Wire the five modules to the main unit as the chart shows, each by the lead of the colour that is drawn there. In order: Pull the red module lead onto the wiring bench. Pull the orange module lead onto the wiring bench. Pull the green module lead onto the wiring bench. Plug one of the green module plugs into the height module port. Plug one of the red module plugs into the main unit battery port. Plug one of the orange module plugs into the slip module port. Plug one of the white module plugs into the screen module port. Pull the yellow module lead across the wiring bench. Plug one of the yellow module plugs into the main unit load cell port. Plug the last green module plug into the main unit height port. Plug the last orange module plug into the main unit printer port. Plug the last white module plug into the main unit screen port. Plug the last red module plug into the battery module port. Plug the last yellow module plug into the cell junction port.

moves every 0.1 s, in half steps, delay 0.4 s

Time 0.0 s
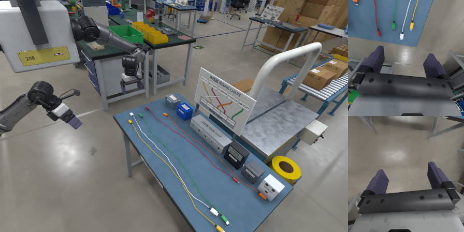C541 R397653403544590506571469437094e309654386 L447660490500600500419500441094e447630570

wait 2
R500502497498500499500
R500504490496502499500
R501506486494504498500
R501506478491504496500
R500508473488504496500
R499510464484506495500
R498512459480508493500
R496514452478508493500
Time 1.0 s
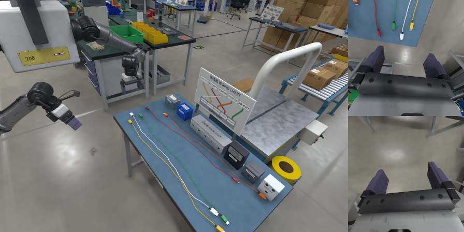C541 R397653401544590503570467437094e308654385 L447660490500600500419500441094e447630570

R495512446475508494500
R491510441470508493500e471500496
R489510437469506492500e465500497
R484508434463506493500e462498494
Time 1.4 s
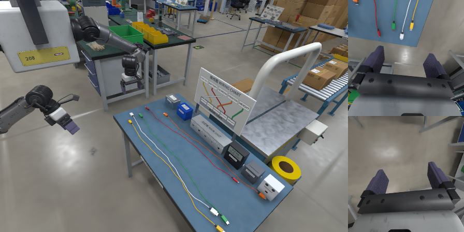C541 R397655394548587491566458438094e304654384 L447660490500600500419500441094e447630570

R481504429459506495500e460494493
R479498427456504495500e459494492
R475494427454502496500e456492492
R472492427448500496500
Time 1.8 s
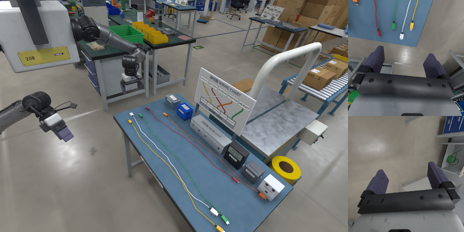C541 R395658382551581471561443445094e298653383 L447660490500600500419500441094e447630570

R468486429443498500500
R464480434440496503500
R462474440438494506500
R462472447436492510500e447484498
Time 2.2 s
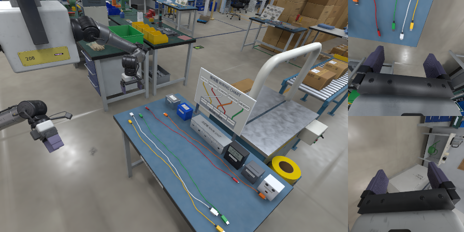C541 R391658367552566447557426464094e289652381 L447660490500600500419500441094e447630570

R460470456435488514500e446484500
R461468466431486519500
R456464472425484524500
R446462475417482535500
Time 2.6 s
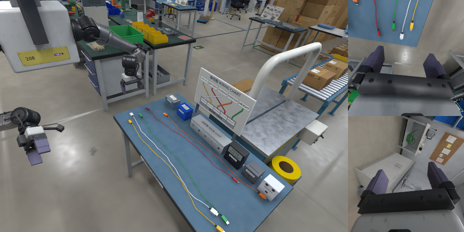C541 R383654353553540425559419499094e278648379 L447660490500600500419500441094e447630570

R432458474410484551500e414444496
R420452473408490561500e408432497
R415448474407496565500e407422498
R417448478407498568500e410412501
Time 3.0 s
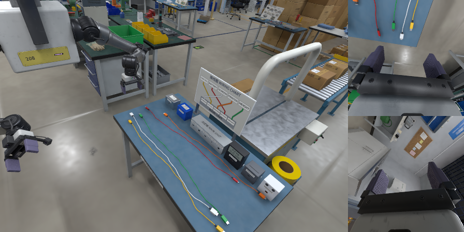C541 R375647345558508419567439542094e266644378 L447660490500600500419500441094e447630570

R421448486408498571500e416406505
R425452494408498571500
R427458501407498573500
R430460503407498573500
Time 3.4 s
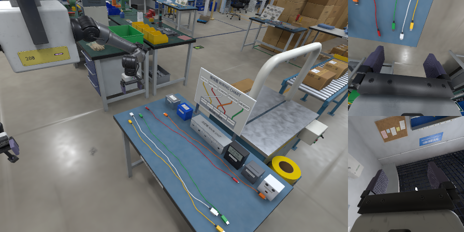C541 R359638340568483428573508567094e248630378 L447660490500600500419500441094e447630570

R432470507408496574500
R428490504414496576500
R412524495431498580500
R386560483451502583500
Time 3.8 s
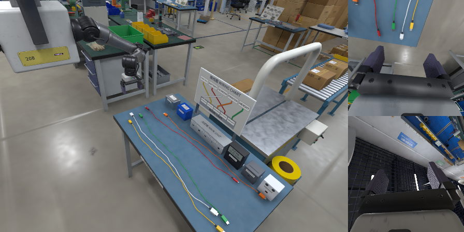C541 R343628339580479443548580537094e231609379 L447660490500600500419500441094e447630570

R355586475470506587500
R324592472485512588500
R303580477491514586500
R286560484498514583500
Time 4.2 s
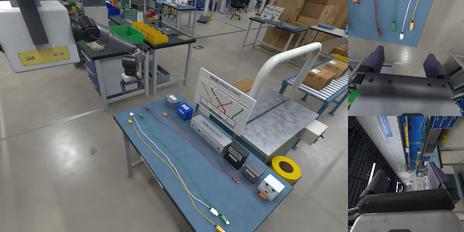C541 R327626339589496454494598481094e221585385 L447660490500600500419500441094e447630570

R268536490506518579500
R248510495513528570500e519400539
R251484500516540552500e520416537
R279466503515546536500e520434530
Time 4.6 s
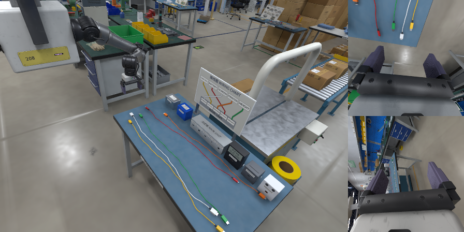C541 R292643334574541446437571469094e218562393 L447660490500600500419500441094e447630570

R315458508512544524500e521448523
R342452512510542517500e516458519
R354446516507542515500e516464519
R364440519504540515500e514466518
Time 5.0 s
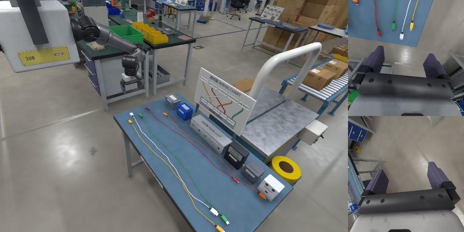C541 R242646334534573441407534488094e221541401 L447660490500600500419500441094e447630570

R375436522502538514500e515470516
R383432523499536514500e515470516
R394430526498534513500e515474516
R404428526498530513500e515474513
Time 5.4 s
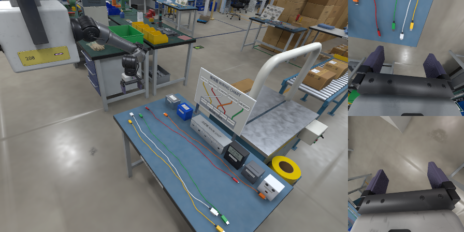C541 R207636336505581441404519518094e226531405 L447660490500600500419500441094e447630570

R413430527496528512500e515476513
R423432527496526512500e513478512
R434436526496524512500e514480511
R441438523494520511500e513482510
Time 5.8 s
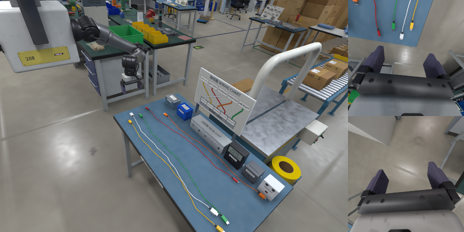C541 R182622342482580443410509542094e229525408 L447660490500600500419500441094e447630570

R450446520496518509500e511486508
R459452519497516508500e510488507
R468458516497512508500
R473466513496510505500
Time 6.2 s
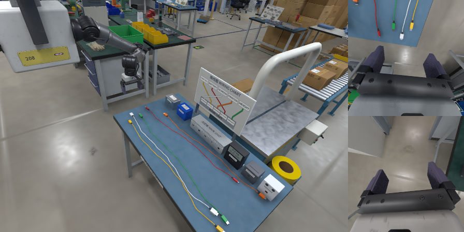C541 R166607347464576446419503558094e232520411 L447660490500600500419500441094e447630570

R480474510498508503500
R488484506498506503500
R495492504
hold
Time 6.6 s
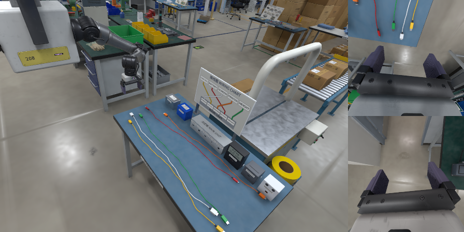C541 R157597351454573449426501567094e234518412 L447660490500600500419500441094e447630570

hold
hold
B500501501
B500504506
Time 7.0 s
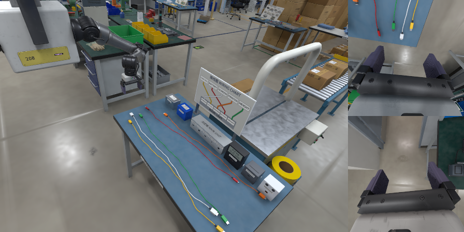C541 R154593353450571449429500570094e236517412 L447660490500600500419500441094e447630570

B500508513
B500513521
B500518529
B501524536
B502529543
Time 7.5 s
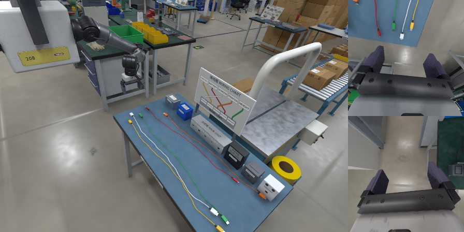C541 R155593352451571449428500570094e236517412 L447660491500600500420500441094e447630571

B502534550
B504538556
B507543562
B509548567
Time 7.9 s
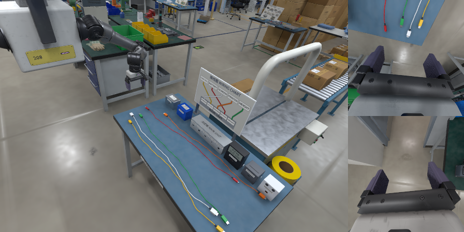C541 R172593343455571445423500564094e248517409 L452660504500600500424500434094e446630583

B512552572
B517555576
B521558579
B525560582
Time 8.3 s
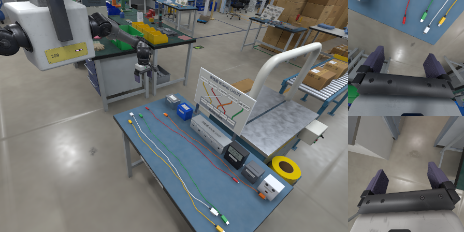C541 R210593327464571439414500551094e275517404 L462660530500600500436500423094e443630608

B530561584
B535561587
B539559588
B543557588
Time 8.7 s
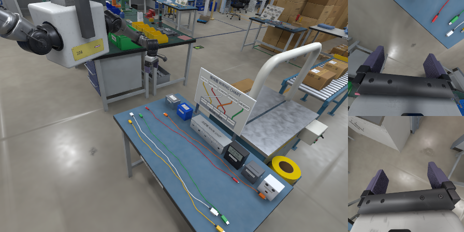C541 R271593314478571433405500531094e318517404 L472660567500600500454500411094e437630639

B546554587
B548550586
B550545585
B550540582
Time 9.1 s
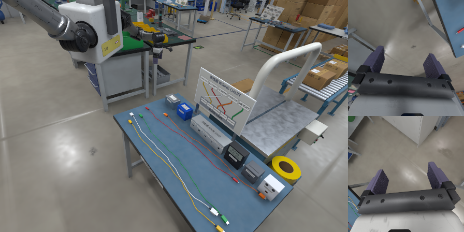C541 R347593312495571429400500507094e371517411 L480660607500600500477500403094e427630668

B550535579
B549530575
B546525571
B543520566
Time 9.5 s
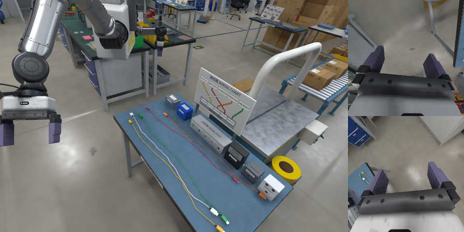C541 R427593325513571431402500482094e425517425 L482660643500600500502500400094e416630689

B539516560
B535513554
R498500499 B531510548
B527507542
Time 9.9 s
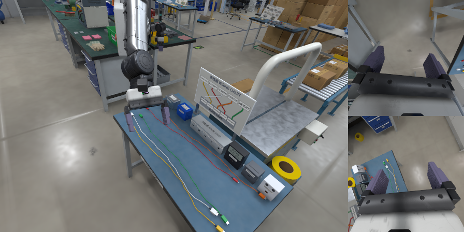C541 R496593346528571435408500460094e472517444 L480660669500600500524500403094e405630700

B522505535
B517503528
B512502520
B507501512
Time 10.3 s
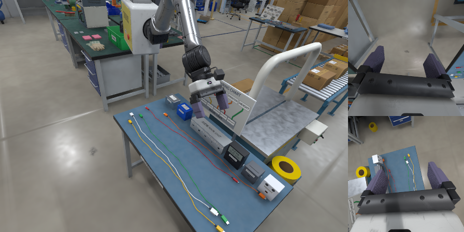C541 R543593368538571440416500446094e504517461 L475660684500600500540500408094e397630702

hold
hold
hold
hold
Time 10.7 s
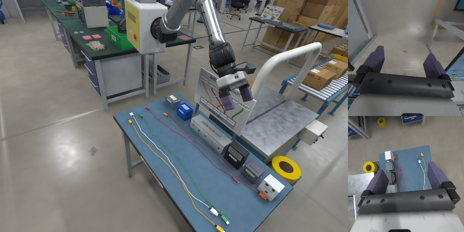C541 R567593381543571444421500439094e520517470 L472660690500600500547500412094e392630701

hold
hold
hold
R500502500 L500502500
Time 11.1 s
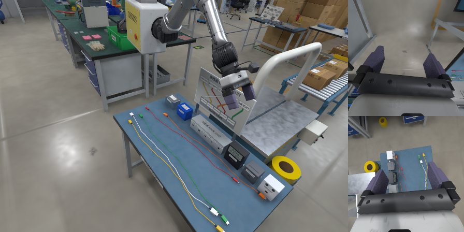C541 R569593382544571444421500438094e521517471 L471660690500600500548500412094e392630701

R500508500e500508500 L500508500e500508500
R500518500e500518500 L500518500e500518500
R500526500e502528501 L500526500e500528500
R500532500e502534501 L500532500e500534500
R500540500e500540500 L500540500e500540500
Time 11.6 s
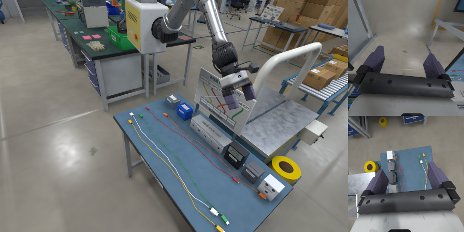C541 R569593382544571444421500438094e521517471 L471660690500600500548500412094e392630701

R500548500e498546496 L500548500e498544499
R500556500e495548494 L500556500e498546496
R500550500e496546495 L500550500e500544497
R500544500e498542499 L500542500e500542500
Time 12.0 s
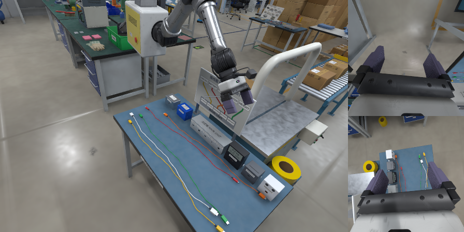C541 R569600382544571444421500438094e521522471 L471666690500600500548500412094e392635701

R500540500e499540502 L500540500e500542500
R500542500e500542500 L500542500e500542500
R500540500e502542501 L498540499e500542500
R500540500e502542501 L500540500e500542500
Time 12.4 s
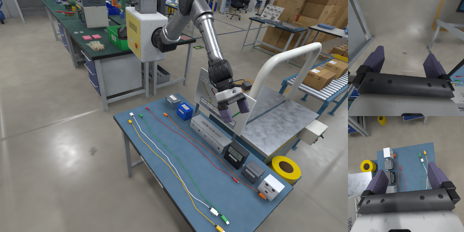C541 R569610382544571444421500438094e520532470 L471677690500600500548500412094e392645701

R500540500e502542501 L500542500e500542500
R500544500e498542499 L500544500e500542500
R500542500e500542500 L500542500e500542500
R500542500e500542500 L500540500e500542500
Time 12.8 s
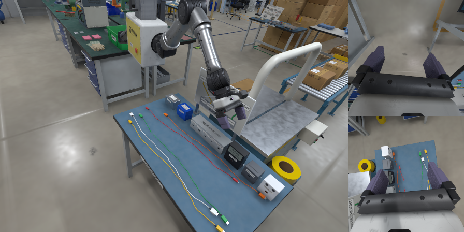C541 R569619382544571444421500438094e520540470 L471685690500600500548500412094e392654701

R500540500e500542503 L500540500e502542501
R500544500e500544500 L500544500e500544500
R500542500e502542501 L500542500e500544500
R500544500e498542499 L500544500e500542500
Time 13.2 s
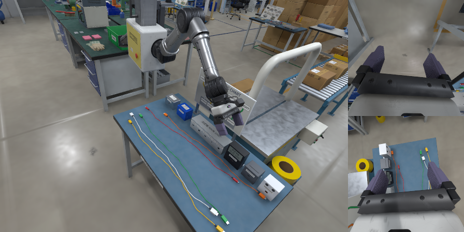C541 R569628382544571444421500438094e520549470 L471694690500600500548500412094e392662701

R500542500e500542500 L500542500e500542500
R500544500e500542500 L500544500e500542500
R500540500e500540500 L500540500e500542500
R500538500e499540502 L500538500e502540501
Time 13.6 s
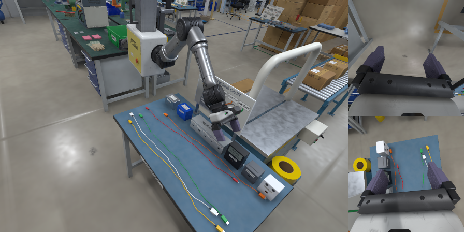C541 R569637382544571444421500438094e520558470 L471703690500600500548500412094e392671701

R500540500e499542502 L500542500e500542500
R500544500e502544501 L500544500e500544500
R500544500e500544500 L500544500e500544500
R500542500e500542500 L500542500e500542500
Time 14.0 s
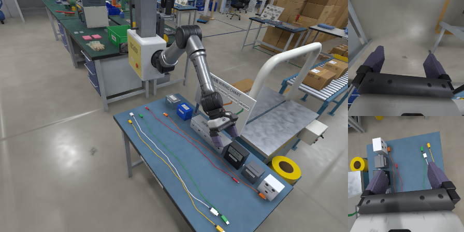C541 R569645382544571444421500438094e520567470 L471712690500600500548500412094e392680701

R500540500e500542500 L500540500e500542500
R500542500e500542500 L500542500e500542500
R500544500e500542500 L500542500e500542500
R500540500e502540501 L500540500e502540501
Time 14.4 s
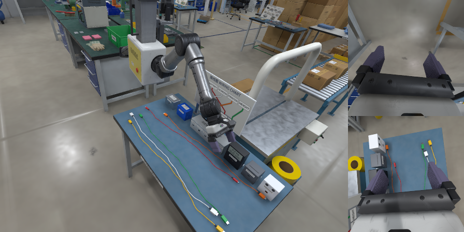C541 R569654382544571444421500438094e520576470 L471721690500600500548500412094e392689701

R500532500e504538505 L500532500e502538504
R500524500e504532508 L500524500e502534504
R500516500e504520505 L500516500e500522503
hold
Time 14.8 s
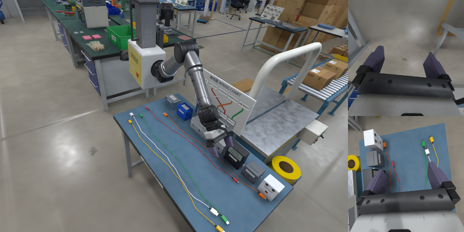C541 R569663382544571444421500438094e520585470 L471729690500600500548500412094e392698701

hold
hold
hold
hold
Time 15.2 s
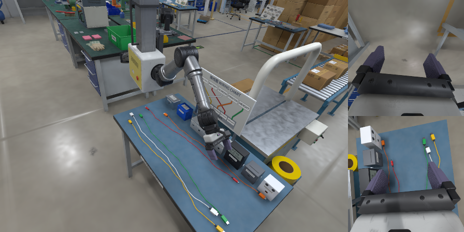C541 R569667382544571444421500438094e521591471 L471734690500600500548500412094e392705701

hold
R500510500e500508500 L500510500e500510500
R500524500e500524500 L500524500e500524500
R500540500e498538499 L500540500e500538500
R500550500e496546495 L500550500e498544499
R500554500e496546495 L500552500e498546496
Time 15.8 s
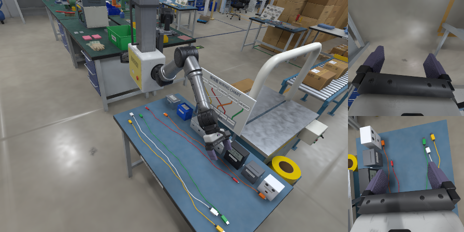C541 R569668382544571444421500438094e521591471 L471734690500600500548500412094e392705701

R500548500e497544498 L500546500e500544497
R500542500e498542499 L500544500e500542500
R500542500e499542502 L500542500e500542500
R500542500e500542503 L500542500e500542500
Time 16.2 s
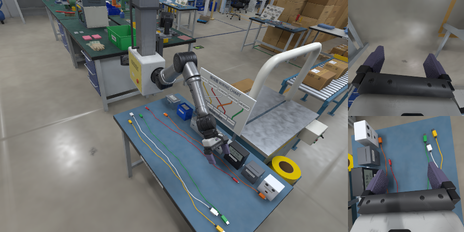C541 R569677382544571444421500438094e521598470 L471743690500600500548500412094e392711701

R500540500e500542503 L500540500e500542500
R500536500e502540504 L500538500e502542501
R500526500e504534508 L500526500e502536504
R500512500 L500512500
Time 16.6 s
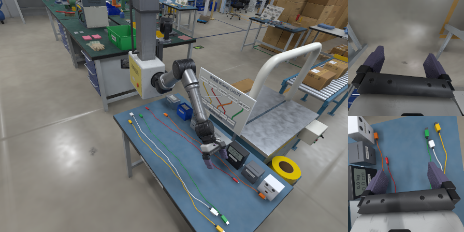C541 R569686382544571444421500438094e520607470 L471752690500600500548500412094e392720701

hold
hold
hold
hold
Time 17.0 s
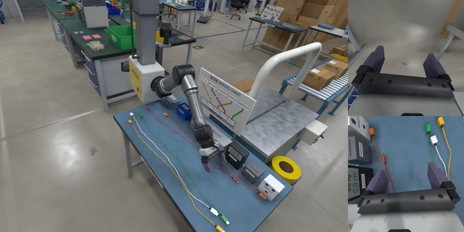C541 R569692382544571444421500438094e521615471 L471759690500600500548500412094e392729701

R517502510498494499460
R539506521498486499460
R559524531497482498460
R571546538498480496500
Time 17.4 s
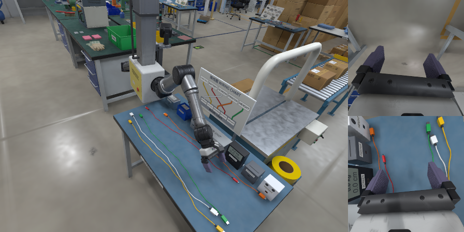C541 R569692382544571444421500438094e521616471 L471759690500600500548500412094e392729701

R570558540498480496460
R564558535497482498460
R550548527497486498460
R536534519497490498464
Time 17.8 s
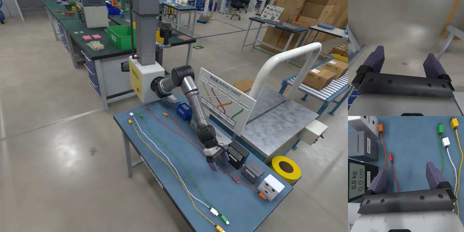C541 R578696386550569448428500431083e520617469 L471759690500600500548500412094e392729701

R519516511
R506506505
R500500500
hold
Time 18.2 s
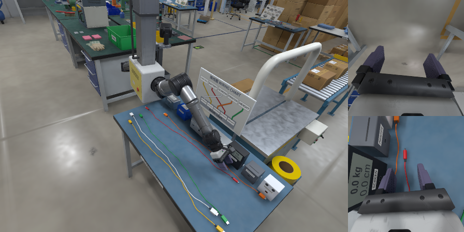C541 R590706393557567453436500423047e517625461 L471759690500600500548500412094e392729701

hold
hold
hold
R498500499
hold
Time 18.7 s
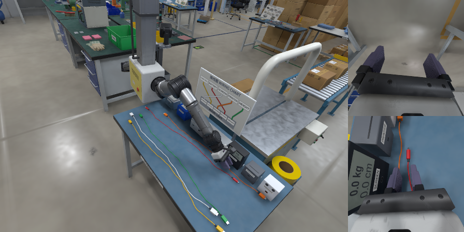C541 R592708394558567453437499422024e516628459 L471759690500600500548500412094e392729701

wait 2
R509520494503498500500
R517540487503496500500
R518548486500496500500
R513540490500496500500
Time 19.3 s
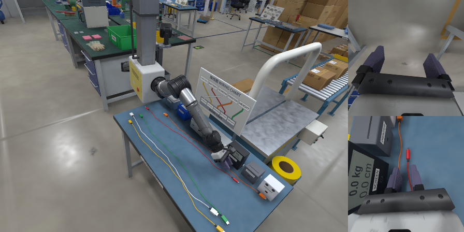C541 R591708394558567453437499422024e516628459 L471759690500600500548500412094e392729701

R508534493
R505528496
R504516498
hold
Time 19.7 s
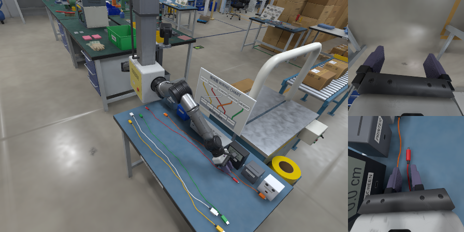C541 R594715391559567455439500421024e518633455 L471759690500600500548500412094e392729701

hold
R501500498500500500476
hold
R500500500
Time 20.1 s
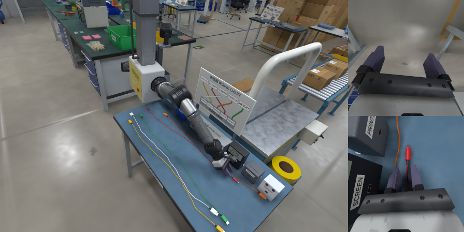C541 R595720391559567456440501420024e518639452 L471759690500600500548500412094e392729701

hold
hold
hold
hold
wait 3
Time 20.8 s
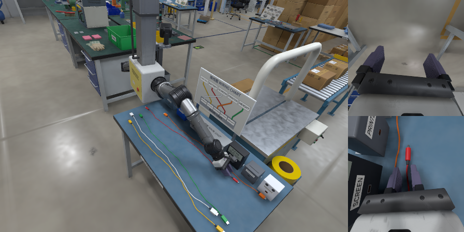C541 R595720391559567456440501420024e518639452 L471759690500600500548500412094e392729701

hold
hold
R479490495
R456480490
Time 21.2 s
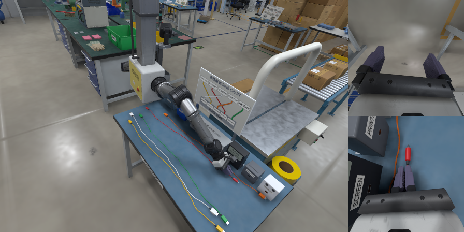C541 R595720391559567456440501420003e518639452 L471759690500600500548500412094e392729701

R433480483
R421492482
R415500480
R414502481
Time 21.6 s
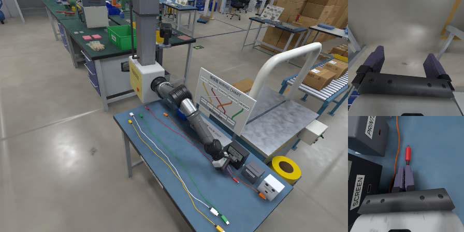C541 R594719390559567456440501420003e517638452 L471759690500600500548500412094e392729701

R423502483
R432504484
R448510486
R460514490500500500521
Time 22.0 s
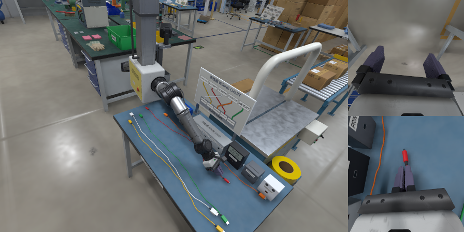C541 R579717387559567456440501420003e504636451 L471759690500600500548500412094e392729701

R479510495
R491504498
hold
hold
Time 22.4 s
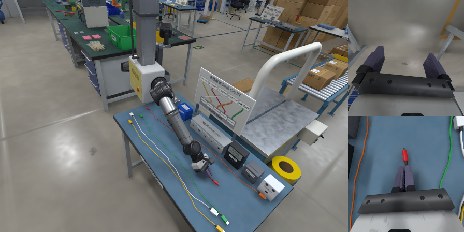C541 R564718384559567456440501420003e492636450 L471759690500600500548500412094e392729701

hold
hold
hold
R495480504
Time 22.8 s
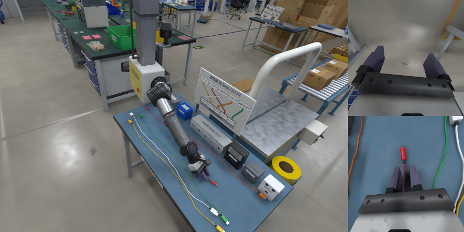C541 R561719383559567456440501420024e490637450 L471759690500600500548500412094e392729701

R493456510500498500500
R510440510500496500500e519452529
R537438507500492500500
R570454502500490500500
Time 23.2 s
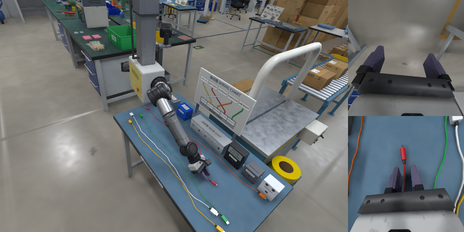C541 R561719383559567456440501420024e490637450 L471759690500600500548500412094e392729701

R592474496500490500500
R603492492500490500500
R604496490498490499500
R603502492498490499500e586534499
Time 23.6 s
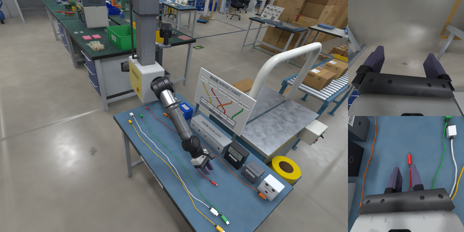C541 R565707385561567458443500418024e494629455 L471759690500600500548500412094e392729701

R600506492498490499500e581542498
R592510491500490500500e574546500
R580510492500492500500e566546502
R564508495498494499500e549540501
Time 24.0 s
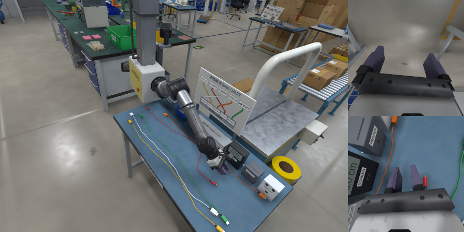C541 R587705383564567462449500414024e514630456 L471759690500600500548500412094e392729701

R545506496498496499500e533530499
R524502498
hold
hold
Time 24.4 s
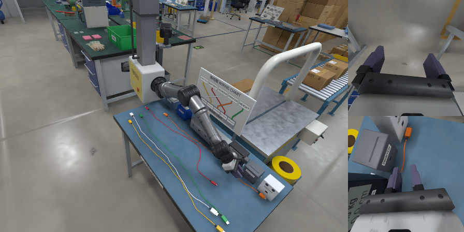C541 R605707381566567467455500411024e530639456 L471759690500600500548500412094e392729701

hold
R509520494
R519540491500498500500
R519548491
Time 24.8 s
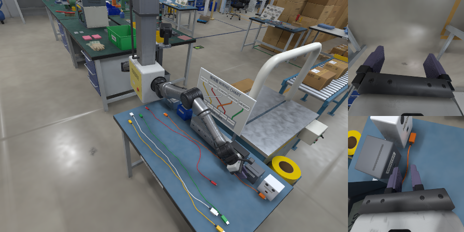C541 R609708381566567467456500410024e535643457 L471759690500600500548500412094e392729701

R516540492
R510534493
R508530496 L500500500
R504516498
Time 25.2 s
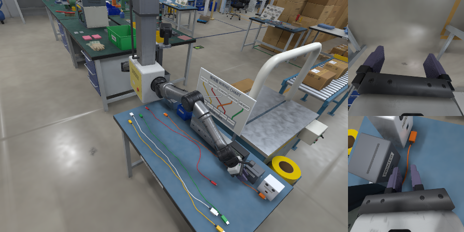C541 R612713380567567468457500410024e537647455 L471759690500600500548500412094e392729701

hold
hold
R500500500500498500476
hold
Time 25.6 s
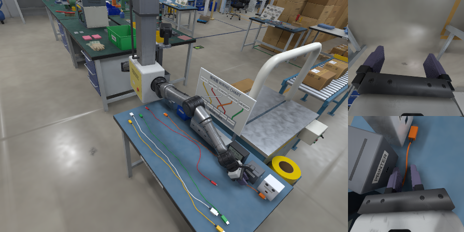C541 R614720379567567468457500410024e539654454 L471759690500600500548500412094e392729701

hold
hold
hold
hold
hold
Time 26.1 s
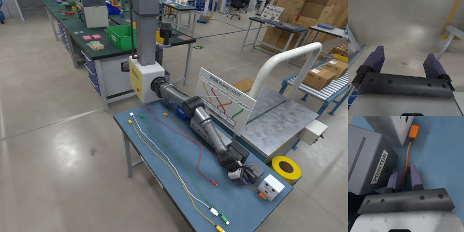C541 R614720379567567468457500410019e539655454 L471759690500600500548500412094e392729701

hold
hold
hold
R480490510
R460482520
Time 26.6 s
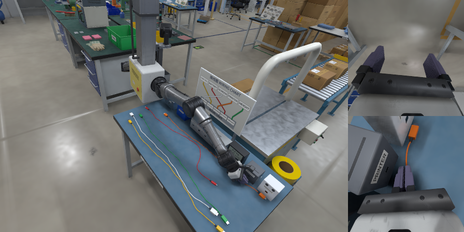C541 R614720379567567468457500410003e539655454 L471759690500600500548500412094e392729701

R440480530
R431490536e422442492
R424496539
R420500541
R419500542
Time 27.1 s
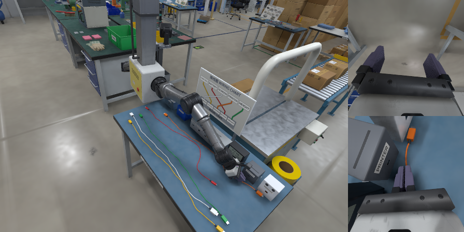C541 R609717381567567468457500410003e535650454 L471759690500600500548500412094e392729701

R421500543
R422502542
R424502539
R436504532
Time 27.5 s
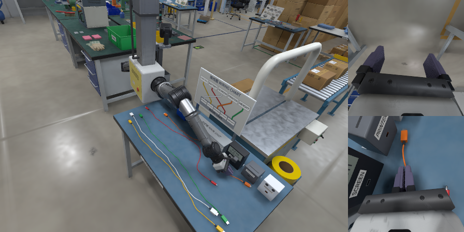C541 R593716389567567468457500410003e517639452 L471759690500600500548500412094e392729701

R448508526
R459512522
R467512518500500500521
R479508512
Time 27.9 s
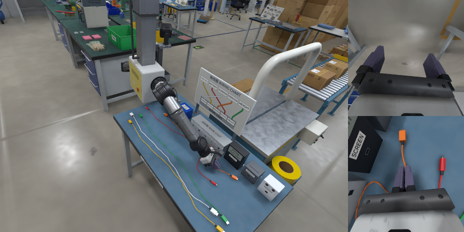C541 R577717398567567468457500410003e497635451 L471759690500600500548500412094e392729701

hold
hold
hold
hold
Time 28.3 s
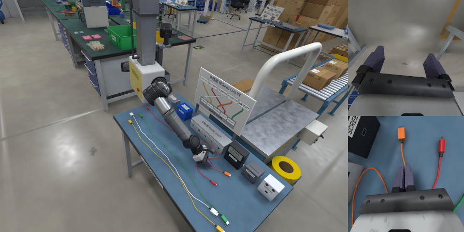C541 R569719402567567468457500410003e485636451 L471759690500600500548500412094e392729701

hold
hold
hold
hold
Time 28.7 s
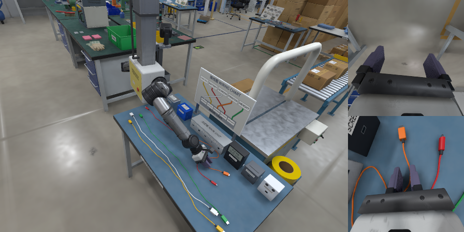C541 R568719403567567468457500410024e483637451 L471759690500600500548500412094e392729701

R500474497500504500500
R497450490500508500500
R491438461500514500500
R484442431500520500500e544454528
R477458406501526498500e552476514
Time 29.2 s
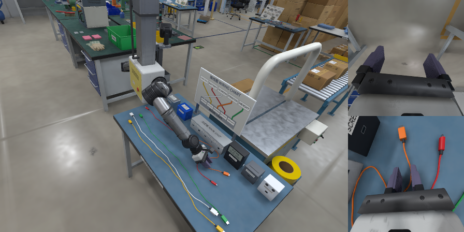C541 R568719403567567468457500410024e483637451 L471759690500600500548500412094e392729701

R474480394500528500500e559498501
R472496387500528500500
R470502389500530500500
R473506395500528500500
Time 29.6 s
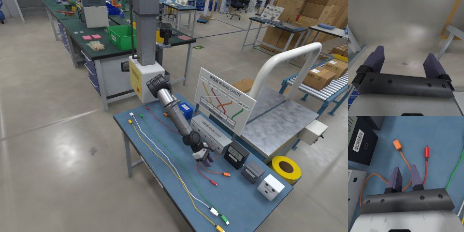C541 R566708395564567462449500414024e490627457 L471759690500600500548500412094e392729701

R477510406498524499500
R482510427497520500500
R486508448499514502500
R491504471500508500500
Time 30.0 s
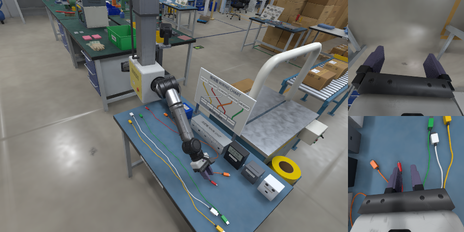C541 R561705373555567450433501426024e504629456 L471759690500600500548500412094e392730701

hold
hold
R500502500
R501506498
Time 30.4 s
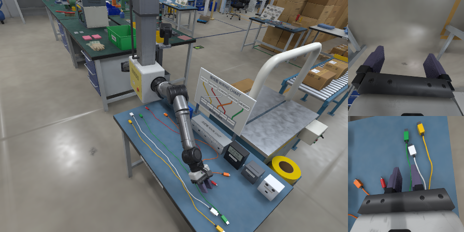C541 R557707357547567443423500436024e515637452 L471759690500600500548500412094e392729701

R506522492499504502500e502518491
R511540486499508502500
R513548485499508502500
R510544487
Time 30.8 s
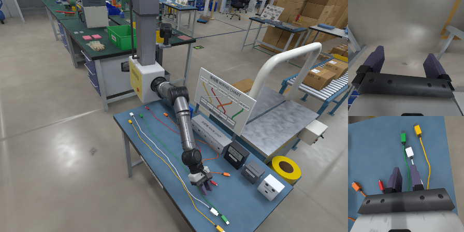C541 R556707355547567442422501437024e515638452 L471759690500600500548500412094e392729701

R507538490500502500500
R505530494500502500500
R502518497
hold
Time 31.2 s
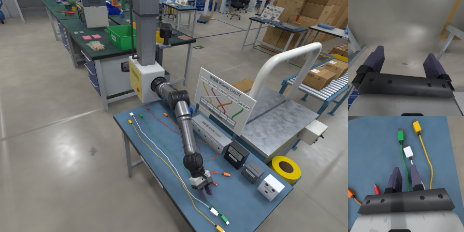C541 R558714353544567440420500440024e517644449 L471759690500600500548500412094e392730701

R501504498
hold
R500500500
hold
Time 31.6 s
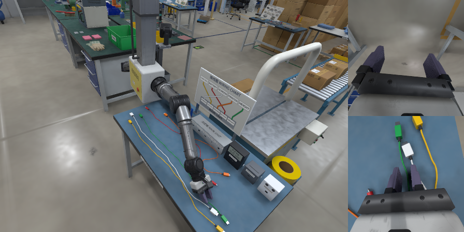C541 R559719352543567440419500441024e518648448 L471759690500600500548500412094e392730701

hold
R500500500500500500476
hold
hold
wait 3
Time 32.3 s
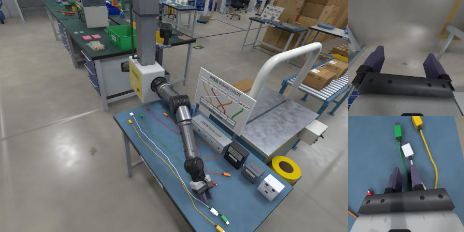C541 R559720352543567440419500442024e519649448 L471759690500600500548500412094e392730701

hold
hold
hold
hold
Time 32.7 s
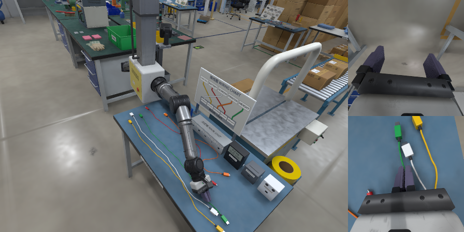C541 R559720352543567440419500442002e519649448 L471759690500600500548500412094e392730701

hold
hold
R502500501
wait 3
R497488518
R493478537
R486480557
R483492570
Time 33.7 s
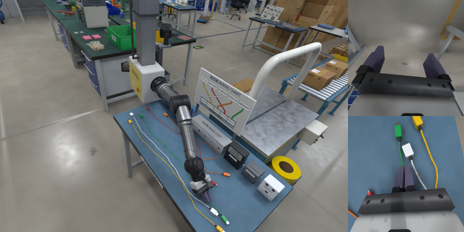C541 R559720352543567440419499442002e519649448 L471759690500600500548500412094e392730701

R481498576
R483500574
R484504568
R487506558e430498503
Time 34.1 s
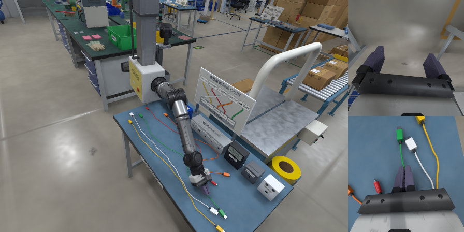C541 R558717360543567439419499442002e513641450 L471759690500600500548500412094e392730701

R491512546e450504500
R492514534500500500522
R496510519
R498504506
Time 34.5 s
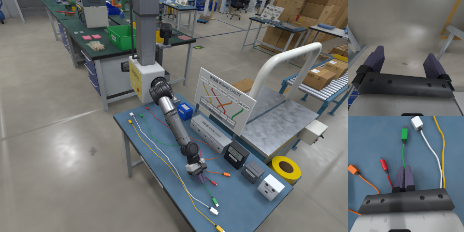C541 R554717375543567439419499442002e493636451 L471759690500600500548500412094e392730701

hold
hold
R500500500
hold
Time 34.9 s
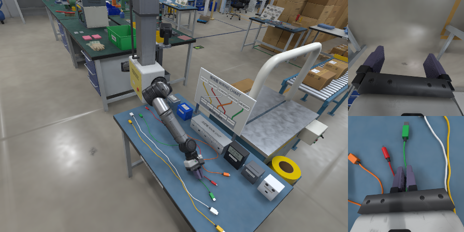C541 R553719381543567439419499442012e484637451 L471759690500600500548500412094e392729701

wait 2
R495482506500500500511
R493460510
R495442504503504500500
R504438491504508501500
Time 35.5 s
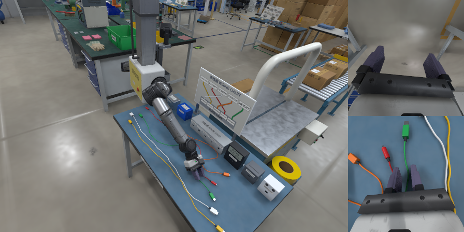C541 R553719381543567439419499442024e484637451 L471759690500600500548500412094e392729701

R520452470503512502500
R532472454502512501500
R535488446502512501500
R533492445503512502500e664520527
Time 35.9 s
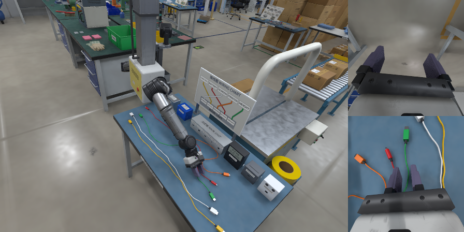C541 R552712382542567439418500442025e486630455 L471759690500600500548500412094e392729701

R533498445503514502500e651544522
R529502454503512502500e609552511
R521502465502508501500e568544503
R510500480500504500500
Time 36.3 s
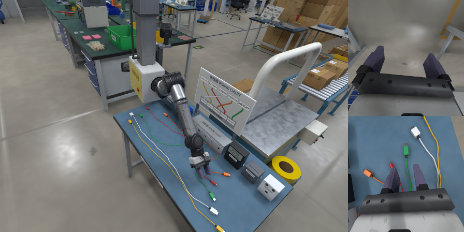C541 R557705374537569438414500449035e512623461 L471759690500600500548500412094e392729701

hold
hold
hold
R505516494
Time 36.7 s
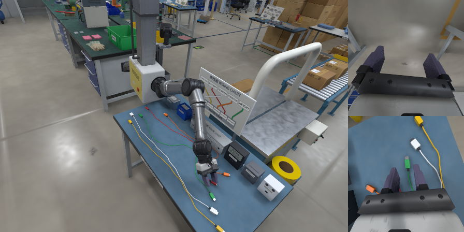C541 R563705365531571437410500456035e536632464 L472759690500600500548500412094e392729701

R508534486
R510546480499502502500
R510544480
R509540484
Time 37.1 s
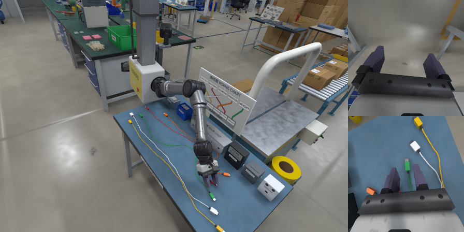C541 R563705364531571437410500457035e537633464 L471759690500600500548500412094e392729701

R507532490
R504526495
R502522497
R501514498
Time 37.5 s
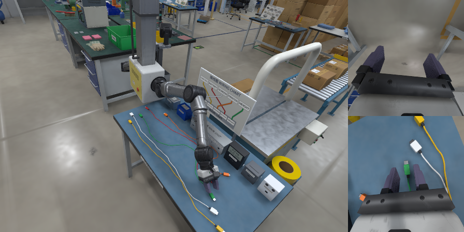C541 R565713360529571436409499458035e539641460 L471759690500600500548500412094e392729701

hold
hold
R500500500500502500465
hold
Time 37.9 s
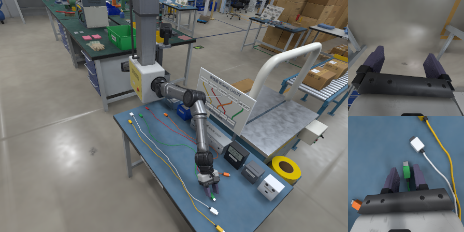C541 R566719359530571436409500458035e539645458 L471759690500600500548500412094e392729701

R500500500500500500500
hold
hold
hold
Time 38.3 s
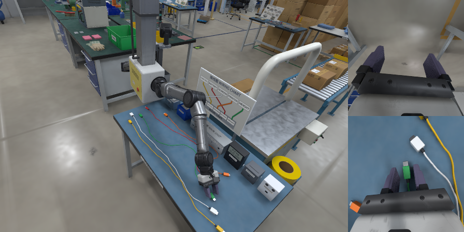C541 R566720358529571436409500459035e539646458 L471759690500600500548500412094e392729701

hold
hold
hold
hold
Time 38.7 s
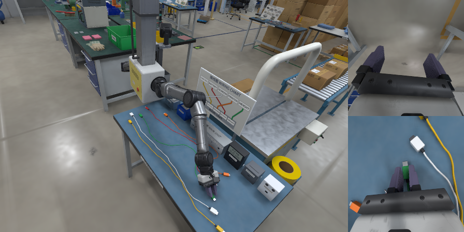C541 R566719358529571436409500458016e539646458 L471759690500600500548500412094e392729701

R502476501500490500500
R504452505500478500500
R504444515500470500500e457456501
R504456525500464500500
R504468535501462498500
R503478542500462500500
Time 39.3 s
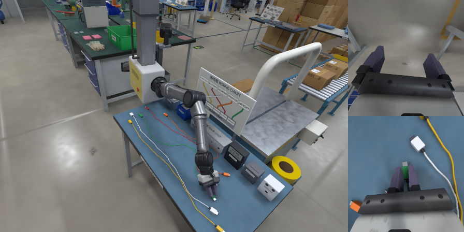C541 R566718359531571436410500456015e539645458 L471759690500600500548500412094e392729701

R506486546500462500500
R507490548500460500500
R504494548502460501500
R503494550502462501500
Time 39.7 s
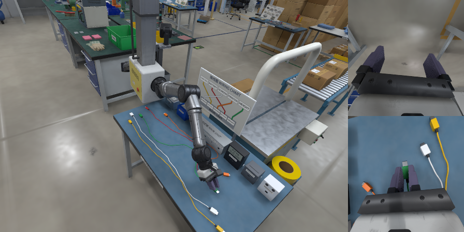C541 R567708363545571446423500436015e529636458 L471759690500600500548500412094e392730701

R503494550501462498500
R506494549501462498500
R504496548500462500500e474492498
R503498550500462500500e476492499
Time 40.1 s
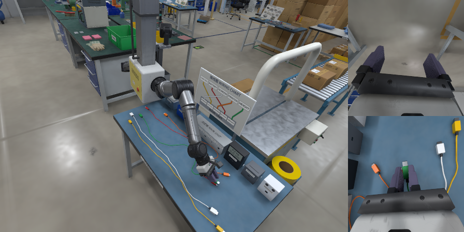C541 R568706373558571460444499417015e520631458 L471759690500600500548500412094e392730701

R503498550500462500500e481496499
R503500550502460501500e486498499
R503500550502460501500
R502500548500462500500
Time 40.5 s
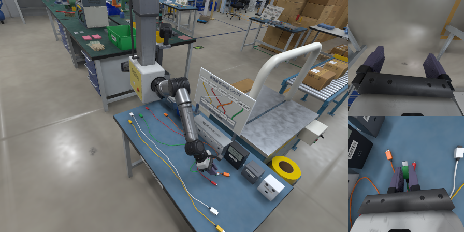C541 R569705383567571478469499405015e514628458 L471759690500600500548500412094e392730701

R500502550500462500500
R500504550500462500500
R500504550502462501500
R502504548503462500500
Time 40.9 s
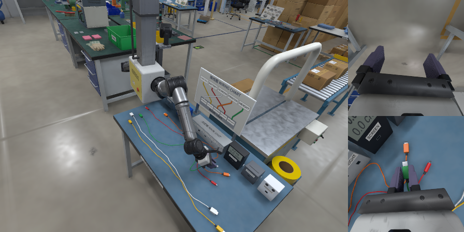C541 R570705394570571497497500400015e511627458 L471759690500600500548500412094e392730701

R502504548500460500500
R500506550500460500500e522500504
R505514554500462500500
R512522554502466501500
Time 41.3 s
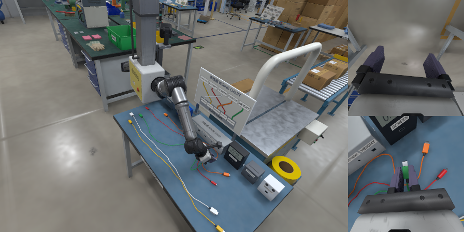C541 R570705404569571516524499403015e510627458 L471759690500600500548500412094e392730701

R520528544502478501500
R522528531500488500500
R515520516
hold
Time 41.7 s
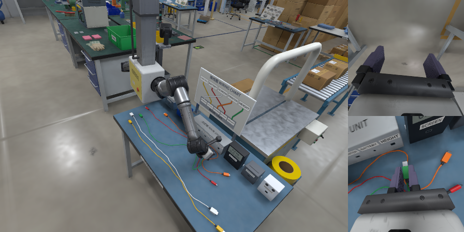C541 R570707415561571535550499413015e513627459 L471759690500600500548500412094e392730701

hold
hold
hold
R511500508
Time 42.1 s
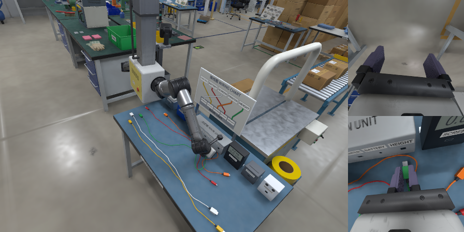C541 R574712422557571542560500420015e516629458 L471759690500600500548500412094e392730701

R523500517501502498500
R525500521
R521500518
R516500512
R511500508
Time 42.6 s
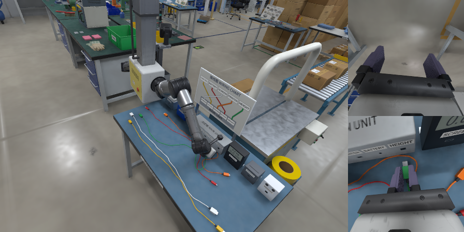C541 R575712422557571542559500420015e516628458 L471759690500600500548500412094e392730701

R510498507
R510498507
R513500510
R514500511
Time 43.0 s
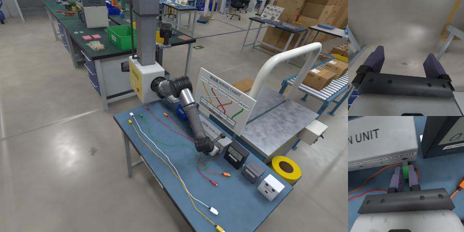C541 R580712426558570542559500419015e518628459 L471759690500600500548500412094e392730701

R518500513
R519502514
R524502518
R527502520
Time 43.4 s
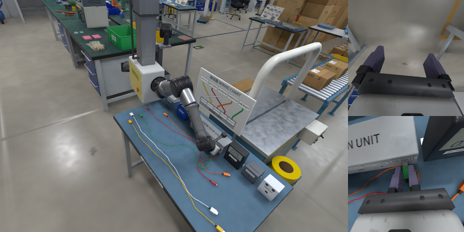C541 R581712427557571541559500419015e519627460 L471759690500600500548500412094e392730701

hold
R521502515
hold
hold
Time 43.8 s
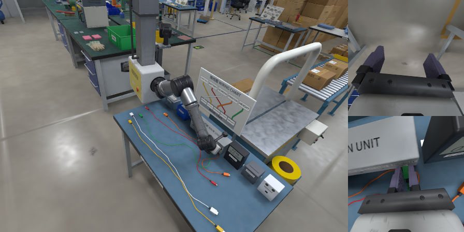C541 R583712428557571541559500419015e520627461 L470759690500600500548500412094e392730701

R510502507
R502502501504500495517
R500502500
hold
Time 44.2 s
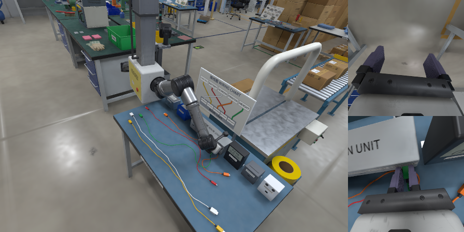C541 R583712429556572540559500419015e521627461 L470759689500600500548500412094e392730701

hold
hold
hold
hold
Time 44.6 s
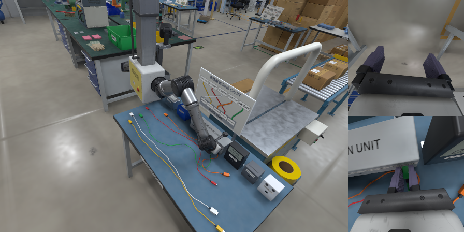C541 R583712429557571541559500419015e520627461 L471759690500600500548500412094e392730701

hold
hold
hold
hold
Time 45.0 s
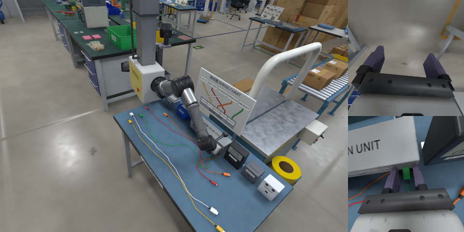C541 R584712429558570542559500419032e520627460 L471759690500600500548500412094e392730701

R490480493e489492502
R482458487e484482508
R475440479e479474515
R473438480e483474517
R474444481
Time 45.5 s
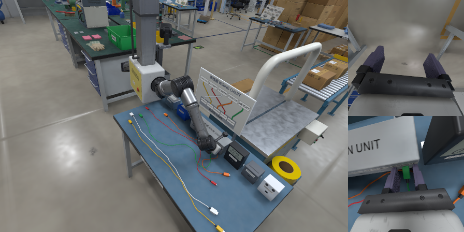C541 R583712429558570542559500419032e520627460 L471759690500600500548500412094e392730701

R482460487
R490478493e506492509
Re510496507
hold
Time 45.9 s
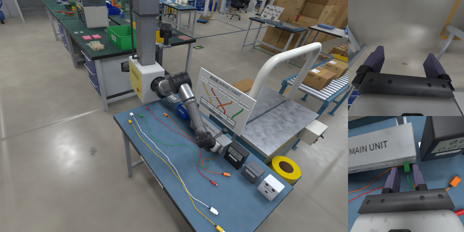C541 R579702425558570541559499419032e516623463 L471759690500600500548500412094e392730701

hold
hold
R502500501
R505496504502502497500
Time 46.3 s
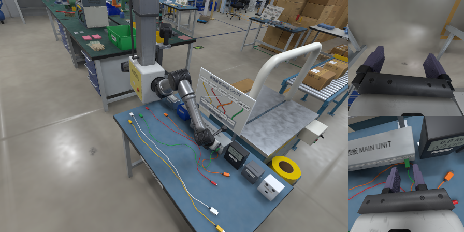C541 R576696423558570542559500419032e516620465 L471759690500600500548500412094e392730701

R511494508507504490500
R516490512512506487500
R521486515515508483500e491502496
R524480518517512477500e490500497
R529474519520514473500e484500495
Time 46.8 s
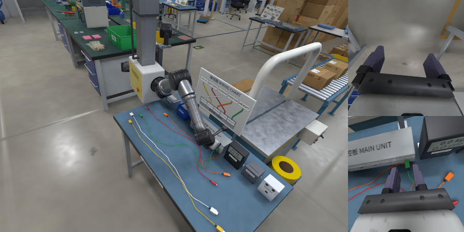C541 R577696424559569542558500419032e516620465 L471759690500600500548500412094e392730701

R530470517524518471500e479502492
R531464515527520467500e476504489
R529460514531524465500e473506490
R527454510535526463500e471506489
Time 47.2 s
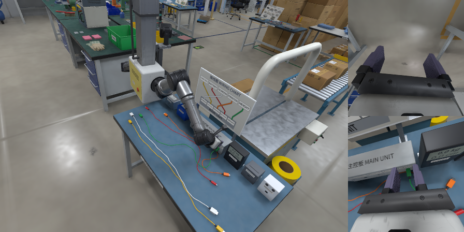C541 R581693427569557544553501415032e513621464 L471759690500600500548500412094e392730701

R522452504536528462500e470508487
R518450496539532461500e465510487
R513452490541534461500e465512487
R505456484545536463500e463512485
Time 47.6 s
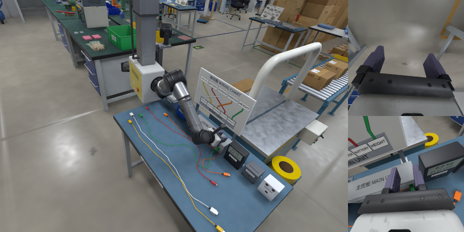C541 R587686430586531541541507409032e509621462 L471759690500600500548500412094e392730701

R497462478547536467500e462514487
R490470473547538470500e462516487
R483480470550540472500e462518487
R478490469551540475500
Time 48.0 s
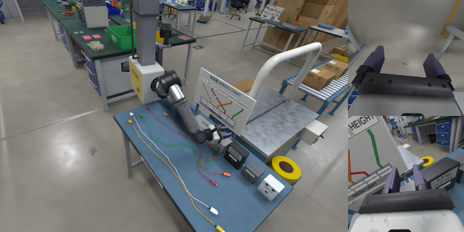C541 R591676430597496524524523406032e502623460 L471759690500600500548500412094e392730701

R473502470553538479500
R469514472553536482500
R468524476552534486500e467522488
R467534483552532491500e464524488
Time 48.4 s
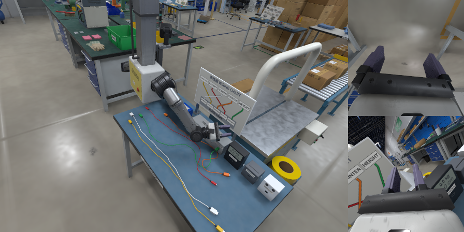C541 R589669424595471491508551414032e494626457 L471759690500600500548500412094e392730701

R466542489550530492500e466524489
R467548498551526495500e472522491
R469550505548524498500e473520493
R470550510544520500500e473520493
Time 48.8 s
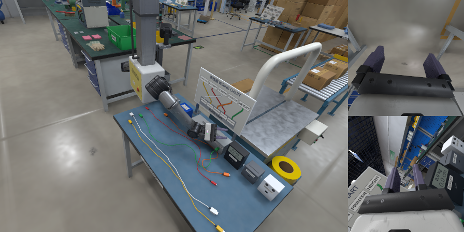C541 R583672418584469456497579439032e487630455 L471759690500600500548500412094e392730701

R472548514542518501500e476520492
R477546518538514503500e480518493
R480544520533512502500e482514494
R482538521529510504500e485514497
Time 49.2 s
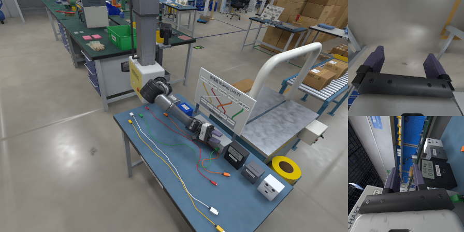C541 R576681418572487432491596472032e480635453 L471759690500600500548500412094e392730701

R485532521525508503500e487512498
R487526518520506503500e490510497
R490520513516504502500e494510498
R494512508509502502500
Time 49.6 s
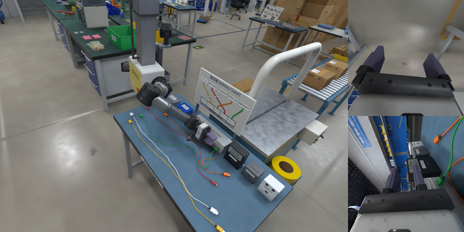C541 R571691421564508424489599500032e476639451 L471759690500600500548500412094e392730701

hold
R499500502502500501500
R500500500
hold
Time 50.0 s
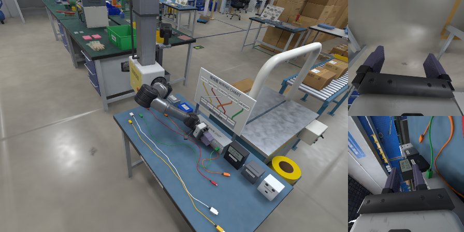C541 R568696425560521423487598516032e473641451 L471759690500600500548500412094e392730701

hold
R506522502500500500490
R510546503
R515562506
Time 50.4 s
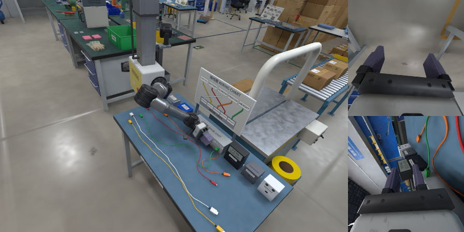C541 R568697426560523423486597518032e473641451 L471759690500600500548500412094e392730701

R516564505
R516554499
R518538493
R518522486
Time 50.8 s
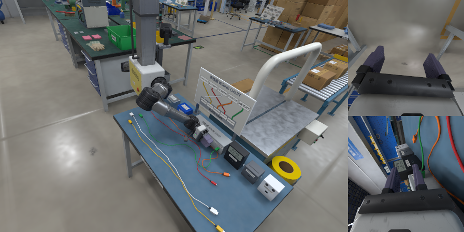C541 R569703426560523423486597518032e476644449 L471759690500600500548500412094e392730701

R520512483
R518506486
R516504489
hold
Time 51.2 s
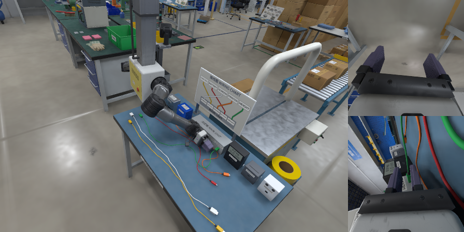C541 R573713426560523423487597518022e483651445 L471759690500600500548500412094e392730701

hold
hold
R500500500498500499478
hold
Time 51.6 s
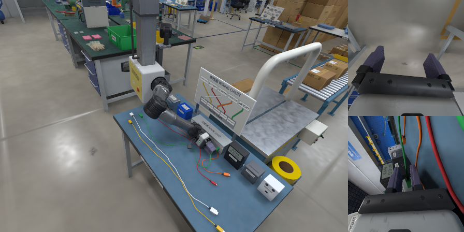C541 R577715423560523423487597518022e486653444 L471759690500600500548500412094e392730701

hold
hold
hold
hold
hold
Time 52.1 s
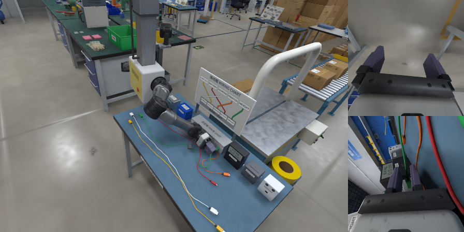C541 R577715423560522423487598518022e487653443 L471759690500600500548500412094e392730701

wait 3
R494500495
R487500490
R481500486
R474500481
R471500479
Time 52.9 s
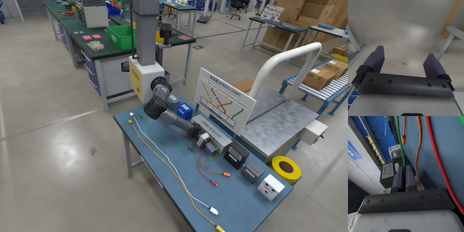C541 R577715423560522423487598518007e487653443 L471759690500600500548500412094e392730701

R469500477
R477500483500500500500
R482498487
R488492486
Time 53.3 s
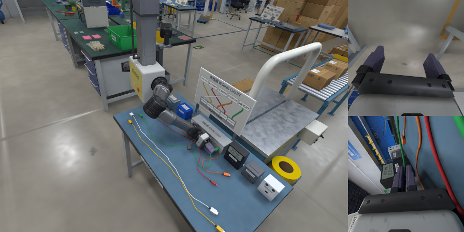C541 R576715422561522424487597518007e485653444 L472759691500600500548500412094e392730701

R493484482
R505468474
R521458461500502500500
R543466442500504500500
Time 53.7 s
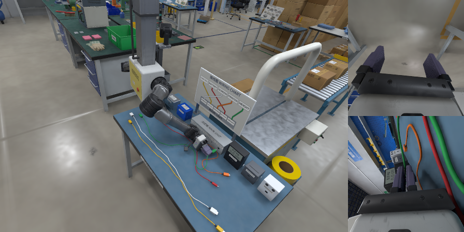C541 R570714418560522423487597518007e480652445 L471759690500600500548500412094e392730701

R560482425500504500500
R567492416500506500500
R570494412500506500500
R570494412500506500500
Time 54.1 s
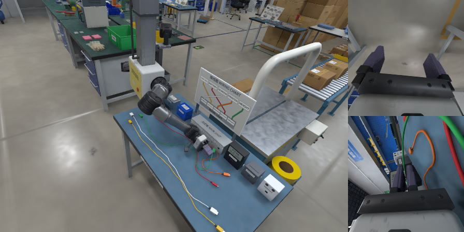C541 R571709412559522423487597518008e479648446 L471759690500600500548500412094e392730701

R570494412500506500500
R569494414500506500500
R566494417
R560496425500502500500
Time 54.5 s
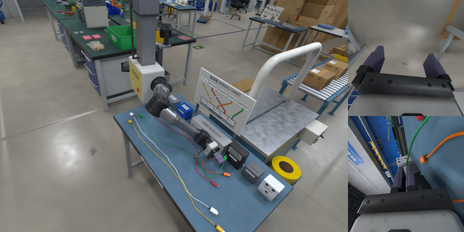C541 R584706395556522421488597519006e491651444 L471759690500600500548500412094e392730701

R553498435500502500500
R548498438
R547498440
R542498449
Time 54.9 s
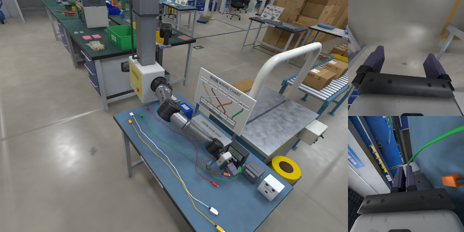C541 R599705377554523419489597519006e507657443 L471759690500600500548500412094e392730701

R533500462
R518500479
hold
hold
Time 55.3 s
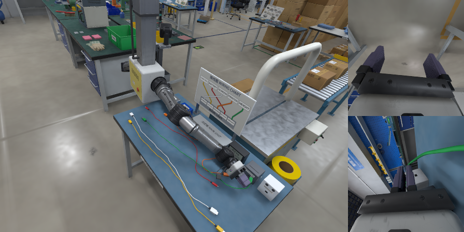C541 R609704364553523418489597520006e521665444 L471759690500600500548500412094e392730701

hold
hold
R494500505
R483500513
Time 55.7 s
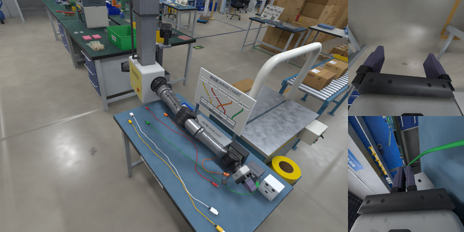C541 R614704358553523418489597520006e528669445 L471759690500600500548500412094e392730701

R471500519
R463500523
R457502531500502503500
R453504537503504510500
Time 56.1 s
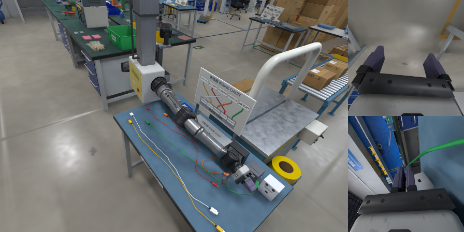C541 R613704359553522418489597519006e527669445 L471759690500600500548500412094e392730701

R448506546506510519500
R444506556509514529500
R442508562511516533500e480428520
R442510562511516536500e485434524
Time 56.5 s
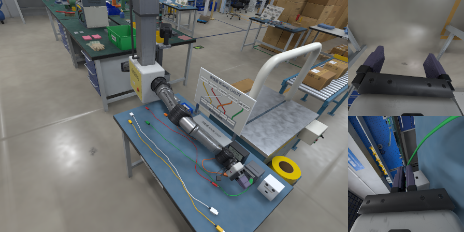C541 R606704364552523418488597520006e518663443 L471759690500600500548500412094e392730701

R441510563513516537500
R439510562513516537500
R442510562512516534500
R447514558510514530500
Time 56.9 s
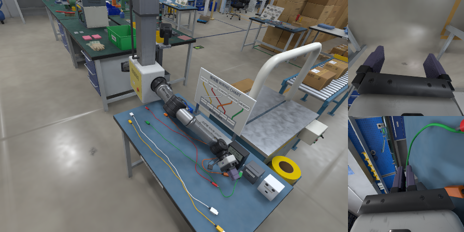C541 R595705375540535415474593526006e512650446 L471759690500600500548500412094e392730701

R461518546508512523500
R475520534505508516500
R487522525
R491522518502502504500
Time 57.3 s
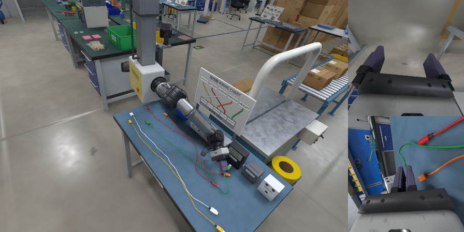C541 R582707388520549416456582537006e510637451 L471759690500600500548500412094e392730701

R494524515
R497524515
R497524515
R498522513500500500510
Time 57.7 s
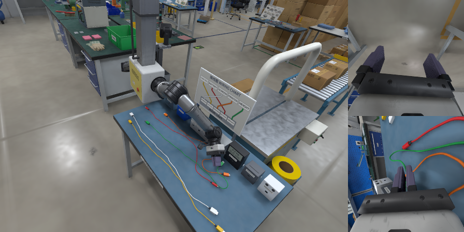C541 R576711396509555417449574543006e512634453 L471759690500600500548500412094e392730701

R498516509500500500509
hold
hold
R500498500
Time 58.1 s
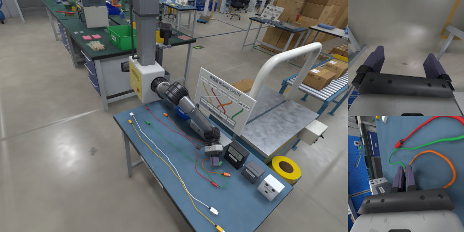C541 R575716399508555417448574544006e513636453 L471759690500600500548500412094e392730701

R500492510
R499484522
R497478525
R493472522
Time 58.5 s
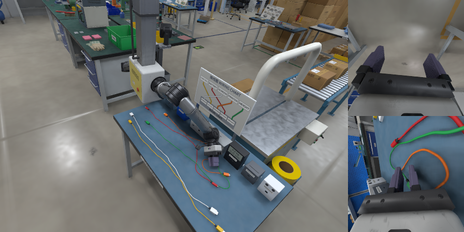C541 R575718400508555417448574543015e513636452 L471759690500600500548500412094e392730701

R493460517
R492448511
R490448507
R491456506
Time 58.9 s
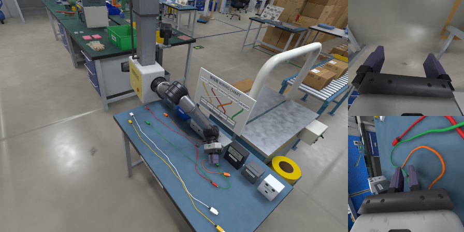C541 R575715403508555417448574544015e512634454 L471759690500600500548500412094e392730701

R495474504
hold
hold
hold
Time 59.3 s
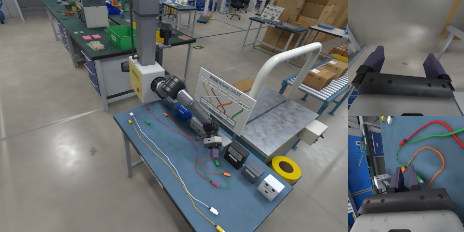C541 R573706406508555417448574543015e507628457 L471759690500600500548500412094e392730701

R498490496504512498520
R496482495510522497500e500500497
R496484492512530494500e504506495
R496494492514534491500
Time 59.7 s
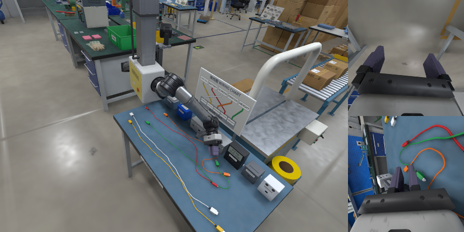C541 R572702407508555417448574544015e506626458 L471759690500600500548500412094e392730701

R493498492516536492500
R493498492516536492500
R495500494516536492500
R495500494514536491500
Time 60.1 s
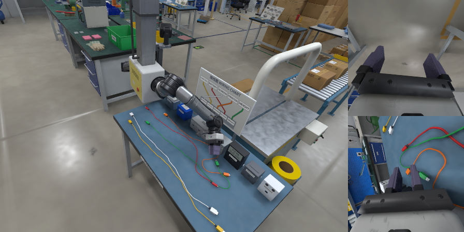C541 R572700406497560420459572556028e506626458 L471759690500600500548500412094e392729701

R496498495514534491500
R496498495514534491500
R496498495516536492500
R498500496515536493500
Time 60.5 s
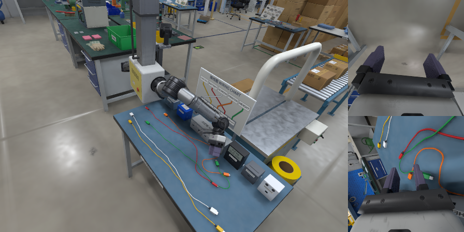C541 R570700404481570431480566572035e509629456 L471759690500600500548500412094e392730701

R500502497515536493500
R500502497514536491500
R500502497514536491500
R501502498516534492500
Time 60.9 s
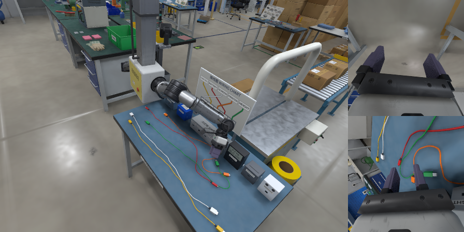C541 R569699403470578445504558581035e511632454 L471759690500600500548500412094e392730701

R503504500516534492500
R506504499514536491500
R507506500513536492500
R508506503515536493500
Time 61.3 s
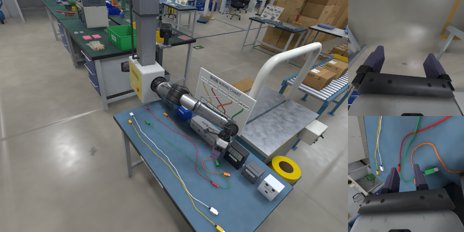C541 R569700403463585463529549582035e514637452 L471759690500600500548500412094e392730701

R508506503516536492500
R508506503514536491500
R510508503514534491500
R512508504514534491500
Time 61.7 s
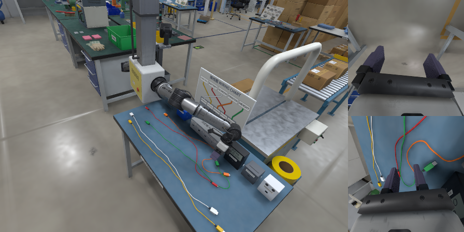C541 R571701403461590482552538577035e518642450 L471759690500600500548500412094e392730701

R514510505516536492500
R514508505516536492500
R514510505516536492500
R514510505513536492500
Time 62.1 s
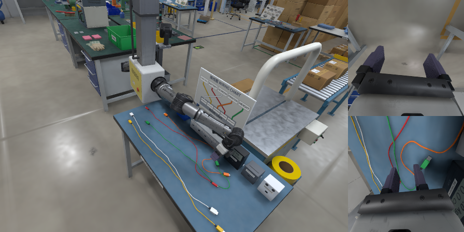C541 R573702403465594502572526564035e521648449 L471759690500600500548500412094e392730701

R516510505513534492500
R516510505514534491500
R516510505516536492500
R516510505516536492500
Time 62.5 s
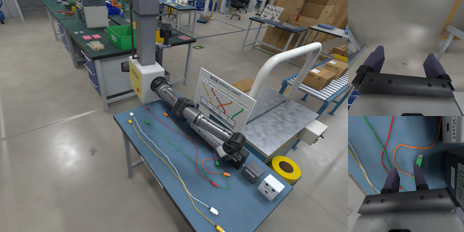C541 R575704405474594521588514545035e524655447 L471759690500600500548500412094e392730701

R516510505514536491500
R515508503513532492500
R510504503509520494500
R504502501504508498500
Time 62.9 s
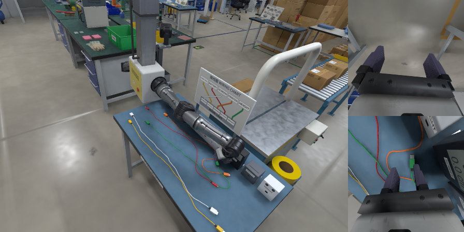C541 R579706406487592536597505522035e526660446 L471759690500600500548500412094e392730701

hold
hold
R500522500
R498546499
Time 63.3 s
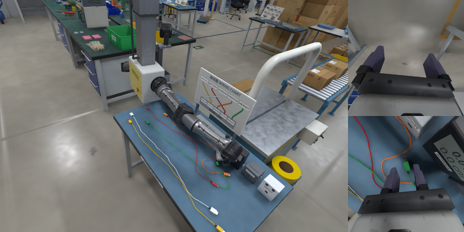C541 R582707406499590544600499503035e526664445 L471759690500600500548500412094e392730701

R500554500e503512500
R500546500
R499538502497500500500
R500530503
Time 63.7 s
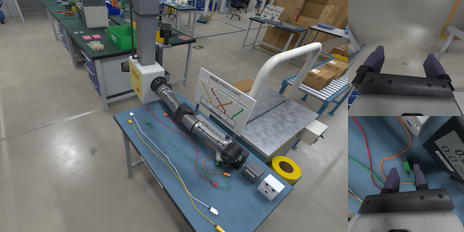C541 R582710406499590544600500503035e526665445 L471759690500600500548500412094e392730701

R499516502
hold
R500500500
R500500500500500500465
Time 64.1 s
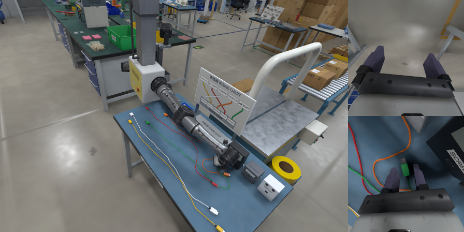C541 R581719406499590544600500503035e526667445 L471759690500600500548500412094e392730701

hold
hold
hold
hold
hold
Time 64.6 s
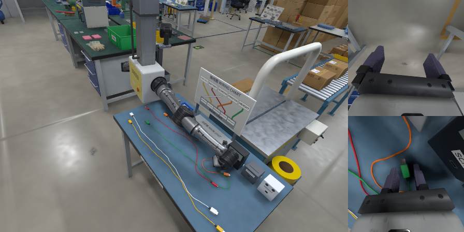C541 R581721407499590544600500503035e526667445 L471759690500600500548500412094e392730701

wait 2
R500474500500506500500
R499450502500514500500
R492444507500526500500
R488456513502536501500
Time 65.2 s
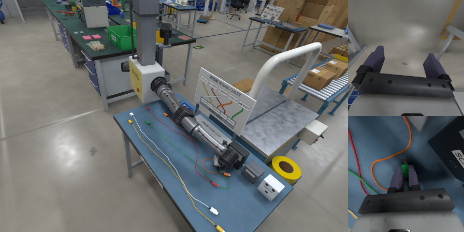C541 R581721407499590544600500503015e526667445 L471759690500600500548500412094e392730701

R483472517502540501500e430470490
R481486519501540498500e422486487
R480494520501540498500e423490490
R481496519500540500500e431486496
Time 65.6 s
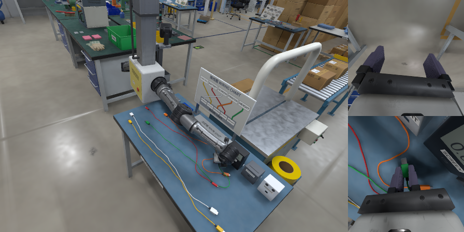C541 R581713407503590543600500493015e522662444 L471759690500600500548500412094e392730701

R481496519500540500500e439474502
R483496517500540500500e441472506
R480496517500540500500e440486503
R481498519500540500500e439492505
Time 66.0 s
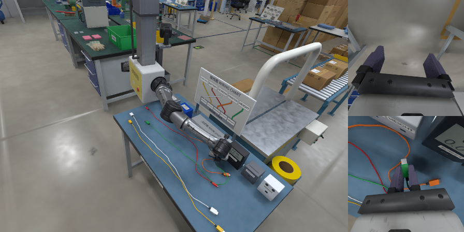C541 R577709411515590541594500465015e507658442 L471759690500600500548500412094e392730701

R485504521501540498500e448482509
R492510524501538498500e462476511
R505522526500528500500
R517528525500514500500
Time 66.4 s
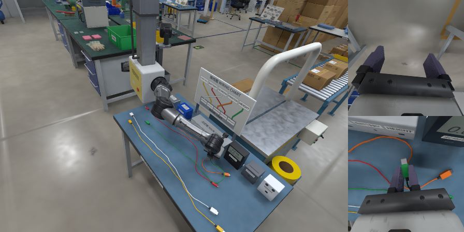C541 R574708415526590534580500440015e494653443 L471759690500600500548500412094e392729701

R515522516
R506508505500502500500
hold
hold
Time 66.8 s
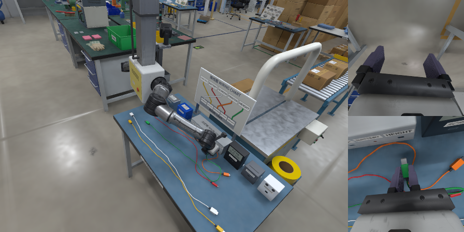C541 R572711420535590527561500421015e486650445 L471759690500600500548500412094e392730701

hold
hold
R513500510
R523500517
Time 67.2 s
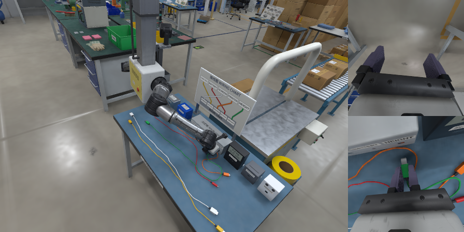C541 R574714422535590526559500419015e487650445 L471759690500600500548500412094e392730701

R526500519
R523500517
R518500513
R511498508
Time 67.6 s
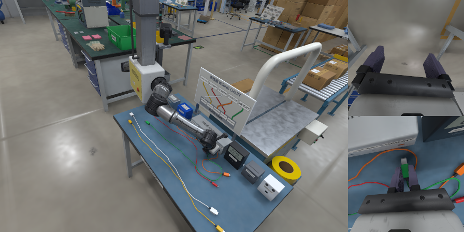C541 R575714423535590526559500420015e487650445 L471759690500600500548500412094e392730701

R508498506
R510500507
R513502510
R516500512
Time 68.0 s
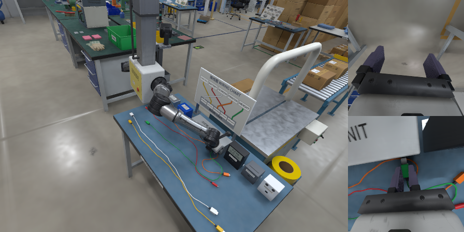C541 R580714426535590526559500420015e491649445 L471759690500600500548500412094e392730701

R519502514
R524502518
R527502520
R532502524
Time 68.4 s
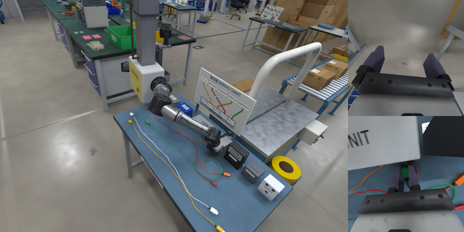C541 R581713427535590525559500420015e492649445 L471759690500600500548500412094e392730701

hold
hold
hold
R524504518509500492500
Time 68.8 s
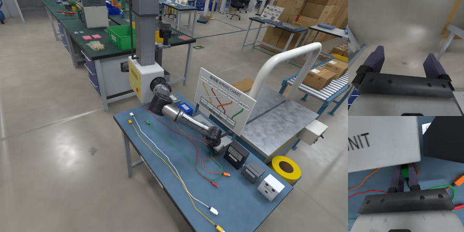C541 R581713427534591524559499419015e494648445 L470759689500600500548500412094e392730701

R516504512511500488500
R510504507511500486500
R503504502510500487500
R503502502
R505502504
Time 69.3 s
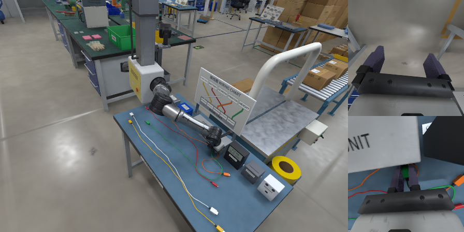C541 R581713427534591525559500420015e494648445 L470759689500600500548500412094e392730701

R510502507501500498500
R514502511
R519502514
R524502518
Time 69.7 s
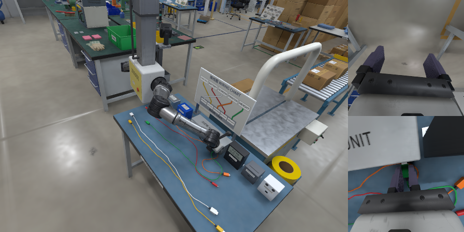C541 R582714427540587529560500420015e490652444 L471759690500600500548500412094e392730701

R529502521
R531504523
hold
R526504519
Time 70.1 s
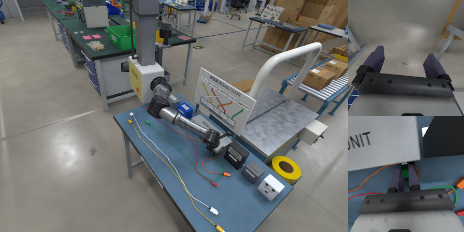C541 R582714427540587529559500420015e491652444 L470759690500600500548500412094e392730701

hold
hold
R513504510
R503504502504500495517
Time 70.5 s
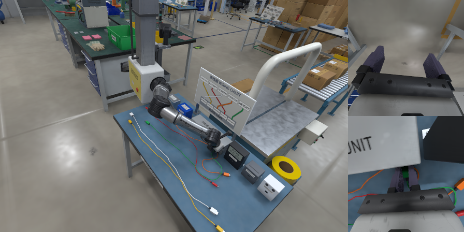C541 R583714428539588529559500419015e492651444 L470759689500600500548500412094e392730701

R502504501
hold
hold
hold
hold
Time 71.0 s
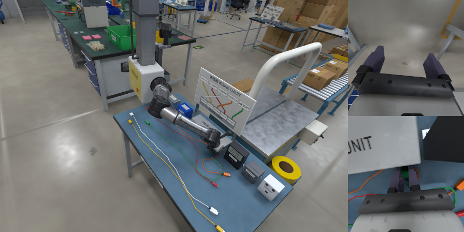C541 R583714428540587529559500420015e491652444 L471759690500600500548500412094e392730701

hold
hold
R498500499
hold
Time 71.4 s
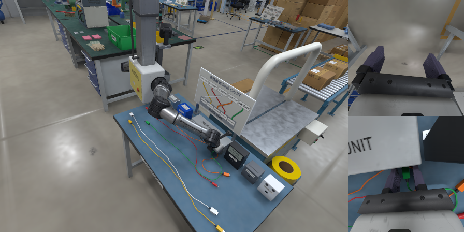C541 R583714428540586530559500420032e491652443 L471759690500600500548500412094e392730701

hold
R492480494
R482458487
R474440481
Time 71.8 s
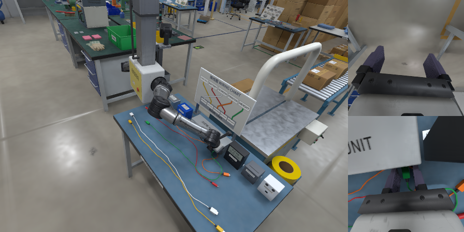C541 R583714428541586530559500419032e491653443 L471759690500600500548500412094e392730701

R471436479e472500501
R476444482e473506500
R482460487
R490480493
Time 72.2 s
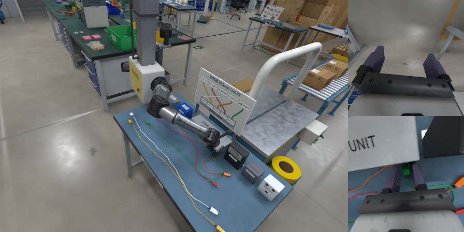C541 R581710427541586530559500419032e489651444 L471759690500600500548500412094e392730701

hold
hold
R500500500
hold
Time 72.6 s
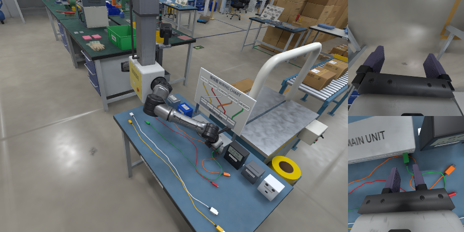C541 R576699423541586530559500419032e484650445 L471759690500600500548500412094e392729701

R498502499497498500500
R497506498494496501500
R492512497490492503500
R486518495484486505500
R482524491477480508500e496498502
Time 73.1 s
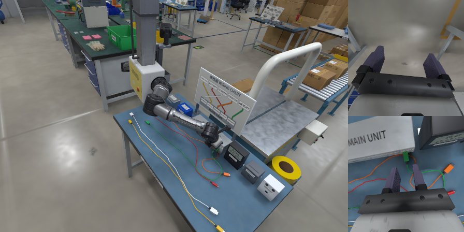C541 R576698423541586530559500420032e484650445 L471759690500600500548500412094e392729701

R477528488470476510500e494500501
R473532485464470511500e492500501
R470532483460464513500e493496502
R468532479458460516500e492494504
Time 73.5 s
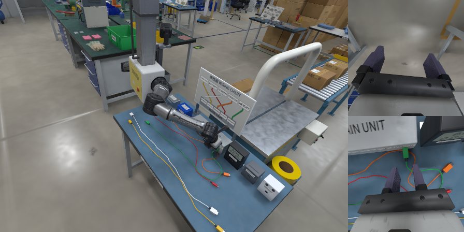C541 R574701422536590525566495425032e484649445 L471759690500600500548500412094e392729701

R466530475456454520500e493496502
R466526472452448522500e492494504
R466522472451444523500e492492504
R469516472448442526500e488490506
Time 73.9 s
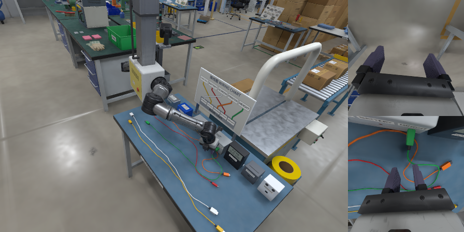C541 R568708419524597507582484445032e482649445 L471759690500600500548500412094e392730701

R474510471447438528500e489492504
R480504473447434531500e489492504
R485496477448432534500e489492504
R490490480448432534500e488492506
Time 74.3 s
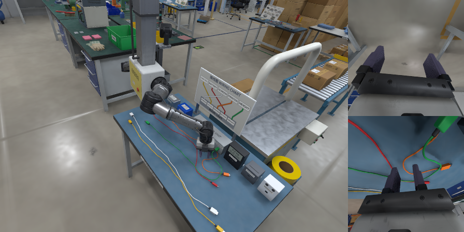C541 R561713413511597480598486485032e480648446 L471759690500600500548500412094e392730701

R498484486447432535500e488492506
R505480494447434535500e491492506
R512476501448436536500e491492506
R516474509449438535500e488494506
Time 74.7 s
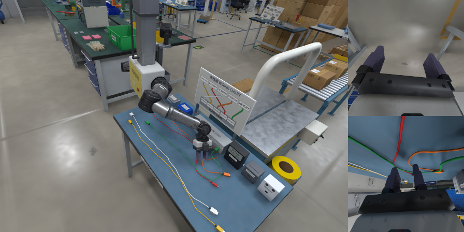C541 R557713408508585448593512534032e478647447 L471759690500600500548500412094e392729701

R520474517451440533500e488494506
R522474524452442532500e491494506
R523474529453446530500e491494506
R522474534455452527500e492496504
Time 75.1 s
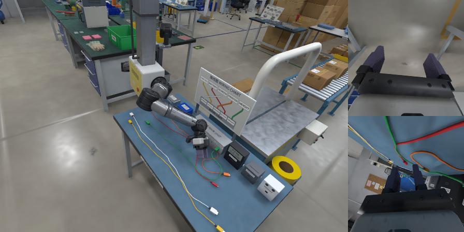C541 R558709407519564426561552560032e476645448 L471759690500600500548500412094e392729701

R521478538459456525500e492496504
R520480540462462521500e493496502
R517482537467466518500e495498504
R515484533470470513500e495496504
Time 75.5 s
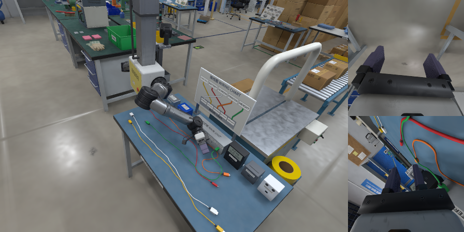C541 R563703412539543419521582554032e474643450 L471759690500600500548500412094e392730701

R513488530474476511500e496498502
R508490526480482510500e496500502
R506492519485488507500
R504496511492492504500
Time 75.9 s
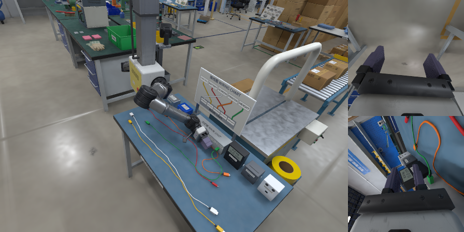C541 R567699420555529422496594533032e472642450 L471759690500600500548500412094e392730701

R502500504497496500500
hold
hold
hold
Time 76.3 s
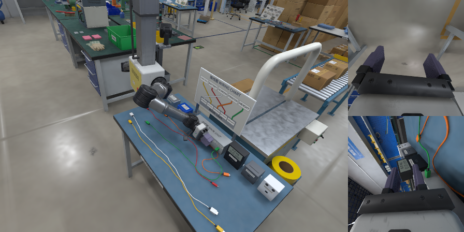C541 R568697425562523425487597519032e472642451 L471759690500600500548500412094e392730701

R506522502500500500490
R510544503
R514562505
R514564505
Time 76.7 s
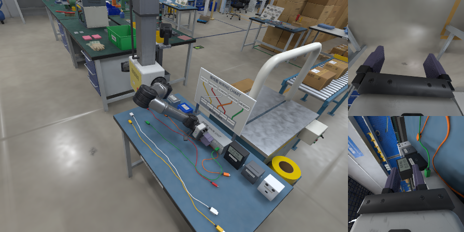C541 R568697425563522426487597518032e471642451 L471759690500600500548500412094e392730701

R517554500
R519538491
R519522484
R519512484
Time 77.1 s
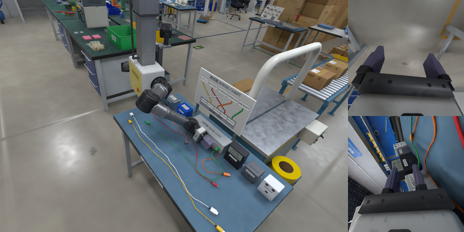C541 R571707426563522426487597518028e475647448 L471759690500600500548500412094e392730701

R518506486
R514504491
R509502494
hold
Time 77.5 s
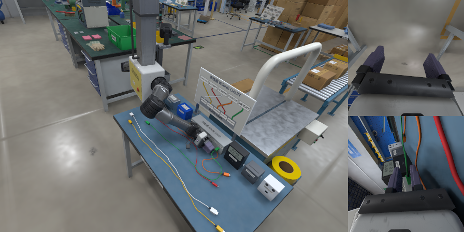C541 R574714424563522426487598518022e482653444 L471759690500600500548500412094e392730701

hold
R500500500500500500478
hold
hold
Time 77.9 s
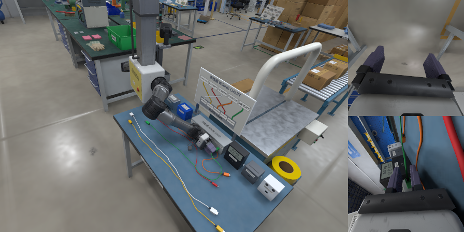C541 R577715422563522426487597518022e484654443 L471759690500600500548500412094e392730701

hold
hold
hold
hold
hold
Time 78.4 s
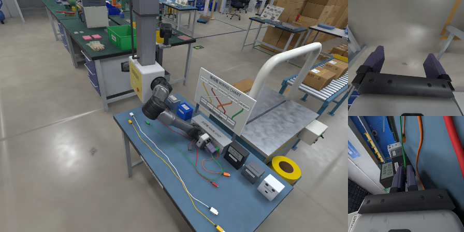C541 R577715422563522426487597518007e484654443 L471759690500600500548500412094e392730701

R494498495
R489498492
R483500490
R479500485500502500500
R476500482
R474500481
R482500487
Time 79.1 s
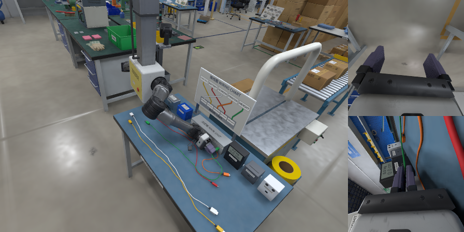C541 R577715422564523426487597518007e484654444 L472759691500600500548500412094e392730701

R489498492
R490500493
R487500490
R484500488
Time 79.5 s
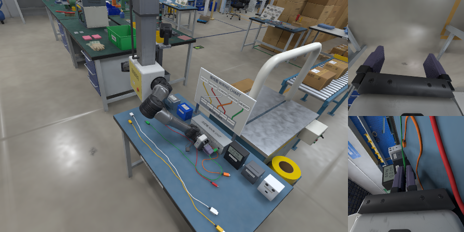C541 R573715419563523426487597518007e480653444 L471759690500600500548500412094e392730701

R484500488
R488502493
hold
hold
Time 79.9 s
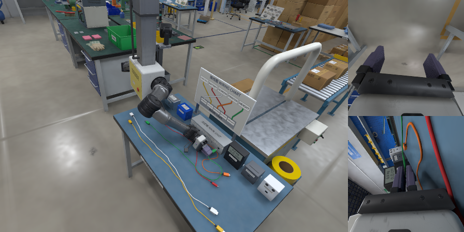C541 R571714417563523426487597518007e478653445 L471759690500600500548500412094e392730701

hold
R502482497
R505464494
R510456487
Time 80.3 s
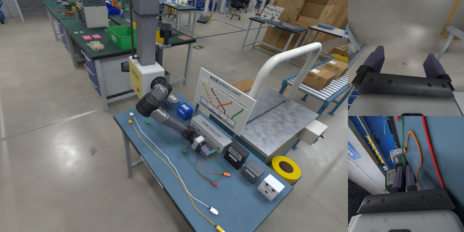C541 R568714416563523426487597519007e476652445 L471759690500600500548500412094e392730701

R516460482
R524466471500502500500
R533476459500504500500
R538486451500504500500
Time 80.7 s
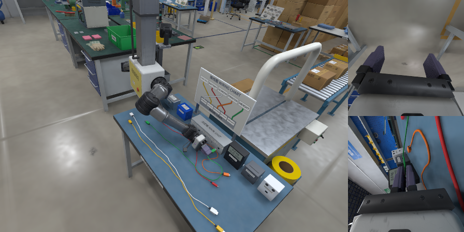C541 R569710415563523426487597518007e475650446 L471759690500600500548500412094e392730701

R542494447498504499500
R540500445500506500500
R542502447500506500500
R542500447500506500500
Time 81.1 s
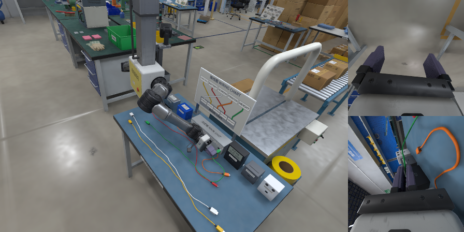C541 R575704408562523425487597519007e478646447 L471759690500600500548500412094e392730701

R543500445
R543500445500504500500
R542500447500506500500
R542502447500506500500
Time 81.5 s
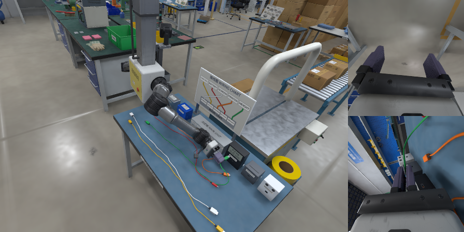C541 R583704396559523422488597519007e487649445 L471759690500600500548500412094e392730701

R542502447
R543502445500504500500
R543500445
R544500448
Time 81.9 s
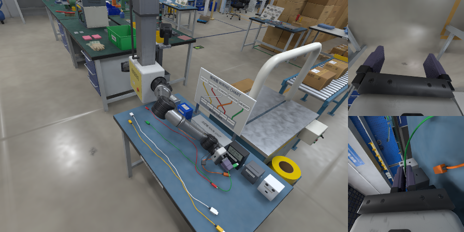C541 R592703385556522420488597519007e497652443 L471759690500600500548500412094e392730701

R544502448498502499500
R544504448
R542502449
R539502454
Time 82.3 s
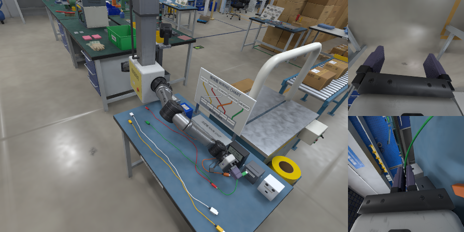C541 R601704373555523419489597520007e508657443 L471759690500600500548500412094e392730701

R531502461
R518502479
R506500492
hold
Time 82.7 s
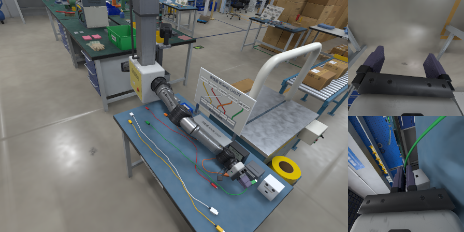C541 R610704362554522419489598519007e521665443 L471759690500600500548500412094e392730701

hold
hold
R510516497500502503500
R518532493
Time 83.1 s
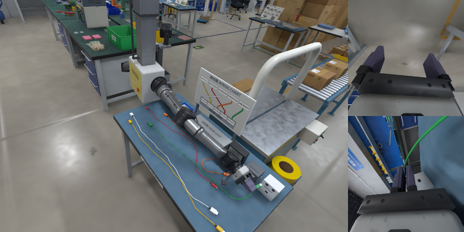C541 R613704358554522419490598519007e528670445 L471759690500600500548500412094e392730701

R523542492
R520538490500502500500
R517528490
R513518492
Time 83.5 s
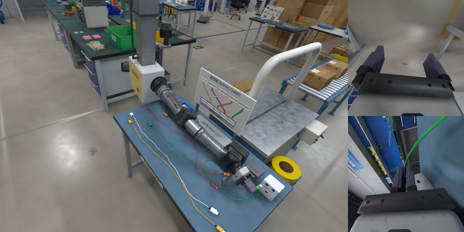C541 R614707358553523418488597520007e529671445 L471759690500600500548500412094e392730701

R512510494
R511506496
R509502494
R508502493
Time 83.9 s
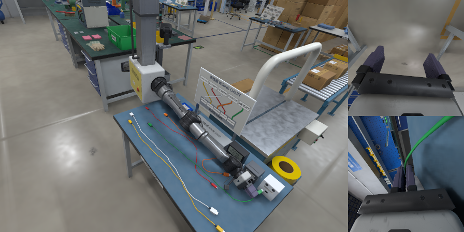C541 R618713356552523418488597520007e538679448 L471759690500600500548500412094e392730701

R508502493
R506500495
R508500499
R509500504
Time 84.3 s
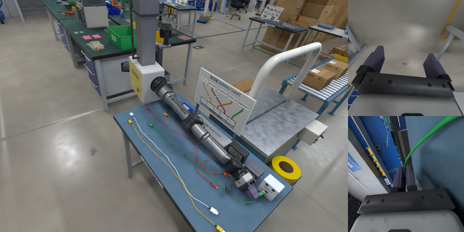C541 R620715354552523418488597520007e542684451 L471759690500600500548500412094e392730701

R510500507
R508498506
R506500505
R507500508
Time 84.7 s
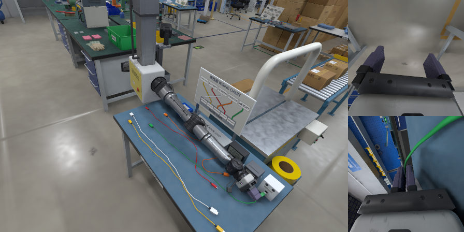C541 R622715354552523418488597520007e546689453 L471759690500600500548500412094e392730701

R510500510
R513500510
R514502508
R512502507501498498500
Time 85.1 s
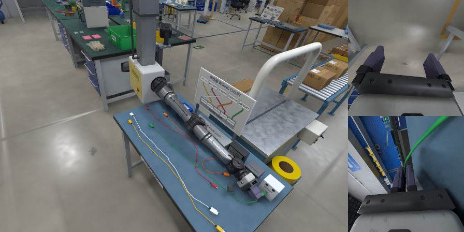C541 R623715355552523418489597520007e547689454 L471759690500600500548500412094e392730701

hold
hold
R506502502
R501502498501498498510
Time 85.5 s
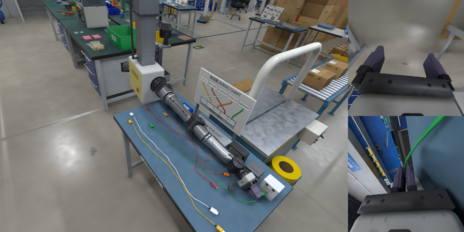C541 R624714355552523417488597519007e547689454 L471759690500600500548500412094e392730701

R501502498501498498503
hold
R502500501498494499500
R502498501498488499500
R499496502498484499500
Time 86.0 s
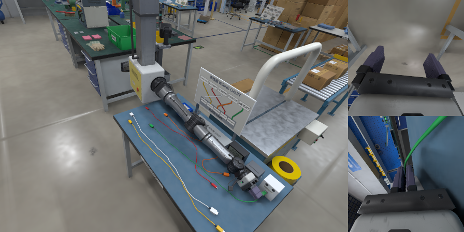C541 R624715355552523418489597520007e547689454 L471759690500600500548500412094e392730701

R498496503500482500500
R499502504502486501500
R504504505
R511506508500498500500
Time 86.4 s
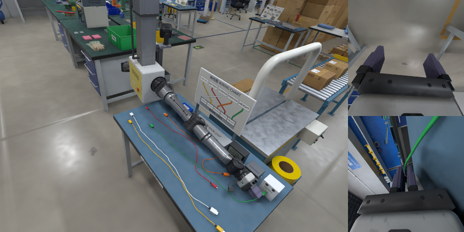C541 R624715355556522420489598519009e546689453 L471759690500600500548500412094e392730701

R514504508
R517504510
R519504514
R523506517
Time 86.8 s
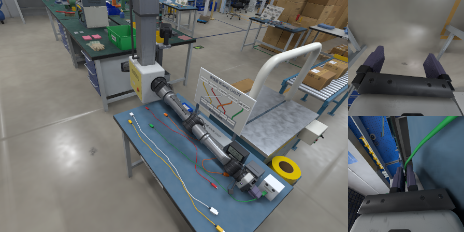C541 R624714356563522425487597518009e544687452 L471759690500600500548500412094e392730701

R529506519
R531508523
R534510525
R535510526
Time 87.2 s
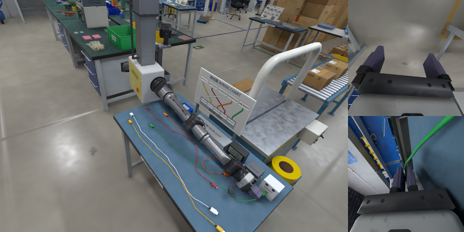C541 R624714356562521425487598517009e545688452 L471759690500600500548500412094e392730701

hold
R528510523
R518508516
R512506511
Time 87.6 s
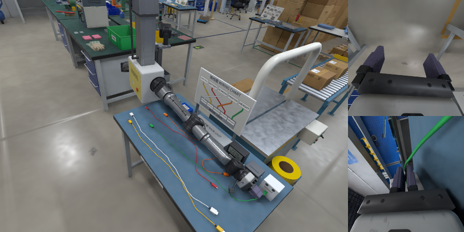C541 R625714356561521423486598516009e546689453 L470759689500600500548500412094e392730701

R504504508
R502502507
hold
hold
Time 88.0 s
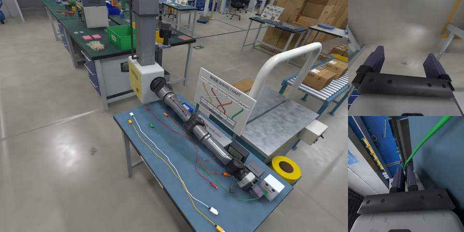C541 R626714356561521424487598517009e546689454 L470759689500600500548500412094e392730701

hold
hold
R502502501
R498502499
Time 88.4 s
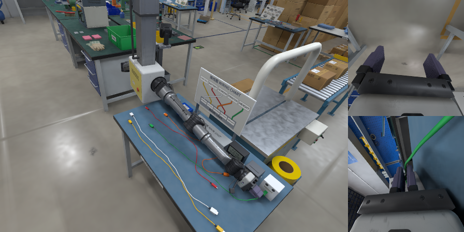C541 R626714357562522425486598517009e545688453 L471759690500600500548500412094e392730701

R496500499
R496498502
R495498504
R494498505
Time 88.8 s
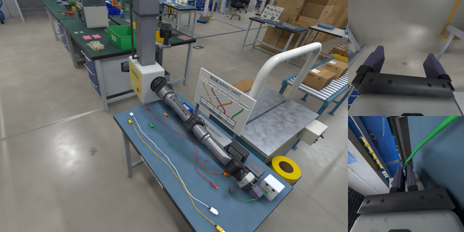C541 R626714357563522425486597518009e545688453 L471759690500600500548500412094e392730701

R491498508
R489496512
R484492515
R479488519
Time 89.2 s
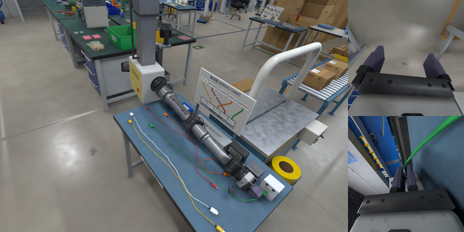C541 R625714357563522426486598518009e543686451 L471759690500600500548500412094e392730701

R469482522
R463476527500500500517
R451466533
R443458540
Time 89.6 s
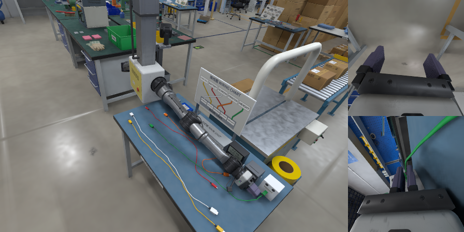C541 R622714360563522425487598518009e537679448 L471759690500600500548500412094e392730701

R438454544
R439460542
R451470533
R465478524
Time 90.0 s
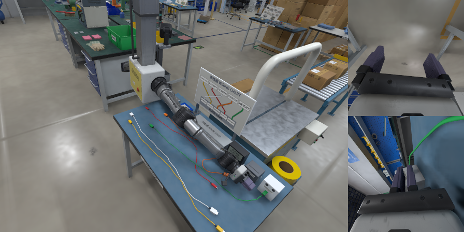C541 R615709365563522425487598517009e525667444 L471759690500600500548500412094e392730701

R483490513
R495496504
hold
hold
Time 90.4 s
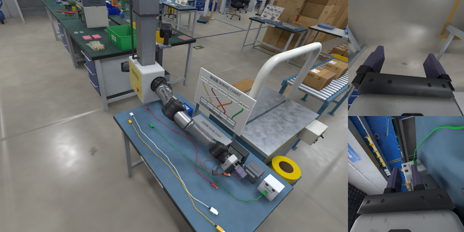C541 R602700374563522425487598517026e510654444 L471759690500600500548500412094e392730701

B498500495
B493499481
B485498463
B479497448
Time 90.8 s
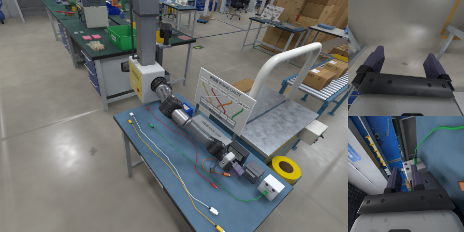C541 R600699376563522425487598518026e507652444 L471759690500600500548500412094e392730701

B477496441
B478495444
B483495457
B491497476
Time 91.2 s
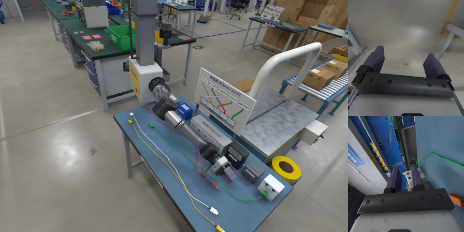C541 R583699364557522421488598519026e498652440 L477759688500600500542500409094e396730703

hold
hold
hold
hold
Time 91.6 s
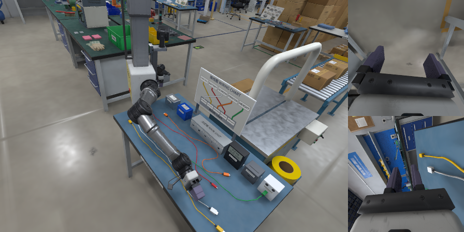C541 R543699342546522414491598520026e469652430 L484759677500600500528500404094e409730705

hold
hold
hold
hold
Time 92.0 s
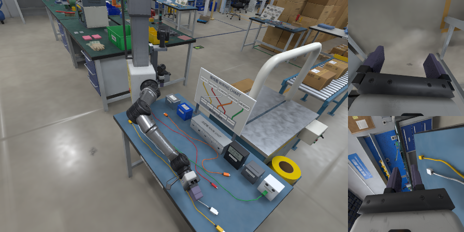C541 R543699343545522414491598520026e466652430 L485759678500600500528500404094e410730706

hold
hold
R502492501496492512506
R505486506492482524500
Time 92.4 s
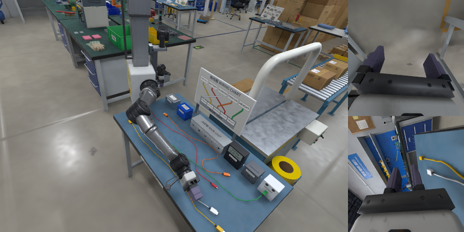C541 R543699342545522414491598520026e466652430 L485759678500600500528500404094e410730705

R510488513490478530500
R516494519489478532500
R519498524487478530500
R520500527489478529500
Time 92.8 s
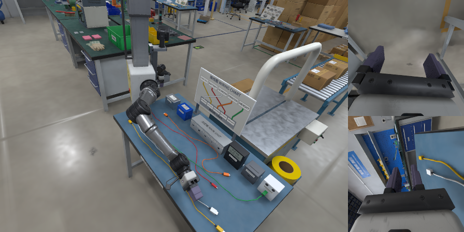C541 R543698343547523415485597518026e467651430 L485759678500600500528500404094e410730705

R520502527490478530500
R520502527490478530500
R521502528490478530500
R521502528490478530500
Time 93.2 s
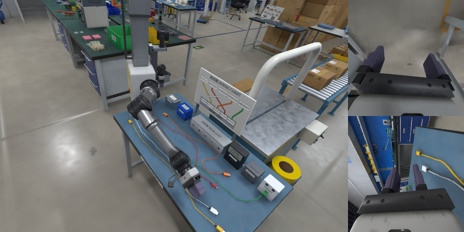C541 R546697347555528421462592506032e468646432 L485759678500600500528500404094e410730705

R520504527490478530500
R519504529490478530500
R519504529489478529500
R520504527489478529500
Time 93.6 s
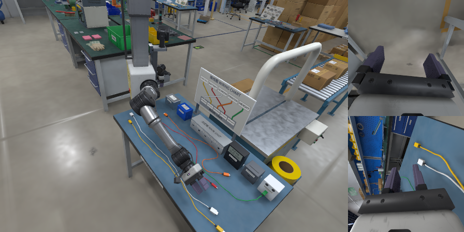C541 R550697352560535428443582492032e471641434 L485759678500600500528500404094e410730705

R520508527490478530500
R520508527490480530500
R517508527490480530500
R517508527490478530500
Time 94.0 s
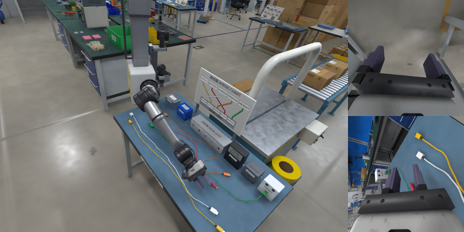C541 R554698358562543434429566476032e475636437 L485759678500600500528500404094e410730705

R517510527490478530500
R520510527490478530500
R520510527490478530500
R519510529489478529500
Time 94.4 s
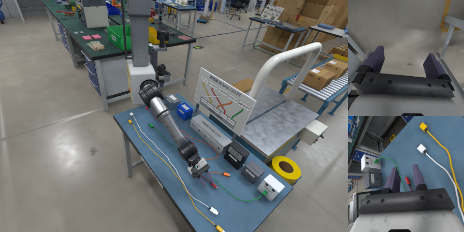C541 R558700364561552440421547460032e481631440 L485759678500600500528500404094e410730705

R517512527489478529500
R517510527490478530500
R517510525490478530500
R517510525490480527500
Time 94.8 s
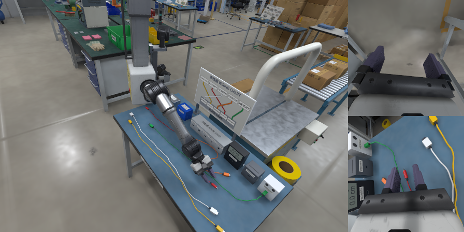C541 R562702370558561446421526445032e487628443 L485759678500600500528500404094e410730705

R511506516494488518500
hold
R500500500
R498500499500500500500
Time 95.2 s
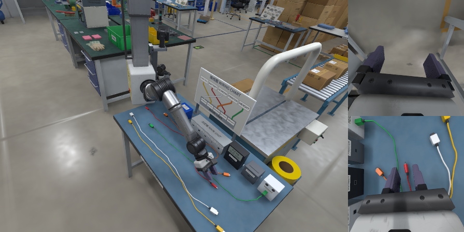C541 R566704375552569450427505431032e495625446 L485759678500600500528500404094e410730705

R501504498
R506516495
R512534491
R515544486
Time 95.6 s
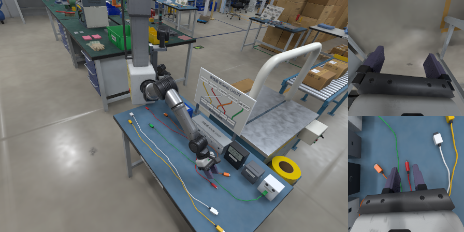C541 R567705377550571450430500429032e498624448 L485759678500600500528500404094e410730706

R515548486500498500500
R511542488
R509532492
R506526495
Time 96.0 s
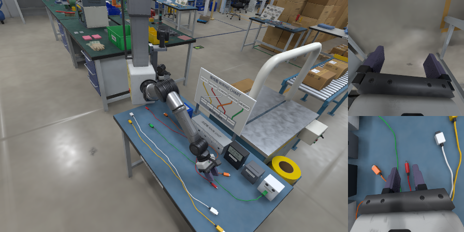C541 R568709375550571450430500429032e499627447 L485759678500600500528500404094e410730705

R504522498
R501514498
hold
hold
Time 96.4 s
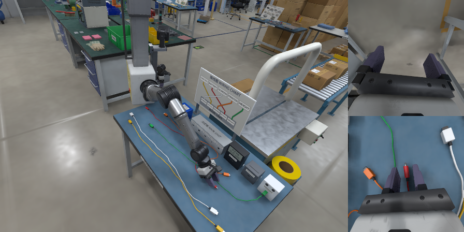C541 R571717373551571451430500428032e503634443 L485759678500600500528500404094e410730705

R500500500500500500468
hold
hold
hold
hold
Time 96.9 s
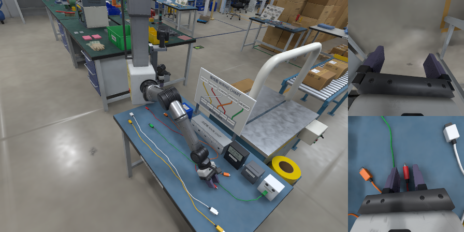C541 R571720373551571451430500428032e504636442 L485759678500600500528500404094e410730705

hold
hold
hold
R500474503500492500500
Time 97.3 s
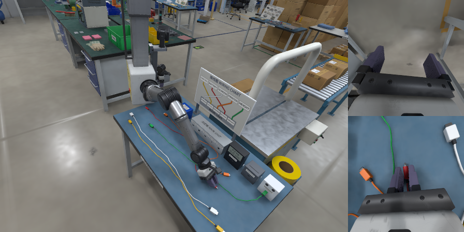C541 R571720373551571451430500428013e504636442 L485759678500600500528500404094e410730705

R500450510500482500500
R499440522500472500500
R495450536500464500500
R495466551500460500500
R493480560500460500500
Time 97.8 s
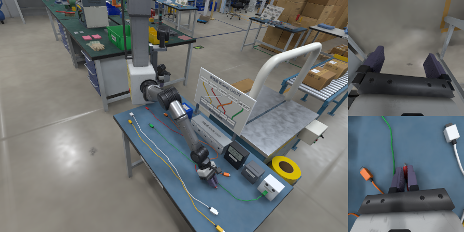C541 R571718373552571452432500427012e502636442 L485759678500600500528500404094e410730705

R494488562500460500500
R491490563501460498500
R491492563501460498500
R491494563500460500500
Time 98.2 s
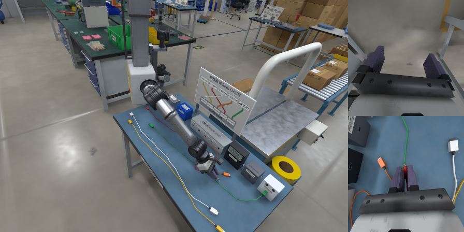C541 R570708380561571465451500413012e485634438 L485759677500600500528500404094e410730705

R491496563502460501500
R491498563502460501500
R490498564500460500500
R490500564500460500500
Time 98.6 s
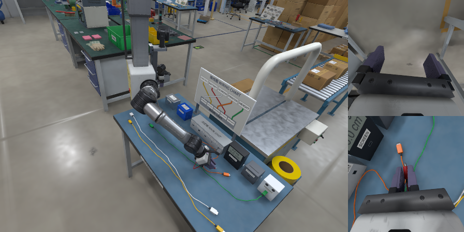C541 R569705393569570484477500403012e470640435 L485759678500600500528500404094e410730705

R488504563500460500500
R488506563502460501500
R488506563502460501500
R488506563500460500500
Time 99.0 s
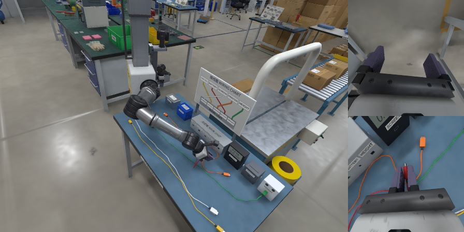C541 R567705406571571504506499400012e461647432 L485759678500600500528500404094e410730705

R494512565500460500500
R501520566502464501500
R512530554502476501500
R518532536500488500500
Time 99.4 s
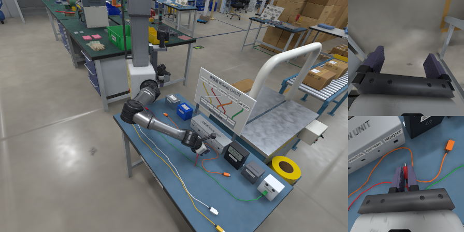C541 R564706420566571524534500406012e457653430 L485759678500600500528500404094e410730705

R514520518
R506506505
hold
hold
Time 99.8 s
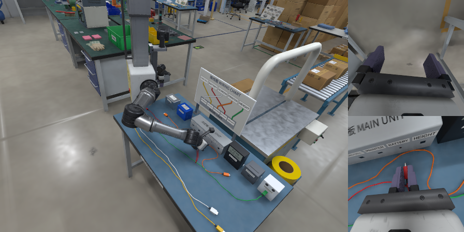C541 R564710432558571539556500417012e459658429 L485759678500600500528500404094e410730705

R500500500
hold
hold
hold
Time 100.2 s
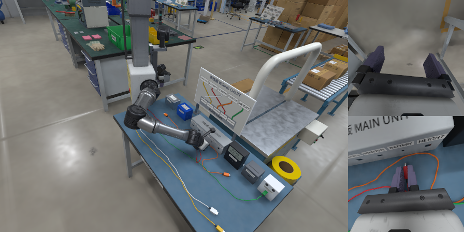C541 R566712435558571540558500418012e461659428 L485759678500600500528500404094e410730705

hold
R511500508500498500500
R521500518
R525500521503496500500
R521500515
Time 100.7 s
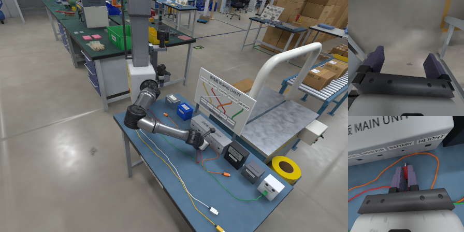C541 R566712435558571540557500418012e461659428 L485759678500600500528500404094e410730705

R516500512
R511500508
R510500507
R511500508
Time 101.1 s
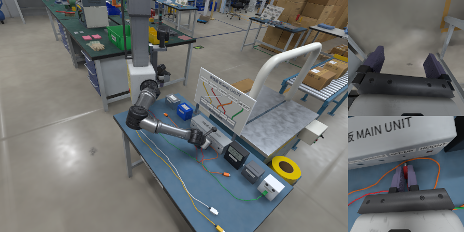C541 R570712437557571542559500419012e464660427 L485759678500600500528500404094e410730705

R513500510
R515500513
R518500516
R523500517
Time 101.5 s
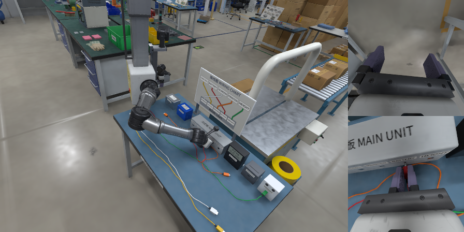C541 R573712439557570542559501419012e467660427 L485759678500600500528500404094e410730705

R521500515
hold
R514500511
hold
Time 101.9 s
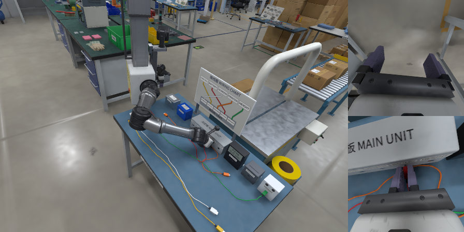C541 R574712440556571542559501419012e469660427 L484759677500600500528500404094e410730705

R513500510
R506500505
R500500500502500497518
R500500500
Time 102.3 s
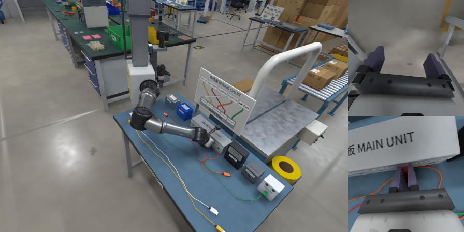C541 R575712441556572542559501419012e470660427 L484759677500600500528500404094e410730705

R500500500
hold
hold
hold
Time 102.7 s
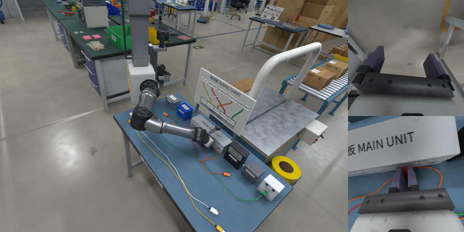C541 R575712441556571542559501419012e469660427 L485759678500600500528500404094e410730705

hold
hold
R490480493498500499508
R482458487
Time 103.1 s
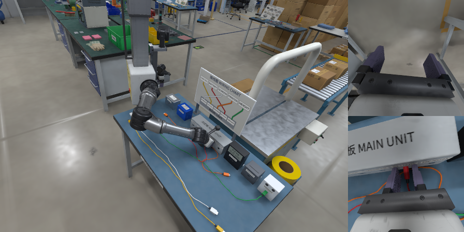C541 R575712441557570543559501419030e469660427 L485759678500600500528500404094e410730705

R474440481e468488506
R471436479
R476444482
R482458487
R492478494
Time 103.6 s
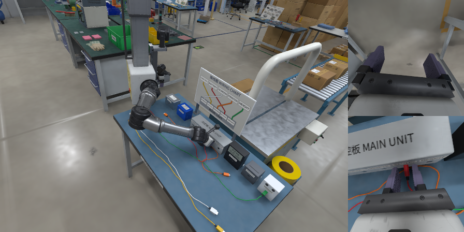C541 R573708439557570542559500419032e466659427 L485759678500600500528500404094e410730705

R497492498
hold
hold
hold
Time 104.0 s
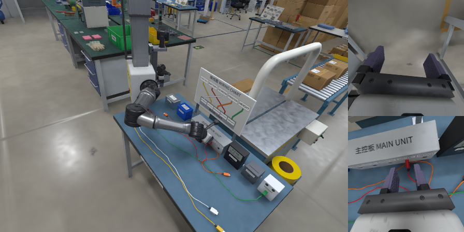C541 R568697436557570542559500419038e461657429 L485759678500600500528500404094e410730706

R504502495502502501500
R511504486500508503500
R520508470502518504500
R530510453501528506500e525478503
R536514437501538506500e532468507
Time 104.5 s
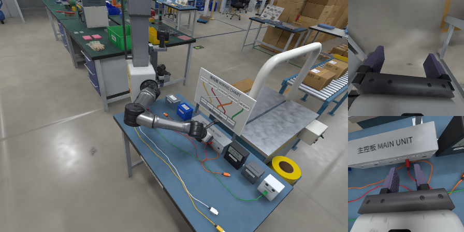C541 R567696436557570542559500419038e460656429 L485759678500600500528500404094e410730706

R540518425501544506500e540468507
R542520417500548503500e544472508
R540518413499548502500e548474508
R537516410497548500500e550476510
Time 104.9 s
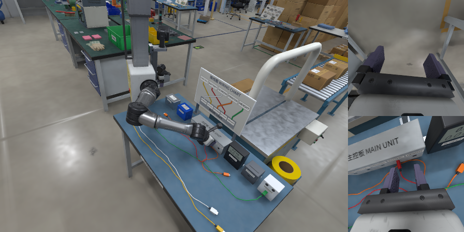C541 R572698428561572534546503411038e464655429 L485759678500600500528500404094e410730706

R533516412497546498500e548480508
R527514420495542496500e546484509
R521510431494536495500e538488509
R513506445494526495500e530492507
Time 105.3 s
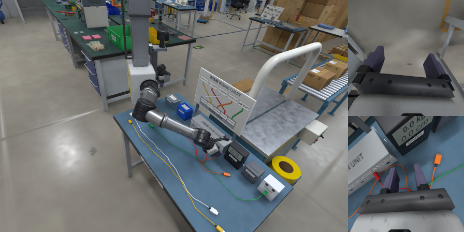C541 R580702411567573513515504401038e473649430 L485759678500600500528500404094e410730705

R509502462496518495500
R504502481500510497500
R502500494
hold
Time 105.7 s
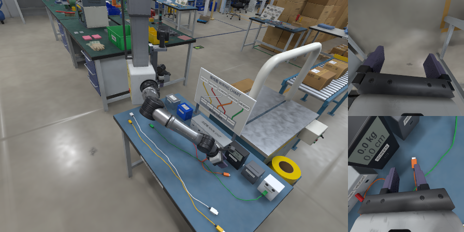C541 R585705395569572492487501401038e482646432 L485759678500600500528500404094e410730705

R500500500
hold
R503508500
R508524499
R515538496499498502500
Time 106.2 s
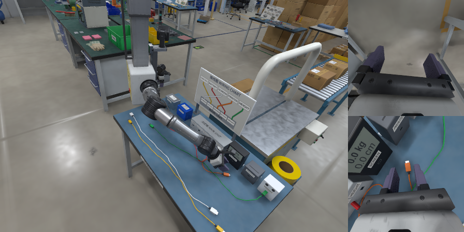C541 R586705391570571487481500402038e485645432 L485759678500600500528500404094e410730706

R518546496497496500500
R518546496498496499500
R514538498500498500500
R510530497
R506526499
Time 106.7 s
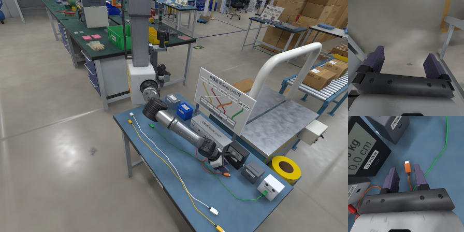C541 R588709391569571487482500402038e487648432 L485759678500600500528500404094e410730706

R504520498
R503510500
hold
hold
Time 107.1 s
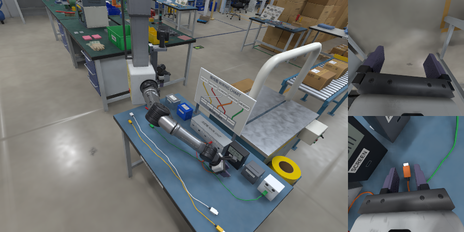C541 R591717390569571488484500401038e491655430 L485759678500600500528500404094e410730706

R500500500500500500463
hold
hold
hold
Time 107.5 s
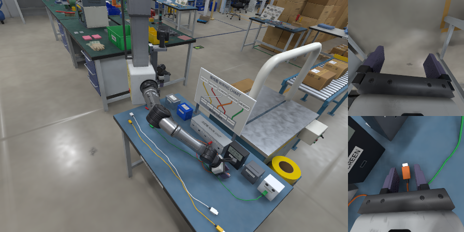C541 R591720390569571488484500401038e491656429 L485759678500600500528500404094e410730706

hold
hold
hold
hold
hold
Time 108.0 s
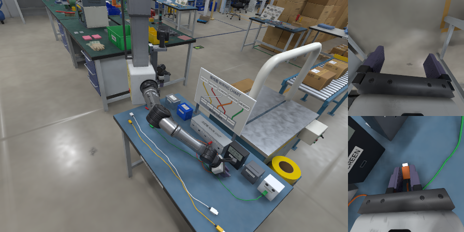C541 R591720390569571488484500401018e491656429 L485759678500600500528500404094e410730706

hold
R499474502500494500500
R494450508500488500500
R480436527500480500500
R464444553500472500500
R448456574500466500500
R439476586500464500500
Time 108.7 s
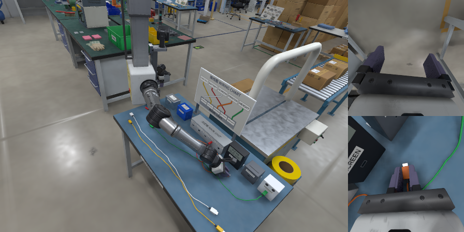C541 R591719390570571489485500401017e491656429 L485759678500600500528500404094e410730705

R434486593502462501500
R433492594502462501500
R434496593502462501500
R433502594502462501500
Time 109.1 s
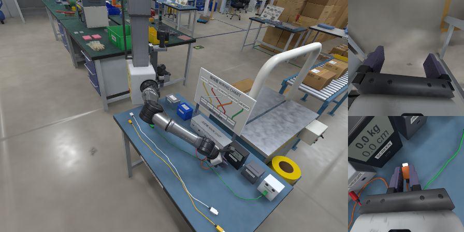C541 R585707400571571501503499400017e480650430 L485759677500600500528500404094e410730705

R431506593502462501500
R434512593500462500500
R445518588500466500500
R459526582502470501500
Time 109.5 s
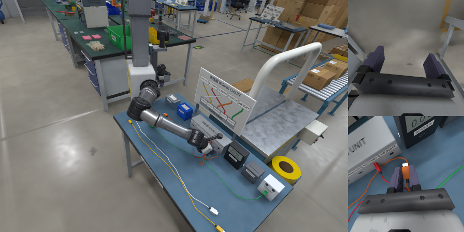C541 R571704419568571520529499404017e465648431 L485759678500600500528500404094e410730705

R486532559502482501500
R510532537502492501500
R514520518
R505508506500498500500
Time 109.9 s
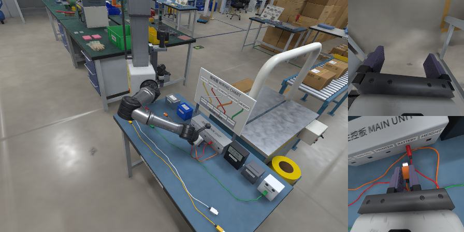C541 R558706438561571536552499415017e453649433 L485759678500600500528500404094e410730706

hold
hold
R511500508
R524500518500502500500
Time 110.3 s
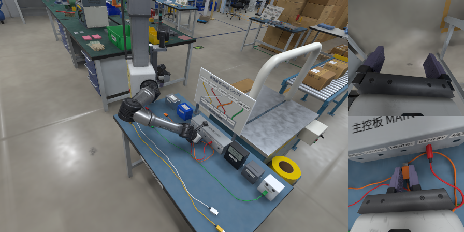C541 R558712447557571542559500419017e455651432 L485759678500600500528500404094e410730706

R527500520
R521500515
R514500511
R511500508
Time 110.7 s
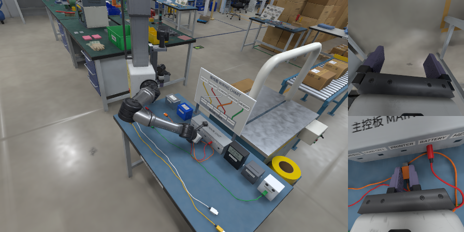C541 R558712447557571542560500420017e455651431 L485759678500600500528500404094e410730706

R511500508
R511500508
R513500510
R518500513
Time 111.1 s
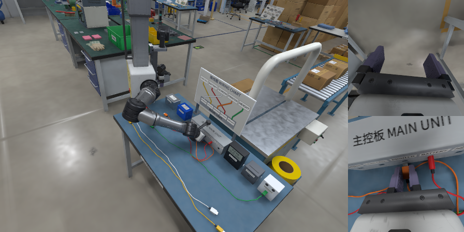C541 R563712451557571541559500419017e460650431 L485759678500600500528500404094e410730706

R523500517
R524502518
R523502517
hold
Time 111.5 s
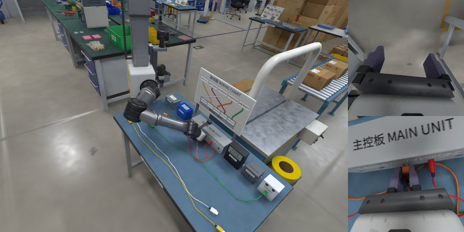C541 R564712452557571541559500419017e462650431 L485759677500600500528500404094e410730706

hold
hold
R508502506
R502502501502500497517
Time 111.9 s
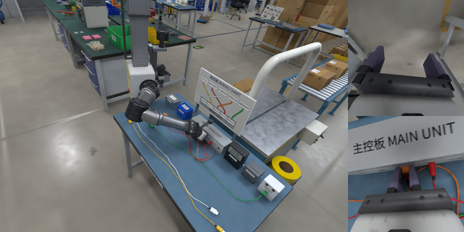C541 R566712453556572541559500419017e464649431 L484759677500600500528500404094e410730706

R499502502
hold
hold
R500500500
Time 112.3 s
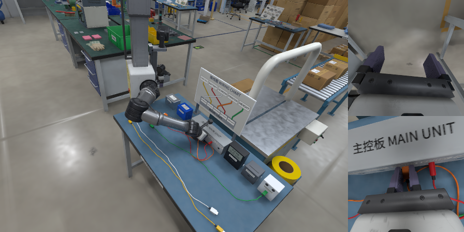C541 R566713453556572541559500419017e464649431 L484759677500600500528500404094e410730705

hold
hold
hold
Re495508496
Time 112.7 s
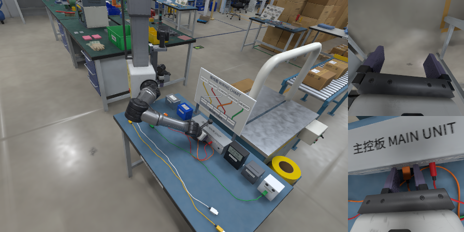C541 R566713453557571541559500419034e463650431 L485759678500600500528500404094e410730706

Re490524493
Re486536489
Re484544488
Re488544489
Re490544490
Re487548490
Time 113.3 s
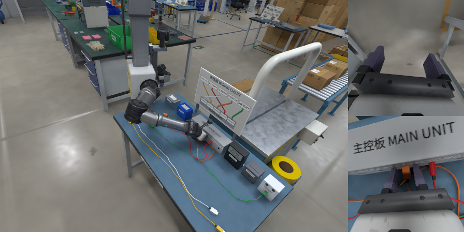C541 R566713453557571541559500419034e462652430 L485759678500600500528500404094e410730705

Re492552491
Re493552492
Re495550494
hold
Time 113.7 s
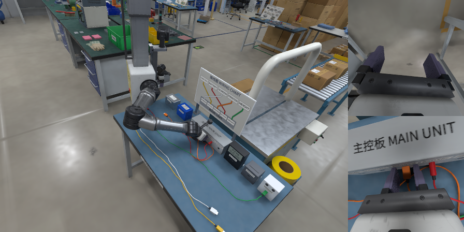C541 R566713453557571541559500419034e460661428 L485759678500600500528500404094e410730705

hold
hold
hold
R496500495486502499500
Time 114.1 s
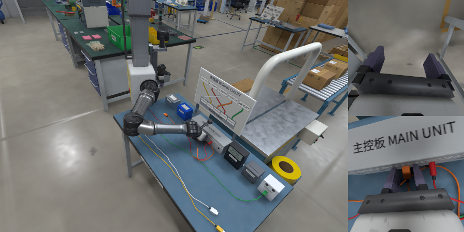C541 R566713453557571541559500419034e458672426 L485759678500600500528500404094e410730705

R490502490470504500500
R487504488462506501500
R487504488463506503500e497462508
R488506489464506501500e500468507
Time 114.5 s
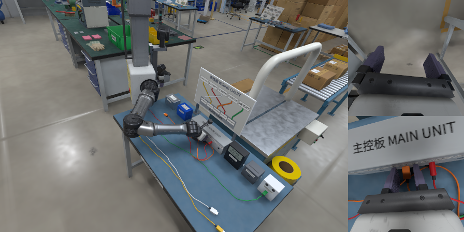C541 R566713453557571541559500419034e458673426 L485759678500600500528500404094e410729705

R490508487464506501500e502470507
R488510489463506503500e504472505
R488510489463506503500
R487512488463506503500
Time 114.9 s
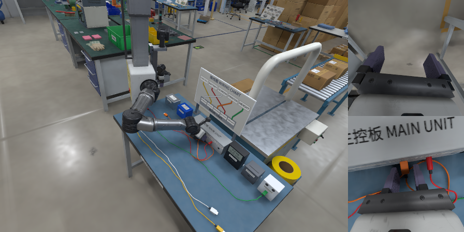C541 R563713451557579522556481419034e457665427 L485759678500600500528500404094e410730705

R490510487464506501500
R493506492477504501500
hold
hold
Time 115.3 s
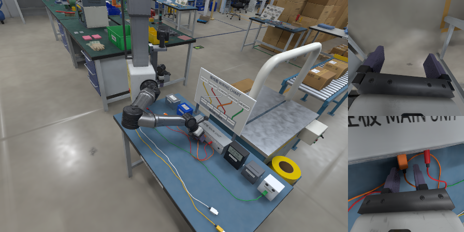C541 R561715448556583498553462425034e458660428 L485759678500600500528500404094e410730705

hold
R500500500500500500466
hold
hold
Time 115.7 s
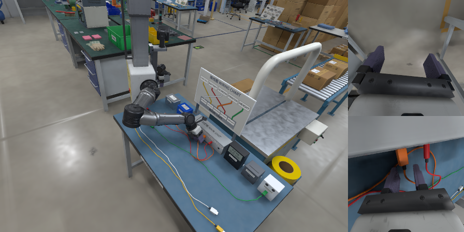C541 R559717446556581482551450431034e459658429 L485759678500600500528500404094e410730705

hold
hold
hold
hold
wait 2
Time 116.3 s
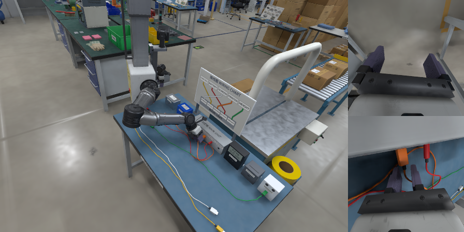C541 R559717446556581482551450431020e459658429 L485759678500600500528500404094e410730705

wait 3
R494500495
R489500492
R482500487
R477500483
R474500481
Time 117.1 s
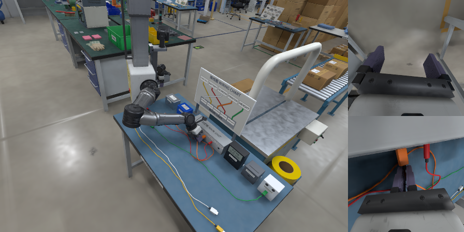C541 R559717446556581482551450431007e459658429 L485759678500600500528500404094e410730705

R477500483
R484500488
R489500492
R487498490
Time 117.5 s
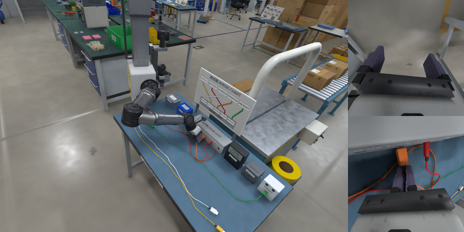C541 R558717445556581483551450431007e456657430 L486759678500600500528500404094e410730705

R487494488
R491482488
R501468488
R508462489
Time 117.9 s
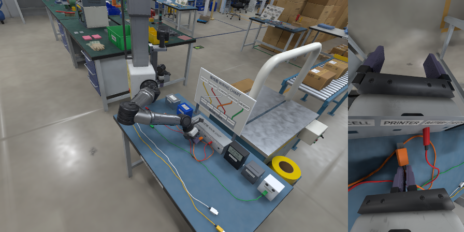C541 R553717442556581482551449431007e452656431 L485759678500600500528500404094e410730705

R513462482
R522470467
R534480451
R546492442
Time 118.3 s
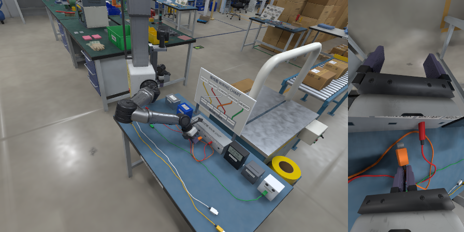C541 R552713440556581482551450431007e449654432 L485759678500600500528500404094e410730705

R549498437
R549500437e539524484
R548500436
R548500436
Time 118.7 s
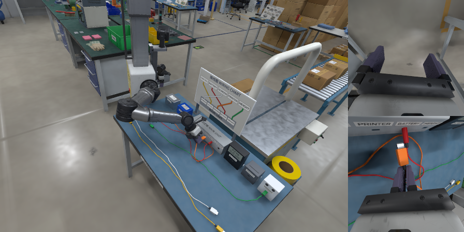C541 R556707433555581482552450431007e451653432 L485759678500600500528500404094e410730705

R548500436
R549500434
R549500434
R548500436
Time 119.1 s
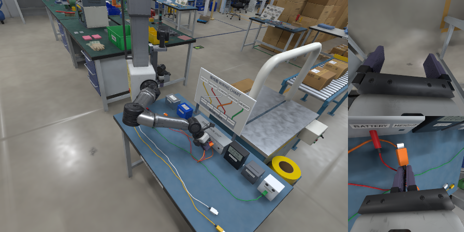C541 R566707420556581483552450431007e460657429 L485759678500600500528500404094e410730706

R548498436
R548498436
R549500434
R550502435
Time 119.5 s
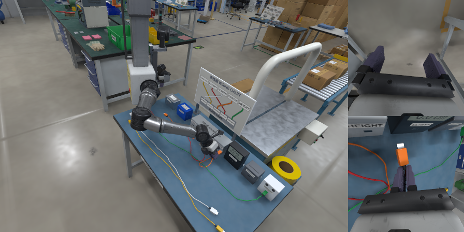C541 R576707406555581483552450431007e470661427 L485759678500600500528500404094e410730706

R549502437
R548510441
R549520447
R548530456498502499500
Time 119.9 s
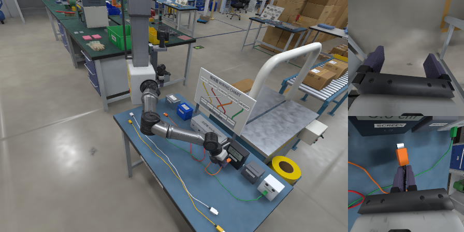C541 R586707393556581483552450431007e483668426 L485759678500600500528500404094e410730706

R545536463
R540536470
R532530477
R520518487
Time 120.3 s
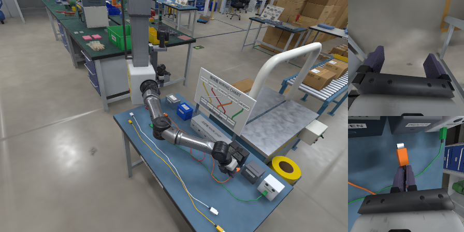C541 R596709380556581483552450431007e499677428 L485759678500600500528500404094e410730706

hold
R500500497500500500500
hold
hold
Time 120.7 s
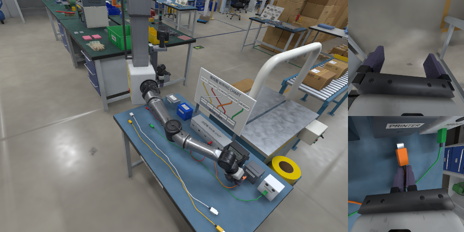C541 R605716374556581483551450430007e516685434 L485759678500600500528500404094e410730706

hold
hold
R508498506
R516496512
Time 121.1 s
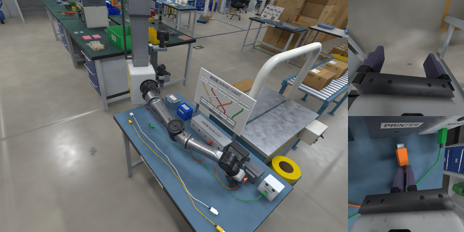C541 R605717373556581483551450430007e518686435 L485759678500600500528500404094e410730706

R518498513499500502500
R514500511
R511502508
R511500508
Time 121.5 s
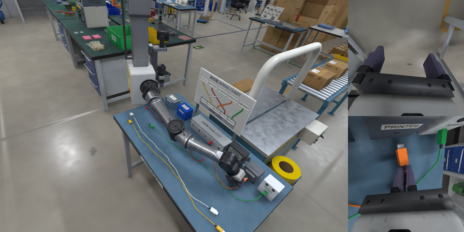C541 R606717374556581483551450430007e519686435 L485759678500600500528500404094e410730706

R516500512
R521500515
R524502518
R527502520
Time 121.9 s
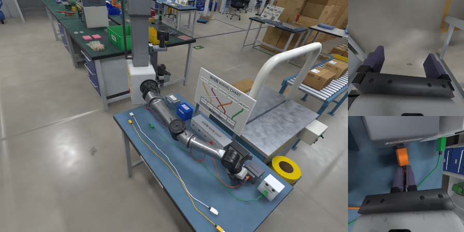C541 R609716376555581482551450430007e521686436 L485759678500600500528500404094e410730706

R527502520
hold
hold
hold
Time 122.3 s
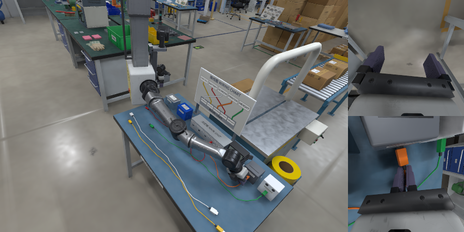C541 R610716376554582481551450430007e522686437 L485759677500600500528500404094e410730706

R510500507
R502500501502498497520
R502500501
hold
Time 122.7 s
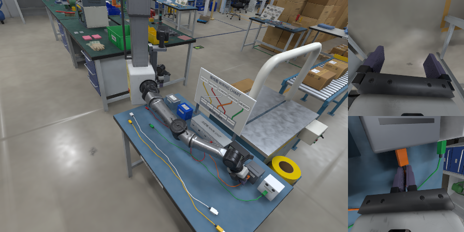C541 R610717377554582481551450430007e523686438 L484759677500600500528500404094e410730706

hold
hold
R500500500
hold
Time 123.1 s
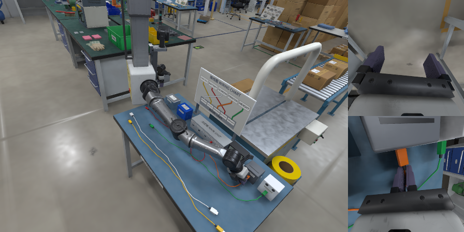C541 R610717377555582482551450430007e523686437 L485759678500600500528500404094e410730706

hold
hold
hold
R486482502501504498514
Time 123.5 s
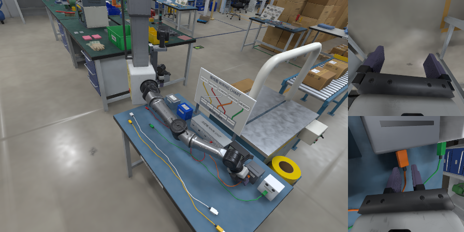C541 R611717377555581482551450430027e523686438 L485759678500600500528500404094e410730706

R468462503504508495500
R447446498506514492500
R439442492510518490500
R440450483514524488500
R446466475515526486500
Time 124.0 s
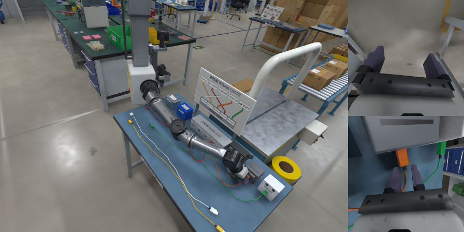C541 R610716378556581482550450430027e520686436 L485759678500600500528500404094e410730706

R451480469516528485500e446476485
R455488464516530485500e452484492
R456492462516530485500e458486493
R459494462516530485500e465488494
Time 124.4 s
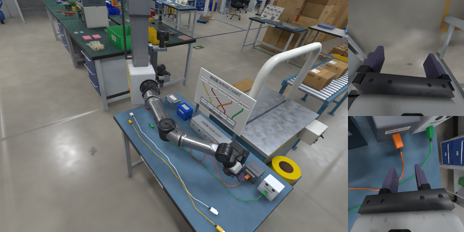C541 R598705376559578479537451421041e503678429 L485759677500600500528500404094e410730705

R459496462515530483500
R457498463515530483500
R457500463516530485500
R457502463516530485500
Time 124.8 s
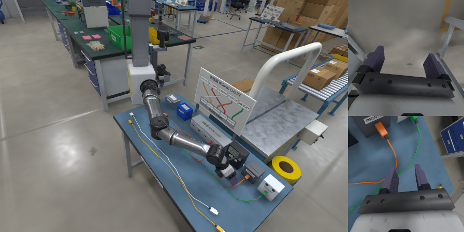C541 R589702369562574475514458410041e493674426 L485759678500600500528500404094e410730705

R459504462516530485500
R459504462513530485500
R457506461513530485500
R456508462516530485500
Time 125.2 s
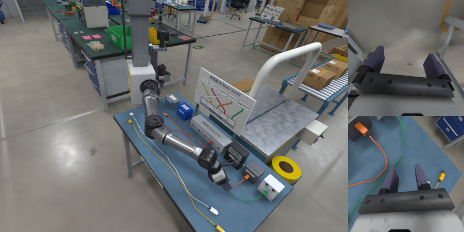C541 R580701361565570470490468406041e486672425 L485759678500600500528500404094e410730705

R456508462516530485500
R457508463513528485500
R462508467512526487500
R469506472511522488500
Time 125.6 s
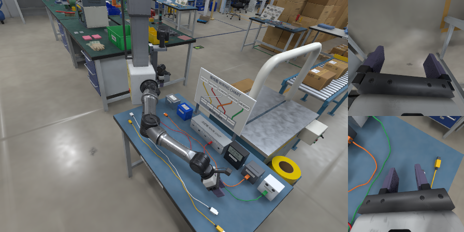C541 R571702353565566463466481408041e480670425 L485759678500600500528500404094e410730705

R482504484508514493500
hold
R500500500
hold
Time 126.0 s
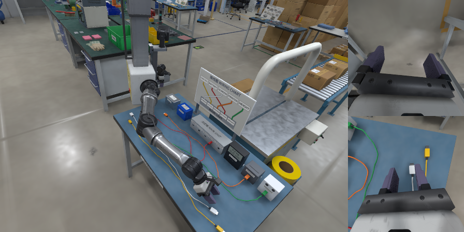C541 R562704346564563456447495415041e476670425 L485759678500600500528500404094e410730705

R501502498
R506516495498500499500
R513534492498500496500
R517546490496498495500
R518546489496498495500
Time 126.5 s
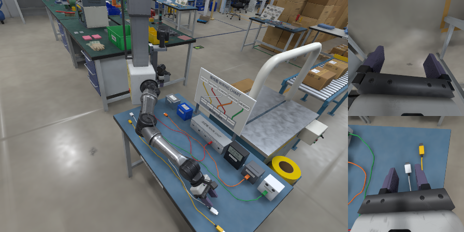C541 R560704344563563455442500419041e476670425 L485759678500600500528500404094e410730705

R514540491
R509532494498500499500
R504526495
R502522497
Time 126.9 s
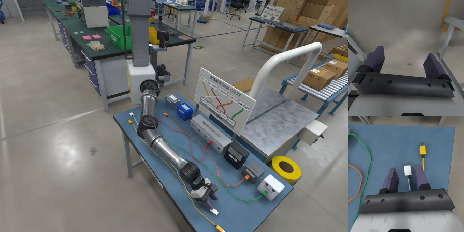C541 R562710342565561454442500419041e479674425 L485759678500600500528500404094e410730705

R504514498
hold
R500500500
R498498499500500500460
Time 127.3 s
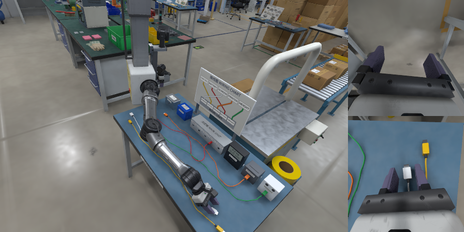C541 R564717341566559453442500418041e482678425 L485759678500600500528500404094e410730705

R498500499
hold
hold
hold
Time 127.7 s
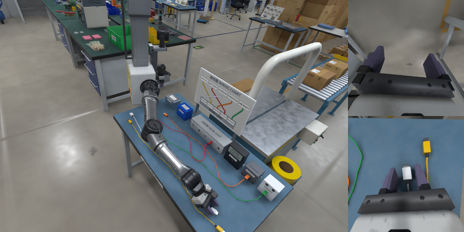C541 R565719340566559453442500418041e483679425 L485759678500600500528500404094e410730705

hold
hold
hold
R502474504500492500500
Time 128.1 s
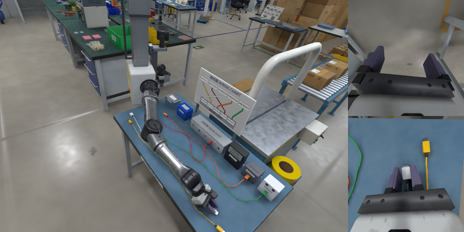C541 R565719340566559454442500418021e483679425 L485759678500600500528500404094e410730705

R504448511500484500500
R510440527500472500500e487500498
R518448543500464500500e486508499
R524464558501460498500
R527478567501458498500
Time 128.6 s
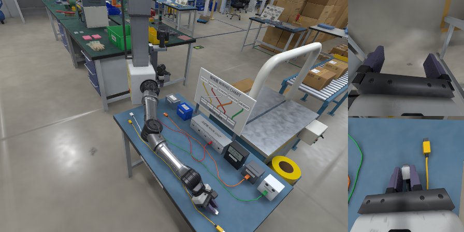C541 R565718341567559455444500417020e483679425 L485759678500600500528500404094e410730705

R529486571500458500500
R528490570500460500500
R528492570500460500500
R527494572500458500500
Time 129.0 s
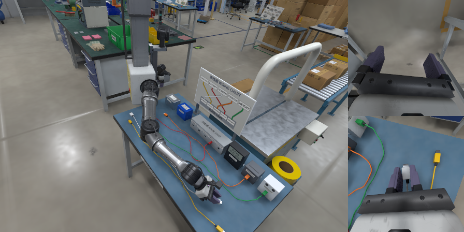C541 R568707349575559471465500406020e481680424 L485759677500600500528500404094e410729705

R527496572500458500500
R527500572501458498500
R525502571501460498500
R525504571500460500500
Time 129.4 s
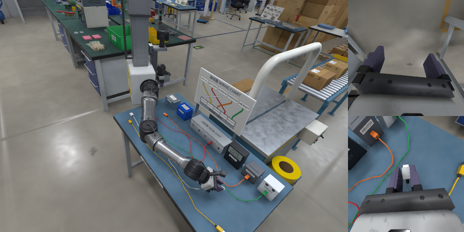C541 R574705363580559494493500400020e480681424 L485759678500600500528500404094e410730705

R525506571502460501500
R525508571502460501500
R528514570500460500500
R532522568500464500500
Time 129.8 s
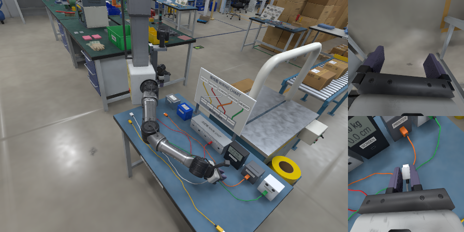C541 R580704378579559518523499403020e482682424 L485759678500600500528500404094e410730705

R532528554500476500500
R528530536
R517522517500498500500
hold
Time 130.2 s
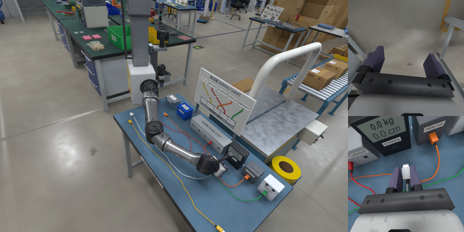C541 R585706393570559540550500413020e488682425 L485759678500600500528500404094e410729705

hold
hold
R513498510
R524498518
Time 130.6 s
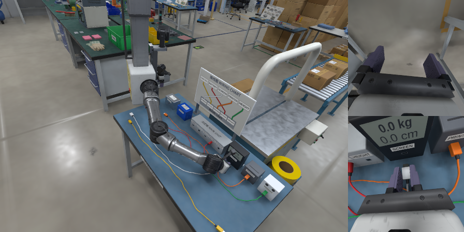C541 R591712402565559547559500419020e493683426 L485759678500600500528500404094e410729705

R527498520500498500500
R523500517
R516500512
R511500508
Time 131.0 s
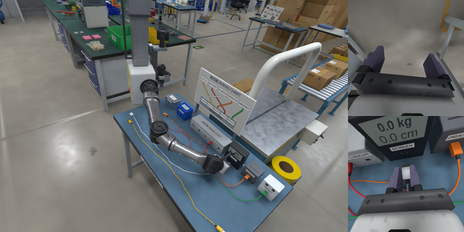C541 R591712402566559547559500419020e494683426 L485759678500600500528500404094e410729705

R510500507
R511500508
R514500511
R518500513500500500500
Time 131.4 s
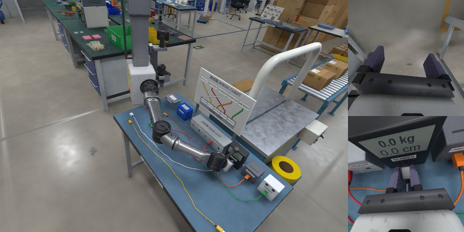C541 R596711406565559548559500420020e497683427 L485759678500600500528500404094e410729705

R523500517
R527502520
hold
hold
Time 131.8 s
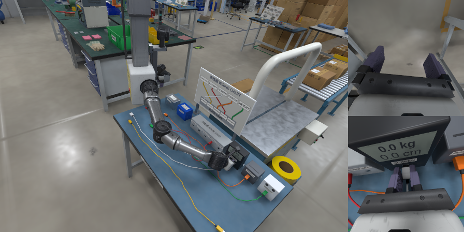C541 R598712406565559548559500419020e498683427 L485759677500600500528500404094e410729705

R518500513
hold
R518500513
R510500507
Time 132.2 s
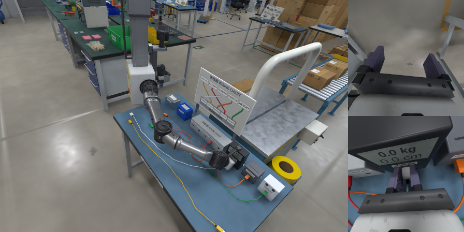C541 R599712407564560547559500419020e499682427 L484759677500600500528500404094e410729705

R502500501501500498517
R500500500
hold
hold
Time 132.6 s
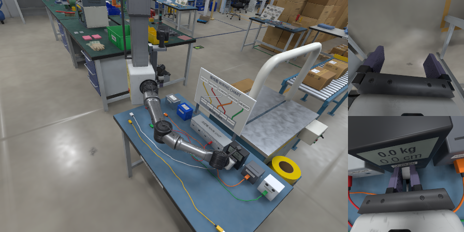C541 R599712407564560547559500419020e499683427 L484759677500600500528500404094e410730705

hold
R500500500
hold
hold
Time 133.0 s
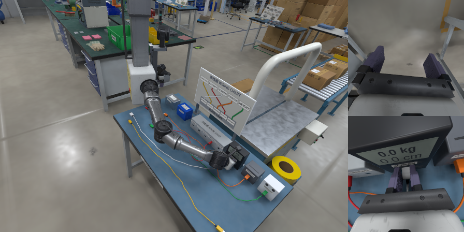C541 R599712408565560548559500419024e499682427 L485759678500600500528500404094e410730705

hold
R490478493500504500487
R480454483500510500500
R468434469500518500500e460500490
R461430459500524503500e456502490
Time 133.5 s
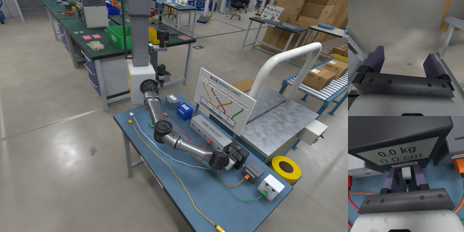C541 R599712407565559548559500419037e499682427 L485759678500600500528500404094e410729705

R456446448500532503500e452504492
R457468441500538503500
R459490437500540503500
R459498437502540501500
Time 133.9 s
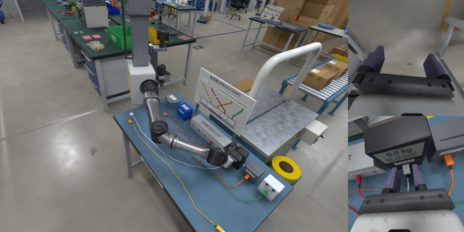C541 R594702403569560541551500414027e494682426 L485759678500600500528500404094e410730705

R461502439502538501500
R459504437500538503500
R462504437500540503500
R460506436500540503500
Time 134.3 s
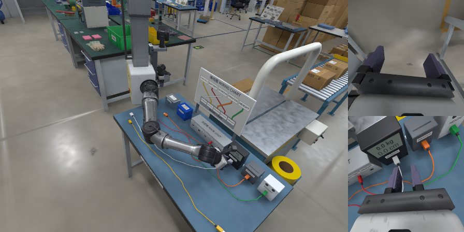C541 R585696391576561522527501404024e484682425 L485759678500600500528500404094e410730706

R459508437500540503500e470492500
R458510436498540503500e472492501
R458512439498540503500
R456516438500540503500
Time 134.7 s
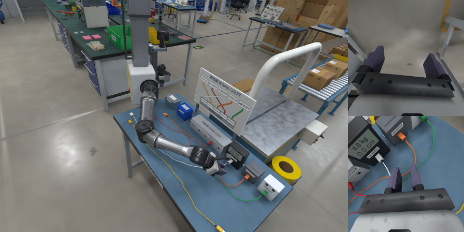C541 R577697378578562500498502400024e476680424 L485759678500600500528500404094e410730706

R458516436500540503500
R458518436500540503500
R456520438500538503500
R455520440500540503500
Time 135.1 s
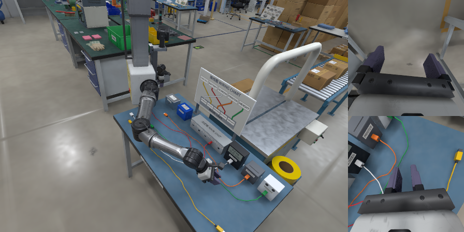C541 R568699365574564478470502405024e470678424 L485759678500600500528500404094e410730705

R455520440500540503500
R457520441500538503500e512490501
R464518448500532503500e514498501
R471514461499526502500e513496500
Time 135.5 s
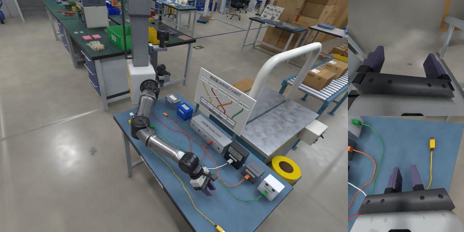C541 R559703352564565459445502417024e468674425 L485759678500600500528500404094e410730705

R482508477499516502500e507500500
Re502502501
hold
hold
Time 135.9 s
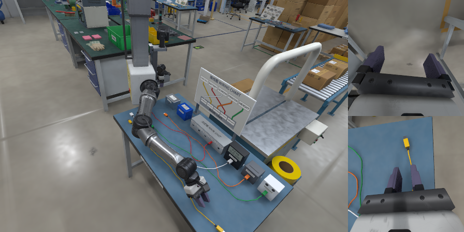C541 R551707340550567445426501433024e470672425 L485759678500600500528500404094e410730705

hold
R508522493
R515542486
R518548486502500501500
R512540487
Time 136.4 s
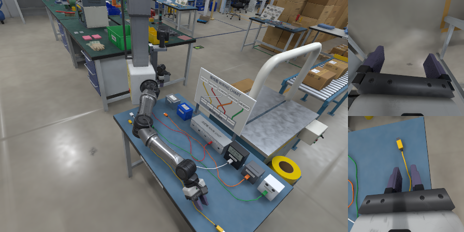C541 R549707338547567442422500437024e471672425 L485759678500600500528500404094e410730705

R507536490
R505530494
R501516498
R500506500
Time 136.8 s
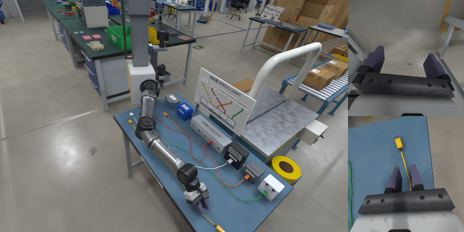C541 R551714336547567443423500437024e476676424 L485759678500600500528500404094e410730705

hold
R500500500500500500476
hold
hold
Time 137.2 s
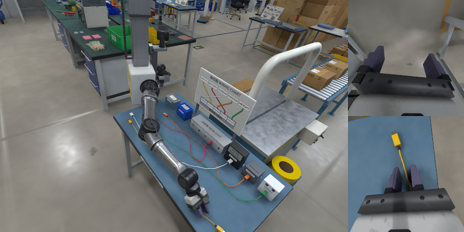C541 R552720335547567443422500437024e480678424 L485759678500600500528500404094e410730705

hold
hold
hold
hold
hold
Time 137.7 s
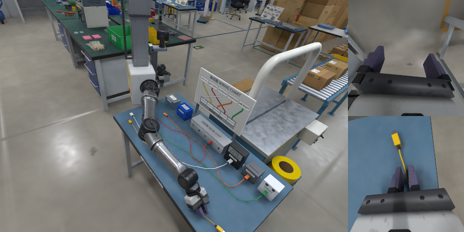C541 R552720335547567443422500437010e480678424 L485759678500600500528500404094e410730705

R496488519
R489478542
R481482563
R479492576e427456508
R481500580
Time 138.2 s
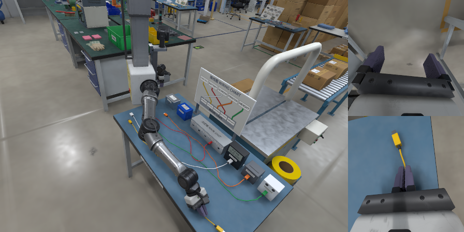C541 R552720335547567443422500437003e480678424 L485759678500600500528500404094e410730705

R484504573
R487510558
R489514542500500500521
R493512522
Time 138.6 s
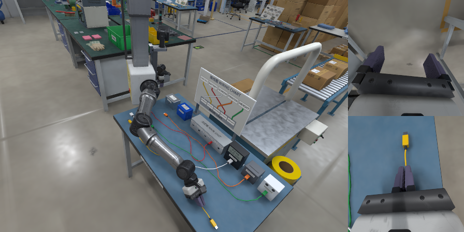C541 R549717346547567442422500437003e467669425 L485759677500600500528500404094e410730705

hold
hold
hold
hold
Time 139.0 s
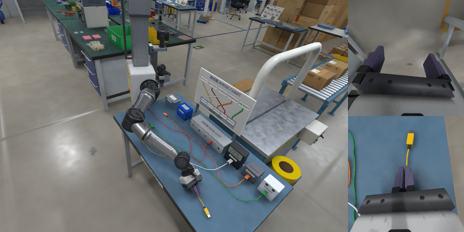C541 R547718359547567442422500437003e459664427 L485759678500600500528500404094e410730705

hold
hold
R495478506500500500511
R490454510502502501500
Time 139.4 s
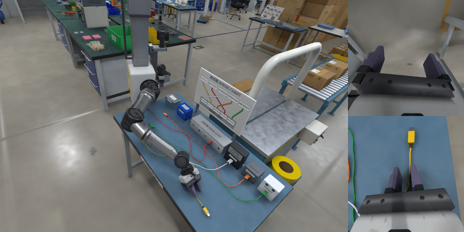C541 R546719360547567442422500437024e458664427 L485759678500600500528500404094e410730705

R496436495503506502500
R509436472503510502500
R523454445503514502500
R534476431505514504500
R532494437503512502500e573534485
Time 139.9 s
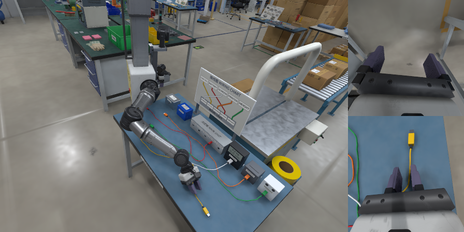C541 R545714361546567442422500437024e456662428 L485759678500600500528500404094e410730705

R523500452502510501500
R511502476
hold
R500500497
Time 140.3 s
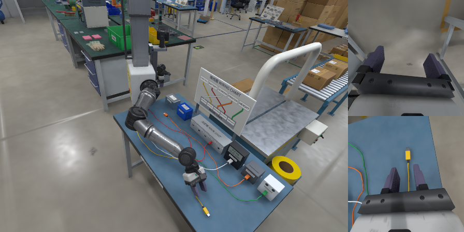C541 R549705351540570441417500444035e465662427 L485759678500600500528500404094e410730705

hold
hold
R505516494500502500500
R510534487502504501500
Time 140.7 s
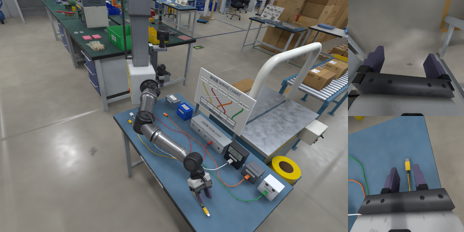C541 R552705345537571440415500448035e473666426 L485759678500600500528500404094e410730706

R515546483502506501500
R513548482500506500500
R511540486
R506532489
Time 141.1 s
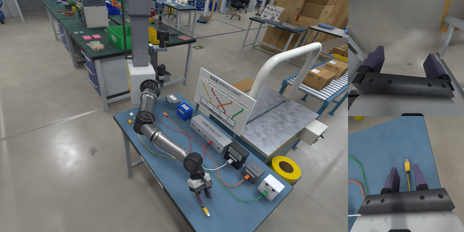C541 R552706344536571439414500448035e474666426 L485759678500600500528500404094e410730705

R502526494500502500500
R502522497
R503514500
hold
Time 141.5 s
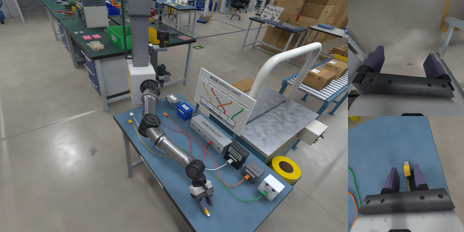C541 R555715341534571439413500451035e481671425 L485759678500600500528500404094e410730706

R498500499
R498500499499500502466
hold
R500500500500500500500
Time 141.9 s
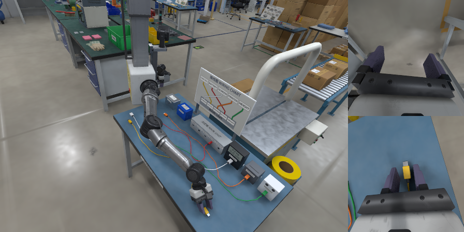C541 R556720340534571438412500452035e483672425 L485759678500600500528500404094e410730705

hold
R500500500
hold
hold
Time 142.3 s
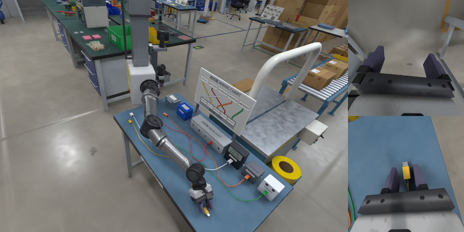C541 R555720340533571438412499452035e483672425 L485759678500600500528500404094e410730705

hold
hold
hold
R500476503500490500500
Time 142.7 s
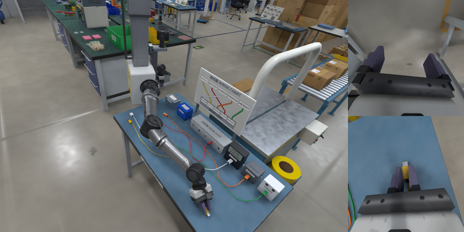C541 R555720340534571438412500452015e483672425 L485759678500600500528500404094e410730705

R501454508500480500500
R499442524500472500500
R498448546500466500500
R494462568500462500500e426484503
R493478587501462498500e419490505
R491488596501462498500e422492507
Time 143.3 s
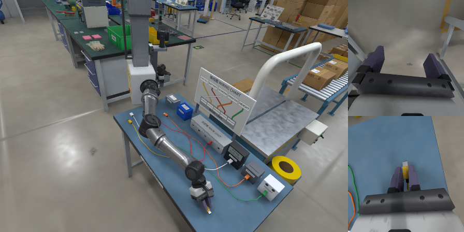C541 R556714341539571441417500444015e481671425 L485759678500600500528500404094e410730706

R492490598502460501500e427496511
R493490597502460501500
R493490597501462498500
R490492597501462498500
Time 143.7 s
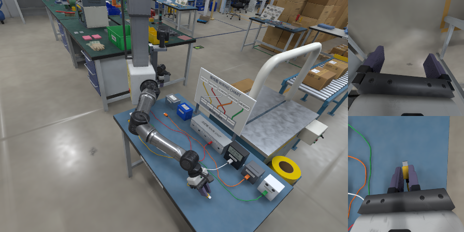C541 R555706356553571453434500425015e467667426 L485759678500600500528500404094e410730705

R489494599502460501500
R491496600502460501500e456522510
R491496600502460501500
R489500599503462500500
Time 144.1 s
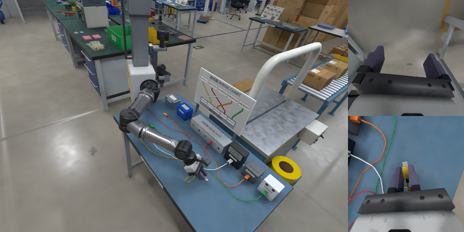C541 R553704376564571469457499410015e453666428 L485759678500600500528500404094e410730705

R489502599501462498500
R489504599500460500500
R489504599502460501500e478524506
R487506598502462501500e481526506
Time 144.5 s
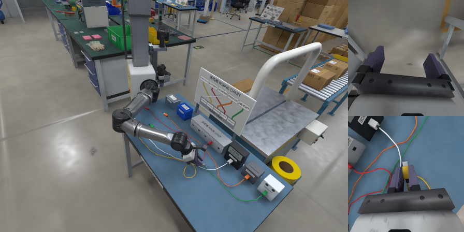C541 R551703396569571488484499401015e443669430 L485759678500600500528500404094e410730705

R487508598502462501500e485528504
R487510598502460501500
R487510598502460501500
R486510599500462500500
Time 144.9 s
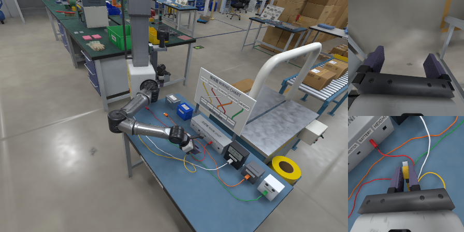C541 R549703417570571507511500401015e437673432 L485759678500600500528500404094e410730705

R487510598500462500500
R494516592502466501500e512518494
R503524584502470501500
R514530562500480500500
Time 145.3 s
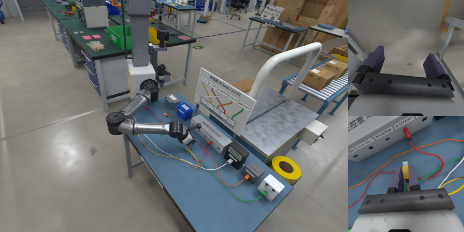C541 R546705437565571526538500407015e435678433 L485759678500600500528500404094e410729705

R520530537
R514520515
hold
R500500500
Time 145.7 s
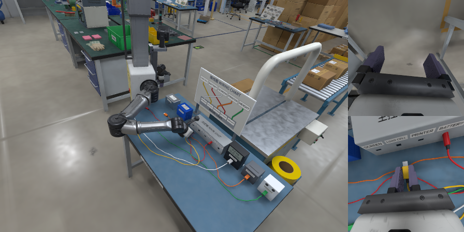C541 R546709455557571540558500418015e437680432 L485759678500600500528500404094e410730705

hold
R502500501
R511500508
R521500515503500500500
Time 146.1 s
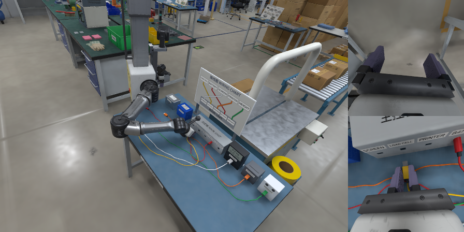C541 R548712458557571541559499419015e440680431 L485759678500600500528500404094e410730706

R524500518
R523498517
R515498513
R510500510
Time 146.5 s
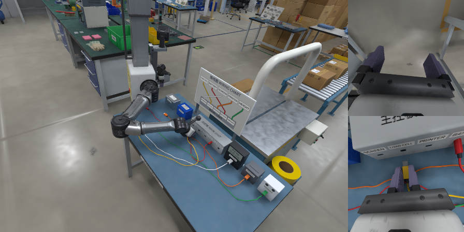C541 R549713459557571541559500419015e441680430 L485759678500600500528500404094e410730705

R510500507
R511500508
R513500510
R514500511
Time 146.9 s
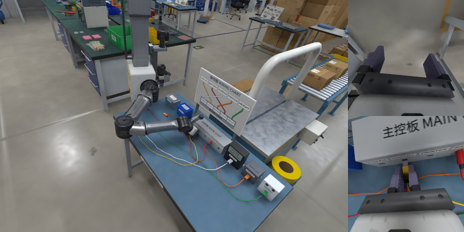C541 R553712462557571542559500419015e446679428 L485759678500600500528500404094e410730705

R518500513
R519500514e519508494
R524502518e526504495
R527502520e526502495
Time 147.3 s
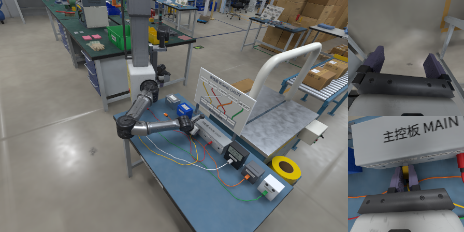C541 R555712464557571542559500419015e449678428 L485759677500600500528500404094e410730706

R523502517
hold
hold
hold
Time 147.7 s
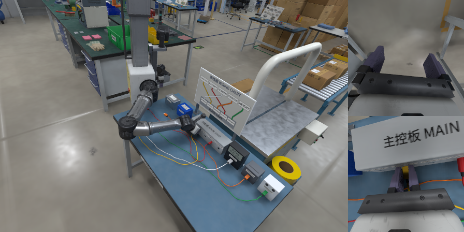C541 R557713465556572541559501419015e452678427 L484759677500600500528500404094e410729705

R511502508
R502502501504500495517
R500500500
hold
hold
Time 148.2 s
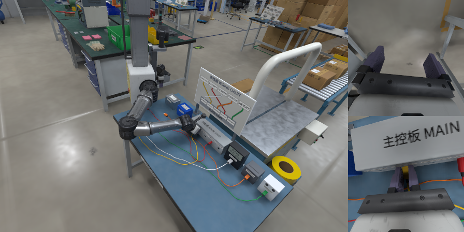C541 R557713465555572541559501419015e453678427 L484759677500600500528500404094e410730705

hold
hold
hold
hold
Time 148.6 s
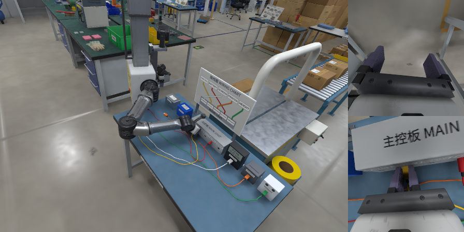C541 R557713465557571542559501419019e451679427 L485759678500600500528500404094e410730705

R490482493
R482460487
R474442481
R473436480
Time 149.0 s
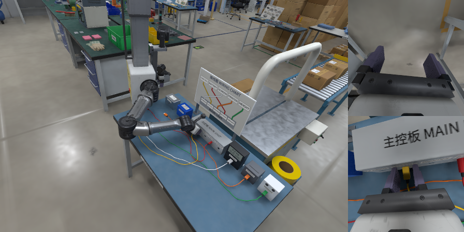C541 R557713465557571542559501419032e451679427 L485759678500600500528500404094e410730705

R476444482e478506506
R482458487
R492478494
hold
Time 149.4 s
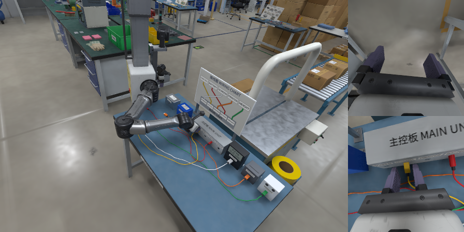C541 R553704462557570542559501419032e447678428 L485759678500600500528500404094e410730705

R500500500
hold
hold
R500498500 L500496500
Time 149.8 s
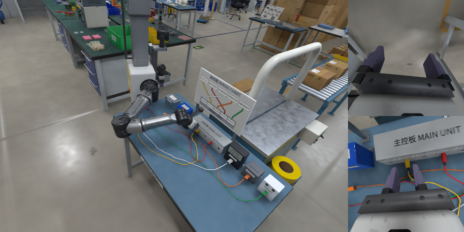C541 R550696460557570542559501419032e444679429 L485759678500600500528500404094e410729705

R500490500e500490500 L500490500e500492500
R500482500e500480500 L500482500e500482500
R500476500e500472500 L500476500e500474500
R500470500e500468500 L500470500e500468500
R500462500e500462500 L500462500e500462500
R500456500e500458500 L500456500e500458500
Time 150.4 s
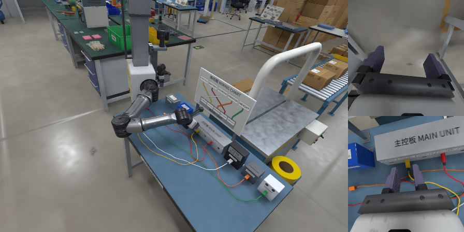C541 R550695460557570542559501419032e444678429 L485757678500600500528500404094e410729706

R500452500e503456500 L500452500e502456501
R500448500e503454500 L500448500e503454502
R500450500e503454500 L500450500e503454502
R500456500e501456498 L500456500e500456500
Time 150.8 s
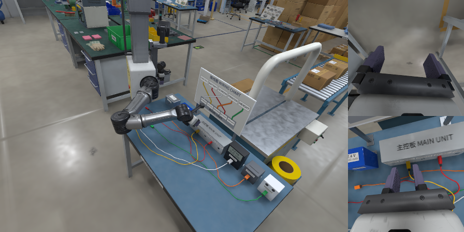C541 R550688460557570542559501419032e444672429 L485750678500600500528500404094e410722706

R500456500e501456498 L500456500e500456500
R500456500e500456500 L500456500e500456500
R500456500e500456500 L500456500e500456500
R500456500e500456500 L500456500e500456500
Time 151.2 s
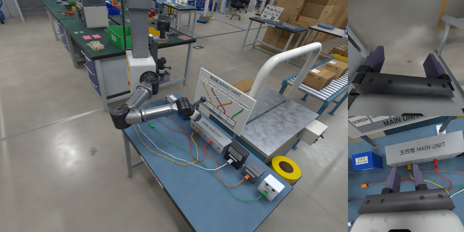C541 R550677460557571542559501419032e444662429 L485740678500600500528500404094e411713706

R500458500e500456500 L500458500e500456500
R500458500e500458500 L500458500e500458500
R500458500e500458500 L500458500e500458500
R500458500e500458500 L500458500e500458500
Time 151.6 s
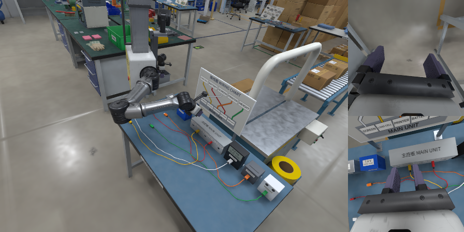C541 R550668460557571542559501419032e444653429 L485731678500600500528500404094e411704706

R500460500e500458500 L500460500e500458500
R500460500e500460500 L500460500e500460500
R500460500e500460500 L500460500e500460500
R500460500e500460500 L500458500e500460500
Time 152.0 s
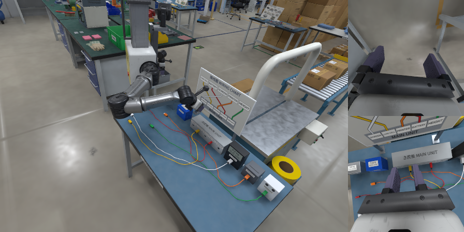C541 R550659460557571542559501419032e444644429 L485722678500600500528500404094e411695706

R500460500e500460500 L500460500e500460500
R500458500e500460500 L500460500e500460500
R500458500e501460498 L500460500e500460500
R500460500e501460498 L500458500e500460500
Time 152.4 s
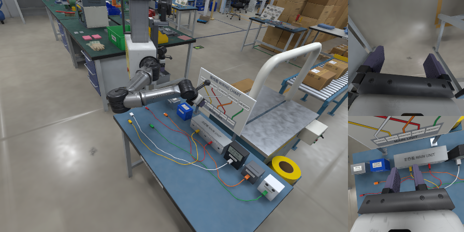C541 R550651460557571542559501419032e444635429 L485713678500600500528500404094e411686706

R500460500e500460500 L500460500e500460500
R500460500e500460500 L500460500e500460500
R500460500e500460500 L500460500e500460500
R500462500e500458500 L500460500e500460500
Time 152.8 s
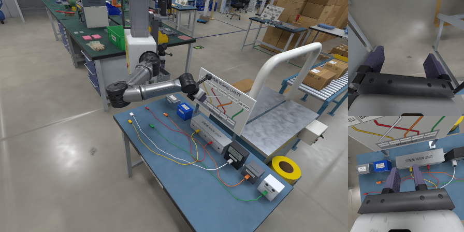C541 R550642460557571542559501419032e444627429 L485705678500600500528500404094e411678706

R500462500e500460500 L500462500e498460499
R500460500e500458500 L500460500e498458499
R500458500e500456500 L500458500e500456500
R500458500e500456500 L500458500e500458500
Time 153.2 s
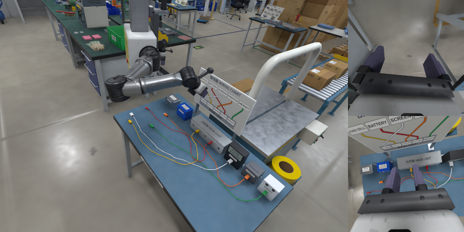C541 R550634460557570542559501419032e444619429 L485696678500600500528500404094e411669706

R500458500e500460500 L500460500e500460500
R500458500e501460498 L500458500e500460500
R500458500e501458498 L500456500e500458500
R500458500e500458500 L500458500e500456500
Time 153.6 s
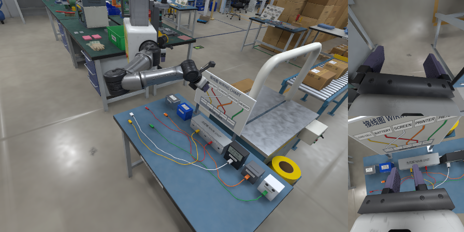C541 R550625460557571542559501419032e444610429 L485688678500600500528500404094e411661706

R500458500e500458500 L500460500e500458500
R500460500e500458500 L500460500e500460500
R500460500e500458500 L500458500e500460500
R500462500e500460500 L500460500e498460499
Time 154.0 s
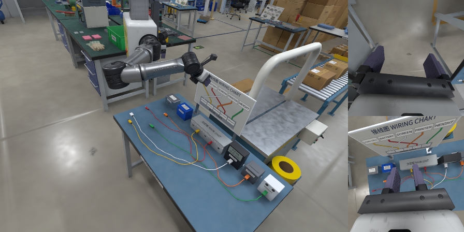C541 R550617460557571542559501419032e444601429 L485679678500600500528500404094e411652706

R500466500e500460500 L500466500e497460498
R500472500e500464500 L500474500e498466496
R500480500e500476500 L500482500e498476499
R500488500e500488500 L500490500e500486500
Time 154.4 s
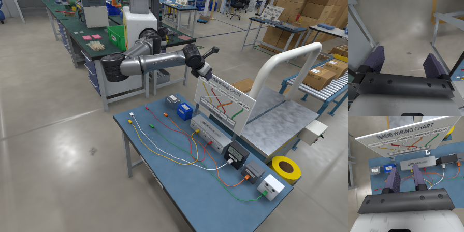C541 R550608460557571542559501419032e444592429 L485670678500600500528500404094e411643706

L500494500e500494500
hold
hold
hold
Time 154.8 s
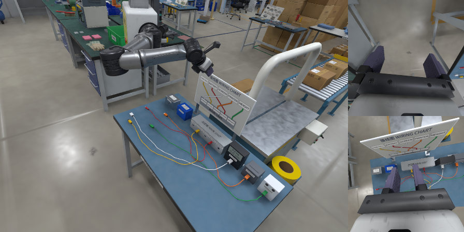C541 R550603460557571542559501419032e444585429 L485666678500600500528500404094e410636705

B500500495
B499500482
B498499464
B498499448
B497499438
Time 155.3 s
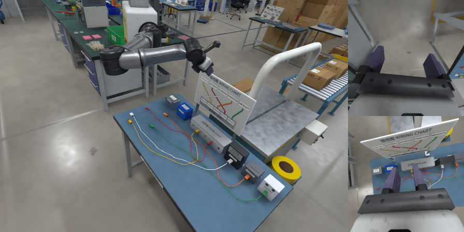C541 R550603460557570542559501419032e444585429 L485665677500600500528500404094e410636705

B497499433
B497498433
B497498439
B498499450
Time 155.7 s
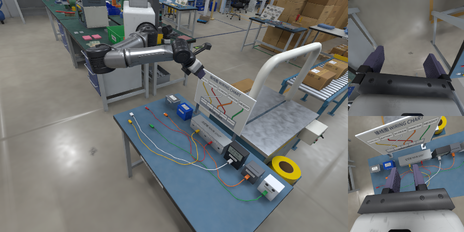C541 R536603448561571535549501413032e430585430 L496665672500600500517500401094e422636708

B499499466
B500499484
hold
hold
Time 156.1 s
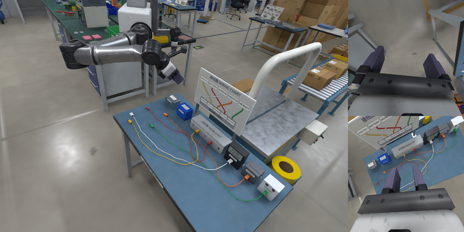C541 R510603433567570523533501405032e403585435 L513665661500600500498500400094e447636710

hold
hold
hold
hold
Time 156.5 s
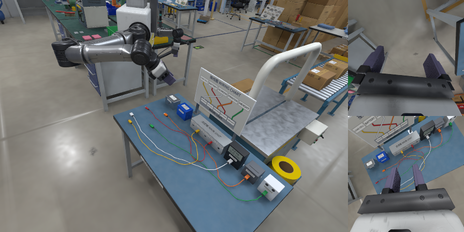C541 R504603431568570521528501404032e394585438 L517665657500600500494500400094e456636709

hold
hold
R503502500497498500500
R504504501495494504500
R509506502494490505500e514480491
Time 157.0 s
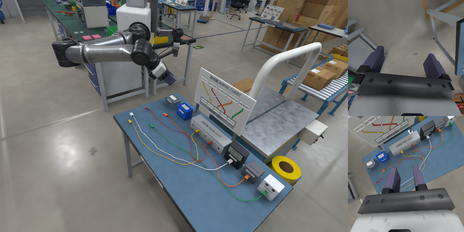C541 R504603431568571521528501404032e394585438 L517665658500600500494500400094e455636709

R512508501490488507500e516476489
R514512501487486508500e522472487
R518516503486482509500e527474483
R521518505484478511500e534468481
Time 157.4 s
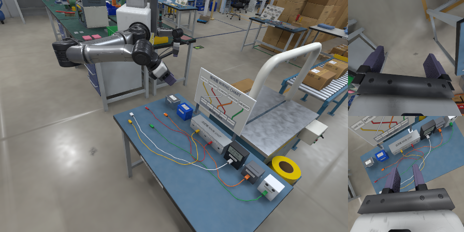C541 R505603431566572521531499405032e395584437 L517665658500600500494500400094e455636709

R522524507483474513500e541470478
R524528508482470514500e548470476
R527534510482468514500e553472475
R529540511482464514500e556476474
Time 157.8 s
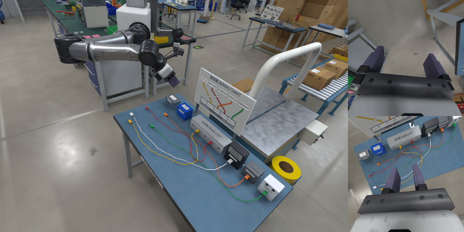C541 R508606431559578521542492410032e400579434 L517665658500600500494500400094e456636709

R529546514482462514500e563480475
R527552517484458515500e568482476
R525560521488456516500e571492475
R522566524490454517500e571502475
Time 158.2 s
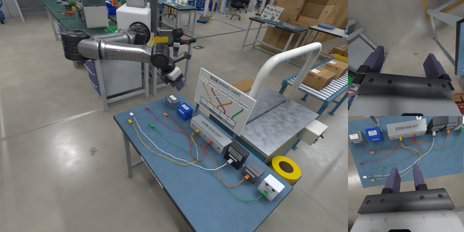C541 R514612433546586522562487423032e409573429 L517665657500600500494500400094e455636709

R520572527491454516500e574508477
R516578529494452515500e574514480
R510584530499452514500e570524482
R502588534502452514500e566534484
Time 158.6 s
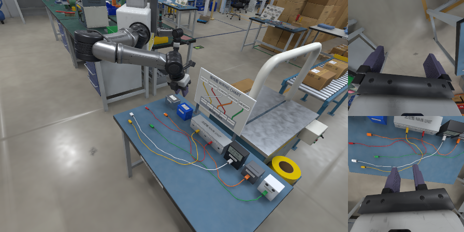C541 R519624437529593525584488447032e423570424 L517665657500600500494500400094e456636709

R495592536505452514500e560540487
R489594539506454512500e554550490
R480594540509456512500e543558492
R473592540512458511500e537562497
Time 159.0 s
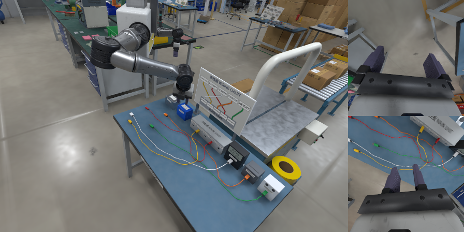C541 R522641443509595529598497479032e438573419 L517665657500600500494500400094e456636709

R466592539514460511500
R459590539517462510500
R454584538518466509500e512564504 Le502500501
R449580539518470509500e504564505
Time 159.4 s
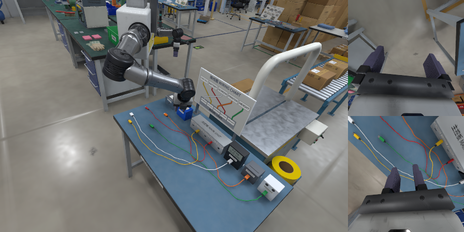C541 R519660451490594534599506512032e450583417 L517665658500600500494500400094e456636709

R443578537520472507500e494566508
R443570537520474507500e488562509
R442560532518480506500e484554511
R446554530516482505500e480548510
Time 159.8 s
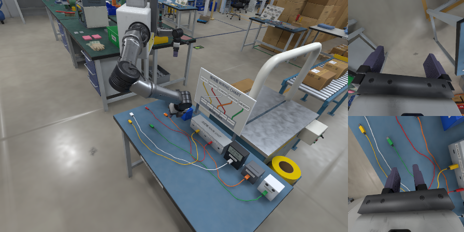C541 R511678459474588540592509538032e455596417 L517665657500600500494500400094e455635709

R445548527516484505500e480542510
R449542525515486503500e480538510
R453536520513490502500e480532510
R458530516510492503500e480526510
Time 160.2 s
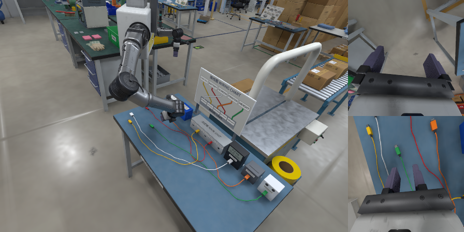C541 R498693466463580547583507555032e453609419 L517665658500600500494500400094e456635709

R465524514509492502500e484522508
R473518513508494503500e487520508
R480512510506496502500e491514506
R488506506
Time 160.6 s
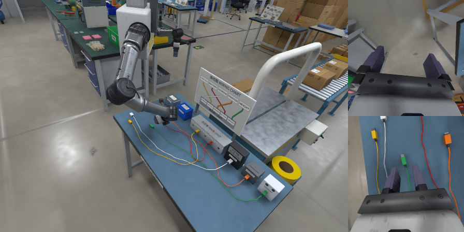C541 R488701471457574551578502563032e449617421 L517665658500600500494500400094e456636709

hold
hold
R500500500
hold
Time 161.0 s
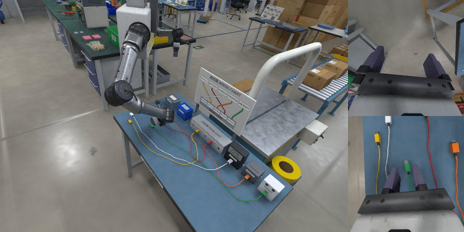C541 R483705474453571553575500566032e446621423 L517665658500600500494500400094e456635709

R499506502
R496520505500496500500
R493536510500492500500
R490546513500492500500
R489548512500492500500
R492540507500494500500
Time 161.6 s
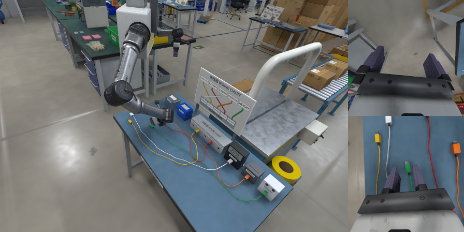C541 R482705474454571553575500566032e446621423 L517665657500600500494500400094e456635709

R494530505
R495524504500498500500
R498520503
R499512502
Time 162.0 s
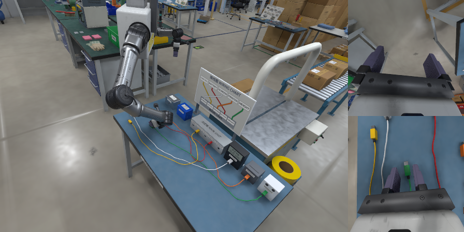C541 R481714476451571551572500570032e445630427 L517665658500600500494500400094e456635709

R500504500
hold
R500500500500500500468
R500500500
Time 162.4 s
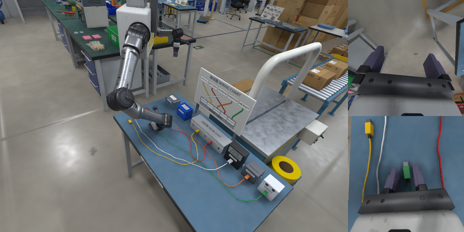C541 R480719477450570550570500571032e445634429 L517665657500600500494500400094e456635709

hold
hold
hold
hold
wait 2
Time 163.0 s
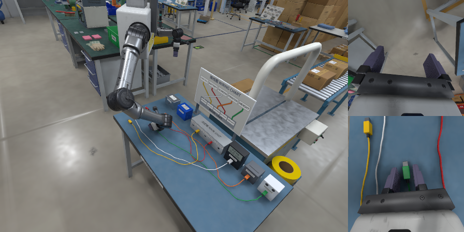C541 R480720477450571550570500571030e445635430 L517665658500600500494500400094e456635709

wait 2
R503476500500510500500
R507452498500520500500
R521442488500530500500
R538448479500534500500
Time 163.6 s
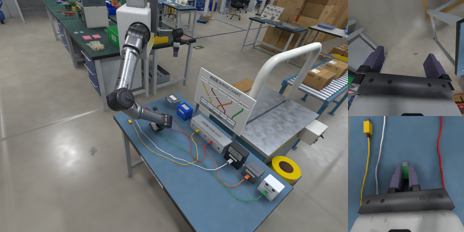C541 R480720477450570550570500571015e445635430 L517665658500600500494500400094e456635709

R557462470500538500500
R569476461500538500500
R575486456501538498500
R576488454501538498500
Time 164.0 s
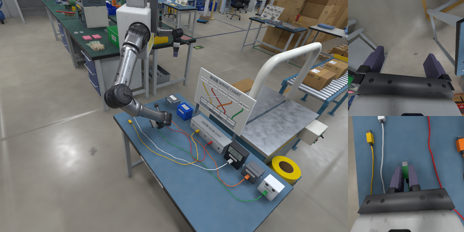C541 R482711476458571557581500559015e444627426 L517665657500600500494500400094e455635709

R575490456500538500500
R576490454500538500500
R574492453500538500500
R576492451500538500500
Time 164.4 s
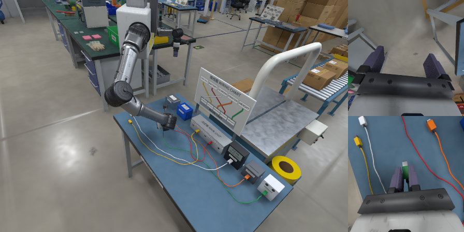C541 R497706467475571566594500535015e445622424 L517665657500600500494500400094e455635709

R576494454500538500500
R577496453498538499500
R576498451498538499500
R576500451500538500500
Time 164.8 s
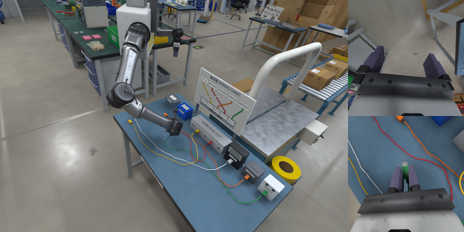C541 R512704457494570571600500508015e447624424 L517665657500600500494500400094e455635709

R576502451500538500500
R576504451498538499500
R576506451498540499500
R574508450500540500500
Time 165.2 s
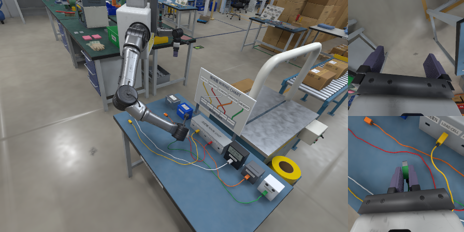C541 R528703447513570570598500481015e451629426 L517665657500600500494500400094e456635709

R574508450500538500500
R577510450498538499500
R577510450497538500500
R574510450497538500500
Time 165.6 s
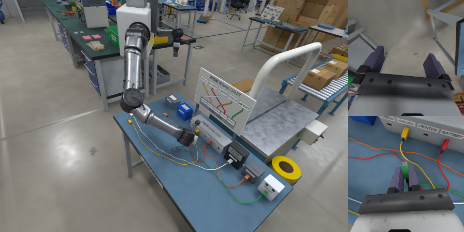C541 R544704437532570563589500455015e458635429 L517665657500600500494500400094e456635709

R575516456498536499500
R574524467498532499500
R560532490499520502500
R541532505499510502500
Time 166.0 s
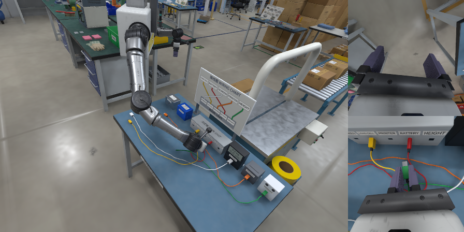C541 R560706426548570552574500432015e468640434 L517665658500600500494500400094e456635709

R520522507
hold
R500500500
hold
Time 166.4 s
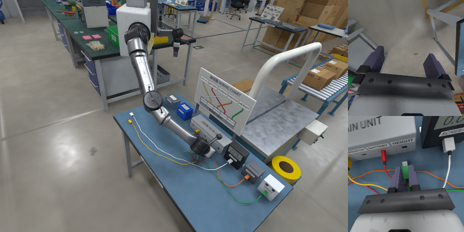C541 R573711421557571543560501420015e483643441 L517665658500600500494500400094e456635709

hold
R510502510
R521502518
R526500522500498500500
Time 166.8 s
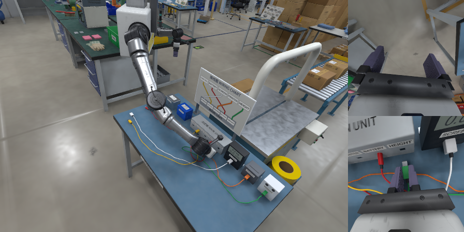C541 R575712422557571542559500419015e487644443 L517665657500600500494500400094e456635709

R520500517
R514500511
R511500508
R511500508
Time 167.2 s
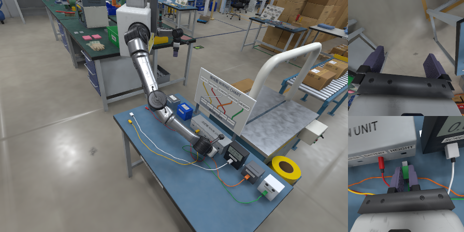C541 R577713424557571542559500419015e489644444 L517665657500600500494500400094e455635709

R511500508
R512500511
R515500513501500498500
R518502516
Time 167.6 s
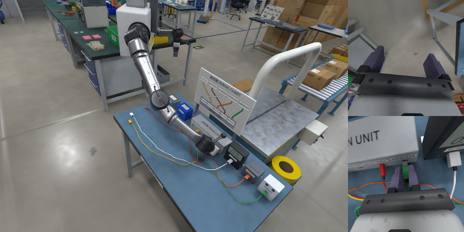C541 R580713427557571542560500420015e492644446 L517665657500600500494500400094e456635709

R520502517
R523502519
R528502523
R528502523
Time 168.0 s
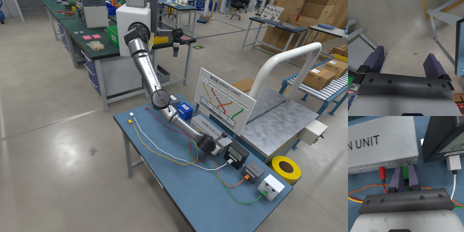C541 R582713428557571542559500420015e493644447 L516665657500600500494500400094e456635709

hold
hold
hold
R510500510
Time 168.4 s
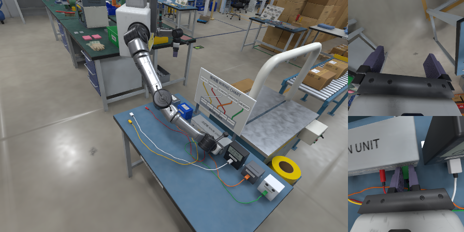C541 R583713429556571542559500420015e496644448 L516665657500600500494500400094e456635709

R500500503501500496517
R499500502
hold
hold
hold
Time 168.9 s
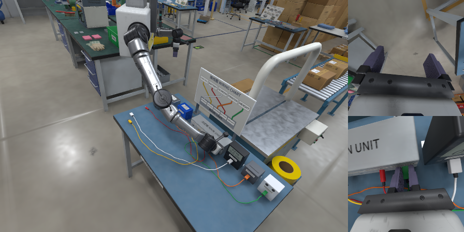C541 R583713429556571542559500420015e495644448 L516665657500600500494500400094e455636709

hold
hold
hold
hold
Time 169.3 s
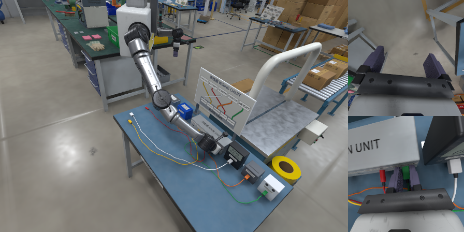C541 R583713429557571542559500420024e494644447 L517665658500600500494500400094e455635709

R490480493500496500505
R480456487500490500500
R462434484500482500500
R453428493500476500500
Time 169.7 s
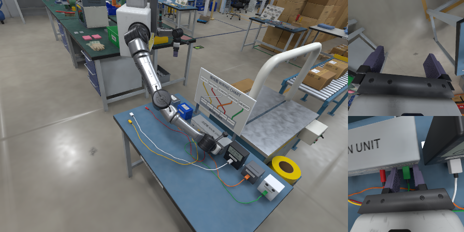C541 R583713429557570542559500420032e494644447 L517665658500600500494500400094e456635709

R443442520500468500500
R438464551502462501500
R433484570502460501500
R433492577502460501500e449496482
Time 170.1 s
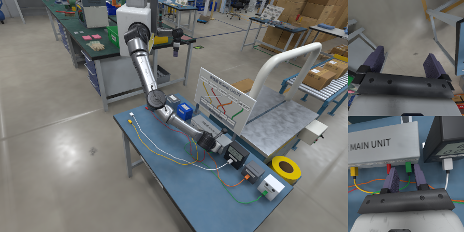C541 R578703427553570547566499425037e487641441 L517665657500600500494500400094e455635709

R433496580500460500500
R435498578500460500500
R433500577502460501500
R433500577502460501500
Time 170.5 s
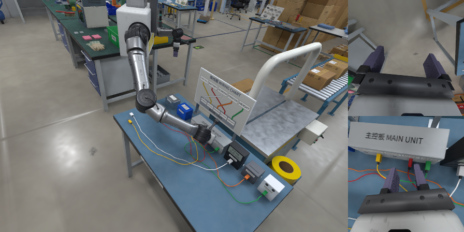C541 R565696437539571559583500445037e475637433 L517665658500600500494500400094e455635709

R435502578500460500500
R435506578500460500500
R434508576502462501500
R434510576502462501500
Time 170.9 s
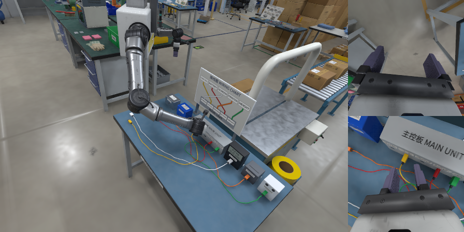C541 R552695453521571567595500470037e466635430 L517665657500600500494500400094e456636709

R433512574502460501500
R434514576502460501500
R435514574500462500500
R435516574500462500500
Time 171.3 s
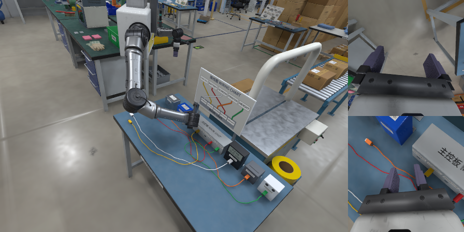C541 R538696469502571570600500497037e462634429 L517665658500600500494500400094e456636709

R434518573500460500500
R435520574502460501500
R439518569502464501500
R444516563500468500500
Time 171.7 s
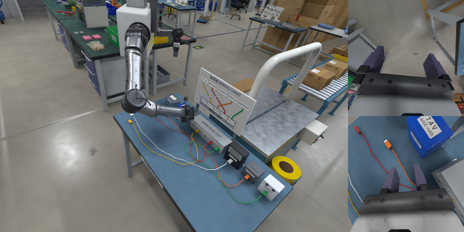C541 R524699485482571568597500525037e460636430 L517665658500600500494500400094e456636709

R454512548500474500500
R469508535500480500500
R484504518
R495502506500496500500
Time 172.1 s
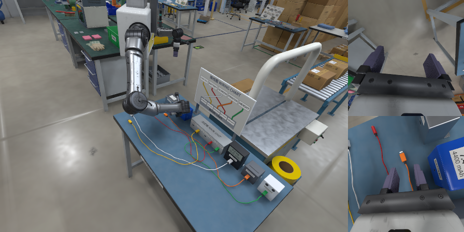C541 R511703500464571561586500550037e461641433 L517665658500600500494500400094e456636709

hold
hold
R496516505500498500500
R493534510500494500500
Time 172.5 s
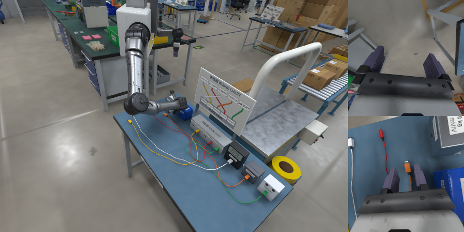C541 R505705506458571556580500560037e462645436 L517665658500600500494500400094e456636709

R489546514500492500500
R492546514500492500500
R493540510500494500500
R495532506
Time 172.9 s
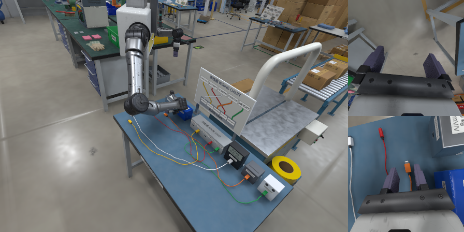C541 R505707507457571556579500561037e462645436 L517665657500600500494500400094e456636709

R495526504500498500500
R498522503
R499514502
hold
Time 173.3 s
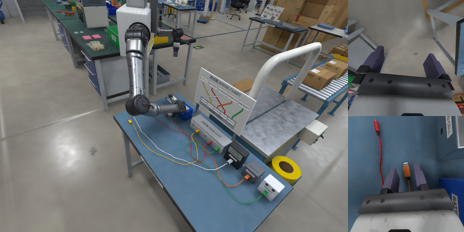C541 R503716509454571554576500565037e463651441 L517665658500600500494500400094e456636709

hold
R500498500500500500463
hold
hold
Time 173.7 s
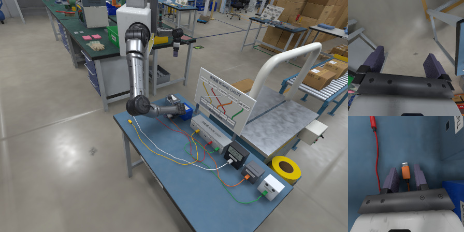C541 R503720510453570553575500566037e464653443 L517665658500600500494500400094e456636709

hold
hold
hold
hold
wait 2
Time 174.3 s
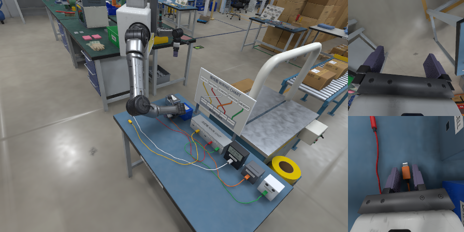C541 R503720510453570553575500566026e464653443 L517665658500600500494500400094e456636709

hold
R503476500500510500500
R506452495500520500500
R516442482500530500500
R524450471500536500500
R535464459500538500500
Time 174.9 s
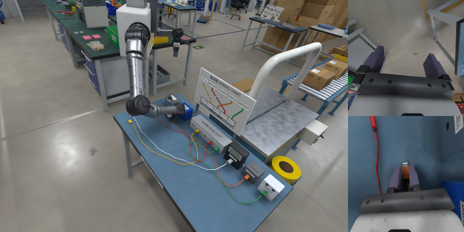C541 R503720510453570553575500566017e464653443 L517665657500600500494500400094e456636709

R540478450500540500500
R543486445502540501500
R544488443500540500500
R547490443500538500500
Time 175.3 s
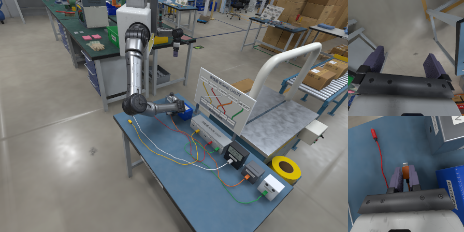C541 R506709507465571561587500550017e459646436 L517665657500600500494500400094e456636709

R546490442500538500500
R546492442500540500500
R546494442498540499500
R546496442498538499500e485492497
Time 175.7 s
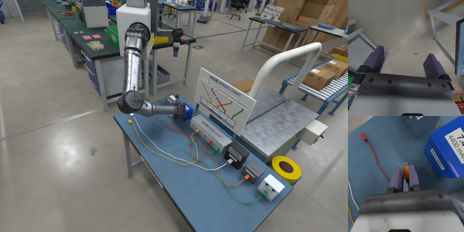C541 R515705496483570569597500523017e456639431 L517665657500600500494500400094e456636709

R546498442500538500500e487494498
R546500442500540500500
R545502439500540500500
R545502439500540500500
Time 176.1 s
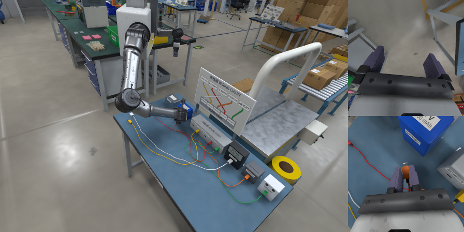C541 R524704484503571571600500495017e453634429 L517665657500600500494500400094e456636709

R545504439500540500500
R544506440498538499500
R545508439498538499500
R545508439498540499500
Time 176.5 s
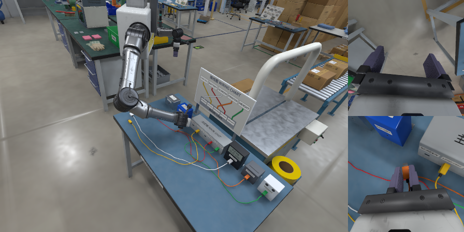C541 R534703471522571567595501468017e452633428 L517665657500600500494500400094e456636709

R546510442500540500500
R548516446500538500500
R552522454500534500500
R547528477498524499500
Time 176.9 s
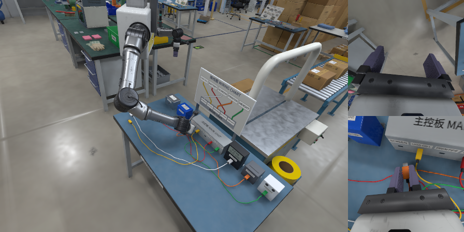C541 R543705458540571558582500443017e452634429 L517665657500600500494500400094e456636709

R537532500498512499500
R518522509
R506508505
hold
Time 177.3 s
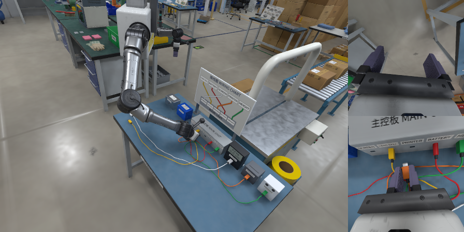C541 R553708447554571545563501423017e455637431 L517665657500600500494500400094e456636709

hold
hold
R510500510
R521500518
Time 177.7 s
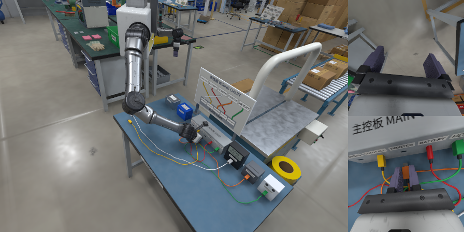C541 R558712447557571542559500419017e459642434 L517665658500600500494500400094e456636709

R525498521
R523498517
R516498512
R511502508
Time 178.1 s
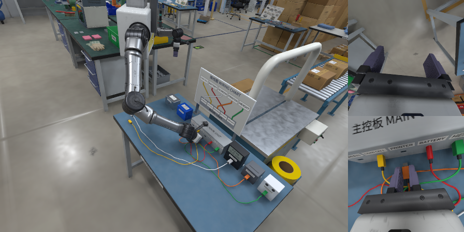C541 R558712447557571542559500419017e460642434 L517665657500600500494500400094e456636709

R510500507
R511500508
R514500511
R519500514
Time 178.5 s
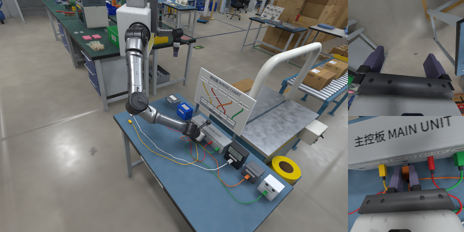C541 R563712451557571542559500420017e463643435 L517665657500600500494500400094e456636709

R521500518
R525502521
hold
hold
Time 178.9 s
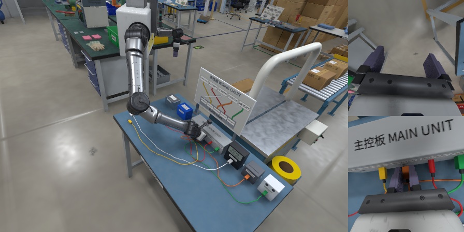C541 R564712452556571542559500419017e465644436 L516665657500600500494500400094e456636709

R518500516504500495500
hold
hold
R508500509
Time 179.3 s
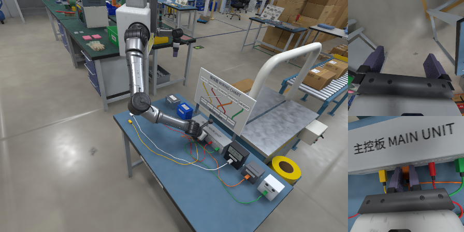C541 R566712453556572541559500419017e467644436 L516665657500600500494500400094e456636709

R500500503502500497517
R499500502
hold
hold
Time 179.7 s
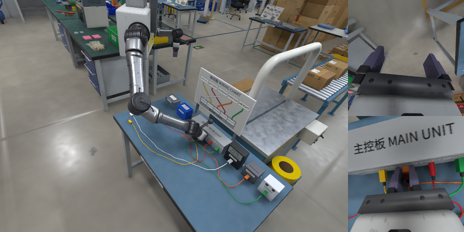C541 R566712453556572541559500419017e467644436 L516665657500600500494500400094e456636709

hold
R500500500
hold
hold
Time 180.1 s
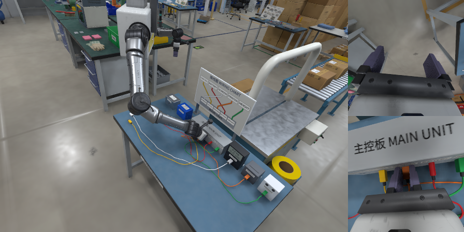C541 R566712453557571542559500419023e466644436 L517665658500600500494500400094e455636709

R490478493500496500506
R478454486500490500500
R461432481500482500500
R445428487500476500500
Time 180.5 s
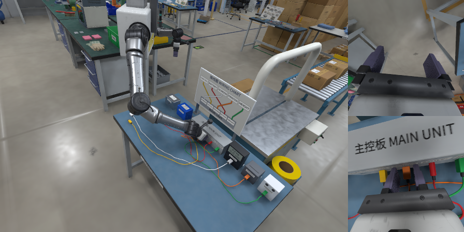C541 R565712453557571542559500419034e465644436 L517665658500600500494500400094e456636709

R424442509500468500500
R405466531502462501500
R394486546503460500500
R390494551503460500500
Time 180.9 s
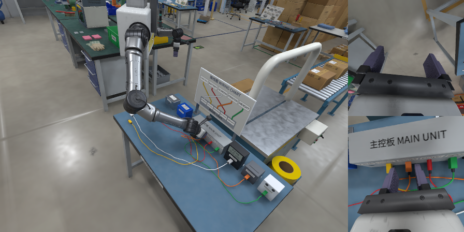C541 R560702450553571547566500425040e461638432 L517665657500600500494500400094e456636709

R389496552500460500500
R392498552500458500500
R392500552502458501500
R390502551502460501500
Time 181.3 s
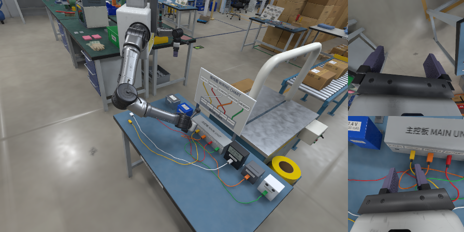C541 R540695457540570559583500444040e451626425 L517665658500600500494500400094e456636709

R390504551500460500500
R389506550500460500500
R392508549502460501500
R390510548502460501500
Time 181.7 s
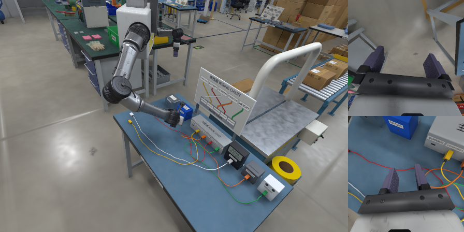C541 R518695468521571568595500470040e445615421 L517665658500600500494500400094e456636709

R390512548500460500500
R391514546500460500500
R394516546500462500500
R394518546502462501500
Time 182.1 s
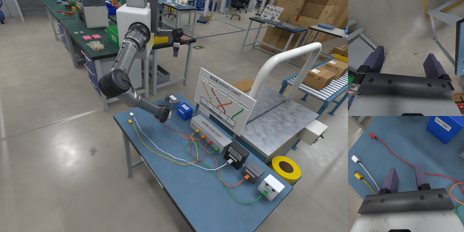C541 R495696478501570571600500498040e444606419 L517665657500600500494500400094e456636709

R391518546500460503500
R395518544499462502500
R403518540500464500500
R414516536500468500500
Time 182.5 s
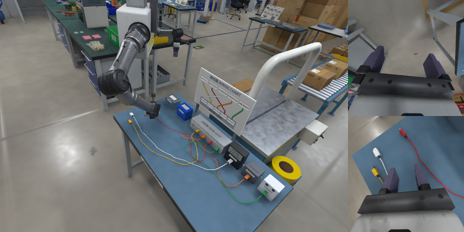C541 R473699488482571568597500526040e443605419 L517665657500600500494500400094e456636709

R433512527500474500500
R453508520500482500500
R476504509
hold
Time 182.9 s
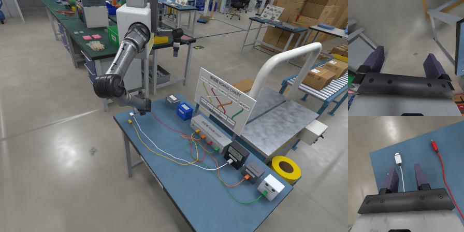C541 R452703497464570561586500551040e437611421 L517665658500600500494500400094e456636709

R500500500
hold
R499504502
R495518506
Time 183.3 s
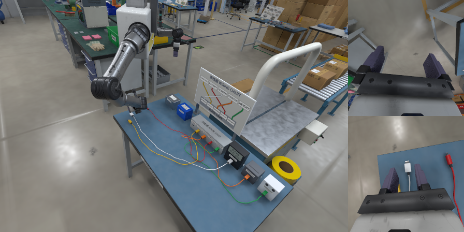C541 R443705501458570557580500560040e433616423 L517665658500600500494500400094e456636709

R492534511e471536519
R489544514499502502500e465546527
R489546514
R493540510498502499500
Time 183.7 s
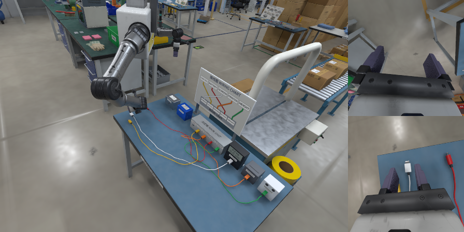C541 R443705501458570557580500560040e433616423 L517665657500600500494500400094e456636709

R495532506
R496526505
R498522506
R499514502
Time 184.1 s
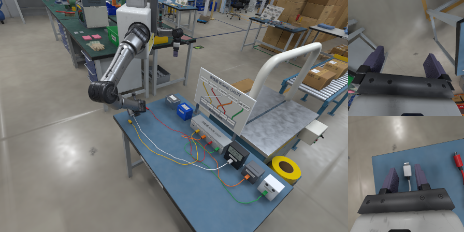C541 R441714504458570557581501559040e427624428 L517665658500600500494500400094e456635709

R500506500
hold
R500500500500500500460
hold
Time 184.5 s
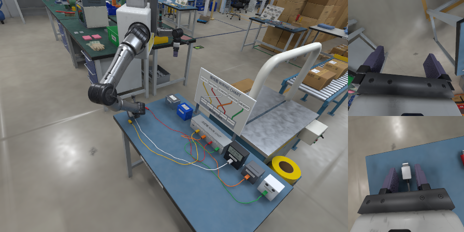C541 R440720505459571557581500558040e424629431 L517665658500600500494500400094e456635709

hold
hold
hold
hold
hold
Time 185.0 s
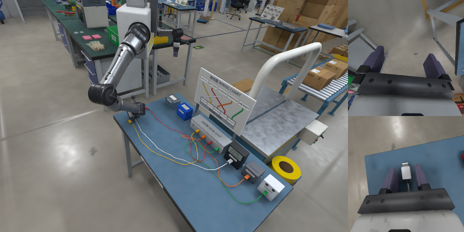C541 R440720505459571557581500558040e424630432 L517665658500600500494500400094e456635709

hold
hold
hold
R503476500500508500500
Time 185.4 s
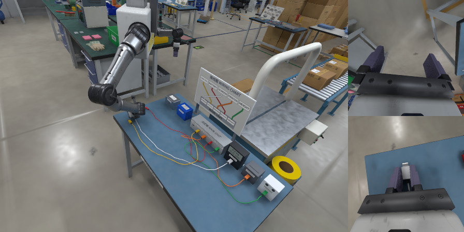C541 R440720505459571557581500558020e424630432 L517665657500600500494500400094e456635709

R508452499500518500500
R526440492500528500500
R546446484502534501500
R565462479502538501500
R579476474501538498500
R586484471501538498500
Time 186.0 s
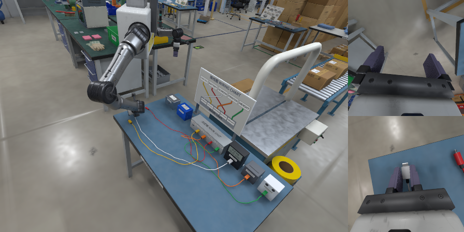C541 R442714504464571560586501551020e425625429 L517665658500600500494500400094e456635709

R588486468500538500500
R588488468500538500500
R588490468500538500500
R588492468500538500500
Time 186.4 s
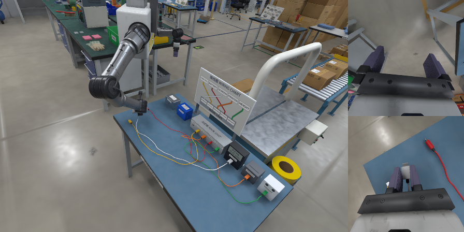C541 R456706500481571568596500527020e431615423 L517665658500600500494500400094e455635709

R587494467498538499500
R588496465500538497500e495510504
R587496467501538498500
R587500467500538500500
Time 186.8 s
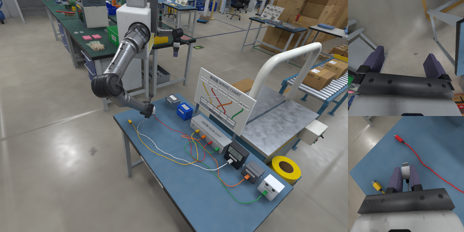C541 R474704493500570571600501500020e435611421 L517665657500600500494500400094e455635709

R587502467500538500500
R588504465500538500500
R587506467500538500500
R588508465498538499500
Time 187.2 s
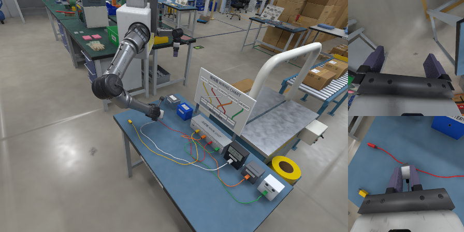C541 R492703486519570568596501473020e435612422 L517665658500600500494500400094e456635709

R586508464498538499500
R586508464500538500500
R585510466500538500500
R583518472500534500500
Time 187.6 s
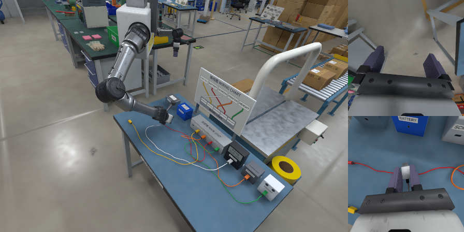C541 R510704479537570561585501448020e437618423 L517665657500600500494500400094e456635709

R579524481500530500500
R561530498500520500500
R538530509
R517520507
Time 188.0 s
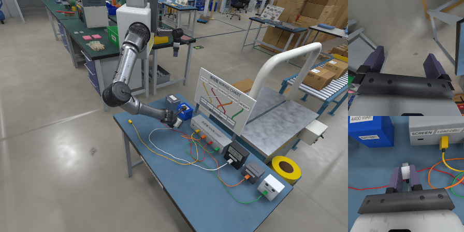C541 R528706471552571549568501427020e443624424 L517665657500600500494500400094e456635709

R506506502
R501500498
hold
R500500503
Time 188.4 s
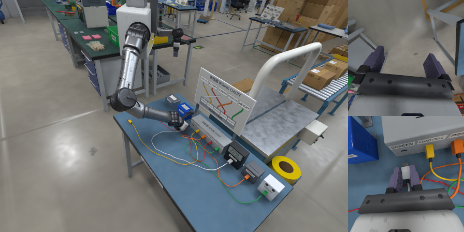C541 R540712471557570543559501420020e448634429 L517665658500600500494500400094e456635709

R510500510
R521500515497502500500
R524502518
R523500517
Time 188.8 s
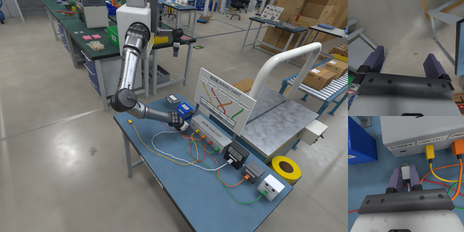C541 R540712471557571542559501420020e448636430 L517665658500600500494500400094e456635709

R516500512
R511500508
R510500507
R511500508
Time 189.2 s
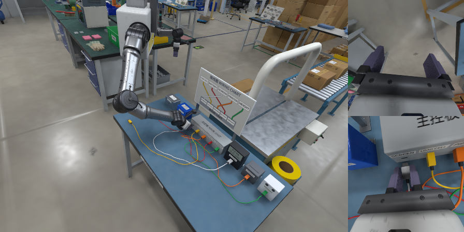C541 R544712474557571541559500419020e450639432 L517665658500600500494500400094e456635709

R513500510
R518500513
R523500517
R526502519
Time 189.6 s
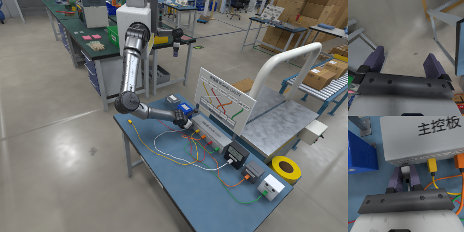C541 R546712476557571541559500419020e451641433 L517665657500600500494500400094e456635709

R524502518
hold
hold
hold
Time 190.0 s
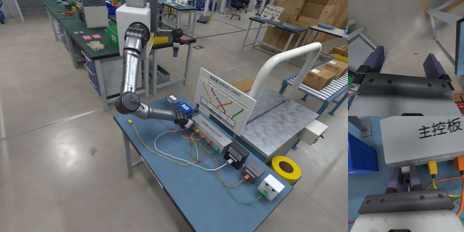C541 R548712477556572541559500419020e452643434 L516665657500600500494500400094e456635709

R508500506
R502500501502500497517
R500500500
hold
hold
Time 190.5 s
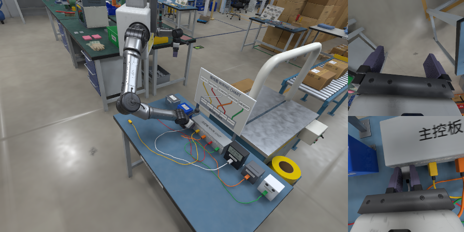C541 R548713477556572541559500419020e453644435 L516665657500600500494500400094e456635709

hold
R499500502
hold
hold
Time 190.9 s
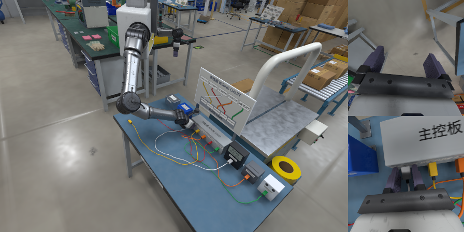C541 R548713477557572541559500419033e453643434 L517665658500600500494500400094e455636709

hold
R490480493500496500495
R480458487500490500500
R466436482500482500500
R455430487500476500500
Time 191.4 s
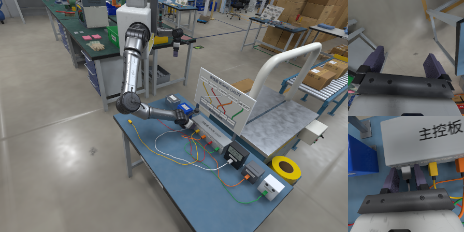C541 R548713477557571541559500419037e452643434 L517665658500600500494500400094e456635709

R445442507501470498500
R437462525503464500500
R432482542502462501500
R434492546500462500500
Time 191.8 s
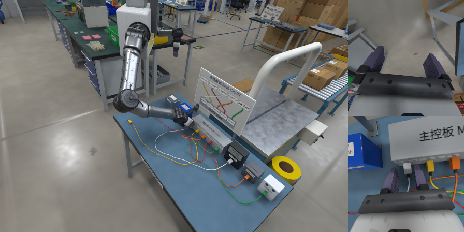C541 R544705475554571545564500423033e451634429 L517665658500600500494500400094e455635709

R434498548500462500500
R434498548502462501500
R434500548502462501500
R433500547502462501500
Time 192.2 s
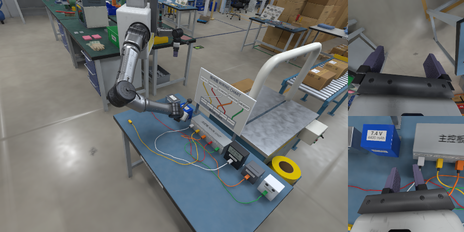C541 R531696479542571557580500440032e449621423 L517665657500600500494500400094e455635709

R434502546500462500500
R434504546500462500500
R434506546500462500500
R435508544500462500500
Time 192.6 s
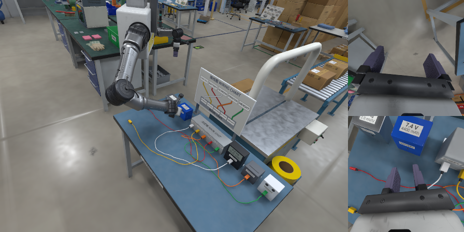C541 R518695489525571566593500464032e447619422 L517665657500600500494500400094e456635709

R435510544500462500500
R435512544502462501500
R432514544502462501500
R434516543500462500500
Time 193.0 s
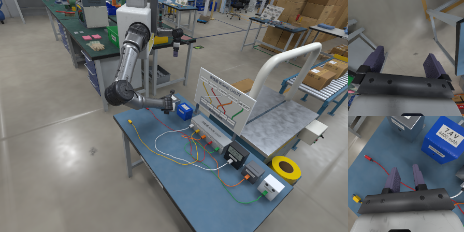C541 R504696498506571570600500491032e446620423 L517665657500600500494500400094e456635709

R434518543500462500500
R436518542499462502500
R436518542499462502500
R437516541500464500500
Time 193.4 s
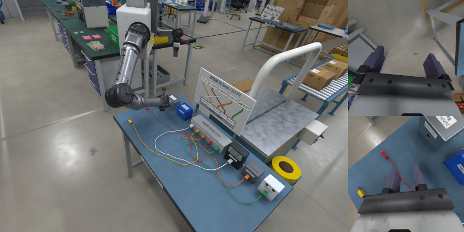C541 R490699508487571570598500518032e446626425 L517665658500600500494500400094e456635709

R448514534500470500500
R462510524500478500500
R482506511500488500500
R493502502
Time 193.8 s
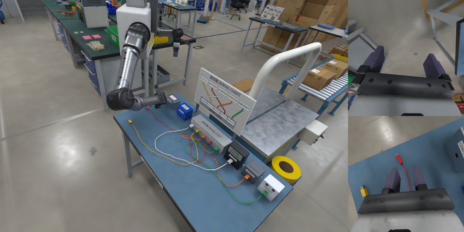C541 R477702517468571563590500544032e445635430 L517665657500600500494500400094e456635709

R498500499
hold
R499502502
R499516504500494500500
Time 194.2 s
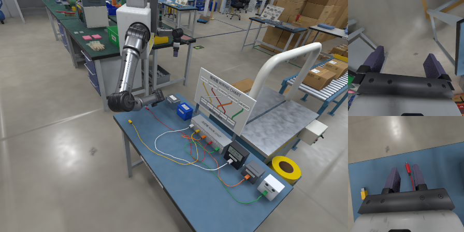C541 R468705522459571557581500559032e445641433 L517665658500600500494500400094e456635709

R496534509500486500500
R493546512500482500500
R493548512500484500500
R496540509500488500500
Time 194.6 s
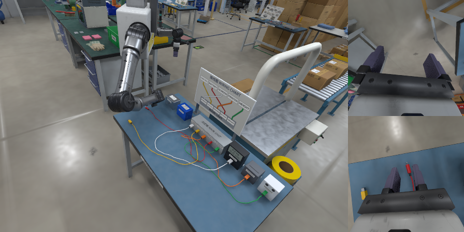C541 R468705522458571557581500559032e445641433 L517665657500600500494500400094e456635709

R495530506500492500500
R496524505
R496522502
R499514502
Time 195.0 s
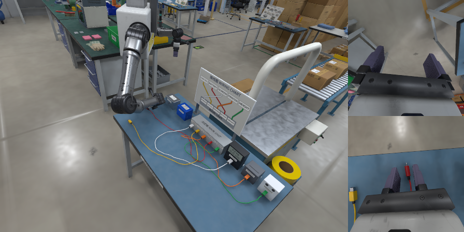C541 R467714525452570552573500568032e446648438 L517665658500600500494500400094e456635709

hold
hold
R500500500500500500468
hold
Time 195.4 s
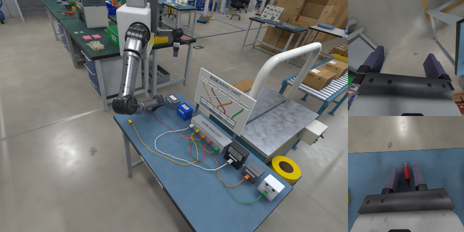C541 R466719525451570551572500570032e447651441 L517665658500600500494500400094e456635709

hold
hold
hold
hold
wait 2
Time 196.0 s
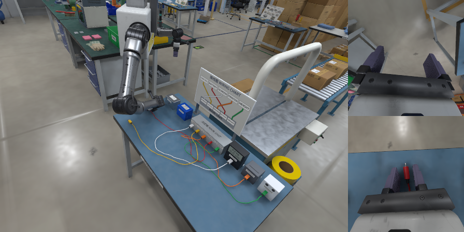C541 R466720526451571551572500570029e447652442 L517665658500600500494500400094e456635709

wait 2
R503474500500510500500
R507450498500522500500e481470476
R516444492500532500500
R524454488500538500500
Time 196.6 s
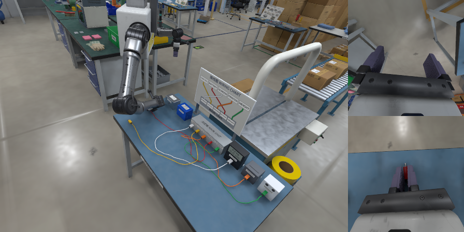C541 R466720526451570551572500570012e447652442 L517665657500600500494500400094e456635709

R535468483500540500500
R539480481502540501500
R541488478502540501500
R542490477500540500500
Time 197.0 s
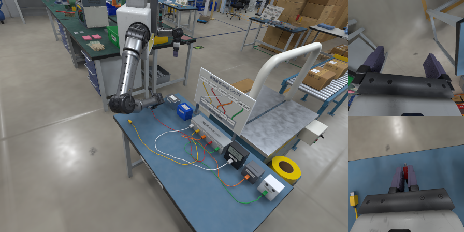C541 R468712525458571557580500559012e444647438 L517665657500600500494500400094e456636709

R543492475500540500500
R543494475501540498500
R543496475500540500500
R543496475500540500500
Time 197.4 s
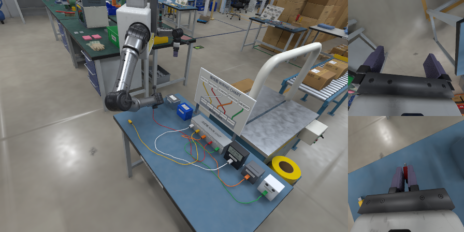C541 R475707521475570567594500534012e441639432 L517665657500600500494500400094e456636709

R543496475498540499500
R542498474498540499500
R543498475500540500500
R543500472500540500500
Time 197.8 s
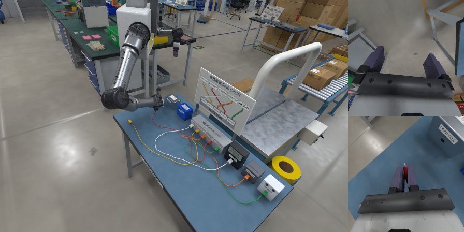C541 R484705516496570571600501506012e439633429 L517665657500600500494500400094e456636709

R543502472500540500500
R543502472501540498500
R542504474501540498500
R542506474498540499500
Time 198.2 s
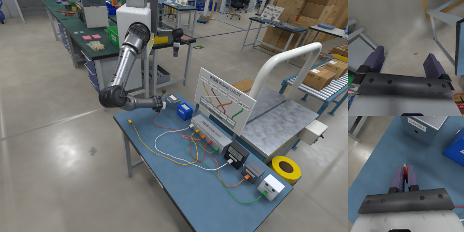C541 R493705510516571569597500477012e437630428 L517665657500600500494500400094e456636709

R543506472498540499500
R543506472500540500500
R546512474500540500500
R550518480500538500500
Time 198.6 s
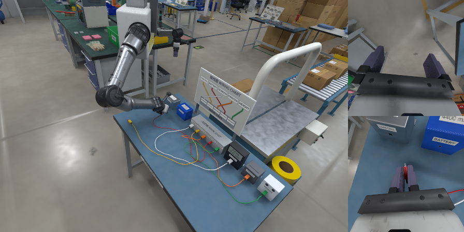C541 R502705505535570562587500450012e431632431 L517665657500600500494500400094e456636709

R545528496500528500500
R538530509500514500500
R524520511
hold
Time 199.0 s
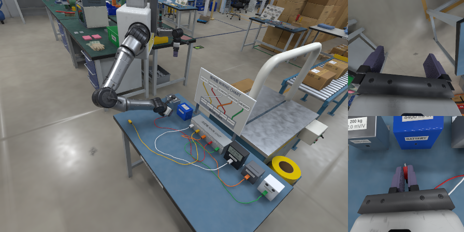C541 R511707499551570549569500428012e422642440 L517665657500600500494500400094e456636709

hold
R497500500
hold
hold
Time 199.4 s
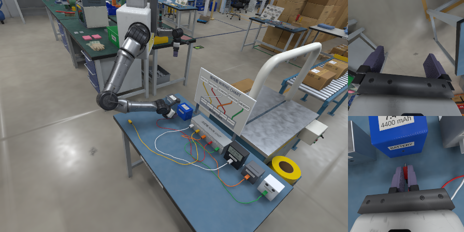C541 R519712499557570542559501419012e421653451 L517665658500600500494500400094e456636709

R511500508497502500500
R521500515
R525500521
R520502517500502500500
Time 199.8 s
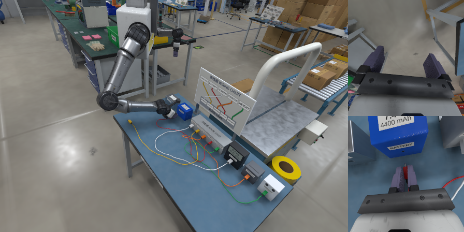C541 R519712499557570542559500419012e421653451 L517665658500600500494500400094e456636709

R516500512
R511500508
R510500507
R510500507
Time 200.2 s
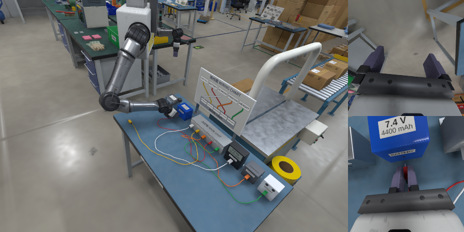C541 R523712502558571541558500419012e423657454 L517665658500600500494500400094e456636709

R513498510
R516498512
R521500515
R523500517
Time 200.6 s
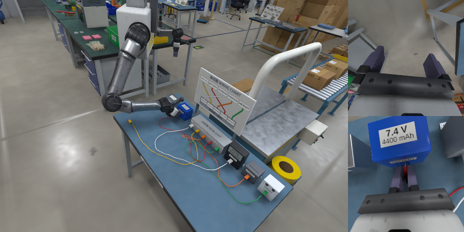C541 R525712504558571541558500418012e424660457 L517665658500600500494500400094e456636709

R524498515
hold
hold
hold
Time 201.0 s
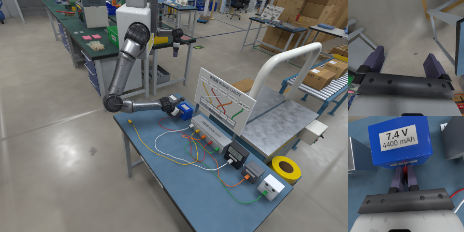C541 R526713505557572540558500418012e426662459 L516665657500600500494500400094e456636709

R509498504
R501496498
R492496491
R483498485
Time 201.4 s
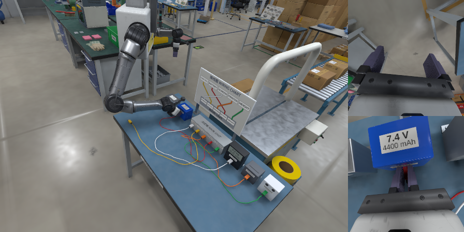C541 R527713505557572540558500419012e427662459 L516665657500600500494500400094e456636709

R477500481
R472500477
R477500481
R494500495
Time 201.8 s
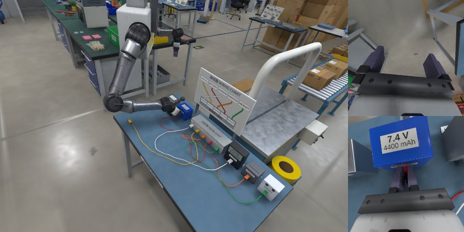C541 R527712505558570541558500418012e426661458 L517665658500600500494500400094e455636709

hold
hold
hold
R484484495500486500500
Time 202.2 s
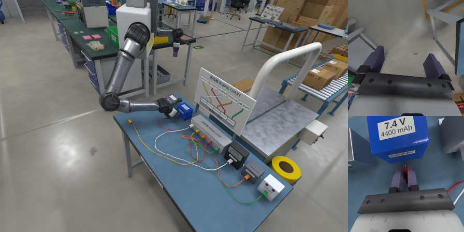C541 R522712502558571541558500418012e422658455 L516665657500600500494500400094e456636709

R470468493500472500500
R462466494500464500500
R461476506500462500500
R457488521502460501500
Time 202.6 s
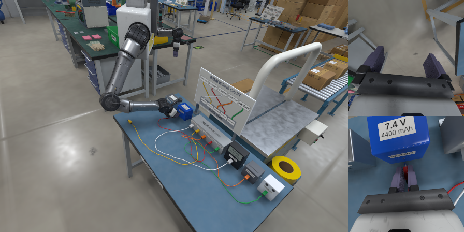C541 R523712502558571541558500419012e422658455 L517665657500600500494500400094e456636709

R459494529502460501500
R460498527500460500500
R459500529500460500500
R456500530500458500500
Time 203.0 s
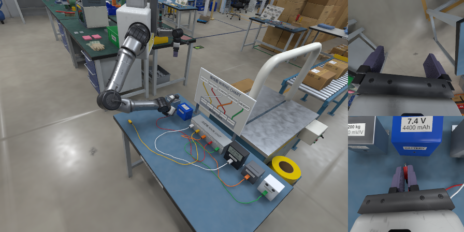C541 R515706502545571554577499436012e427645440 L517665657500600500494500400094e456636709

R459500529500460500500
R460500527500460500500
R459502529502460501500
R457502528502460501500
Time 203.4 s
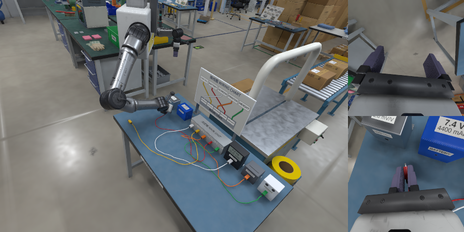C541 R506706508528571565592500461012e435638433 L517665657500600500494500400094e456636709

R458504526500460500500
R458506526499460502500
R458506526499462502500
R458508526500462500500
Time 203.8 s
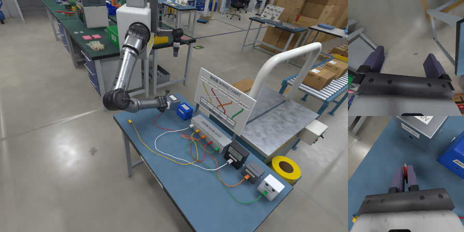C541 R497706514508571570599500489012e440637432 L517665657500600500494500400094e456636709

R459510525500460500500
R459510525500460500500
R459510525500460500500
R459510525500460500500
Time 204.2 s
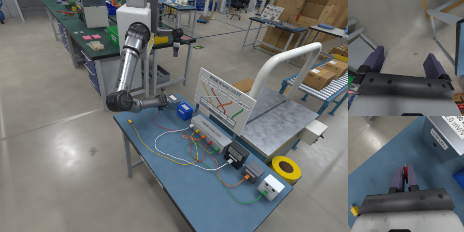C541 R488707520488571570599500517012e443640433 L517665658500600500494500400094e456636709

R459514522499460502500
R459520522499462502500
R462530521500464500500
R474540515500474500500
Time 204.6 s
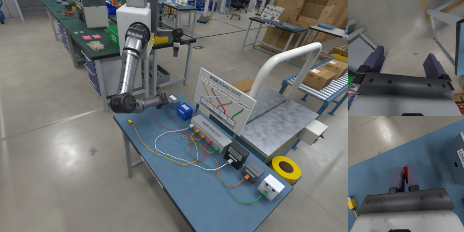C541 R480710525469571563590500544012e446646437 L517665657500600500494500400094e456636709

R487544508500486500512
R494530501
hold
hold
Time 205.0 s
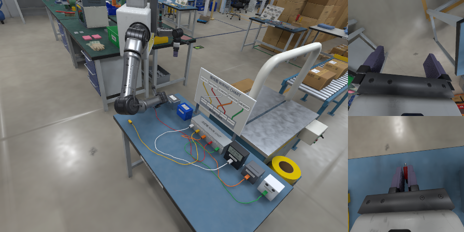C541 R472715530453571553575500567012e449652442 L517665657500600500494500400094e456636709

hold
hold
R501496498500500500509
R505476496
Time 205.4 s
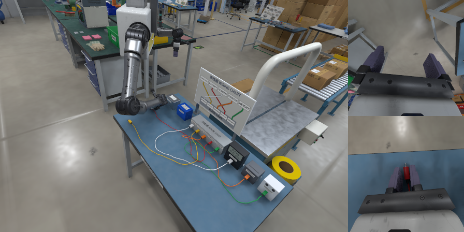C541 R471720530451571551572500569024e450655445 L517665657500600500494500400094e456636709

R509456492
R521444478500498500500
R530446470
R530456470500498500500
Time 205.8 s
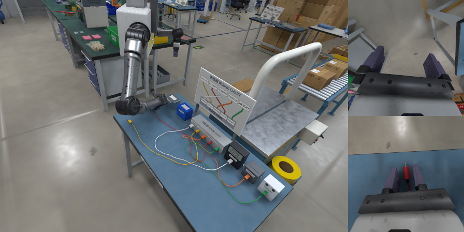C541 R471719530451571551572500569033e450655445 L517665658500600500494500400094e456636709

R522468477
R511482488
hold
hold
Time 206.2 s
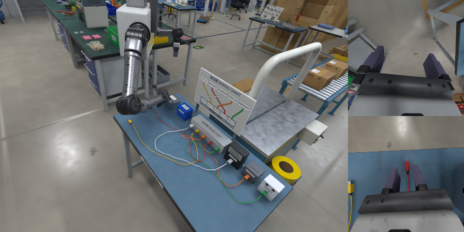C541 R475708525451571551572500570033e452650440 L517665657500600500494500400094e456636709

hold
R491516508
R481532519500502500500
R473544527500504500500
R473546527
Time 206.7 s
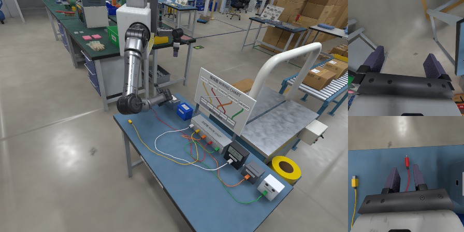C541 R477705523451571550571500570033e454647437 L517665658500600500494500400094e456636709

R480542520500502500500
R487534515500502500500
R491528508
R496524505
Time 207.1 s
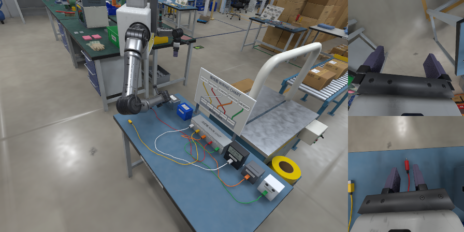C541 R474710526451571551572500569033e452650440 L517665658500600500494500400094e456636709

R499514502
hold
hold
R500500500500500500468
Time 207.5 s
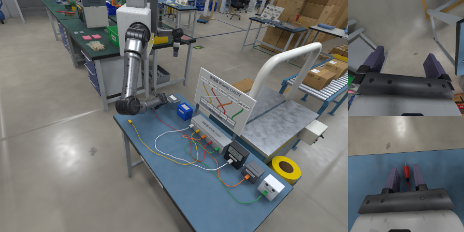C541 R471718530452571552573500568033e450654444 L517665658500600500494500400094e456636709

hold
hold
hold
hold
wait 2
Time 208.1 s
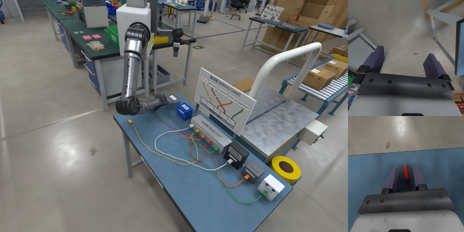C541 R471720530452571552573500568033e450655445 L517665658500600500494500400094e456636709

hold
hold
hold
R503476500500510500500
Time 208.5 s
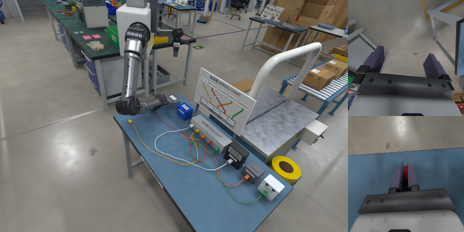C541 R471720530452571552573500568012e450655445 L517665657500600500494500400094e456636709

R506452499500522500500
R514444491500532500500
R521454485502536501500
R530468480502538501500
R534480478500540500500
R536486475500540500500
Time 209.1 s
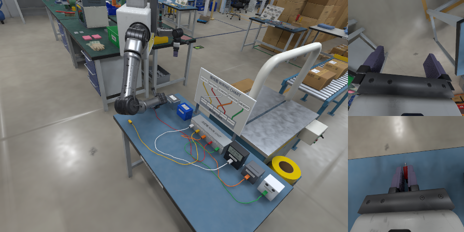C541 R471715530456571555578500563012e448652442 L517665658500600500494500400094e456636709

R537490473501540498500
R539492471501540498500
R540494470500540500500
R540496470500538500500
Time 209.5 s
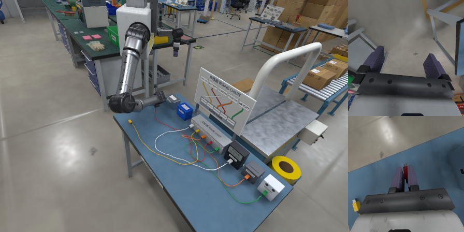C541 R477708526472571565592500539012e444644436 L517665658500600500494500400094e456636709

R539496471500538500500e480482493
R539496471498540499500
R539498471498540499500
R540500470500540500500
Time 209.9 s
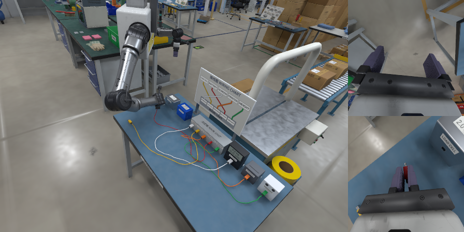C541 R485706520492570570599500511012e441638432 L517665657500600500494500400094e456636709

R539500467500540500500
R538502469500540500500
R537502470500540500500
R538504469500540500500
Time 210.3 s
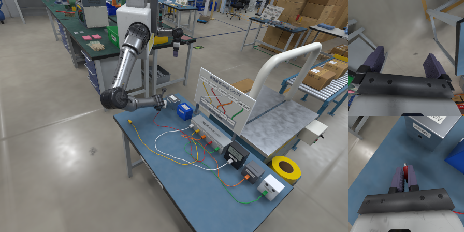C541 R493705514512571570599500483012e437634430 L517665658500600500494500400094e456635709

R538504469498538499500
R538506469498538499500
R538506469500540500500
R541512471500540500500
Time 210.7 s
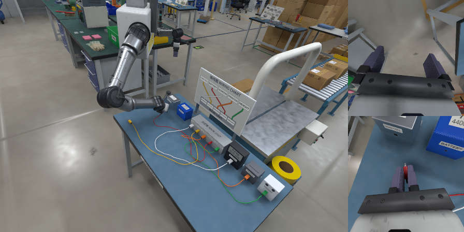C541 R501705507531571564590501456012e433634431 L517665657500600500494500400094e455636709

R547520477500538500500
R545528493500526500500
R537530507498512499500
R521520508498504499500
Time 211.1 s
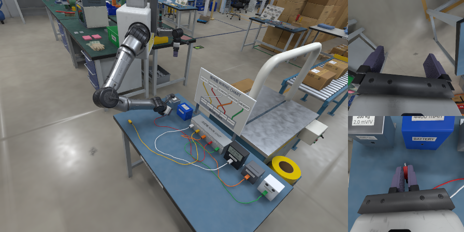C541 R509706501547571552574500433012e424640438 L517665657500600500494500400094e456636709

R508508503
hold
hold
hold
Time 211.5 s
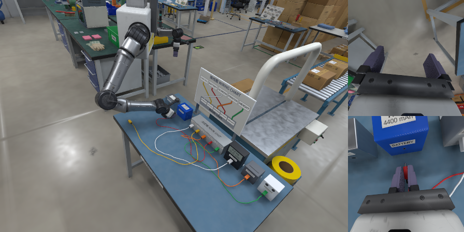C541 R518711499557571542560500420012e421652449 L517665658500600500494500400094e456635709

R511498508
R521498515500502500500
R525498521
R520500520
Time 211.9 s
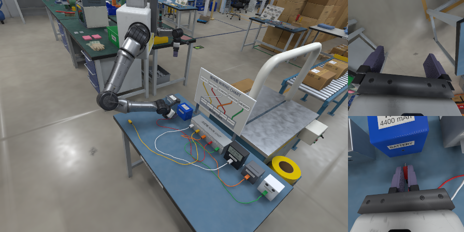C541 R519712499557571542559500419012e421653451 L517665657500600500494500400094e456635709

R516500512
R512500507
R511498506
R511500508
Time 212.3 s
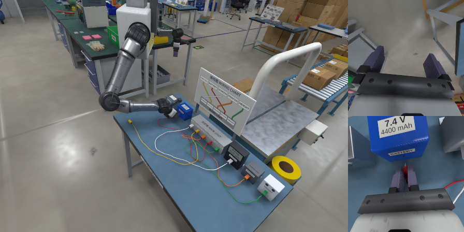C541 R522712502557571542559500419012e423657454 L517665658500600500494500400094e456636709

R512500511
R516500512
R521500515
R523498517
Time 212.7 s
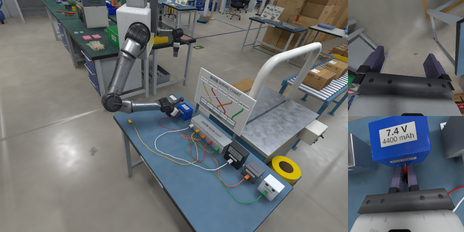C541 R525712504557571541559500419012e425659456 L517665657500600500494500400094e456635709

R523498517
hold
hold
hold
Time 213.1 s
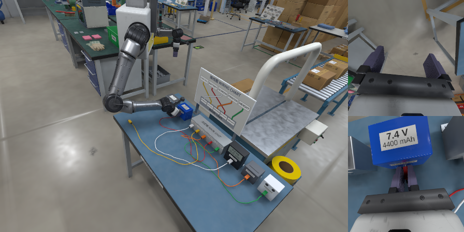C541 R526712505556572541559500419012e427661457 L516665657500600500494500400094e456635709

R506498505
R498498499
R490498493
R482498487
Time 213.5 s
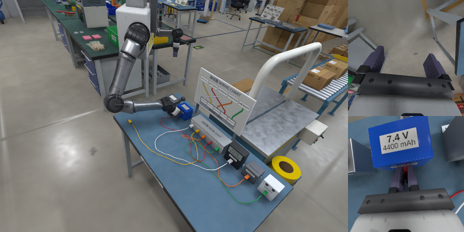C541 R527713505556572541559500419012e427662458 L516665657500600500494500400094e456635709

R476498482
R471500479
R477500483
hold
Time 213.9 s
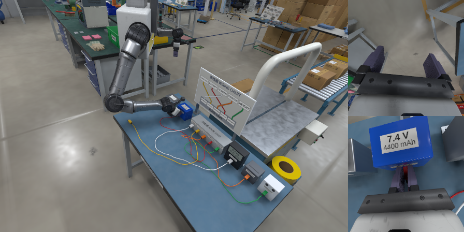C541 R527712505557571542559500419012e426661457 L517665658500600500494500400094e455636709

hold
hold
hold
R485484494500488500500
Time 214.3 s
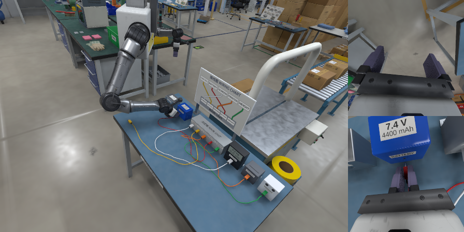C541 R522712502557571541559500419012e423657454 L516665657500600500494500400094e456635709

R469468492500474500500
R460468493500464500500
R460478507500462500500
R459488522502462501500
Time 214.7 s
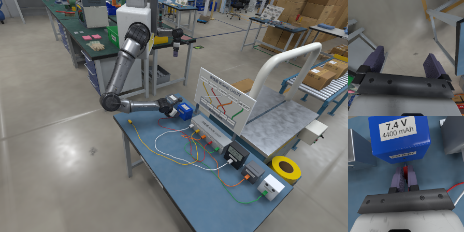C541 R523712502557571541559500419012e423657454 L517665657500600500494500400094e456636709

R459494529502460501500
R458496526500460500500
R458498526500460500500
R456500530500460500500
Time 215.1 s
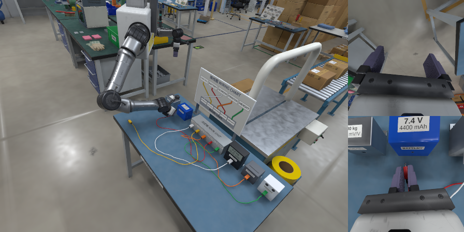C541 R515707502547571553575500434012e427645440 L517665657500600500494500400094e455636709

R456502530500462500500
R457502528500462500500
R457502528499460502500
R458502526499460502500
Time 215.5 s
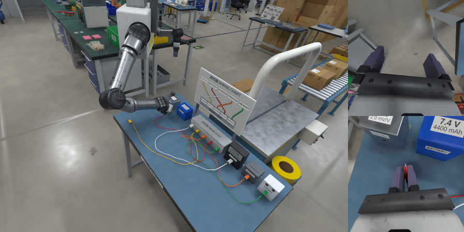C541 R507706507530571564590500457012e435637433 L517665657500600500494500400094e456635709

R458504526502462501500
R457506528502462501500
R455508527500462500500
R457508525500460500500
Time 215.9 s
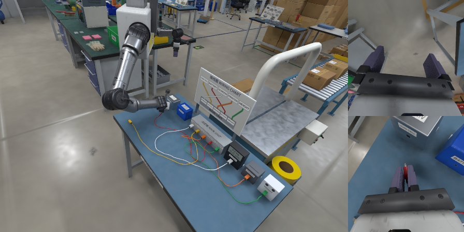C541 R498706513511571569599500484012e439637431 L517665657500600500494500400094e456635709

R458510523500460500500
R459510525500462500500
R459510525499462502500
R458512523499462502500
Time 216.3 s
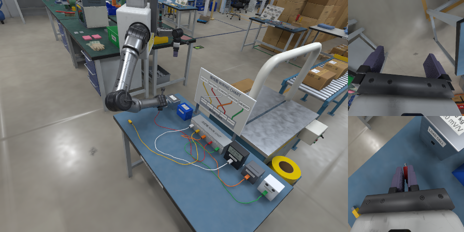C541 R489707519491571570599500512012e442640433 L517665657500600500494500400094e456635709

R458514523500462500500
R458520523500462500500
R460530520500462500500
R474540515500474500500
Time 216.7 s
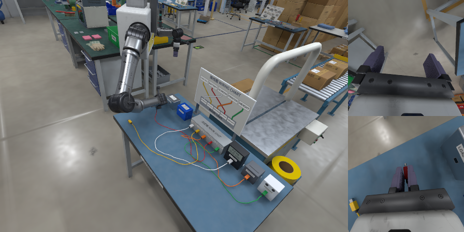C541 R480709524472571565592500539012e445645436 L517665657500600500494500400094e456635709

R487544508500488500511
R494530501
hold
hold
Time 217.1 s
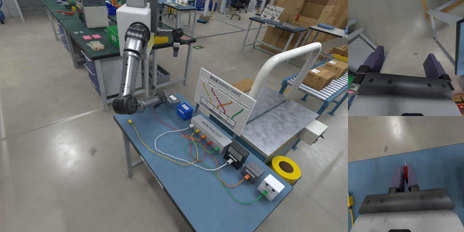C541 R471714529456571555578500563012e448652441 L517665657500600500494500400094e456635709

hold
hold
R503496500500500500509
R505476496
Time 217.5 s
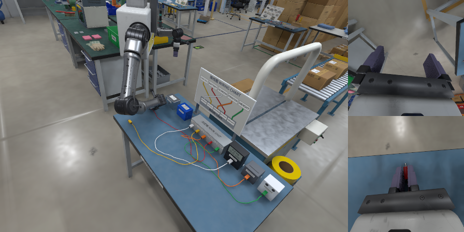C541 R469720530453571552574500567014e448655444 L517665657500600500494500400094e456635709

R509456492
R519444477500498500500
R528446469
R530454470
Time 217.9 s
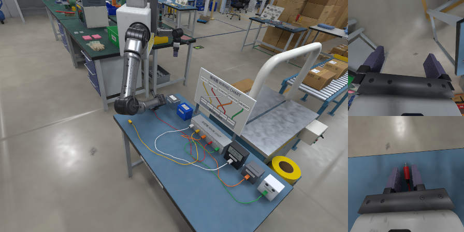C541 R469720530453571552574500567031e448655444 L517665658500600500494500400094e456635709

R522468477
R511484488
hold
hold
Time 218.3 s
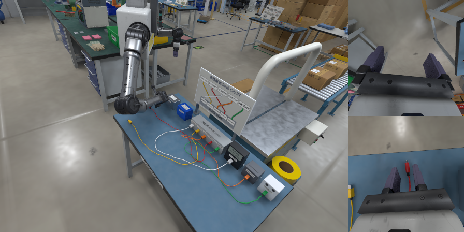C541 R473709526452571552574500568032e450649439 L517665657500600500494500400094e455635709

hold
R490514510
R481530519
R474544528
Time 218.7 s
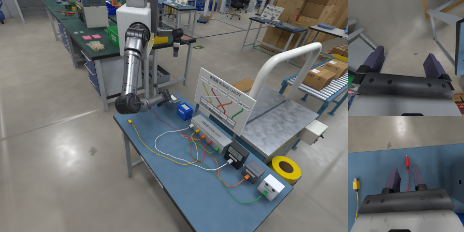C541 R476705523452571552574500568032e452646437 L517665657500600500494500400094e456636709

R473546527500502500500
R479540522
R485532514
R491528508
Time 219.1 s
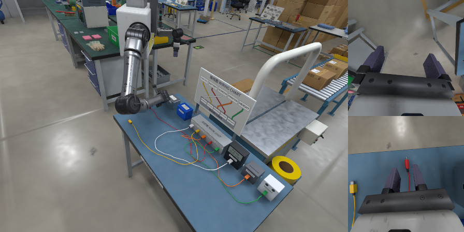C541 R474709525452571552574500568032e451648438 L517665657500600500494500400094e456636709

R496524505
R499516502
hold
hold
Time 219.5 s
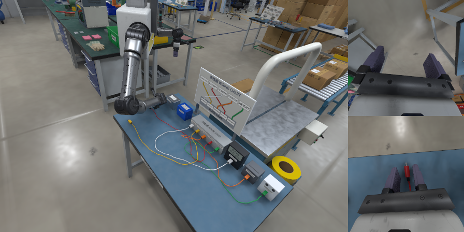C541 R470717530452571552574500567032e449653443 L517665657500600500494500400094e456635709

R500500500500500500468
hold
hold
hold
hold
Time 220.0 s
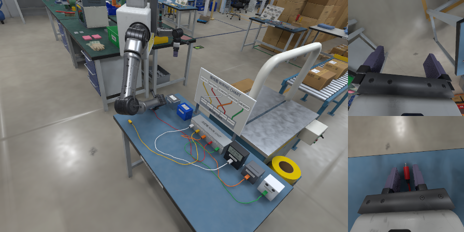C541 R469720530453571553574500567032e448655444 L517665657500600500494500400094e456635709

hold
hold
hold
hold
hold
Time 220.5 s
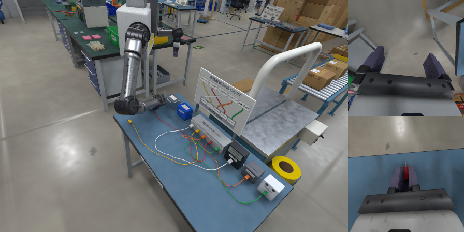C541 R469720530453571553574500567013e448655444 L517665657500600500494500400094e456635709

R503474500500510500500
R507450498500522500500
R516444492500530500500
R523454485500536500500
R531468481500538500500
R534478478500540500500
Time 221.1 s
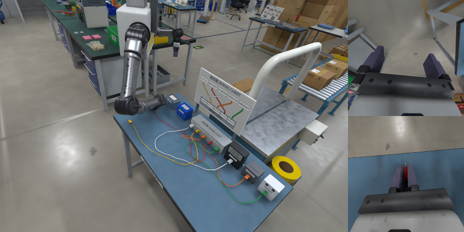C541 R469718530454571554576500565012e448654443 L517665658500600500494500400094e456636709

R538486476500540500500
R540490473501540498500
R541494471501538498500
R540494473500538500500
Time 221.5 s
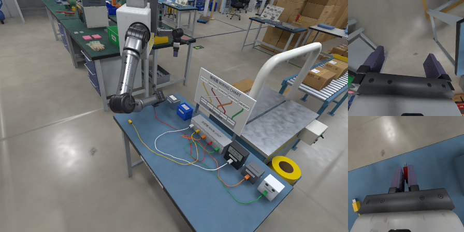C541 R474708527468571563589500545012e444645437 L517665658500600500494500400094e455635709

R540494473500538500500
R540496473500540500500
R540498470500540500500
R540498470500540500500
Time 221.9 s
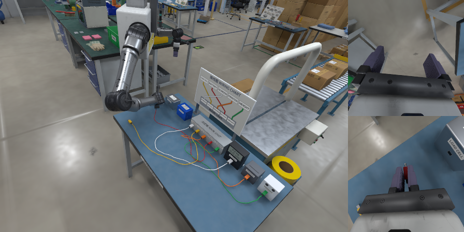C541 R482706522487571569598500518012e441639432 L517665657500600500494500400094e455636709

R541498468501538498500
R541500468501538498500
R541502468500540500500
R540502470500540500500
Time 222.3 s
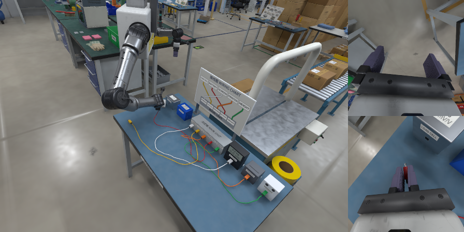C541 R491705516507571570599500490012e439634430 L517665657500600500494500400094e455636709

R538504469498538499500
R538504469498538499500
R539506467500540500500
R541506468500540500500
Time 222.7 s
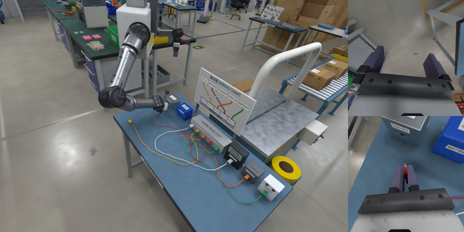C541 R499705509527570566593500462012e435632430 L517665657500600500494500400094e456636709

R546512472500538500500
R548520478500536500500
R546528494498526499500
R536530509498514499500
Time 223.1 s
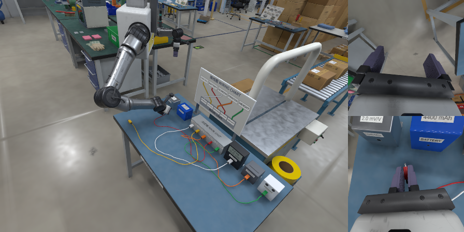C541 R507706502544571556579500438012e427637435 L517665657500600500494500400094e456635709

R520520510
hold
hold
hold
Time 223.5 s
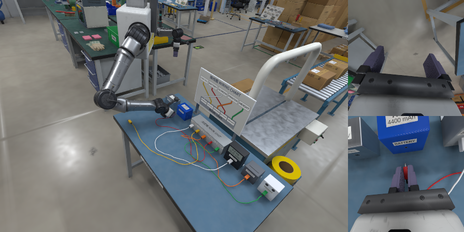C541 R517710498556570544561500421012e421649447 L517665657500600500494500400094e456636709

hold
R511500508
R523502517502502501500
R526502519
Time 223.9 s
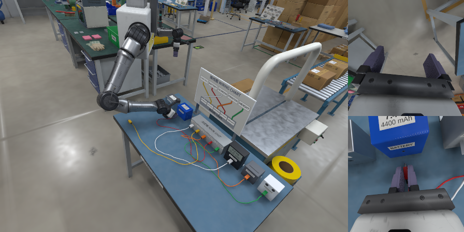C541 R519712499557571542560500420012e422653450 L517665657500600500494500400094e456635709

R521500518500502500500
R514500511
R511500508
R510500507
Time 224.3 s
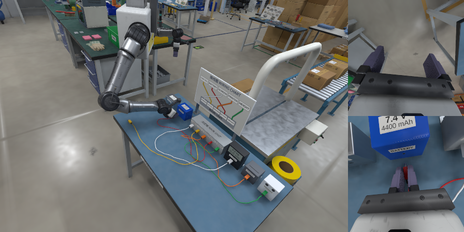C541 R521712501557571542559500420012e423655452 L517665657500600500494500400094e456636709

R511500508
R513500510
R516500512
R521498515
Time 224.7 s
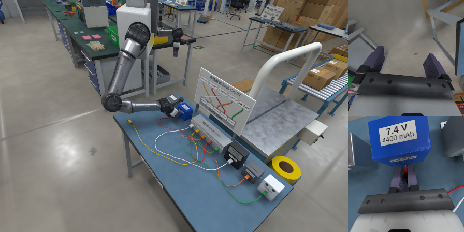C541 R525712504557571542559500419012e425659455 L517665658500600500494500400094e456635709

R524498518
hold
hold
R506500505500500500500
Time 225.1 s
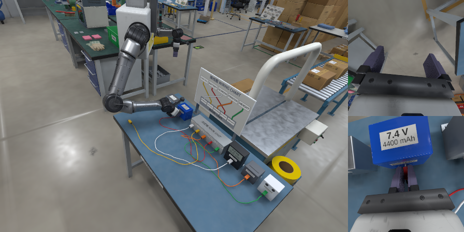C541 R526713505557571541559500419012e427660456 L516665657500600500494500400094e456635709

hold
hold
hold
hold
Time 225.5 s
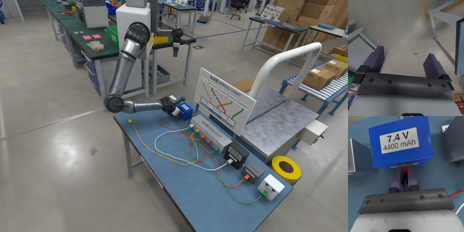C541 R527713505556572541559500419012e428661457 L516665657500600500494500400094e456635709

R505500504
R503500502
R502498501
R498498499
R490498493501502498500
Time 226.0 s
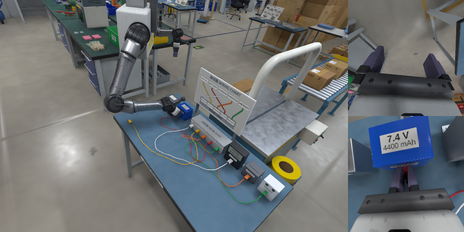C541 R527713505556572541559500419012e428661457 L516665657500600500494500400094e456635709

R482498487
R473498480501500498500
R471500479500500500500
R481500486
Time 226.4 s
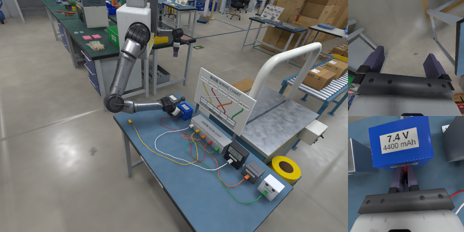C541 R527713505556572541559500419012e427661457 L517665658500600500494500400094e455636709

hold
hold
hold
hold
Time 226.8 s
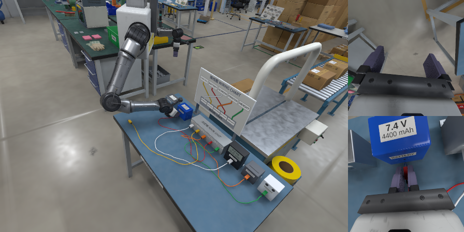C541 R523712502557571541558500419012e424658454 L516665657500600500494500400094e456635709

R498500499
R498500499
hold
hold
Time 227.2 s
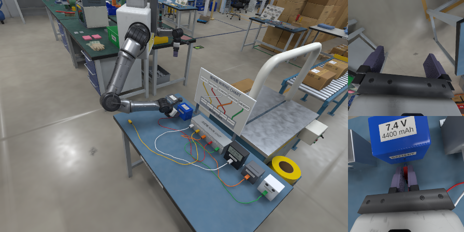C541 R523712502558571541558500419012e423657454 L517665657500600500494500400094e456635709

hold
R486484495500488500500
R470470493500474500500
R462468494500466500500
R458476506502462501500
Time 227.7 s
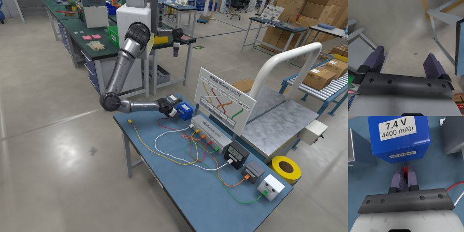C541 R523712502558571541558500419012e423657454 L517665657500600500494500400094e456635709

R457486521502460501500
R457494528500460500500
R457498528500462500500
R456498530500462500500
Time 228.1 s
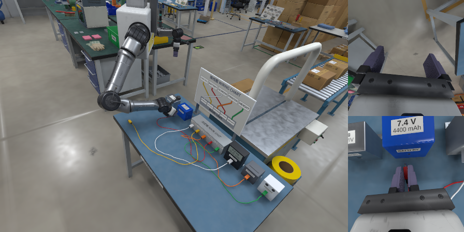C541 R518708501551571549570500428012e426648443 L517665657500600500494500400094e456635709

R456500530500462500500
R457500528500460500500
R457500528502460501500
R457502528502462501500
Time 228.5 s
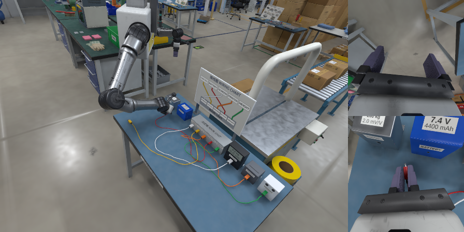C541 R509706506535571561587500450012e433638433 L517665657500600500494500400094e456636709

R455504527500462500500
R455504527500462500500
R455506527500460500500
R457508528500460500500
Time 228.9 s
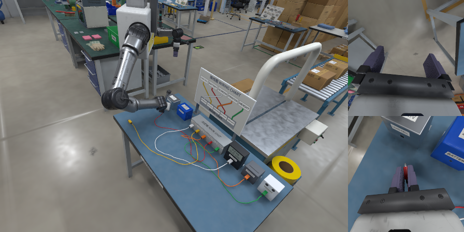C541 R500706512517571569597500476012e439636431 L517665657500600500494500400094e456635709

R458508526500462500500
R457508525500462500500
R455510524499462502500
R457512525499462502500
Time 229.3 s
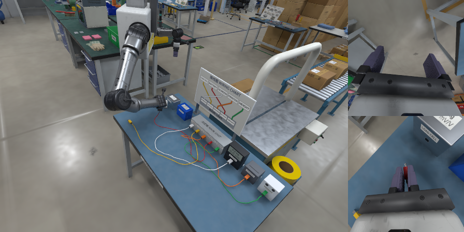C541 R490707518497570571600500504012e441638432 L517665657500600500494500400094e456635709

R458512523500462500500
R458514523500462500500
R458520523500462500500
R461530523500464500500
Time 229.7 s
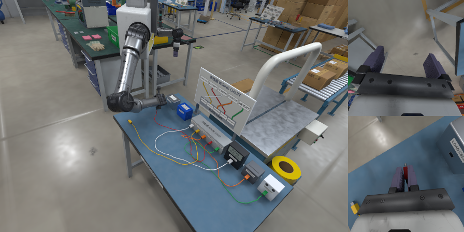C541 R481709523478571567595500531012e444643435 L517665657500600500494500400094e456635709

R474540515500476500500
R485544507499488502511
R494528501
R500510500500498500500
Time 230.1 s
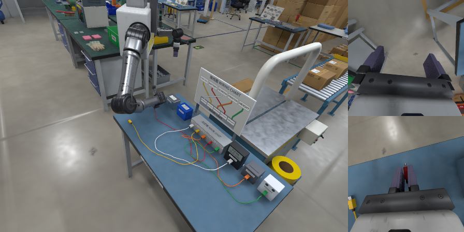C541 R472712528460571559583500556012e447649439 L517665657500600500494500400094e456635709

hold
hold
hold
R500496500500500500509
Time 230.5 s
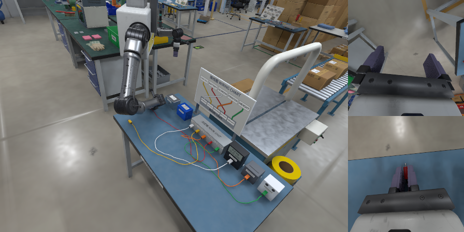C541 R468720530453570553576501565012e448654444 L517665658500600500494500400094e456635709

R504478495
R510456490
R519444477
R528444469
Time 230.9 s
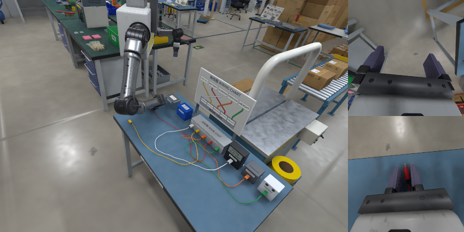C541 R468720530453570553575501566023e448654444 L517665658500600500494500400094e456635709

R528454469
R522468477500498500500
R511484488
R502494497
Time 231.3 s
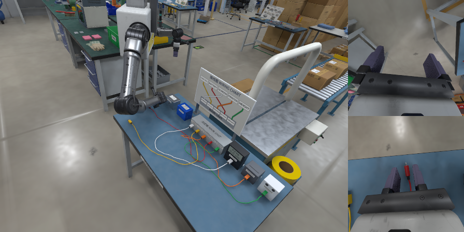C541 R470712528453570553575501566032e449650440 L517665658500600500494500400094e456636709

hold
hold
R491516508
R483532520500498500500
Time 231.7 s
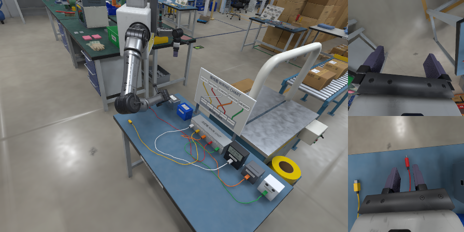C541 R475705523453571553575500566032e452645436 L517665657500600500494500400094e455636709

R474544528
R476546529501498498500
R482542521
R488534513
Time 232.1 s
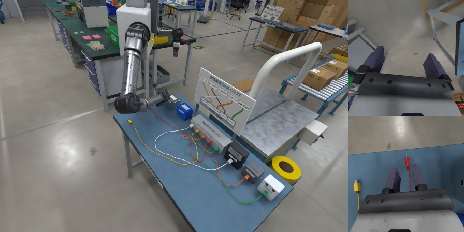C541 R474706523453571553575500566032e451646437 L517665657500600500494500400094e456635709

R492528507
R494524505500498500500
hold
R499504502
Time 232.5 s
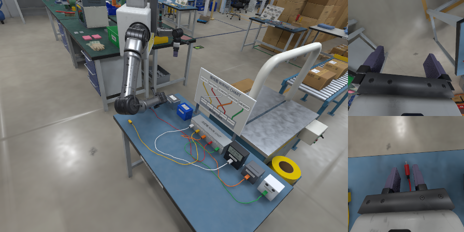C541 R470715529452570552574500568032e449652442 L517665658500600500494500400094e456635709

hold
R501500498500500500468
hold
hold
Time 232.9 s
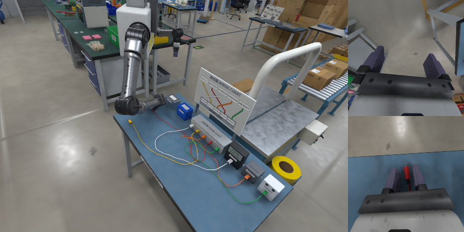C541 R468720530452570552573500568032e449654444 L517665658500600500494500400094e456635709

hold
hold
hold
hold
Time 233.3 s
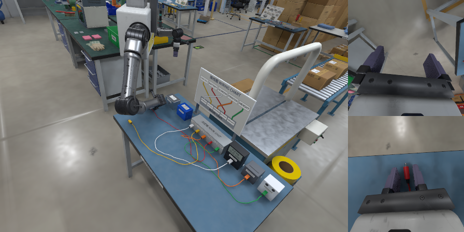C541 R468720530452570552573500568030e449654444 L517665658500600500494500400094e456635709

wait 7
R504474501500510500500
R507450500500522500500
R514444491500532500500
R523454485500536500500
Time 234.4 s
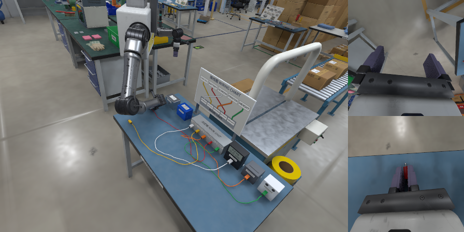C541 R469720530452570552573500568012e449654444 L517665657500600500494500400094e456635709

R531468481500538500500
R535480479500540500500
R539488474500540500500
R540490473500540500500
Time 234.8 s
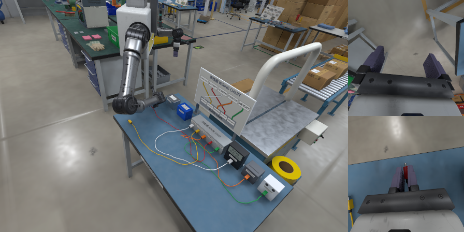C541 R470712530459571558582500558012e447649440 L517665657500600500494500400094e456635709

R541492471500540500500
R541494471501540498500
R541494471501540498500
R541496471500538500500
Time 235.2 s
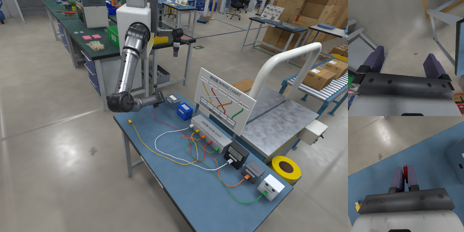C541 R477707525477571567594500533012e443642434 L517665658500600500494500400094e455636709

R541496471500538500500
R540498470500540500500
R540500470500540500500
R540500470498538499500
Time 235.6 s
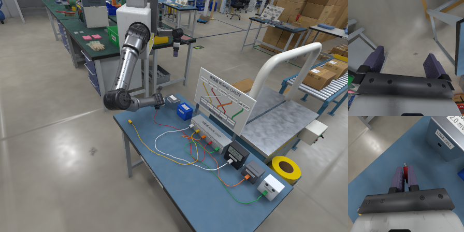C541 R486705519497570571600500504012e440635431 L517665657500600500494500400094e455636709

R543500469498538499500
R541502468500540500500
R539504467500540500500
R538506469500540500500
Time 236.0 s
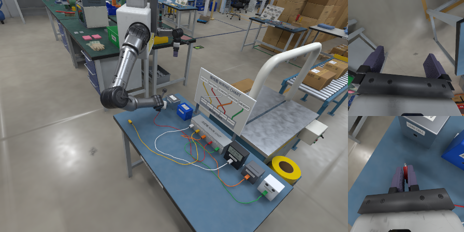C541 R494705513517571569597500476012e438632429 L517665657500600500494500400094e456636709

R541506468500540500500
R541506468498540499500
R546512472498538499500
R547520477500536500500
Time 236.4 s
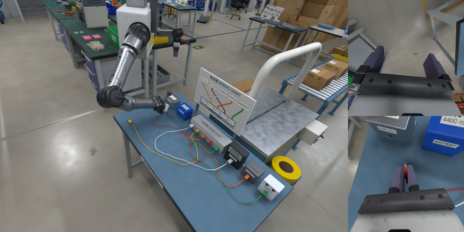C541 R503705506535571561587500450012e432633431 L517665657500600500494500400094e456636709

R546528494500526500500
R537530507498514499500
R520520510
hold
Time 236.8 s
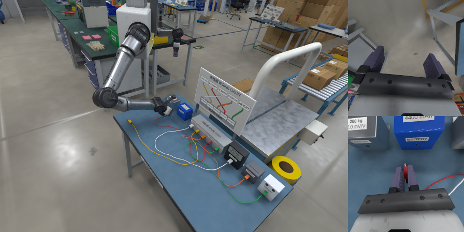C541 R511707499551571549569500428012e423642440 L517665657500600500494500400094e456635709

R501500498500500500500
hold
hold
R510500510
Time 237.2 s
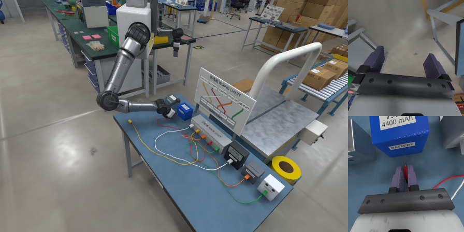C541 R519712500557571542560499420012e422652449 L517665658500600500494500400094e456635709

R521500515500502500500
R524502518
R520500517
R513500512
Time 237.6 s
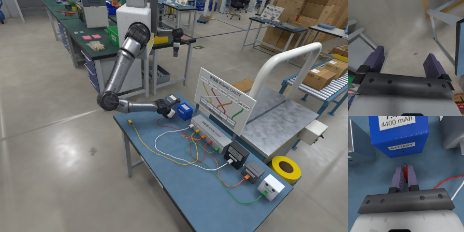C541 R519712499557571542560500420012e422653450 L517665658500600500494500400094e456635709

R511500508
R510500507
R511500508
R513500510
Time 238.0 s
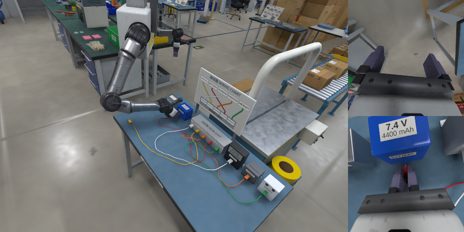C541 R523712503557571542559500419012e424657453 L517665658500600500494500400094e456635709

R516500512
R521500515503502500500
R523498517
R523498517502500497500
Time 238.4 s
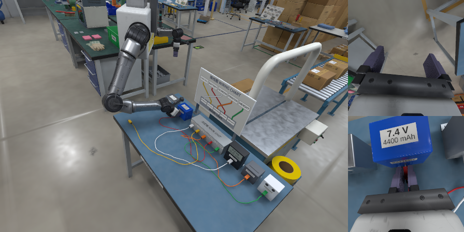C541 R525712504557571541559499419012e426659455 L517665657500600500494500400094e456635709

hold
hold
R508498506
R502498501504500495517
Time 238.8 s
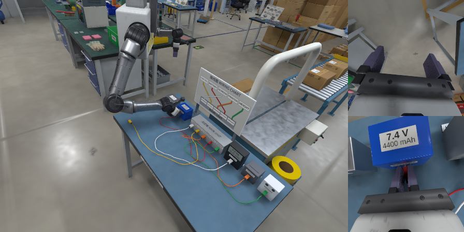C541 R527713505556572541558500419012e428661457 L516665657500600500494500400094e456636709

R500498500502500497500
hold
hold
hold
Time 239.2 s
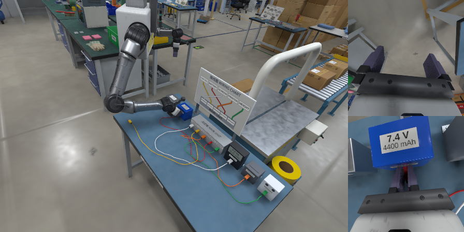C541 R527713505556572541559500419012e428661457 L516665657500600500494500400094e455636709

hold
hold
hold
R500500500
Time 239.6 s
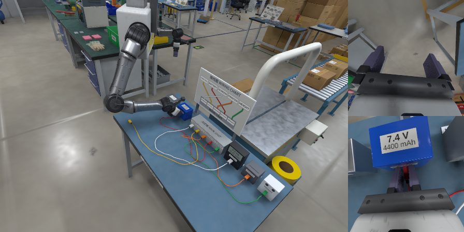C541 R527712505557571541559500419021e427660456 L517665657500600500494500400094e456635709

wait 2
R490480493500496500506
R480458487500490500500
R465436477500482500500
R455430474500476500500
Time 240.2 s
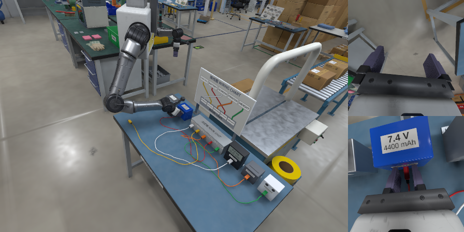C541 R527712505557571542559500419029e427660456 L517665658500600500494500400094e456635709

R443442476500470500500
R437464481500466500500
R433482483500462500500
R432494484500460500500
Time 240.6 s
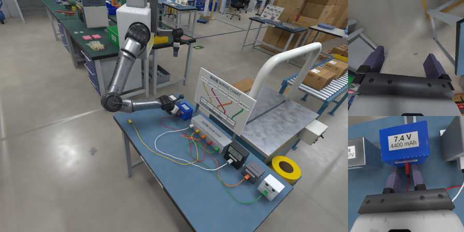C541 R523705503554571545564500423032e426653448 L517665658500600500494500400094e455636709

R432498484502460501500
R433500483502462501500
R434500481500462500500
R433502483500462500500
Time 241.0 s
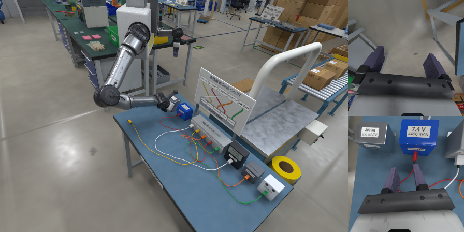C541 R510696499542571557580500440035e429630430 L517665658500600500494500400094e455636709

R429504485500462500500
R432504484500462500500
R431506482500462500500
R431508482500462500500
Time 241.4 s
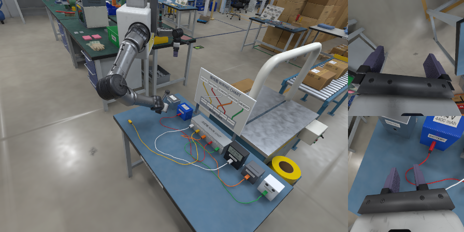C541 R496696495525571566594500465035e441610420 L517665657500600500494500400094e456636709

R431510482500460500500
R431512482500460500500
R433514480500462500500
R431516479502462501500
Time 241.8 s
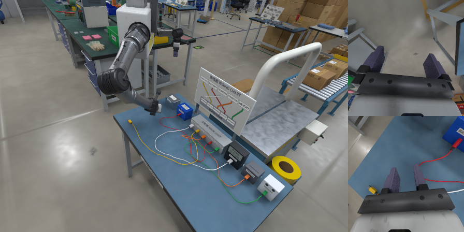C541 R482697492506571570600500491035e444602418 L517665657500600500494500400094e456635709

R431516479500462500500
R431516482500462500500
R433516480499462502500
R434516478499464502500
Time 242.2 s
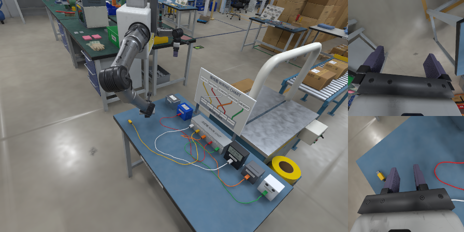C541 R468699488487571569598500519035e445600418 L517665657500600500494500400094e456635709

R443514480500468500500
R456510485500474500500
R476506492
R491502498499494502500
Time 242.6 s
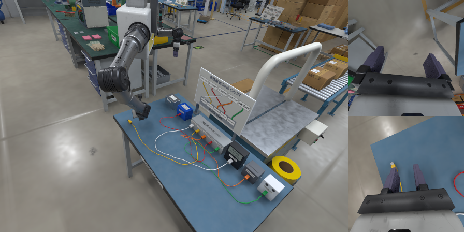C541 R453702484469570564589500545035e444601418 L517665657500600500494500400094e456635709

hold
R500500500500500500500
hold
hold
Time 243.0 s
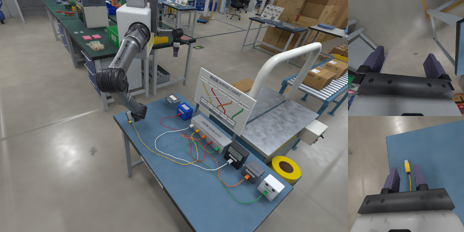C541 R444705481458571557580500560035e442602419 L517665658500600500494500400094e456635709

R498518506500498500500e482526507
R494536511500496500500
R491546516500496500500
R489546514500494500500
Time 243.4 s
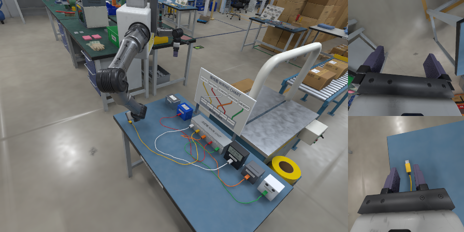C541 R444705481457571556580500560035e442602419 L517665658500600500494500400094e456635709

R493540510
R495532506498498499500
R496526505
R498522503
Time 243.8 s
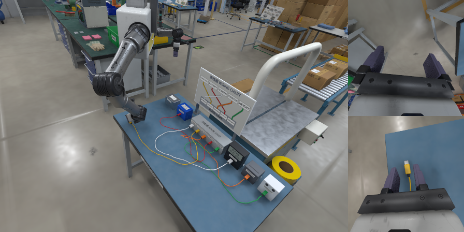C541 R443711482456570556578500562035e436610421 L517665658500600500494500400094e456636709

R499514504
hold
R500500500
R501500498500500500465
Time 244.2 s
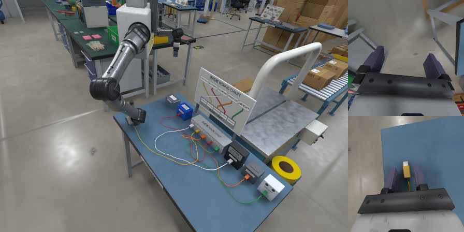C541 R441718484455571554577500564035e430618425 L517665658500600500494500400094e456636709

hold
hold
hold
hold
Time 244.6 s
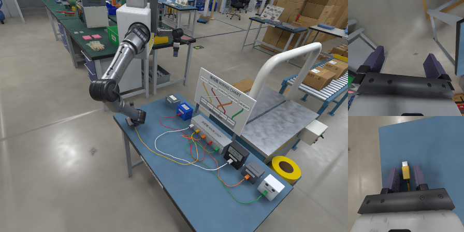C541 R441720485455571554577500564035e429620426 L517665657500600500494500400094e456636709

hold
hold
hold
R502474501500508500500
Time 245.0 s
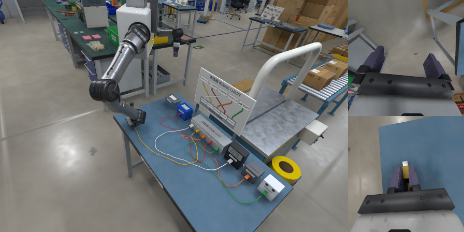C541 R441720485455571554577500564015e429620426 L517665657500600500494500400094e456636709

R505452506500520500500
R516444512500530500500
R526452522500536500500
R533466532502538501500
R540478537503538500500e514488495
R543486539501538498500e506500499
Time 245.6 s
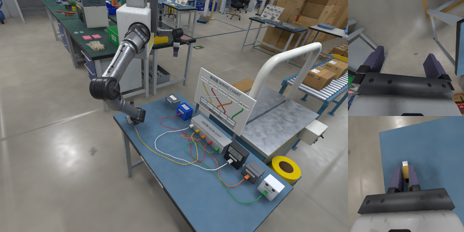C541 R442715485459571557581500559015e432615423 L517665658500600500494500400094e456636709

R544490538500538500500
R543492539500540500500
R545492540500540500500
R544494538500538500500
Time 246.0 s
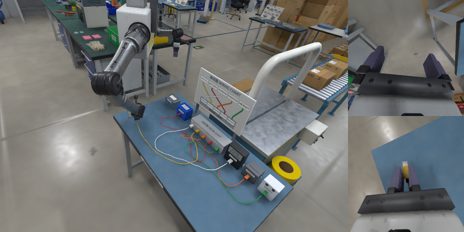C541 R449707491475571566594500535015e436608420 L517665658500600500494500400094e456636709

R545494536501538498500
R544496538501540498500
R543498539500540500500
R544500538500538500500
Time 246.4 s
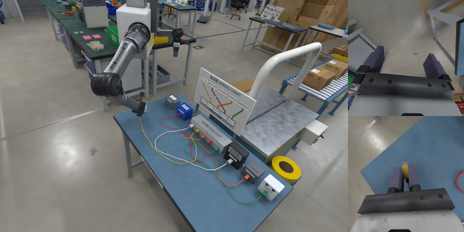C541 R458705499494571570600500508015e434610421 L517665658500600500494500400094e456636709

R544500538500538500500
R544502535500540500500
R544504535500540500500
R545504533500540500500
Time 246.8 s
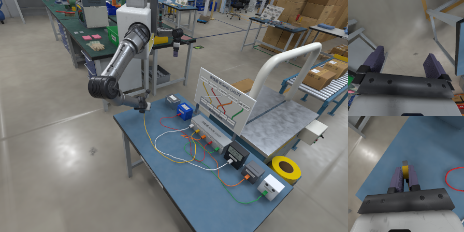C541 R467705507514571569598500480015e428616425 L517665657500600500494500400094e456636709

R545506533500540500500e411578631
R545506533500538500500
R543508537500538500500
R549514538498538499500
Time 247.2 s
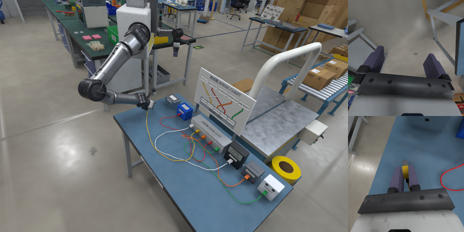C541 R477705514533570563589500454015e408630440 L517665657500600500494500400094e456636709

R551520538498534499500
R545528536500522500500
R534528525500510500500
R519518511
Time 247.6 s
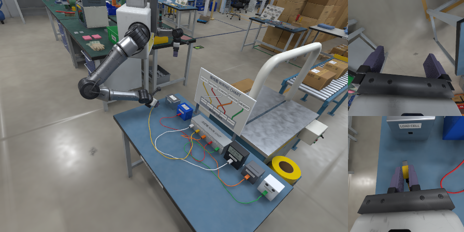C541 R486706521549570552573500431015e393646467 L517665658500600500494500400094e455635709

hold
hold
hold
R510500507
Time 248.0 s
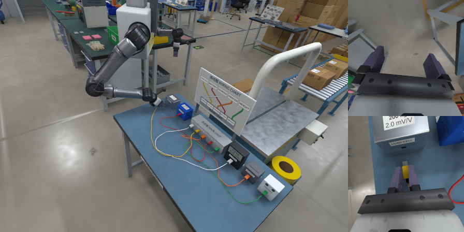C541 R495712528557571542560500420015e393657489 L517665658500600500494500400094e455635709

R521502515500502503500
R525502521
R521500518
R514498511
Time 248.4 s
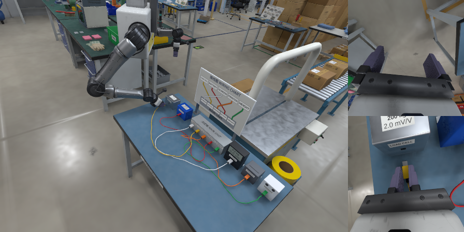C541 R496712529557571542560500420015e393658489 L517665658500600500494500400094e455635709

R511498506
R510500507
R510500510
R513500510
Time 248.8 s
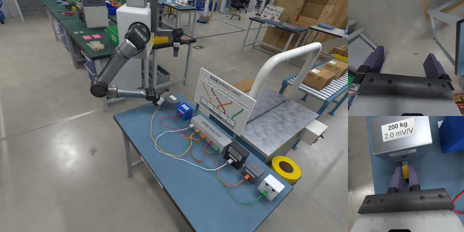C541 R500713532556571542559501419015e397662494 L517665658500600500494500400094e455635709

R514500511
R518500513
R519500514
R523502517
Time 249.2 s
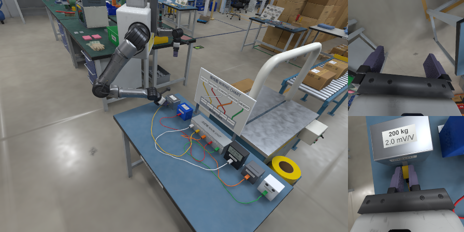C541 R502713534556571542559501419015e398663496 L517665657500600500494500400094e455635709

R527502520
hold
R521500515
hold
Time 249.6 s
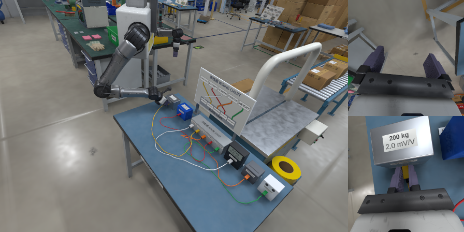C541 R504713535556572541559501419015e400665498 L516665657500600500494500400094e455635709

hold
R510500507
R502500501504500495517
R500500500
R500500500
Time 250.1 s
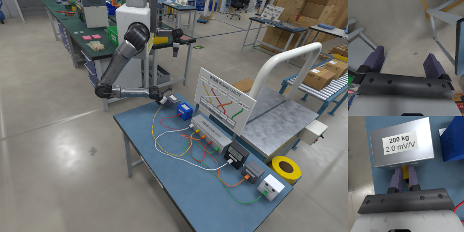C541 R505713535555573541559501419015e401666500 L516665657500600500494500400094e455635709

hold
hold
hold
hold
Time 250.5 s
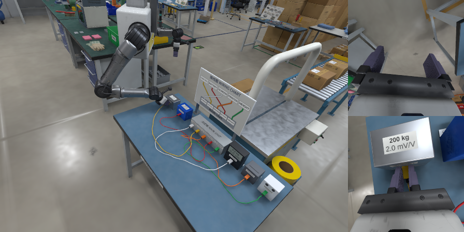C541 R505713535556572542559501419015e400665498 L517665658500600500494500400094e455635709

hold
hold
R492482494
R482462487
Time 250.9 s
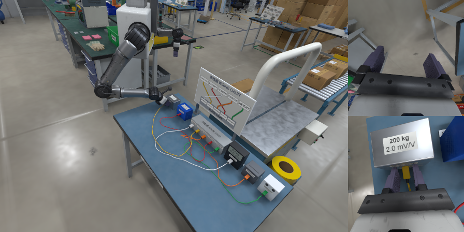C541 R505713535556571542559501419032e400665498 L517665658500600500494500400094e456635709

R474442478
R473432470500500500518
R480430453
R493438432
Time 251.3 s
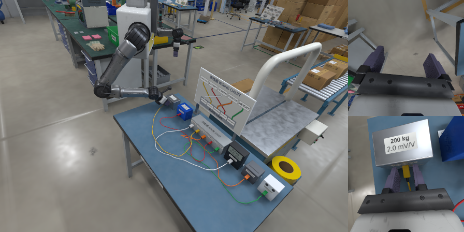C541 R504710535557571542559501419032e400664497 L517665658500600500494500400094e455635709

R506452418
R513462412
R515470419e517470413
R514474431e516470425
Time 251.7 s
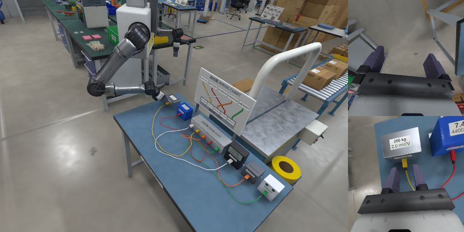C541 R499697527557571542559501419038e393658491 L517665658500600500494500400094e455635709

R510482446
R507486460
R503494480
R502498494
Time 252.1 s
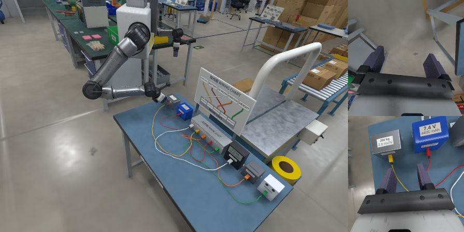C541 R501689509556571542559501420050e395652474 L517665657500600500494500400094e455635709

hold
hold
hold
hold
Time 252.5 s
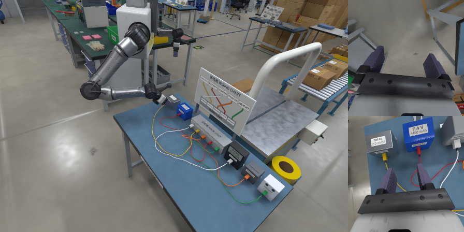C541 R502687502556571542559501419050e397648465 L517665657500600500494500400094e456635709

hold
hold
hold
hold
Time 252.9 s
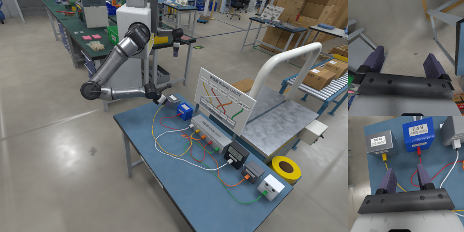C541 R502687503557571542559501419050e397648465 L517665657500600500494500400094e456635709

hold
hold
hold
hold
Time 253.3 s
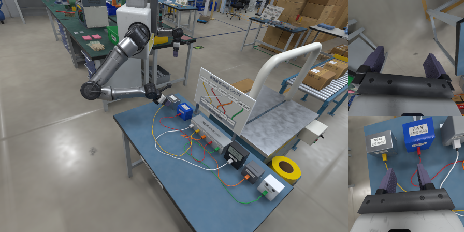C541 R502687503557571542559501419050e397648465 L517665657500600500494500400094e456635709

done
